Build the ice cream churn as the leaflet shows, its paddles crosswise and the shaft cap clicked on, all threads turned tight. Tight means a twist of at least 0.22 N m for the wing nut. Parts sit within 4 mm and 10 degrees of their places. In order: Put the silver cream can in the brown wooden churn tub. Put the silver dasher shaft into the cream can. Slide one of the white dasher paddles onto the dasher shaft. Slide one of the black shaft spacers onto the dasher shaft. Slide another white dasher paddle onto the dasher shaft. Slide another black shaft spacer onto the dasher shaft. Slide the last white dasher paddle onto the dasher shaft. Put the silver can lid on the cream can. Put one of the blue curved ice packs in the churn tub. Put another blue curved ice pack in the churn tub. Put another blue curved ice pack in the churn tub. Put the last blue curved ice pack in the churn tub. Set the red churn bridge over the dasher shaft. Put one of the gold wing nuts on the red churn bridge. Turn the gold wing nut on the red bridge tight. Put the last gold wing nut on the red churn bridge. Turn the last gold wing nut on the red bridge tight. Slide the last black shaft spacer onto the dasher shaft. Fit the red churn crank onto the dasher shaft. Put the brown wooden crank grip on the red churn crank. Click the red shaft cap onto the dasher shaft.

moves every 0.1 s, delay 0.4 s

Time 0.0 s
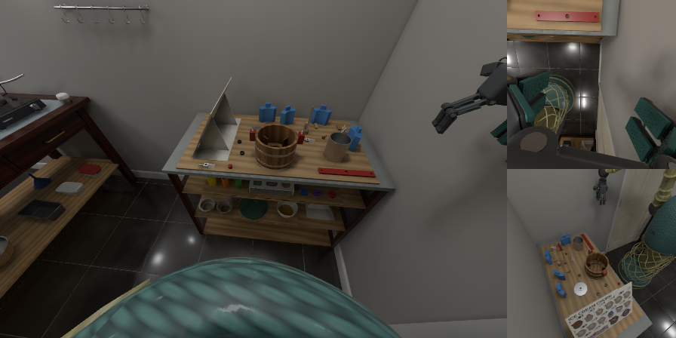C547 R630565341500600501593500464112e548458268 E521547

hold
B500500503
B499500510
B498500519
B497500529
R498500501 B497500538
B496500547
R499500501 B495500556
R499499501 B494500563
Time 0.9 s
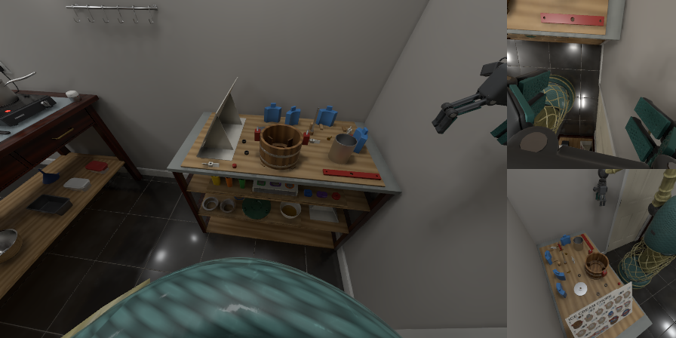C547 R630565341500600501593500464112e548458268 E521547

B494500568
B493500574
R499500500 B493500578
R498500500 B493499580
B492499581
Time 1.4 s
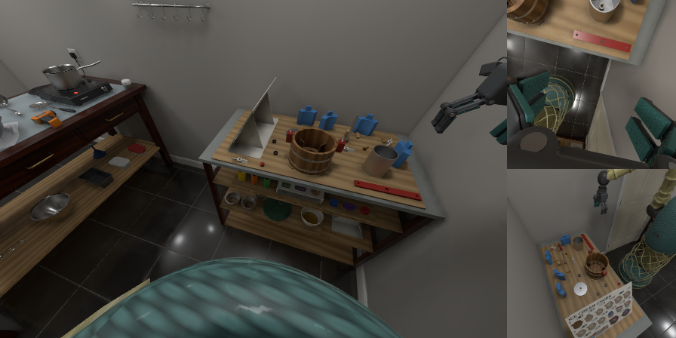C547 R630565341500600501593500464112e549458267 E521547

B492499582
B493499581
B493499580
B493499576
B493500571
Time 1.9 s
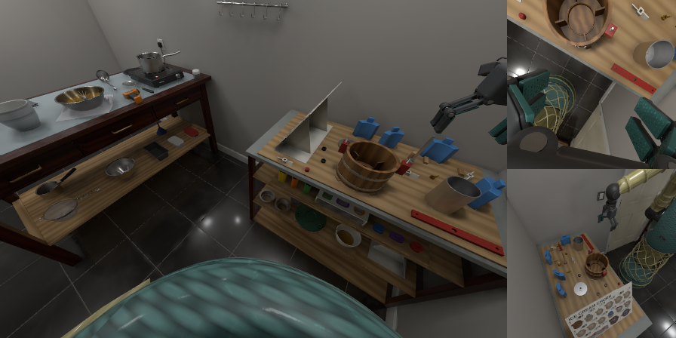C547 R630565341500600500593500464112e549459267 E521547

R500499499 B494500565
B495500560
B495500553
B496500545
R500499498 B497500536
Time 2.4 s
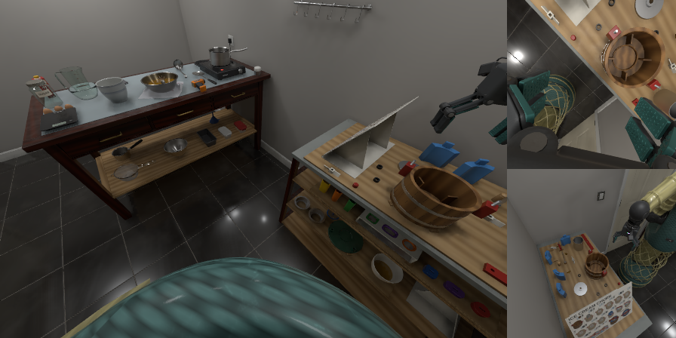C547 R630565341500600500593500464112e549459267 E521547

B497500526
R501500499 B498500516
R502500498 B501500507
B509500501
B523500499
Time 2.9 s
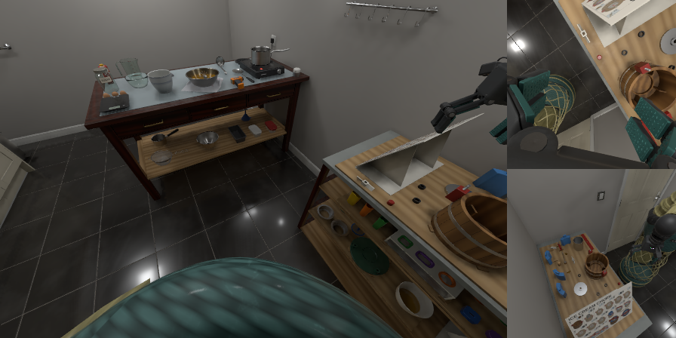C547 R630565341500600500593500464112e548458268 E521547

B538500499
B548500499
B552500500
B549500500
B541500500
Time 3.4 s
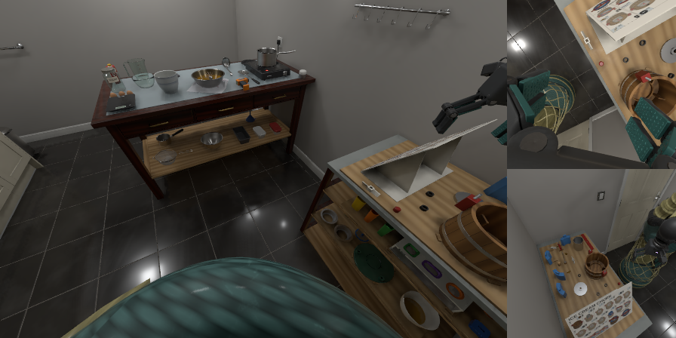C547 R631564341500600501593500464112e547458267 E521547

B525500500
B511500498
B505500491
B505500479
R501501501 B508500467
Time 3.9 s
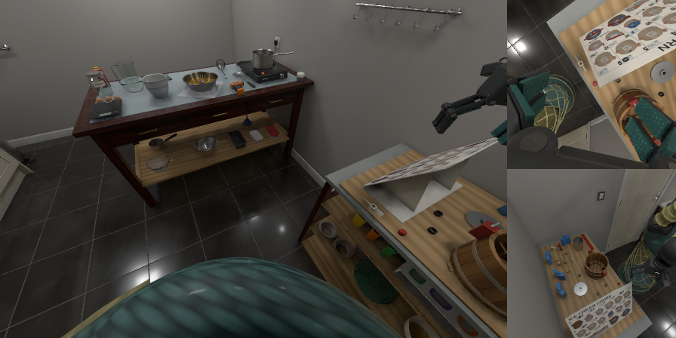C547 R630565341500600500593500464112e547458266 E521547

B512499456
R501500499 B514499445
B516499436
R500499498 B518499430
B519498426
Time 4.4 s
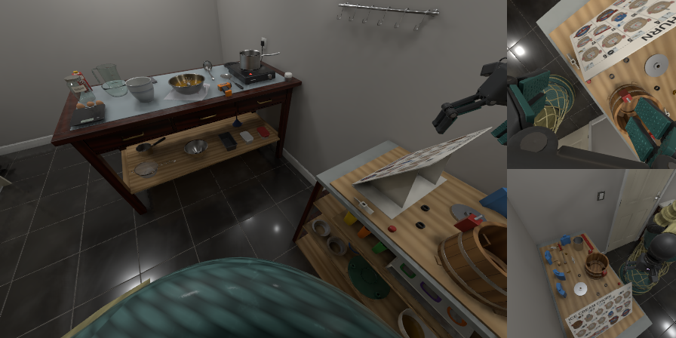C547 R631565341500600500593500464112e547458268 E521547

R501500500 B521498422
R501500499 B521498422
B520498425
B519498427
B518498433
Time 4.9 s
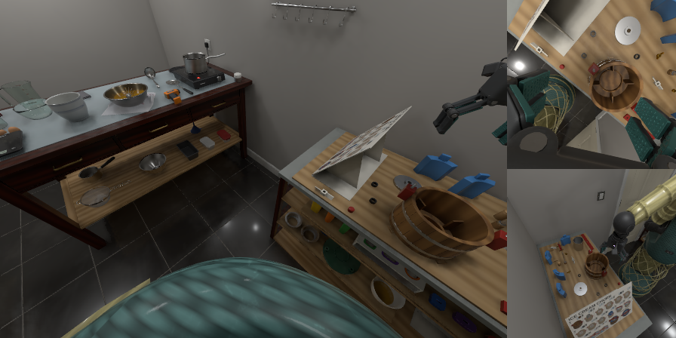C547 R631565340500600501593500464112e546458268 E521547

B516499442
R499500501 B513499452
B510499461
R498499500 B508499472
R498499500 B504499485
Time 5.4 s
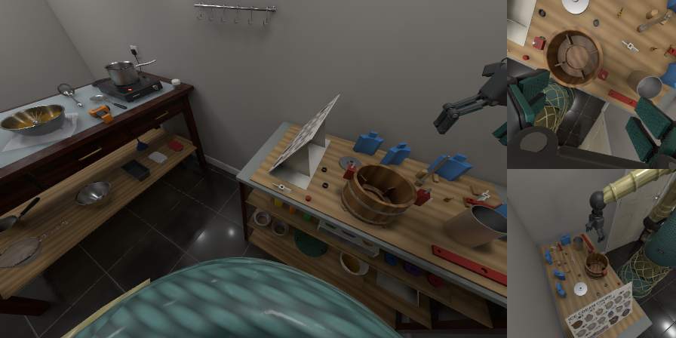C547 R631565340500600501593500464112e547458268 E521547

R498499502
hold
hold
R500501500
hold
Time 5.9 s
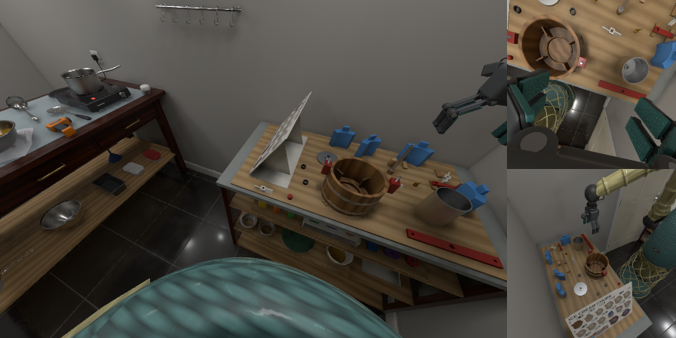C547 R630565341500600501593500464112e548458268 E521547

hold
hold
B500500500 E492498
E469492
E436484
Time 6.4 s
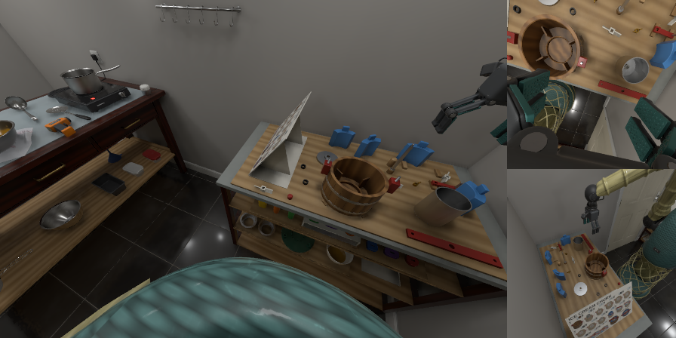C547 R630565341500600501593500464112e548458268 E521547

E402476
E380471
E374469
E386472
E413478
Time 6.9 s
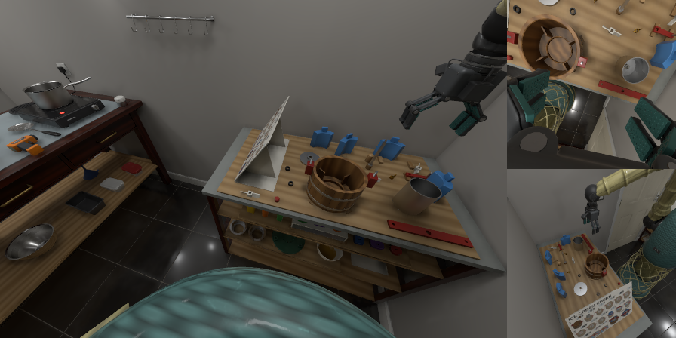C545 R611566360500600501598500479112e541459275 E512544

E448487
hold
hold
hold
hold
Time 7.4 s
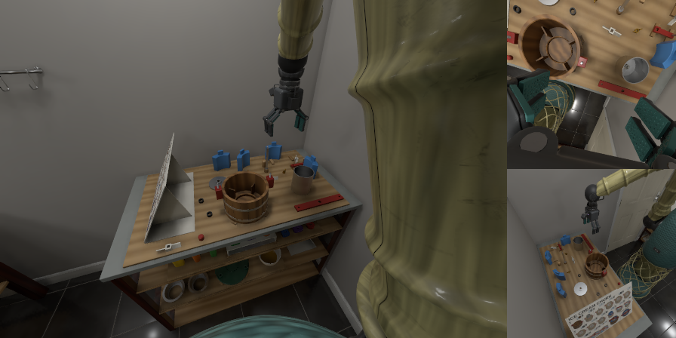C536 R520569401500600501593500537112e509462291 E478536

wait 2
R503504502
R506510505500501500500
R512520509500502500500
R518529514500502500500
R523536517500502500500
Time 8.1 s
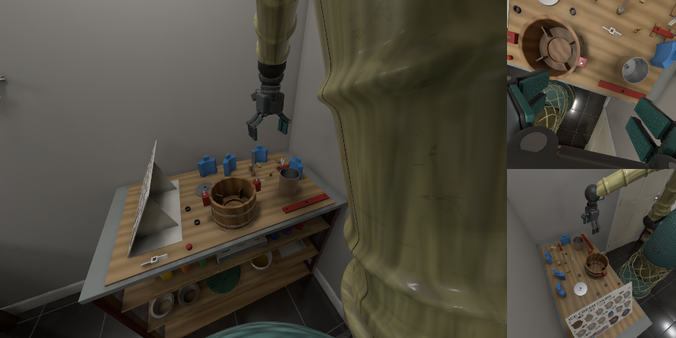C536 R511569402500600501591500542112e506462292 E475535

R525539519500503500500
R526541519500503500500e508514538
R525541519500503500500
R525541520501503499500
R525541520501503499500
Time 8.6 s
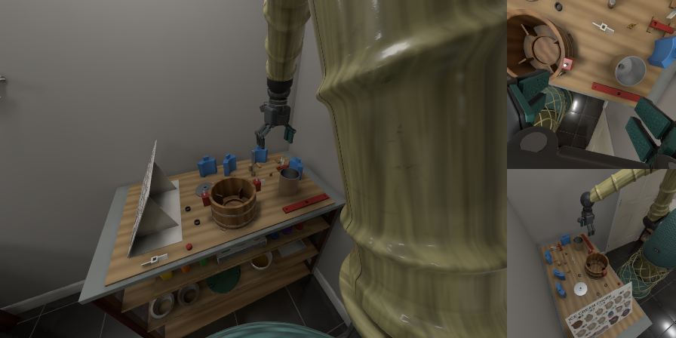C536 R520583408500600500592500538112e509465303 E475535

R526541519501503500500
R525539518501503500500
R521533516
R516526513500502500500
R511518508
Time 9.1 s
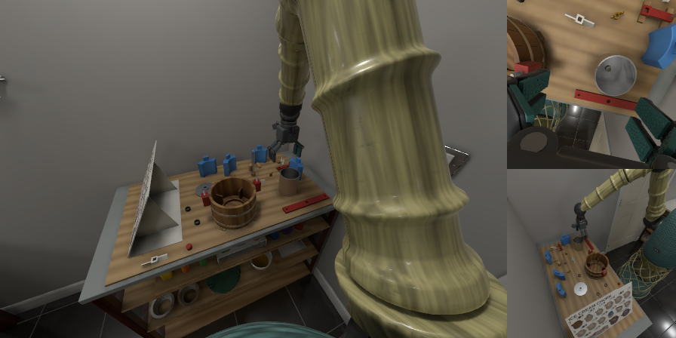C536 R534606419500600500594500533112e515474324 E475535

R507511505501501499500
R503504502
hold
hold
hold
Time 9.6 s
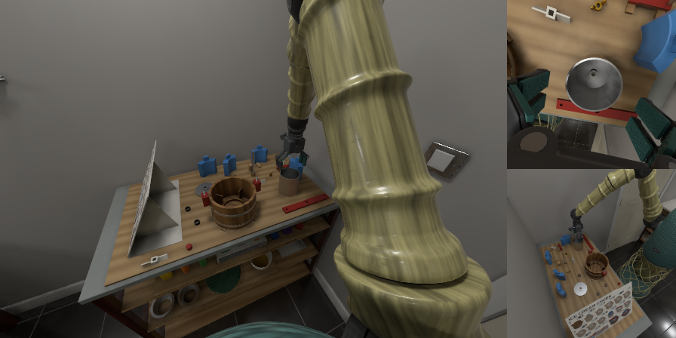C536 R544621426500600499596501530112e523483338 E475535

R499505500e497503502
R499511500e498506506
R499520500e500510511
R499528500e502513515
R499530499e503514516
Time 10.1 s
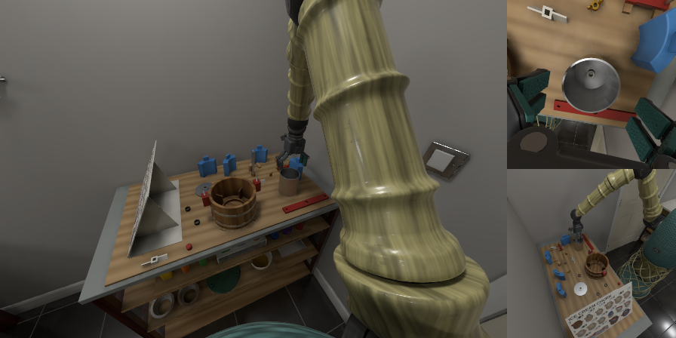C536 R544621427500600500596500529112e523483339 E475535

R500527499e503513514
R500518500e502509510
R500511499e501506506
R499504500e501502503
Re500501501
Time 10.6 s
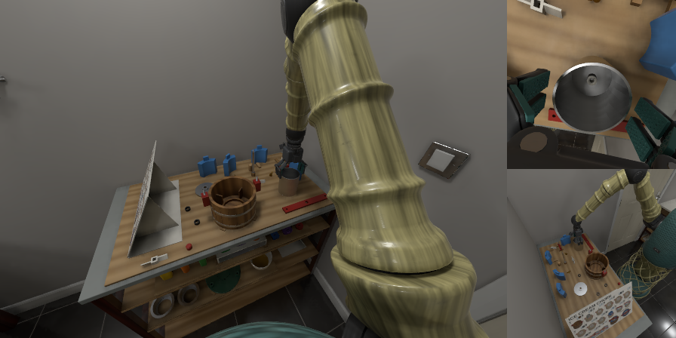C536 R544634427500600500596500529112e523489345 E475535

R500499500
R500500499500500500460
R500499500500500500460
R500499500500500500460
R500500500500500500460
R499500499500500500490
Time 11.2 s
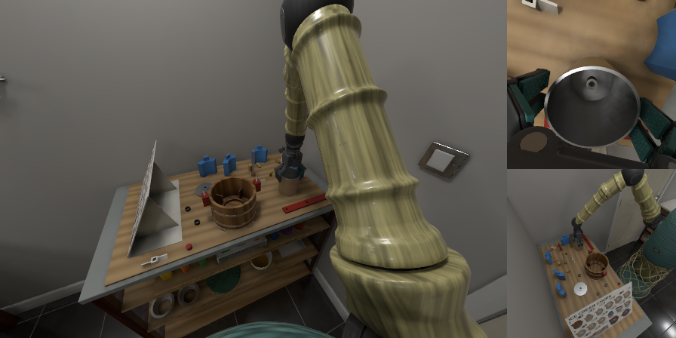C536 R544638427500600500596500529112e523492349 E475535

R499500499500500500490
R500500499500500500490
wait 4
R500493500
R499484500
R499468500
R499454499e496480478
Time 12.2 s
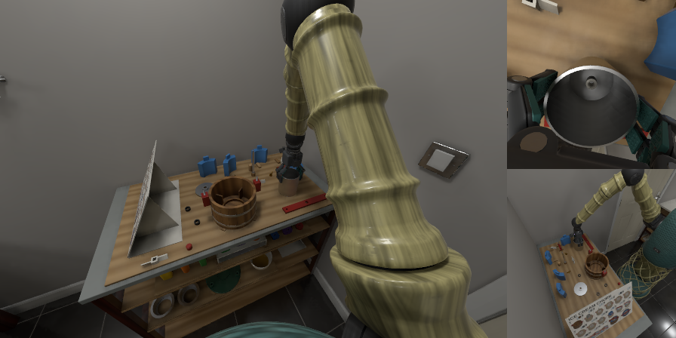C536 R544638427500600500596500529098e523492348 E475535

R500445500e495478473
R499443500e495478472
R496445498500499500500e495479472
R491448496500497500500e494480472
R481454490500495500500e492482470
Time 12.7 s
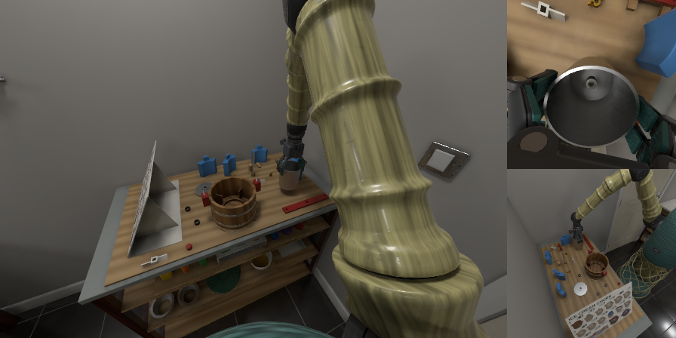C536 R544624427500600500596500529098e523486342 E475535

R471461485500492500500e488483469
R463472480500489500500e486485470
R457481477500488500500e485487472
R453488474500487500500e485490472
R451490474500486500500e486491472
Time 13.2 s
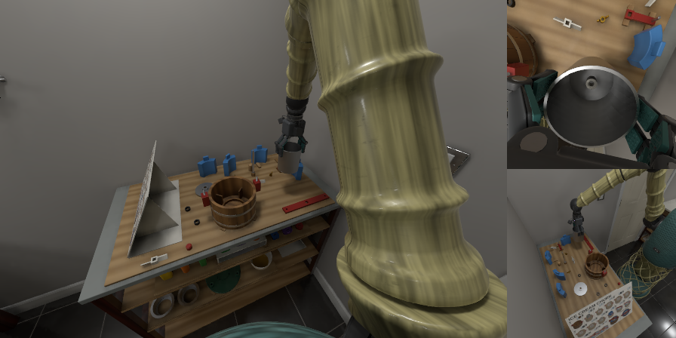C536 R538598424500600500594500535098e519475327 E475535

R450490473499485501500e486492474
R449489473499485501500
R449490472500485500500
R451491473500485500500
R453493474499486501500
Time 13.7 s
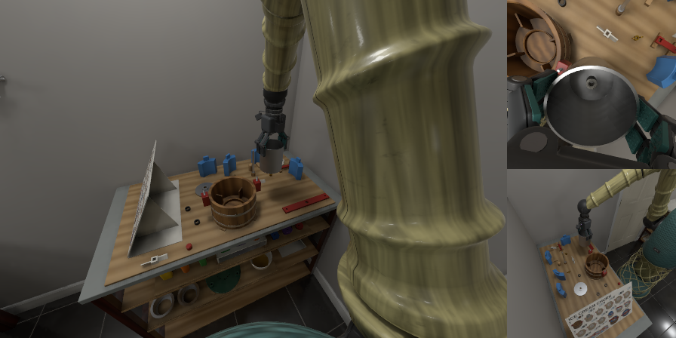C536 R514589411501600501583499556098e511468311 E475535

R456497476499487501500e490498482
R461508479500489501500e487501489
R466519482500491501500
R477528488500493500500
R488532494
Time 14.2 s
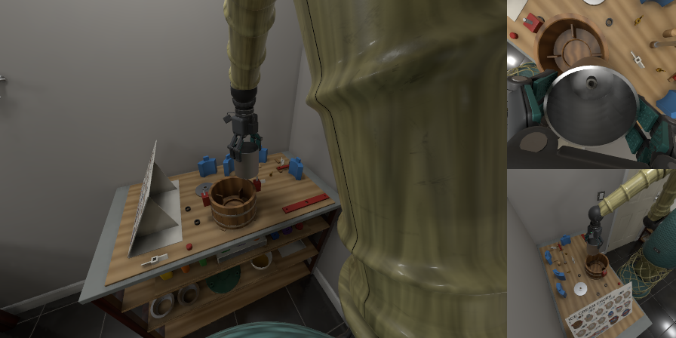C536 R488586397500600500565500576098e504465297 E475535

R495526497
R499516499500499501500
R500506499
R500501499500500500500
hold
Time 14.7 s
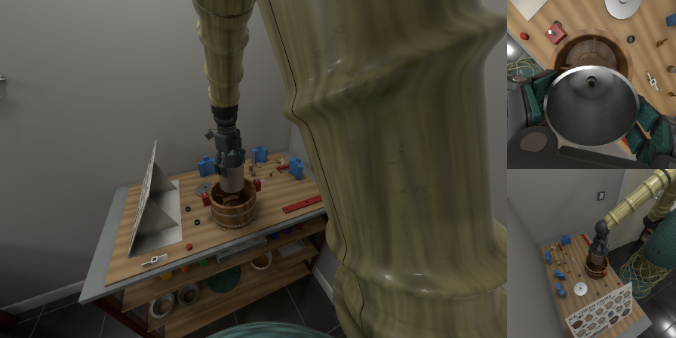C536 R475599390501600500555500584098e498467297 E475535

hold
R500503499
R501511499
R500523500e494508513
R500533500e492512519
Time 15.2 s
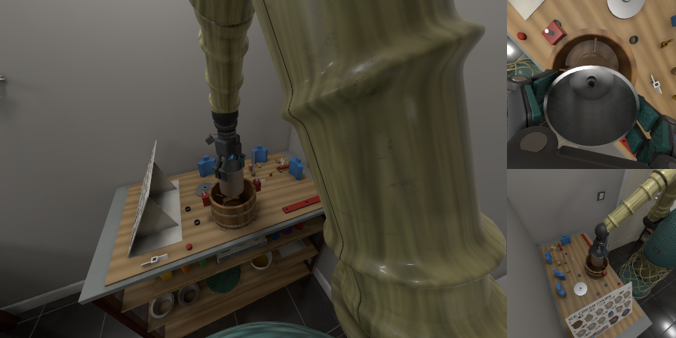C536 R475602390500600500554500584098e498468300 E475535

R500541500e491516525
R500542500e492517526
R500537499e493515523
R500529498e495513519
R500520498e496509513
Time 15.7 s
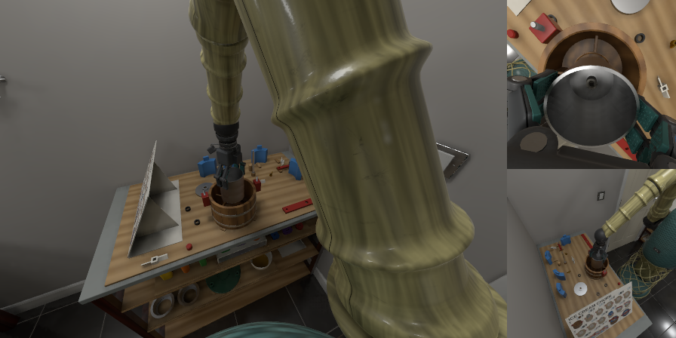C536 R475614390500600500554500584098e495471305 E475535

R500513499e497507509
R500509500e498505507
R500508499e499505506
R500504499e500503503
Re500501501
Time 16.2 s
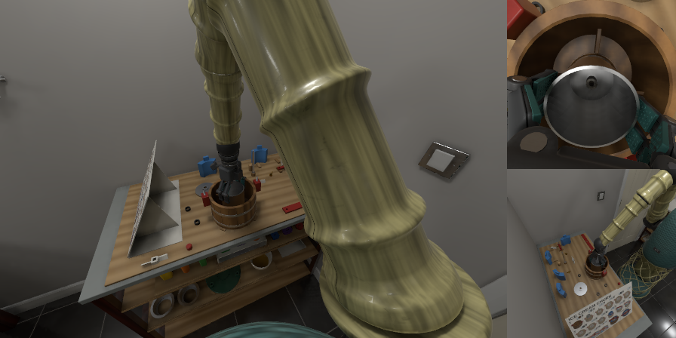C536 R475631390500600500554500584098e492479317 E475535

hold
hold
R500500499500500500514
hold
R500500500
hold
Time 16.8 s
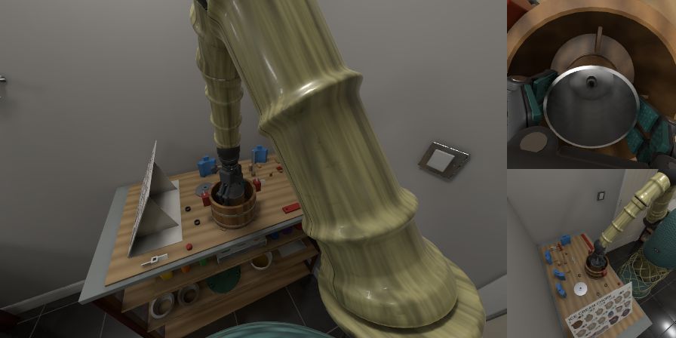C536 R475634390500600500554500584098e491481319 E475535

hold
hold
R500493499
R500486500
R500476500
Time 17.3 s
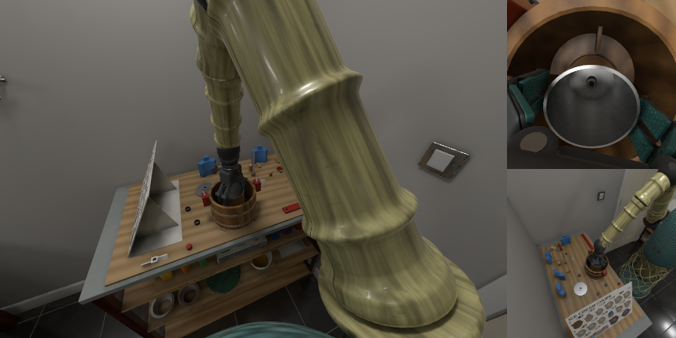C536 R475634390500600500554500584112e491481319 E475535

R500471500500499500500
R500474501500497500500
R501482504499495500494e506494493
R503490511499493500500
R505495519500492500483
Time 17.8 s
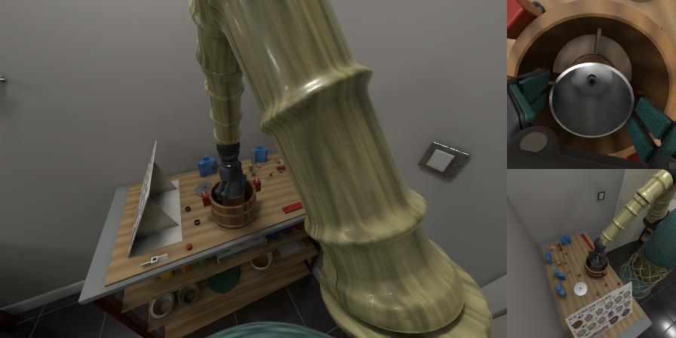C536 R475629390500600500554500584112e493478316 E475535

R509495531500488500500
R511493541500485500485
R513492547500483500500
R514492550500482500485
R514492551500481500500e523514533
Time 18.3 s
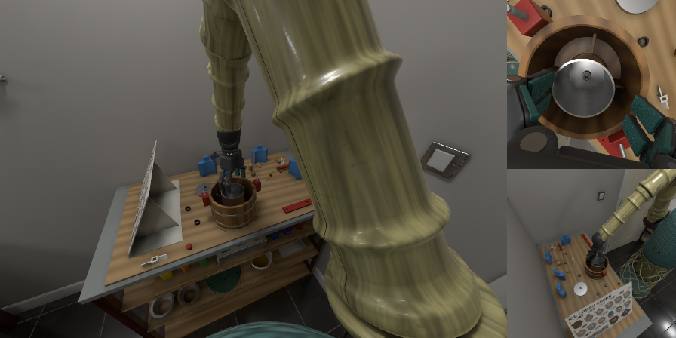C536 R476619395500600500545500589097e497475314 E475535

R514492551501481500485e522516532
R513491551501481500500e524517531
R514491551501481500485e524519531
R514492550500481501500e522521531
R513492549500482501489e521523530
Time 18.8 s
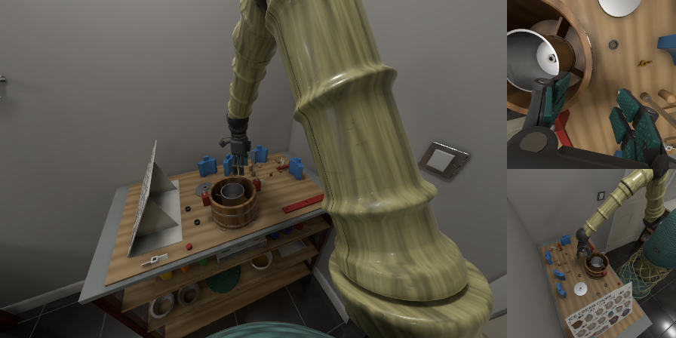C536 R483615420500600499515501599070e510481332 E475535

R511493543501484500500
R509494535501487500497
R506495524501491500500
R503497514501495500500
R501499506501498500500
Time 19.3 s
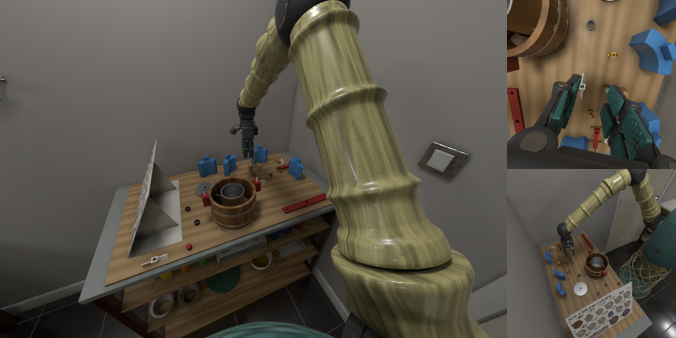C536 R491611447500600499480501598035e522492349 E475535

R500499501501499500500
hold
hold
R499499500
hold
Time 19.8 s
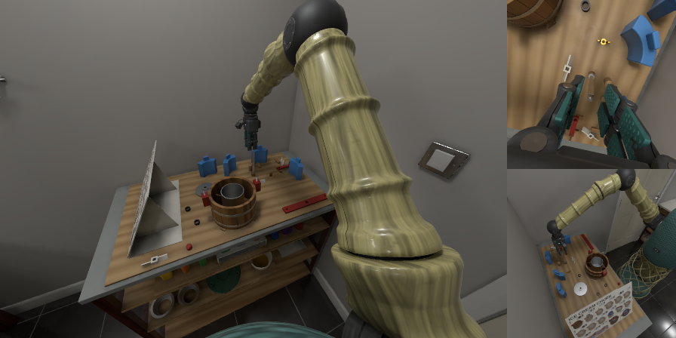C536 R494609459500600500465500594032e527499356 E475535

R499502500
R499507499500499500500
R499515499500497500500
R499525500500496500500
R499530500500496500500
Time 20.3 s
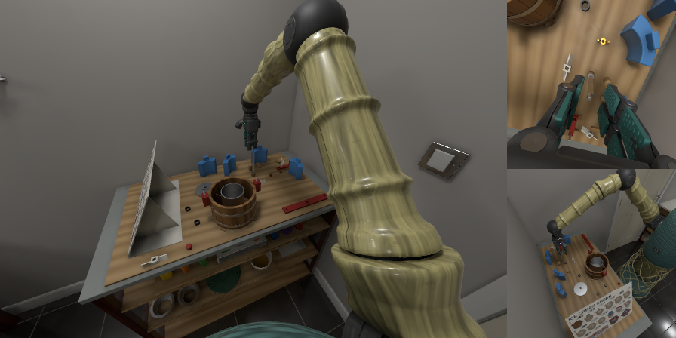C536 R494609459500600500465500594032e527499355 E475535

R500530500
R500523499
R500515499
R500507499
R500503499
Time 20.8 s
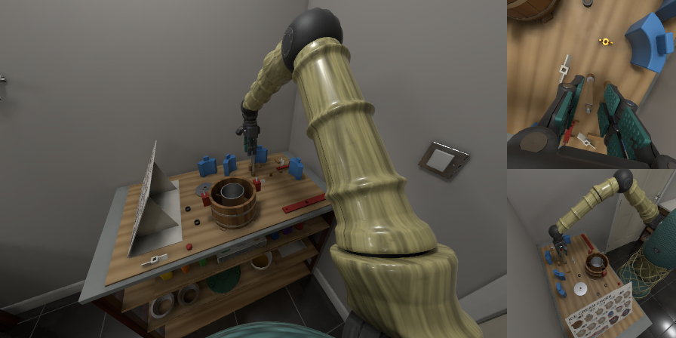C536 R494619459500600500460500592032e526503359 E475535

hold
hold
R499499500500500500468
hold
R500500499
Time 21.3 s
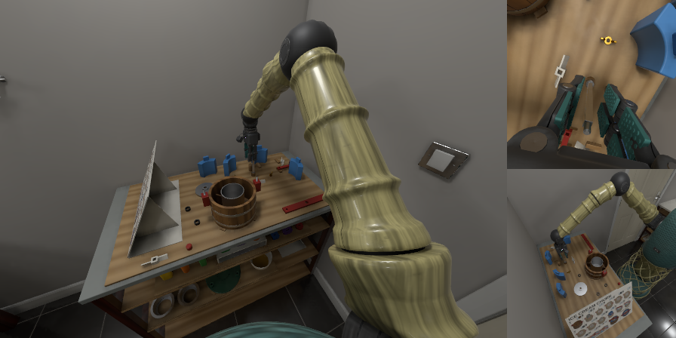C536 R494626459500600500460500592032e526506361 E475535

R500500499
hold
hold
hold
hold
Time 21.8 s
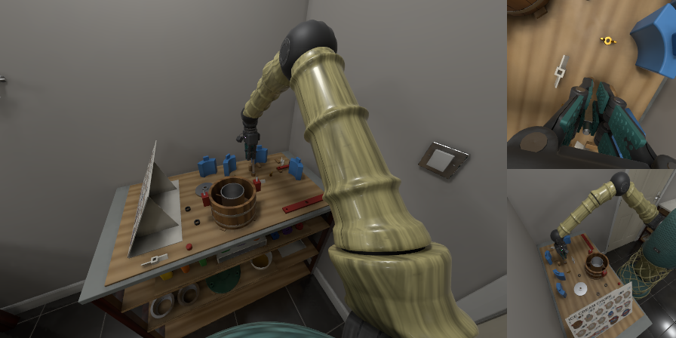C536 R494626459500600500460500592010e526506361 E475535

R500494500
R500486500
R500472500
R499461499
R499457499e501483487
R499458498e500484486
R497463492e501483485
R495468485e500480482
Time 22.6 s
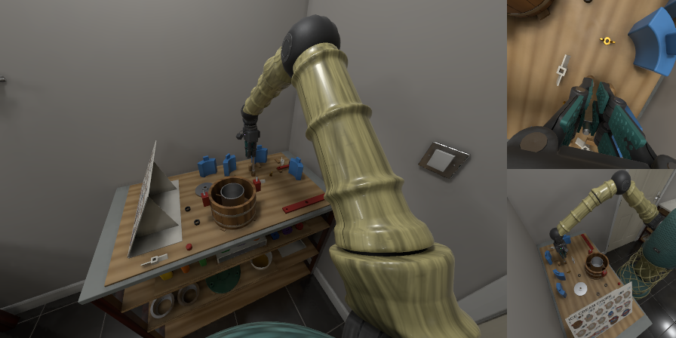C536 R494621459500600500460500592009e527503359 E475535

R492476476
R490482468
R487486460500501500500
R485487455
R484486451
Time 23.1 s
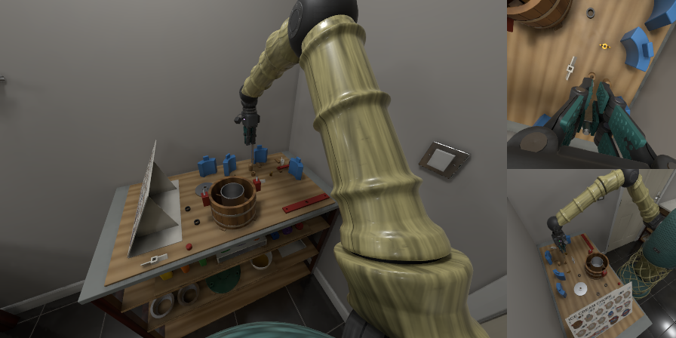C536 R493600455500600500460500592009e528493351 E475535

R484486450
R484486450499501500500
R484487449e492477462
R483486449
R483486450499501499500
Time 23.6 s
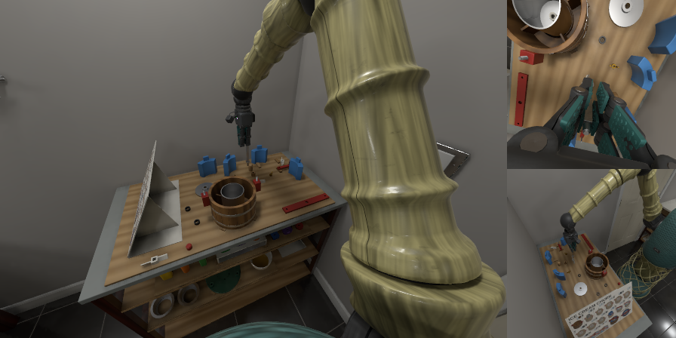C536 R486592434500600501461499592009e526479335 E475535

R484487453
R486489457
R489491465
R491494473
R493502482
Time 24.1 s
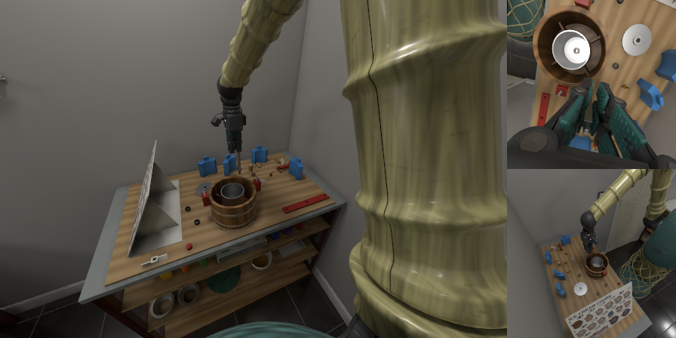C536 R477586407500600501462499593009e523467314 E475535

R496512488
R498523494
R499532498500501500500e489507512
R500541500e486510518
R500546500e486513522
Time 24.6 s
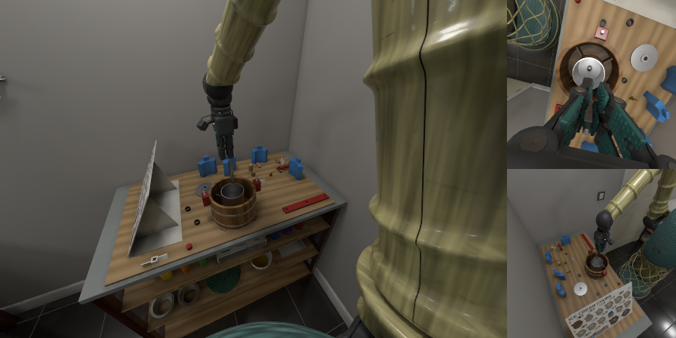C536 R472583390500600500462500593009e522461302 E475535

R500543500e487513522
R500535500e489512518
R500524499e492508512
R500514498e495505507
R500505499e498502503
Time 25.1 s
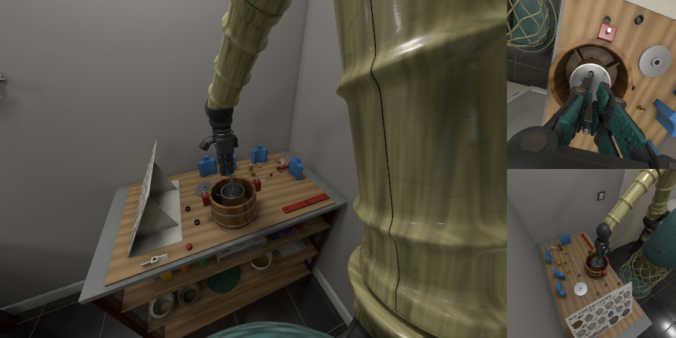C536 R471601389500600500463500593009e516466309 E475535

Re499501501
hold
hold
hold
R500504500500501500500
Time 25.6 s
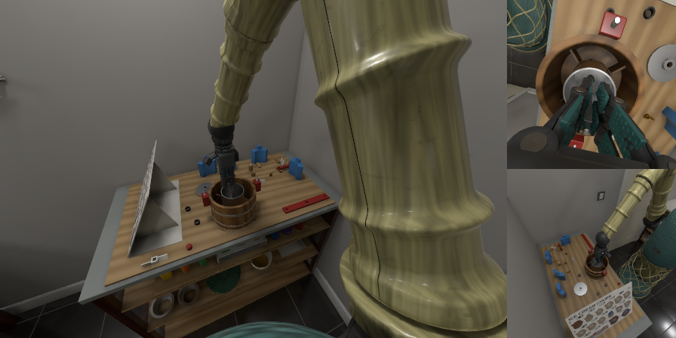C536 R471613389500600500463500593009e513470316 E475535

R500508501500502500500
R500511501500502500500
R500511500
R500511499
R500509499
R500505500
hold
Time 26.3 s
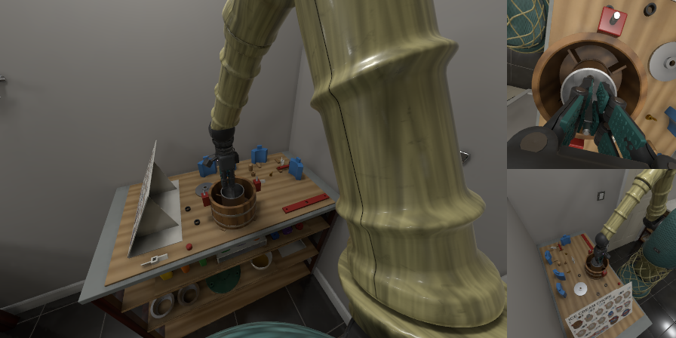C536 R471617389500600500465500594010e512471317 E475535

R500499499
hold
hold
hold
R500500500500500500514
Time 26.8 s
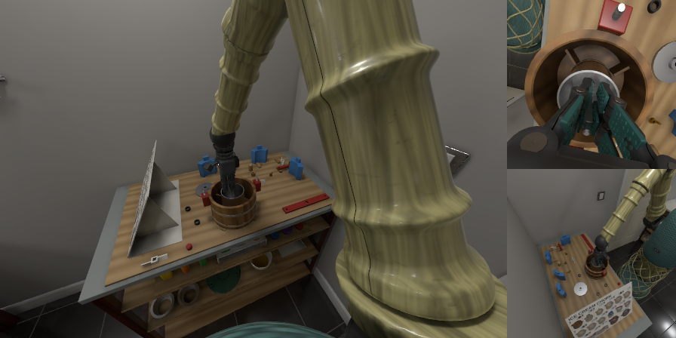C536 R471621389500600500465500594009e510473320 E475535

hold
hold
hold
hold
hold
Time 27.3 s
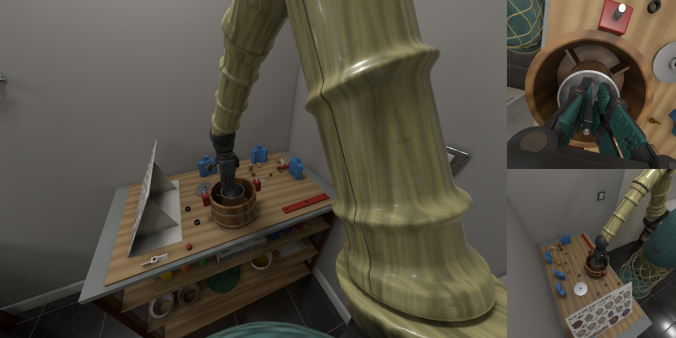C536 R471621389500600500465500594019e510473320 E475535

R500493500
R499485500
R499473499e506489484
R500465499e508487480
R500467500e509488481
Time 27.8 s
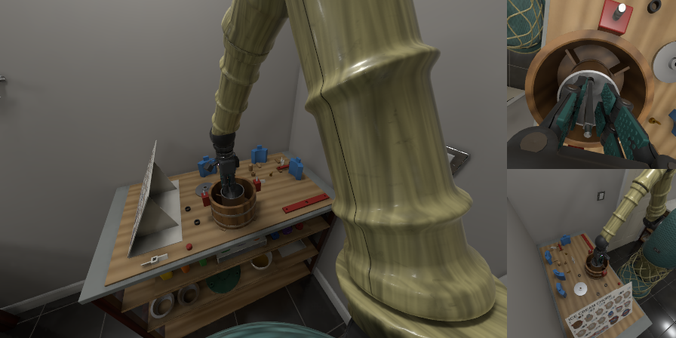C536 R471620389500600500465500594024e510473320 E475535

R499476499500500500503
R496487495
R492496489500500500503
R485504479
R479510471500500500505
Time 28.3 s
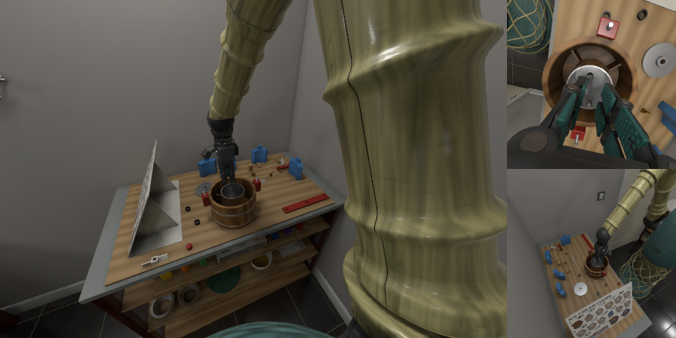C536 R471605389500600500465500594024e514468312 E475535

R473515463
R470517458499499500505e475500482
R469517455e474501481
R469516456500499500504
R469516456500499500500
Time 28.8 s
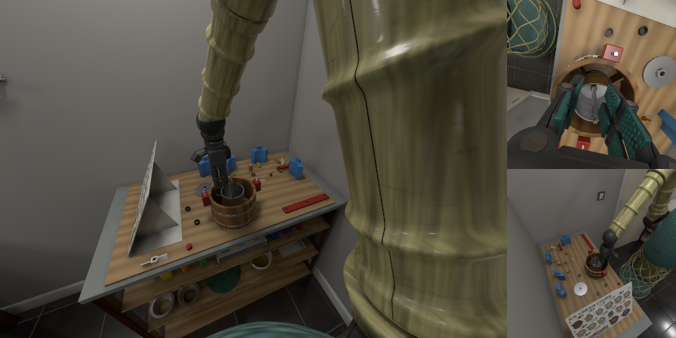C536 R464606379500600500465500594034e511466306 E475535

R468517456500499500504e487503494
R467518457e495505507
R466519460499499501503e495507512
R464521464e487511513
R462522469e484514517
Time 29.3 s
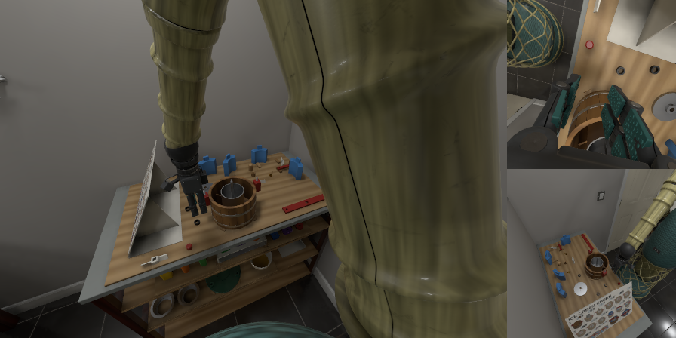C536 R447616355501600501464500593046e497467295 E475535

R475514482e497511524
R491505494e512506529
Re520503531
Re521505531
R499500500e520507530
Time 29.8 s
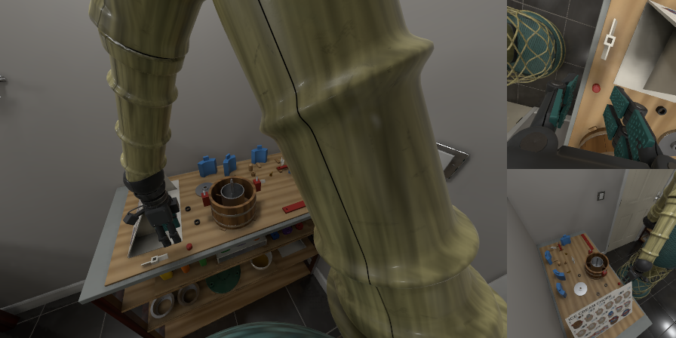C536 R428627336501600500462500593050e490471300 E475535

Re519508530
Re519509530
R497501499e516512531
R481512493e494518524
R464522488e468521510
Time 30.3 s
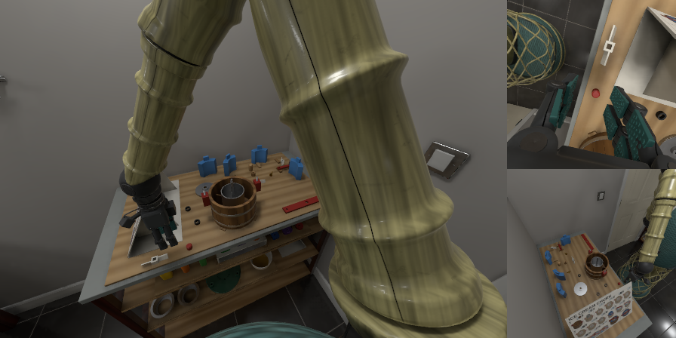C536 R428627336500600500463500593050e499475315 E475535

R459525486e458521500
R466520489e465517497
R478513494e477512498
R487507497
R494503499
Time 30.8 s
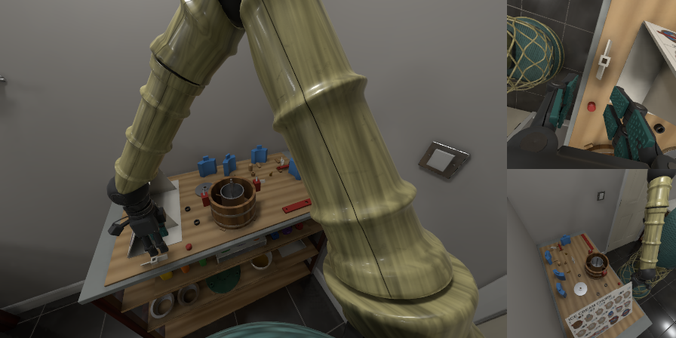C536 R417633332500600500463500593050e497483327 E475535

R498501499
hold
hold
R500505500
R500511499
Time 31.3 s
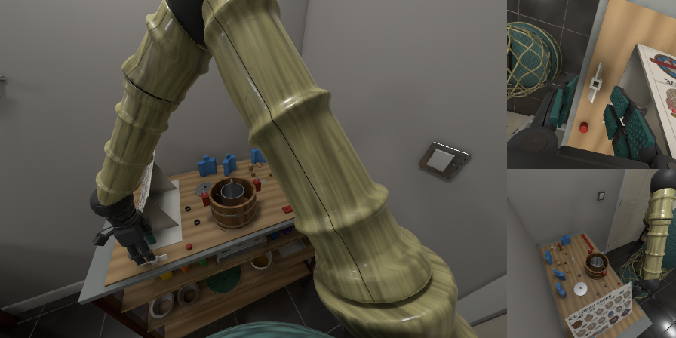C536 R409638330500600500463500593050e486489326 E475535

R500521498
R501529498
R501531499
R500527500
R500519499
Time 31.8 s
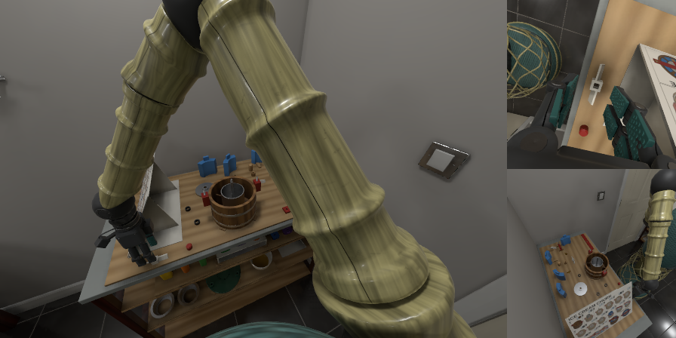C536 R408642330500600500463500593050e484490326 E475535

R500512500
hold
hold
hold
R501500499500500500460
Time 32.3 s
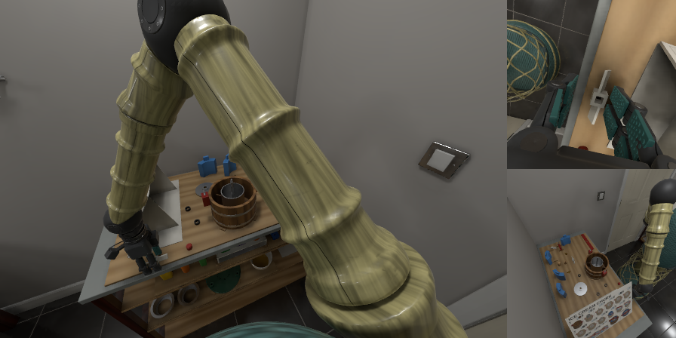C536 R409655329500600500463500593050e475497327 E475535

R500500499500500500460
R500500500500500500460
R500500500500500500471
hold
hold
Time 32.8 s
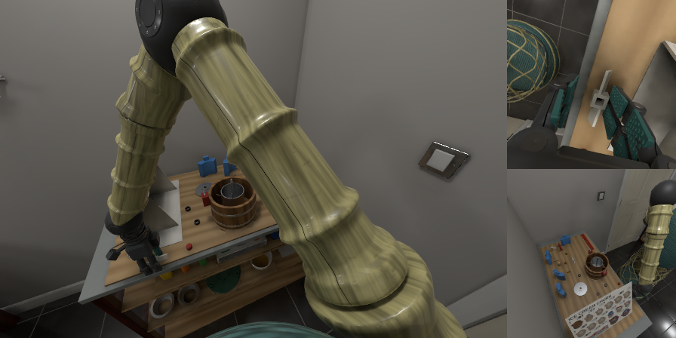C536 R409656329500600500463500593041e474498327 E475535

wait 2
R501493500
R503486501
R510479503
R519473504
R527466507
R534462508
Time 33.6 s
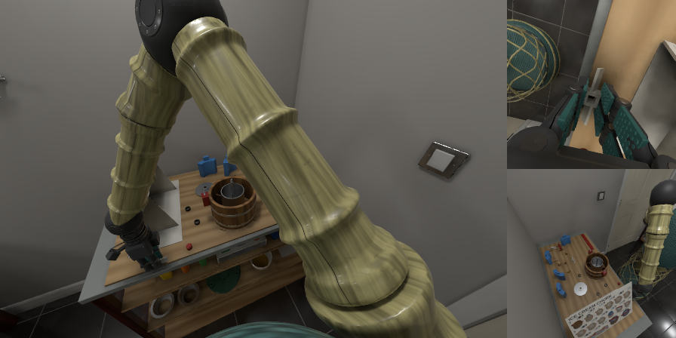C536 R409655329500600500463500593020e475497327 E475535

R537460512e553474504
R538460516e556476505
R538463522e557481507
R537468527e555487507
R535473534e553493510
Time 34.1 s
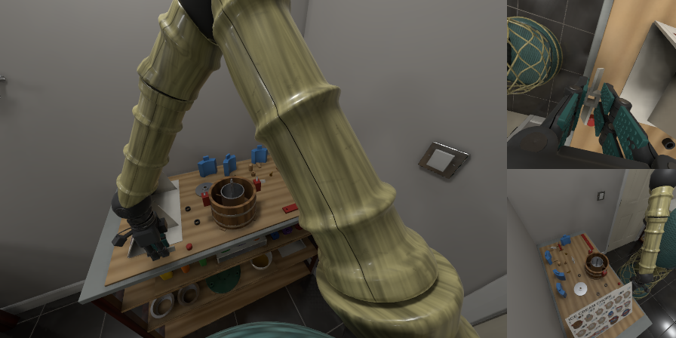C536 R420640332500600500463500593020e492486327 E475535

R534476539e550497511
R533478543e547499511
R532480544e544501510
R532481543e542503509
R532481544
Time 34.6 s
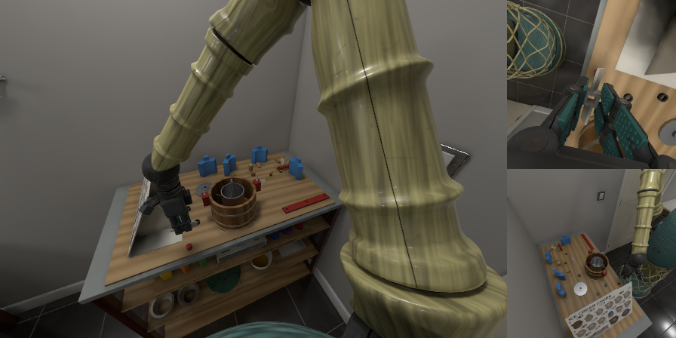C536 R440621345499600500463500593020e522476330 E475535

R532480545
R532480543
R529482539
R525485535
R519490528
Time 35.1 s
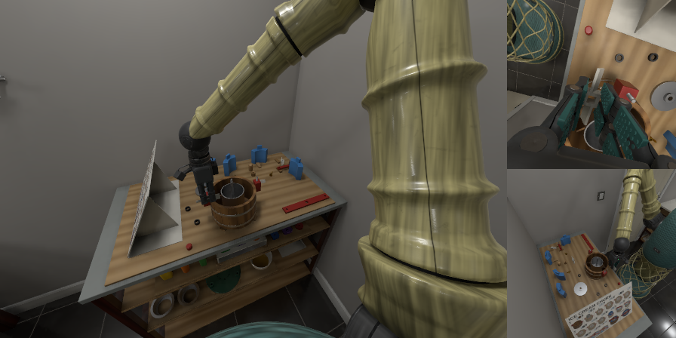C536 R458610367499600499463500593020e546478336 E475535

R514496521
R509503512
R504507506501500500500e503505505
R501506502
hold
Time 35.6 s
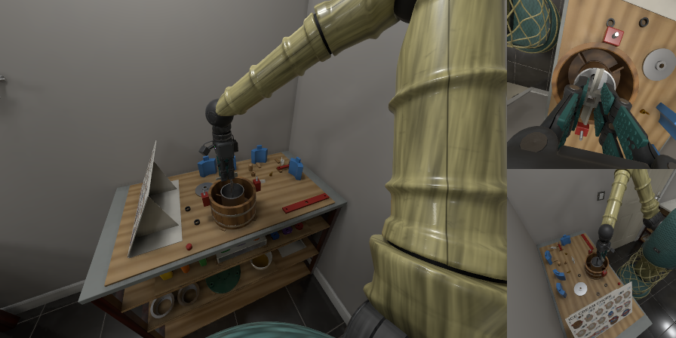C536 R472601386500600499463501593020e562481338 E475535

hold
hold
hold
R500506500500499500500
R500512500
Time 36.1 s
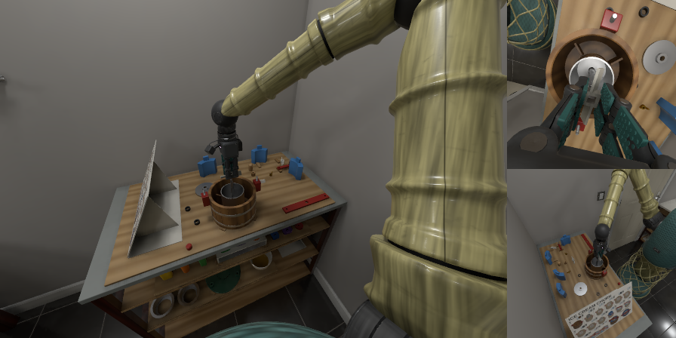C536 R475603390500600500463500593020e564482339 E475535

R499518500500499500500
R499523500
R500532500
R500539500
R500540499
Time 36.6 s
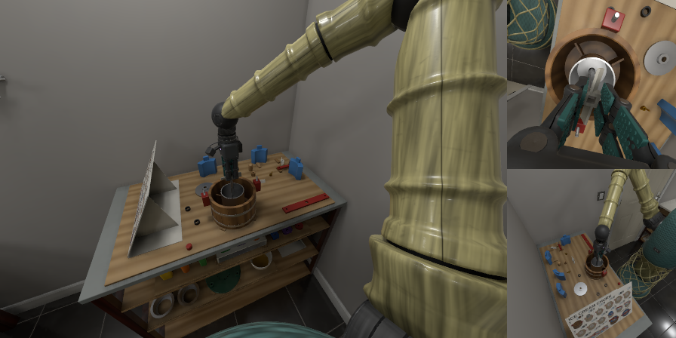C536 R475606390500600500462500592020e563483341 E475535

R500537499e487513516
R500526499
R500515500
R500507499
hold
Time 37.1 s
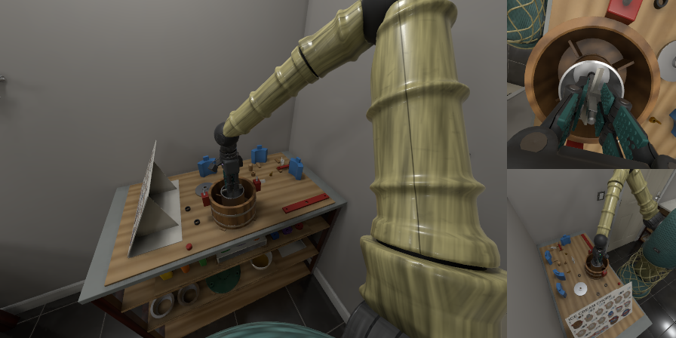C536 R475623390500600500461500592020e556488347 E475535

hold
hold
R499499500500500500510
R499499500500500500508
hold
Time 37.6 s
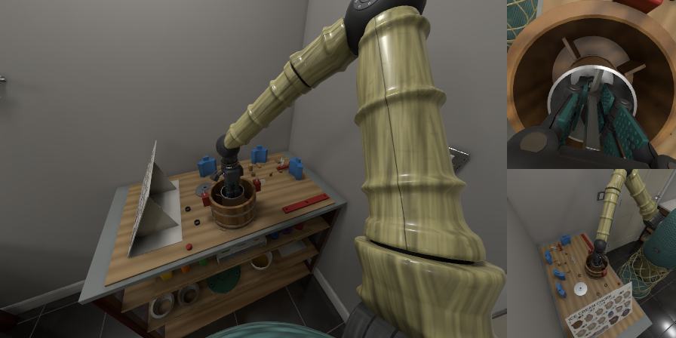C536 R475632390500600500461500592020e553492351 E475535

R500500500
hold
hold
R500493500
R500484500
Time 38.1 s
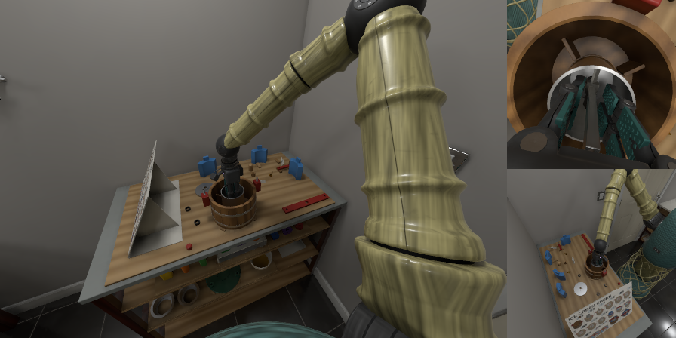C536 R475632390500600500461500592029e553492351 E475535

R500469500
R500458499
R500453499
R499454500e518488483
R499462500e515492487
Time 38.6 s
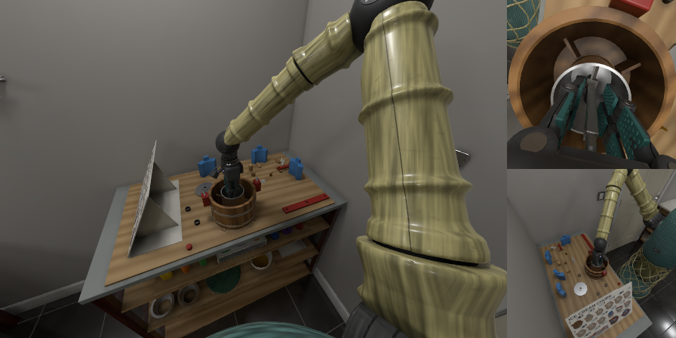C536 R475627390500600500461500592029e554490349 E475535

R499474500
R494486501
R486496501500500500503
R474506501500501499500
R464512502500502500505
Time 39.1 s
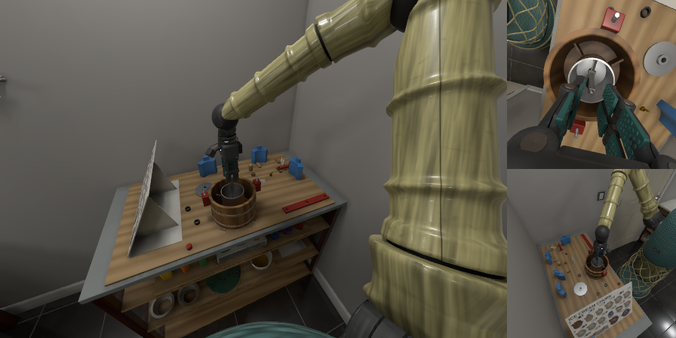C536 R475605390500600500462500592029e563483341 E475535

R454516503500503500500
R449519503500503500500
R446520503500503500500
R446520503500503501505e451518514
R448521503500503501500e453520513
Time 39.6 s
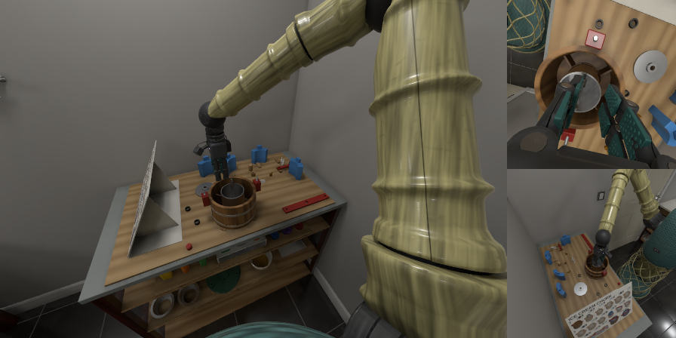C536 R462606391500600500463500593035e554483342 E475535

R452524504e454521511
R458532503501502501500e457524511
R466539502501502501500
R479541501
R489537501500501501503
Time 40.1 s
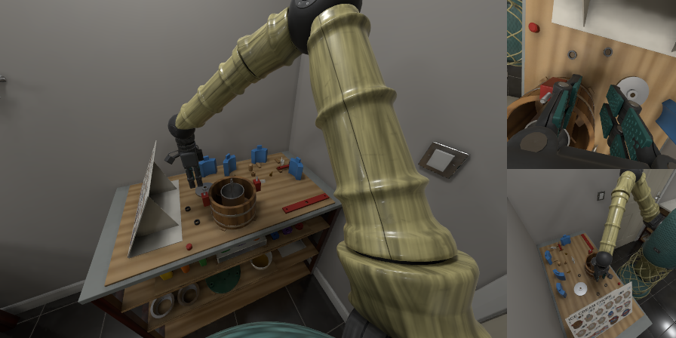C536 R434616393500600499468501595040e527491349 E475535

R496527500
R499517500
R500508500501500500500
hold
hold
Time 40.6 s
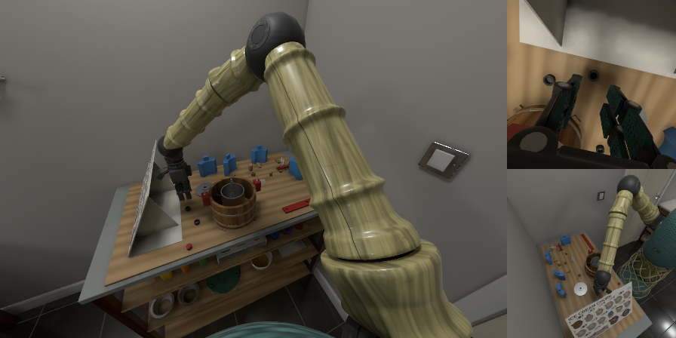C536 R421636394500600499471501596042e508504355 E475535

hold
hold
hold
R500505499
R500511499
R500521500
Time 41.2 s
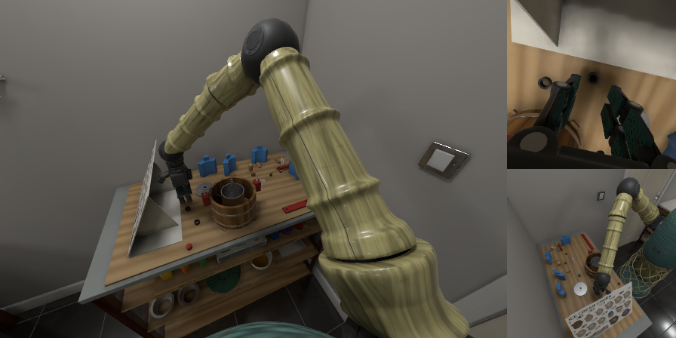C536 R421639394500600500471500596043e506506355 E475535

R500528500
R500531500
R500527500
R500520499
R500511499
R500505500
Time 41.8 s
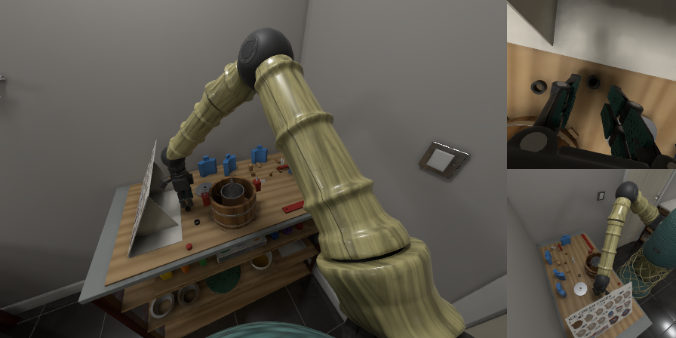C536 R421647394500600500471500596043e503510357 E475535

hold
R500500500
R500499499500500500460
R500499499500500500460
R500500500500500500460
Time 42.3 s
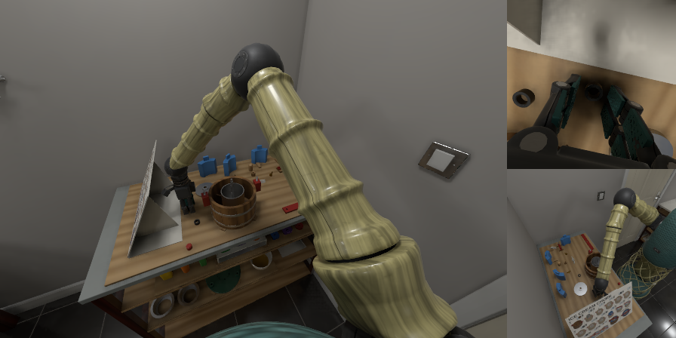C536 R421657394500600500471500596043e500515359 E475535

R500500500500500500471
hold
hold
R500494500e505498501
R500486500500501500500
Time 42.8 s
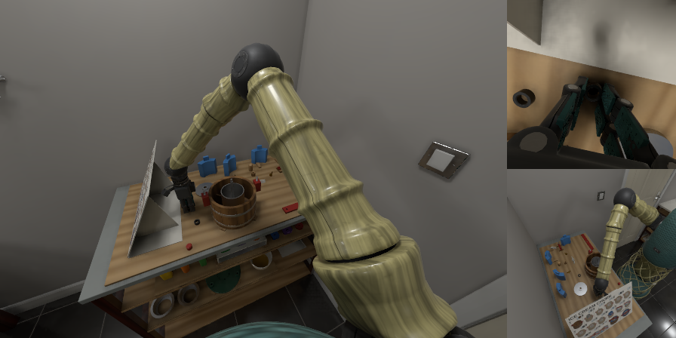C536 R421656394500600500471500596023e500515359 E475535

R500473500500505500500
R500462499500508500500
R500452500500511500500
R502449500500513500500
R508451499500514500500
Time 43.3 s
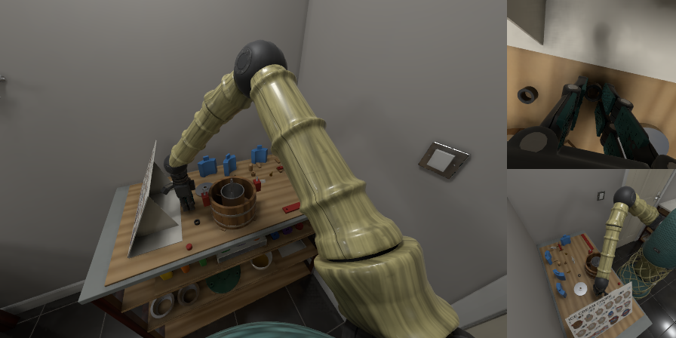C536 R421653394500600500472500596023e501514359 E475535

R515454498499515499500e520471482
R525460497499516499500e526472483
R534466498500515500500
R543474497500515500500
R548478496499514499500
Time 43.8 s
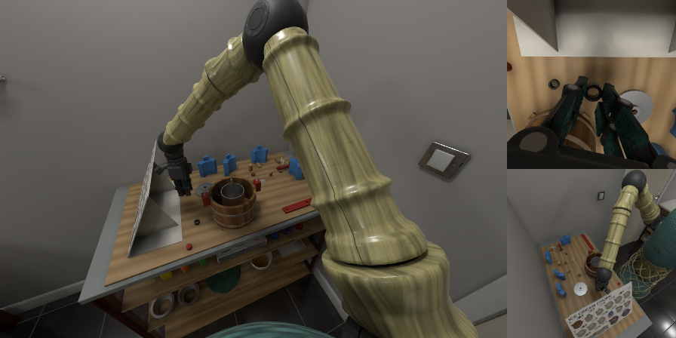C536 R424627394499600501495499600023e508499350 E475535

R550481495499514499500
R550482495500514499500
R550482495500514499500
R549482496500514499500
R543485497499512499500
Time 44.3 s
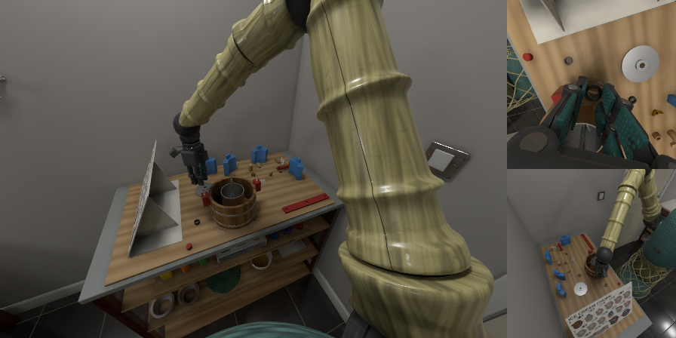C536 R444612392499600500522500598023e524484340 E475535

R536488497499510499500e526489486
R527494498500508499500
R519499499500507499500
R511505499500505499500
R505507500500504500500
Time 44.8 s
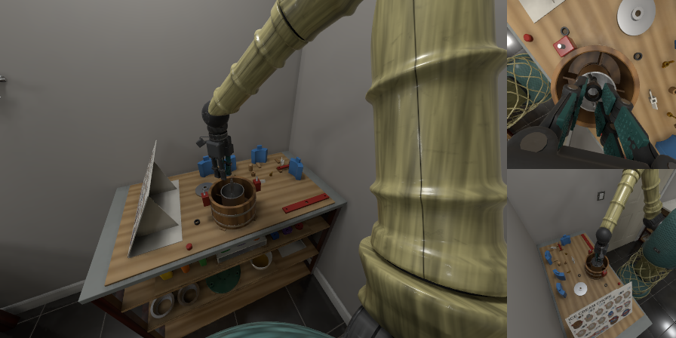C536 R469603389499600500545500589023e541473329 E475535

R502506500
R500502499
hold
hold
hold
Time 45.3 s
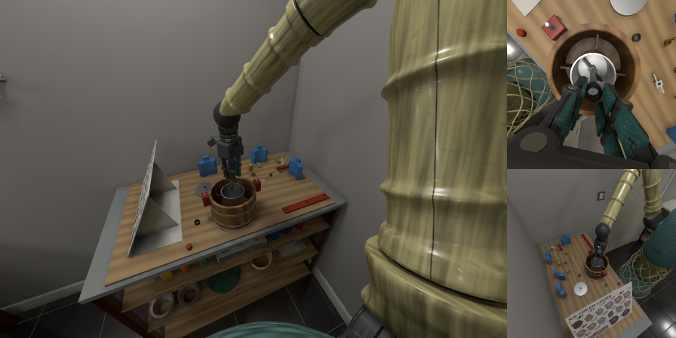C536 R477604389500600500554500584023e546471326 E475535

hold
R500505501
R500511501
R499518501
R500523500
R500532499
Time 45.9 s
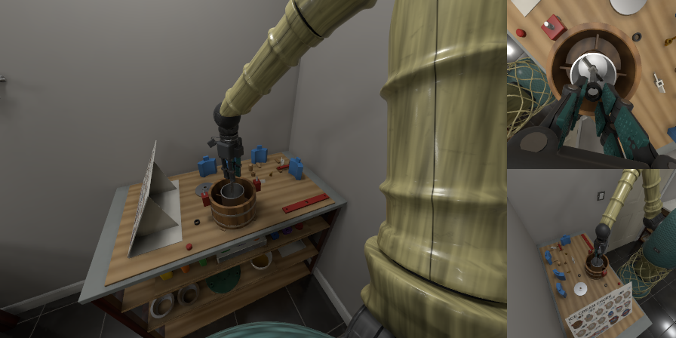C536 R477604389500600500554500584023e546471326 E475535

R500538499
R499540500
R499535500
R500525499
R501515499
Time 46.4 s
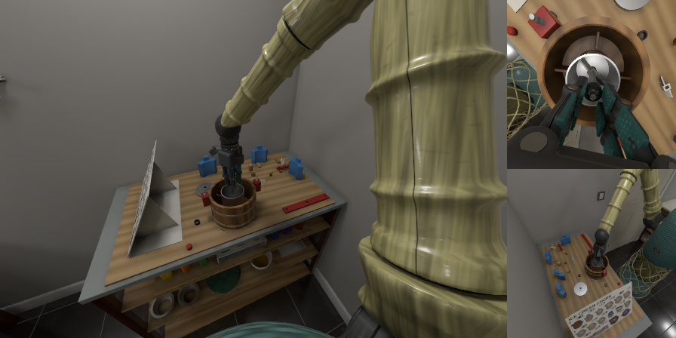C536 R477615389500600500554500584023e541474331 E475535

R501507499
hold
hold
hold
hold
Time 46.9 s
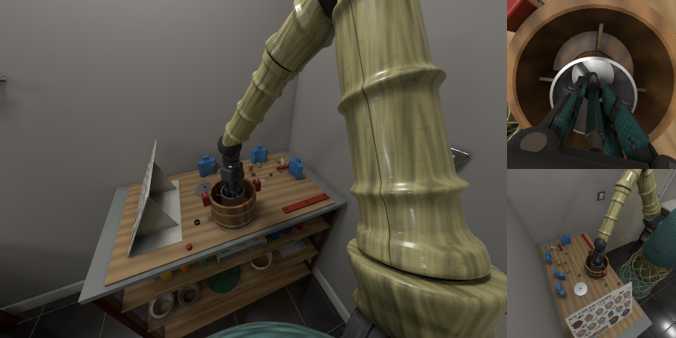C536 R477631389500600500554500584023e534481339 E475535

R499500500500500500510
R499500500500500500508
hold
hold
hold
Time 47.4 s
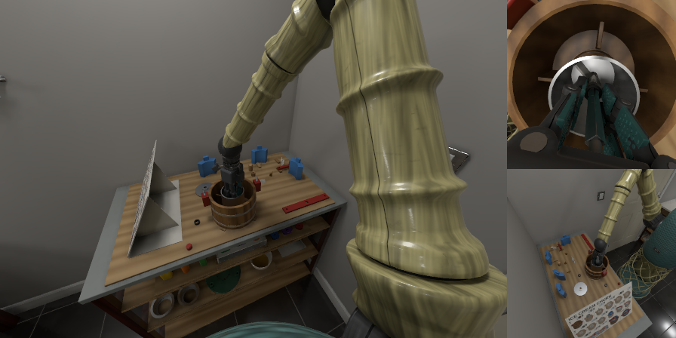C536 R477632389500600500554500584023e533481339 E475535

hold
R500493500e506498498
R500484500e510494494
R500470500e514488487
R500459500e518484481
R500453499e520483478
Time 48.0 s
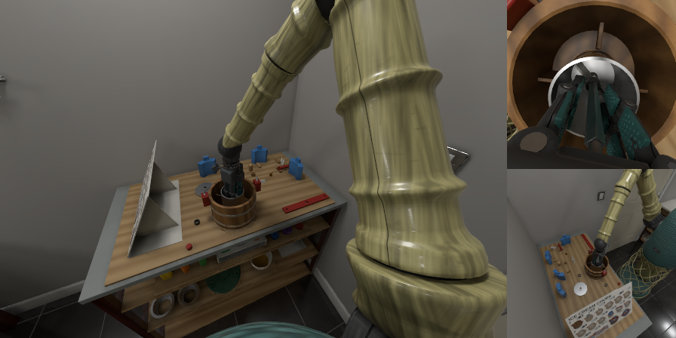C536 R477632389500600500554500584032e533481339 E475535

R500453499e519485479
R499462500e515489483
R500472502e511493489
R503485505500501499500e506497496
R506494510500503499500e503501501
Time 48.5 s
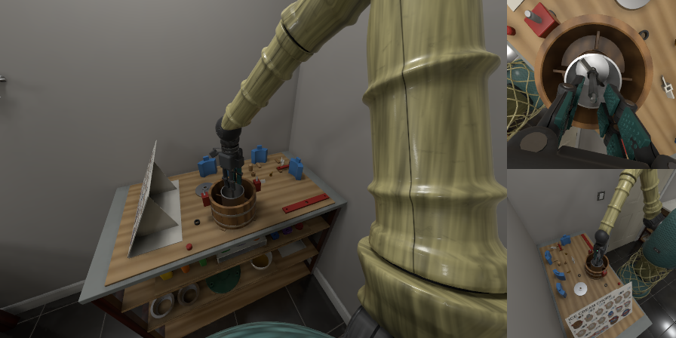C536 R477613389499600500554500584032e541474331 E475535

R512504519500506500500e502506508
R518509529500509500500
R524513537500511500500
R528515542500513500503
R530516545500513500500
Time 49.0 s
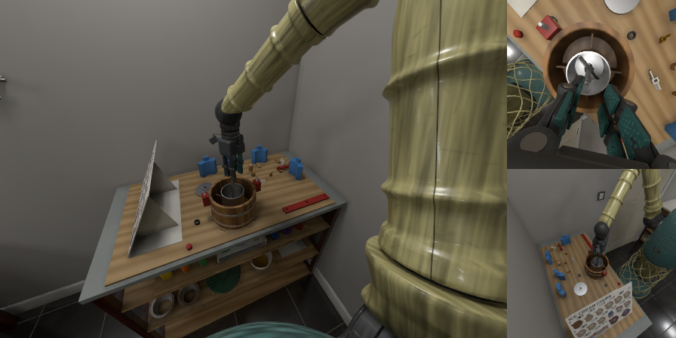C536 R479602392500600500557500582032e547471326 E475535

R530515545500513500500
R529515545501514500500
R529515545501514499500
R529515545501513499500e504522524
R529516546501513500500
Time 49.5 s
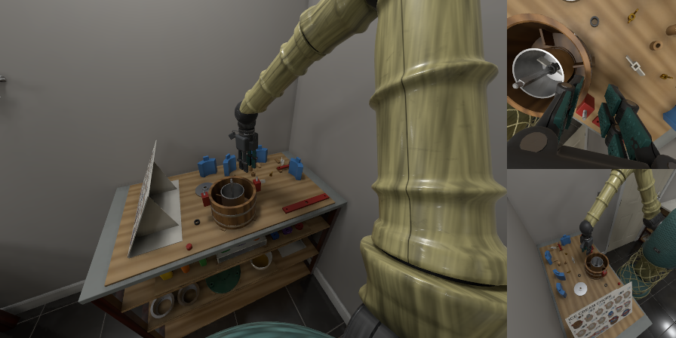C536 R493610413500600499574501568035e549478336 E475535

R531516546501514500500
R530515545501514500503
R528515544501513500503
R529515544501513499500
R530516546501514499500
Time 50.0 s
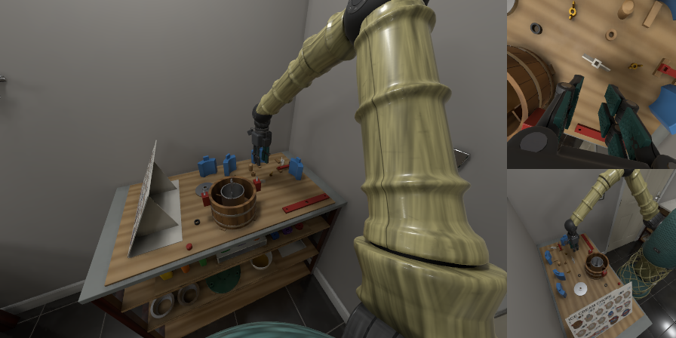C536 R509618438500600499588501547035e551489349 E475535

R529516545501514500500
R529515545501513500500
R529515545501513500500
R529515545501514500500
R528515543501513499500
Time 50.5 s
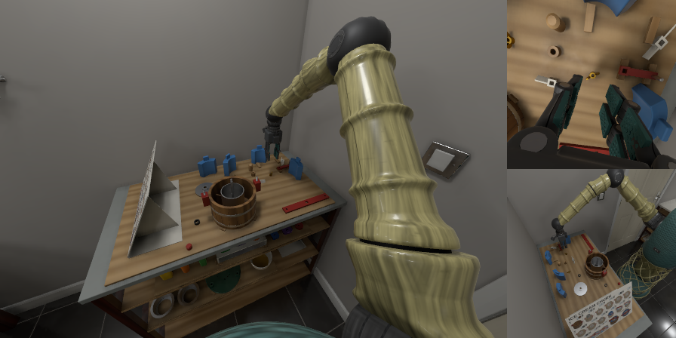C536 R525626462500600499597500523038e552505362 E475535

R525513538501511499500
R520511531501510500500
R514507522501507500500
R508504513501504500500
R503501506
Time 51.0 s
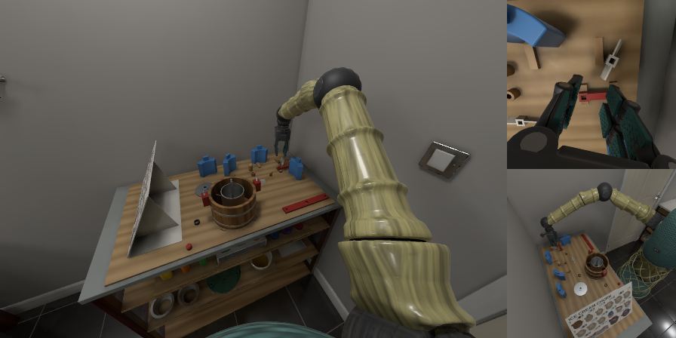C536 R541634486500600499600500499038e553527375 E475535

R500499501
hold
hold
hold
hold
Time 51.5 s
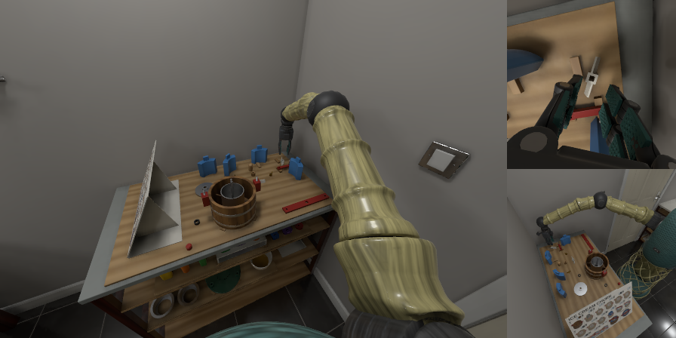C536 R547637494500600499600500490038e553542380 E475535

hold
R498498500
hold
R499499499
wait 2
R499505500
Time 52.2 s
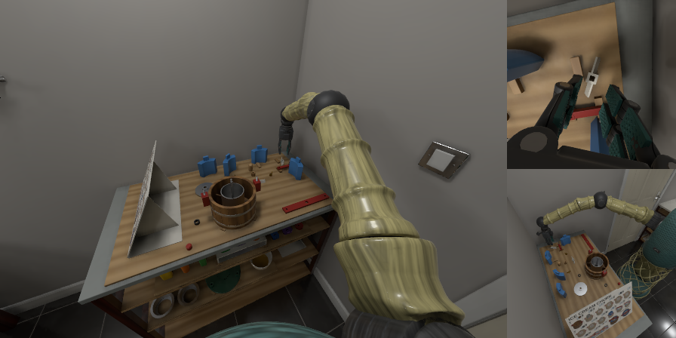C536 R546637494500600500600500490038e552542380 E475535

R499513500
R499523500
R499529500
R499528499
R499523499
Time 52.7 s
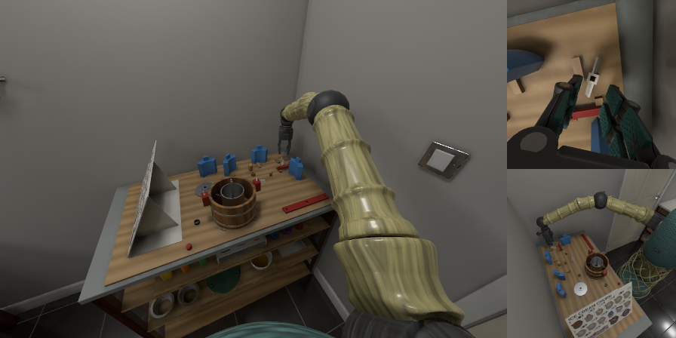C536 R546638494500600500600500490038e552542381 E475535

R499516499
R500510499
R500505499
hold
hold
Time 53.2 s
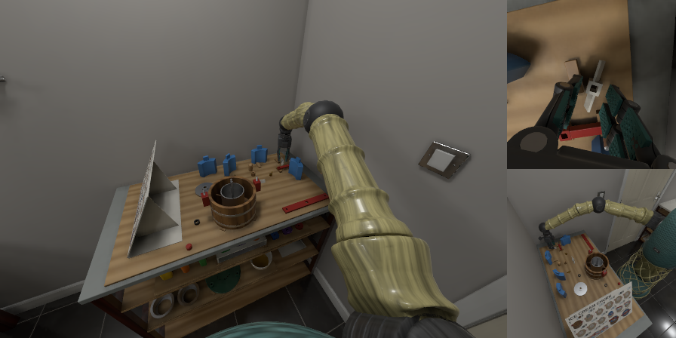C536 R546651494500600499600500490038e551550383 E475535

R500502500500501499463
hold
hold
hold
hold
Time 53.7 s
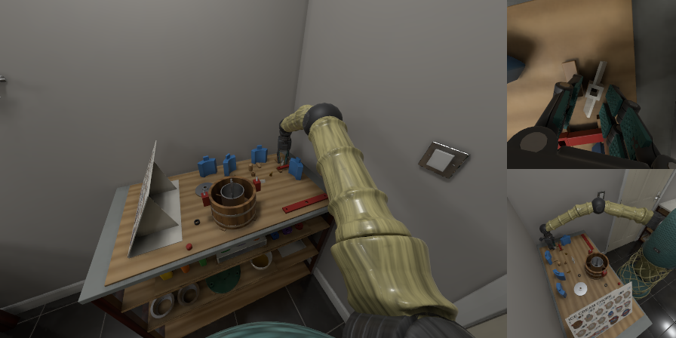C536 R546654495499600500600501490038e551551383 E475535

hold
R500496499
R500489499
R499481499e504489497
R497477496500499500500
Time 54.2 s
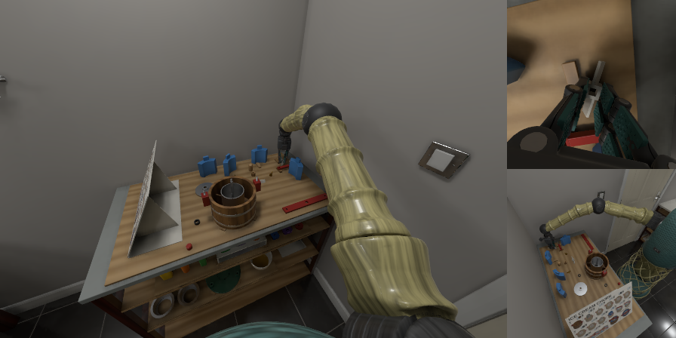C536 R546654495500600500599500490020e551551383 E475535

R493479490500498500500
R488484483500498500500
R482485474500497500500
R477482465500496500500
R473479459499495500500
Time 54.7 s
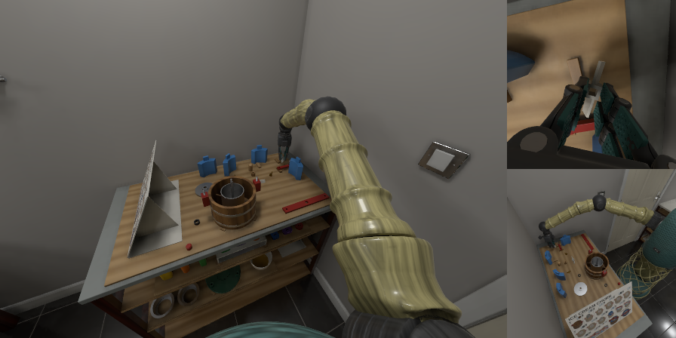C536 R545647493500600500600500491020e552546382 E475535

R471479457499494500500
R471480457499494500500
R471480457499494500500
R471479457499495500500
R470479457499495500500e495466476
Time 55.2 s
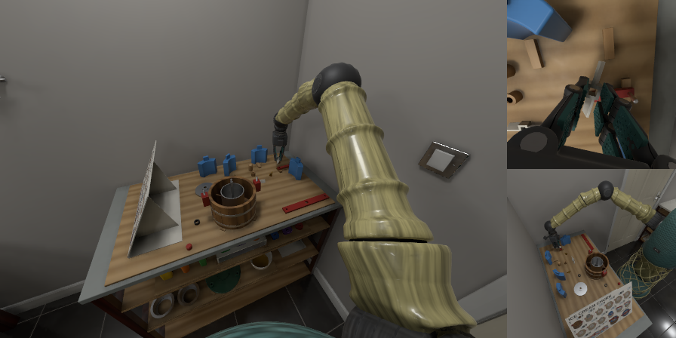C536 R534638477500600501600500498020e551525374 E475535

R470479457499494500500
R471480457499494500500
R471480457499495500500
R470480457499495500500
R470480457499494500500
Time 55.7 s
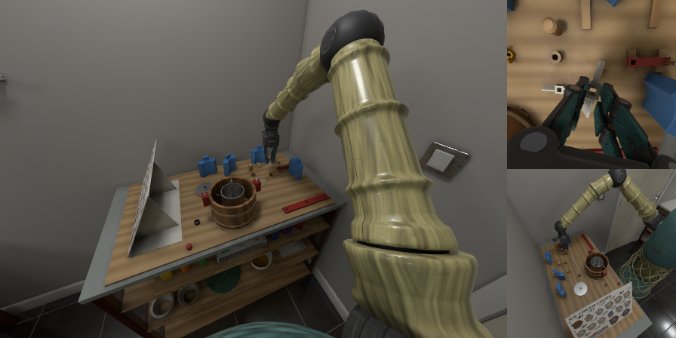C536 R519627454500600501600500508020e547503360 E475535

R471480457499494500500
R471480457499494500500
R470480457499494500500
R470480457499494500500e495480473
R471480458499495500500
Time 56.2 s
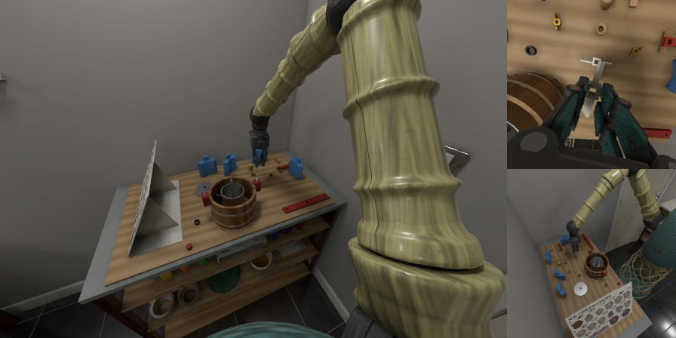C536 R503617431500600501598500519020e542486346 E475535

R472480458499495500500
R471481458499494500500
R473482462499495500500
R477485468499496500500
R482491475499497501500
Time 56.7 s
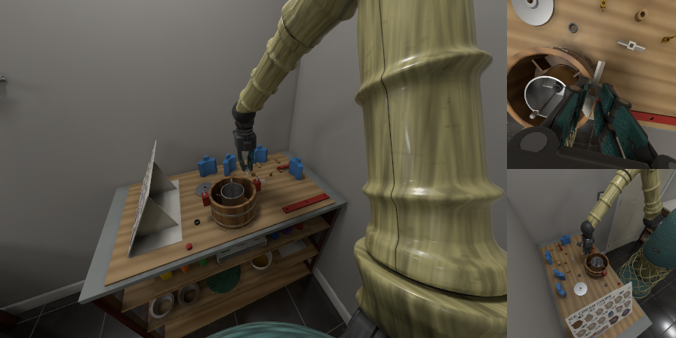C536 R488607408500600501596499528020e537474330 E475535

R487496482499497501500
R492503489
R496507495
R498506498
R499502500
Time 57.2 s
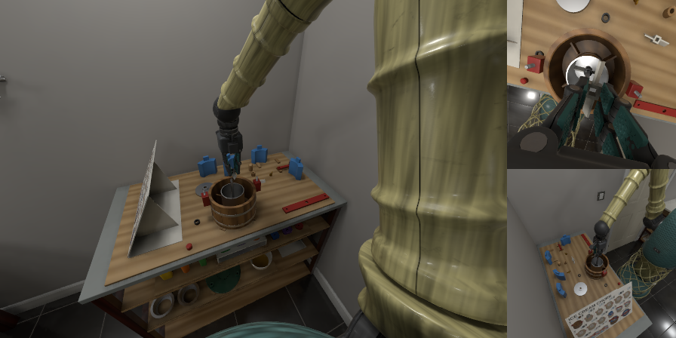C536 R476599390500600501593500536020e533466317 E475535

hold
hold
R501504500
R502509500
R502514500500499500500
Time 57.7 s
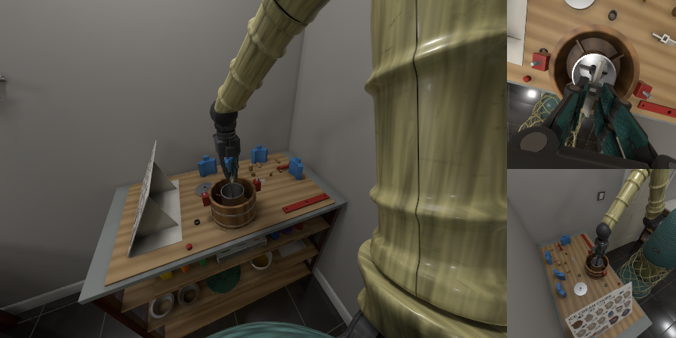C536 R475601388500600500593500537020e532466317 E475535

R501517500
R501524500
R500531500
R500536500
R500537500e487514520
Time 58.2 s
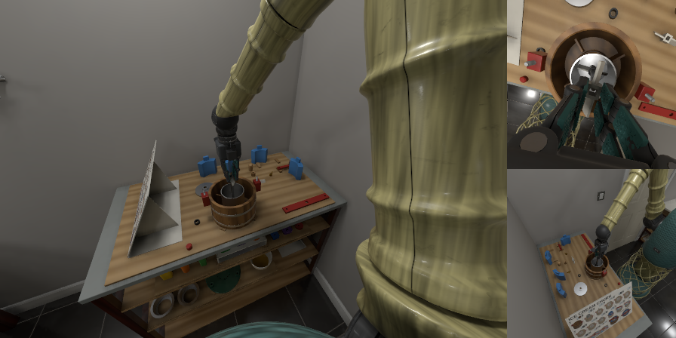C536 R475606388500600500593500538020e531468319 E475535

R500534499e488514519
R500529499e489513515
R500520499e492509510
R500512499e495505506
R500505499e497502503
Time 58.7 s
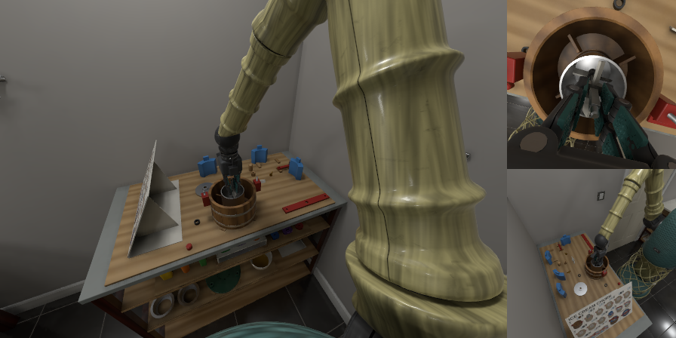C536 R475624389500600499593500538020e525474327 E475535

Re499501501
hold
hold
R500500500500500500510
R500500500500500500508
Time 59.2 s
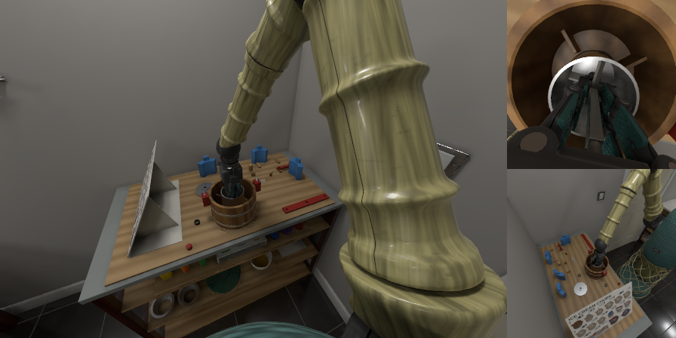C536 R476632388500600500593500538020e521478333 E475535

hold
hold
hold
hold
hold
hold
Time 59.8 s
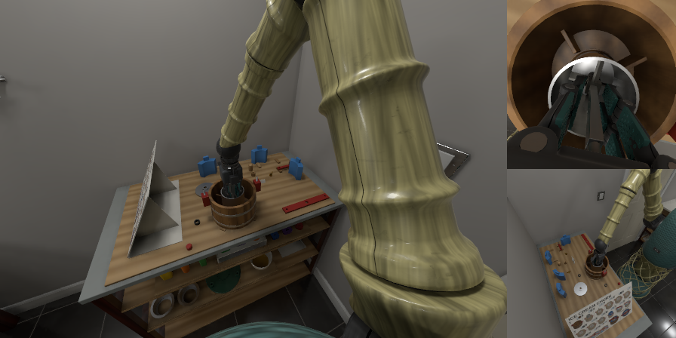C536 R476632388500600500593500538028e521478333 E475535

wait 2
R500493500
R500485500
R500470499
R500458499
R500452500
R500453500e519483477
R499462500500499500500e517488483
R499474501500497500500
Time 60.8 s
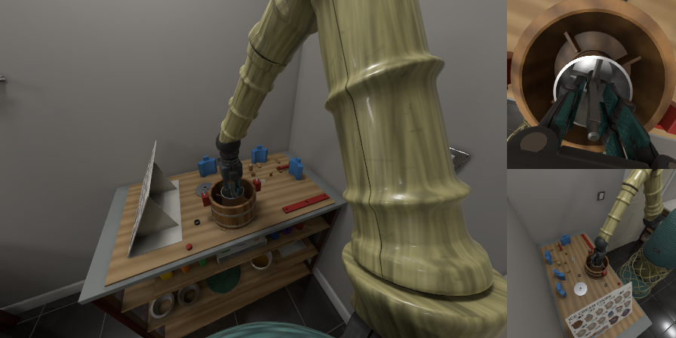C536 R476625388500600500593500538028e524475329 E475535

R498486505499496499500
R496494510499495499503
R492503520499492499500
R489509529498490499504
R484513540498487499500
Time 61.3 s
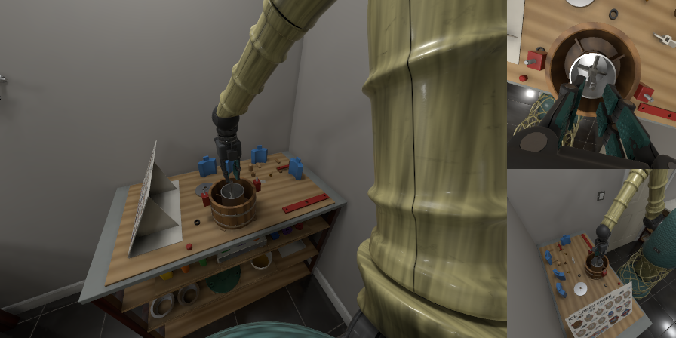C536 R475604389500600500592500540028e533467319 E475535

R481516547498485499504
R480517549499483499500
R482519548499483499500
R483523543499483499500
R485530537499482499503
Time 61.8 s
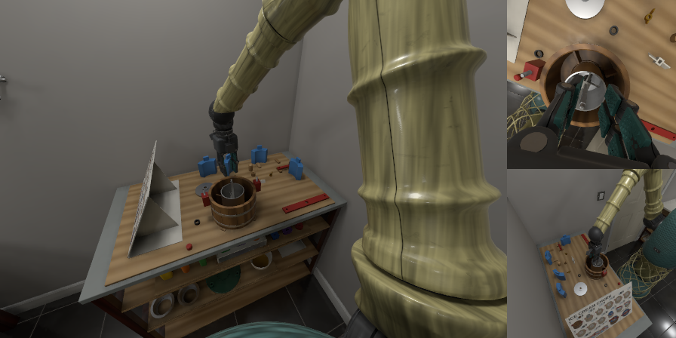C536 R471605401502600498584500554035e531475330 E475535

R489539527500482499500e491538532
R493544518500482499500e492535527
R497543509500484499500e491528520
R498538503500487499500e492522515
R499528499500491499500
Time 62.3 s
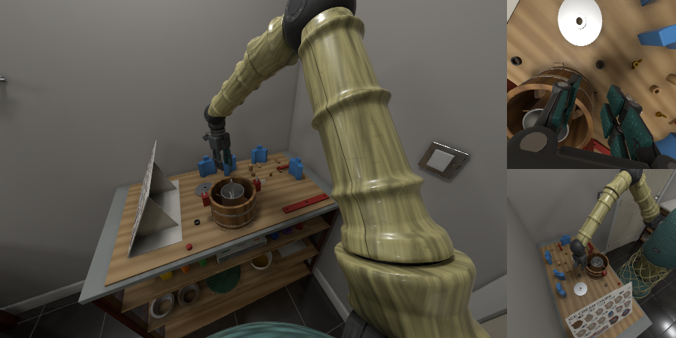C536 R462617425506600495563500578042e524495351 E475535

R500516499501495500500
R500507499501498500500
hold
hold
hold
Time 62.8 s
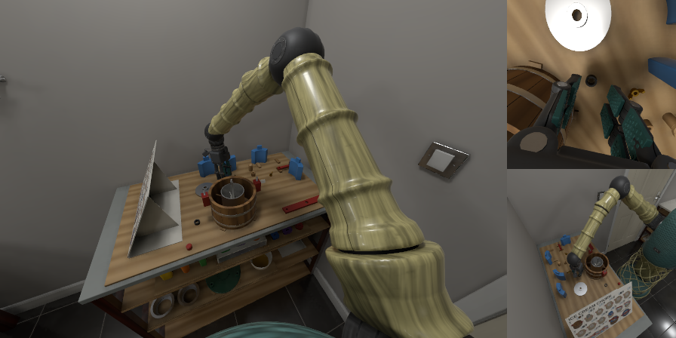C536 R460638430510599495541500591042e521509362 E475535

R500504499501500502500
R500509499501500504500
R501519499502500506500
R501527499503500507500
R500529499502500505500
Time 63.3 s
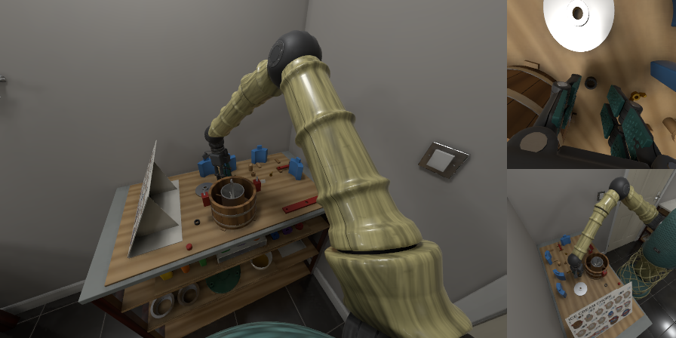C536 R460640430510599496539500592042e520510363 E475535

R500527499
R499521499
R499512499
R500505499
hold
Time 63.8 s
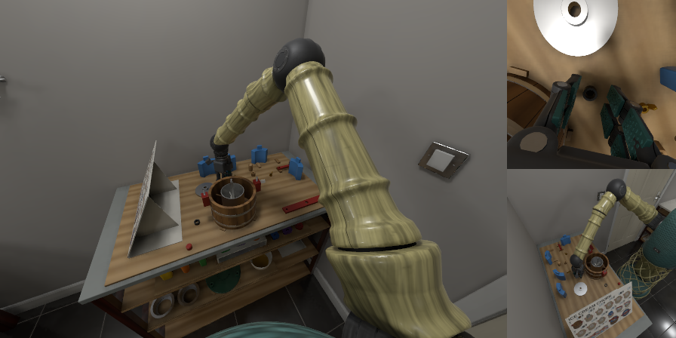C536 R460650430501600500539500592042e523514366 E475535

hold
R500499500501500500460
R500499500501500500460
R500499500500500500465
hold
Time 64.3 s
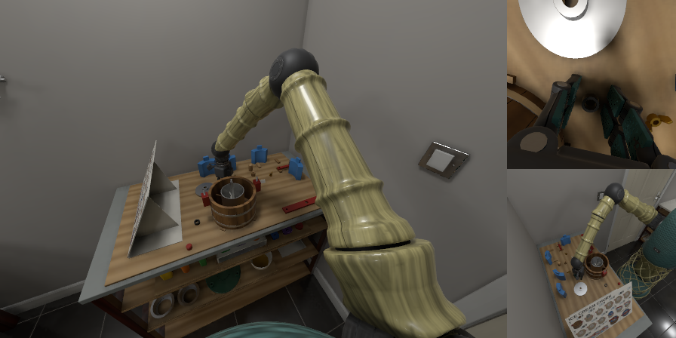C536 R460657430500600500539500592042e521517368 E475535

hold
hold
hold
R499494500
R499486500
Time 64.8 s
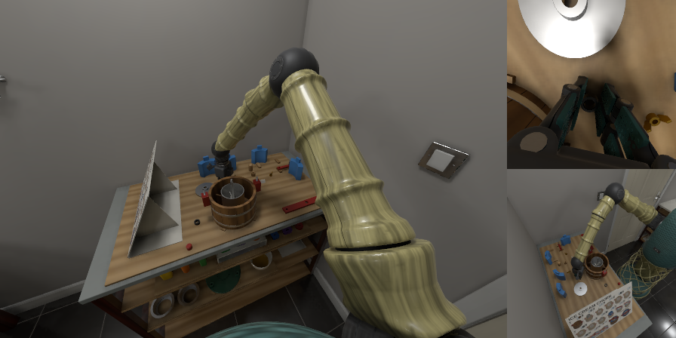C536 R460657430500600500539500592024e521517367 E475535

R500472499
R500460499e514480490
R500451500e516476487
R500449500
R500448497
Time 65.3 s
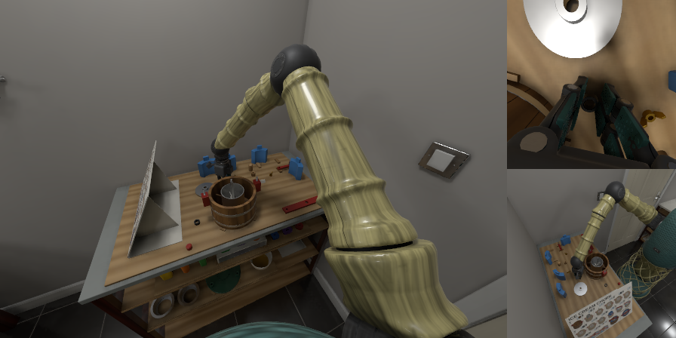C536 R460653430500600500539500592024e522515366 E475535

R501449493500498500500
R505453485500496500500
R508459477499494500500
R511466467499492500500
R513474460499490499500e527475477
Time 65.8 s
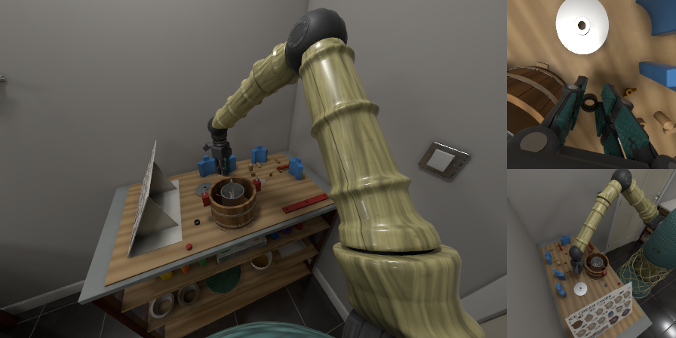C536 R460626429500600501539499592024e529502359 E475535

R515480454500488499500
R515484453499488500500
R514486456499489500500
R512489463499491500500
R509494471499492499500
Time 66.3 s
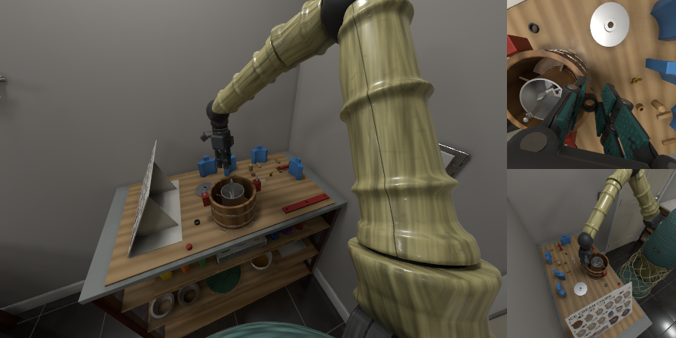C536 R465607413500600501525499597024e540487347 E475535

R506499479499494499500
R504504488499497500500
R502508493
R501506498
hold
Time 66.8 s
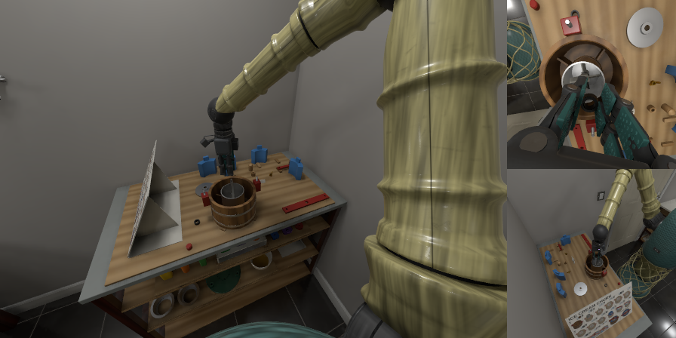C536 R472602393500600501507499600024e552478335 E475535

R499500500
hold
R500501499
R500505499
R499511499
R499517499
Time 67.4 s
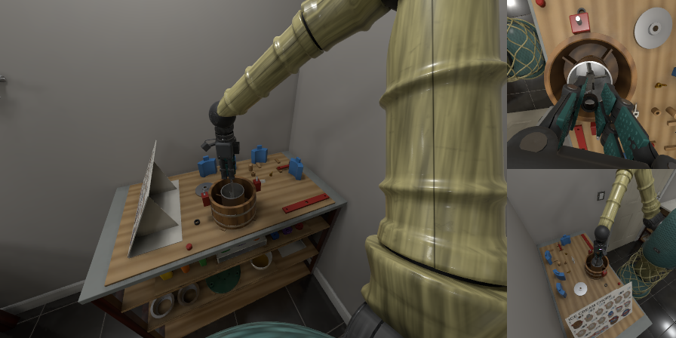C536 R473604391500600500506500600024e553477335 E475535

R500522499e494507510
R500531499e490511514
R500538500e485513516
R500540500e483514516
R500536500e484513515
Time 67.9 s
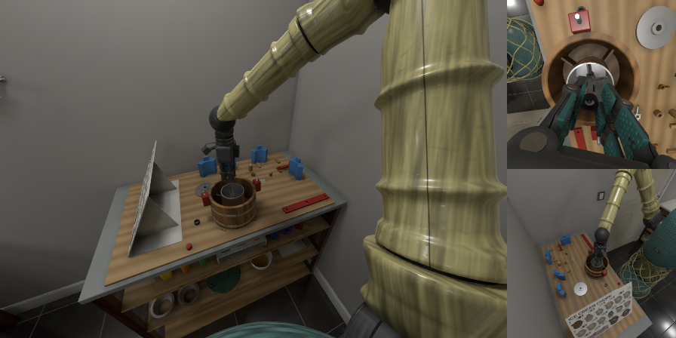C536 R472609390500600500506500600024e551478336 E475535

R500526499e488510511
R500515499
R500506499
hold
hold
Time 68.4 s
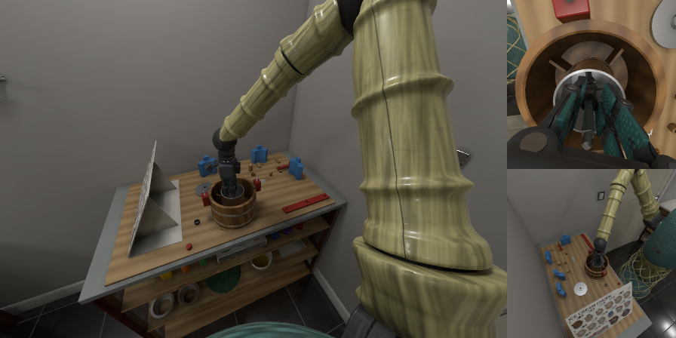C536 R473628390500600500506500600024e544485344 E475535

hold
R500500500500499500510
R500500500500499500508
hold
hold
hold
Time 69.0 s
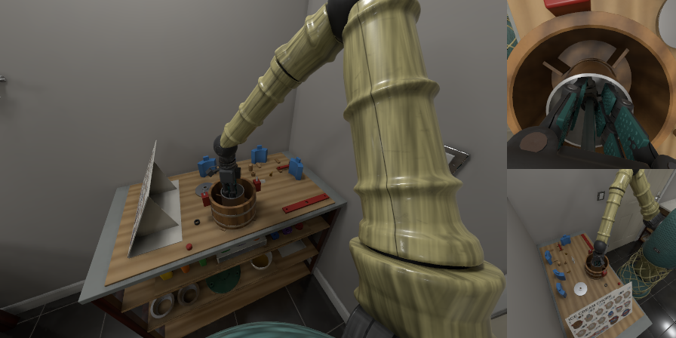C536 R473632390500600500506500600024e542487346 E475535

hold
R499493500
R499485500
R500471499
R500460499
R500452500
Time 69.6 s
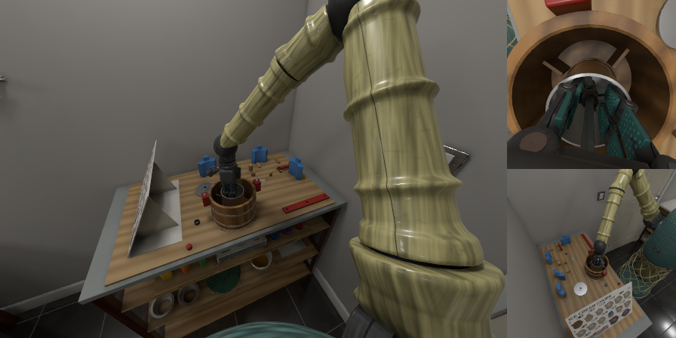C536 R473632390500600500505500600032e542487346 E475535

R500452500e520485481
R499457500e517488484
R500467501e512492488
R502478505e509497494
R505489509500499499500e509501500
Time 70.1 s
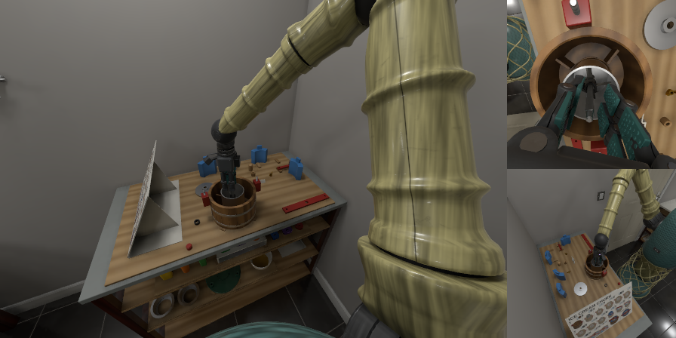C536 R473615390500600500505500600032e549481339 E475535

R509501516500497500500e508507508
R513511522500496500503e508512514
R519520530500495500500
R522524537500493500500
R525526540500492500500
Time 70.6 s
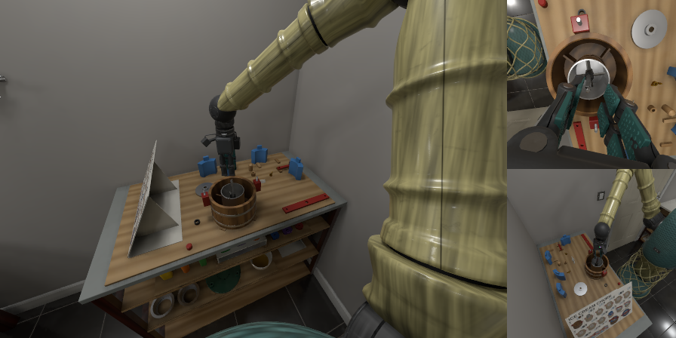C536 R474600392500600500504500600032e556477334 E475535

R525526541500493500500
R525526541501493500500
R524526541501493500503
R524526541501493500500
R524526540501493500500e512530523
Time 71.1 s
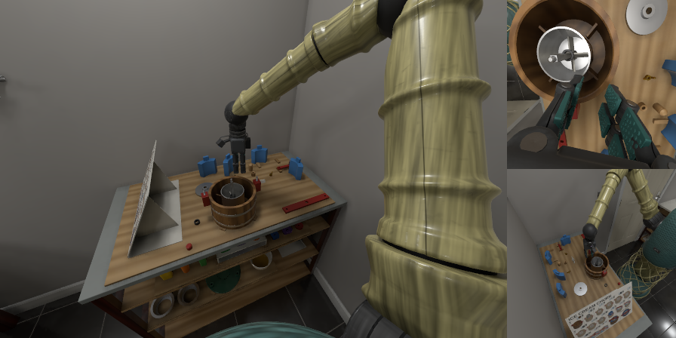C536 R484610409500600499493501600035e562487345 E475535

R522524535501493500500
R519523530501495500500
R513524522501496500500
R507525514501497500500
R503520507
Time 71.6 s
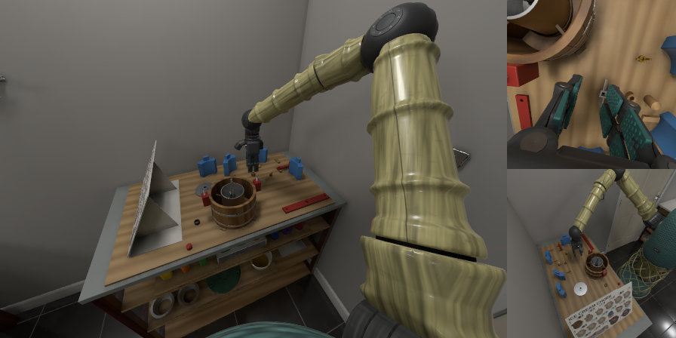C536 R498624431500600499480501598038e568503358 E475535

R501514502
R500506500
hold
hold
hold
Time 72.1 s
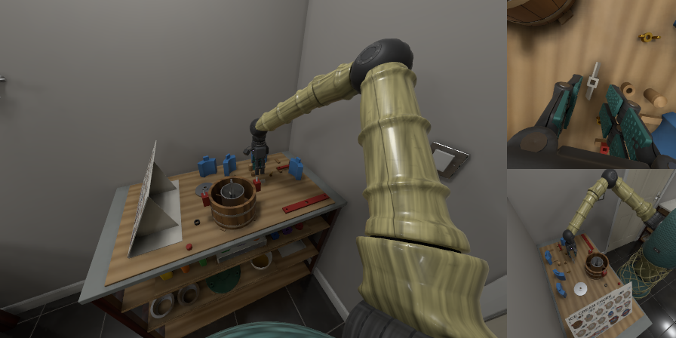C536 R504637442500600499474500596038e570513365 E475535

R499505499
R499511499
R499521500
R499527501
R500530500e496517510
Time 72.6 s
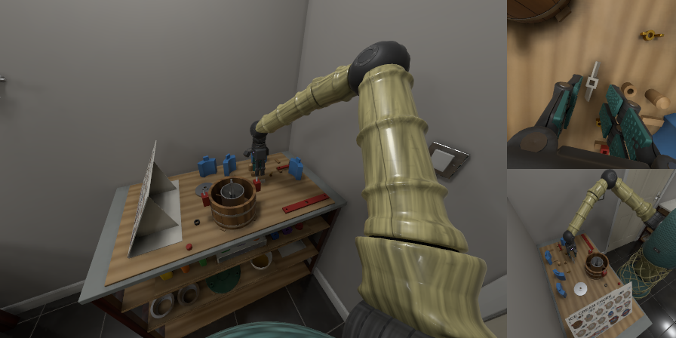C536 R505639442500600500474500596038e569514366 E475535

R500527500
R500519499
R499511499
hold
R500501500
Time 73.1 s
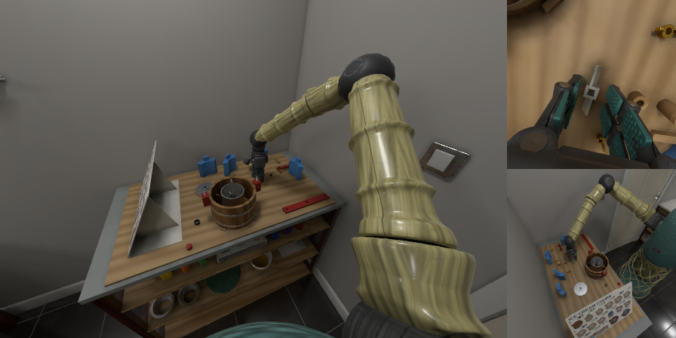C536 R504652442500600500474500596038e567520369 E475535

hold
R500500500500500500462
hold
hold
R500499499
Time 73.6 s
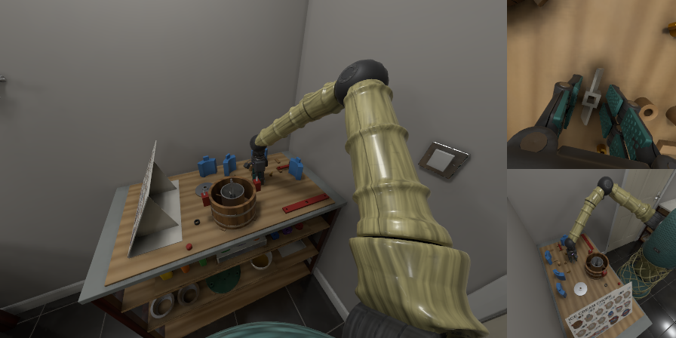C536 R504656442500600500474500596038e565523371 E475535

hold
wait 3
R499493500
R499484500
R500469499
R500458499
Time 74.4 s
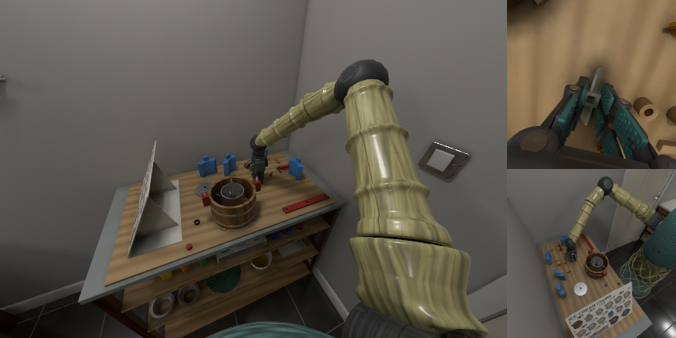C536 R504656442500600500474500596020e565523371 E475535

R499453499e510479486
R498456498e509482487
R496461494e506482487
R492466487e503481486
R487473477500498499500
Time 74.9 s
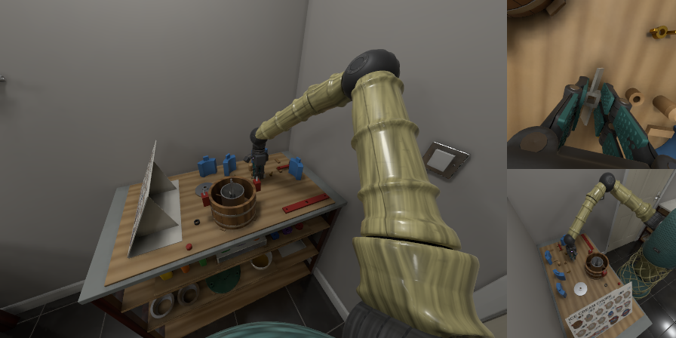C536 R504644442500600500474499596020e568517367 E475535

R482477469
R478479462500498500500
R476477457499497500500
R474476454499497500500
R474476454499497500500e497478481
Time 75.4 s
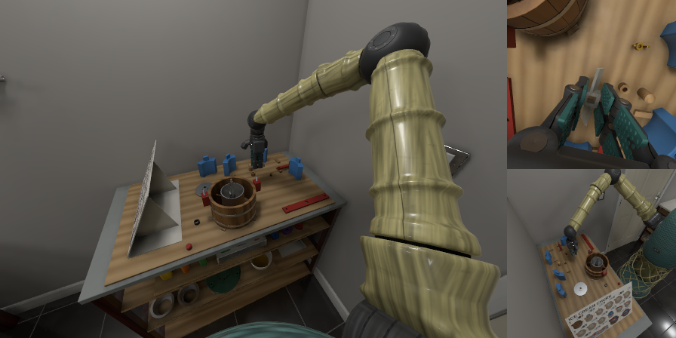C536 R501625436500600501472500596020e571506359 E475535

R474476454499497500500e497480482
R475477456499497500500
R477479459499498500500
R479481463499498500500
R483486471499498500500
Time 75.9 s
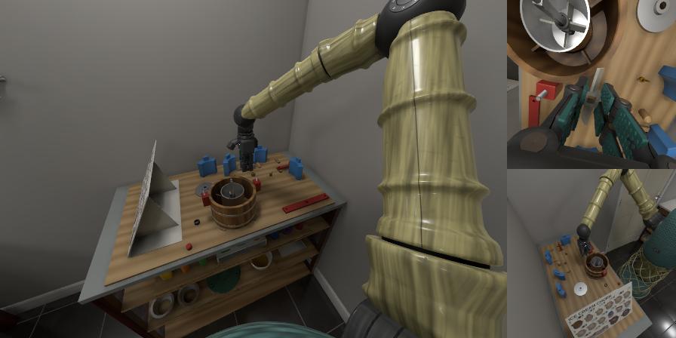C536 R488613414500600501468499595020e568492349 E475535

R488493479
R493502487
R496507494
R498506498
hold
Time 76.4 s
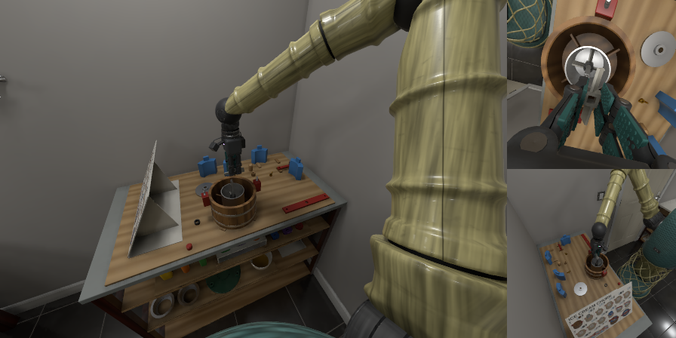C536 R477602394501600501464500593020e564483340 E475535

hold
hold
R500506500
R501512500
R500517500
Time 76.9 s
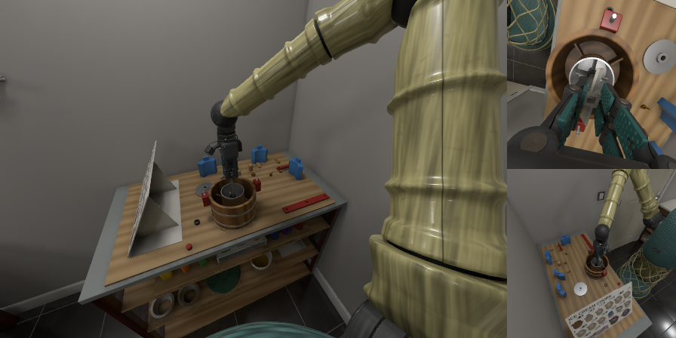C536 R475604390500600500464500593020e562482339 E475535

R500520500e496507509
R500528499501499500500
R500535499
R499536500
R499533500
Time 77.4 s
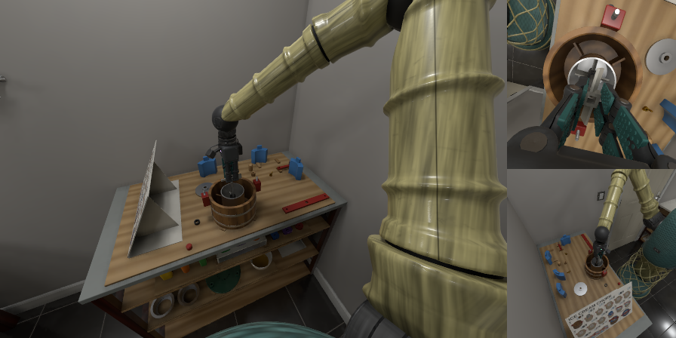C536 R475608390500600500464500593020e561483341 E475535

R500525499500500501500
R501516499
R500506500
hold
hold
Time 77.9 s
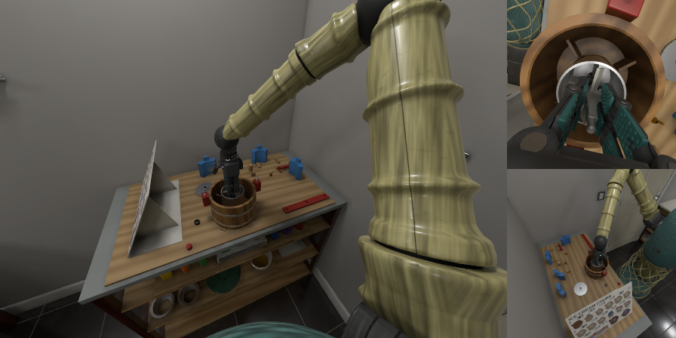C536 R475626390501600500463500593020e554489348 E475535

hold
R500500500500500500510
R500500499500500500508
hold
R500500500
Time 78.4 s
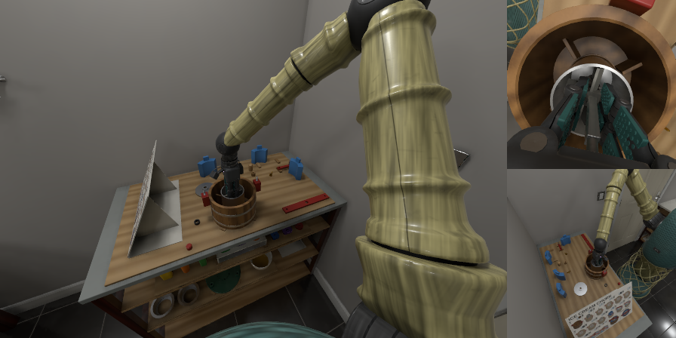C536 R475630390500600500463500593020e553490349 E475535

hold
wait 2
R500494499
R500486500
R499474500e513493492
R499463500
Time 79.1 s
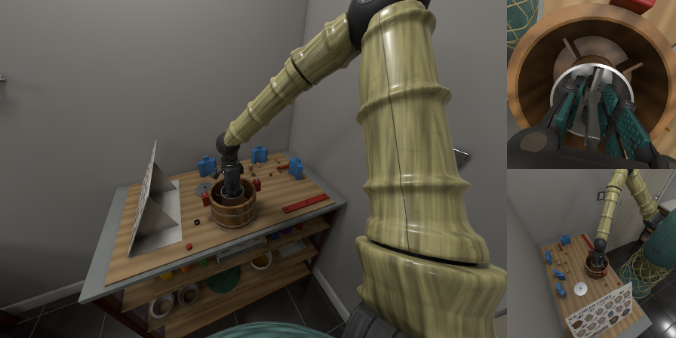C536 R475630390500600500463500593029e553490349 E475535

R500455500
R500454499
R499460499
R499469500
R496480504
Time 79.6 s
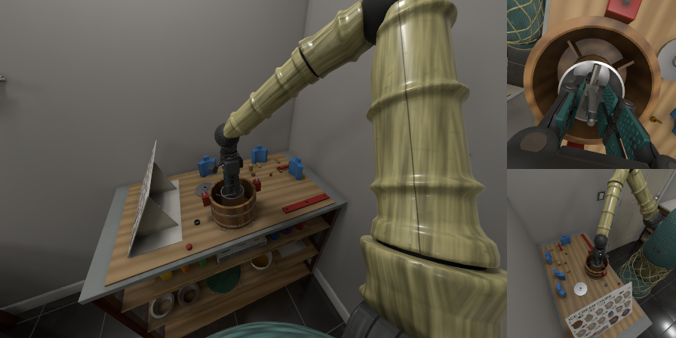C536 R475620390500600500463499593029e558487345 E475535

R492490507500499499503
R486501511
R481510516500499500505e484512517
R475519522500498500500
R470524527500498500504
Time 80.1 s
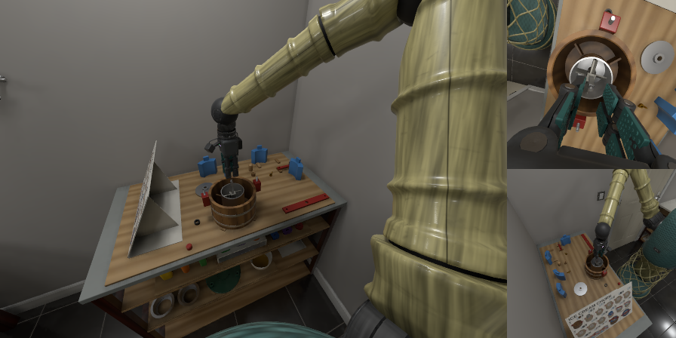C536 R474601391499600501463499593029e563481338 E475535

R465526529500498500500
R464525529500498501503
R465526530501498501500
R466526531501498501503
R465526531501498501500
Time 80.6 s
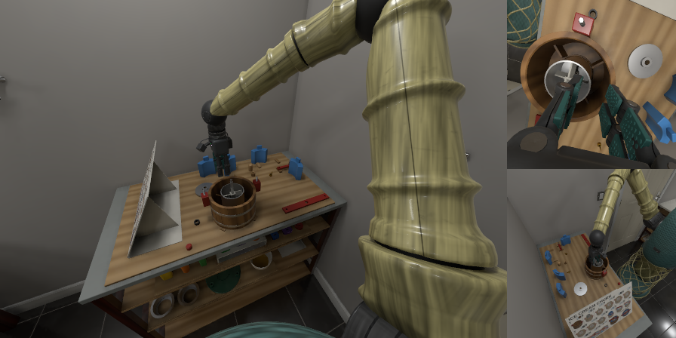C536 R463607400501600500460500592038e551488347 E475535

R466525529501498500503
R471523525e472531517
R475522521501499501500e478529515
R483524515
R489525510501499501500
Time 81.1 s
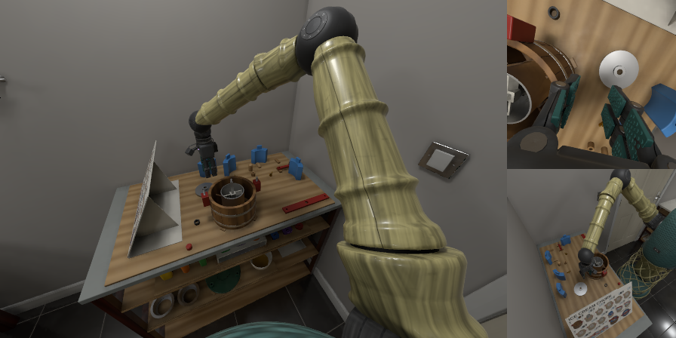C536 R445621417500600500457501590044e532503360 E475535

R493521505
R497513502
R500506500
R501501500
hold
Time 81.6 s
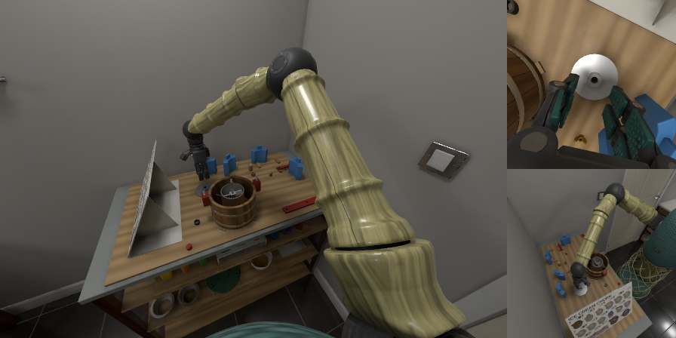C536 R433634427500600500455501589047e520518367 E475535

hold
R500505499
R500511499
R500520499
R500527500
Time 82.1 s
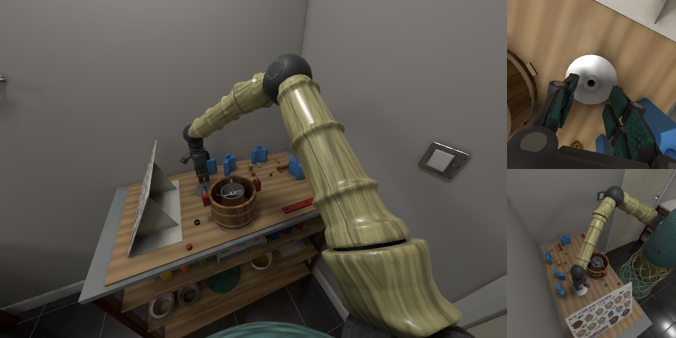C536 R433637428500600500454500589047e518520368 E475535

R501529499
R500527499
R500519499
R500512499
hold
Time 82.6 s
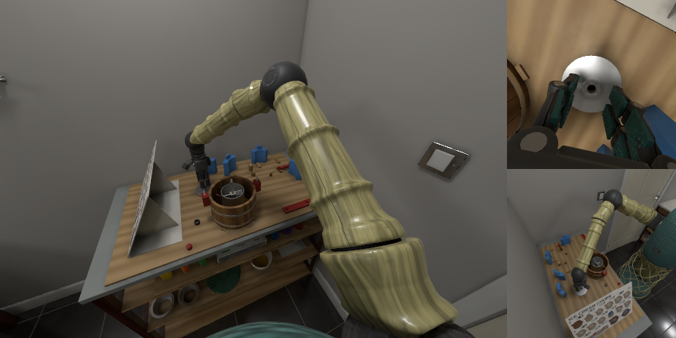C536 R433647428500600500454500589047e517524370 E475535

hold
R500499500500500500460
R500500500500500500460
R500500500500500500460
hold
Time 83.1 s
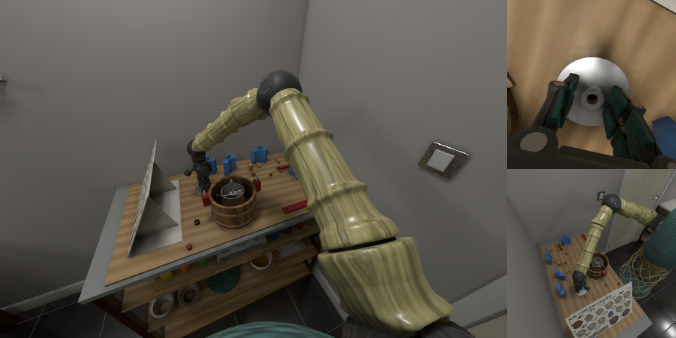C536 R433654427500600500454500589047e514528371 E475535

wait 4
R499494500
R499486500
R500471500
R500460499e511481493
R501454498e513479492
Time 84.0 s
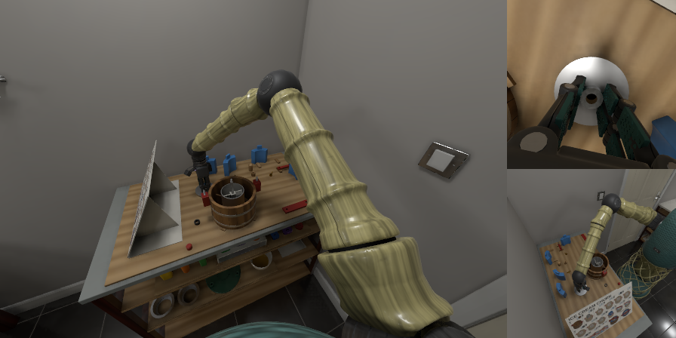C536 R433654427500600500454500589029e515528372 E475535

R503453497
R509455492
R516459485
R524465479
R529471475
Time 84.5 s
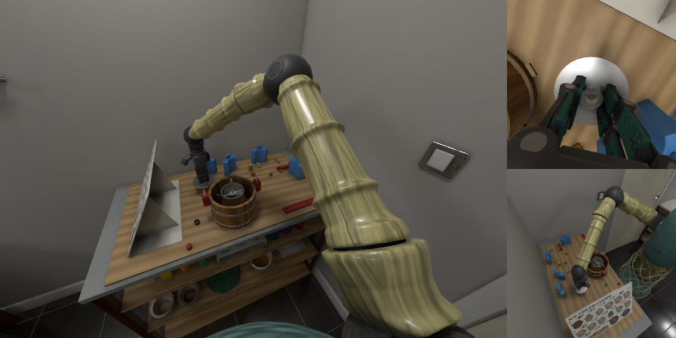C536 R433636427500600501454499589029e519520368 E475535

R533474471
R535473469e539472481
R536472467e541473480
R537474468e539475478
R536475469e538476476
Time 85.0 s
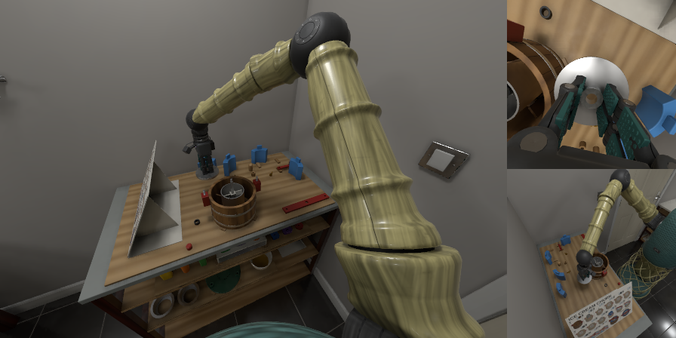C536 R444617417499600501454499589029e531503360 E475535

R534475469e537480476
R529478473e532484479
R524484478e526489483
R519496483
R516506486
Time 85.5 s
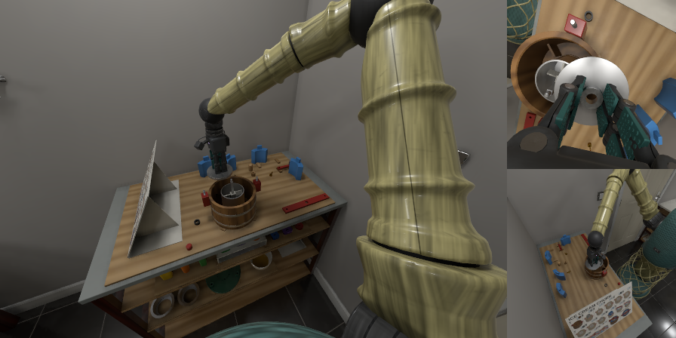C536 R463603400499600501454499589029e553489348 E475535

R509510491
R504510497
R500507499
hold
hold
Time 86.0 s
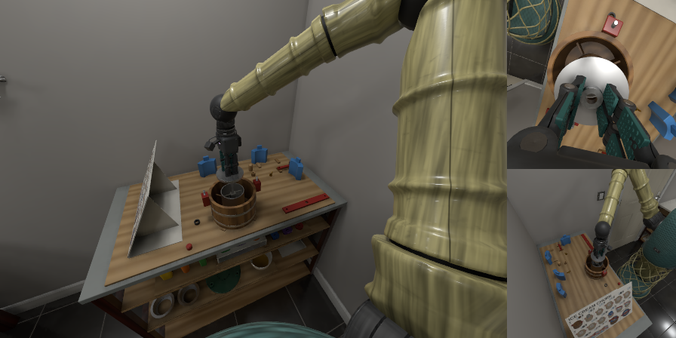C536 R475600390500600500454499589029e566483339 E475535

hold
R500504500
R499509501
R499513501
R499516500
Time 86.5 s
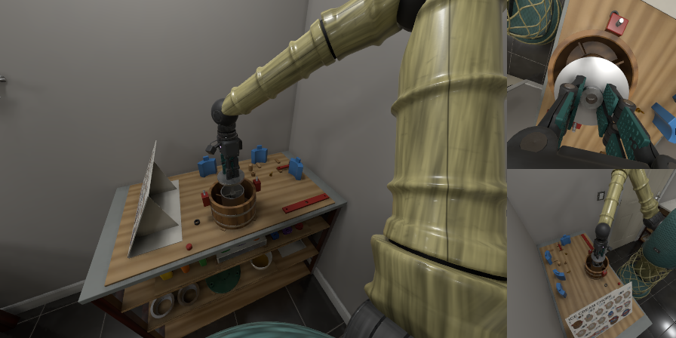C536 R475602390500600500454500589029e566483340 E475535

R500521499
R500526499
R500528499e491510512
R500526500
R500519500
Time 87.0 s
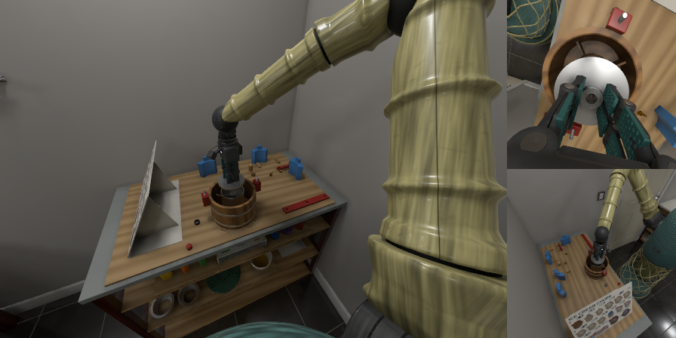C536 R475609390500600500454500589029e563485342 E475535

R500511499
R500505499
hold
hold
R500501500500500500510
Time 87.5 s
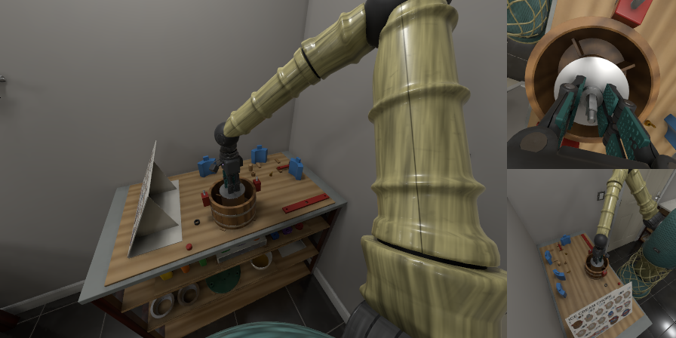C536 R475622390500600500454500589029e559489347 E475535

R500501500500500500508
hold
hold
hold
hold
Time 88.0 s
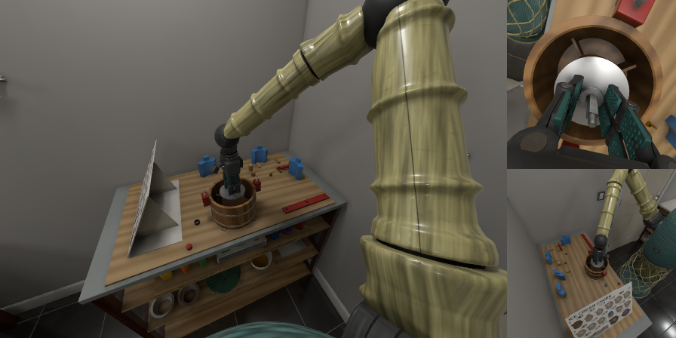C536 R475623390500600500454500589039e558489348 E475535

R499494499
R499486499
R500473500
R500464500
R500463500
R499470500e510494490
R497479503e506497496
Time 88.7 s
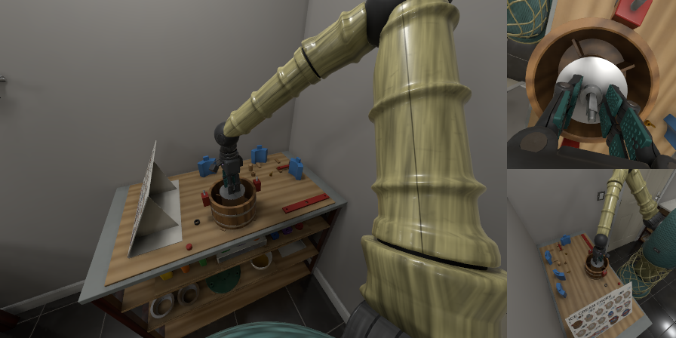C536 R475620390500600500454500589037e559488347 E475535

R495488507e500500501
R491496515e492504507
R486502523e485510513
R479505534e478515519
R474506541500499500497e472519523
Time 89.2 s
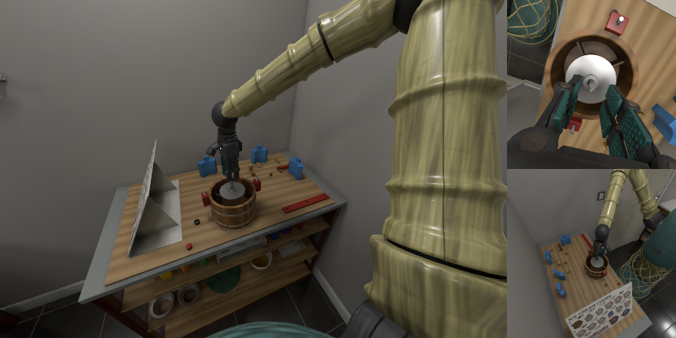C536 R474603390500600500454499589037e565484341 E475535

R472506545e469521525
R472506546501499500500e469523524
R471506546501499500500
R471507546
R471507547501499500500
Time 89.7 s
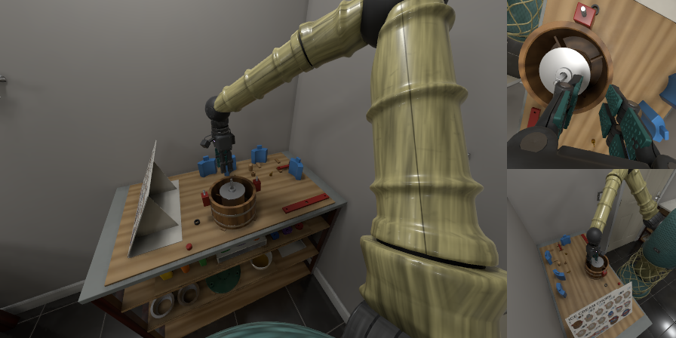C536 R466604405500600500454500589035e556490349 E475535

R471506547501499501497
R471506547501499501500
R472507547
R471507546501499500500e461541517
R472506545e461545515
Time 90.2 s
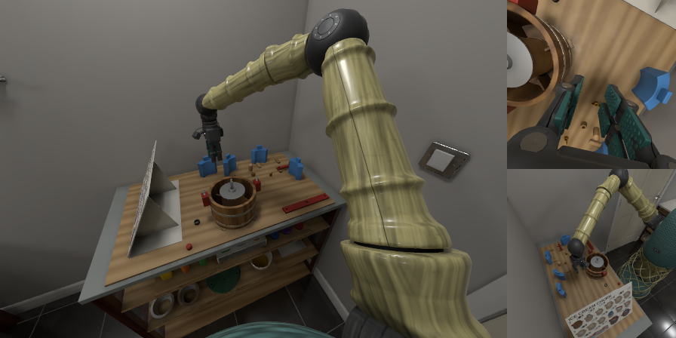C536 R451607430501600499452501588034e538504361 E475535

R476506540
R480505533502499500500
R486503523
R491501513
hold
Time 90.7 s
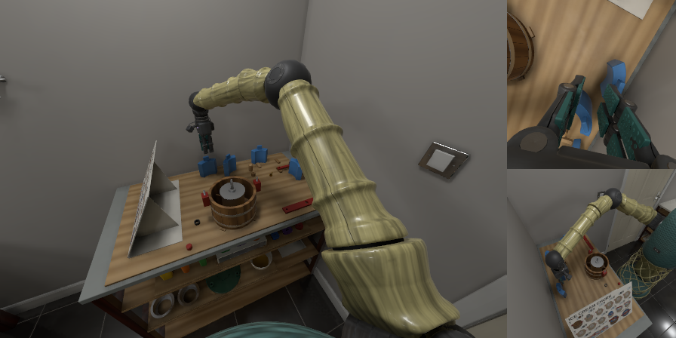C536 R436610455500600499451501587031e517525371 E475535

R499499502
hold
hold
R499504499
R500510499
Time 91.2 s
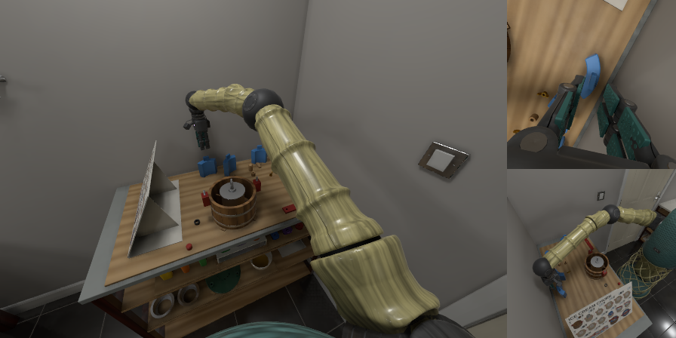C536 R429612465501600500450500587031e504539373 E475535

R500520499
R500527500
R499529500
R499526499500500501500
R500518499
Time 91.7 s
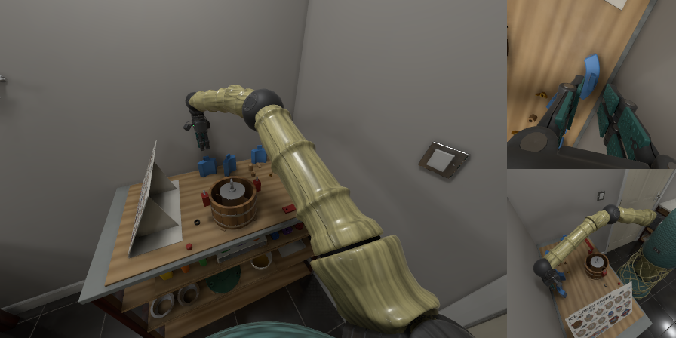C536 R429614466500600500450500587031e504539373 E475535

R501511499
R500505500
hold
hold
R500499499500500500469
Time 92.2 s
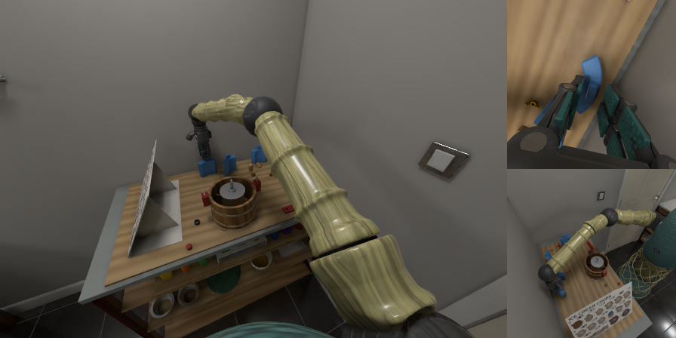C536 R429627465500600500450500587031e504545375 E475535

hold
hold
hold
hold
hold
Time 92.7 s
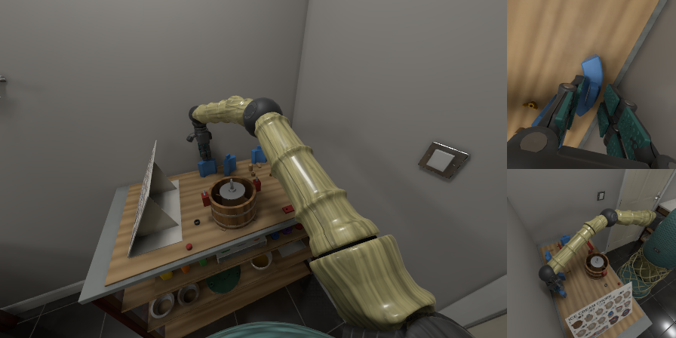C536 R429628465500600500450500587031e504545375 E475535

R499493500
R500485500
R500475499
R501470497
R505473491
R510479485500501500500e520474498
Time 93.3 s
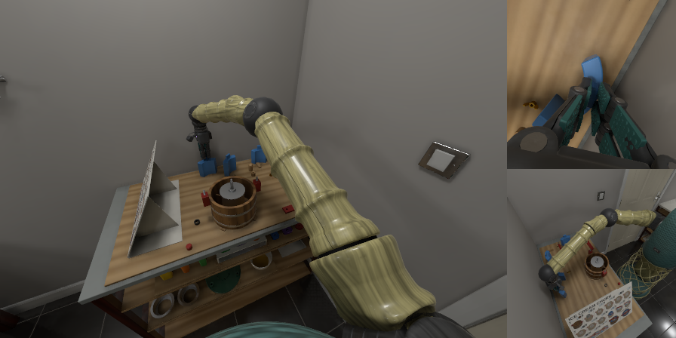C536 R429627465500600500450500587012e504545375 E475535

R517480476500502500500
R522478467499503500500
R526475460499503500500
R528474457499502500500
R529474456499502499500
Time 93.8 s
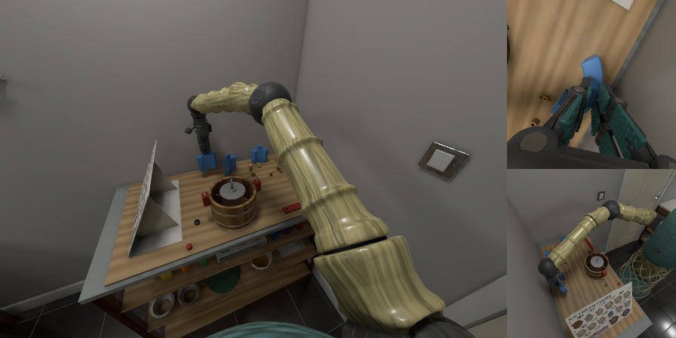C536 R432615461500600501451499587012e509535373 E475535

R529475456499503499500e539460479
R529474456499503500500
R529474457499503500500
R529474457499503499500
R527475459499503499500
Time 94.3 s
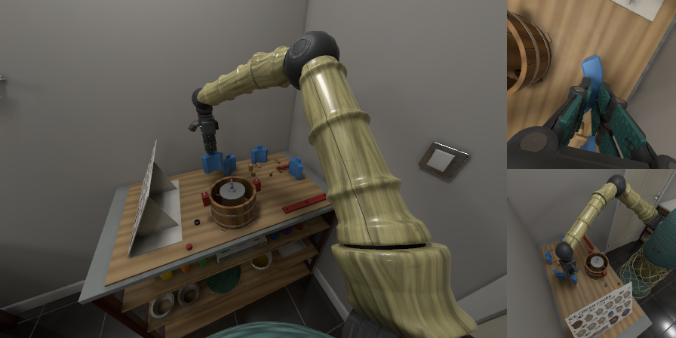C536 R446603439500600501455499589012e530510364 E475535

R523479464e531478477
R520484470499502500500e526484482
R517495476499502500500e519489486
R513504481e514493491
R507509488500501499500e506499498
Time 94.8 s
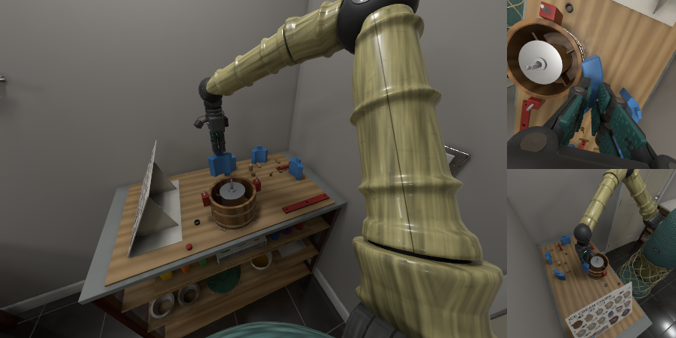C536 R461590417500600501460499592012e550491351 E475535

R503510496e500501501
R500507499
hold
hold
hold
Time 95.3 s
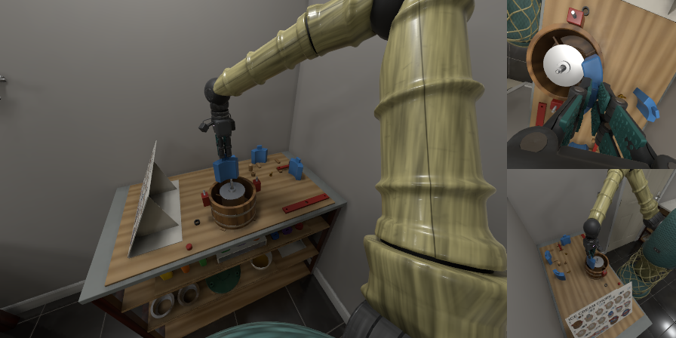C536 R468591407500600501462499593012e559486344 E475535

R500504500
R500512500
R500522500
R500530500
R500538499
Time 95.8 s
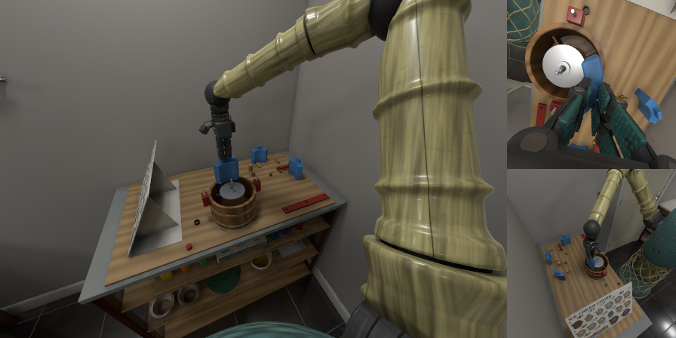C536 R468592407500600500463500593012e559486344 E475535

R500542499
R500540499e492515515
R500533499
R500523499
R500512499
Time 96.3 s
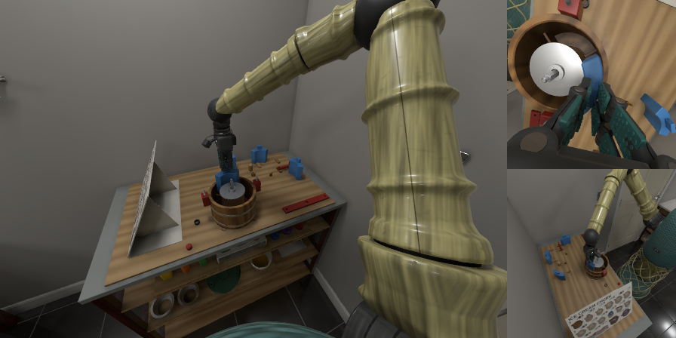C536 R468608407500600500463500593012e556490349 E475535

R500507498
R500508499499500500500
hold
hold
R500502498
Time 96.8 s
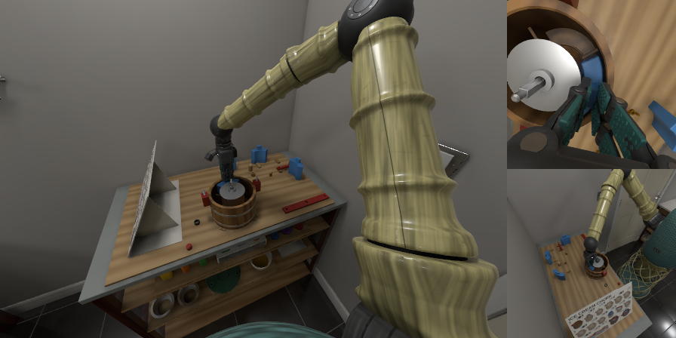C536 R468620407500600501463499593012e552495354 E475535

R500496498
R500484499
R499472499
R499466499
R499467499
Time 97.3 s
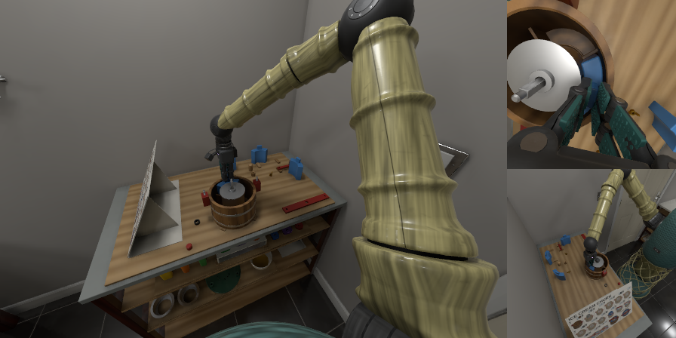C536 R468620407500600500463500593012e552495354 E475535

R500469500
R500469500
R500469500e508493492
R499471500
R499479500
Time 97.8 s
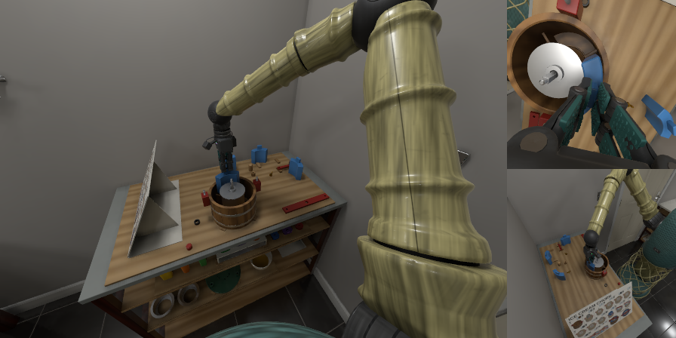C536 R468606407500600500463500593012e555490349 E475535

R500486500
hold
hold
hold
R499504500
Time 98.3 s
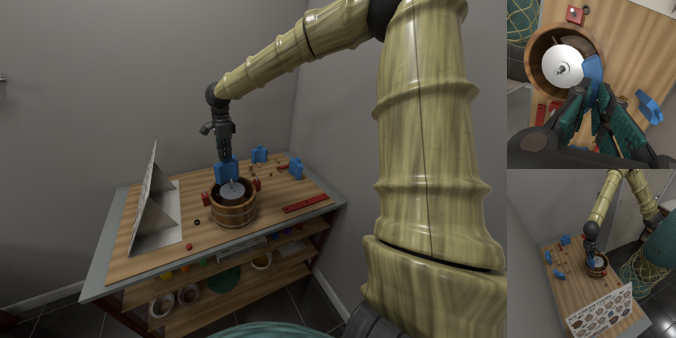C536 R468593407500600500463500593012e559487345 E475535

R499511500
R500521500
R500530500
R499538499
R499543499e491515516
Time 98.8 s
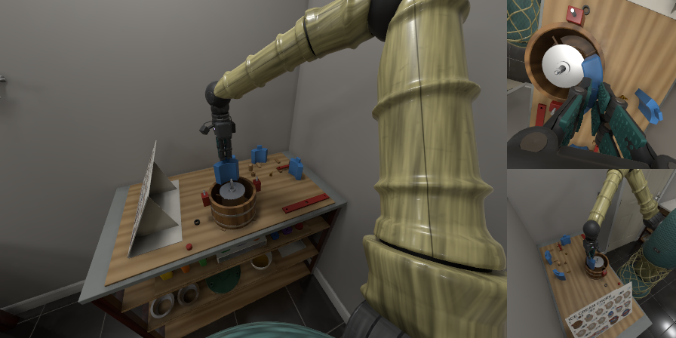C536 R468594407500600500463500593012e559486345 E475535

R500540499
R501534499
R500523499
R499513499
R500507498
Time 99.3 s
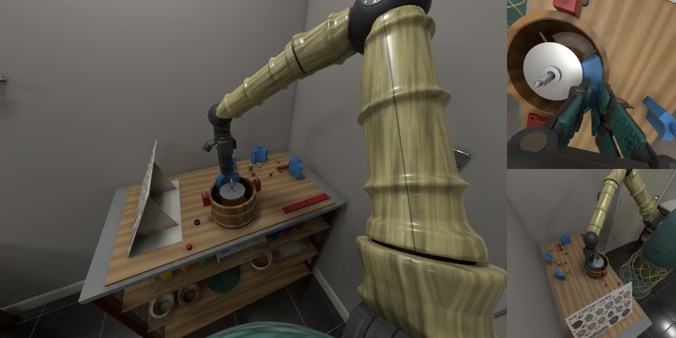C536 R468613407500600500463500593012e555492351 E475535

hold
R500507499
hold
hold
R500502499
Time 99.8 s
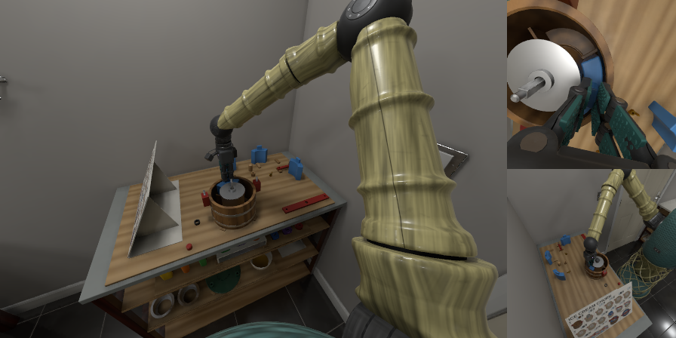C536 R468621407500600501463499593012e551495354 E475535

R500495499
R500484499
R499472499
R499467499
R499467499e510491491
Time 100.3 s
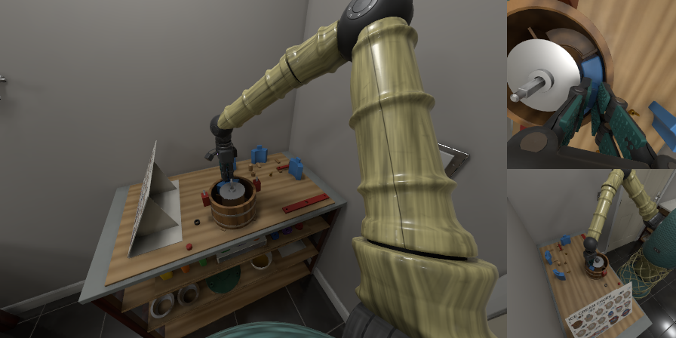C536 R468620407500600500463500593012e552495354 E475535

R500468500
R500469500
R500470500
R499472499
R499479499
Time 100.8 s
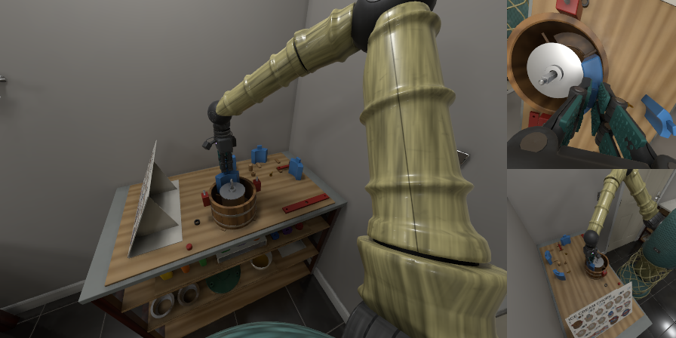C536 R468606407500600500463500593012e555491350 E475535

R500486500
R500493500
hold
hold
R500499500
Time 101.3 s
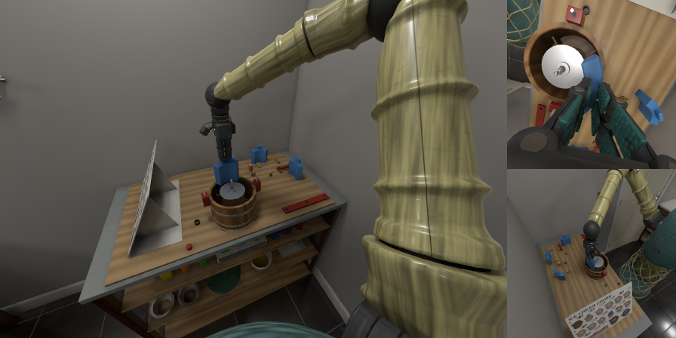C536 R468593407500600500463500593012e558487345 E475535

R500500500
R500504500
R499511500
R499521500
R499529500e495510511
R500538499e493513514
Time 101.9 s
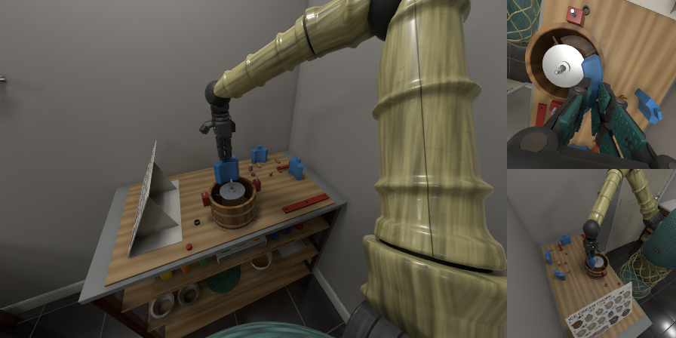C536 R468592407500600500463500593012e559486344 E475535

R500544499e490515515
R500541499e489514514
R500534499e491512512
R500523499
R500513499
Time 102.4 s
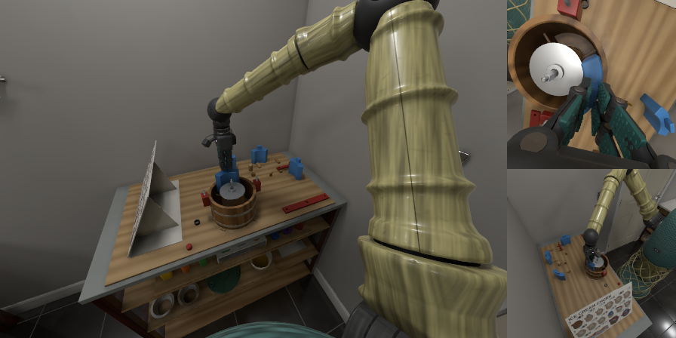C536 R468608407500600500463500593012e556490349 E475535

R500507499
hold
hold
R500502499
R500496499
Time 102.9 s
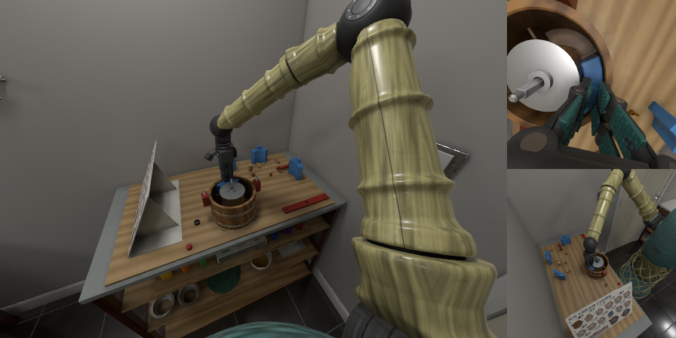C536 R468621408500600500463500593012e551496355 E475535

R500484499
R500472499
R500466499
R499468499
R499469500
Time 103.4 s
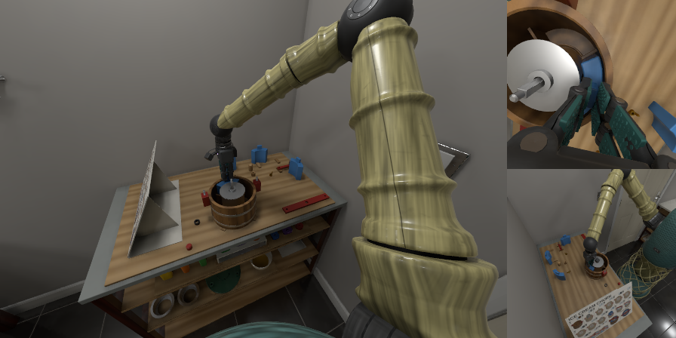C536 R468620407500600500463500593012e552495354 E475535

R500469500e509493491
R500469500e509493492
R500472499
R499479500
R499487500
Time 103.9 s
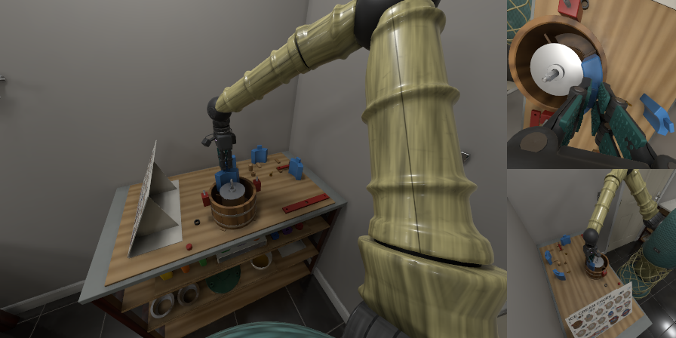C536 R468603407500600500463500593012e556490348 E475535

R500493500
hold
hold
hold
R500501500501500500500
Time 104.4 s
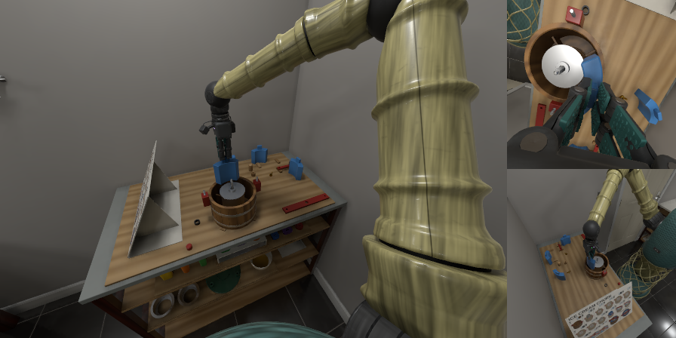C536 R468592407500600500463500593012e559487345 E475535

R500502500502500501500
R500506499
R500512499501500500500
R500523500
R499532500
R500537499
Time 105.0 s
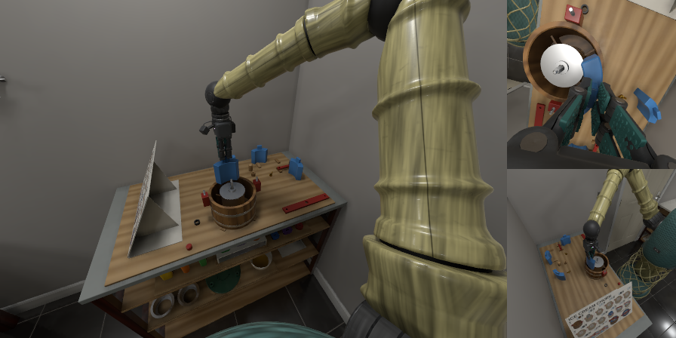C536 R468593407499600501463499593012e559486344 E475535

R500539499e493514514
R500537499
R500532499
R500521499
R500512499
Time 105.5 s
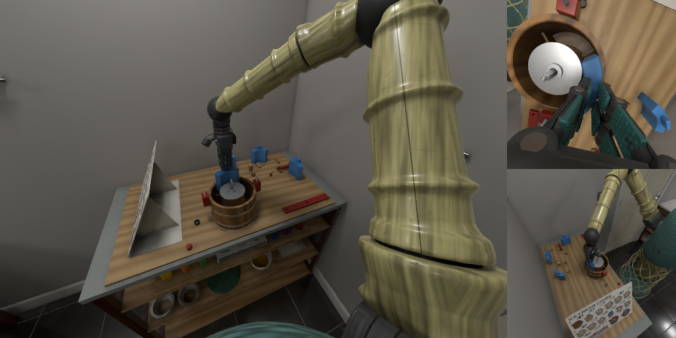C536 R468607407499600502463498593012e555489348 E475535

R500504499
hold
R500499500
hold
R500500500500500501510
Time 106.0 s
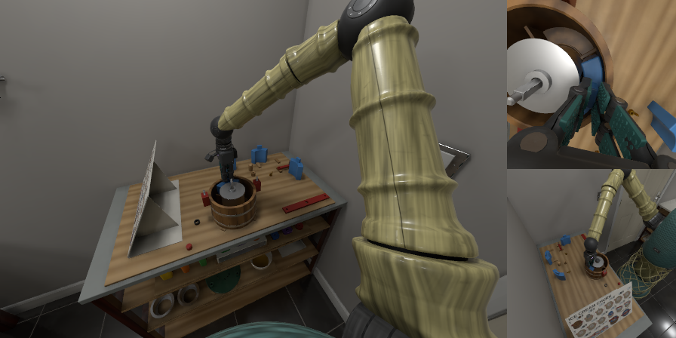C536 R468622407499600502462498593012e552495354 E475535

R500500499500500501506
R500499499500500500500
hold
hold
hold
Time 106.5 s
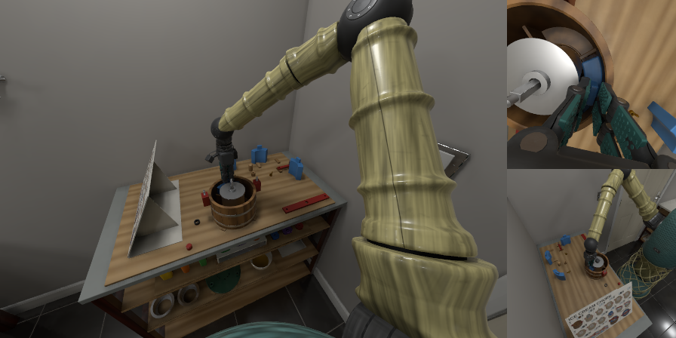C536 R468622407499600502463497593021e552495354 E475535

hold
R500495500
R500490501
R502487505
R505488511500501500500
R509492520
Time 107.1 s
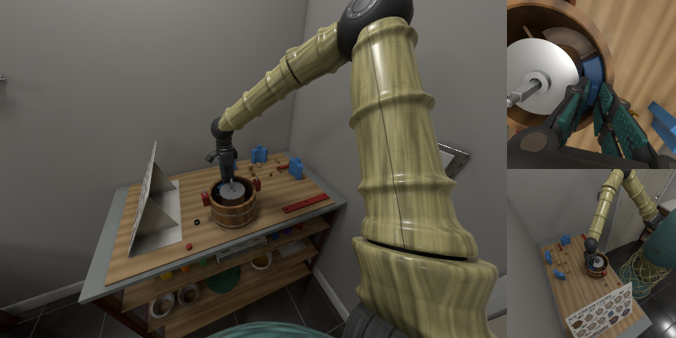C536 R468622407499600502462498593018e552495354 E475535

R512496528500502500503
R516498537500502500500
R519498544500502499500
R521497549500503499500e508520515
R520497549500503500500
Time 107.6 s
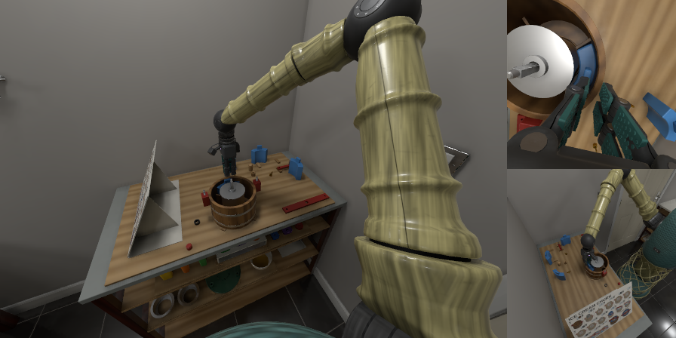C536 R471617414499600502464498593018e555495354 E475535

R521497548500503500500
R521497548500503500504
R520496549501503500500
R520497549501503499500
R521497549500503499500
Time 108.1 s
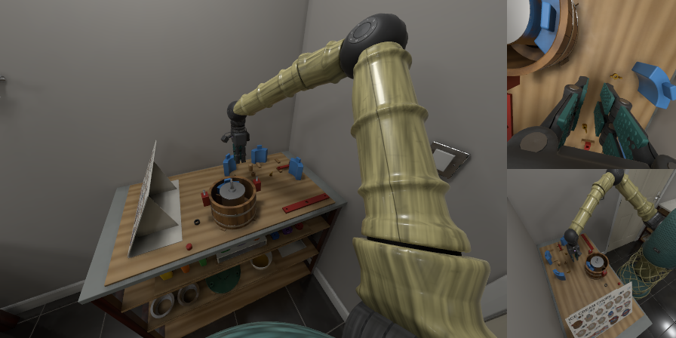C536 R482615438499600501468499595021e559504360 E475535

R521497549
R521497549501502500500
R520497548501503500503
R520497548501503500500
R518497547501503499500
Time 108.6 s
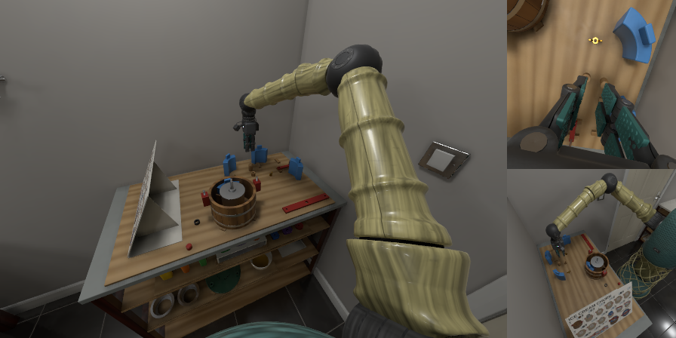C536 R493613464500600500473500596025e557516368 E475535

R516498541501502499500
R513498533501502499500
R508498522
R504498513501501500500
R501499506
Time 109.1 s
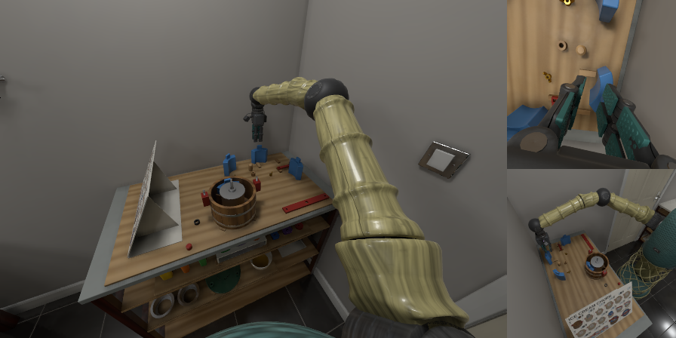C536 R505612490500600500478500598028e548534378 E475535

hold
hold
hold
hold
hold
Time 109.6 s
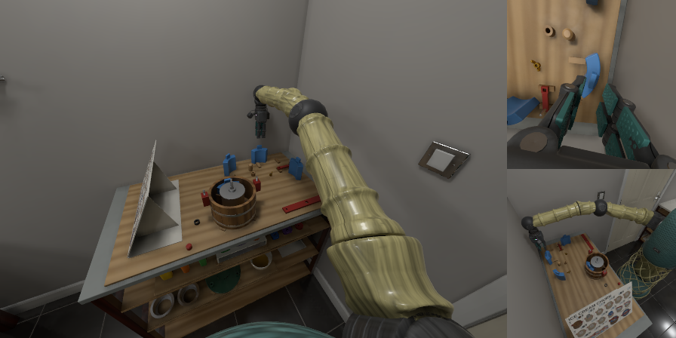C536 R508611499500600500480500598028e539548382 E475535

R499504499
R498510499
R498520499
R498527499
R498529499
R499525500500501500500
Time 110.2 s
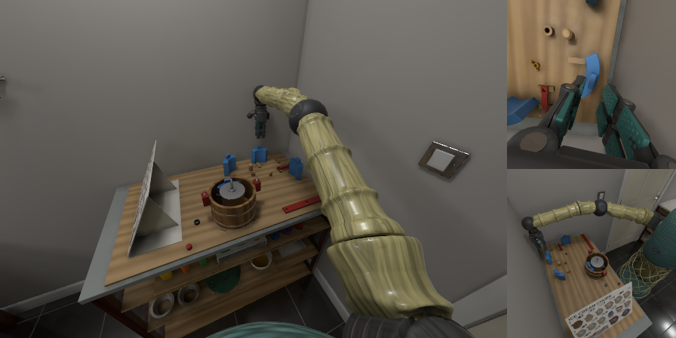C536 R508612499500600500480500598028e539548382 E475535

R499519499
R499511499
R500504499
hold
hold
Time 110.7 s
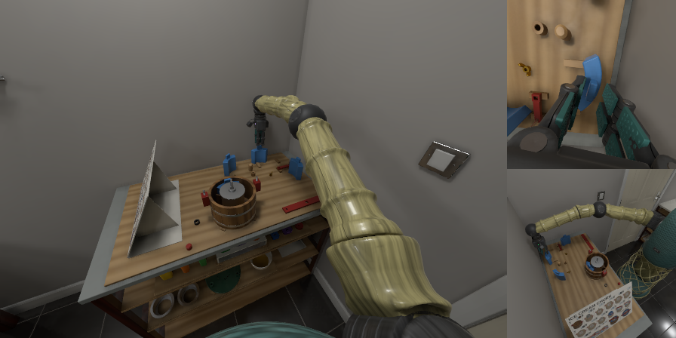C536 R508625499500600500480500598028e540553383 E475535

R499499500500500500472
hold
hold
hold
hold
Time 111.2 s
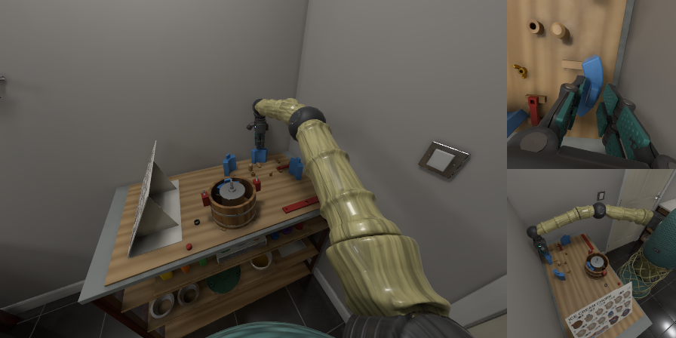C536 R508628499500600500481500598028e540554384 E475535

hold
R500493499
R500487499e504496499
R500480498500502500500
R499477496500504500500
R497479490500506500500
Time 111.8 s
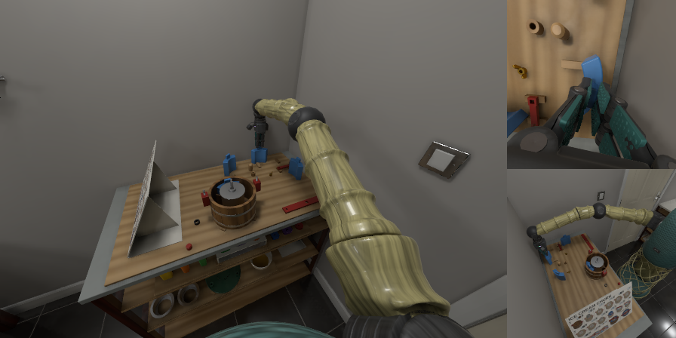C536 R508628499500600500481500598012e540554384 E475535

R496483481500507500500
R496481469500509500500
R495476459500512500500
R493472454500514500500
R492471452499515500500
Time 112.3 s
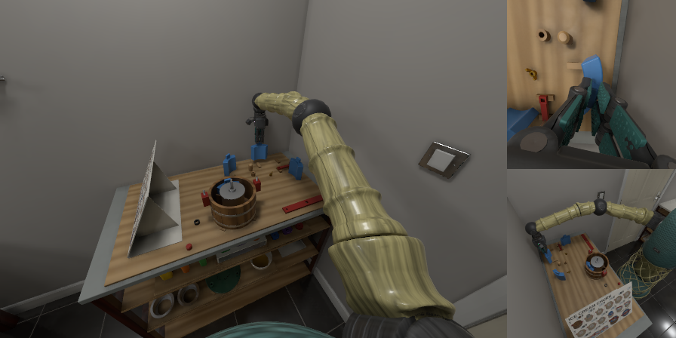C536 R507620496500600500487500599012e542548382 E475535

R492472451499515500500
R493472452499515500500e518458473
R493472452499515500500
R492472452499515500500
R492472452499515500500
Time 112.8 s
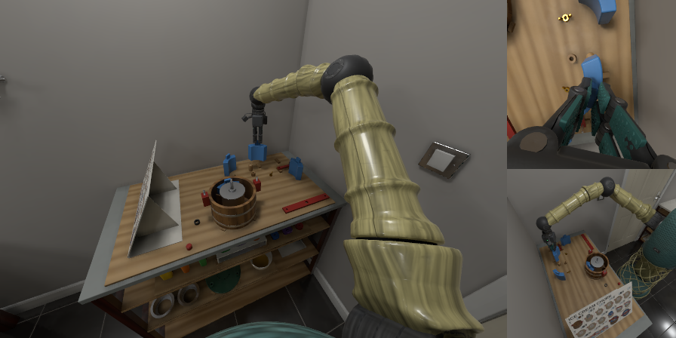C536 R504608474500600501511499599012e555521371 E475535

R492472451499515500500
R492472451499515499500
R492472452499515499500e504467467
R491472452499515500500
R492472453499515500500
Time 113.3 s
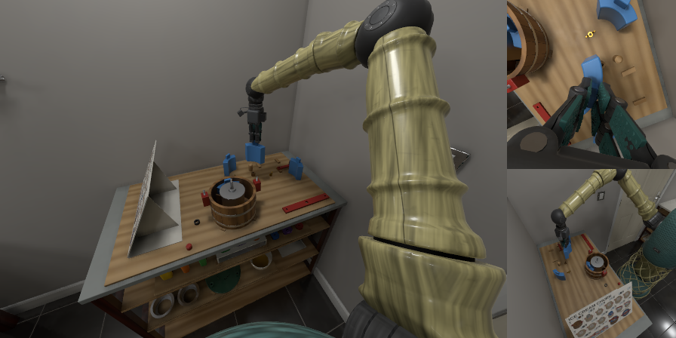C536 R500594448500600501538499592012e563498355 E475535

R492472453500515500500
R492474454500515499500
R492478456499514499500
R493484462499514500500
R495494469500514500500
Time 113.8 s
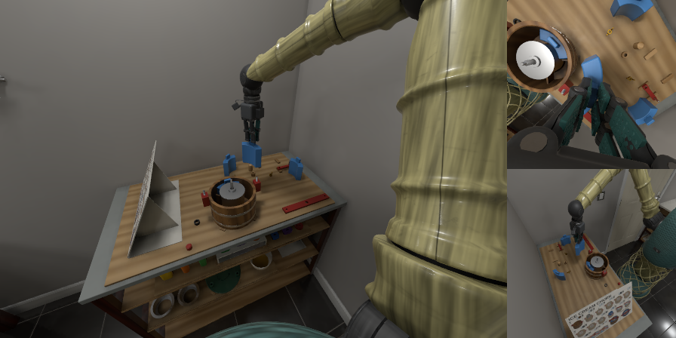C536 R496581422500600500562500578012e565480336 E475535

R496505474500514500500e493490482
R495518480499514500500
R497527488499514500500
R499533494499513500500
R499531497500510500500
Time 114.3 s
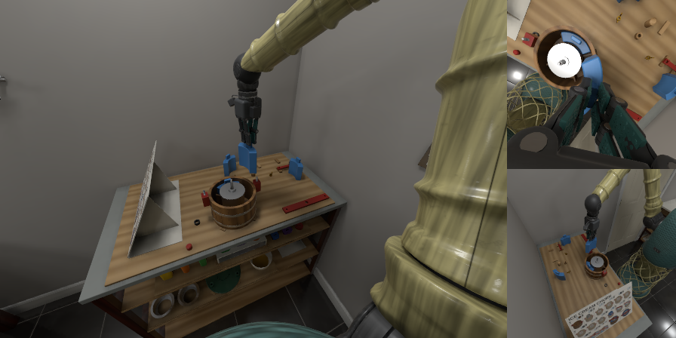C536 R493574402500600501581500559012e563468318 E475535

R500523499501507500500
R500514499500504500500
hold
R500500500
hold
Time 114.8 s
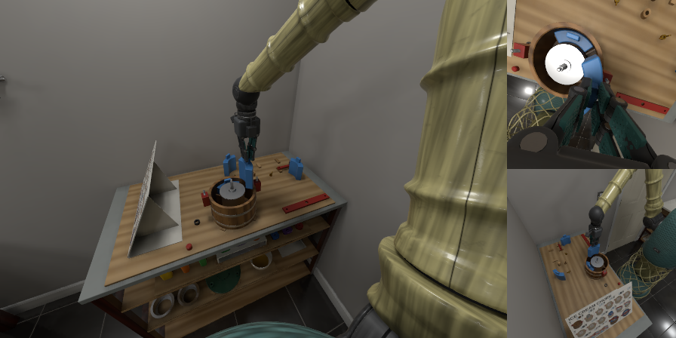C536 R492589397500600500592500539012e555466317 E475535

hold
R499503501
R498510501
R498520501
R499528500e492508515
R500537500e490511519
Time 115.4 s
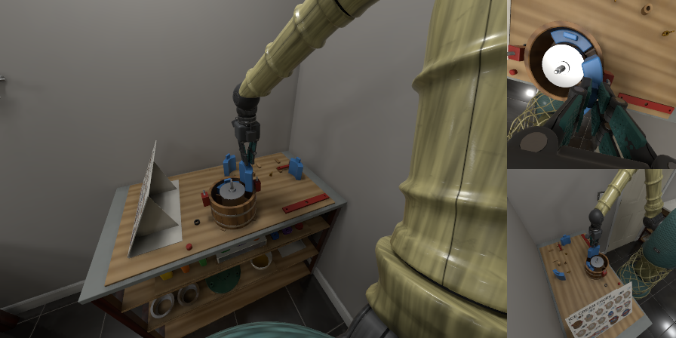C536 R492592397500600500593500537012e553467318 E475535

R501544499e487514523
R500543499e486514522
R500536499e487513519
R500525498e490510513
R500515499e494507508
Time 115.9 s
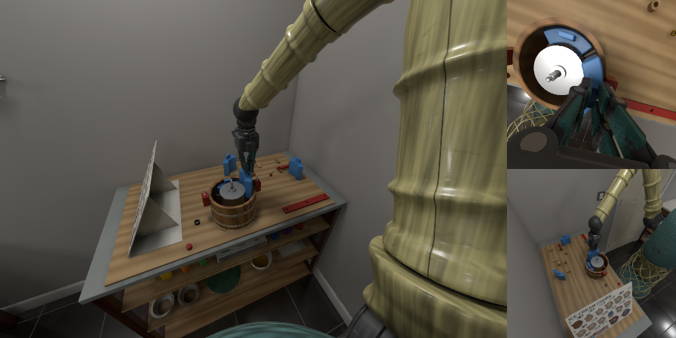C536 R491604398500600500593500537012e549471325 E475535

R500505500e497503504
R500501499e499501501
hold
hold
R500499500500500500510
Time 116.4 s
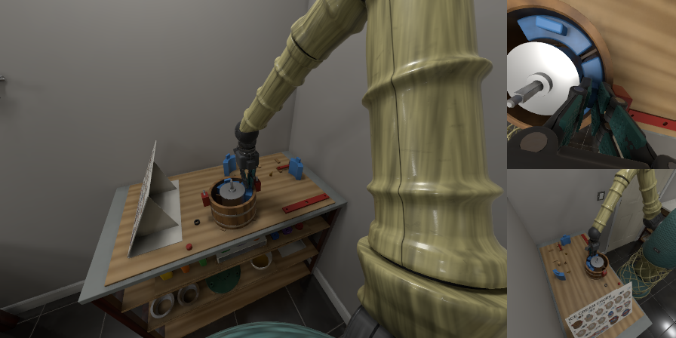C536 R492622398500600500593500537012e543477334 E475535

R500499500500500500506
hold
hold
hold
hold
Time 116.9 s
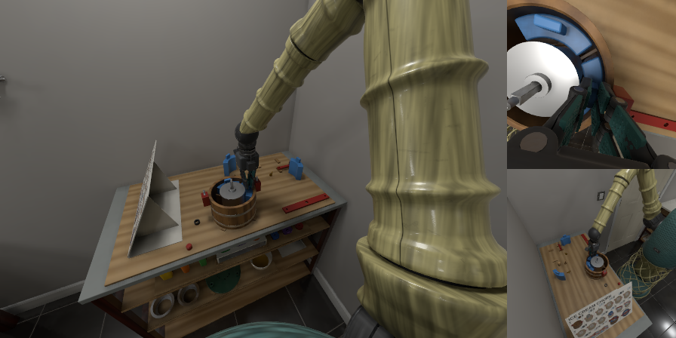C536 R492623398500600500593500537014e543477334 E475535

R499494500
R499487500
R500478499
R501474500e511491487
R504477503e512494491
R509484509e513497496
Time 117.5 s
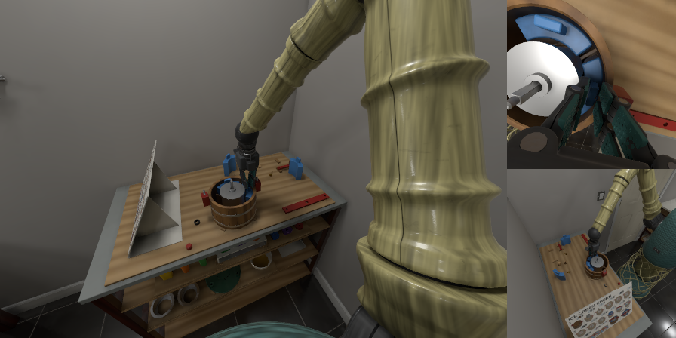C536 R492622398500600500593500537018e543476334 E475535

R516492515500499499500e515502502
R522497521500499500503e517506507
R531499528500499500500e522509510
R538499534500499500504e526511513
R540499536e526512513
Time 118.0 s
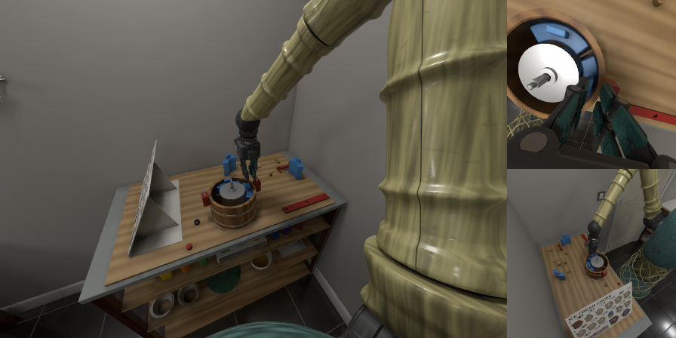C536 R494611399500600500593500537018e549473329 E475535

R540498536e525513513
R539498536501499499500e524514512
R540498536501498499503
R540498536
R540498536500499500500
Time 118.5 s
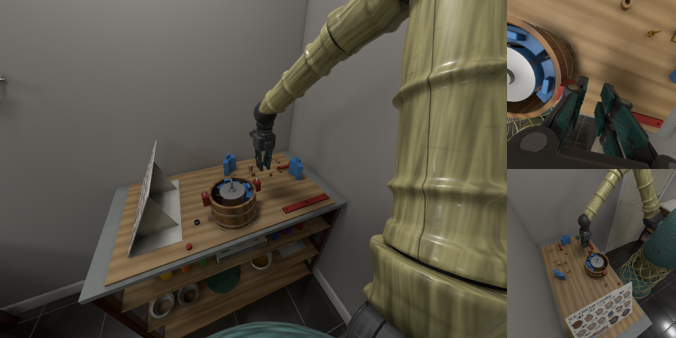C536 R511610415499600500592501539022e561478335 E475535

R540498537
R540499536501499500503
R540499536501499499500e519521514
R540498536501499499500
R536499533
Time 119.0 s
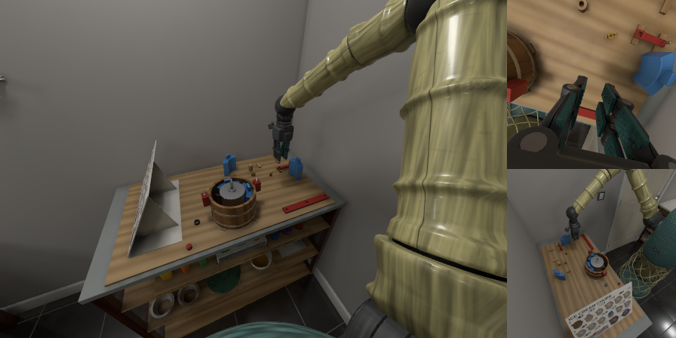C536 R533609434500600500591500541025e574487341 E475535

R530499528501499500500
R522501520
R516503514
R509507508500500499500
R503508504
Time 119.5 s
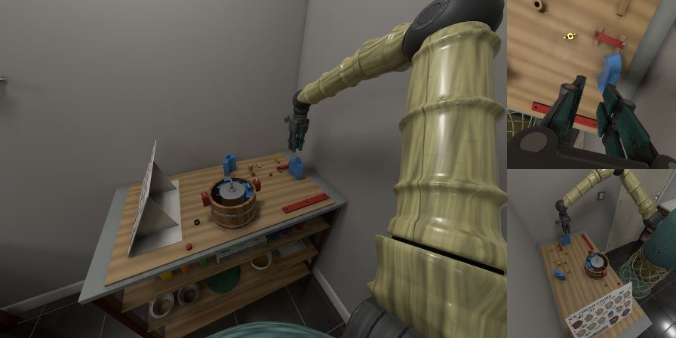C536 R554608453500600500591500542028e583498349 E475535

R500506501
hold
hold
hold
hold
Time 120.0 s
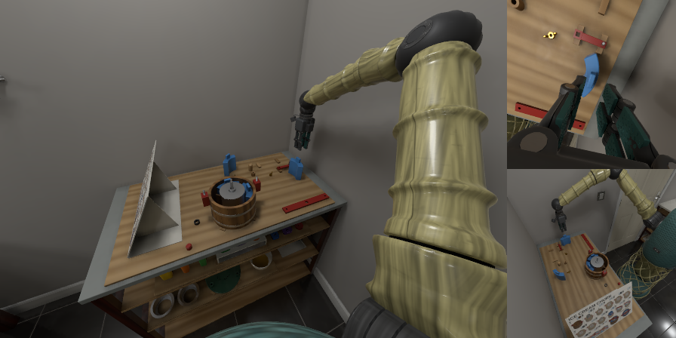C536 R562611460500600500590500543028e585504353 E475535

hold
R499499499
R498499499
hold
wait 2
R500503499
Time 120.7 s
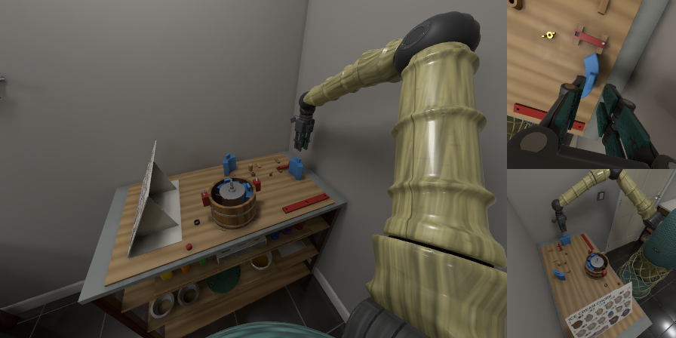C536 R562611461500600500590500543028e585504353 E475535

R499509499
R499520499
R498527500
R499529500
R499525500e503512508
R500518499e504509505
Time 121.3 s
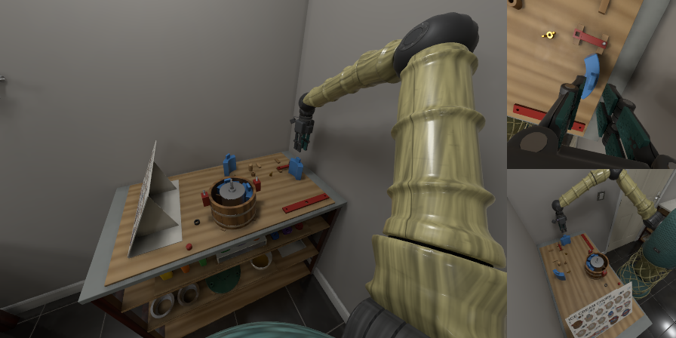C536 R562613460500600500590500543028e585505354 E475535

R500511499
R500504499
R499500499
R499499499500500500472
hold
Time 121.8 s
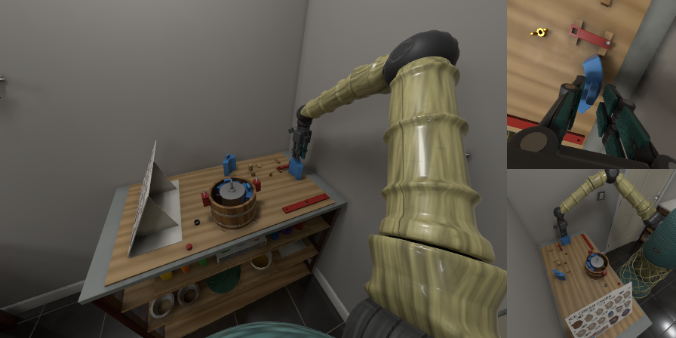C536 R562627461500600500590500543028e585510358 E475535

hold
hold
hold
hold
R500493500
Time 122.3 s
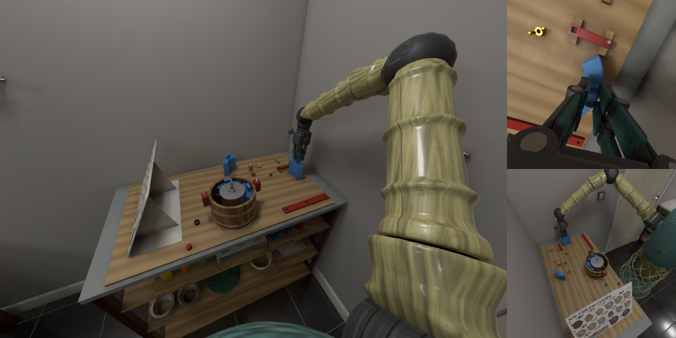C536 R562628460500600500590500543012e585511359 E475535

R500485500501501500500
R499470499501505500500
R499458499501509500500
R498449499500512500500
R499446499500514500500
R498446498500515500500e492478484
R495451495500515499500e491479485
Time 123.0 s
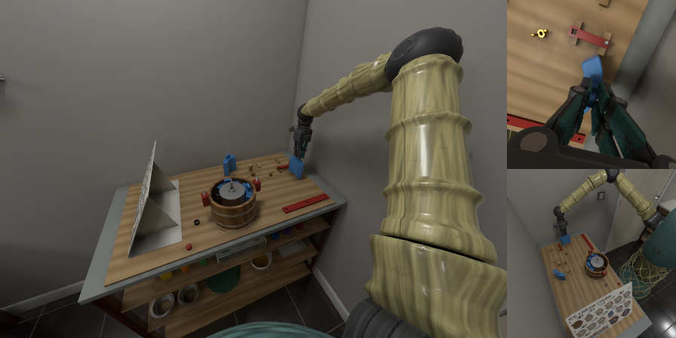C536 R562623460500600500592500540012e585508356 E475535

R489457489500515499500
R482463482500516500500
R476473473500516500500
R472482468500515500500
R467490464499515500500
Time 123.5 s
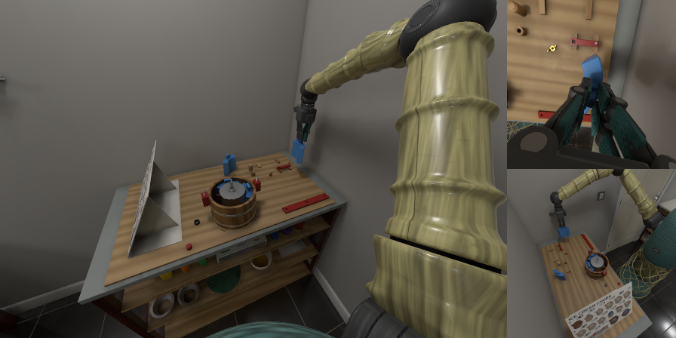C536 R561596459500600500599500516012e581496348 E475535

R464494461499515500500
R463496460499514499500e476476474
R463495459500515500500
R463495459500515500500
R463496459499515500500
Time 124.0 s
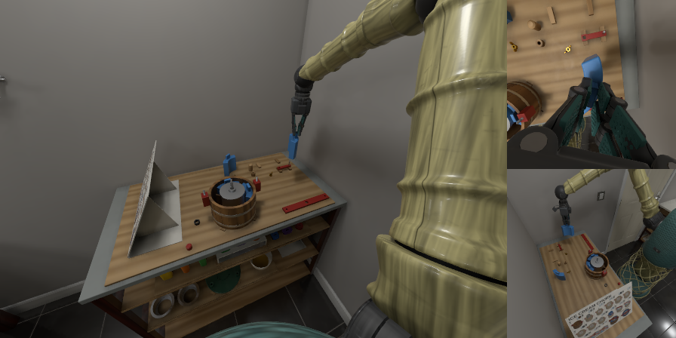C536 R548584446500600501599500487012e571481336 E475535

R462496459499515500500
R463496460500515500500e471483471
R464496459500514500500
R463496459499514500500
R462496459499515500500
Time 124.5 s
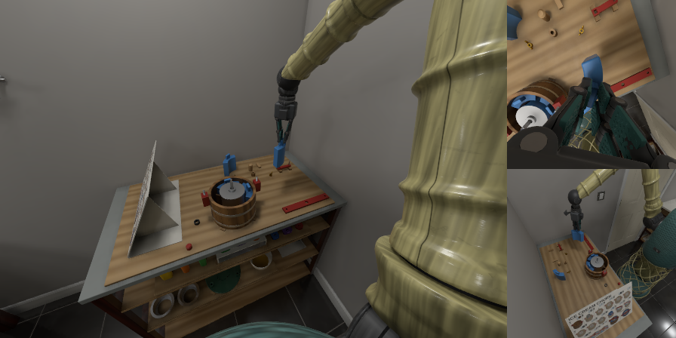C536 R528582424500600501592500460012e556469321 E475535

R462496460500515500500
R463496460500515500500
R463496459499515500500e469493467
R465497462499514500500e473495469
R468498467500513500500
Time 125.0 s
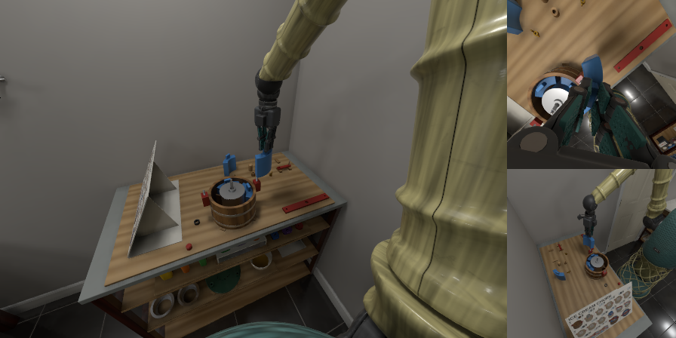C536 R508581402500600500577500436012e539460304 E475535

R472504471500512500500
R477511475500513500500
R483519482500512501500
R490524489500511501500
R495520495499508500500
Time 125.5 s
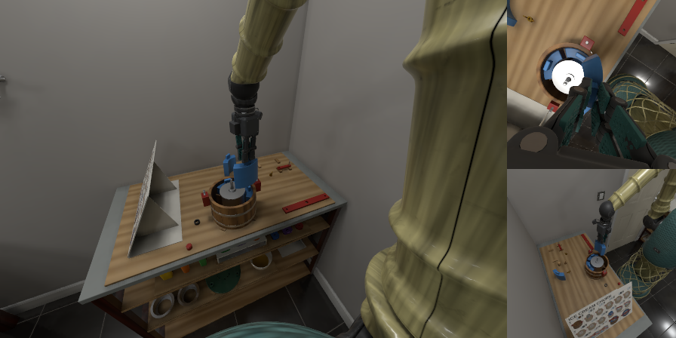C536 R490580382500600500557500418012e522457286 E475535

R498513498499505500500
R499506499500502500500
hold
hold
hold
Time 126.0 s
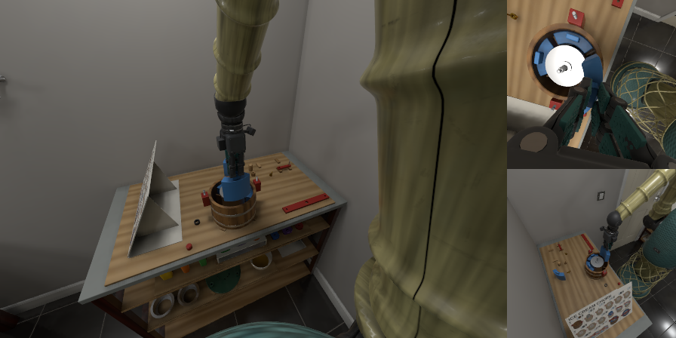C536 R482590374500600500539500408012e510459283 E475535

hold
hold
hold
R501499500
hold
R500499500
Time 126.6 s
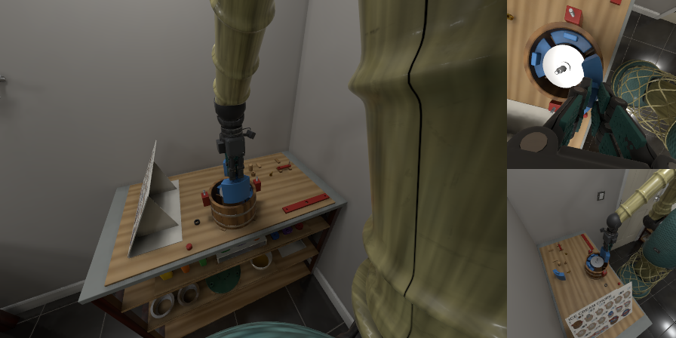C536 R481592373500600500537500407012e509459283 E475535

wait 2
R499504500
R499511500
R499522500
R500530499
R500538499
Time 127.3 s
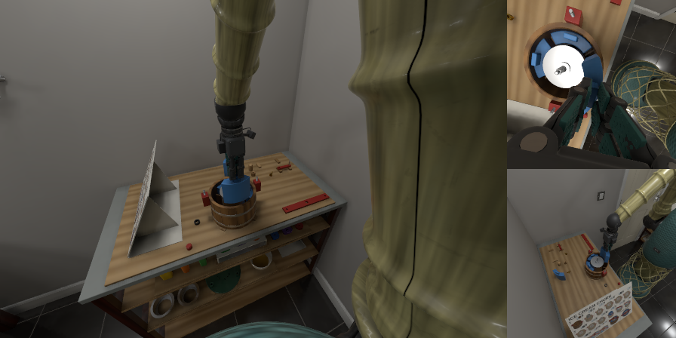C536 R482592374500600500537500407012e509459284 E475535

R500543499e492512532
R500541500500499500500
R500534499
R500523499
R500513499
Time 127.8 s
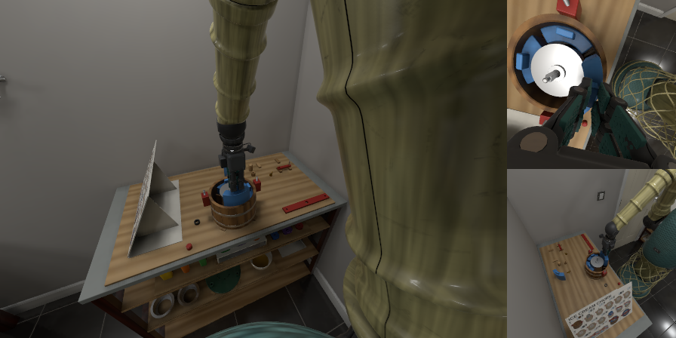C536 R481608374500600500537500407012e505463292 E475535

R500505499
hold
hold
hold
R500500500500500500510
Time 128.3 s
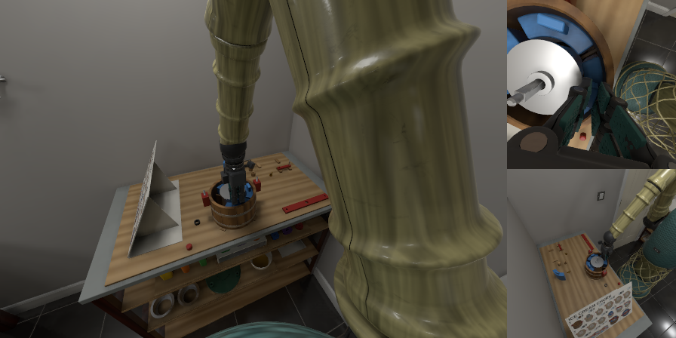C536 R481623374500600500538500407012e502468305 E475535

R500500500500500500506
hold
hold
hold
hold
R500493500
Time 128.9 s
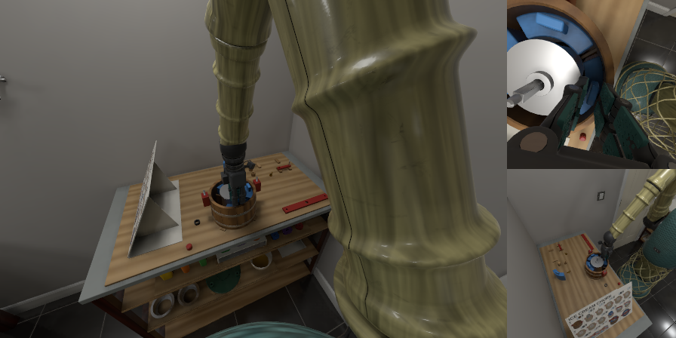C536 R481623374500600500538500407019e502469305 E475535

R500485500
R500473500
R500463500
R499461502
R498466506500499500500
R496476515500497500500
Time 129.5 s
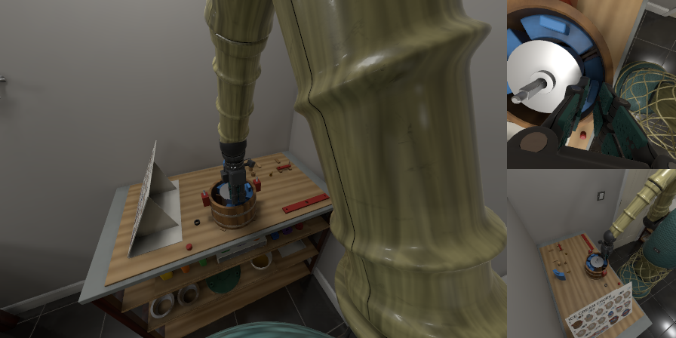C536 R481620374500600500538500407018e502467303 E475535

R494485526499495500503
R492495535499494500500e503508526
R491502542500493500500e501512534
R490506547500492500500e500517540
R489507551500490500500e499520544
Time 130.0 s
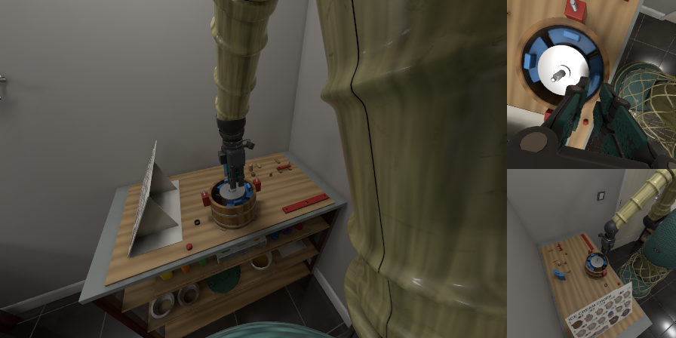C536 R481602377500600501540501408018e506462293 E475535

R488508554501490500500e499522545
R488508555501490500503
R488508554501490500500
R487507554501490500504
R487507554501490501500
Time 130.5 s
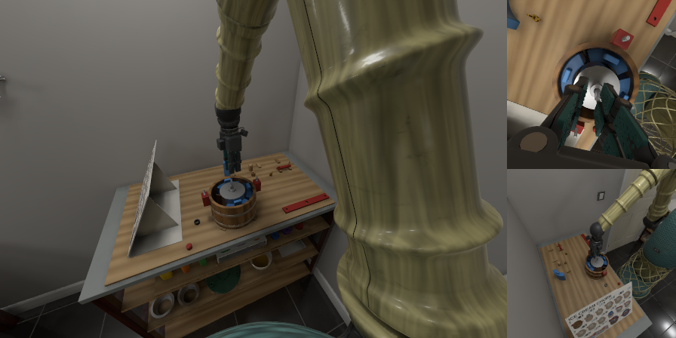C536 R476602400500600499553499415021e507470311 E475535

R487508555501489501500
R488508555501489501500
R488508554501490500503
R488507553501490500500
R487507552501490501500
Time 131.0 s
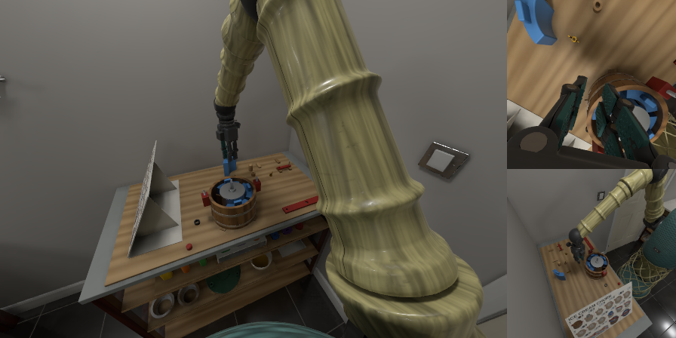C536 R470606429500600499567499426026e506484334 E475535

R489507547501492501500
R492506538501493500500
R493503526501495500500
R495501515501497501500
R498500506
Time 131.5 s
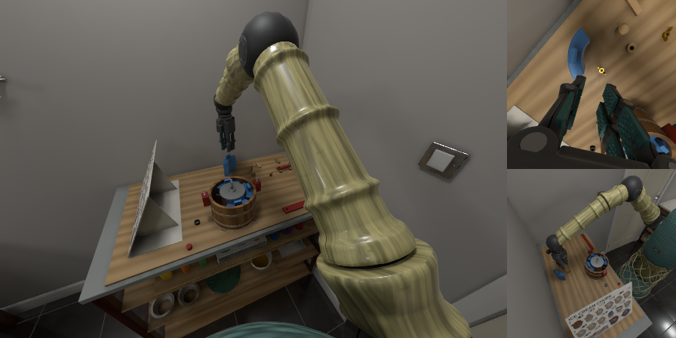C536 R464609458500600499580499440029e505507355 E475535

hold
R499499500501500500500
hold
hold
hold
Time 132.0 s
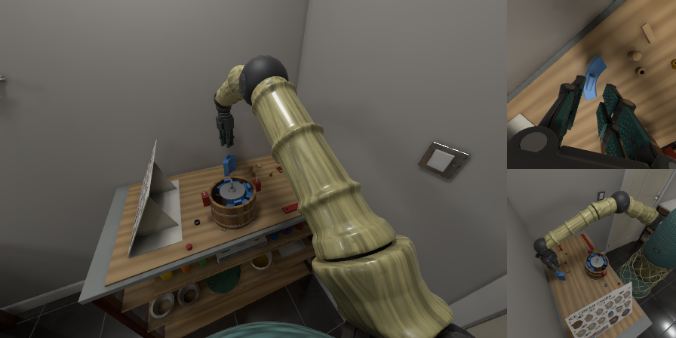C536 R461611471500600499585500447029e504520364 E475535

R500505499
R499511499
R498520499
R498527499
R499529498500499500500
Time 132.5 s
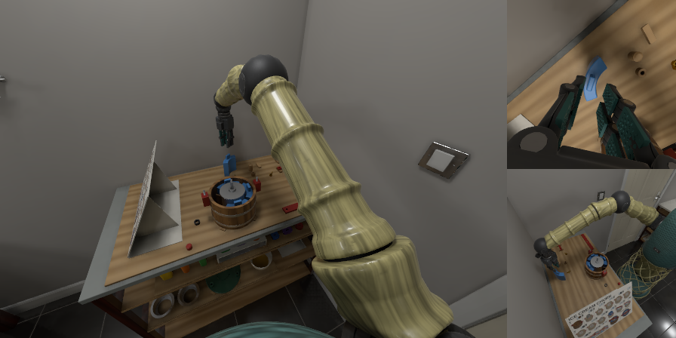C536 R461611471500600500585500447029e503520364 E475535

R499526499
R500518499
R500511500
hold
hold
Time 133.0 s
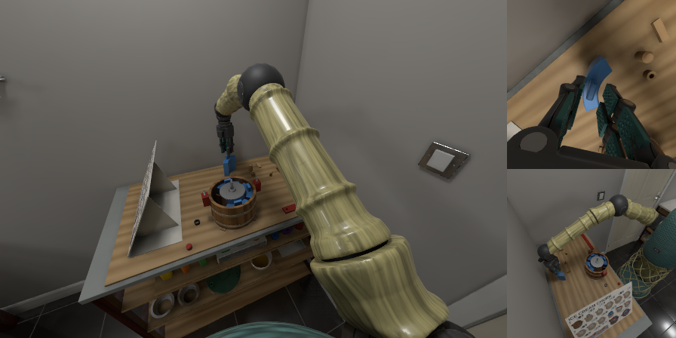C536 R460624470500600500585500448029e502524365 E475535

R500500499500500500472
R500500499
hold
hold
hold
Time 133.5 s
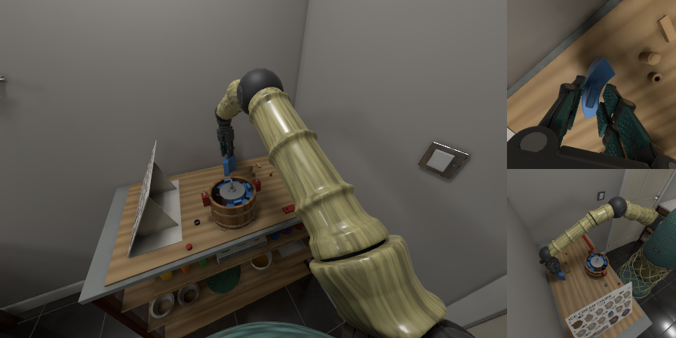C536 R460628471500600500585500448029e502527367 E475535

hold
R500493500
R500485500500499500500e505494499
R499471500500496500500
R500460499500494500500
R499454499500492500500
R499456498500491500500
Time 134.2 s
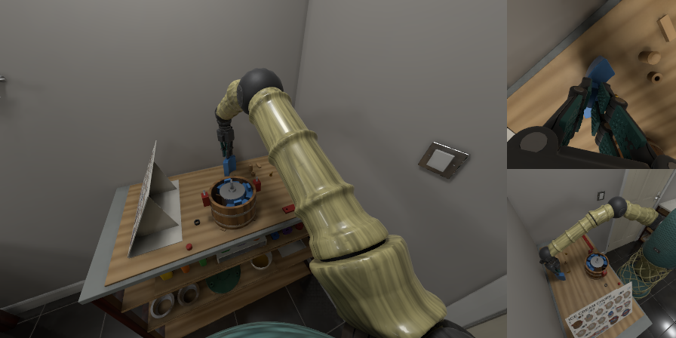C536 R460628470500600500585500448012e502526366 E475535

R499462495500491500500
R500469490500491500500
R500477481500491500500
R499483472500492500500
R498487462500491500500
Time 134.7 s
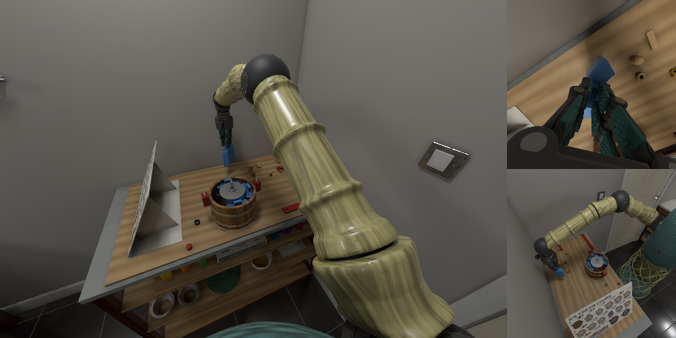C536 R460608470500600500591500458012e505519364 E475535

R498489455500489500500
R499489449499488500500
R500488447499488500500e514463470
R499488447499488500500e515466470
R499489447499488500500e514469469
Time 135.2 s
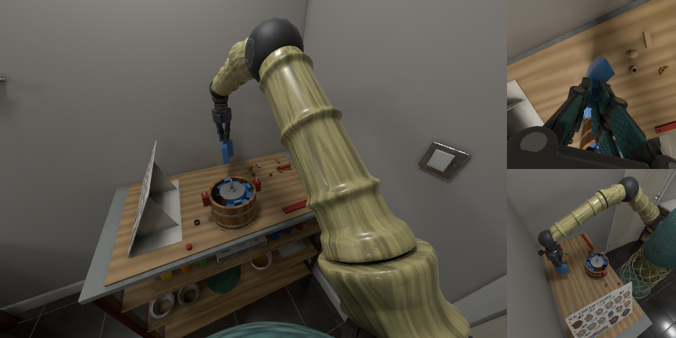C536 R460598458500600501596500474012e508504354 E475535

R498489446499488500500e513470469
R498489446499488499500e513472469
R499488447499488499500
R499489447499488500500
R499489448499489500500
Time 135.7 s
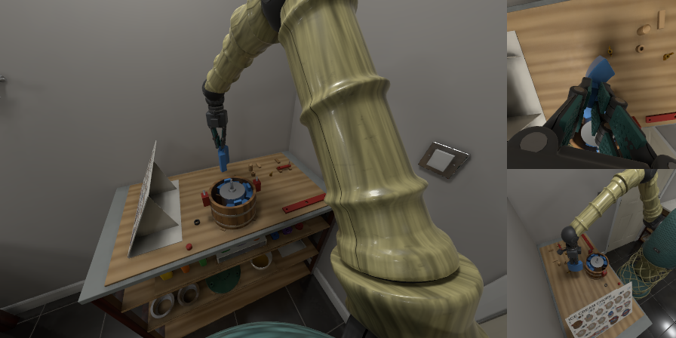C536 R459593431500600501600500496012e515484337 E475535

R499490450499489500500
R499492458499490500500
R499496466499492500500
R499504474499492500500
R499512480500492500500
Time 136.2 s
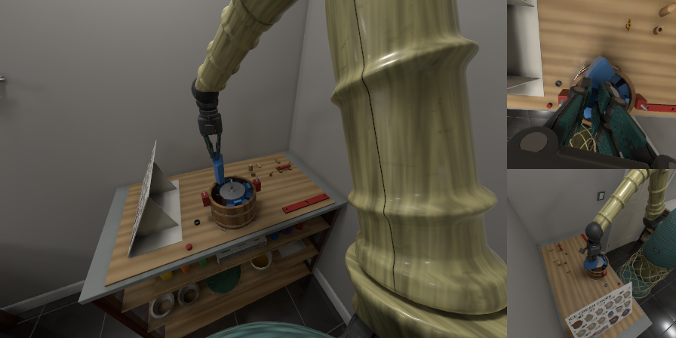C536 R458588402500600501598500518012e522470320 E475535

R499514488500494500500
R499511495500496500500
R500505499
R500501500
hold
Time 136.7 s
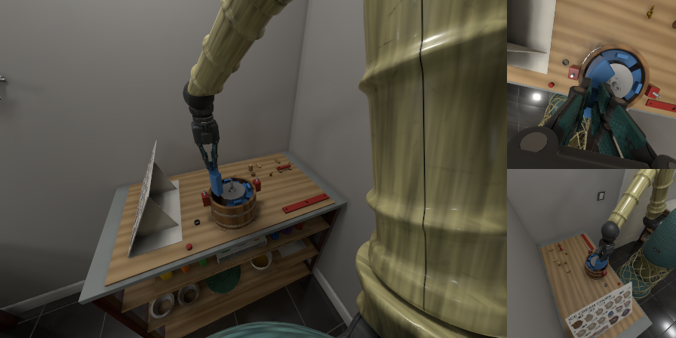C536 R458589385500600501594500534012e526465311 E475535

hold
R500504500
R500511499e497505507
R499521499e494507512
R499530499e489510514
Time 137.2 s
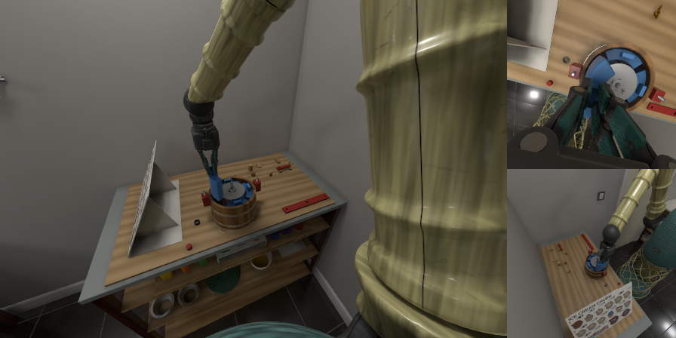C536 R458592384500600501593500537012e526465313 E475535

R500538499e485513517
R501543499
R500541500
R500534500
R501523499
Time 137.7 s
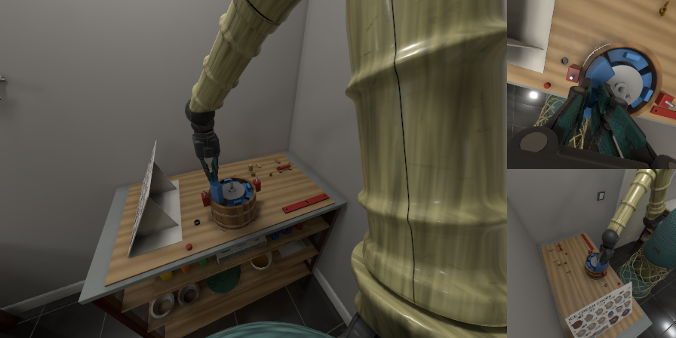C536 R458601384500600501593500537012e523468317 E475535

R501513499
R500505499
hold
hold
hold
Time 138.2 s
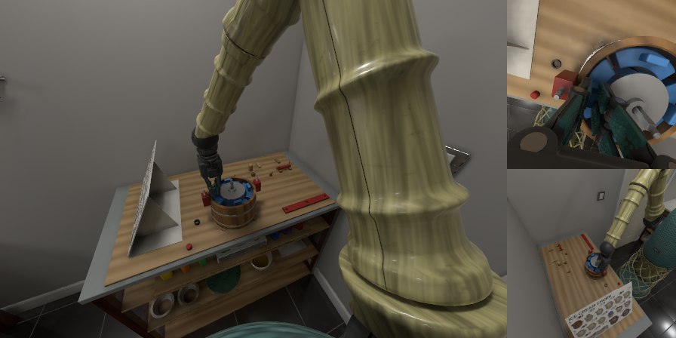C536 R458621383500600500593500537012e516475325 E475535

R500499500499500500510
R500500500499500499506
hold
R500500499
hold
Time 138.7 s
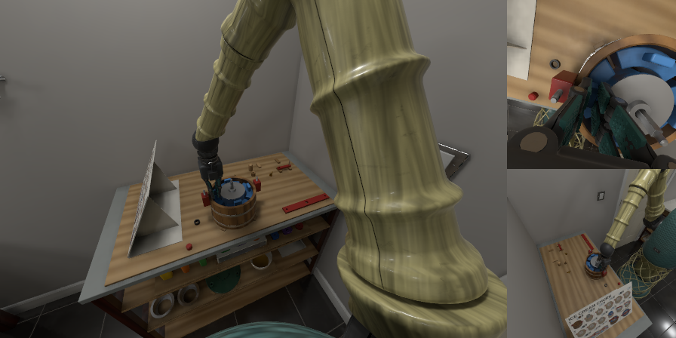C536 R458623383500600501593500537013e515476326 E475535

hold
hold
hold
R499494500
R500486500500499500500
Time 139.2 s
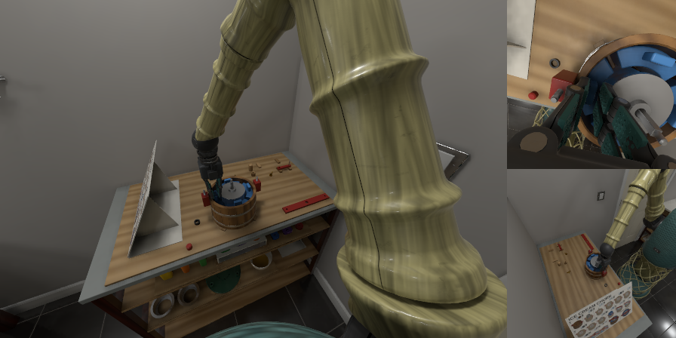C536 R458622383501600500593500537018e514476327 E475535

R500473500500496501500
R500464500500492500500
R502463500500490500500
R503467500500489500500
R509476502500489500500
R515483503500489500504
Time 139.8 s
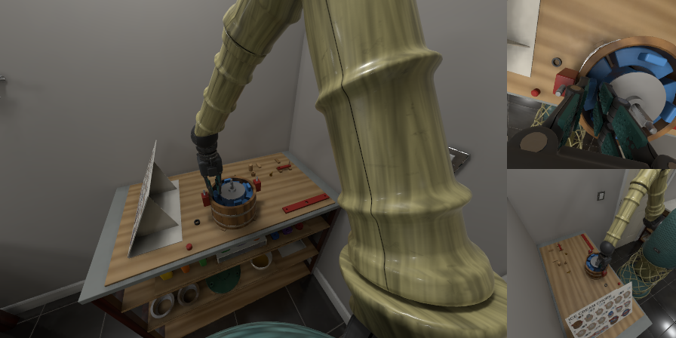C536 R458617383500600500592500540018e518473324 E475535

R523493504500489500500e530499505
R530500506500488500504
R540506507500486500500
R547509508500485500504
R551510508500484500500
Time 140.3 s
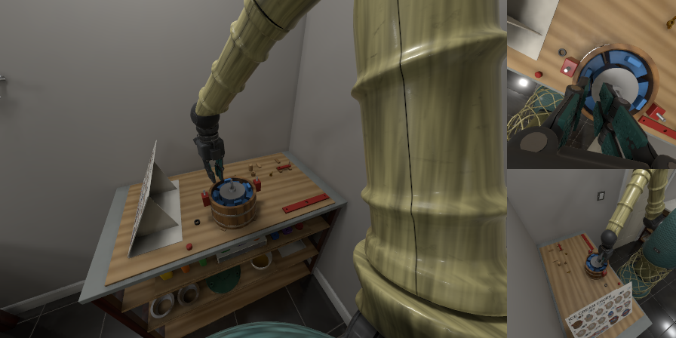C536 R462601384500600500582500557021e530469320 E475535

R552510509500484499503
R552510509500483499500e549511508
R551510509500483499504
R553511509500483500500
R553510509500483500503
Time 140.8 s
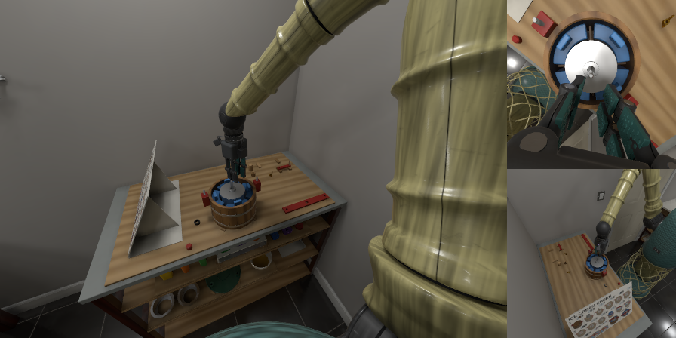C536 R484604388499600500564500576029e552470325 E475535

R553510509500483499500
R552510509500484499504e547518499
R552510509500484499500e549520497
R553510509500483499503
R552510510500483499500
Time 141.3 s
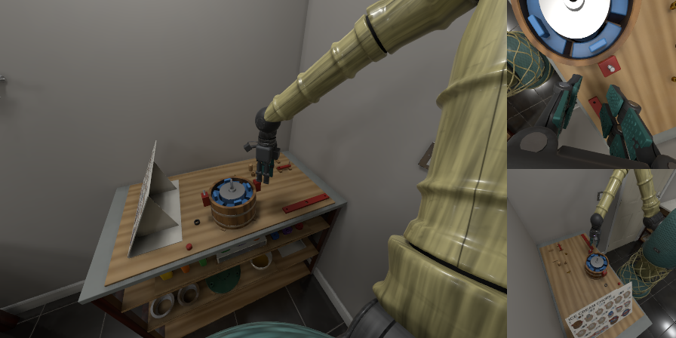C536 R512610393499600500537500593040e580477327 E475535

R550511510501483499503
R547514508501483499500e540524493
R542518507500484499500
R535525507500484499500
R526531506500484499500
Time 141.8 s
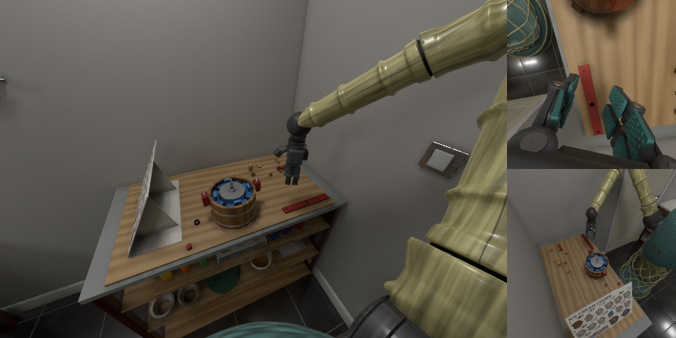C536 R540616398499600500507500600047e606488325 E475535

R516533503500485499500e514522511
R509532501500487499500e509520513
R503524500501492500500
R500515500501495500500
R499506499
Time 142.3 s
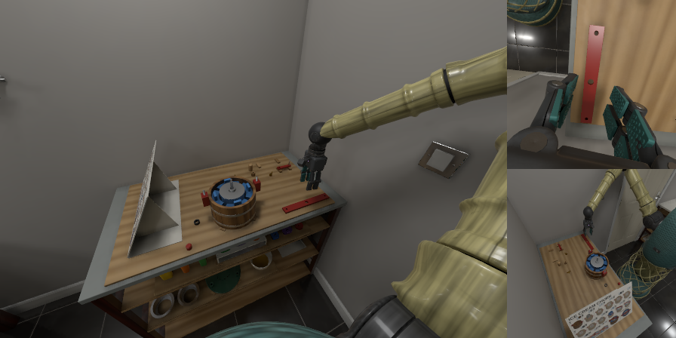C536 R561628402500600500476500597050e623502324 E475535

hold
hold
hold
R500504500
R500510501
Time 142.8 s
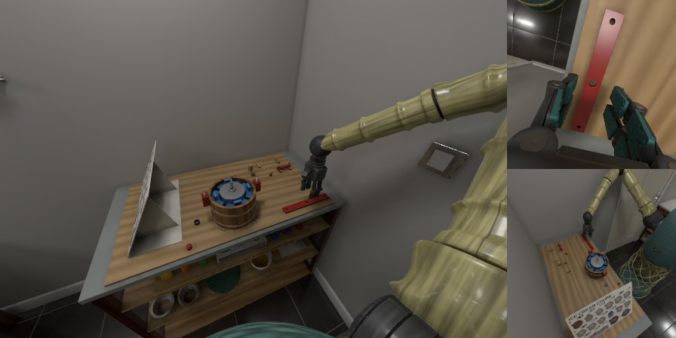C536 R564639402500600500462500592050e625509329 E475535

R500520502
R500528502e497513515
R500530501e498515516
R501527500
R500519499
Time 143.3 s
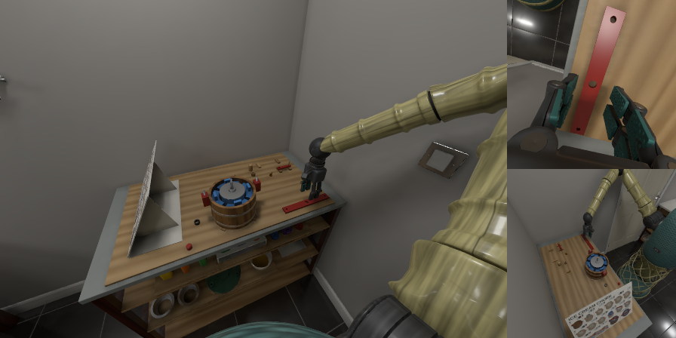C536 R564643402500600500462500593050e625509330 E475535

R499511499
R499504500
R500501500
hold
R500499499500500500460
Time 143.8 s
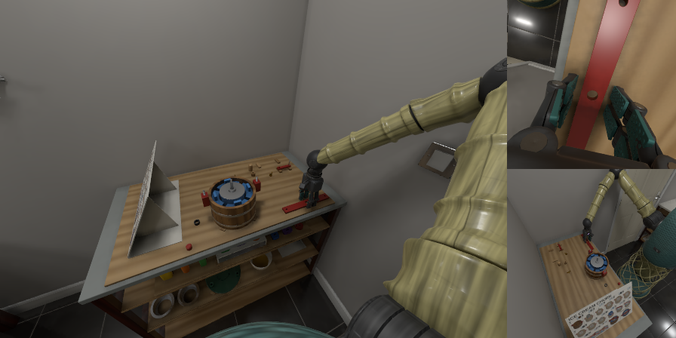C536 R564656403500600500462500593050e623515338 E475535

R500499499500500500460
R500500499500500500460
R499500500500500500466
hold
hold
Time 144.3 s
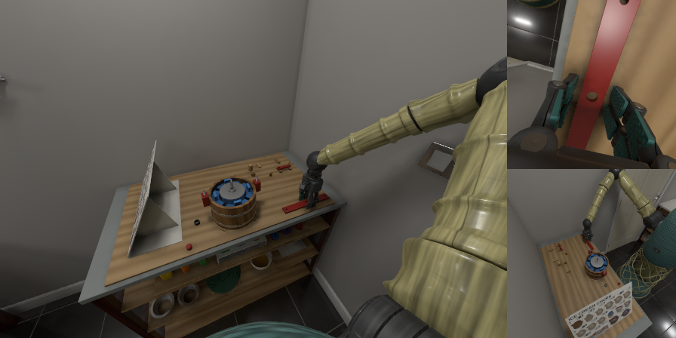C536 R564657403500600500462500593042e622516339 E475535

hold
R500493499
R500485499
R499470500e507490484
R499457500e508486478
R499448500e507481475
R498444499e506480474
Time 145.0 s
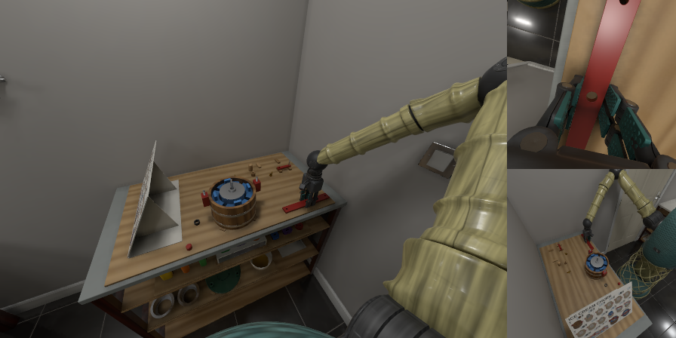C536 R564655402500600500462500593034e622515338 E475535

R495446499e503481477
R491449499e499482480
R481455498e492482487
R471461496e485482494
R461471494e478482503
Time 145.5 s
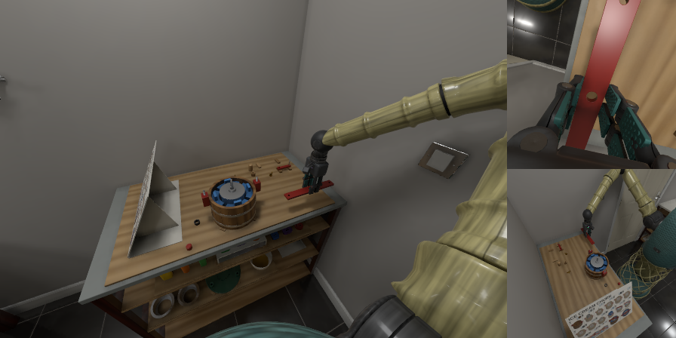C536 R564631403500600501462499593034e626507326 E475535

R454480493e474483509
R449486492e469484513
R446489492e466486515
R445490492e464486515
R444489492e463487514
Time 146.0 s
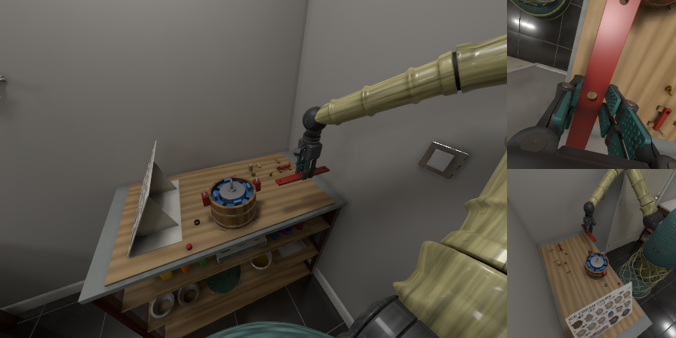C536 R550611401500600500462500593034e621497321 E475535

R444489491e462487513
R444490491e461488512
R445490492e460489511
R445490492e459491510
R446489492500501500500e460492509
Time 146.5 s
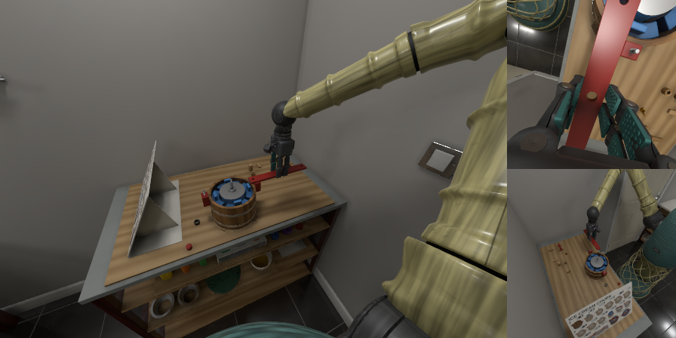C536 R521605397501600500462500593034e602488328 E475535

R448490492e461493508
R454492493500500501500e466495506
R462495495
R471504496
R478512497
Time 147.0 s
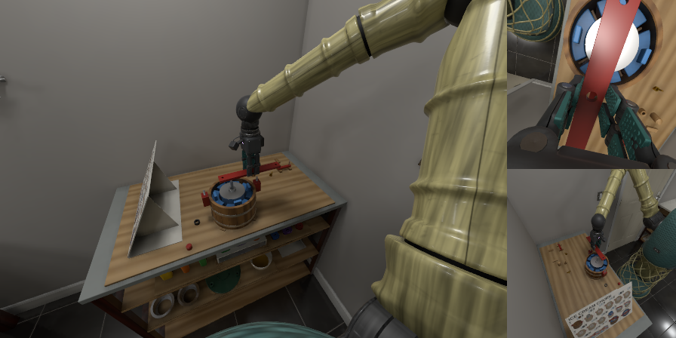C536 R492600393501600500463500593034e579482334 E475535

R487514498
R495511499
R500506500
hold
hold
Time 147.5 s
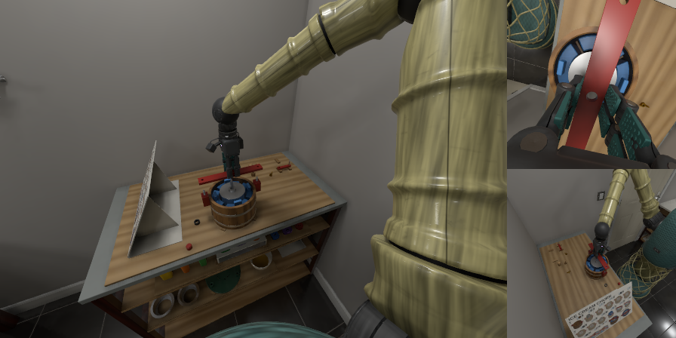C536 R475602390501600500463500593034e563481337 E475535

R499499499
hold
hold
R501503500
R502508500
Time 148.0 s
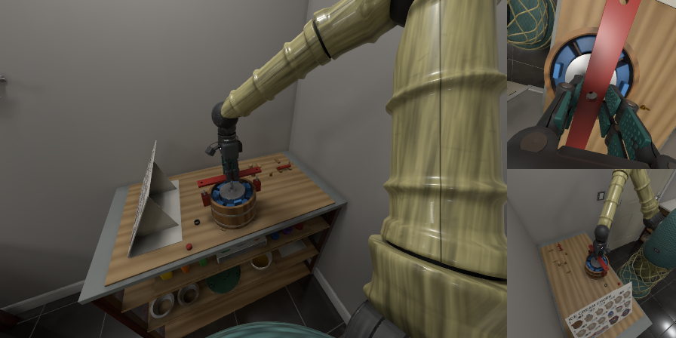C536 R475605390500600500463500593034e561482339 E475535

R501513499
R500514500
R499511500
R499509500
R500511500
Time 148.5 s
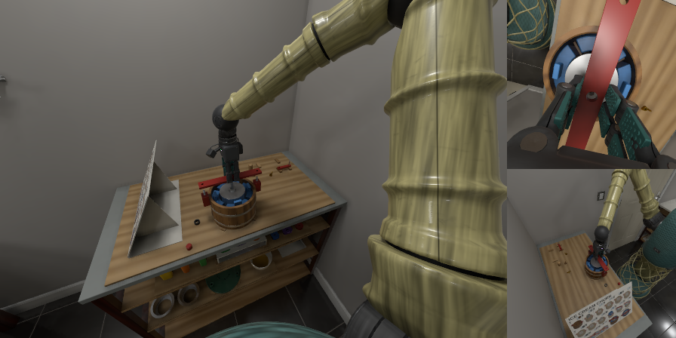C536 R475608390500600500463500593034e561482340 E475535

R500514500
R500513500
R500509499
R500504499
R500501499
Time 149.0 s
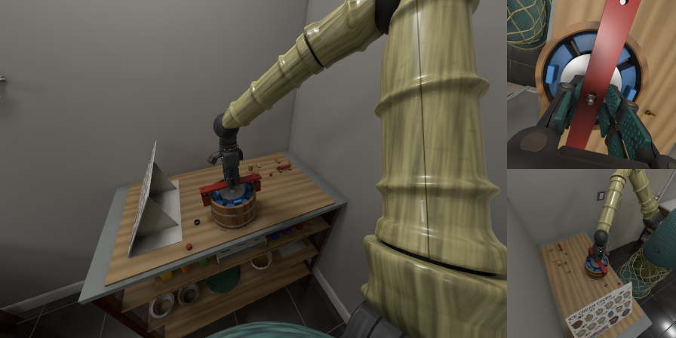C536 R475615391500600500463500593034e558484342 E475535

hold
hold
R500499500500500500510
R500499500500500500509
hold
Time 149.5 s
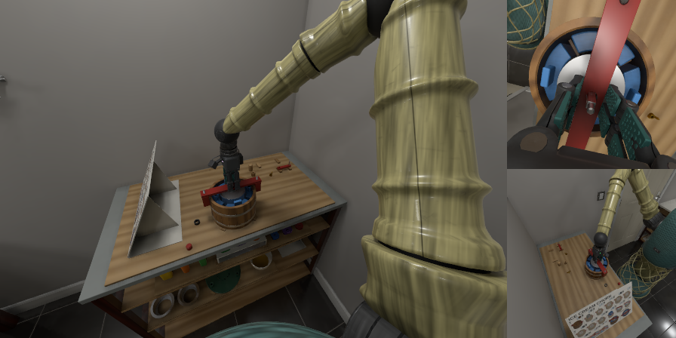C536 R475618391500600500463500593034e556485344 E475535

hold
hold
R499500499
hold
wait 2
R500494500e505500499
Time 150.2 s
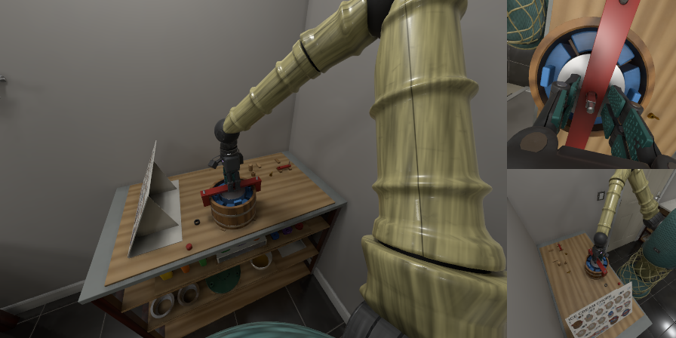C536 R475618391500600500463500593043e556485344 E475535

R500485500e508497496
R500473500e511493491
R500465500e512490487
R500466500e511491487
R500472501e509494490
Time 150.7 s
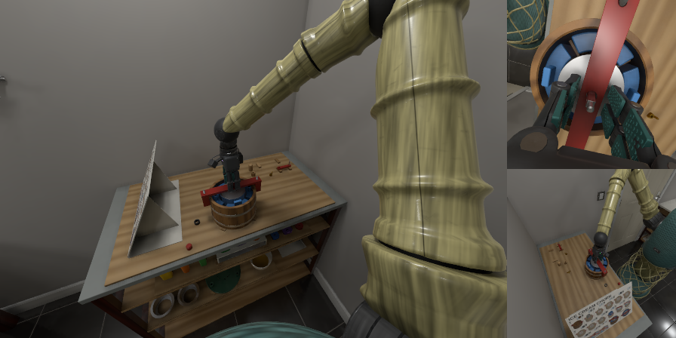C536 R475617391500600500463500593043e557485344 E475535

R504484506500499500500
R508495512500497500500
R514505519500495500500
R518513526500493500497
R523520533500492500500
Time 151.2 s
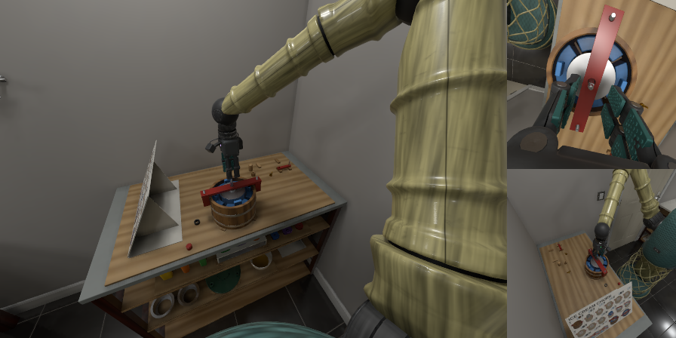C536 R475601391500600500462500593043e563481338 E475535

R527524538500490499496
R529524540500490500500
R529524541500490500500e519529522
R529524540501490500500e518529521
R528524540501489500500
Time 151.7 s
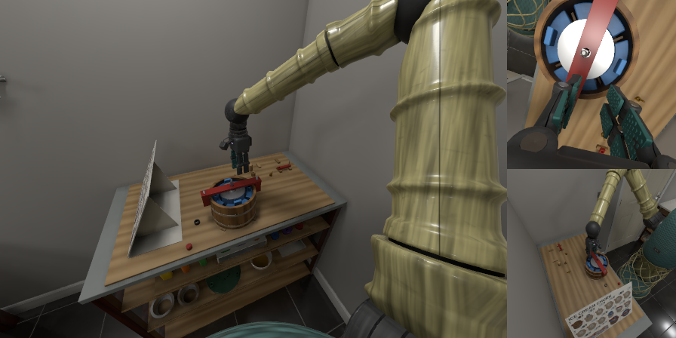C536 R485607404500600500452500588039e569487344 E475535

R528524540501489500500
R528524540501490500496
R528524540501490500500
R528523540501490500495
R528523540501490500500e509532516
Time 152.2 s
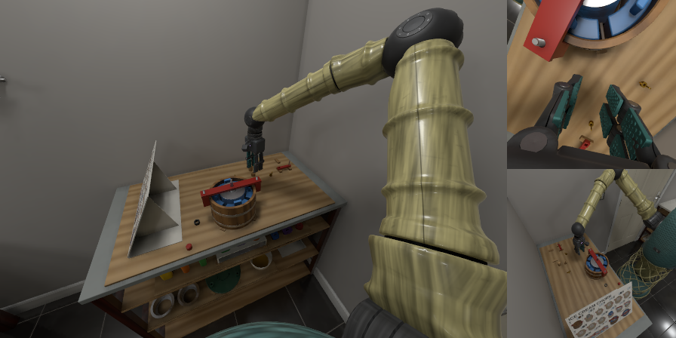C536 R501620426500600499435500576039e578503355 E475535

R527522539501490500500
R525521534501491500500
R519516528501492500500
R512510519501495500500
R507506511501497500500
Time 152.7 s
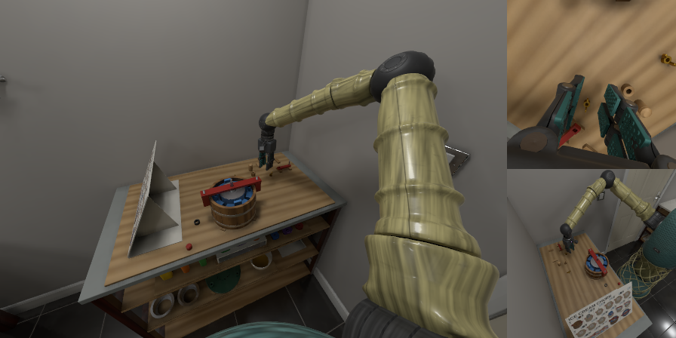C536 R517632448500600499422500563033e584518364 E475535

hold
R500500501
hold
hold
hold
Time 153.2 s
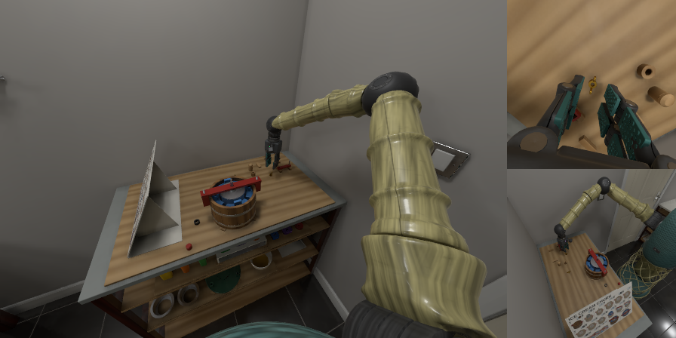C536 R525639459500600500416500554033e585529369 E475535

hold
R499504500
R499510500
R499521500
R499528500
R499530500
R500526500e498514507
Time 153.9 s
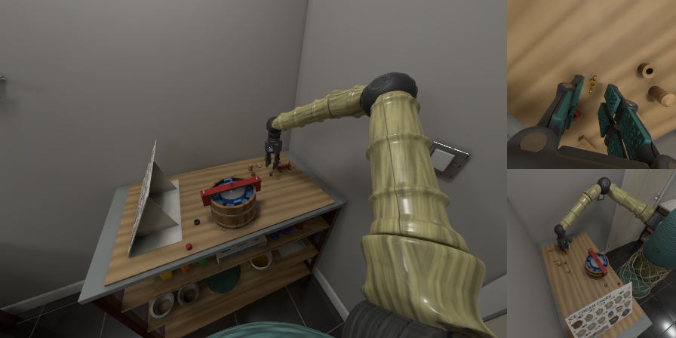C536 R525641460500600500416500554033e584529370 E475535

R500519499e499512506
R500511499e500507503
R499505499
hold
hold
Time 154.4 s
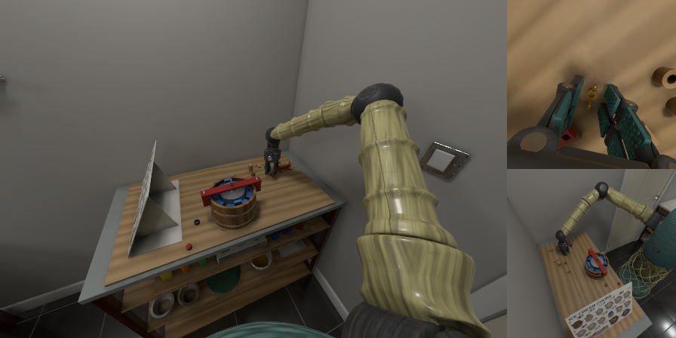C536 R525655460500600500416500554033e582536373 E475535

R500499500500500500467
hold
hold
hold
hold
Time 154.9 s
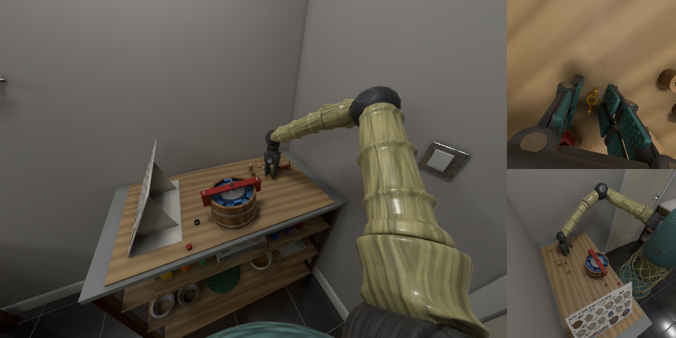C536 R524657460500600500416500554033e582538374 E475535

hold
R499494499
R499487499500499500500
R499478499500496499500
R499474498500494499500
R497474494500494500500
R495477487500493500500
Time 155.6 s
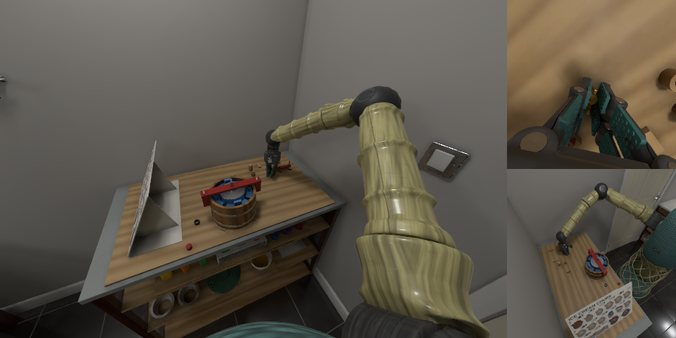C536 R524657460500600500416500554012e582537373 E475535

R492478478500491500500
R488477470499489500500
R486473465499488500500e514481485
R485471461499486500500e516482484
R484470458499485500500e515481483
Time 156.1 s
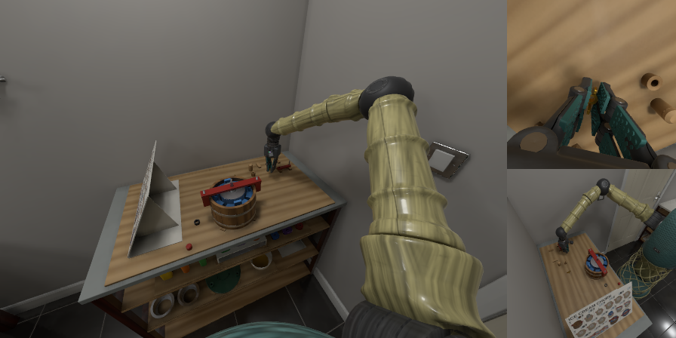C536 R523644457500600501411500546012e585531370 E475535

R484470459499486500500e513481483
R483470459499486500500e511481483
R483470458499486500500e511483484
R484470459499486500500e510484484
R484470460499486500500e509486485
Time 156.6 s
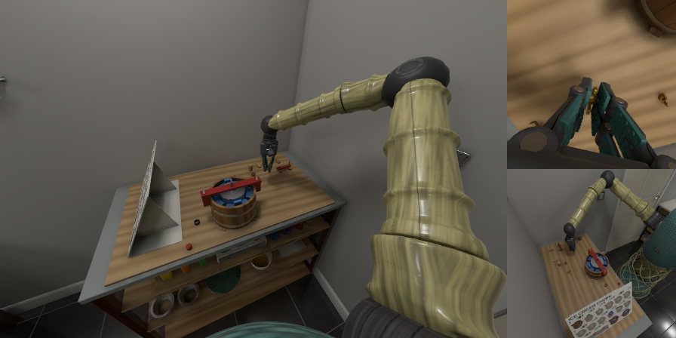C536 R516631438500600501403500523012e592520361 E475535

R485472462499486500500e508488487
R486475466499488500500e506489488
R489482472499490500500e504492491
R491489477499491499500e502496495
R493498483499491500500e501499499
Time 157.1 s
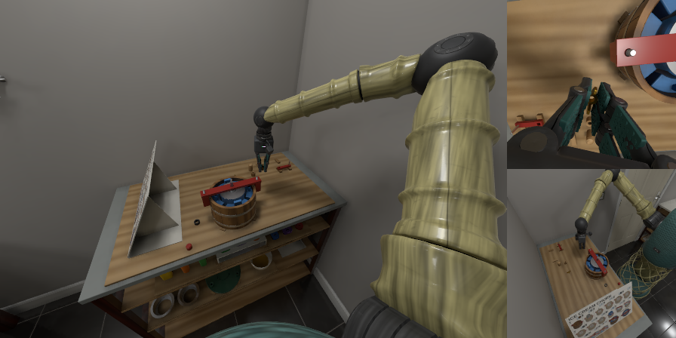C536 R508615417500600501400500498012e598510352 E475535

R495507488499492500500e500503502
R497511493500493500500
R498510498500496500500
R499505499
hold
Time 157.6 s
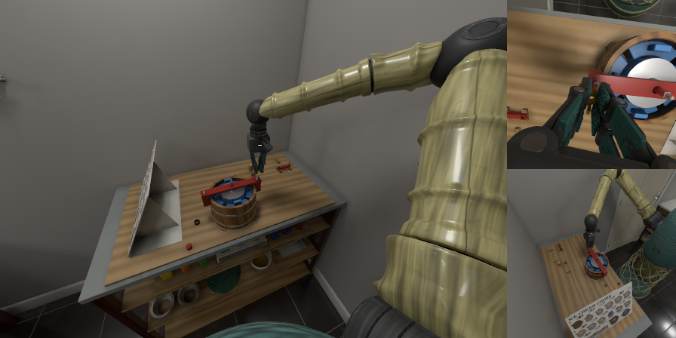C536 R502607403500600500402500478012e600507348 E475535

hold
hold
R500502500499499501500
R500504501498499502500
R500506501497500502500
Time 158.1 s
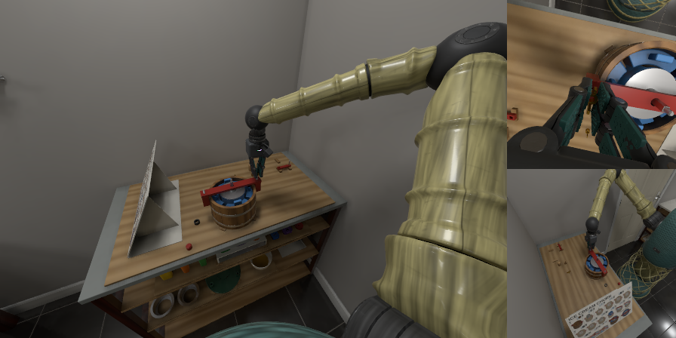C536 R502611401500600500404500472012e600508349 E475535

R500508500
R499509500
R499507500
R500504499
R500501499
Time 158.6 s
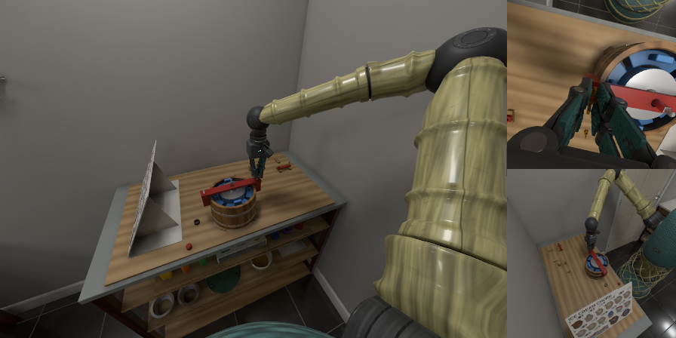C536 R502612401498600497404498471012e601510350 E475535

hold
hold
R500500499500522500500
R500500499500544500500e491483493
R499500499500553500500
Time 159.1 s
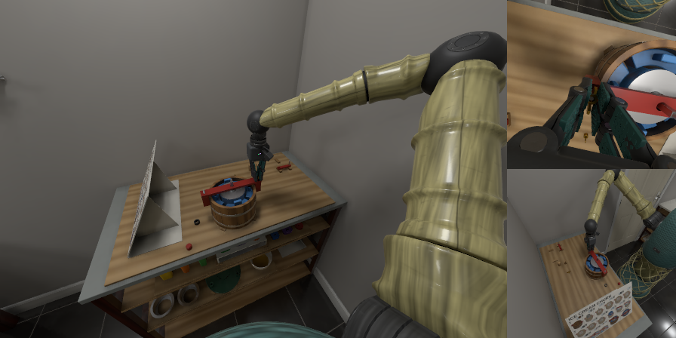C536 R502615401498600497404497471012e600511351 E475535

R499500499500553500500
R499500499500553500500
R499500499500553500500e477474487
R499500500500553500500
R499500500500553500500
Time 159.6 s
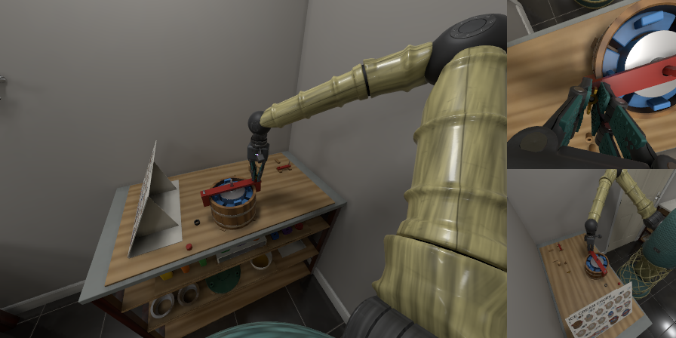C536 R501616401496600499405497531012e597505349 E475535

R499500500500552499500
R499500500500552499500
R500500500500553499500e457474484
R500500500500553499500
R500500500500553499500
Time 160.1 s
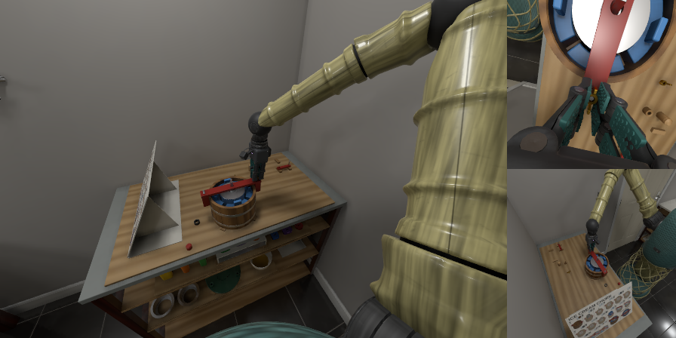C536 R501616401496600502474497596012e583490341 E475535

R500500500500553499500
R500500500500553499500
R501500500500552498500
R501500500500553498500
R501500500500553498500e451495486
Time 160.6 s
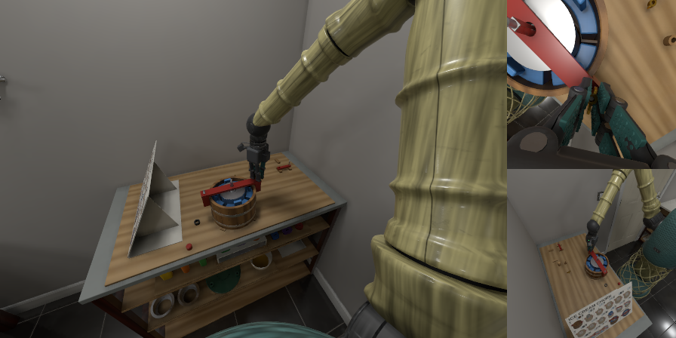C536 R502616401499600504566498575012e560477333 E475535

R501500500500553498500
R501500500500552499500
R502500499500553498500
R502500499500553498500
R502500499500553498500
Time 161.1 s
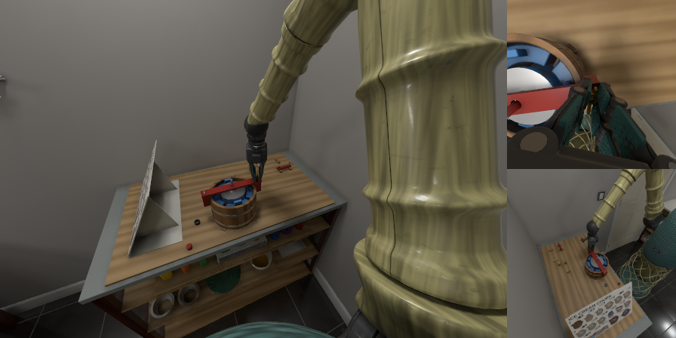C536 R502616401502600502599498487012e534471325 E475535

R502500499500552498500
R502500499500553498500
R502500499499553498500e457513491
R502500499499550498500
R502500499499547498500e473511495
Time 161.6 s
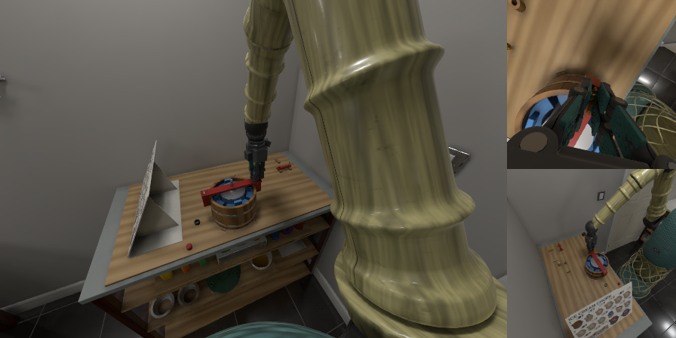C536 R501616401503600499544498410012e510472318 E475535

R501500499500546498500e489505498
R501500498500546499500e493503499
R501500499500538499500e495502500
R501500499499520499500
hold
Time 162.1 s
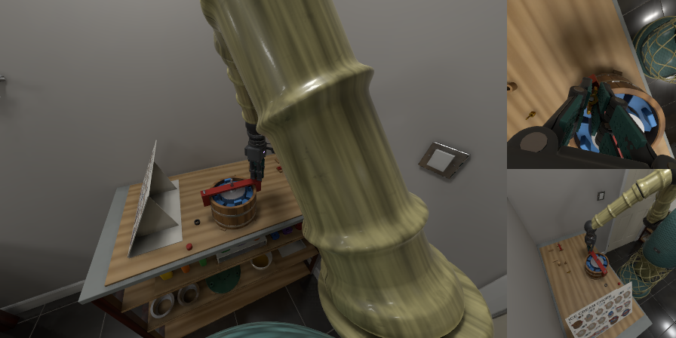C536 R502615401501600497454497411012e491478314 E475535

hold
R501500498499476500534
R501500498499453500500
R502500499499443501500
R501499500500443501500
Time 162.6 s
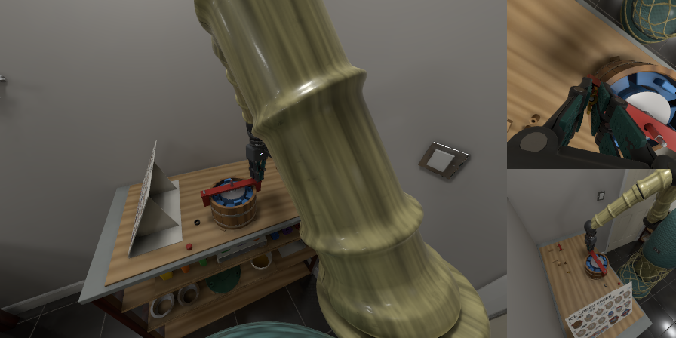C536 R501616401500600497421498439012e489479314 E475535

R499499500500444500500
R499499500500444500500e544492511
R499499500499444500500
R500500500499445501500
R500500500500444501500
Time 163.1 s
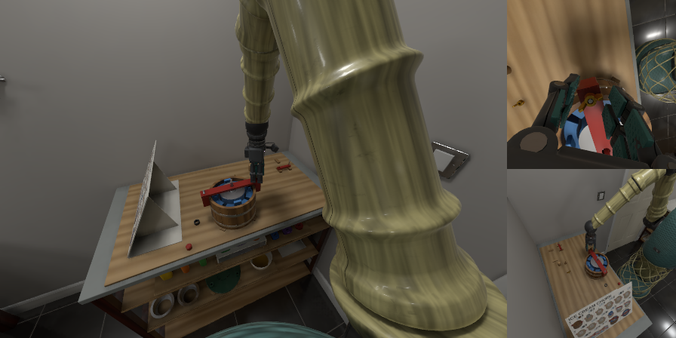C536 R502616401503600497495498400046e505474317 E475535

R499499500500444501500e548501513
R499499500500445500500
R500500500500445500500e549507515
R500501500500444500500
R500500500500444501500
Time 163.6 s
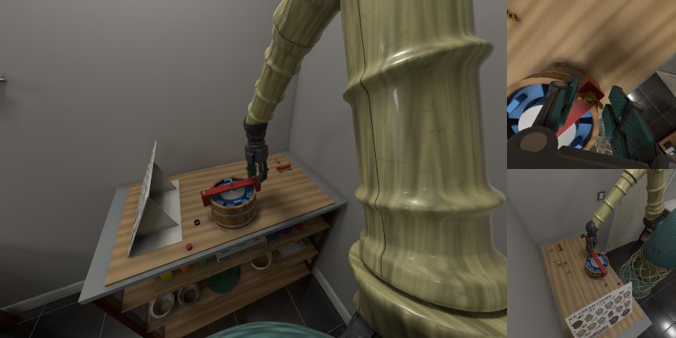C536 R502616401504600501584497446046e528471323 E475535

R499500499499445500500e552517517
R499500499500445500500
R499500500500445500500
R500499500500445501500
R499499500499444501500e548531518
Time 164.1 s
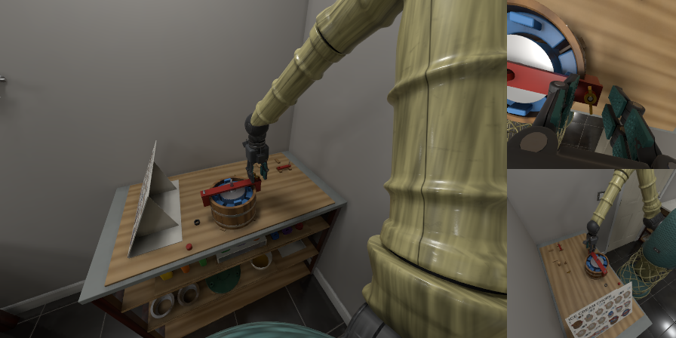C536 R502616401501600504589497545046e554475331 E475535

R500500500499445500500
R500501500500445500500e538533517
R499500499500444501500
R499500499500444501500
R500500500500445500500e523529513
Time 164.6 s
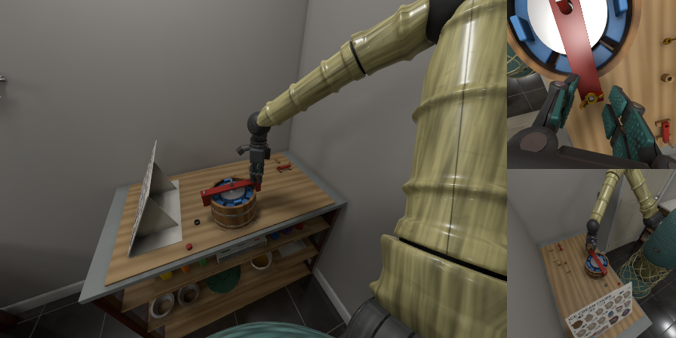C536 R501615401497600503506497600046e580488340 E475535

R499500499500446500500
R499500499500446500500
R500500499500446500500e513525511
R500500499499447500500
R500500500499447500500
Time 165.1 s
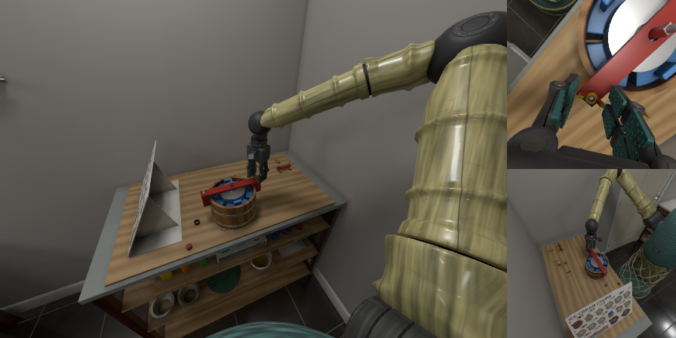C536 R502616401496600499417497556046e597505348 E475535

R499500500500447500460e507518508
R499500500500462500460
R500499500500483500460
R500499499500511500500
R500500499500536500500
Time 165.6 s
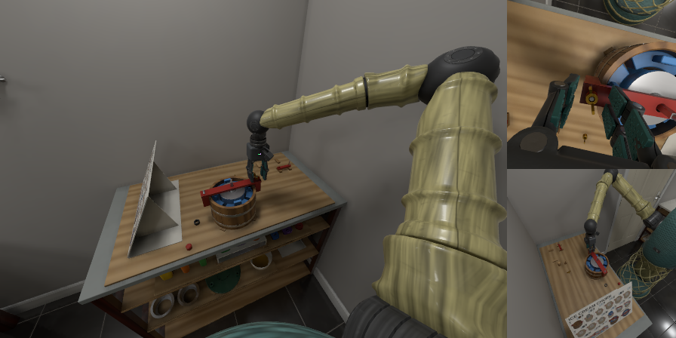C536 R502616401499600496408498461046e604517353 E475535

R500500499500549500500e495485493
R499500499500553500500
R499500499500554500500e491480491
R499500500500554499500
R499500500500552499500e486477490
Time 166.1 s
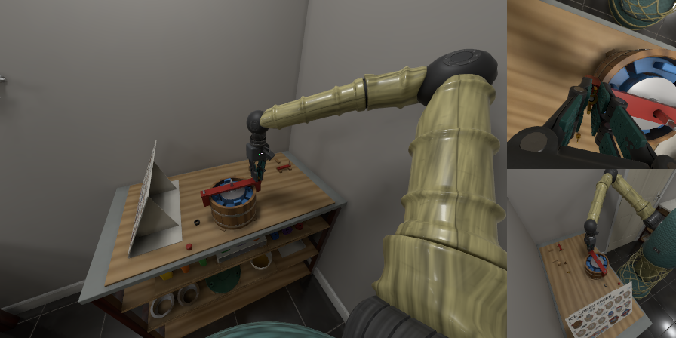C536 R502616401498600496405497469012e604518354 E475535

R499500500501553499500
R500500500501553500500e480473488
R500500500500552499500
R500500500500553499500e472471487
R500500500500553499500
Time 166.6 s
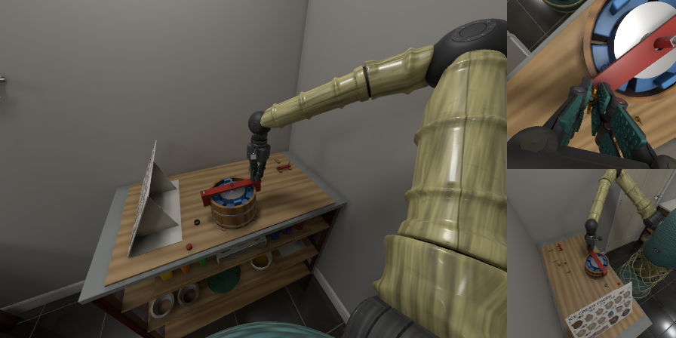C536 R502616401496600499422497562012e599507349 E475535

R500500500500553499500
R500500500500553499500e459470484
R500500500500552499500
R500500500500552499500e454475484
R500500500500552498500
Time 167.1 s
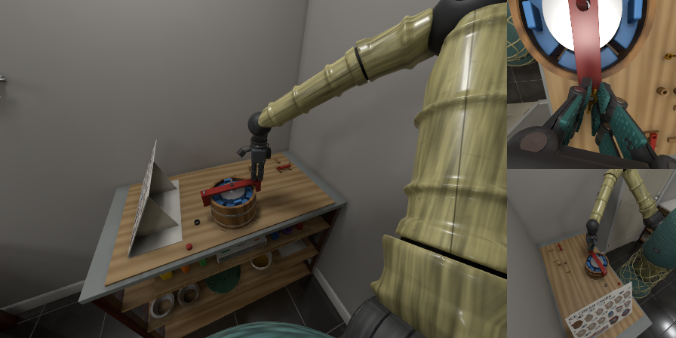C536 R501616401497600503509498600012e586492342 E475535

R501500500500553498500e451480484
R501500500500553498500
R501500500500552498500
R501500500500552498500
R501500499500553498500e451492485
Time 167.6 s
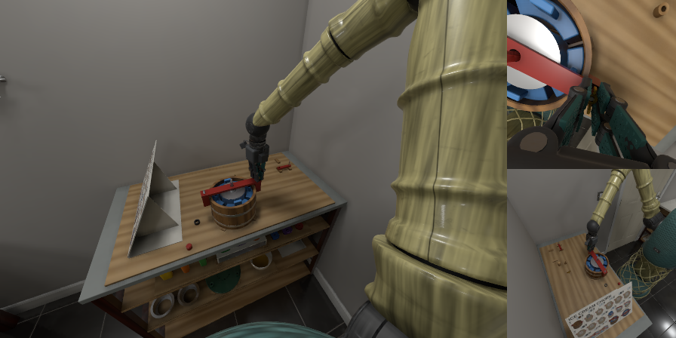C536 R501616401500600503588498548012e563478334 E475535

R501500499500553498500
R501500499500552498500
R501500499500553498500e453499487
R501500499500553498500
R501500499500552498500
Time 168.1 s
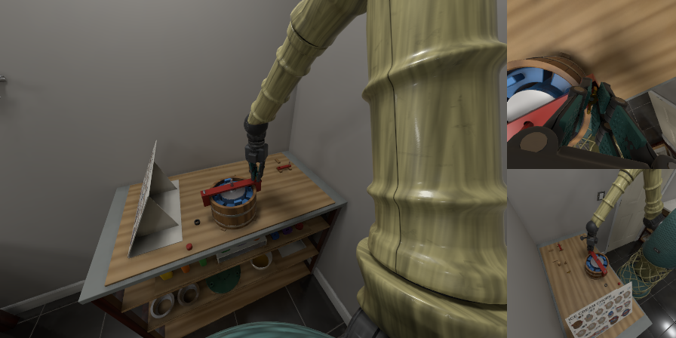C536 R502616401503600501589498454012e539472326 E475535

R501500499500552498500
R501500499499552498500e458508490
R501500499499552498500
R501500498500553499500
R501500498500552499500
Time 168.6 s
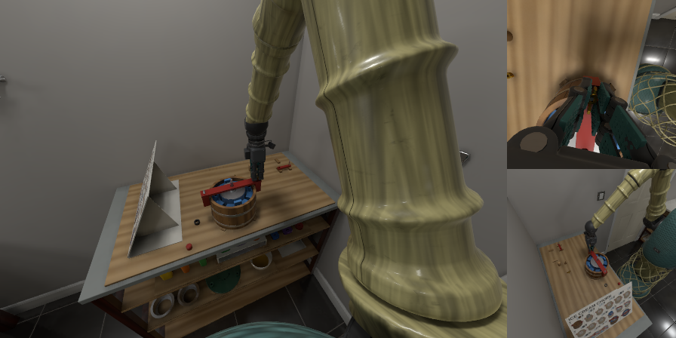C536 R501616401502600498511498401012e515472320 E475535

R501499499499537499500
R501499499499516499500
hold
hold
R501499499500476499534e517493504
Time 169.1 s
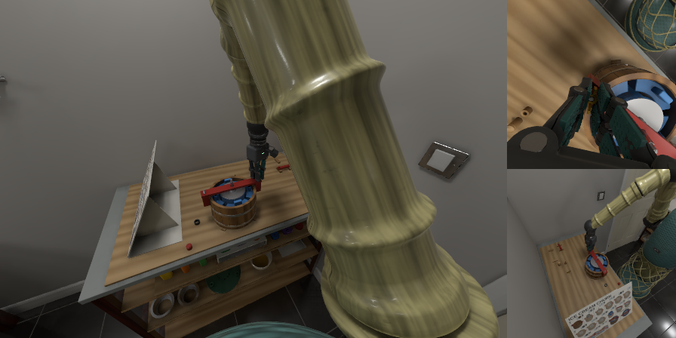C536 R502616401499600497425497434012e495477315 E475535

R501499499500453499500
R501500499499443500500
R500501499499443500500
R498500499500444501500e544491511
R499499499500445501500
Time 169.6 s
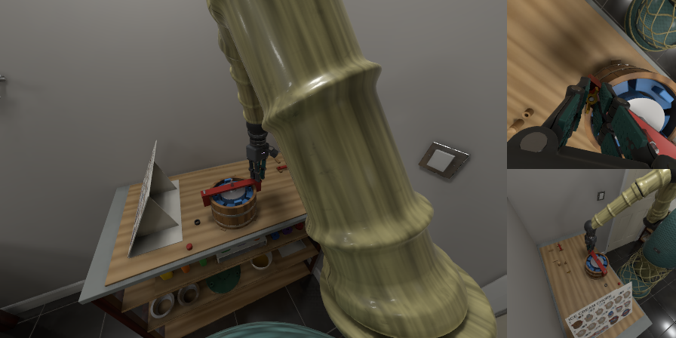C536 R502616401501600497437498423026e494477315 E475535

R500499500500444500500e546495512
R500500500499444500500
R499500500499444500500
R500499500500445501500
R500499500500445501500
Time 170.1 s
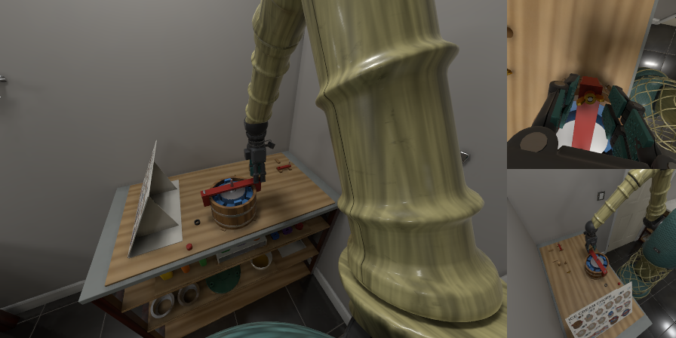C536 R502616401504600499536498407046e515472320 E475535

R500500500500445500500e549508515
R499501500500444500500
R499500500499444501500
R499499499499445500500
R499500500500445500500
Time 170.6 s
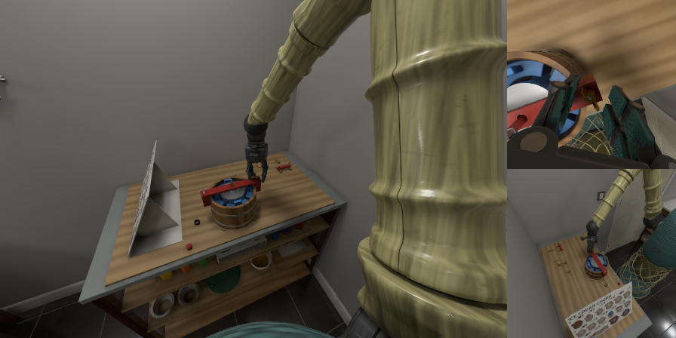C536 R502615401503600503599497484046e540472327 E475535

R499500500500445501500e551525518
R500500500500444501500
R501500500500444501500
R500500499500444500500e541532517
R498500499500445500500
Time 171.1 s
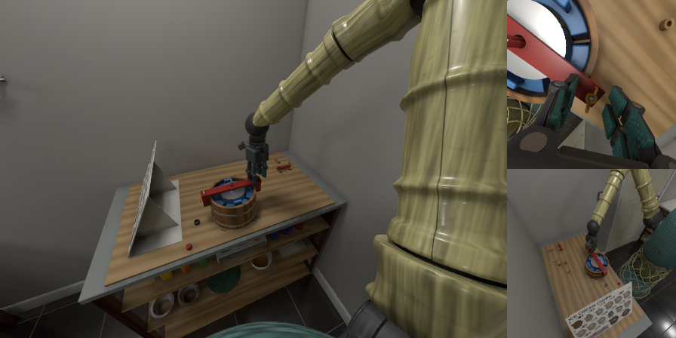C536 R502616401500600504564497577046e566480335 E475535

R499500500500444500500
R500500500500445500500e528532514
R500500500500445500500
R500500499499446500500
R499500499499446500500e516526511
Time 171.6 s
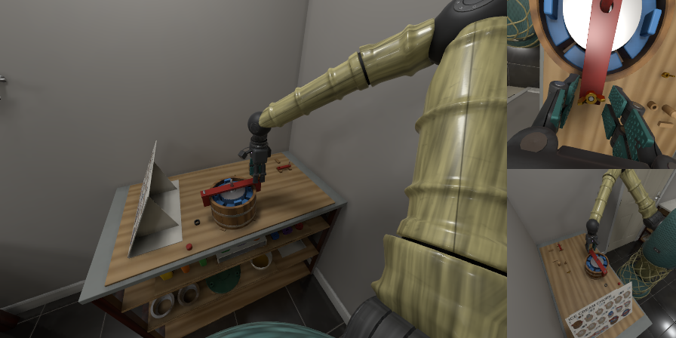C536 R502616401497600502465497594046e590496344 E475535

R499499499500446501500
R500500500500447501500
R500500500500447500500e507519509
R499500499500448500460
R499500499500462500460
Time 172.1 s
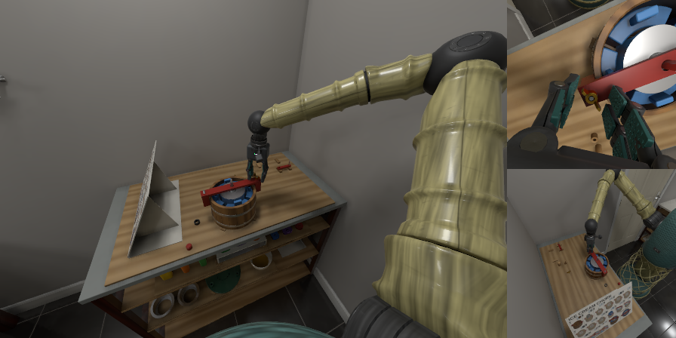C536 R502616401497600498402498519046e601511351 E475535

R499500500500483500460
R499500500500511500472
R499500499500536500500e498491496
R500500499500549500500
R500500499500553500500
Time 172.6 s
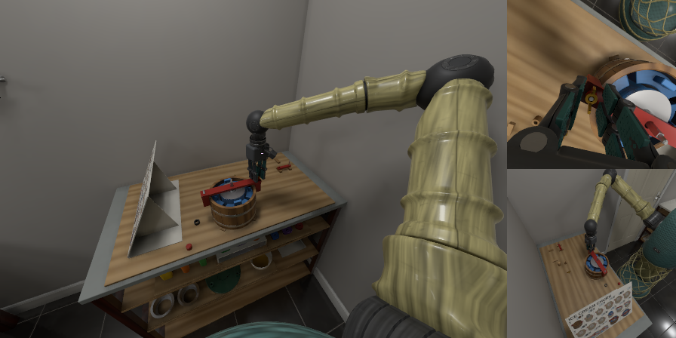C536 R502616401500600496420497440015e605520355 E475535

R499500500500553499500e491480491
R499500500500553499500
R499500500500552500500
R499500500500553500500e484475490
R499500500500553499500
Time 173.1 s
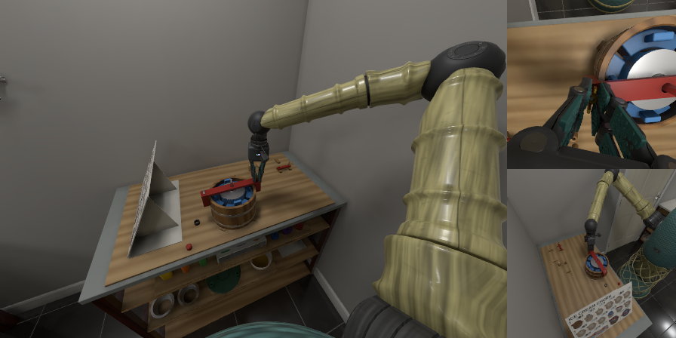C536 R502616401497600498400497509012e603514352 E475535

R499500500500553499500e476472488
R499500500500553499500
R500500500500553499500
R500500500500552499500e465471486
R500500500500552499500
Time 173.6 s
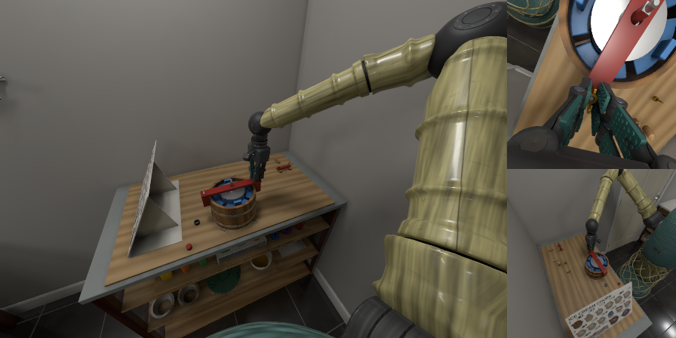C536 R501616401496600501452497588012e595502347 E475535

R500500500500553499500e458472484
R500500500500553499500
R500500500500553498500e452476484
R500500500500553498500
R501500500501553498500
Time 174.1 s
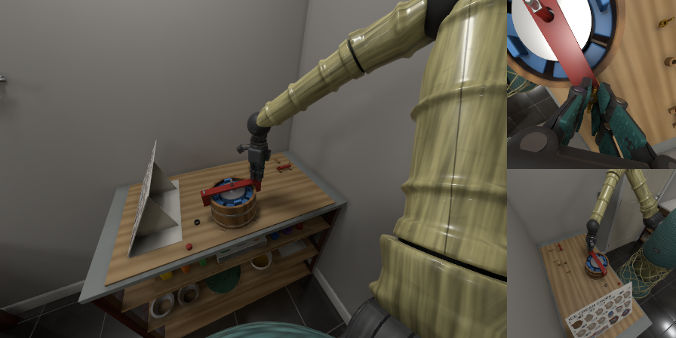C536 R501616401498600503546498589012e579487340 E475535

R501500500501553498500e450485484
R501500500500552498500
R501500500500552499500
R501500499500553499500
R501500499500553498500
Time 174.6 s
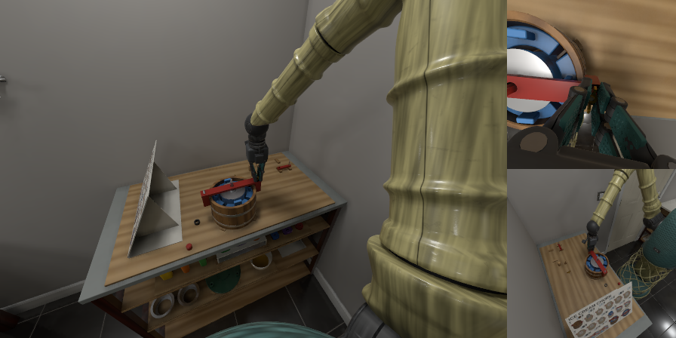C536 R502616401502600503599498511012e554475331 E475535

R501500499500552498500e453499487
R501500499500552498500
R501500499500553498500
R501500499500552498500e456505489
R501500499500552498500
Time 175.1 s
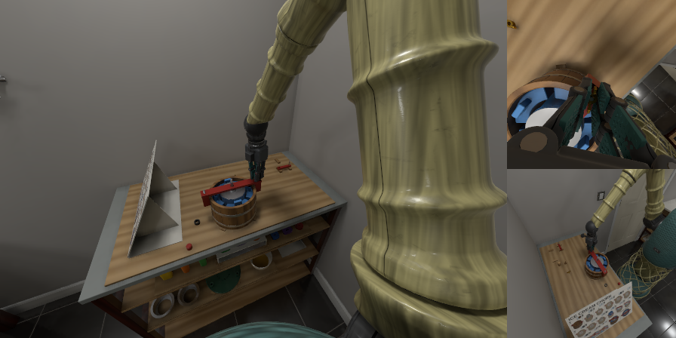C536 R502616401503600500564498423012e530471324 E475535

R501500499500553499500
R501500499499553499500
R501500499499552498500e459512490
R501499499500537498500
R501499499500515499500
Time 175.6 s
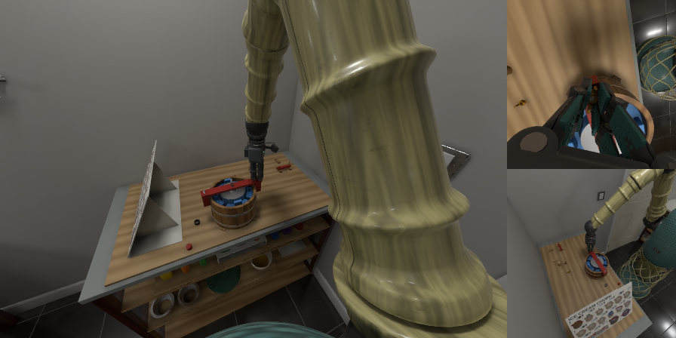C536 R501616401501600497472497404012e509473319 E475535

hold
hold
R501499499499476500534
R501499499499453500500
R501500499500444500500
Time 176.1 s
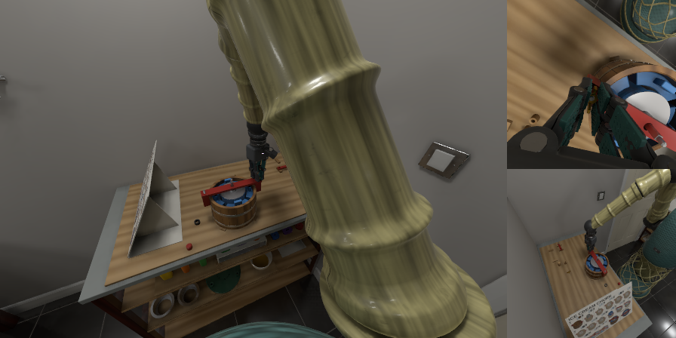C536 R502616401499600497421497439012e493477315 E475535

R500500499500444500500
R499500499500444500500e543492511
R499500500499444501500
R500500500499445501500
R500500500500445500500
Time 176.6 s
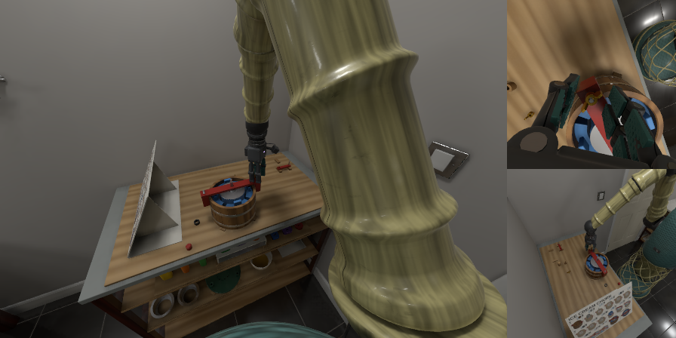C536 R502616401502600497474498403046e503474317 E475535

R499499500500444500500e546500512
R499499500500445500500
R501500500500445501500
R500500500499445501500e551508515
R499500499499445500500
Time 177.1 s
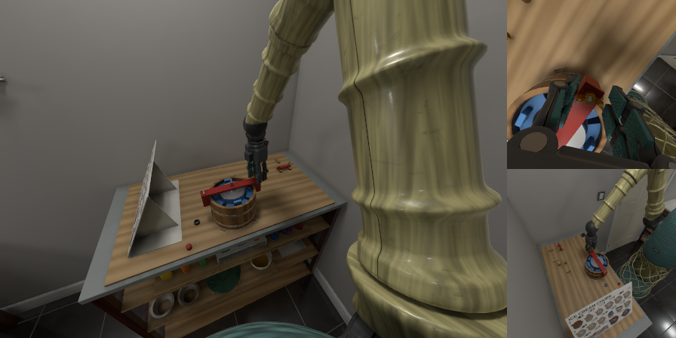C536 R502616401505600500571497429046e526471323 E475535

R499500500500445500500e550515516
R499500500500444501500
R500500500500445501500
R500500500500444500500e549525518
R499500499500444500500
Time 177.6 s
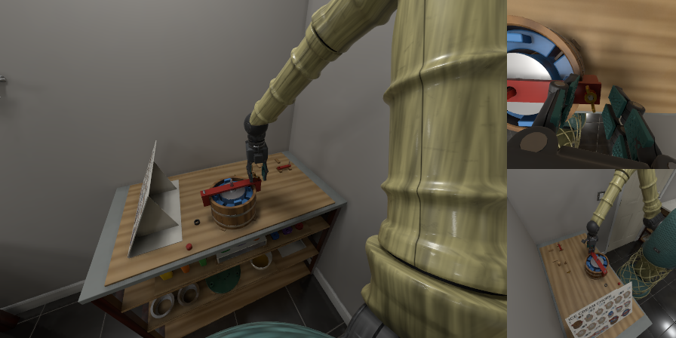C536 R502616401503600503597497525046e552474331 E475535

R499500500500444500500
R500500500500445500500
R500499500499445500500e538534516
R499499499499445500500
R500501500500444501500
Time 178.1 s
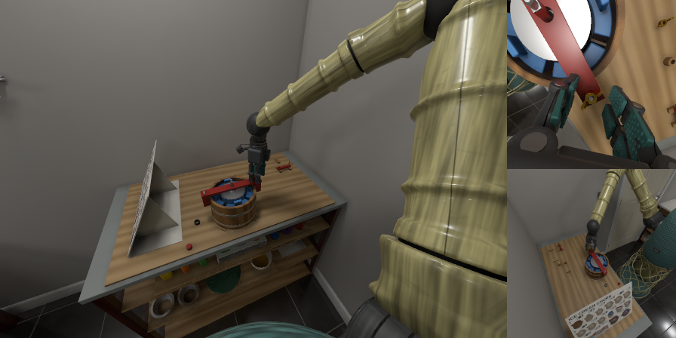C536 R502616401498600504527497596046e578487340 E475535

R499500499500444501500e523530513
R499500499500445500500
R500500499500446500500
R500500499499447500500e512524510
R499500500499447500500
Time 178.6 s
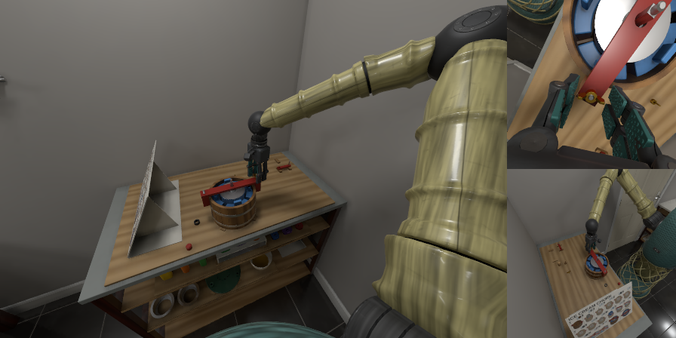C536 R502616401496600500430497572046e596503347 E475535

R499500500500447500500
R499500500500447501460e507517507
R500499499500462500460
R500500499500483500460
R499500500500511500475
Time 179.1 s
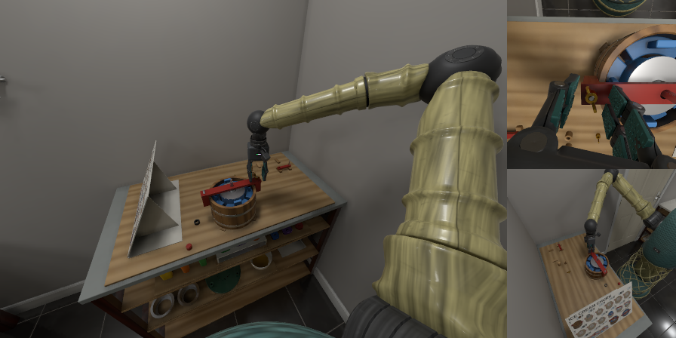C536 R501616401498600496402498480046e603516353 E475535

R500500499500536500500e498492496
R499500499500549500500
R499500499500552500500
R499500500500553500500e491481492
R499500500500554499500
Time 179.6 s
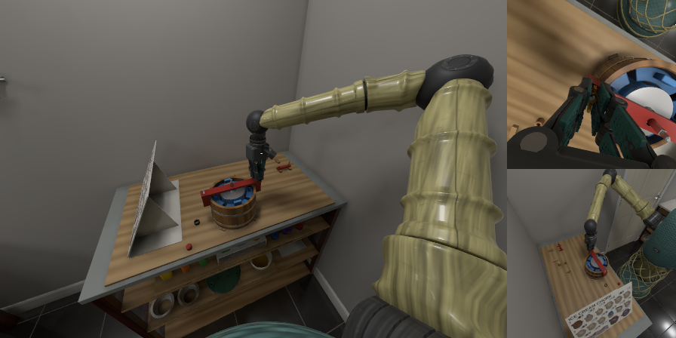C536 R502616401499600496412497453012e605520355 E475535

R499500500500553499500e487477491
R499500500500553499500
R499500500500553500500
R499500500500552499500e478473488
R499500500500552499500
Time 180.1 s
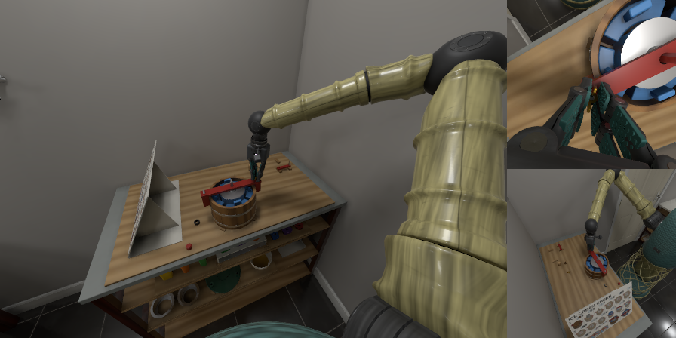C536 R501616401496600499411497546012e601511351 E475535

R499500500500553499500
R499500500501553499500e465469486
R499500500501552499500
R500500500500553499500
R500500500500553499500
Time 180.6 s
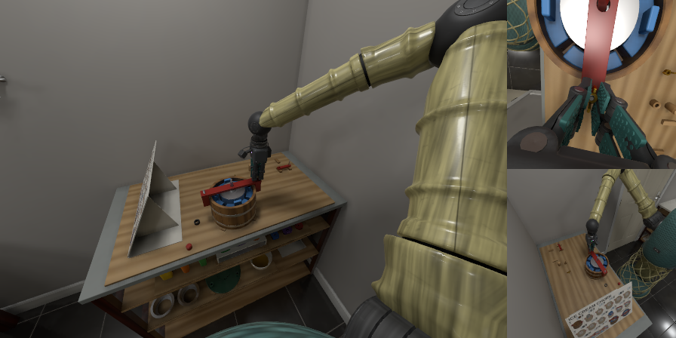C536 R501616401496600502489498599012e591497345 E475535

R500500500500553499500e454477484
R500500500500553499500
R500500500500552499500
R501500500500552498500e450485485
R501500500500552498500
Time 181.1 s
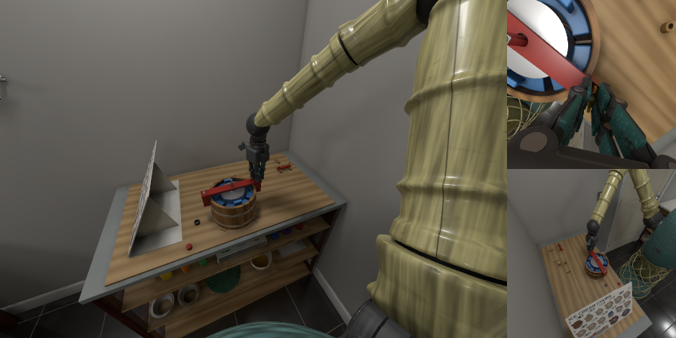C536 R502616401500600504576498564012e571482337 E475535

R501500500500553498500e451490486
R501500500500553498500
R501500499500552498500
R501500499501552498500e454498487
R501500499500553498500
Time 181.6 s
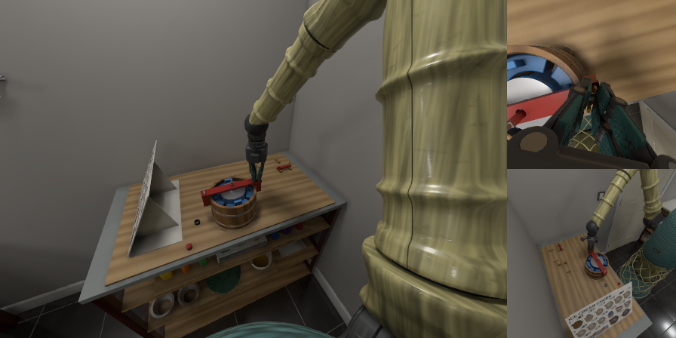C536 R502616401502600502596498472012e547473329 E475535

R501500499500552498500
R501500499500552498500
R501500499500553498500e457507489
R501500499500552499500
R501500499500552499500
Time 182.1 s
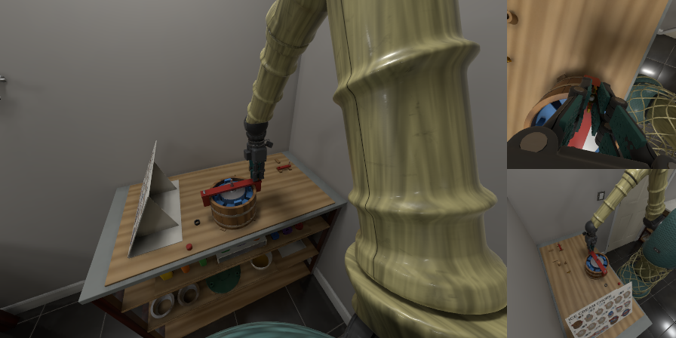C536 R501616401503600498530498405012e524471323 E475535

R501500499500552499500
R501500499500537498500
R501500499499515498500
R501500499499503499500
hold
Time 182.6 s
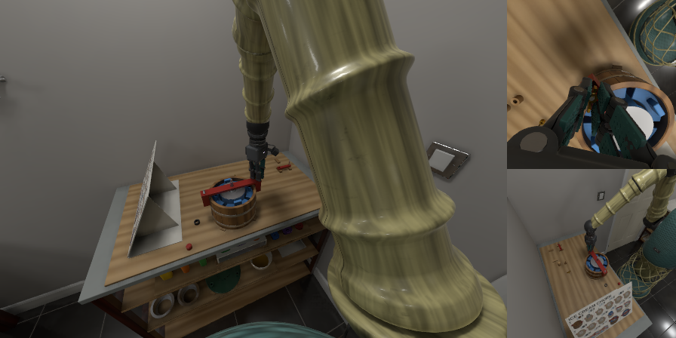C536 R501616401499600496437497422012e502474317 E475535

R501500499500499500534
R501500499500484500500
R500500499500463500500e528491507
R500500499500451500500
R500500499499447500500
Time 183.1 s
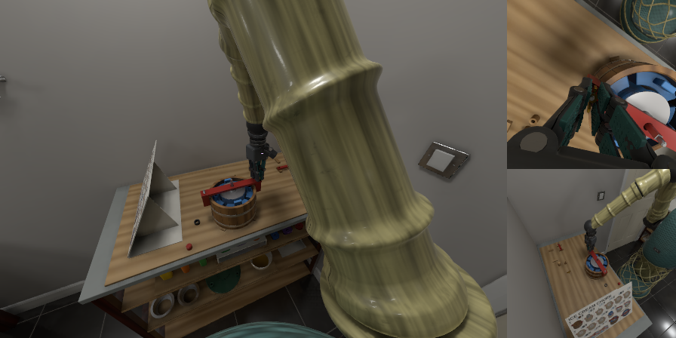C536 R502616401499600496421497439012e494477315 E475535

R499500500499447500500
R499499500500447500500e543493511
R500499500500448501500
R501499500500448501500
R500500500499449500500
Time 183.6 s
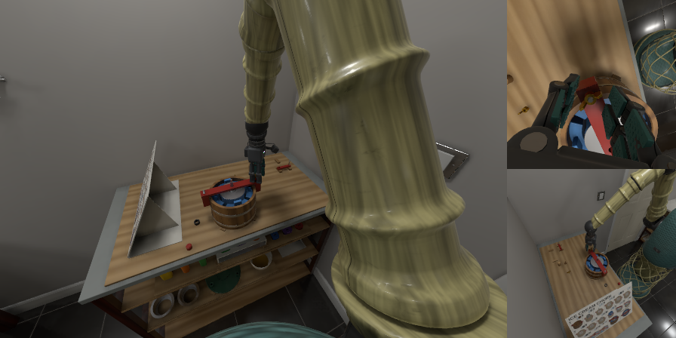C536 R502616401503600497483497401046e507473318 E475535

R498500500500448500500
R499500500500448501500e545504512
R500499499500448501500
R501500499500448500500e546509514
R499500500500448500500
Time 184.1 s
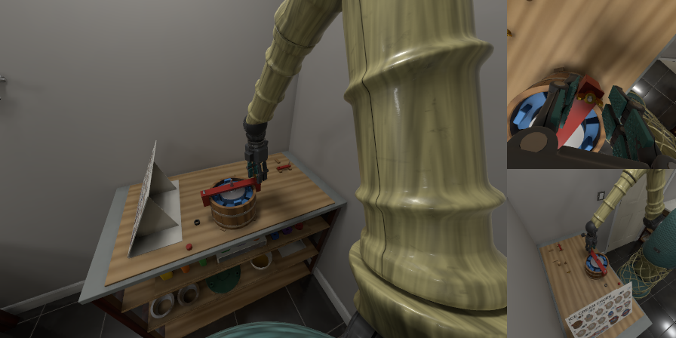C536 R502616401505600500572497431046e529471324 E475535

R499500500499449500500
R500500500500449500460e546517516
R500500500500463500460
R500500500500484500460
R499500499500508500477
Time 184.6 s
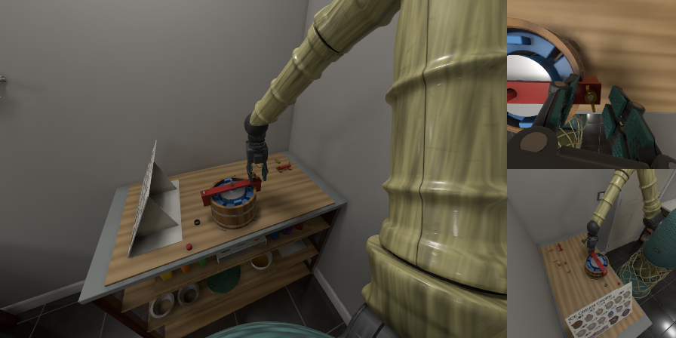C536 R502616401502600504598497522046e553475331 E475535

R500499500500529500500
R500499500500540500500
R500499500500543499500e462487487
R500499500500543499500
R501499500501543499500
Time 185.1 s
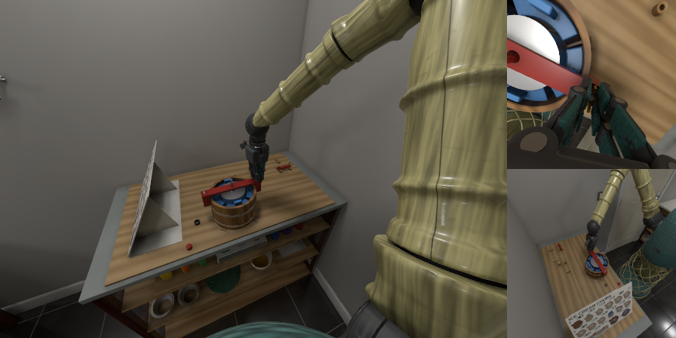C536 R502616401501600504586497551012e565479335 E475535

R501499500501544499500e459491487
R501500500500543498500
R501500500500530499500
R501499500500515499500
hold
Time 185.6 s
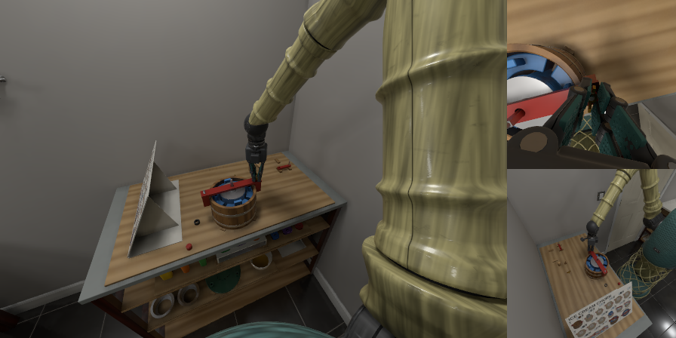C536 R501616401503600502597498476012e547473329 E475535

hold
R501499499500502499519
hold
hold
hold
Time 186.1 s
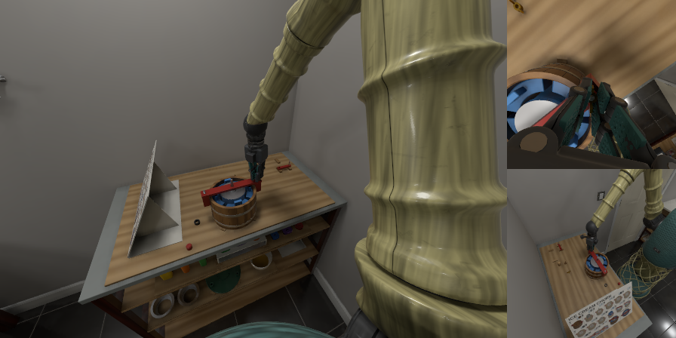C536 R502616401504600501584497445012e536472326 E475535

hold
hold
hold
R500500500
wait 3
R499494499
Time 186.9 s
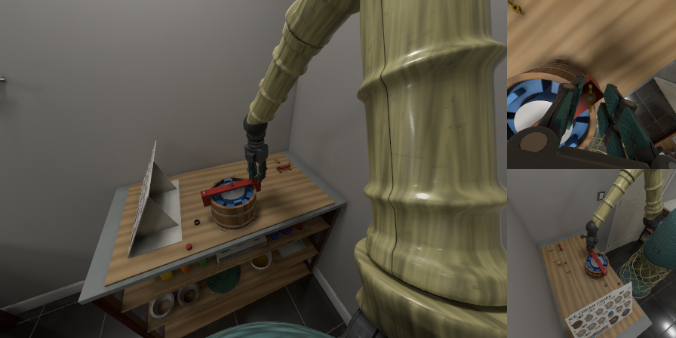C536 R502615401504600501583497444031e535471326 E475535

R499487499
R499478500500497500500
R499474500500494500500e516492489
R498478502500493501500e516495493
R497486505500493501500e511499498
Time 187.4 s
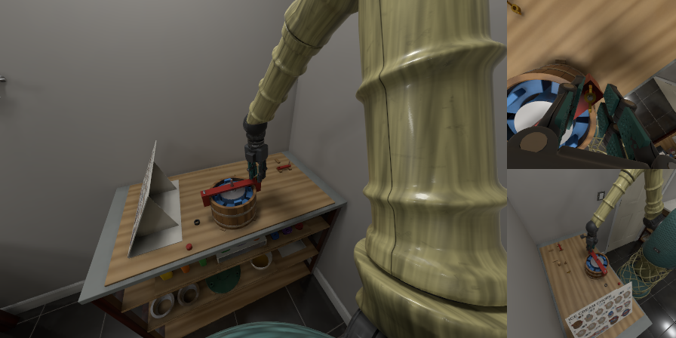C536 R502615401504600501583497444031e535471325 E475535

R494495510500492500500e505504506
R491503515500492500500
R487510523500489500500
R483515530499486501500
R479517536499484501500
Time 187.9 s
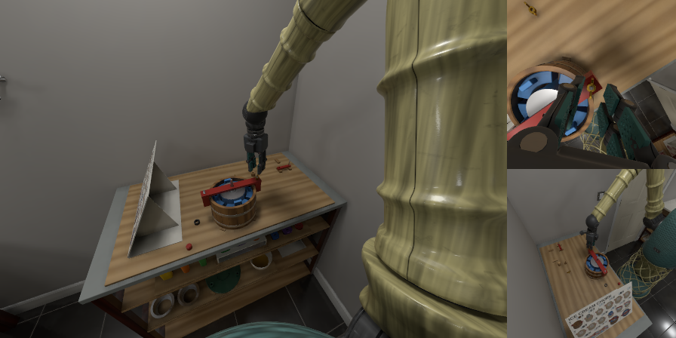C536 R501604402503600501588498452031e541468321 E475535

R477519539500482501500
R476519540501481501500e497532539
R476519540500481501500
R477519541500481501500
R477520540500482501500
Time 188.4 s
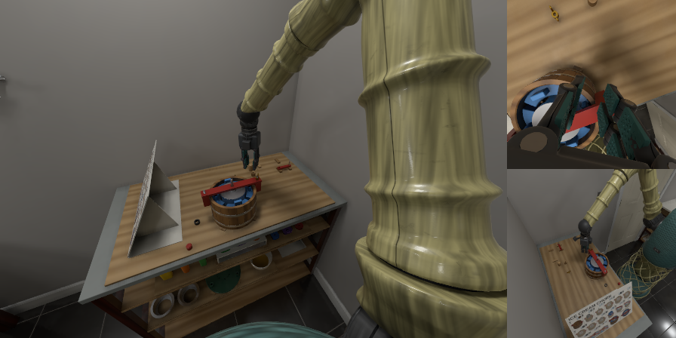C536 R493609416503600501596498473031e540477334 E475535

R478520537501483501500
R480520534501483501500
R484523528500483501500
R488527522500483501500e498534523
R491528515501485501500
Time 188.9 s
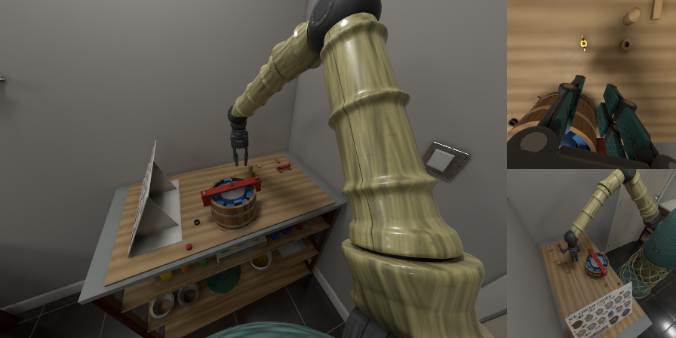C536 R481620437502600500600498508031e537496354 E475535

R494526508501488501500
R497520503500491501500
R499513500500494501500
R500506500
hold
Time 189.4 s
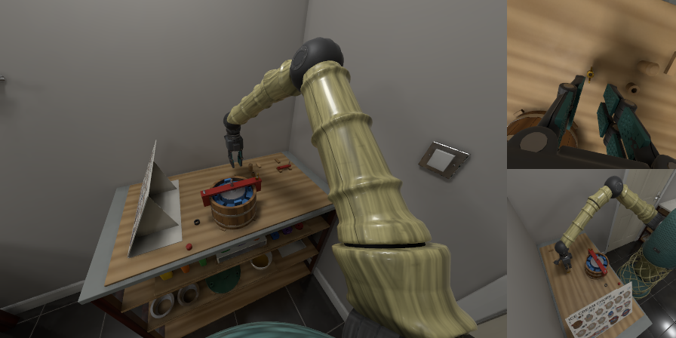C536 R473633451501600500593499537031e533514367 E475535

hold
hold
hold
R499505499
R499511499
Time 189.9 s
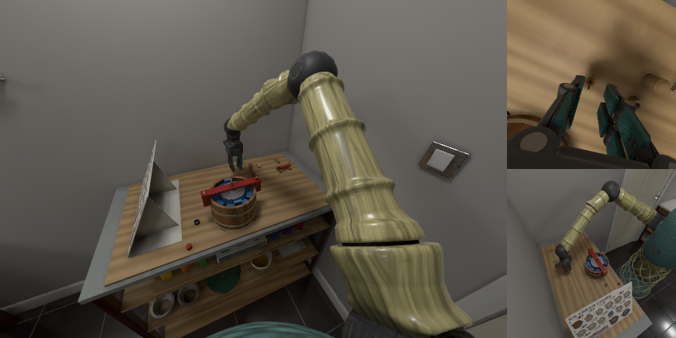C536 R473639452500600500589500546031e533519370 E475535

R498521499
R498528499
R499531499
R499527500
R500519500
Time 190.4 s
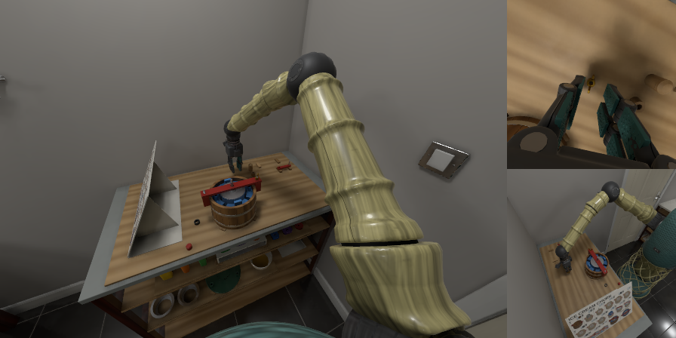C536 R473642452500600500589500546031e533520371 E475535

R500512499e500507504
Re501503502
hold
R500500499500500500469
hold
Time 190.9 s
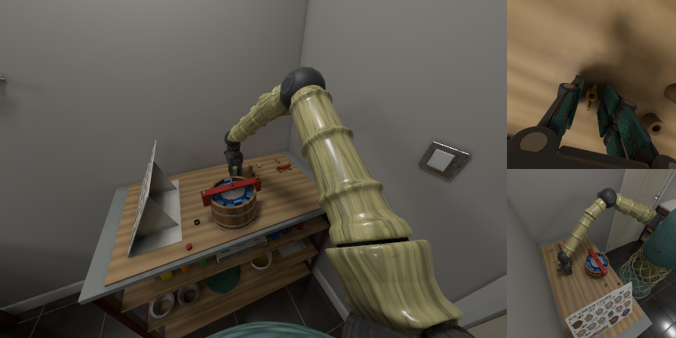C536 R472656452500600500589500546031e530527374 E475535

hold
hold
hold
R499500500
hold
hold
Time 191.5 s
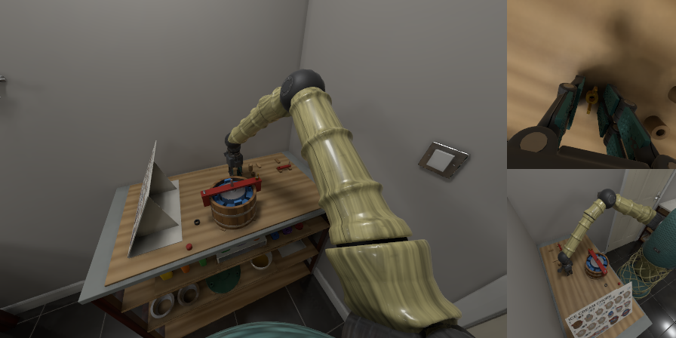C536 R472657452500600500589500546031e530528375 E475535

hold
hold
R500493500
R500485500500498500500
R500475499500493500500
R499468499500487500500
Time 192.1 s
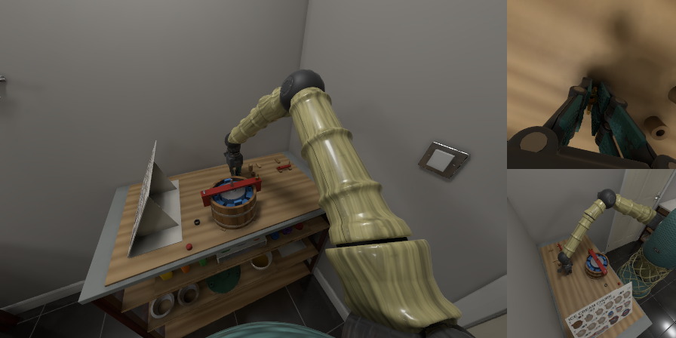C536 R472657452500600500589500546012e530528375 E475535

R500464500500483500500e515486494
R500463499500481499500e516486494
R498465496500481500500
R497468492500481500500
R495473486500481500500
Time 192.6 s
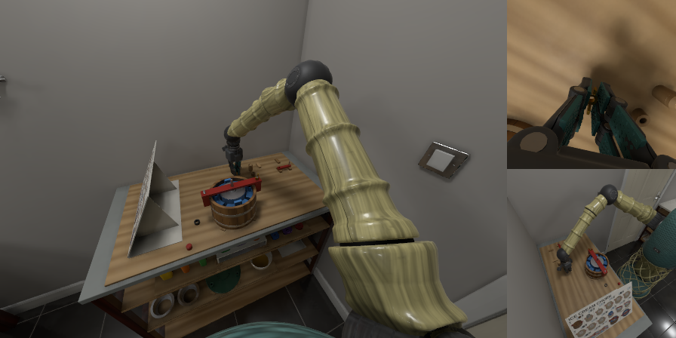C536 R472646452500600500582500557012e533523373 E475535

R493477481500481500500
R491482475499481500500
R490486470499481500500
R489489466500481500500
R489489466500481500500e510487491
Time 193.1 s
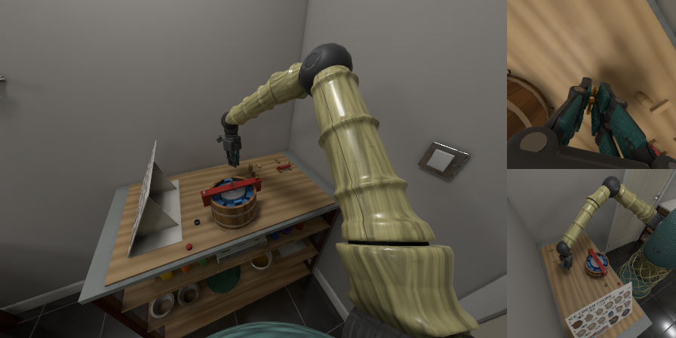C536 R471629448500600501557500582012e540515369 E475535

R489489465499481500500e510489493
R489489465499481500500e508490493
R489490465499481499500e507490492
R488489465499481500500
R489489466499481500500
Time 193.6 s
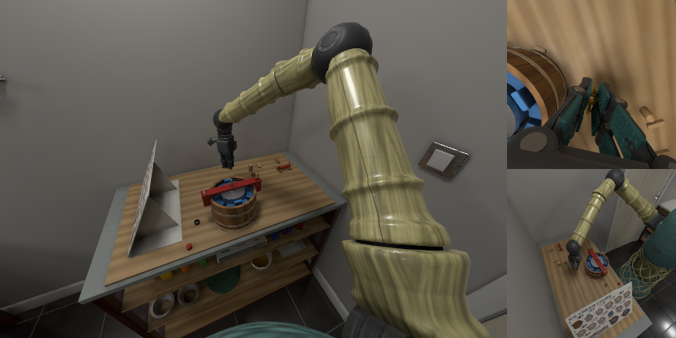C536 R465622431500600501524499597012e545507364 E475535

R489489466500481500500
R489490465500481500500
R488490464499481500500
R489490465499481500500
R489490466499481500500e505496497
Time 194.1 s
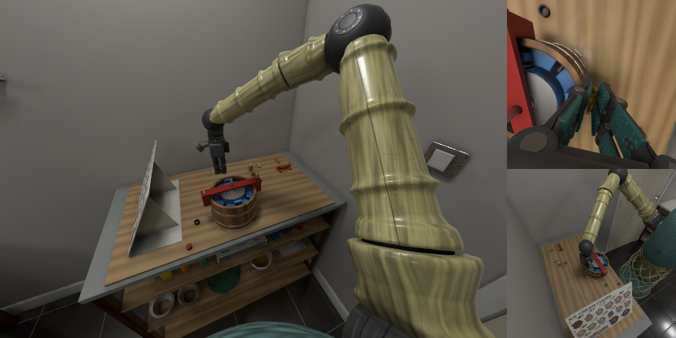C536 R459617413500600500488500599012e549501359 E475535

R489490466499481500500e505497497
R489490467500482500500e503496496
R490491471500484500500e502496497
R492493476499486500500e501497498
R494499482499488500500e500501501
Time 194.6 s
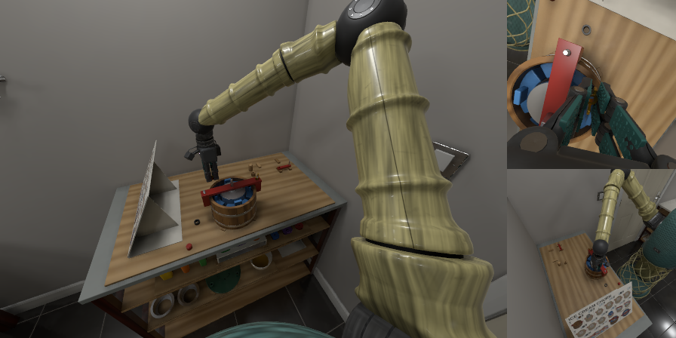C536 R453611394500600500454500589012e551497355 E475535

R496505488499490500500e499504503
R498507494500492500500e499504504
R499506497500495500500
R499503499500497500500
hold
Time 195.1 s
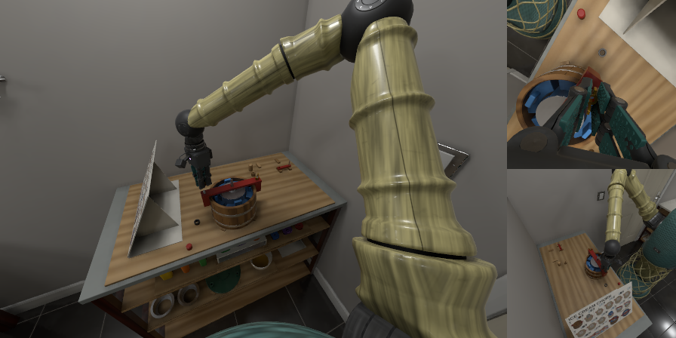C536 R449609381500600500432500573012e551495354 E475535

R500500500
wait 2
R500501499500500501500
R500503499499500502500
R500504498499500503500
R500505498499501504500
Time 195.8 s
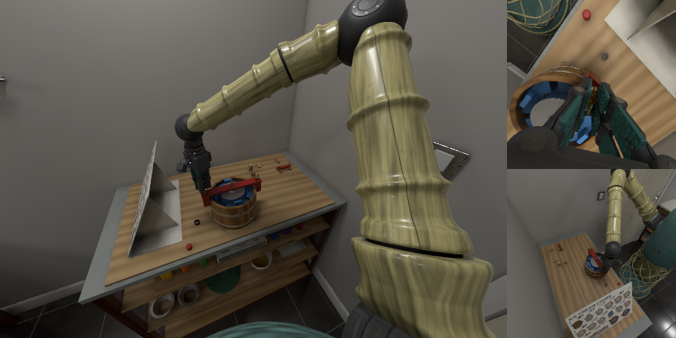C536 R448611380500600500427500568012e551496355 E475535

R500506499
R500507500
R499507500
R499506499
R500503499
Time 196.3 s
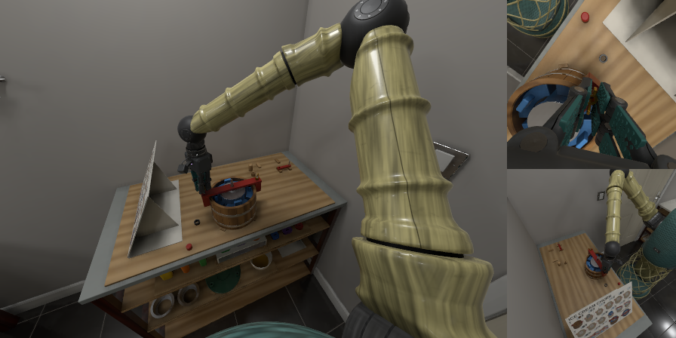C536 R448613379496600499427498569012e553498356 E475535

hold
hold
R500501499500521500500
R500501499500542500500e482478481
R499502499500552500500
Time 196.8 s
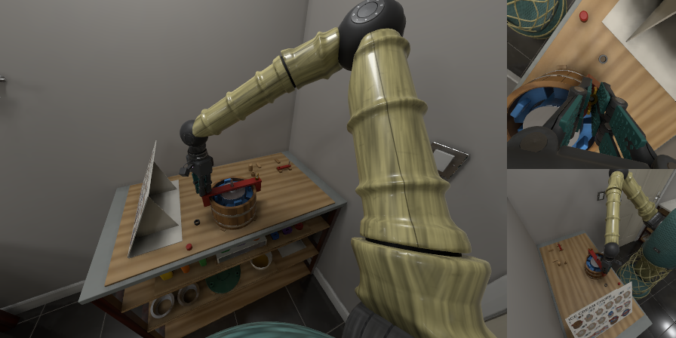C536 R448616379496600499428498569012e553499357 E475535

R500502500500552500500
R500502500500552499500e468473471
R500502500500552499500
R500502500500552499500
R500502500500553499500e460479468
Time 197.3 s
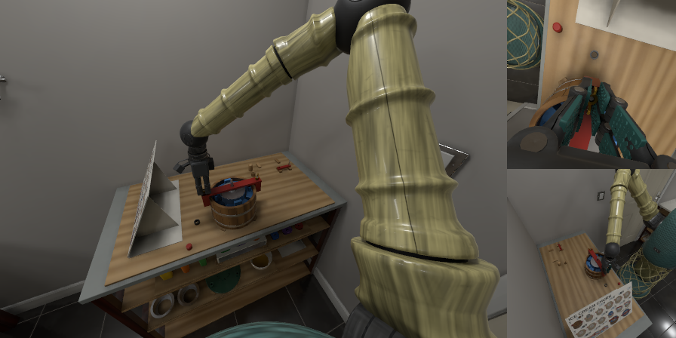C536 R448616380495600501478498598012e546491351 E475535

R500502500501552499500
R501502500501552499500
R501502500500552499500e459490469
R501502500500552498500
R501502500500552498500
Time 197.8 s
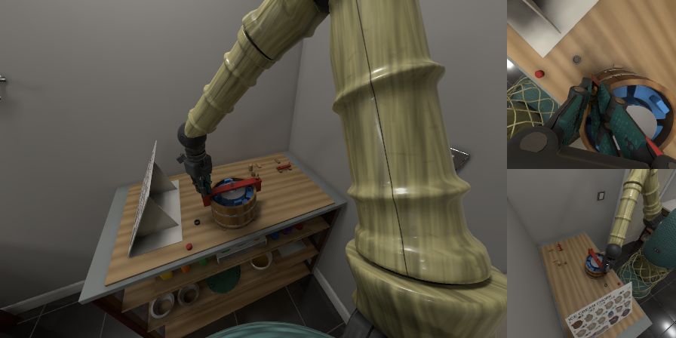C536 R448616380498600504568499573012e529479335 E475535

R501502500500552498500e460498471
R502502500501553498500
R502501500500553499500
R502501500500551499500
R502501500500548498500e469505480
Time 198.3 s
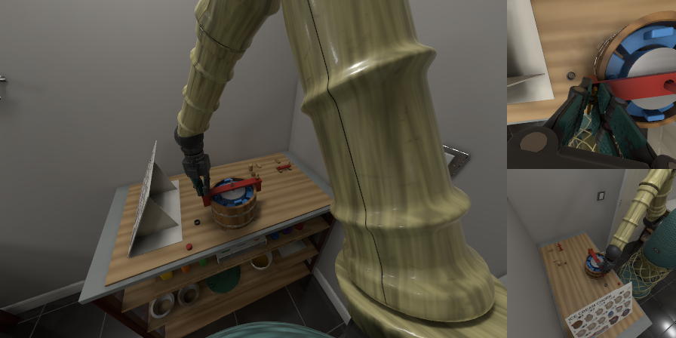C536 R448616379502600503599499487012e508473319 E475535

R502501499500547498500e482504490
R502501499500548498500e492503497
R502501499500547498500e497502501
R502501499500547499500e498502501
R502501499500539499500e493502497
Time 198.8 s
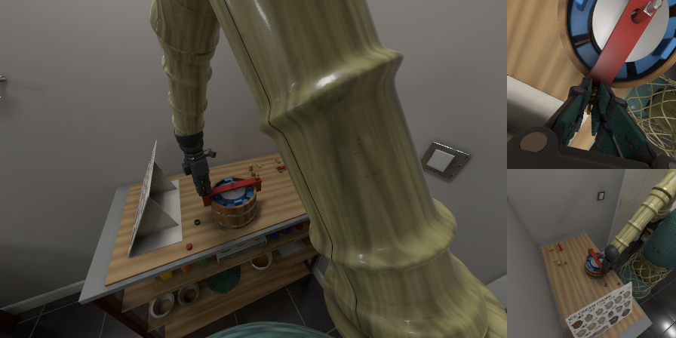C536 R448616380503600500548498413012e491474306 E475535

R502501499500520499500
R502501499500506499500
hold
hold
R502501499499477499534
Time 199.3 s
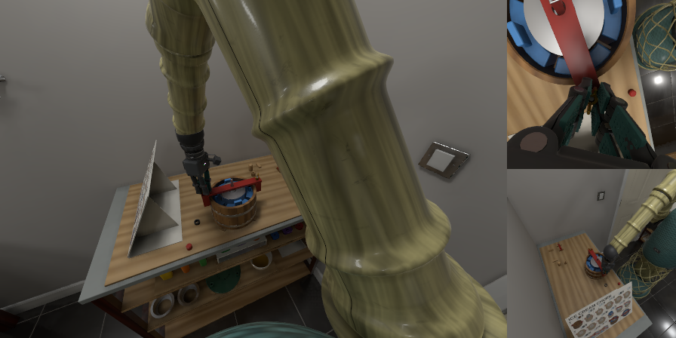C536 R448616379502600497474498404012e488475305 E475535

R502501499499453499500
R502501500499444500500e535496526
R500500500500444500500
R499499500500444500500e536499527
R499499499500444500500
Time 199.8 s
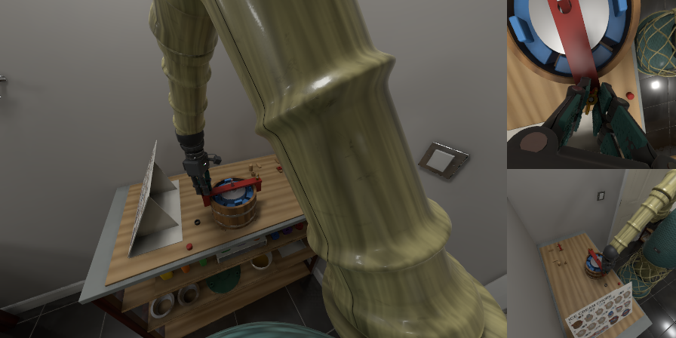C536 R449616379504600498494498400024e490475306 E475535

R500500500500445500500
R500501500499444500500e539508530
R499500500499444500500
R500499500499445501500
R500499500500445501500e540515532
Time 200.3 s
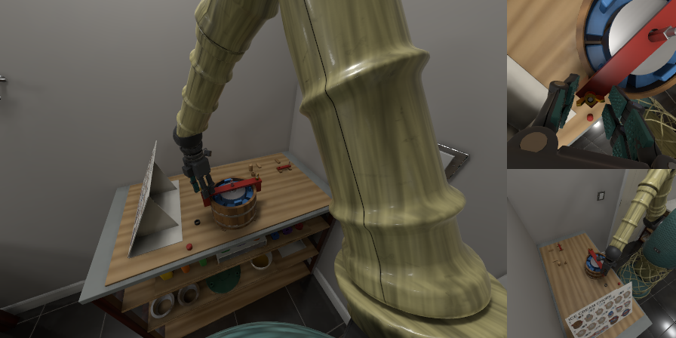C536 R449616379504600503584498445046e508474320 E475535

R499500500500444501500
R499501500500444500500e538523533
R500501500500445500500
R500500499500445500500
R500499499499445500500e532530530
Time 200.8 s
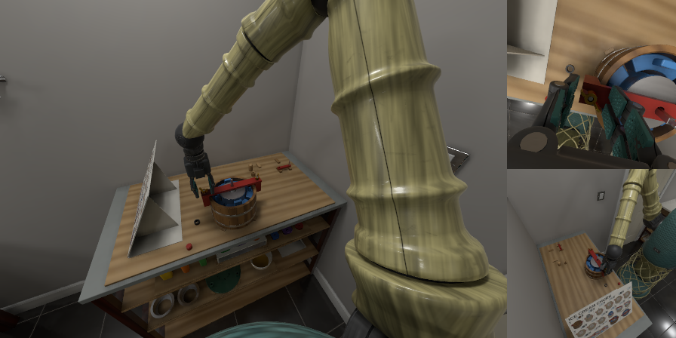C536 R448616380500600505589498545046e529479336 E475535

R499500499499444500500
R500501500500444500500e527532526
R500500500500446500500
R500499499500446500500
R499500499499446500500e516529519
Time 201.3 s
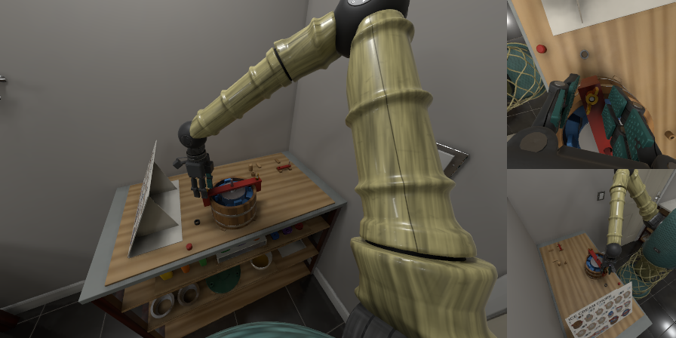C536 R449616379497600503506498600046e548493352 E475535

R499501500499447500500
R500501501500447501500e511527516
R500500499500447501500
R500500499500447500500e506523512
R500500500500447500500
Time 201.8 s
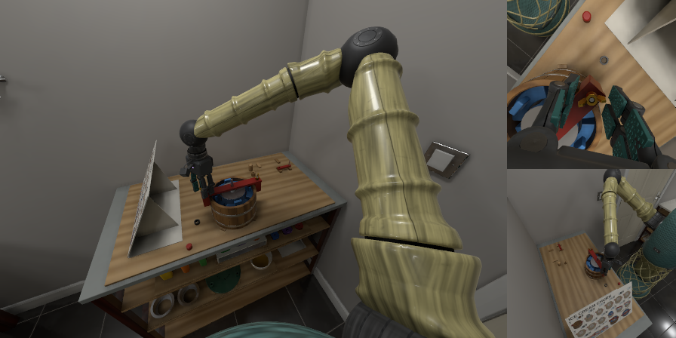C536 R448616379496600498418498558046e559508364 E475535

R500500500500447500500e502520510
R499499499500447500500
R499500499500447500500e500518509
R500500500500447500500
R500501501500456500460
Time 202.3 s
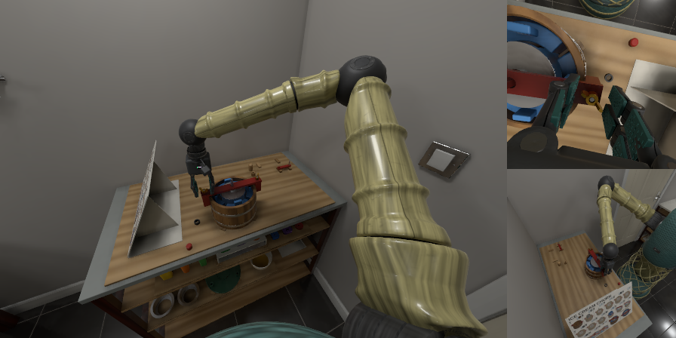C536 R449616379499600496407498464046e563521371 E475535

R500500500500476500460
R499500499500502500460e500502501
R499499499500529500470e500496498
R500500499500546500500
R500500499500552500500
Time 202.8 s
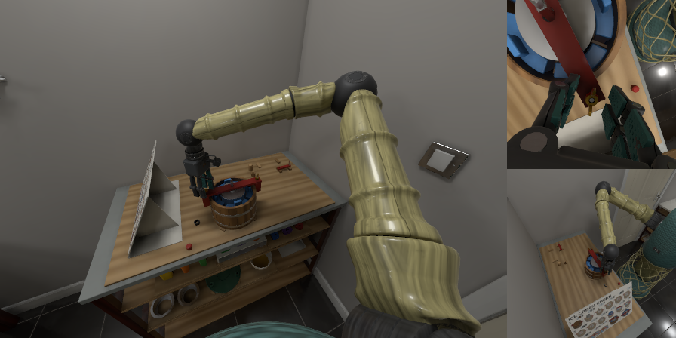C536 R449616379503600497469498405040e563529375 E475535

R500500499500553499500e499484492
R500500499500553500500
R500500499500553500500e498482491
R500500499500553500500
R500500500500553500500
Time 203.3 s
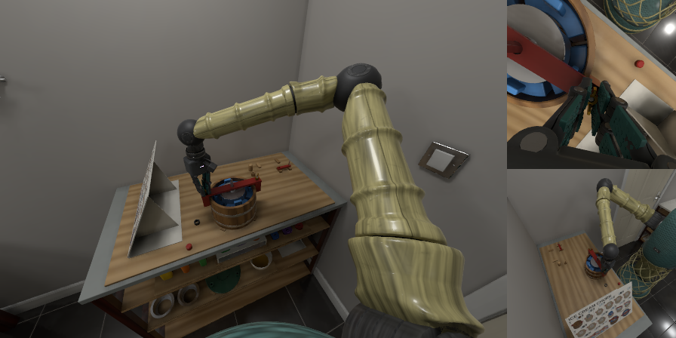C536 R448616379500600496417498444012e563525373 E475535

R500500500500553499500e492478488
R500500500500553499500
R500500500500552500500
R500500500500553500500e485473483
R500500500500553499500
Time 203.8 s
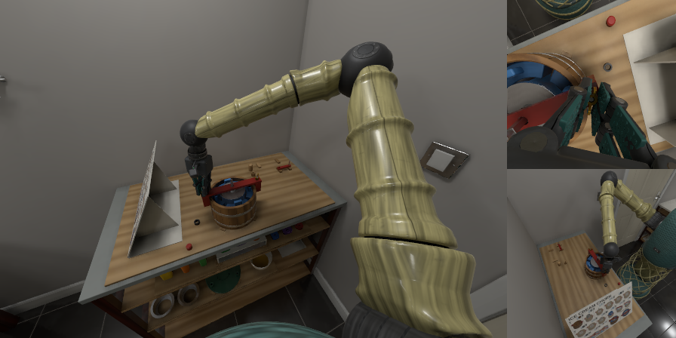C536 R448616379496600498407497537012e561515367 E475535

R500500500500553499500e479472479
R500500500500553499500
R500500500500552500500e474472476
R500500500501553499500
R500500500500553499500e468474472
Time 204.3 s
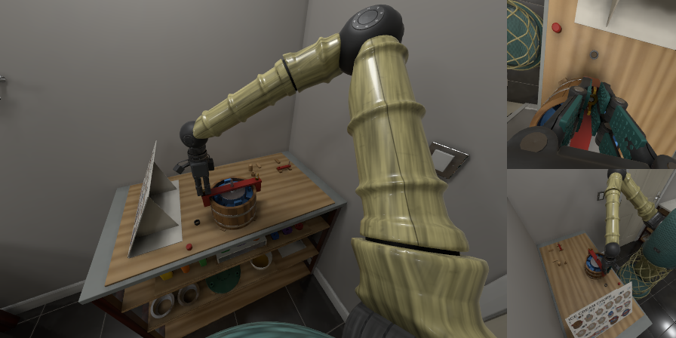C536 R448616379496600501480498598012e554501359 E475535

R501500500500553499500
R501500500501552499500e466478471
R501500500501553499500
R501500500500553499500
R501500500500552499500e462486470
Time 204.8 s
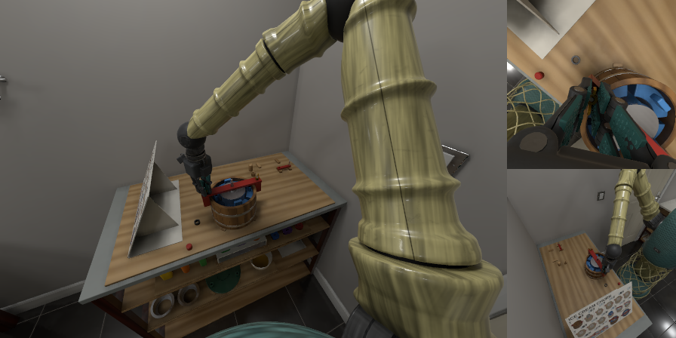C536 R448616380498600504570498571012e540486346 E475535

R501500500501552498500
R501500499501552498500e462491471
R501500499500553498500
R502500499500552499500
R502500499501552499500e464497473
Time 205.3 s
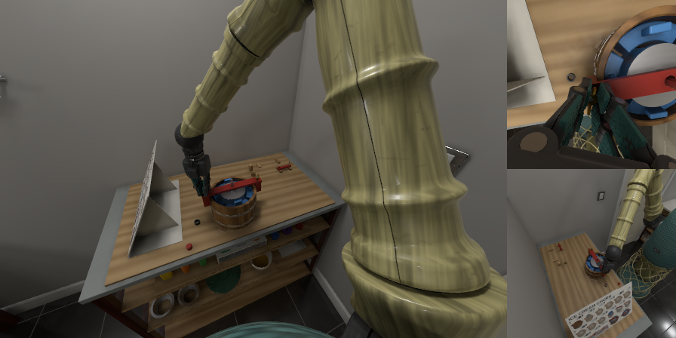C536 R448616379502600503598499482012e522477331 E475535

R502500499500553498500
R502500499500553498500
R501500499500552498500e465504473
R501500499500543498500
R501500499500522499500
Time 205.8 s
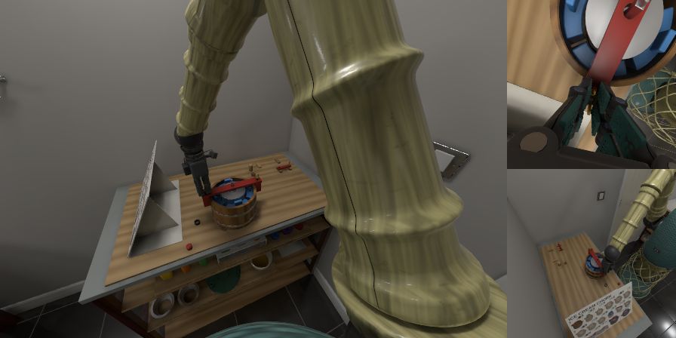C536 R448616379503600499539498408012e504474317 E475535

hold
hold
R502500499500476499534
R501500499500453499500e526496520
R501500499500444500500
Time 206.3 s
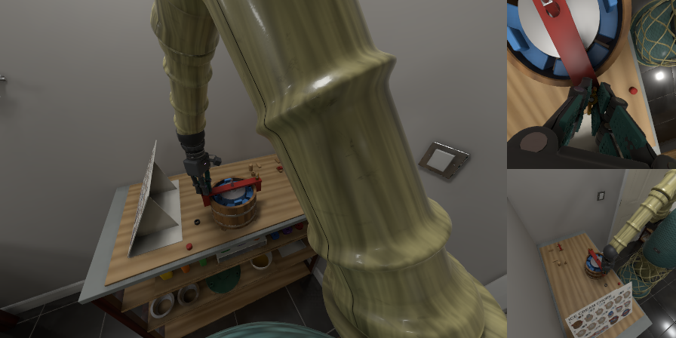C536 R448616379502600497471498404012e490475306 E475535

R500500500499443500500
R499500499499443500500e536501528
R499499500500444500500
R500500500500445500500e538505528
R500500499500444500500
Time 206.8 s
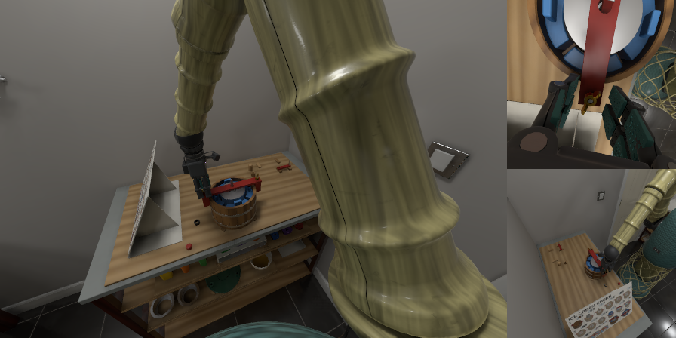C536 R449616379504600500535498406046e498474312 E475535

R499500500499444500500
R499499500499445500500e539513532
R499500500500445501500
R500500500500445501500
R500500499500444500500e538524532
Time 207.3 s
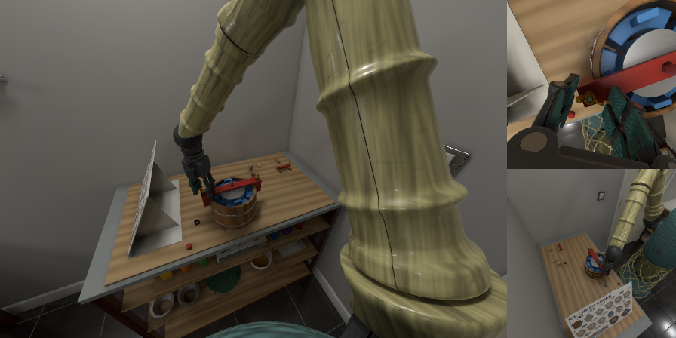C536 R449616379503600504599497484046e518475327 E475535

R500500500500445500500
R500501500499445500500
R500500500499445500500e531530529
R499500499500444500500
R499500500500444501500e526532525
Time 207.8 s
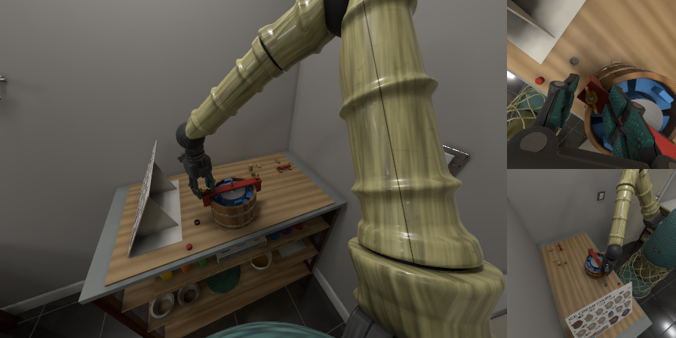C536 R448616379499600505563497577046e538485344 E475535

R499500499499446500500
R500500500499447500500e518530520
R500500500500446500500
R500500500500446501500e513528517
R499500499500447501500
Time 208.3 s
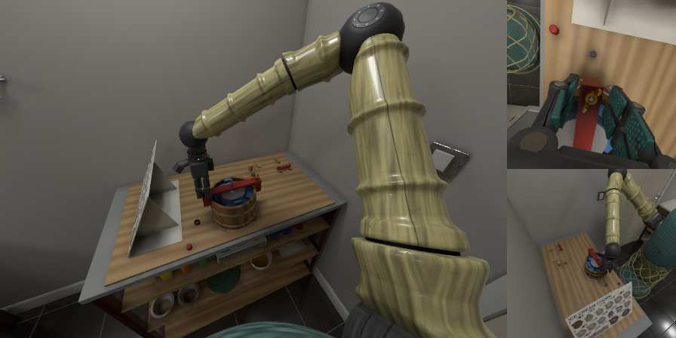C536 R448616379496600501466497594046e554500358 E475535

R500501500500447500500e507524513
R500500499500447500500
R500500499500447500500e504522511
R500500499500446500500
R500501500500447500500e501519509
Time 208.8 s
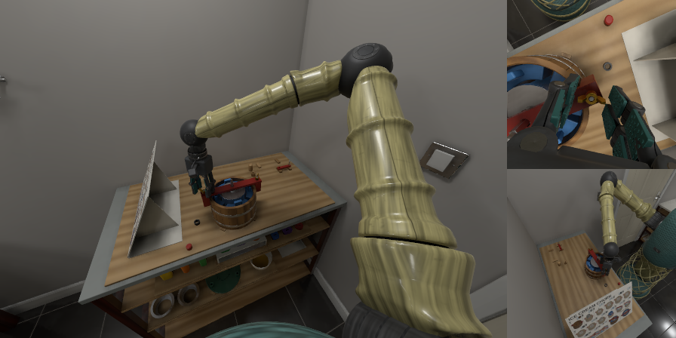C536 R448616379497600497403497522046e562515367 E475535

R499500500500447500500
R500500500500447500500e500515507
R500499500500457500460
R500500500500476499460
R499500499500502500460e499502501
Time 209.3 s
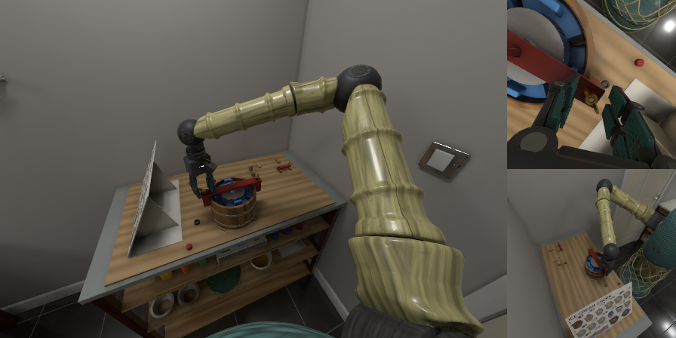C536 R449616379501600496428498430046e564526373 E475535

R499500499500529500475e501496498
R500500499500547500500
R500500499500553500500e499485493
R500500499500554500500
R500500499500553500500
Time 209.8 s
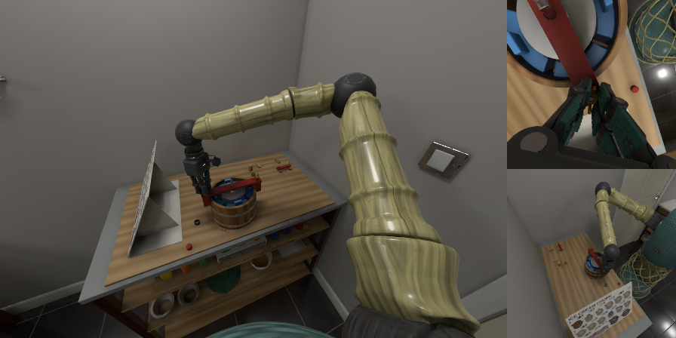C536 R449616379503600497461498408013e564530375 E475535

R500500499500553500500e498482491
R500500499500553500500
R500500500500553500500e495480489
R500500500500553500500
R500500500500553500500
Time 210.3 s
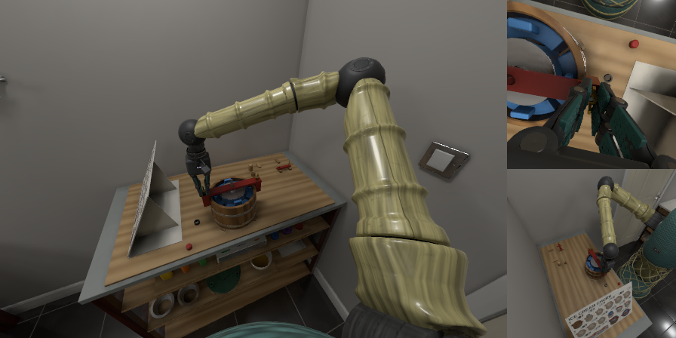C536 R448616379498600496402498479012e563522371 E475535

R500500500500553499500e488475486
R500500500500552499500
R500500500500552500500
R500500500500553500500e480472480
R500500500500553499500
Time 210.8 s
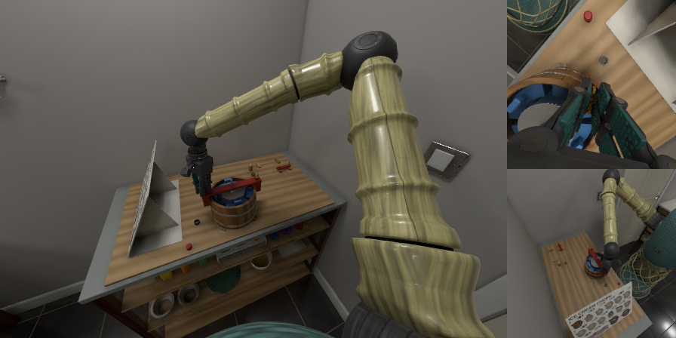C536 R448616379495600499429497570012e560510365 E475535

R500500500500553499500e474472476
R500500500500553499500
R500500500501553499500e469474473
R500500500501553499500
R501500500501553499500
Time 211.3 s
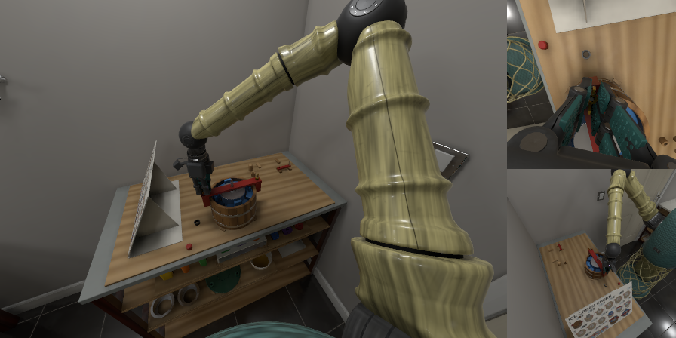C536 R448616379496600503518498598012e550496355 E475535

R501500500501552499500e464479471
R501500500500553499500
R501500500500552499500
R501500500501553499500e461487469
R501500500501553498500
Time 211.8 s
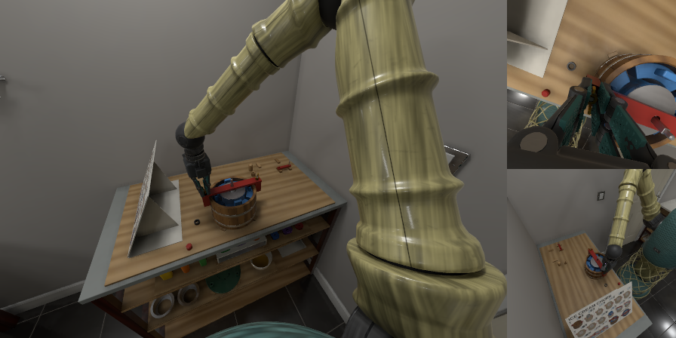C536 R448616379500600504592498539012e534483341 E475535

R501500500501553498500
R501500500501552499500e464495472
R502500500501553499500
R502500500500552498500
R502500499500553498500e464500474
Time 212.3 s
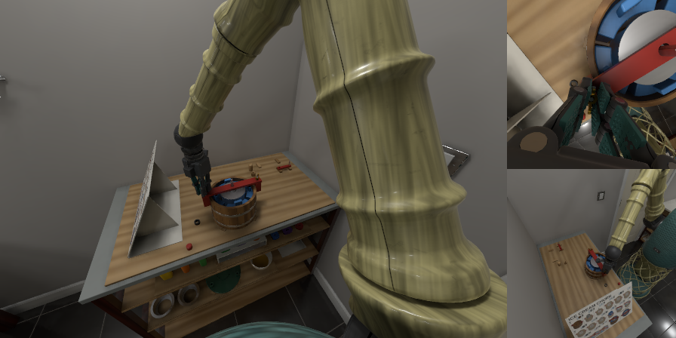C536 R448616379503600501584498445012e516475326 E475535

R501500499501553498500
R501500499501543498500
R501500499500522498500
hold
hold
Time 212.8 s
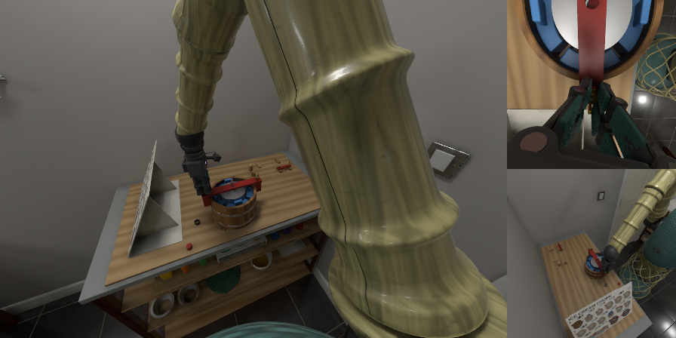C536 R449616379503600497501497400012e499474313 E475535

R502500499500476500534e516498512
R502500499500453500500
R501500500500443500500e535498527
R500500500500443500500
R499500500499444500500
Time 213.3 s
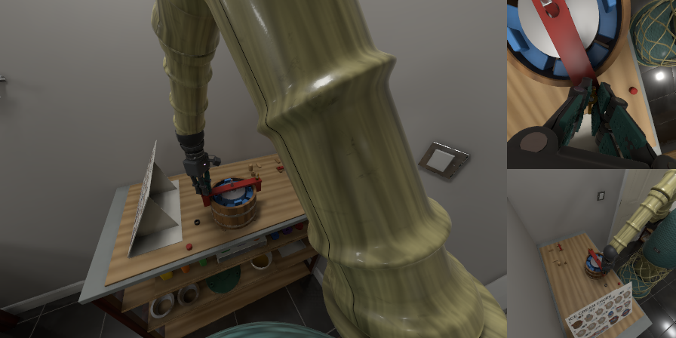C536 R448616379503600497474498403013e490475307 E475535

R499500500499444500500e535505528
R500500500500444500500e537507529
R500500500500445500500
R499499500500444500500
R499500499500444500500e539515531
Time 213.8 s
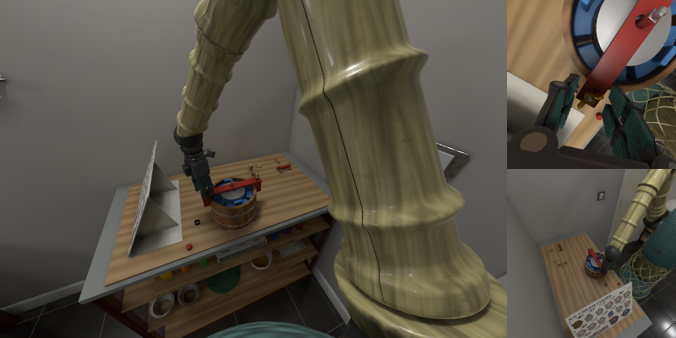C536 R449616380504600501570498429046e508474320 E475535

R500500500500445500500
R500500500499445501500
R499500500499445500500e537524532
R499500499500445500500
R500500500500445500500
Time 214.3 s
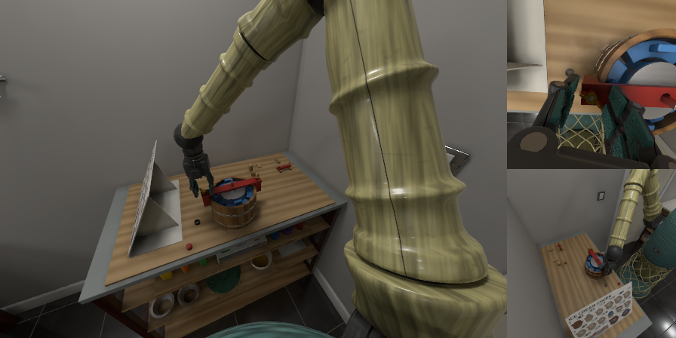C536 R449616379502600505597497526046e527479335 E475535

R500500499499444500500e531530528
R499500499499444500500
R500501500500445501500e525532525
R500500500500446501500
R500500499500447500500e517530519
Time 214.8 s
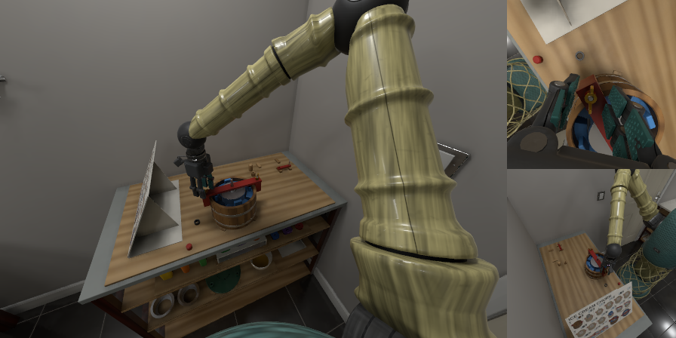C536 R448616379497600504527497596046e546491351 E475535

R499500499500447500500
R499500500500446500500
R499500500500446500500e509525515
R500500499499446500500
R500501500499447500500e505523512
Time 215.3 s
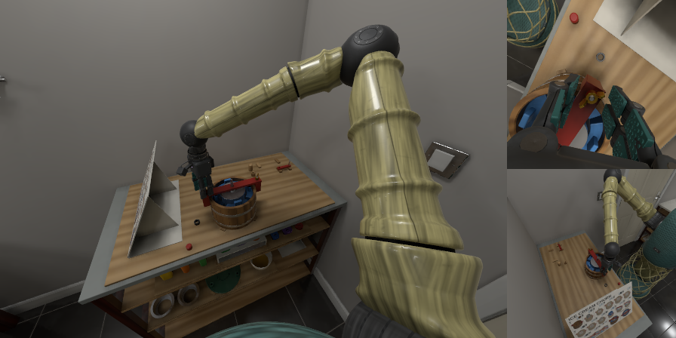C536 R448616379496600500432497573046e559507363 E475535

R500500500500447500500
R499500499500446500500e502519509
R500500499500446500500
R500500500500448500500e501519509
R500499500500447500500
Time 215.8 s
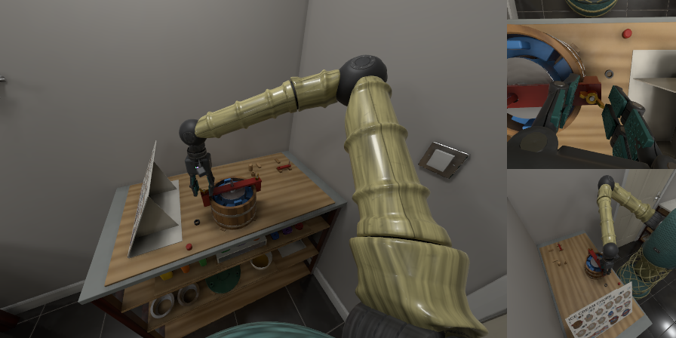C536 R449616379499600496401498483046e563520370 E475535

R500500500500456500460
R499500500500477500460
R499500499500502500460
R500500499500529500468e500495498
R500500500500546500500
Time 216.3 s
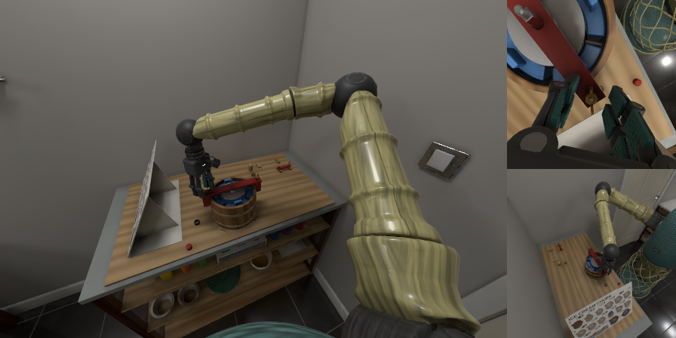C536 R449616379503600497460498409046e564530375 E475535

R500500500500553500500e500486493
R500500500500554500500
R500500500500553500500e499483492
R500500500500553499500
R500500500500552499500e496480490
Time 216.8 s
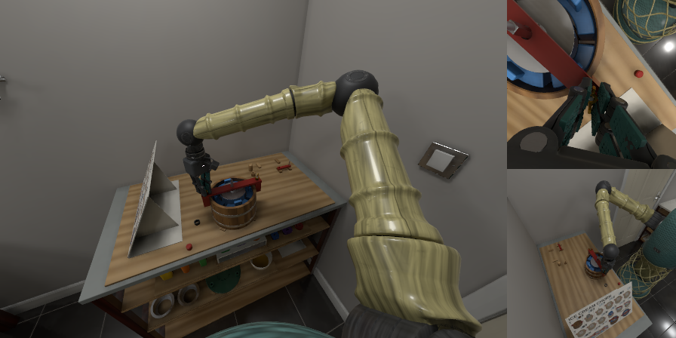C536 R448616379501600496430498428012e564529374 E475535

R500500500500553499500
R500500500500553499500e493478488
R500500500500553499500
R500500500500553500500e489475485
R500500500500553499500e487474484
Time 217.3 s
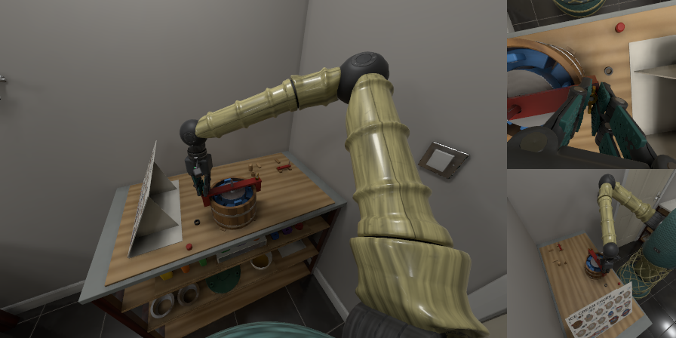C536 R448616379497600497402497519012e563519370 E475535

R500500500500553499500
R500500500501552499500e480472481
R500500500501552499500
R500500500500553500500
R500500500500553499500e472472475
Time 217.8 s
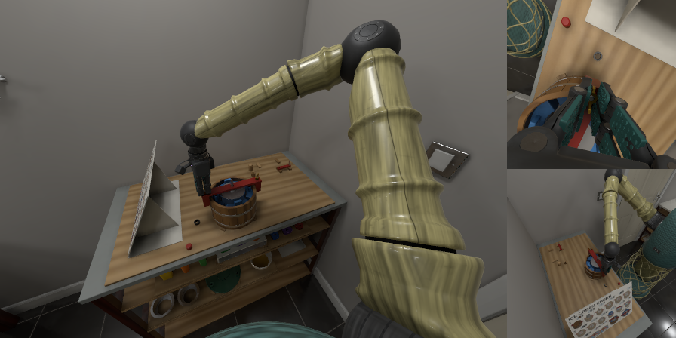C536 R448616379495600500461498592012e558506362 E475535

R500500500500553499500
R500500500501553499500e468475472
R500500500501552499500
R501500500501553499500
R501500500501553499500e463480470
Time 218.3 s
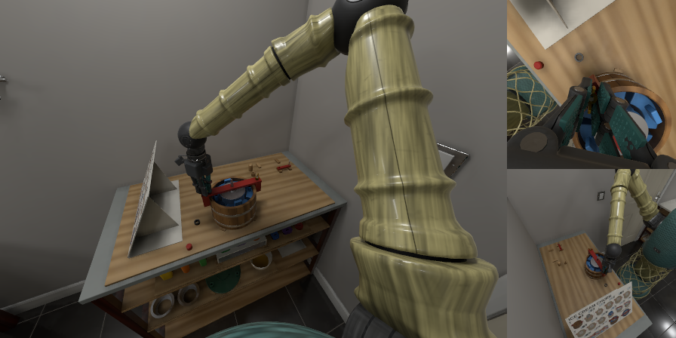C536 R448616379498600503555498584012e546491351 E475535

R501500500501552499500
R501500500500553499500
R501500500500553499500e463489472
R501500500500553498500
R501500500500553498500e463494472
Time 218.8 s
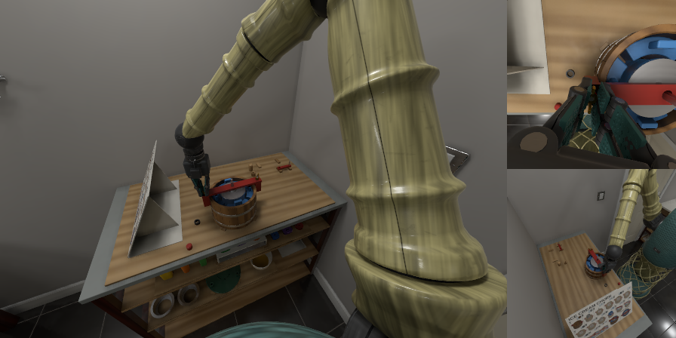C536 R449616379501600504600499501012e529480336 E475535

R501500500501552498500
R502500500501553498500e464497473
R502500499501552498500
R502500499500552498500
R501500499500542499500
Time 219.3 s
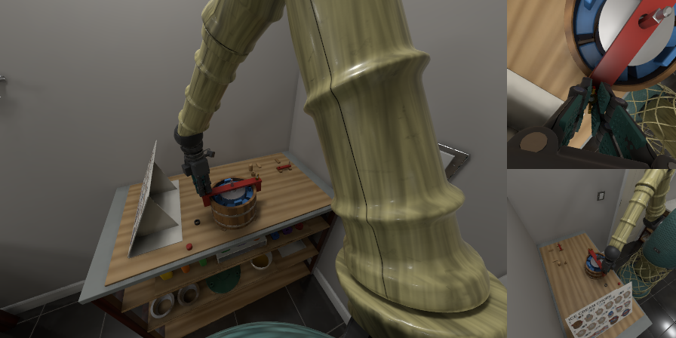C536 R448616379503600500556498417012e511474322 E475535

R501500499501522499500e485502488
hold
R502500500500500499500
hold
R502500499500489499534
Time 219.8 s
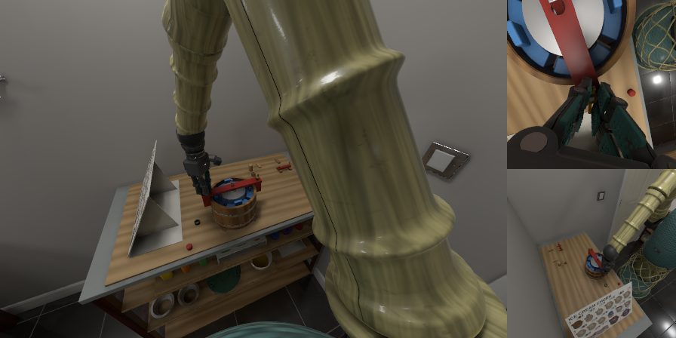C536 R448616379502600497473497404012e494474310 E475535

R501500499500469499500
R500500500499453499500e526499521
R500500500499448500500
R500500500500448500500
R500500499500448500500e533503525
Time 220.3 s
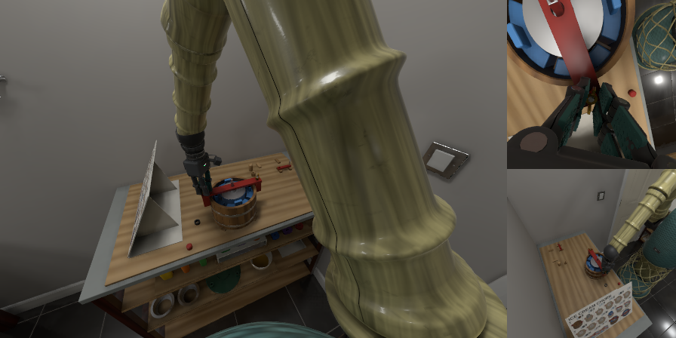C536 R449616379503600498483498402026e494474309 E475535

R499500499499448500500
R500500500499448500500
R500500501500448500500e535508527
R499499499500448501500
R499500499499448501500
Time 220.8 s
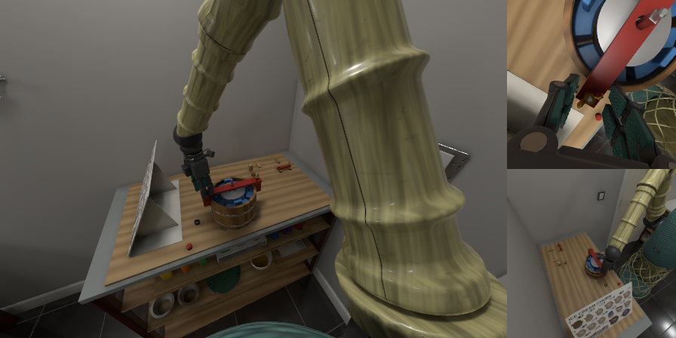C536 R449616379505600502571498429046e509474321 E475535

R500500500500448500500e535517529
R499500500500448500500
R499500500500448500500
R500500500500448500500e533524528
R500500499499448500500
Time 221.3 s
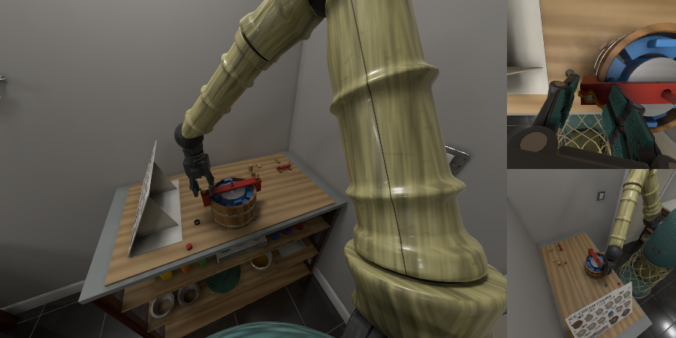C536 R449616379502600504598498519046e528479336 E475535

R500500500499458500460
R499500500500476500460
R499500499500501500460
R499500498500527500500e487488489
R500500500500544500500
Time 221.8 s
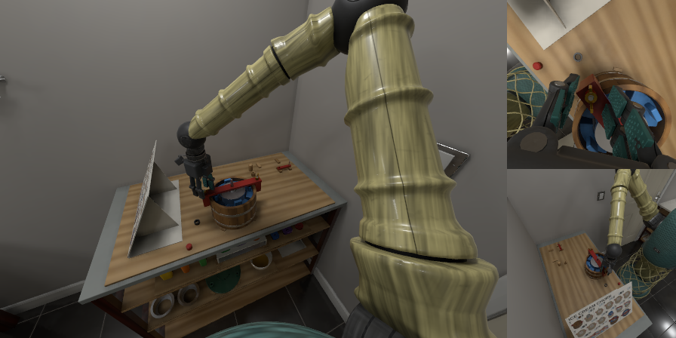C536 R449616379498600504541498591046e545491351 E475535

R500500500500550500500
R501500500501550500500e470477473
R501500500501550499500
R501500500500549499500
R501500500500549499500e466484473
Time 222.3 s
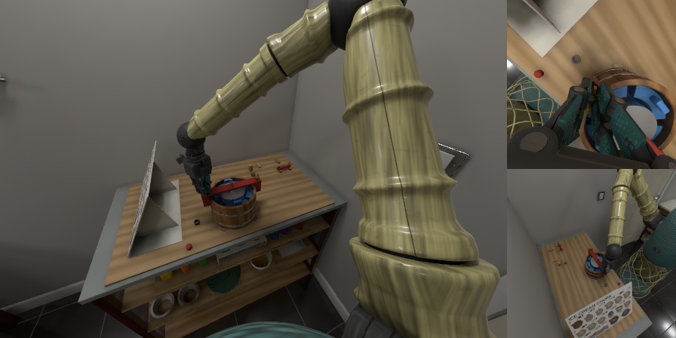C536 R448616379498600504567498574012e543489349 E475535

R501500500501550499500
R502500500501550498500e465488473
R502500500500550498500
R502500500500549499500
R502500499500549499500
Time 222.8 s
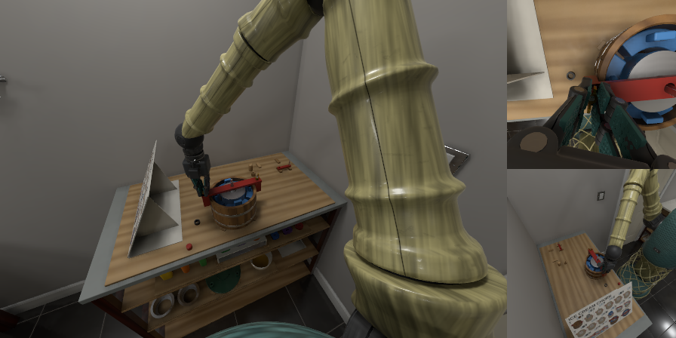C536 R448616379501600503600499491012e527479335 E475535

R502500499500549498500e466496474
R502500499500549498500
R502500499500550498500e468499475
R502500499501541499500
R502500499501522499500
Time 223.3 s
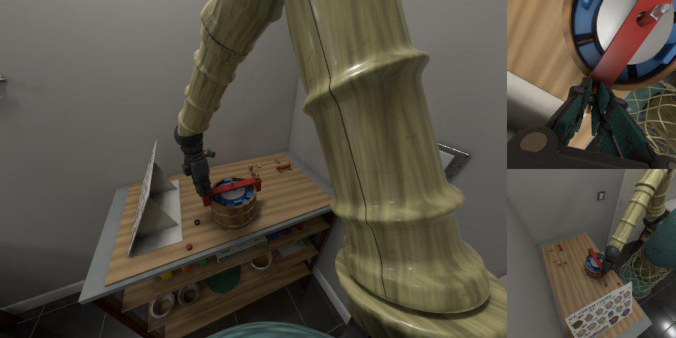C536 R448616379503600500554498416012e510474322 E475535

hold
hold
R502500499499503498518
hold
hold
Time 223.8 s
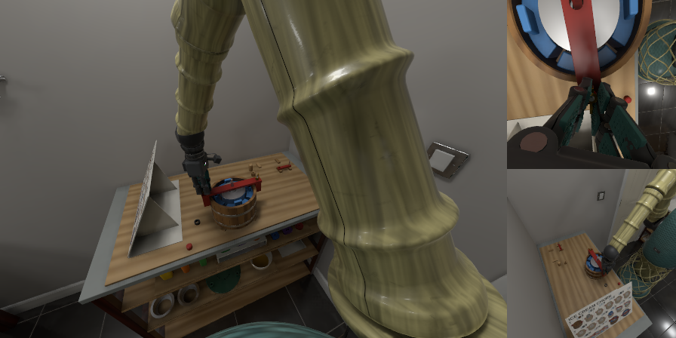C536 R448616380502600498494498400012e498474312 E475535

R500499500
R499499500500500500500
hold
R500500500
hold
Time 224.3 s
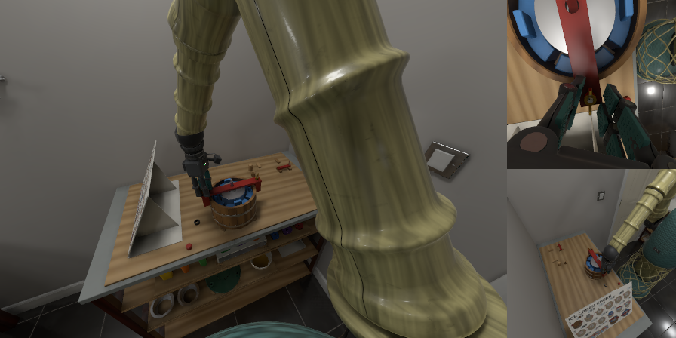C536 R449616379504600497492498400030e496474312 E475535

hold
R500494500
R500487500
R499479500
R499474499
R499477497500498500500e509491490
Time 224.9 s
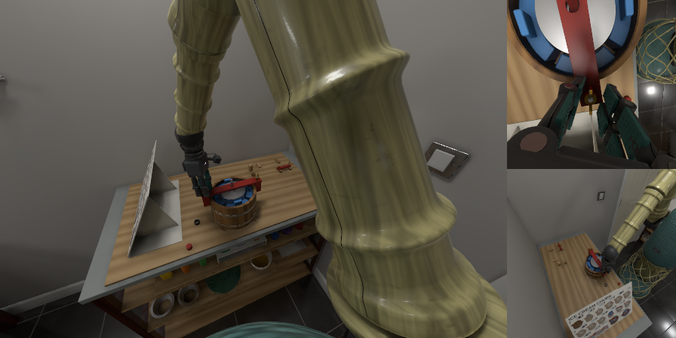C536 R449616379504600497492497400030e496474312 E475535

R499486494500495499503e507494493
R498497491500493498500e502497495
R497505487500490498500
R497511483500486498500
R496513480501484498500
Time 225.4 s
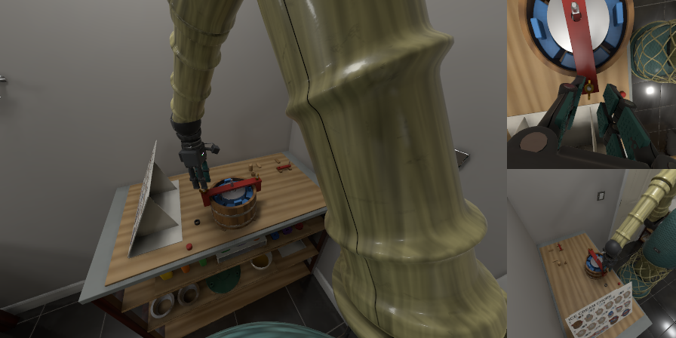C536 R448605379504600498494498400031e500470307 E475535

R496514478501483497500
R495514477501482497504
R495515477501482497500
R496514478501482497500
R496515477501482498500e494501495
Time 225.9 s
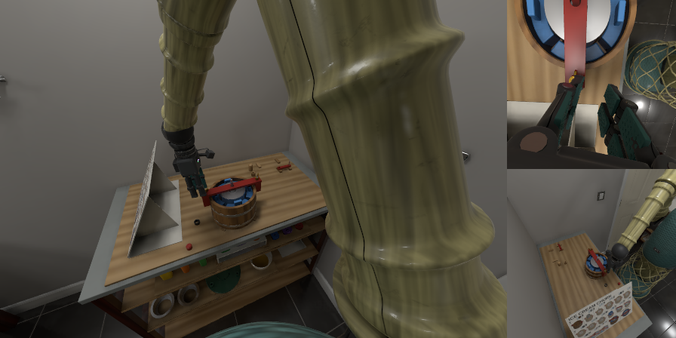C536 R447609370508600500517499402033e499469304 E475535

R495515478502482498504e498501499
R495515480502483498500e496502500
R493516484502484498500e494504503
R490522494502485498500e487510510
R486527508501486499500e480517516
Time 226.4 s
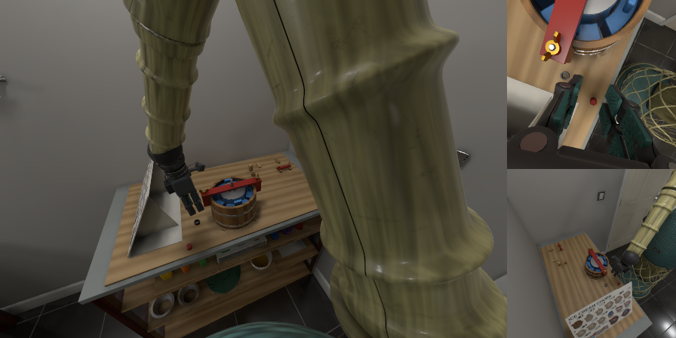C536 R444617358513599506549499413040e494470300 E475535

R484529522501491499500e478522523
R484527531501496500500e480525527
R486523532
R489518528
R492511520
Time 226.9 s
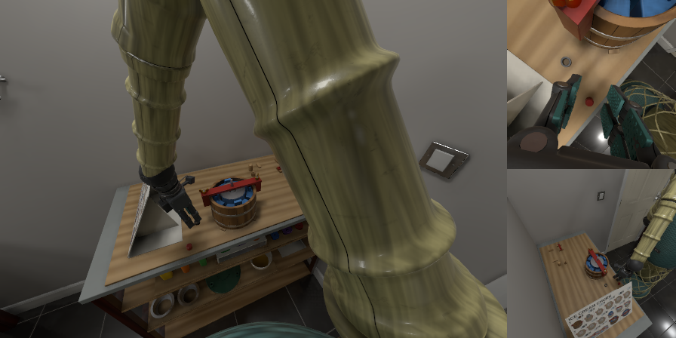C536 R439629356513598513571500430041e488474304 E475535

R496506512
R498503505
hold
R500499500500499500500
hold
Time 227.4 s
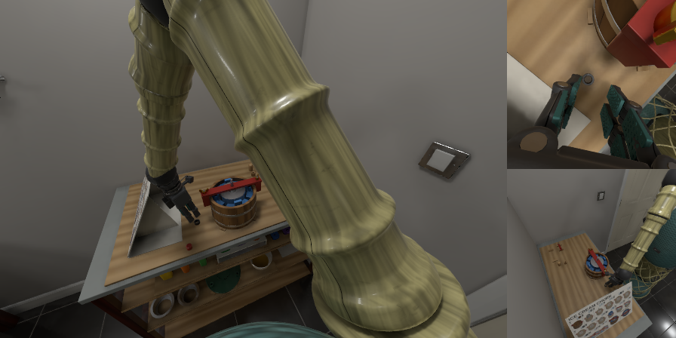C536 R433639370513598514573500431041e481485316 E475535

R500500500500500500500
hold
R500504501
R501510502
R502520504
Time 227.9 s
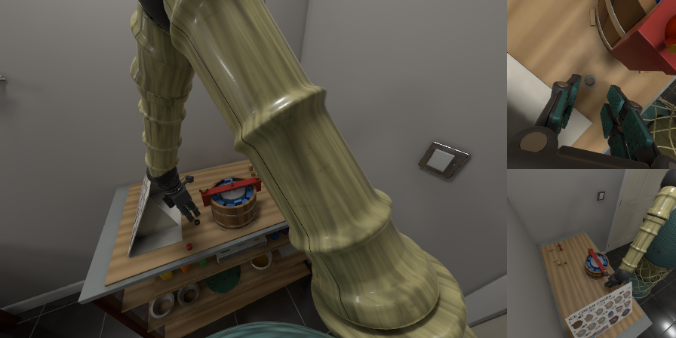C536 R432639371513598514573500432041e480486317 E475535

R503528505
R504529505e488518513
R504526503e490516512
R503518503
R502512501
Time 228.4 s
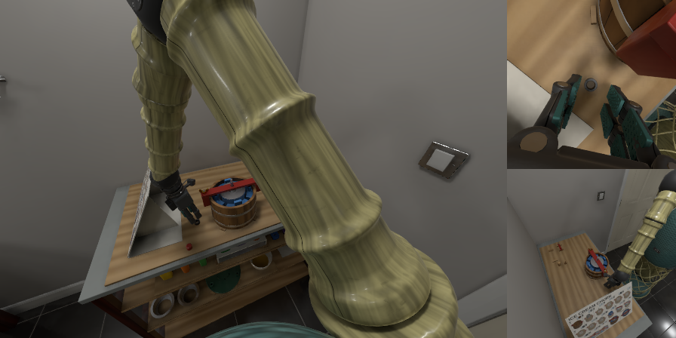C536 R433645372513598514573500432041e478489319 E475535

hold
hold
hold
R500500500500500500460
hold
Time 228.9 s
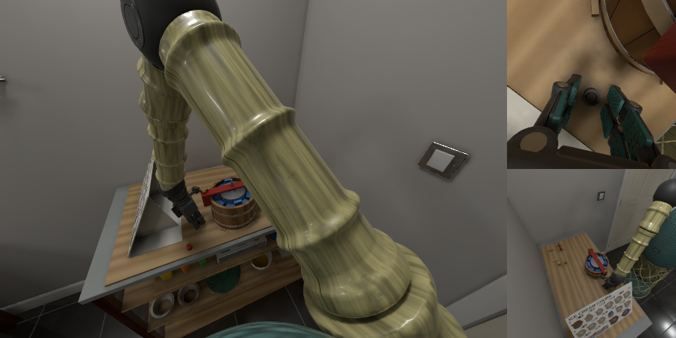C536 R434656374513598514573500432041e473497324 E475535

hold
hold
hold
hold
R500495500
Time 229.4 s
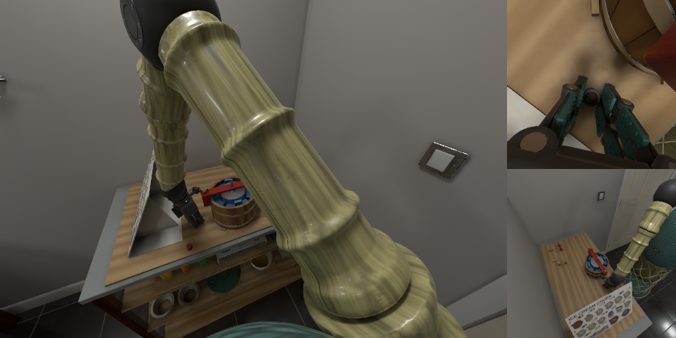C536 R434656374513598514573500432022e473497324 E475535

R500488499
R501478497500499500500
R503471493500497500500
R506467487500494500500e521475486
R508468480500492500500e524473484
R510466474500489500500
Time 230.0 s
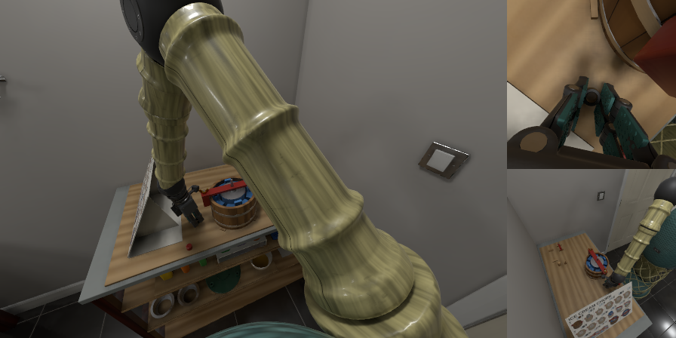C536 R435653373513598514573500432021e474495323 E475535

R512464471499487499500
R515463474499486499500
R517464481499486500500
R521466493499485500500e547477495
R525469505499485500500e551482504
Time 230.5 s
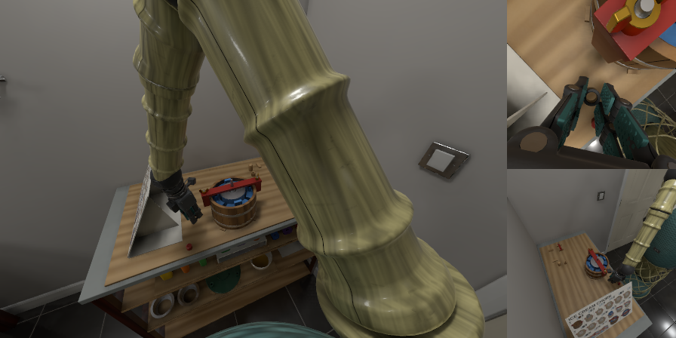C536 R439635363510598517583501444021e485481314 E475535

R527474517500486500500e552489512
R528478526500486499500
R529480533500486499500
R530480537500486500500
R531481537500487500500e553503521
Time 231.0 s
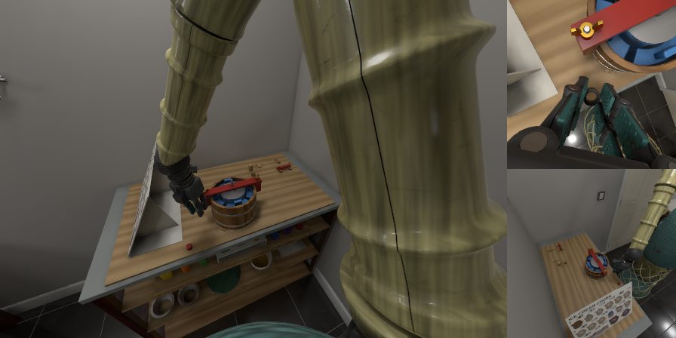C536 R449617359505598518595501468021e507468307 E475535

R530481536500487500500e552506520
R525484531501489499500e544507515
R520487525501491499500e535507511
R514493519501492500500e524506509
R510498514500493500500
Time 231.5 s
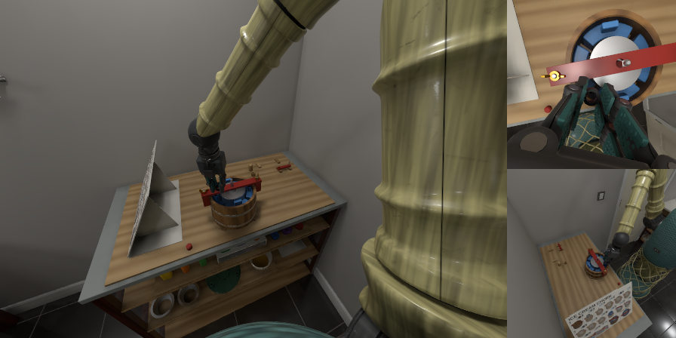C536 R466606377501598519600501493021e536467318 E475535

R507505507500495500500
R503507503500497500500
R500505501501498499500
R499501500
R499500499500500500500
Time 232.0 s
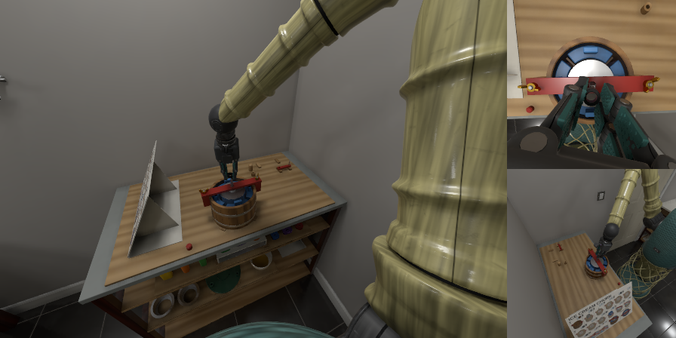C536 R475602388498598519600500509021e554471325 E475535

hold
hold
R499504500
R498508501
R499512501
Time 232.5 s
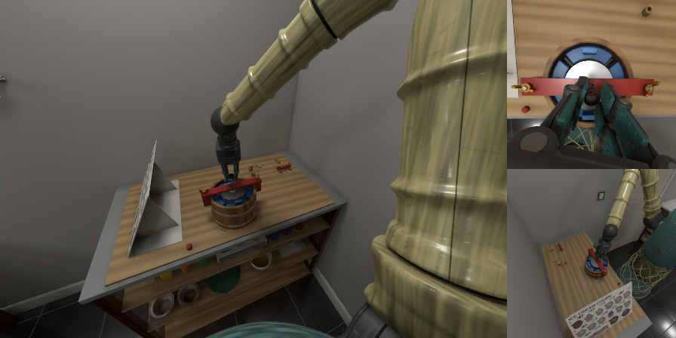C536 R475604389498598519599500511021e554471326 E475535

R499515500
R499517499
R500518499e492506509
R500515500e495505508
R500510500e495503505
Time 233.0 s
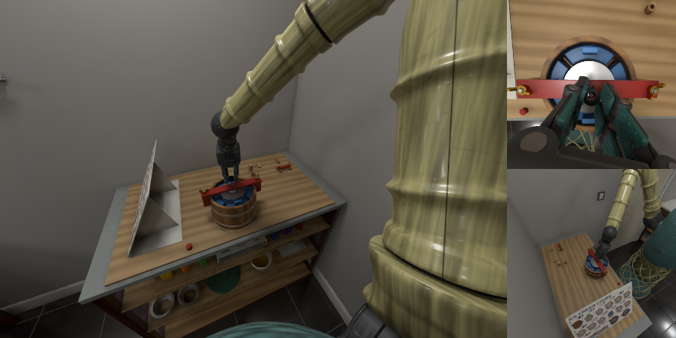C536 R475608389498598519599500511021e552472327 E475535

R500504500e497501501
Re499500500
hold
hold
R500500500500500500510
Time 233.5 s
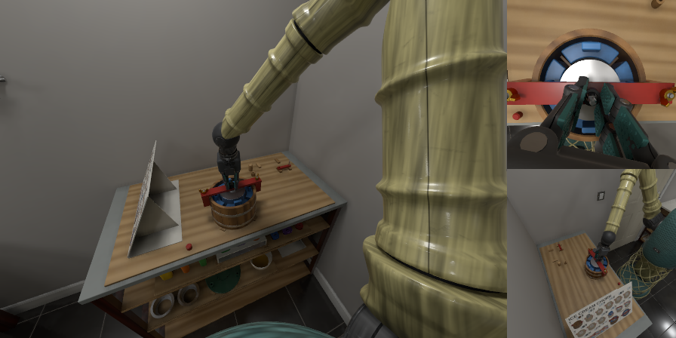C536 R475616389498598519599500511021e548474331 E475535

R499499500500500500508
hold
R500500500
hold
hold
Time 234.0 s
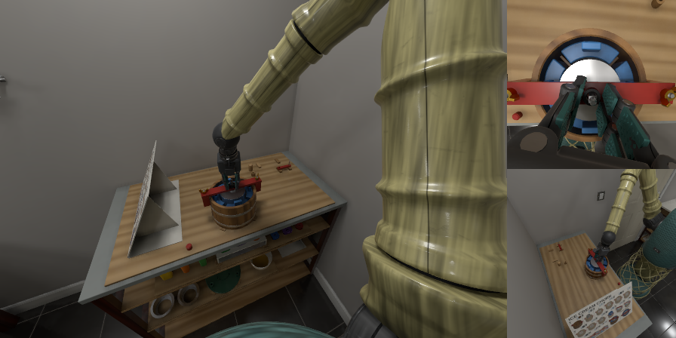C536 R475616389498598519599500511032e548474331 E475535

hold
R500493498
R500485497
R500474495500498500500
R500466495499496500500
R501469497499493500500
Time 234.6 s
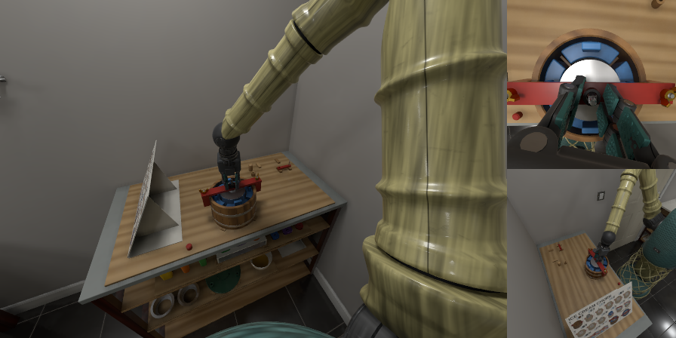C536 R475615389498598519599500511030e548474331 E475535

R502478501499492500500e527503500
R504489506499491500500
R507496511499490500500
R512504516499489499500
R516509522498487499500
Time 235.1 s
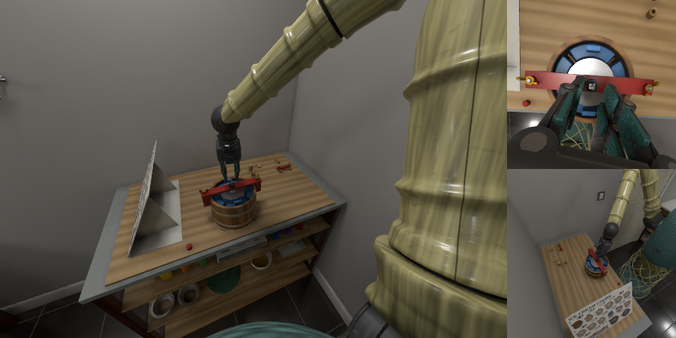C536 R475601387496598518598500519030e557472326 E475535

R520513528498484499500e531528527
R523515532498482499503
R524515533499481499500
R523514532499481499500
R523514531499481499500e527532521
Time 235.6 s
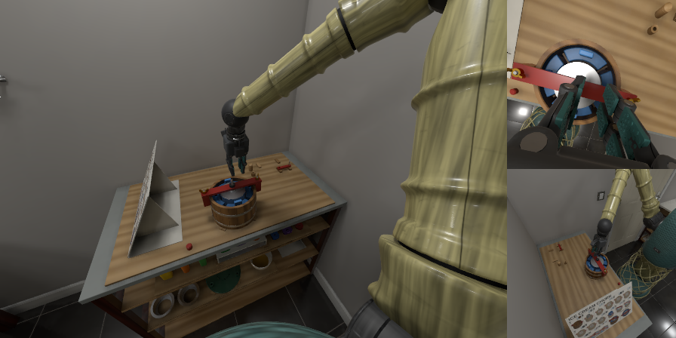C536 R482602396494599514592500540030e570478333 E475535

R524515532499481499500e525533521
R525515533499481499500e521531518
R524515533499481498500e516529517
R522514532500481498503e513528515
R523514532500481498500e511526514
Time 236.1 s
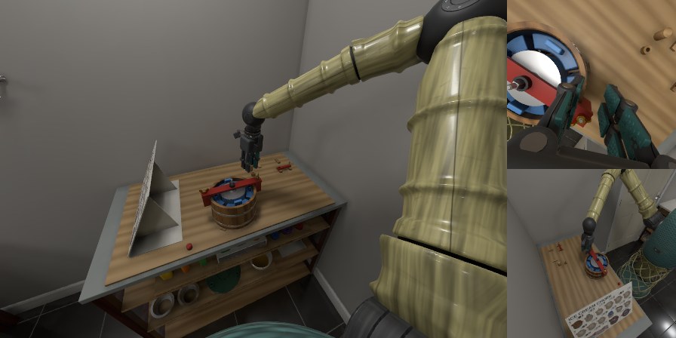C536 R495610413491599509572500569033e586495346 E475535

R524515532499481498500e509526514
R524515532499481498500e507525514
R524515533500482498500
R523514533501482498500
R523514532501481498500
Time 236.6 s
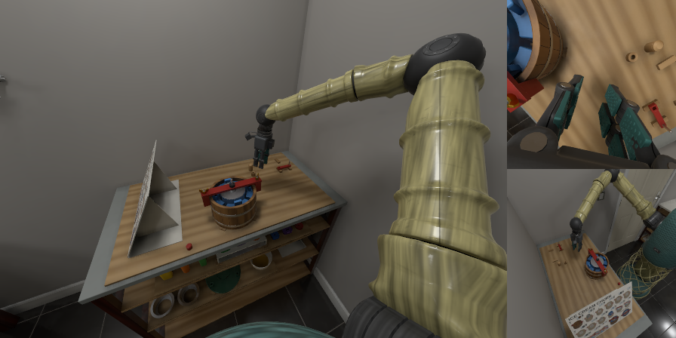C536 R508618431492600503543500590036e595512355 E475535

R524514532500481498503
R524515532500481498500e500524512
R523515532501481498500
R524515532501481498500
R523513532501482498500
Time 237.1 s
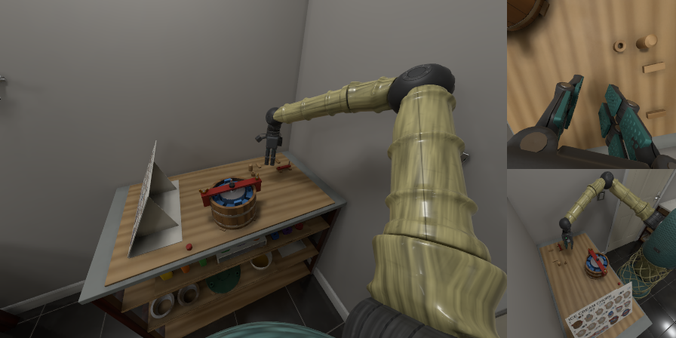C536 R521626449495600500509500600036e596524362 E475535

R520511528502484498500
R515509522502487499500
R511506515501491499500
R506503509501494499500
R502501504
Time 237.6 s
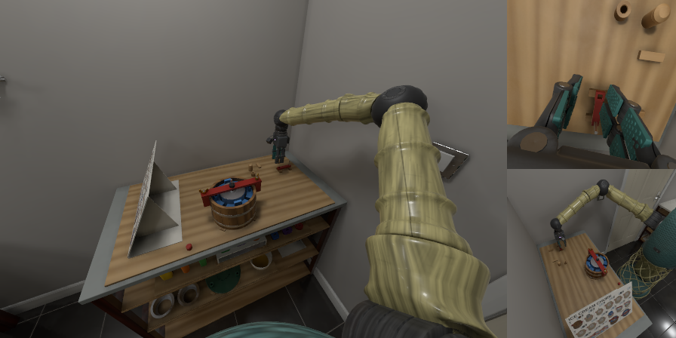C536 R535634466499600498475501597039e594536369 E475535

hold
hold
hold
hold
hold
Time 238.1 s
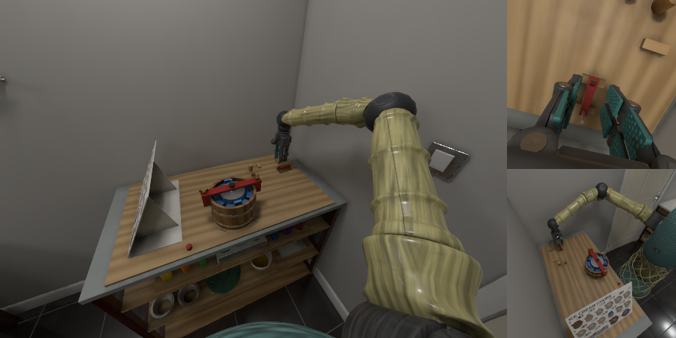C536 R539637472500600500463500593039e592541371 E475535

hold
R499499499
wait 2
R499504500
R499510500e501508502
R499520499
R499528499
R499530500
R499526500
R500519499
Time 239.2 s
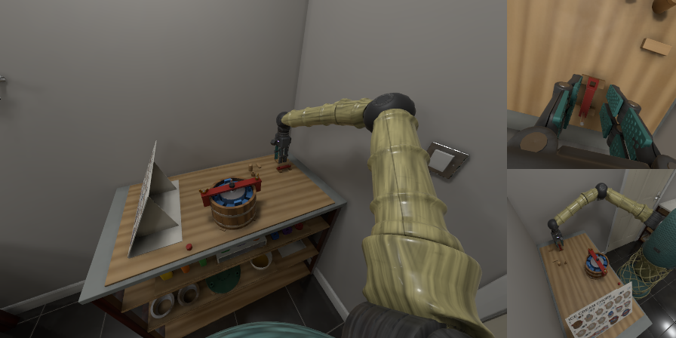C536 R539639472500600500463500593039e592542372 E475535

R500511499
R499505499
R499501499
hold
R500498499500500500462
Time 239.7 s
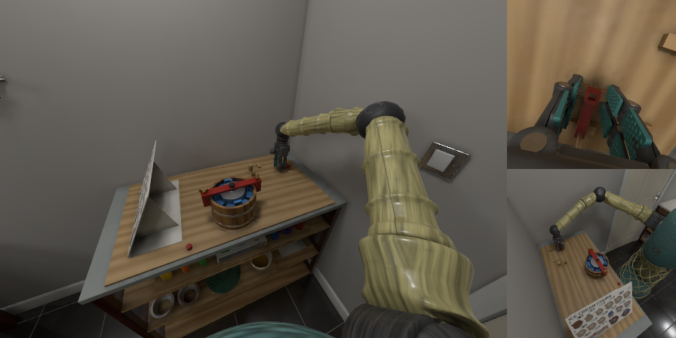C536 R539653472500600500463500593039e590548374 E475535

hold
hold
hold
hold
hold
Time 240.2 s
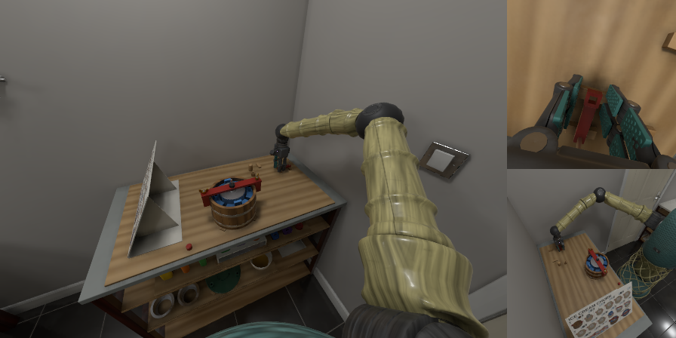C536 R539654472500600500463500593032e590549375 E475535

R500493500500501500500
R500484500500502500500
R499471500500506500500e504489495
R499462499500510500500e505484493
R497459497500512500500e503480492
R494463493500513499500e501479492
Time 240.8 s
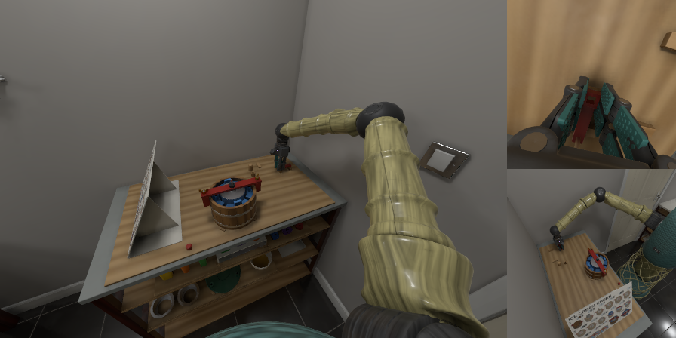C536 R539652472500600500464500593020e590548374 E475535

R490470487500514499500
R485476481500514500500
R479480472499514500500
R474482466499515500500
R469482461500517500500e500475488
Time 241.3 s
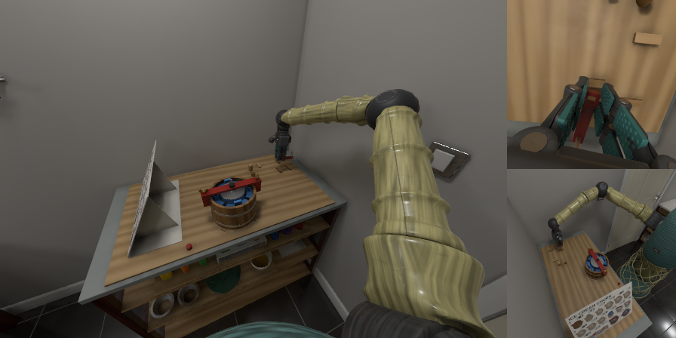C536 R537634470500600500483500599020e592539371 E475535

R467481457500518499500e498474487
R466481456499519500500e495473487
R466482456499519500500e492473488
R466482456499519500500e490472488
R465481456499518500500e487472487
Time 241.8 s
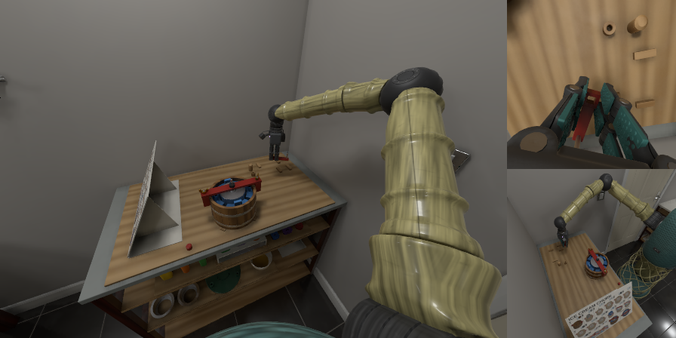C536 R524624454500600501513499599020e593526364 E475535

R466481457499518500500e485472486
R466482457499519500500e483472486
R466481457499519500500e482471485
R466481457499519500500e480471484
R466481456500519500500e478471482
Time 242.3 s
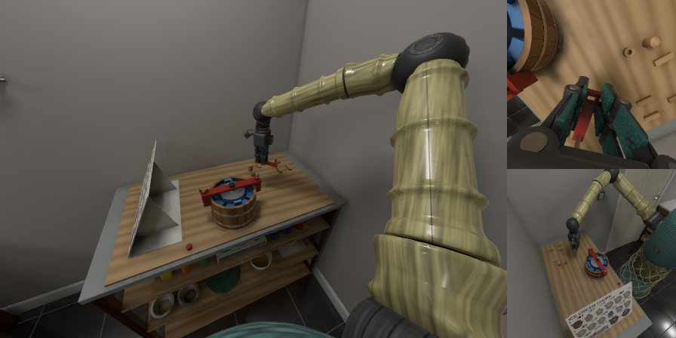C536 R506614431500600501546499589020e589511357 E475535

R466482457500518500500
R468483460499517500500
R472485464499516500500
R477490471499513500500e483483487
R482495478499511501500
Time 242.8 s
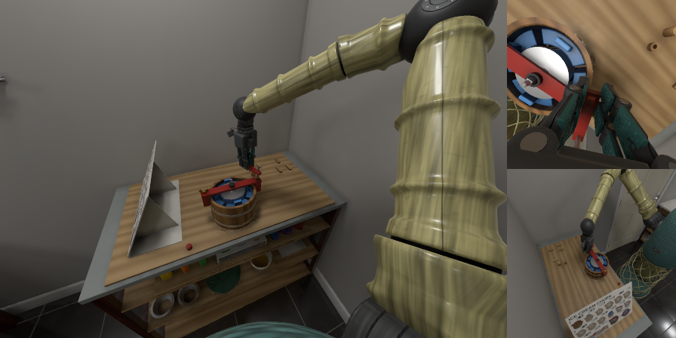C536 R488605408500600501574499567020e579495348 E475535

R488504485499510501500
R492511490500509500500
R495513494500507500500
R497511497500505500500
R499506499500503500500
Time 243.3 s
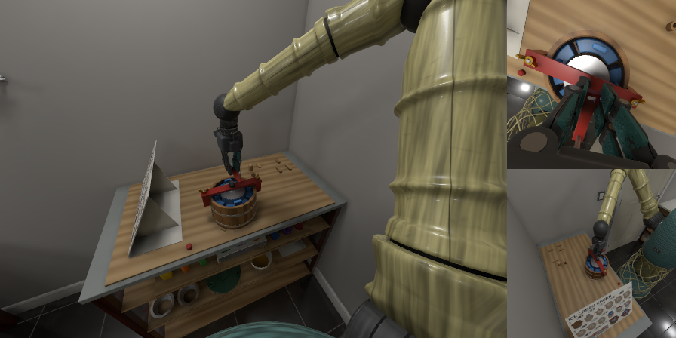C536 R476600392500600500589500546020e567484340 E475535

hold
hold
hold
R501505501
R502511502
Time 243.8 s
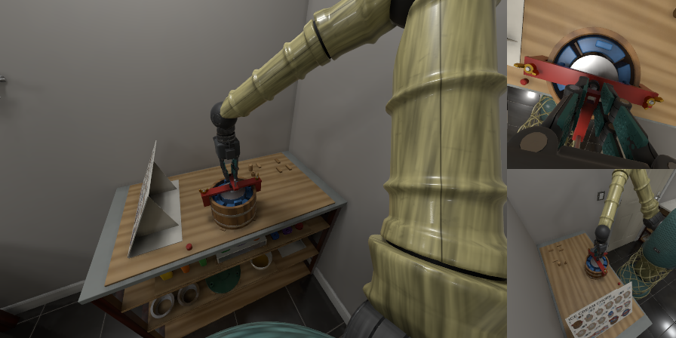C536 R474605390500600500593500537020e562482339 E475535

R502516501
R500516500e498506508
R499513499
R500511499
hold
hold
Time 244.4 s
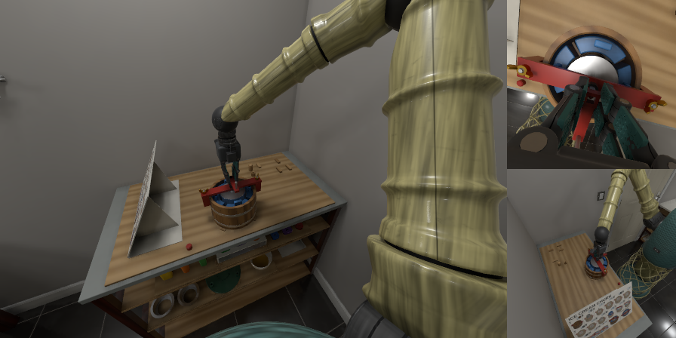C536 R475609390500600500593500537020e561483341 E475535

R500501500
hold
hold
R500501500500500500510
R499501500500500500508
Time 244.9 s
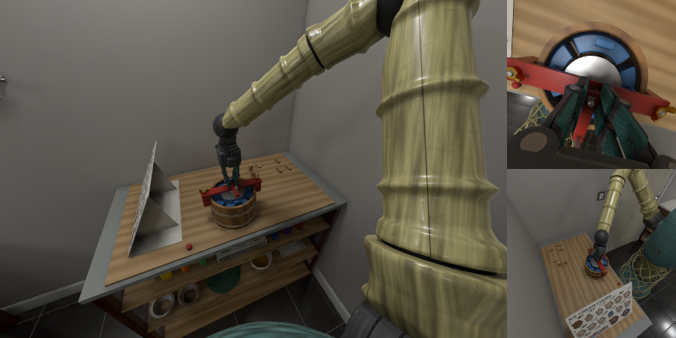C536 R475614390500600500593500537020e560485343 E475535

hold
hold
hold
hold
hold
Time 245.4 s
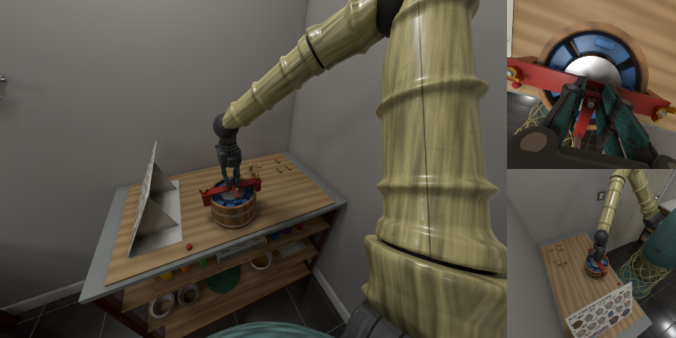C536 R475614390500600500593500537029e559485343 E475535

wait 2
R500493500
R500486500
R500478499
R500475500
R500480503
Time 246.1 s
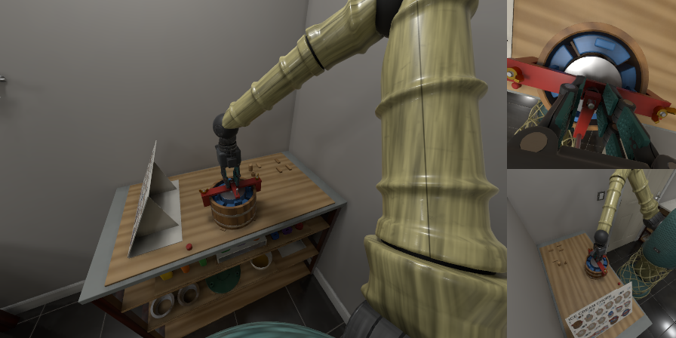C536 R475614390500600500593500537029e559485343 E475535

R502489507
R503498515500499500500e506508507
R505505524500499500503
R508511536500499500500
R510513545500499500504
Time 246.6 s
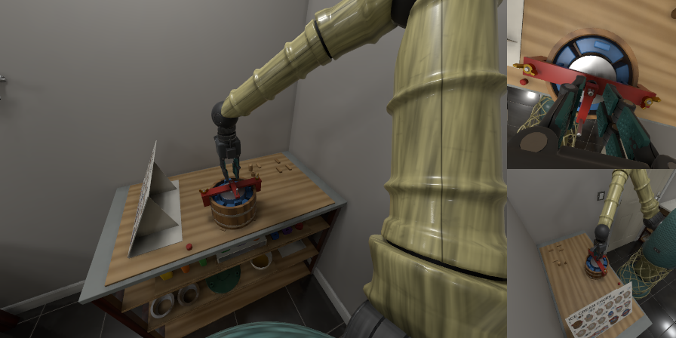C536 R475604391500600500593500537029e562482339 E475535

R511515549500498500500e500524524
R511515551e500526525
R511515552501498500500e498526524
R511515551501498500504e496526523
R511515550e495526523
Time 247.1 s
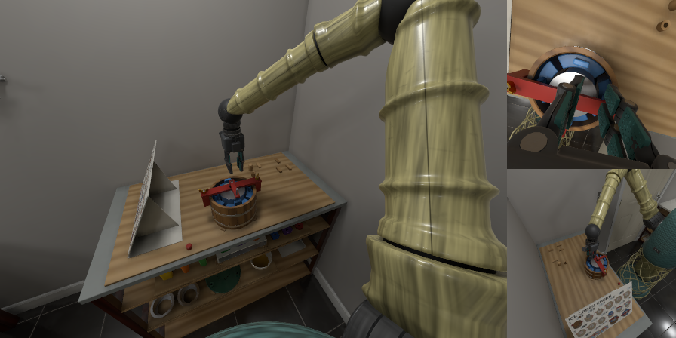C536 R478606406500600500592500538033e564489346 E475535

R511515552501499500500e494528523
R511515552501498500500
R511516551501498500504
R511515550501498500500
R510514548
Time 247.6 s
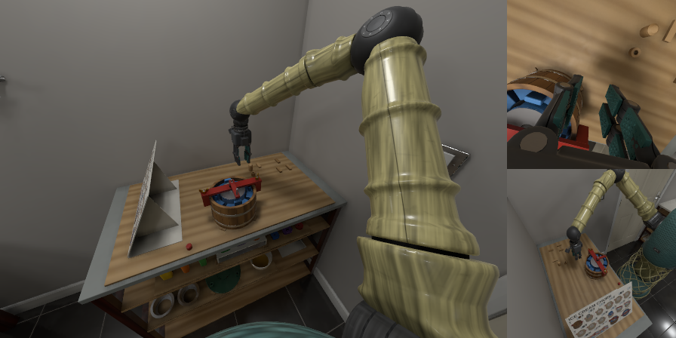C536 R485614433500600499591500541037e563503360 E475535

R508513542501499500500e489530517
R506513535e491528514
R506517526501499500500
R503521518502499500503
R501519509
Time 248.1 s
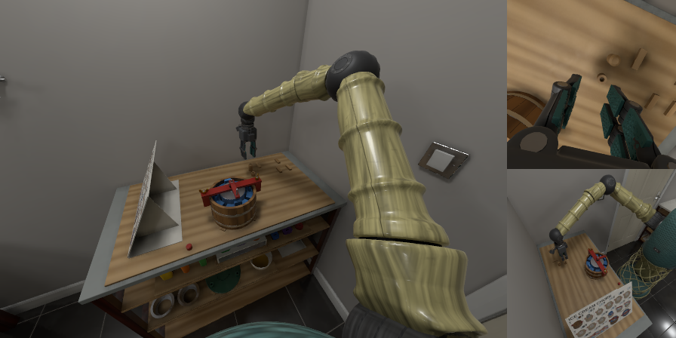C536 R491623461500600499590501544041e557520371 E475535

R500513503
R499506500
R499501499500500500500
hold
hold
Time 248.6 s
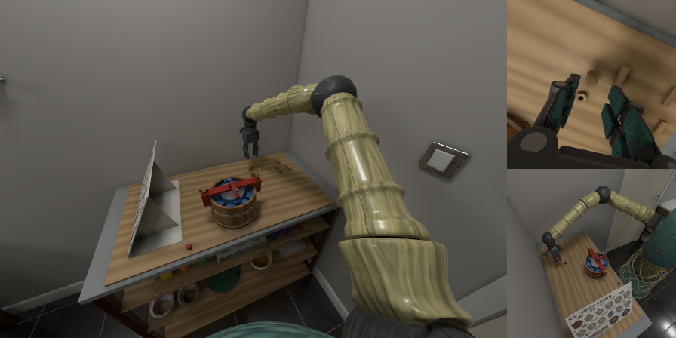C536 R494632473500600500589500545044e553532377 E475535

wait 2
R499505500
R499511500
R498521500
R498528500
R498531500e498518506
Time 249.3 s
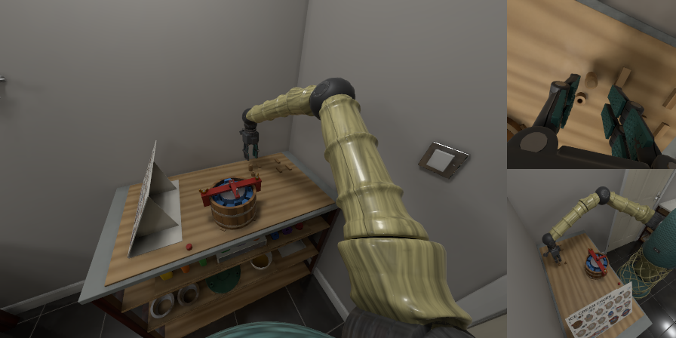C536 R494634474500600500589500545044e552533377 E475535

R499527500
R500519499
R500510499
R499505499
hold
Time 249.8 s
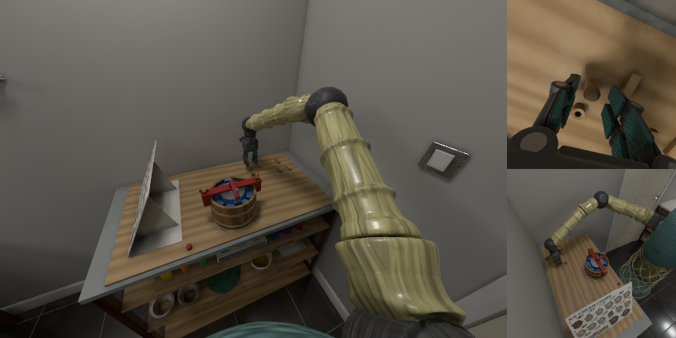C536 R493647474500600500589500545044e550539380 E475535

hold
R500499500500500500460
R500499499500500500460
R500499499500500500461
hold
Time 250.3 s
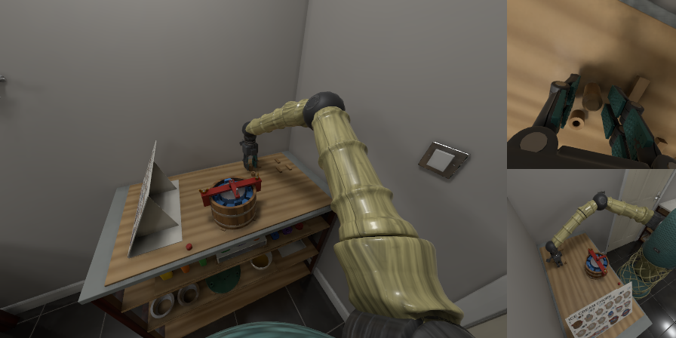C536 R493651474500600500589500545044e550543381 E475535

hold
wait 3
R499493500
R499486500
R499478499
R500474497
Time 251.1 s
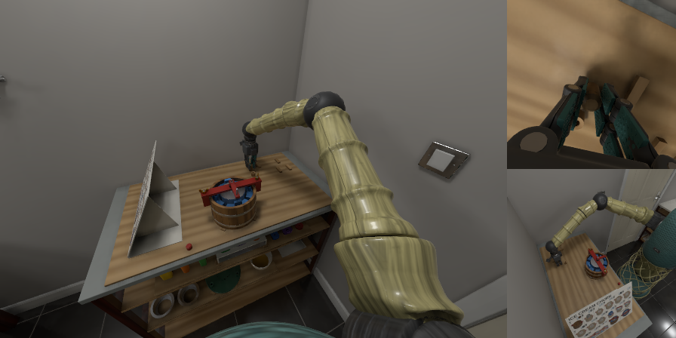C536 R494651474500600500589500545022e550542381 E475535

R499475492
R498480485501499500500
R497482475e515475489
R497481466501498500500
R496479458501498500500
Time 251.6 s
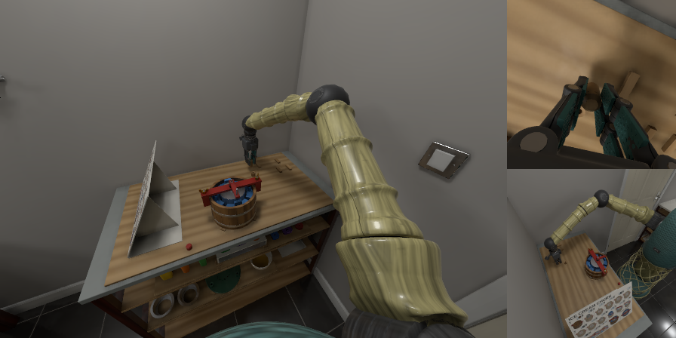C536 R493642473500600500589500545022e551538379 E475535

R495477453501498500500
R494476451501497501500e520464477
R495476450501497501500e520466476
R496476451501498500500e517467475
R495476451501498500500e514468474
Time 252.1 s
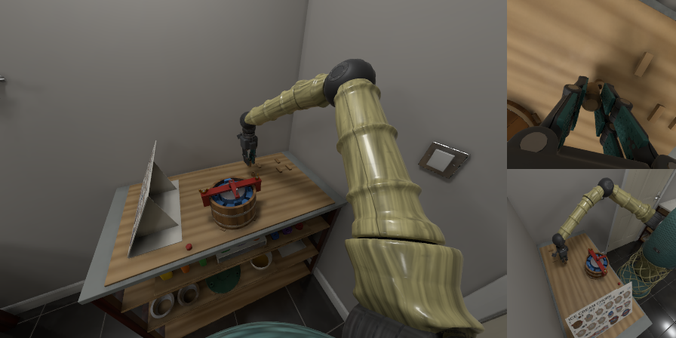C536 R491632456499600503588499548022e558522372 E475535

R494476451501498500500e513470474
R494476451501498501500
R495476451501497501500
R495476452501497500500
R494476451501498500500e510475472
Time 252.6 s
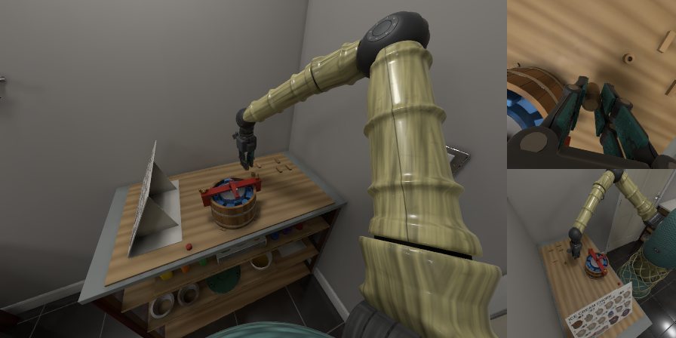C536 R489619430498600507586498552022e567503359 E475535

R494477451501498500500e512478472
R495477452501498501500e511479471
R495476451501498501500e510479470
R495476452501498500500e510480470
R495477453501497500500
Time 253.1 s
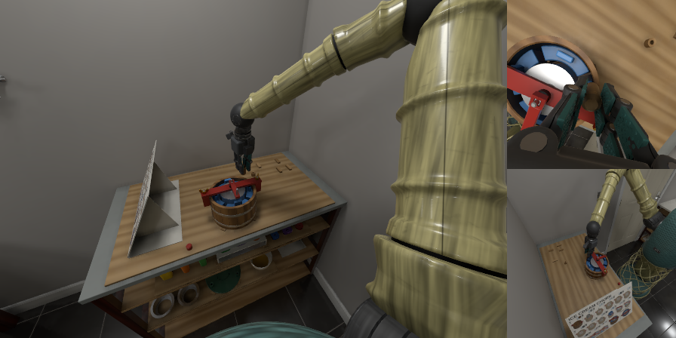C536 R486607404496599511583497555022e573488343 E475535

R495481459501498500500
R496484467500499501500
R497489478500499501500
R498493487500499500500
R499497494
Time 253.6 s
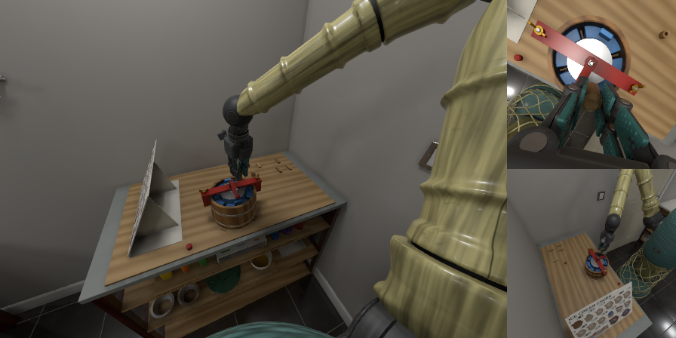C536 R484595379495599514581496559022e578476326 E475535

hold
hold
hold
hold
R500505499e502503505
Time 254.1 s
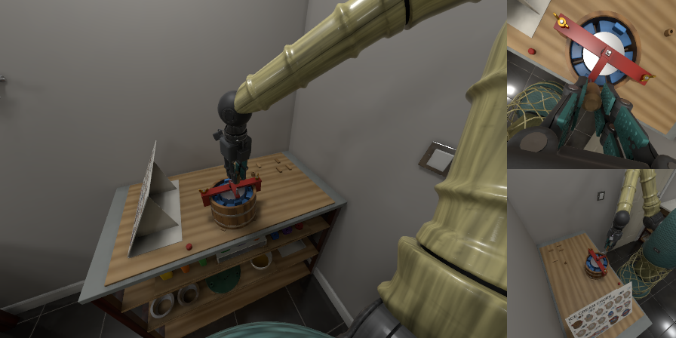C536 R483591370494599515580496560022e580472318 E475535

R501511499500500501500e501504507
R502517500
R502519501500500501500
R500516501
R498514501
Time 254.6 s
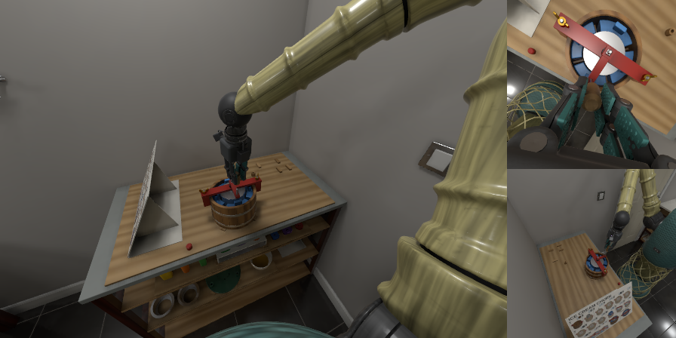C536 R483592370494599515580496560022e580473319 E475535

R498516501
R498519502e490504510
R499516502
R499511502
R499505500
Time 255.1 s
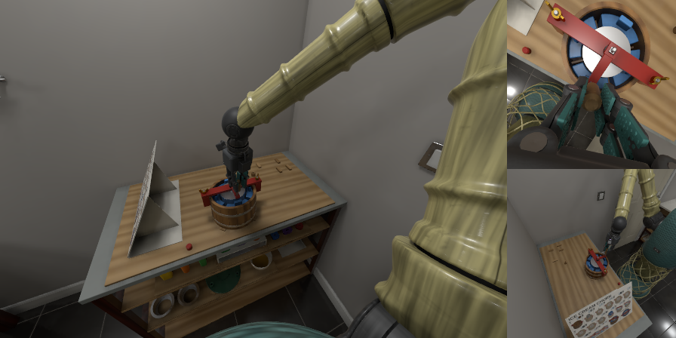C536 R483601371493599514580497559022e577474323 E475535

R499502499
hold
hold
R500500500500500500510
hold
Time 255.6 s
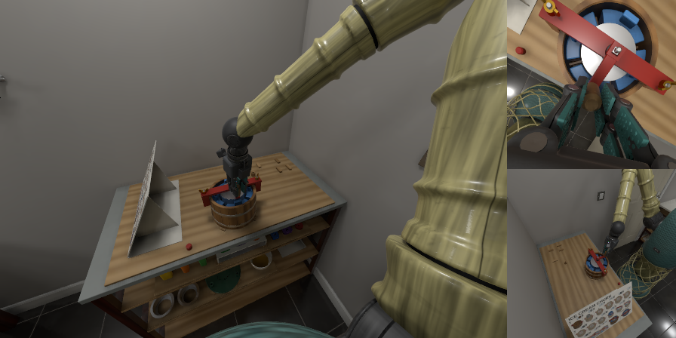C536 R483607372493599515580497559022e573475326 E475535

hold
hold
hold
R500499499
hold
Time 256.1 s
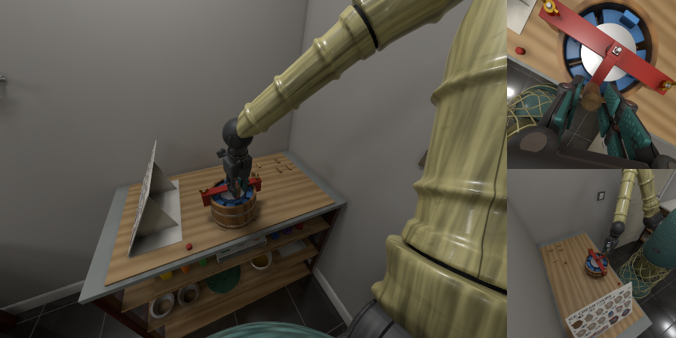C536 R483608372493599515580497559033e572475326 E475535

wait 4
R500500500
hold
hold
R500494499
R501487498
R501479497
R501476497499499500500
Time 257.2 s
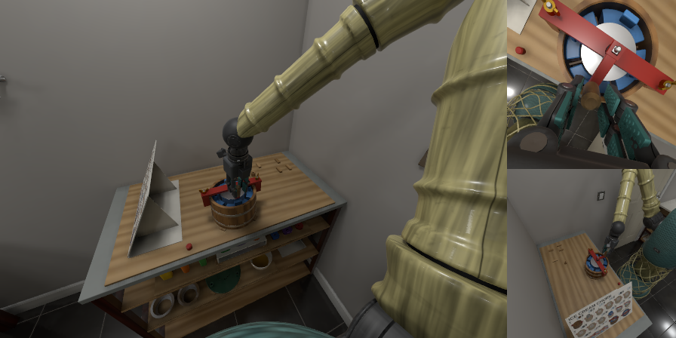C536 R483607371493599515580497559033e573475326 E475535

R498480497499498500500e513501496
R494488496499497499500e505502501
R486497493499496499500e492500505
R478503488499495499503e482499507
R467507483498494499500e471499510
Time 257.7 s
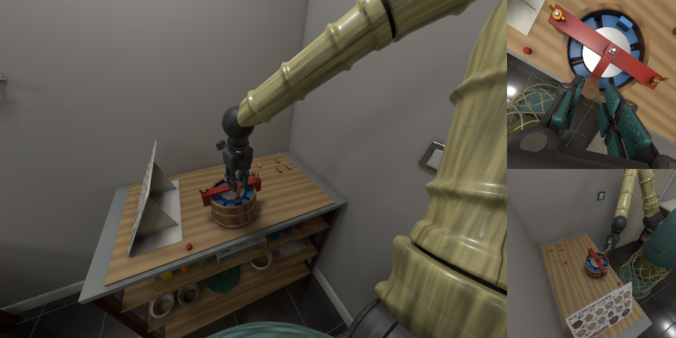C536 R483598370492599514580498560033e577474323 E475535

R459509479498493499500e463500513
R455510476498492499500e458501514
R454511475498491499500e456502513
R454511475497491499500e456504513
R455512475497491499503e456506513
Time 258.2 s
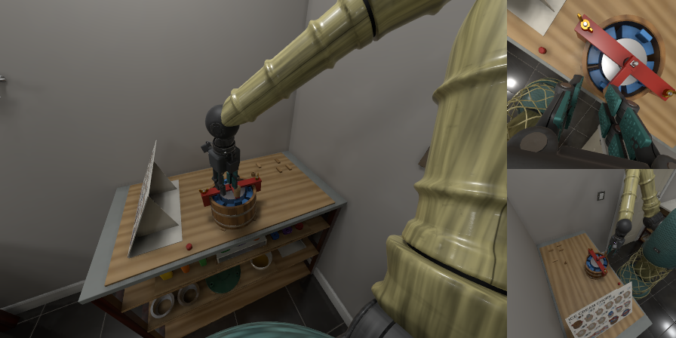C536 R472599364493599511574498567036e571474325 E475535

R458517477498490499500e456509513
R462523480498490499500e456513515
R471532484497490498500e459517517
R479540488497490498500e462520519
R488546493498491499500e466523520
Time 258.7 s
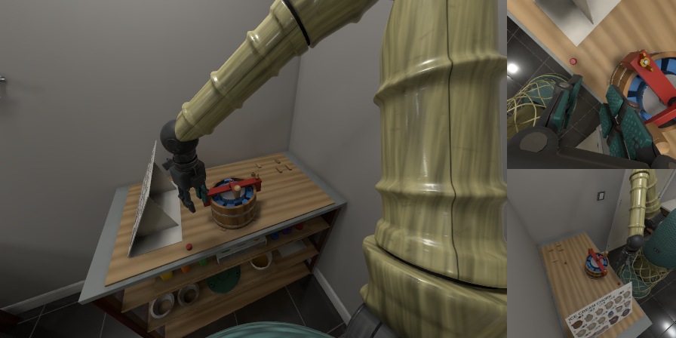C536 R447605351495600506562498578039e547475332 E475535

R495547497499491499500e471523520
R499543499499492499500
R501536500499494499500
R501525500499496499500
R500515500
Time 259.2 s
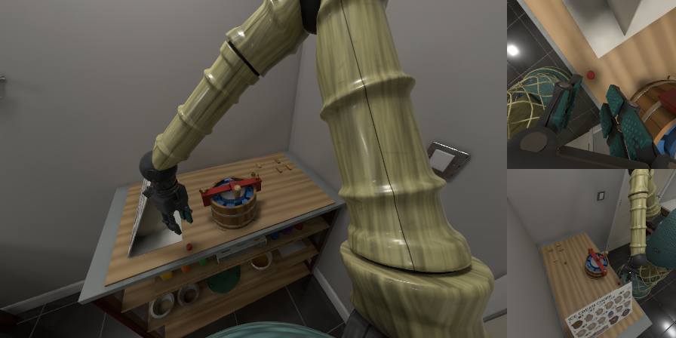C536 R435625345498600502547499588039e525484340 E475535

R500506500500499500500
hold
hold
R500500499
R500501499
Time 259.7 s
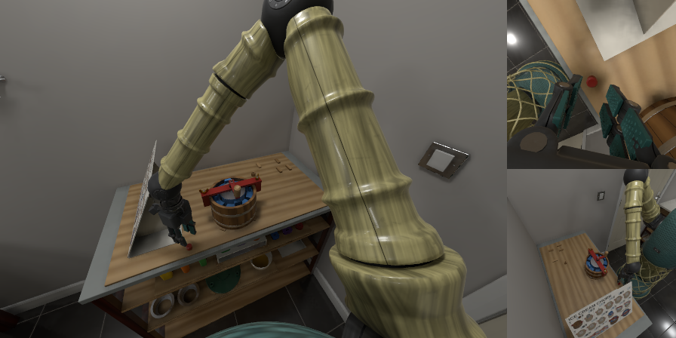C536 R435640345500600500539500592039e515492347 E475535

R500505500
R499510500
R499520500e488510505
R499528500
R499530500
R499526500
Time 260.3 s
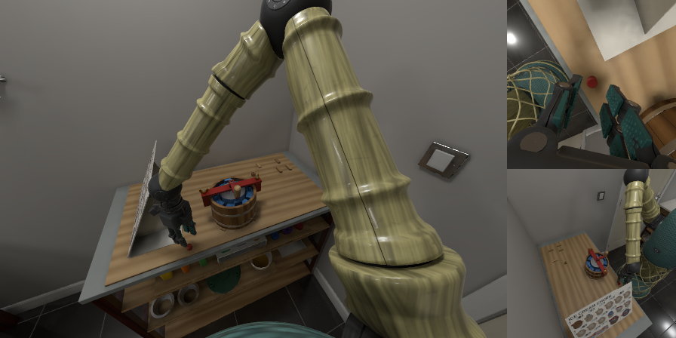C536 R435641345500600500539500592039e514493347 E475535

R500519499
R501511499
R500505500
hold
hold
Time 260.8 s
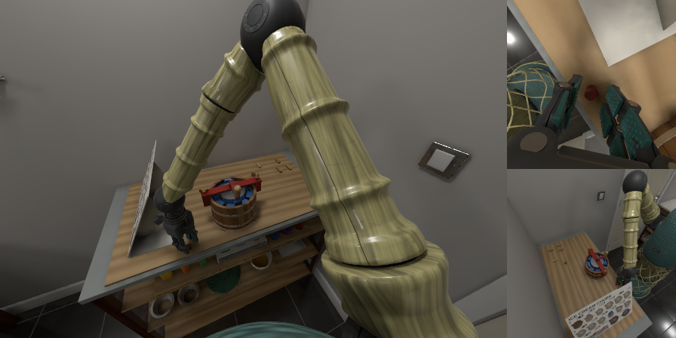C536 R435654345500600500539500592039e505499349 E475535

R500500499500500500462
hold
hold
hold
hold
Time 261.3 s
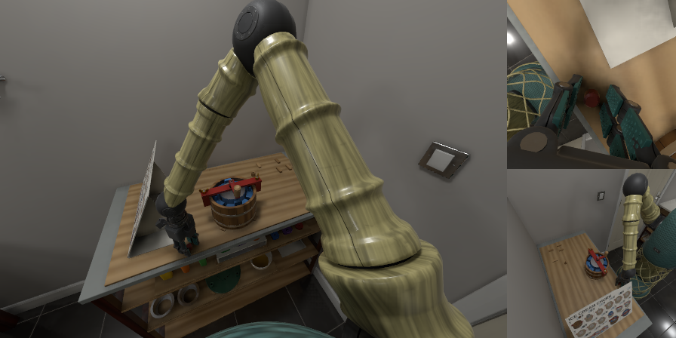C536 R435657345500600500539500592039e502501349 E475535

hold
R501493501
R502486502e514494501
R506477506e525490502
R511469510e534487502
R516461515e545484501
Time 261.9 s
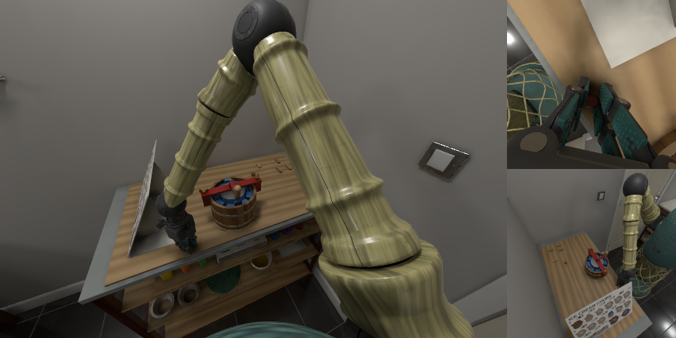C536 R435657345500600500539500592018e502500349 E475535

R519457519500500500500e551484500
R521454521e553485498
R521454520e551486496
R520455519e547489494
R519457520e544490493
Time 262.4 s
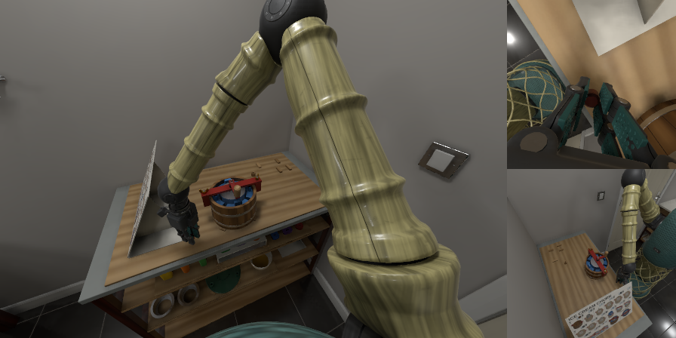C536 R439644349500600500539500592018e517494349 E475535

R519463521e539494494
R519469523e535497496
R521478528e532502499
R523484533e529505502
R526488538e529508504
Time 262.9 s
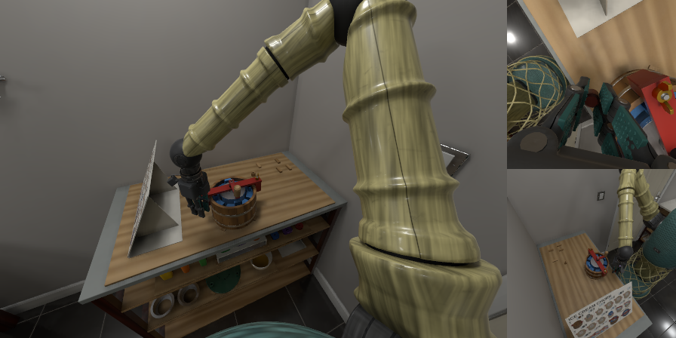C536 R450619360499600500539500592018e544487347 E475535

R528488541e529509504
R525490537e525509504
R520492531
R513494521
R508497513
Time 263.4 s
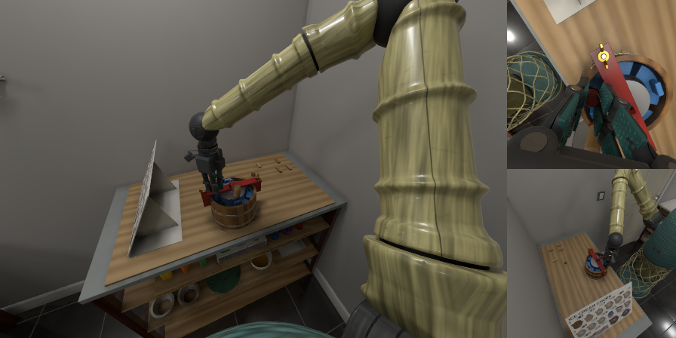C536 R463607376500600500539500592018e563489347 E475535

hold
R501499501
hold
hold
R502502498
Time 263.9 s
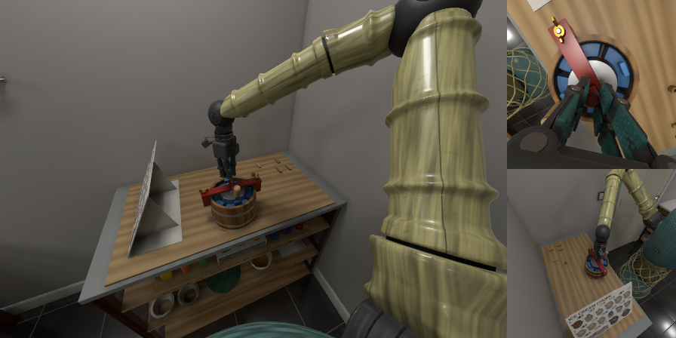C536 R473604390500600500539500592018e572493348 E475535

R504505497
R505507497
R504507497
R502508498
R500508499
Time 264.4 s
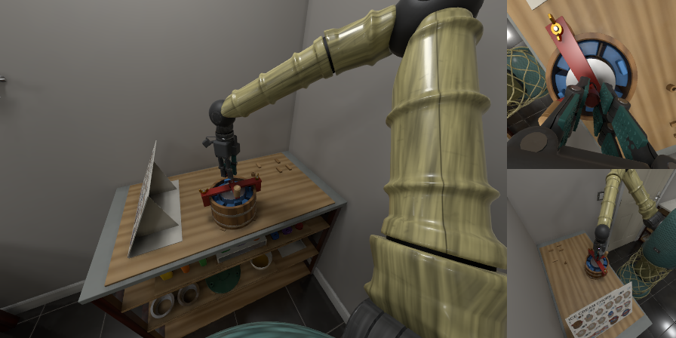C536 R473604390500600500539500592018e572493348 E475535

R500508500
R500506500
R500503500
hold
hold
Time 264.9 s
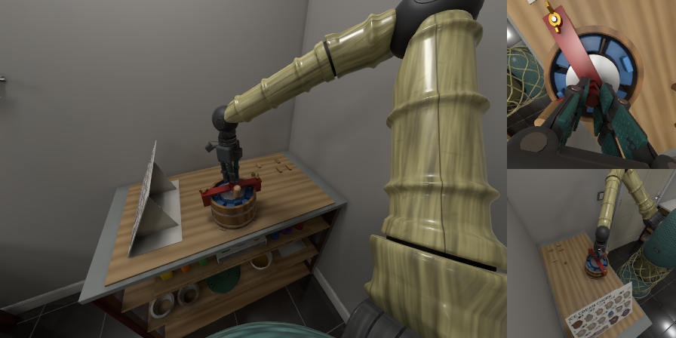C536 R475608389500600500539500592018e573493349 E475535

hold
R499503500
R499505499e501504503
R500506499
R500507500
R500504501498499499500
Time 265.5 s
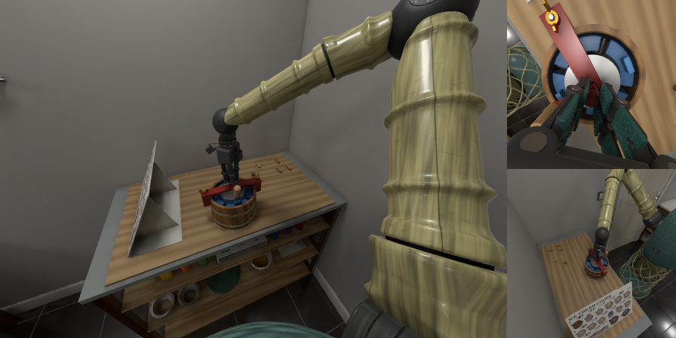C536 R475610389500600500539500592018e572494349 E475535

R500501502496499499500
R500499503496499499500
R500498502496500498500
R499499501
R499501500
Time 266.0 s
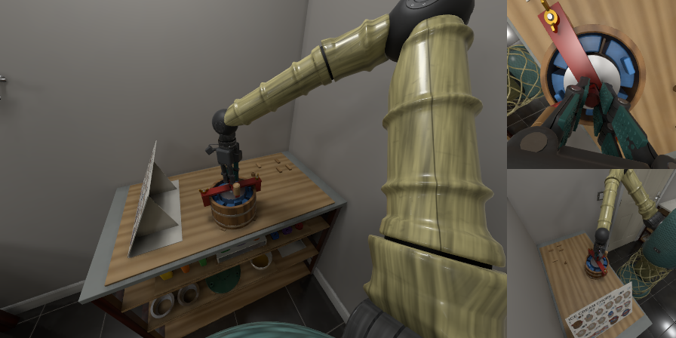C536 R475610390501600500538500592018e572495350 E475535

hold
R500501500
hold
hold
R500501500499500500511
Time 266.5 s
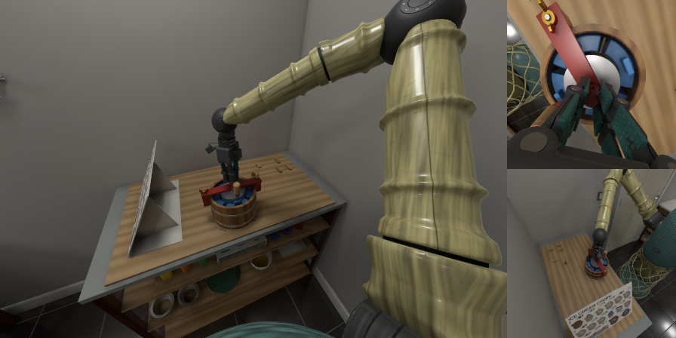C536 R475610391502600496538503592018e571496352 E475535

hold
hold
hold
hold
hold
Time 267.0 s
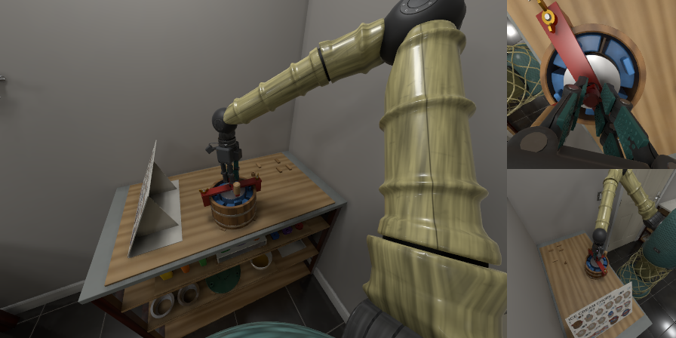C536 R475611391502600496538503592028e571496352 E475535

hold
R500494500500500500503
R500485500500500500515
R499472499501500500500
R499463499502500500513e509489487
R499460500503500501500
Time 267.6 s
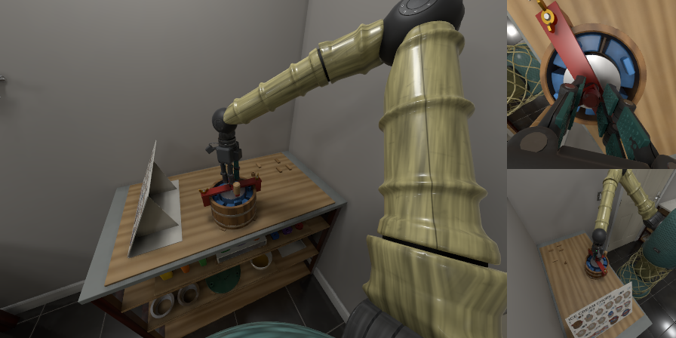C536 R475610391502600495538504592029e571496352 E475535

R500465500503500501505
R500475500
R499485500501499500500
R499494500
R500498500
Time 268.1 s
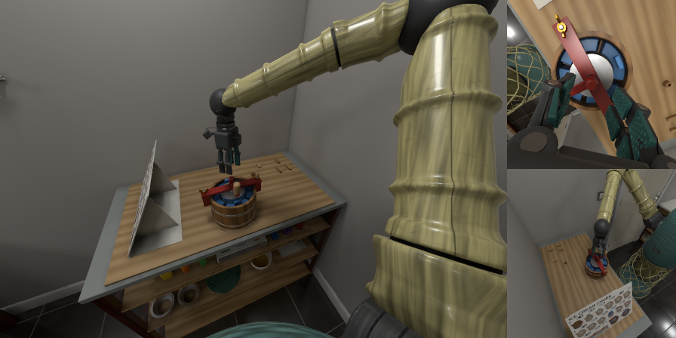C536 R475594391500600499538501592059e575492346 E475535

hold
hold
hold
hold
hold
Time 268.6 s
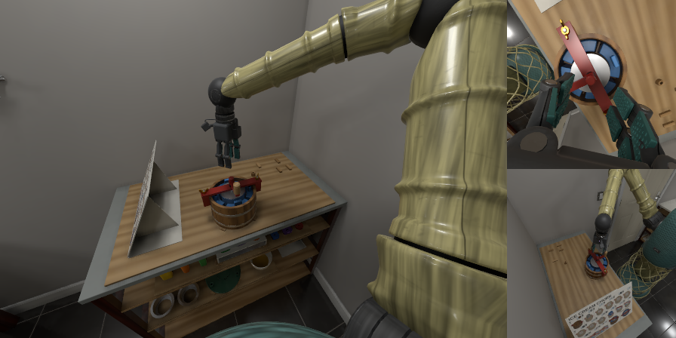C536 R475588391500600500537500593060e577489343 E475535

hold
hold
hold
hold
hold
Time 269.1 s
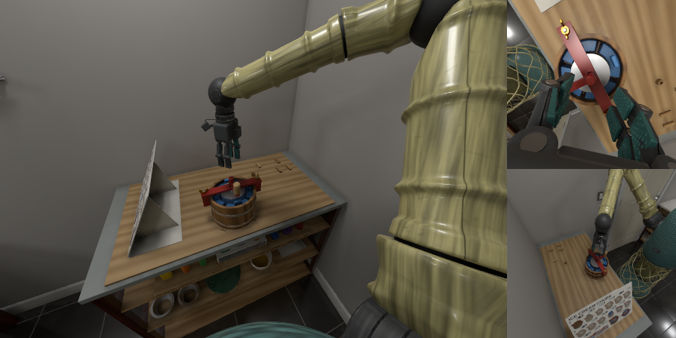C536 R475588391500600500537500593060e577489343 E475535

hold
hold
hold
hold
hold
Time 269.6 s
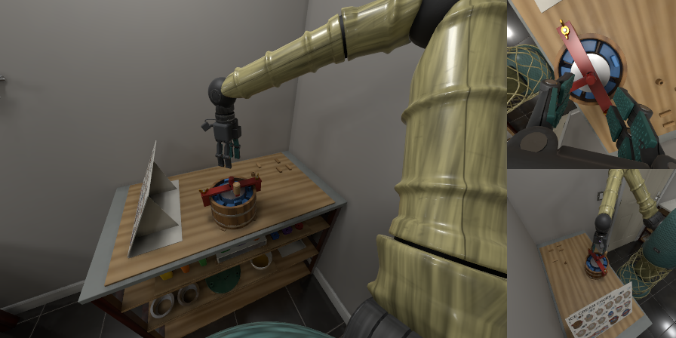C536 R475588391500600500537500593060e577489343 E475535

done
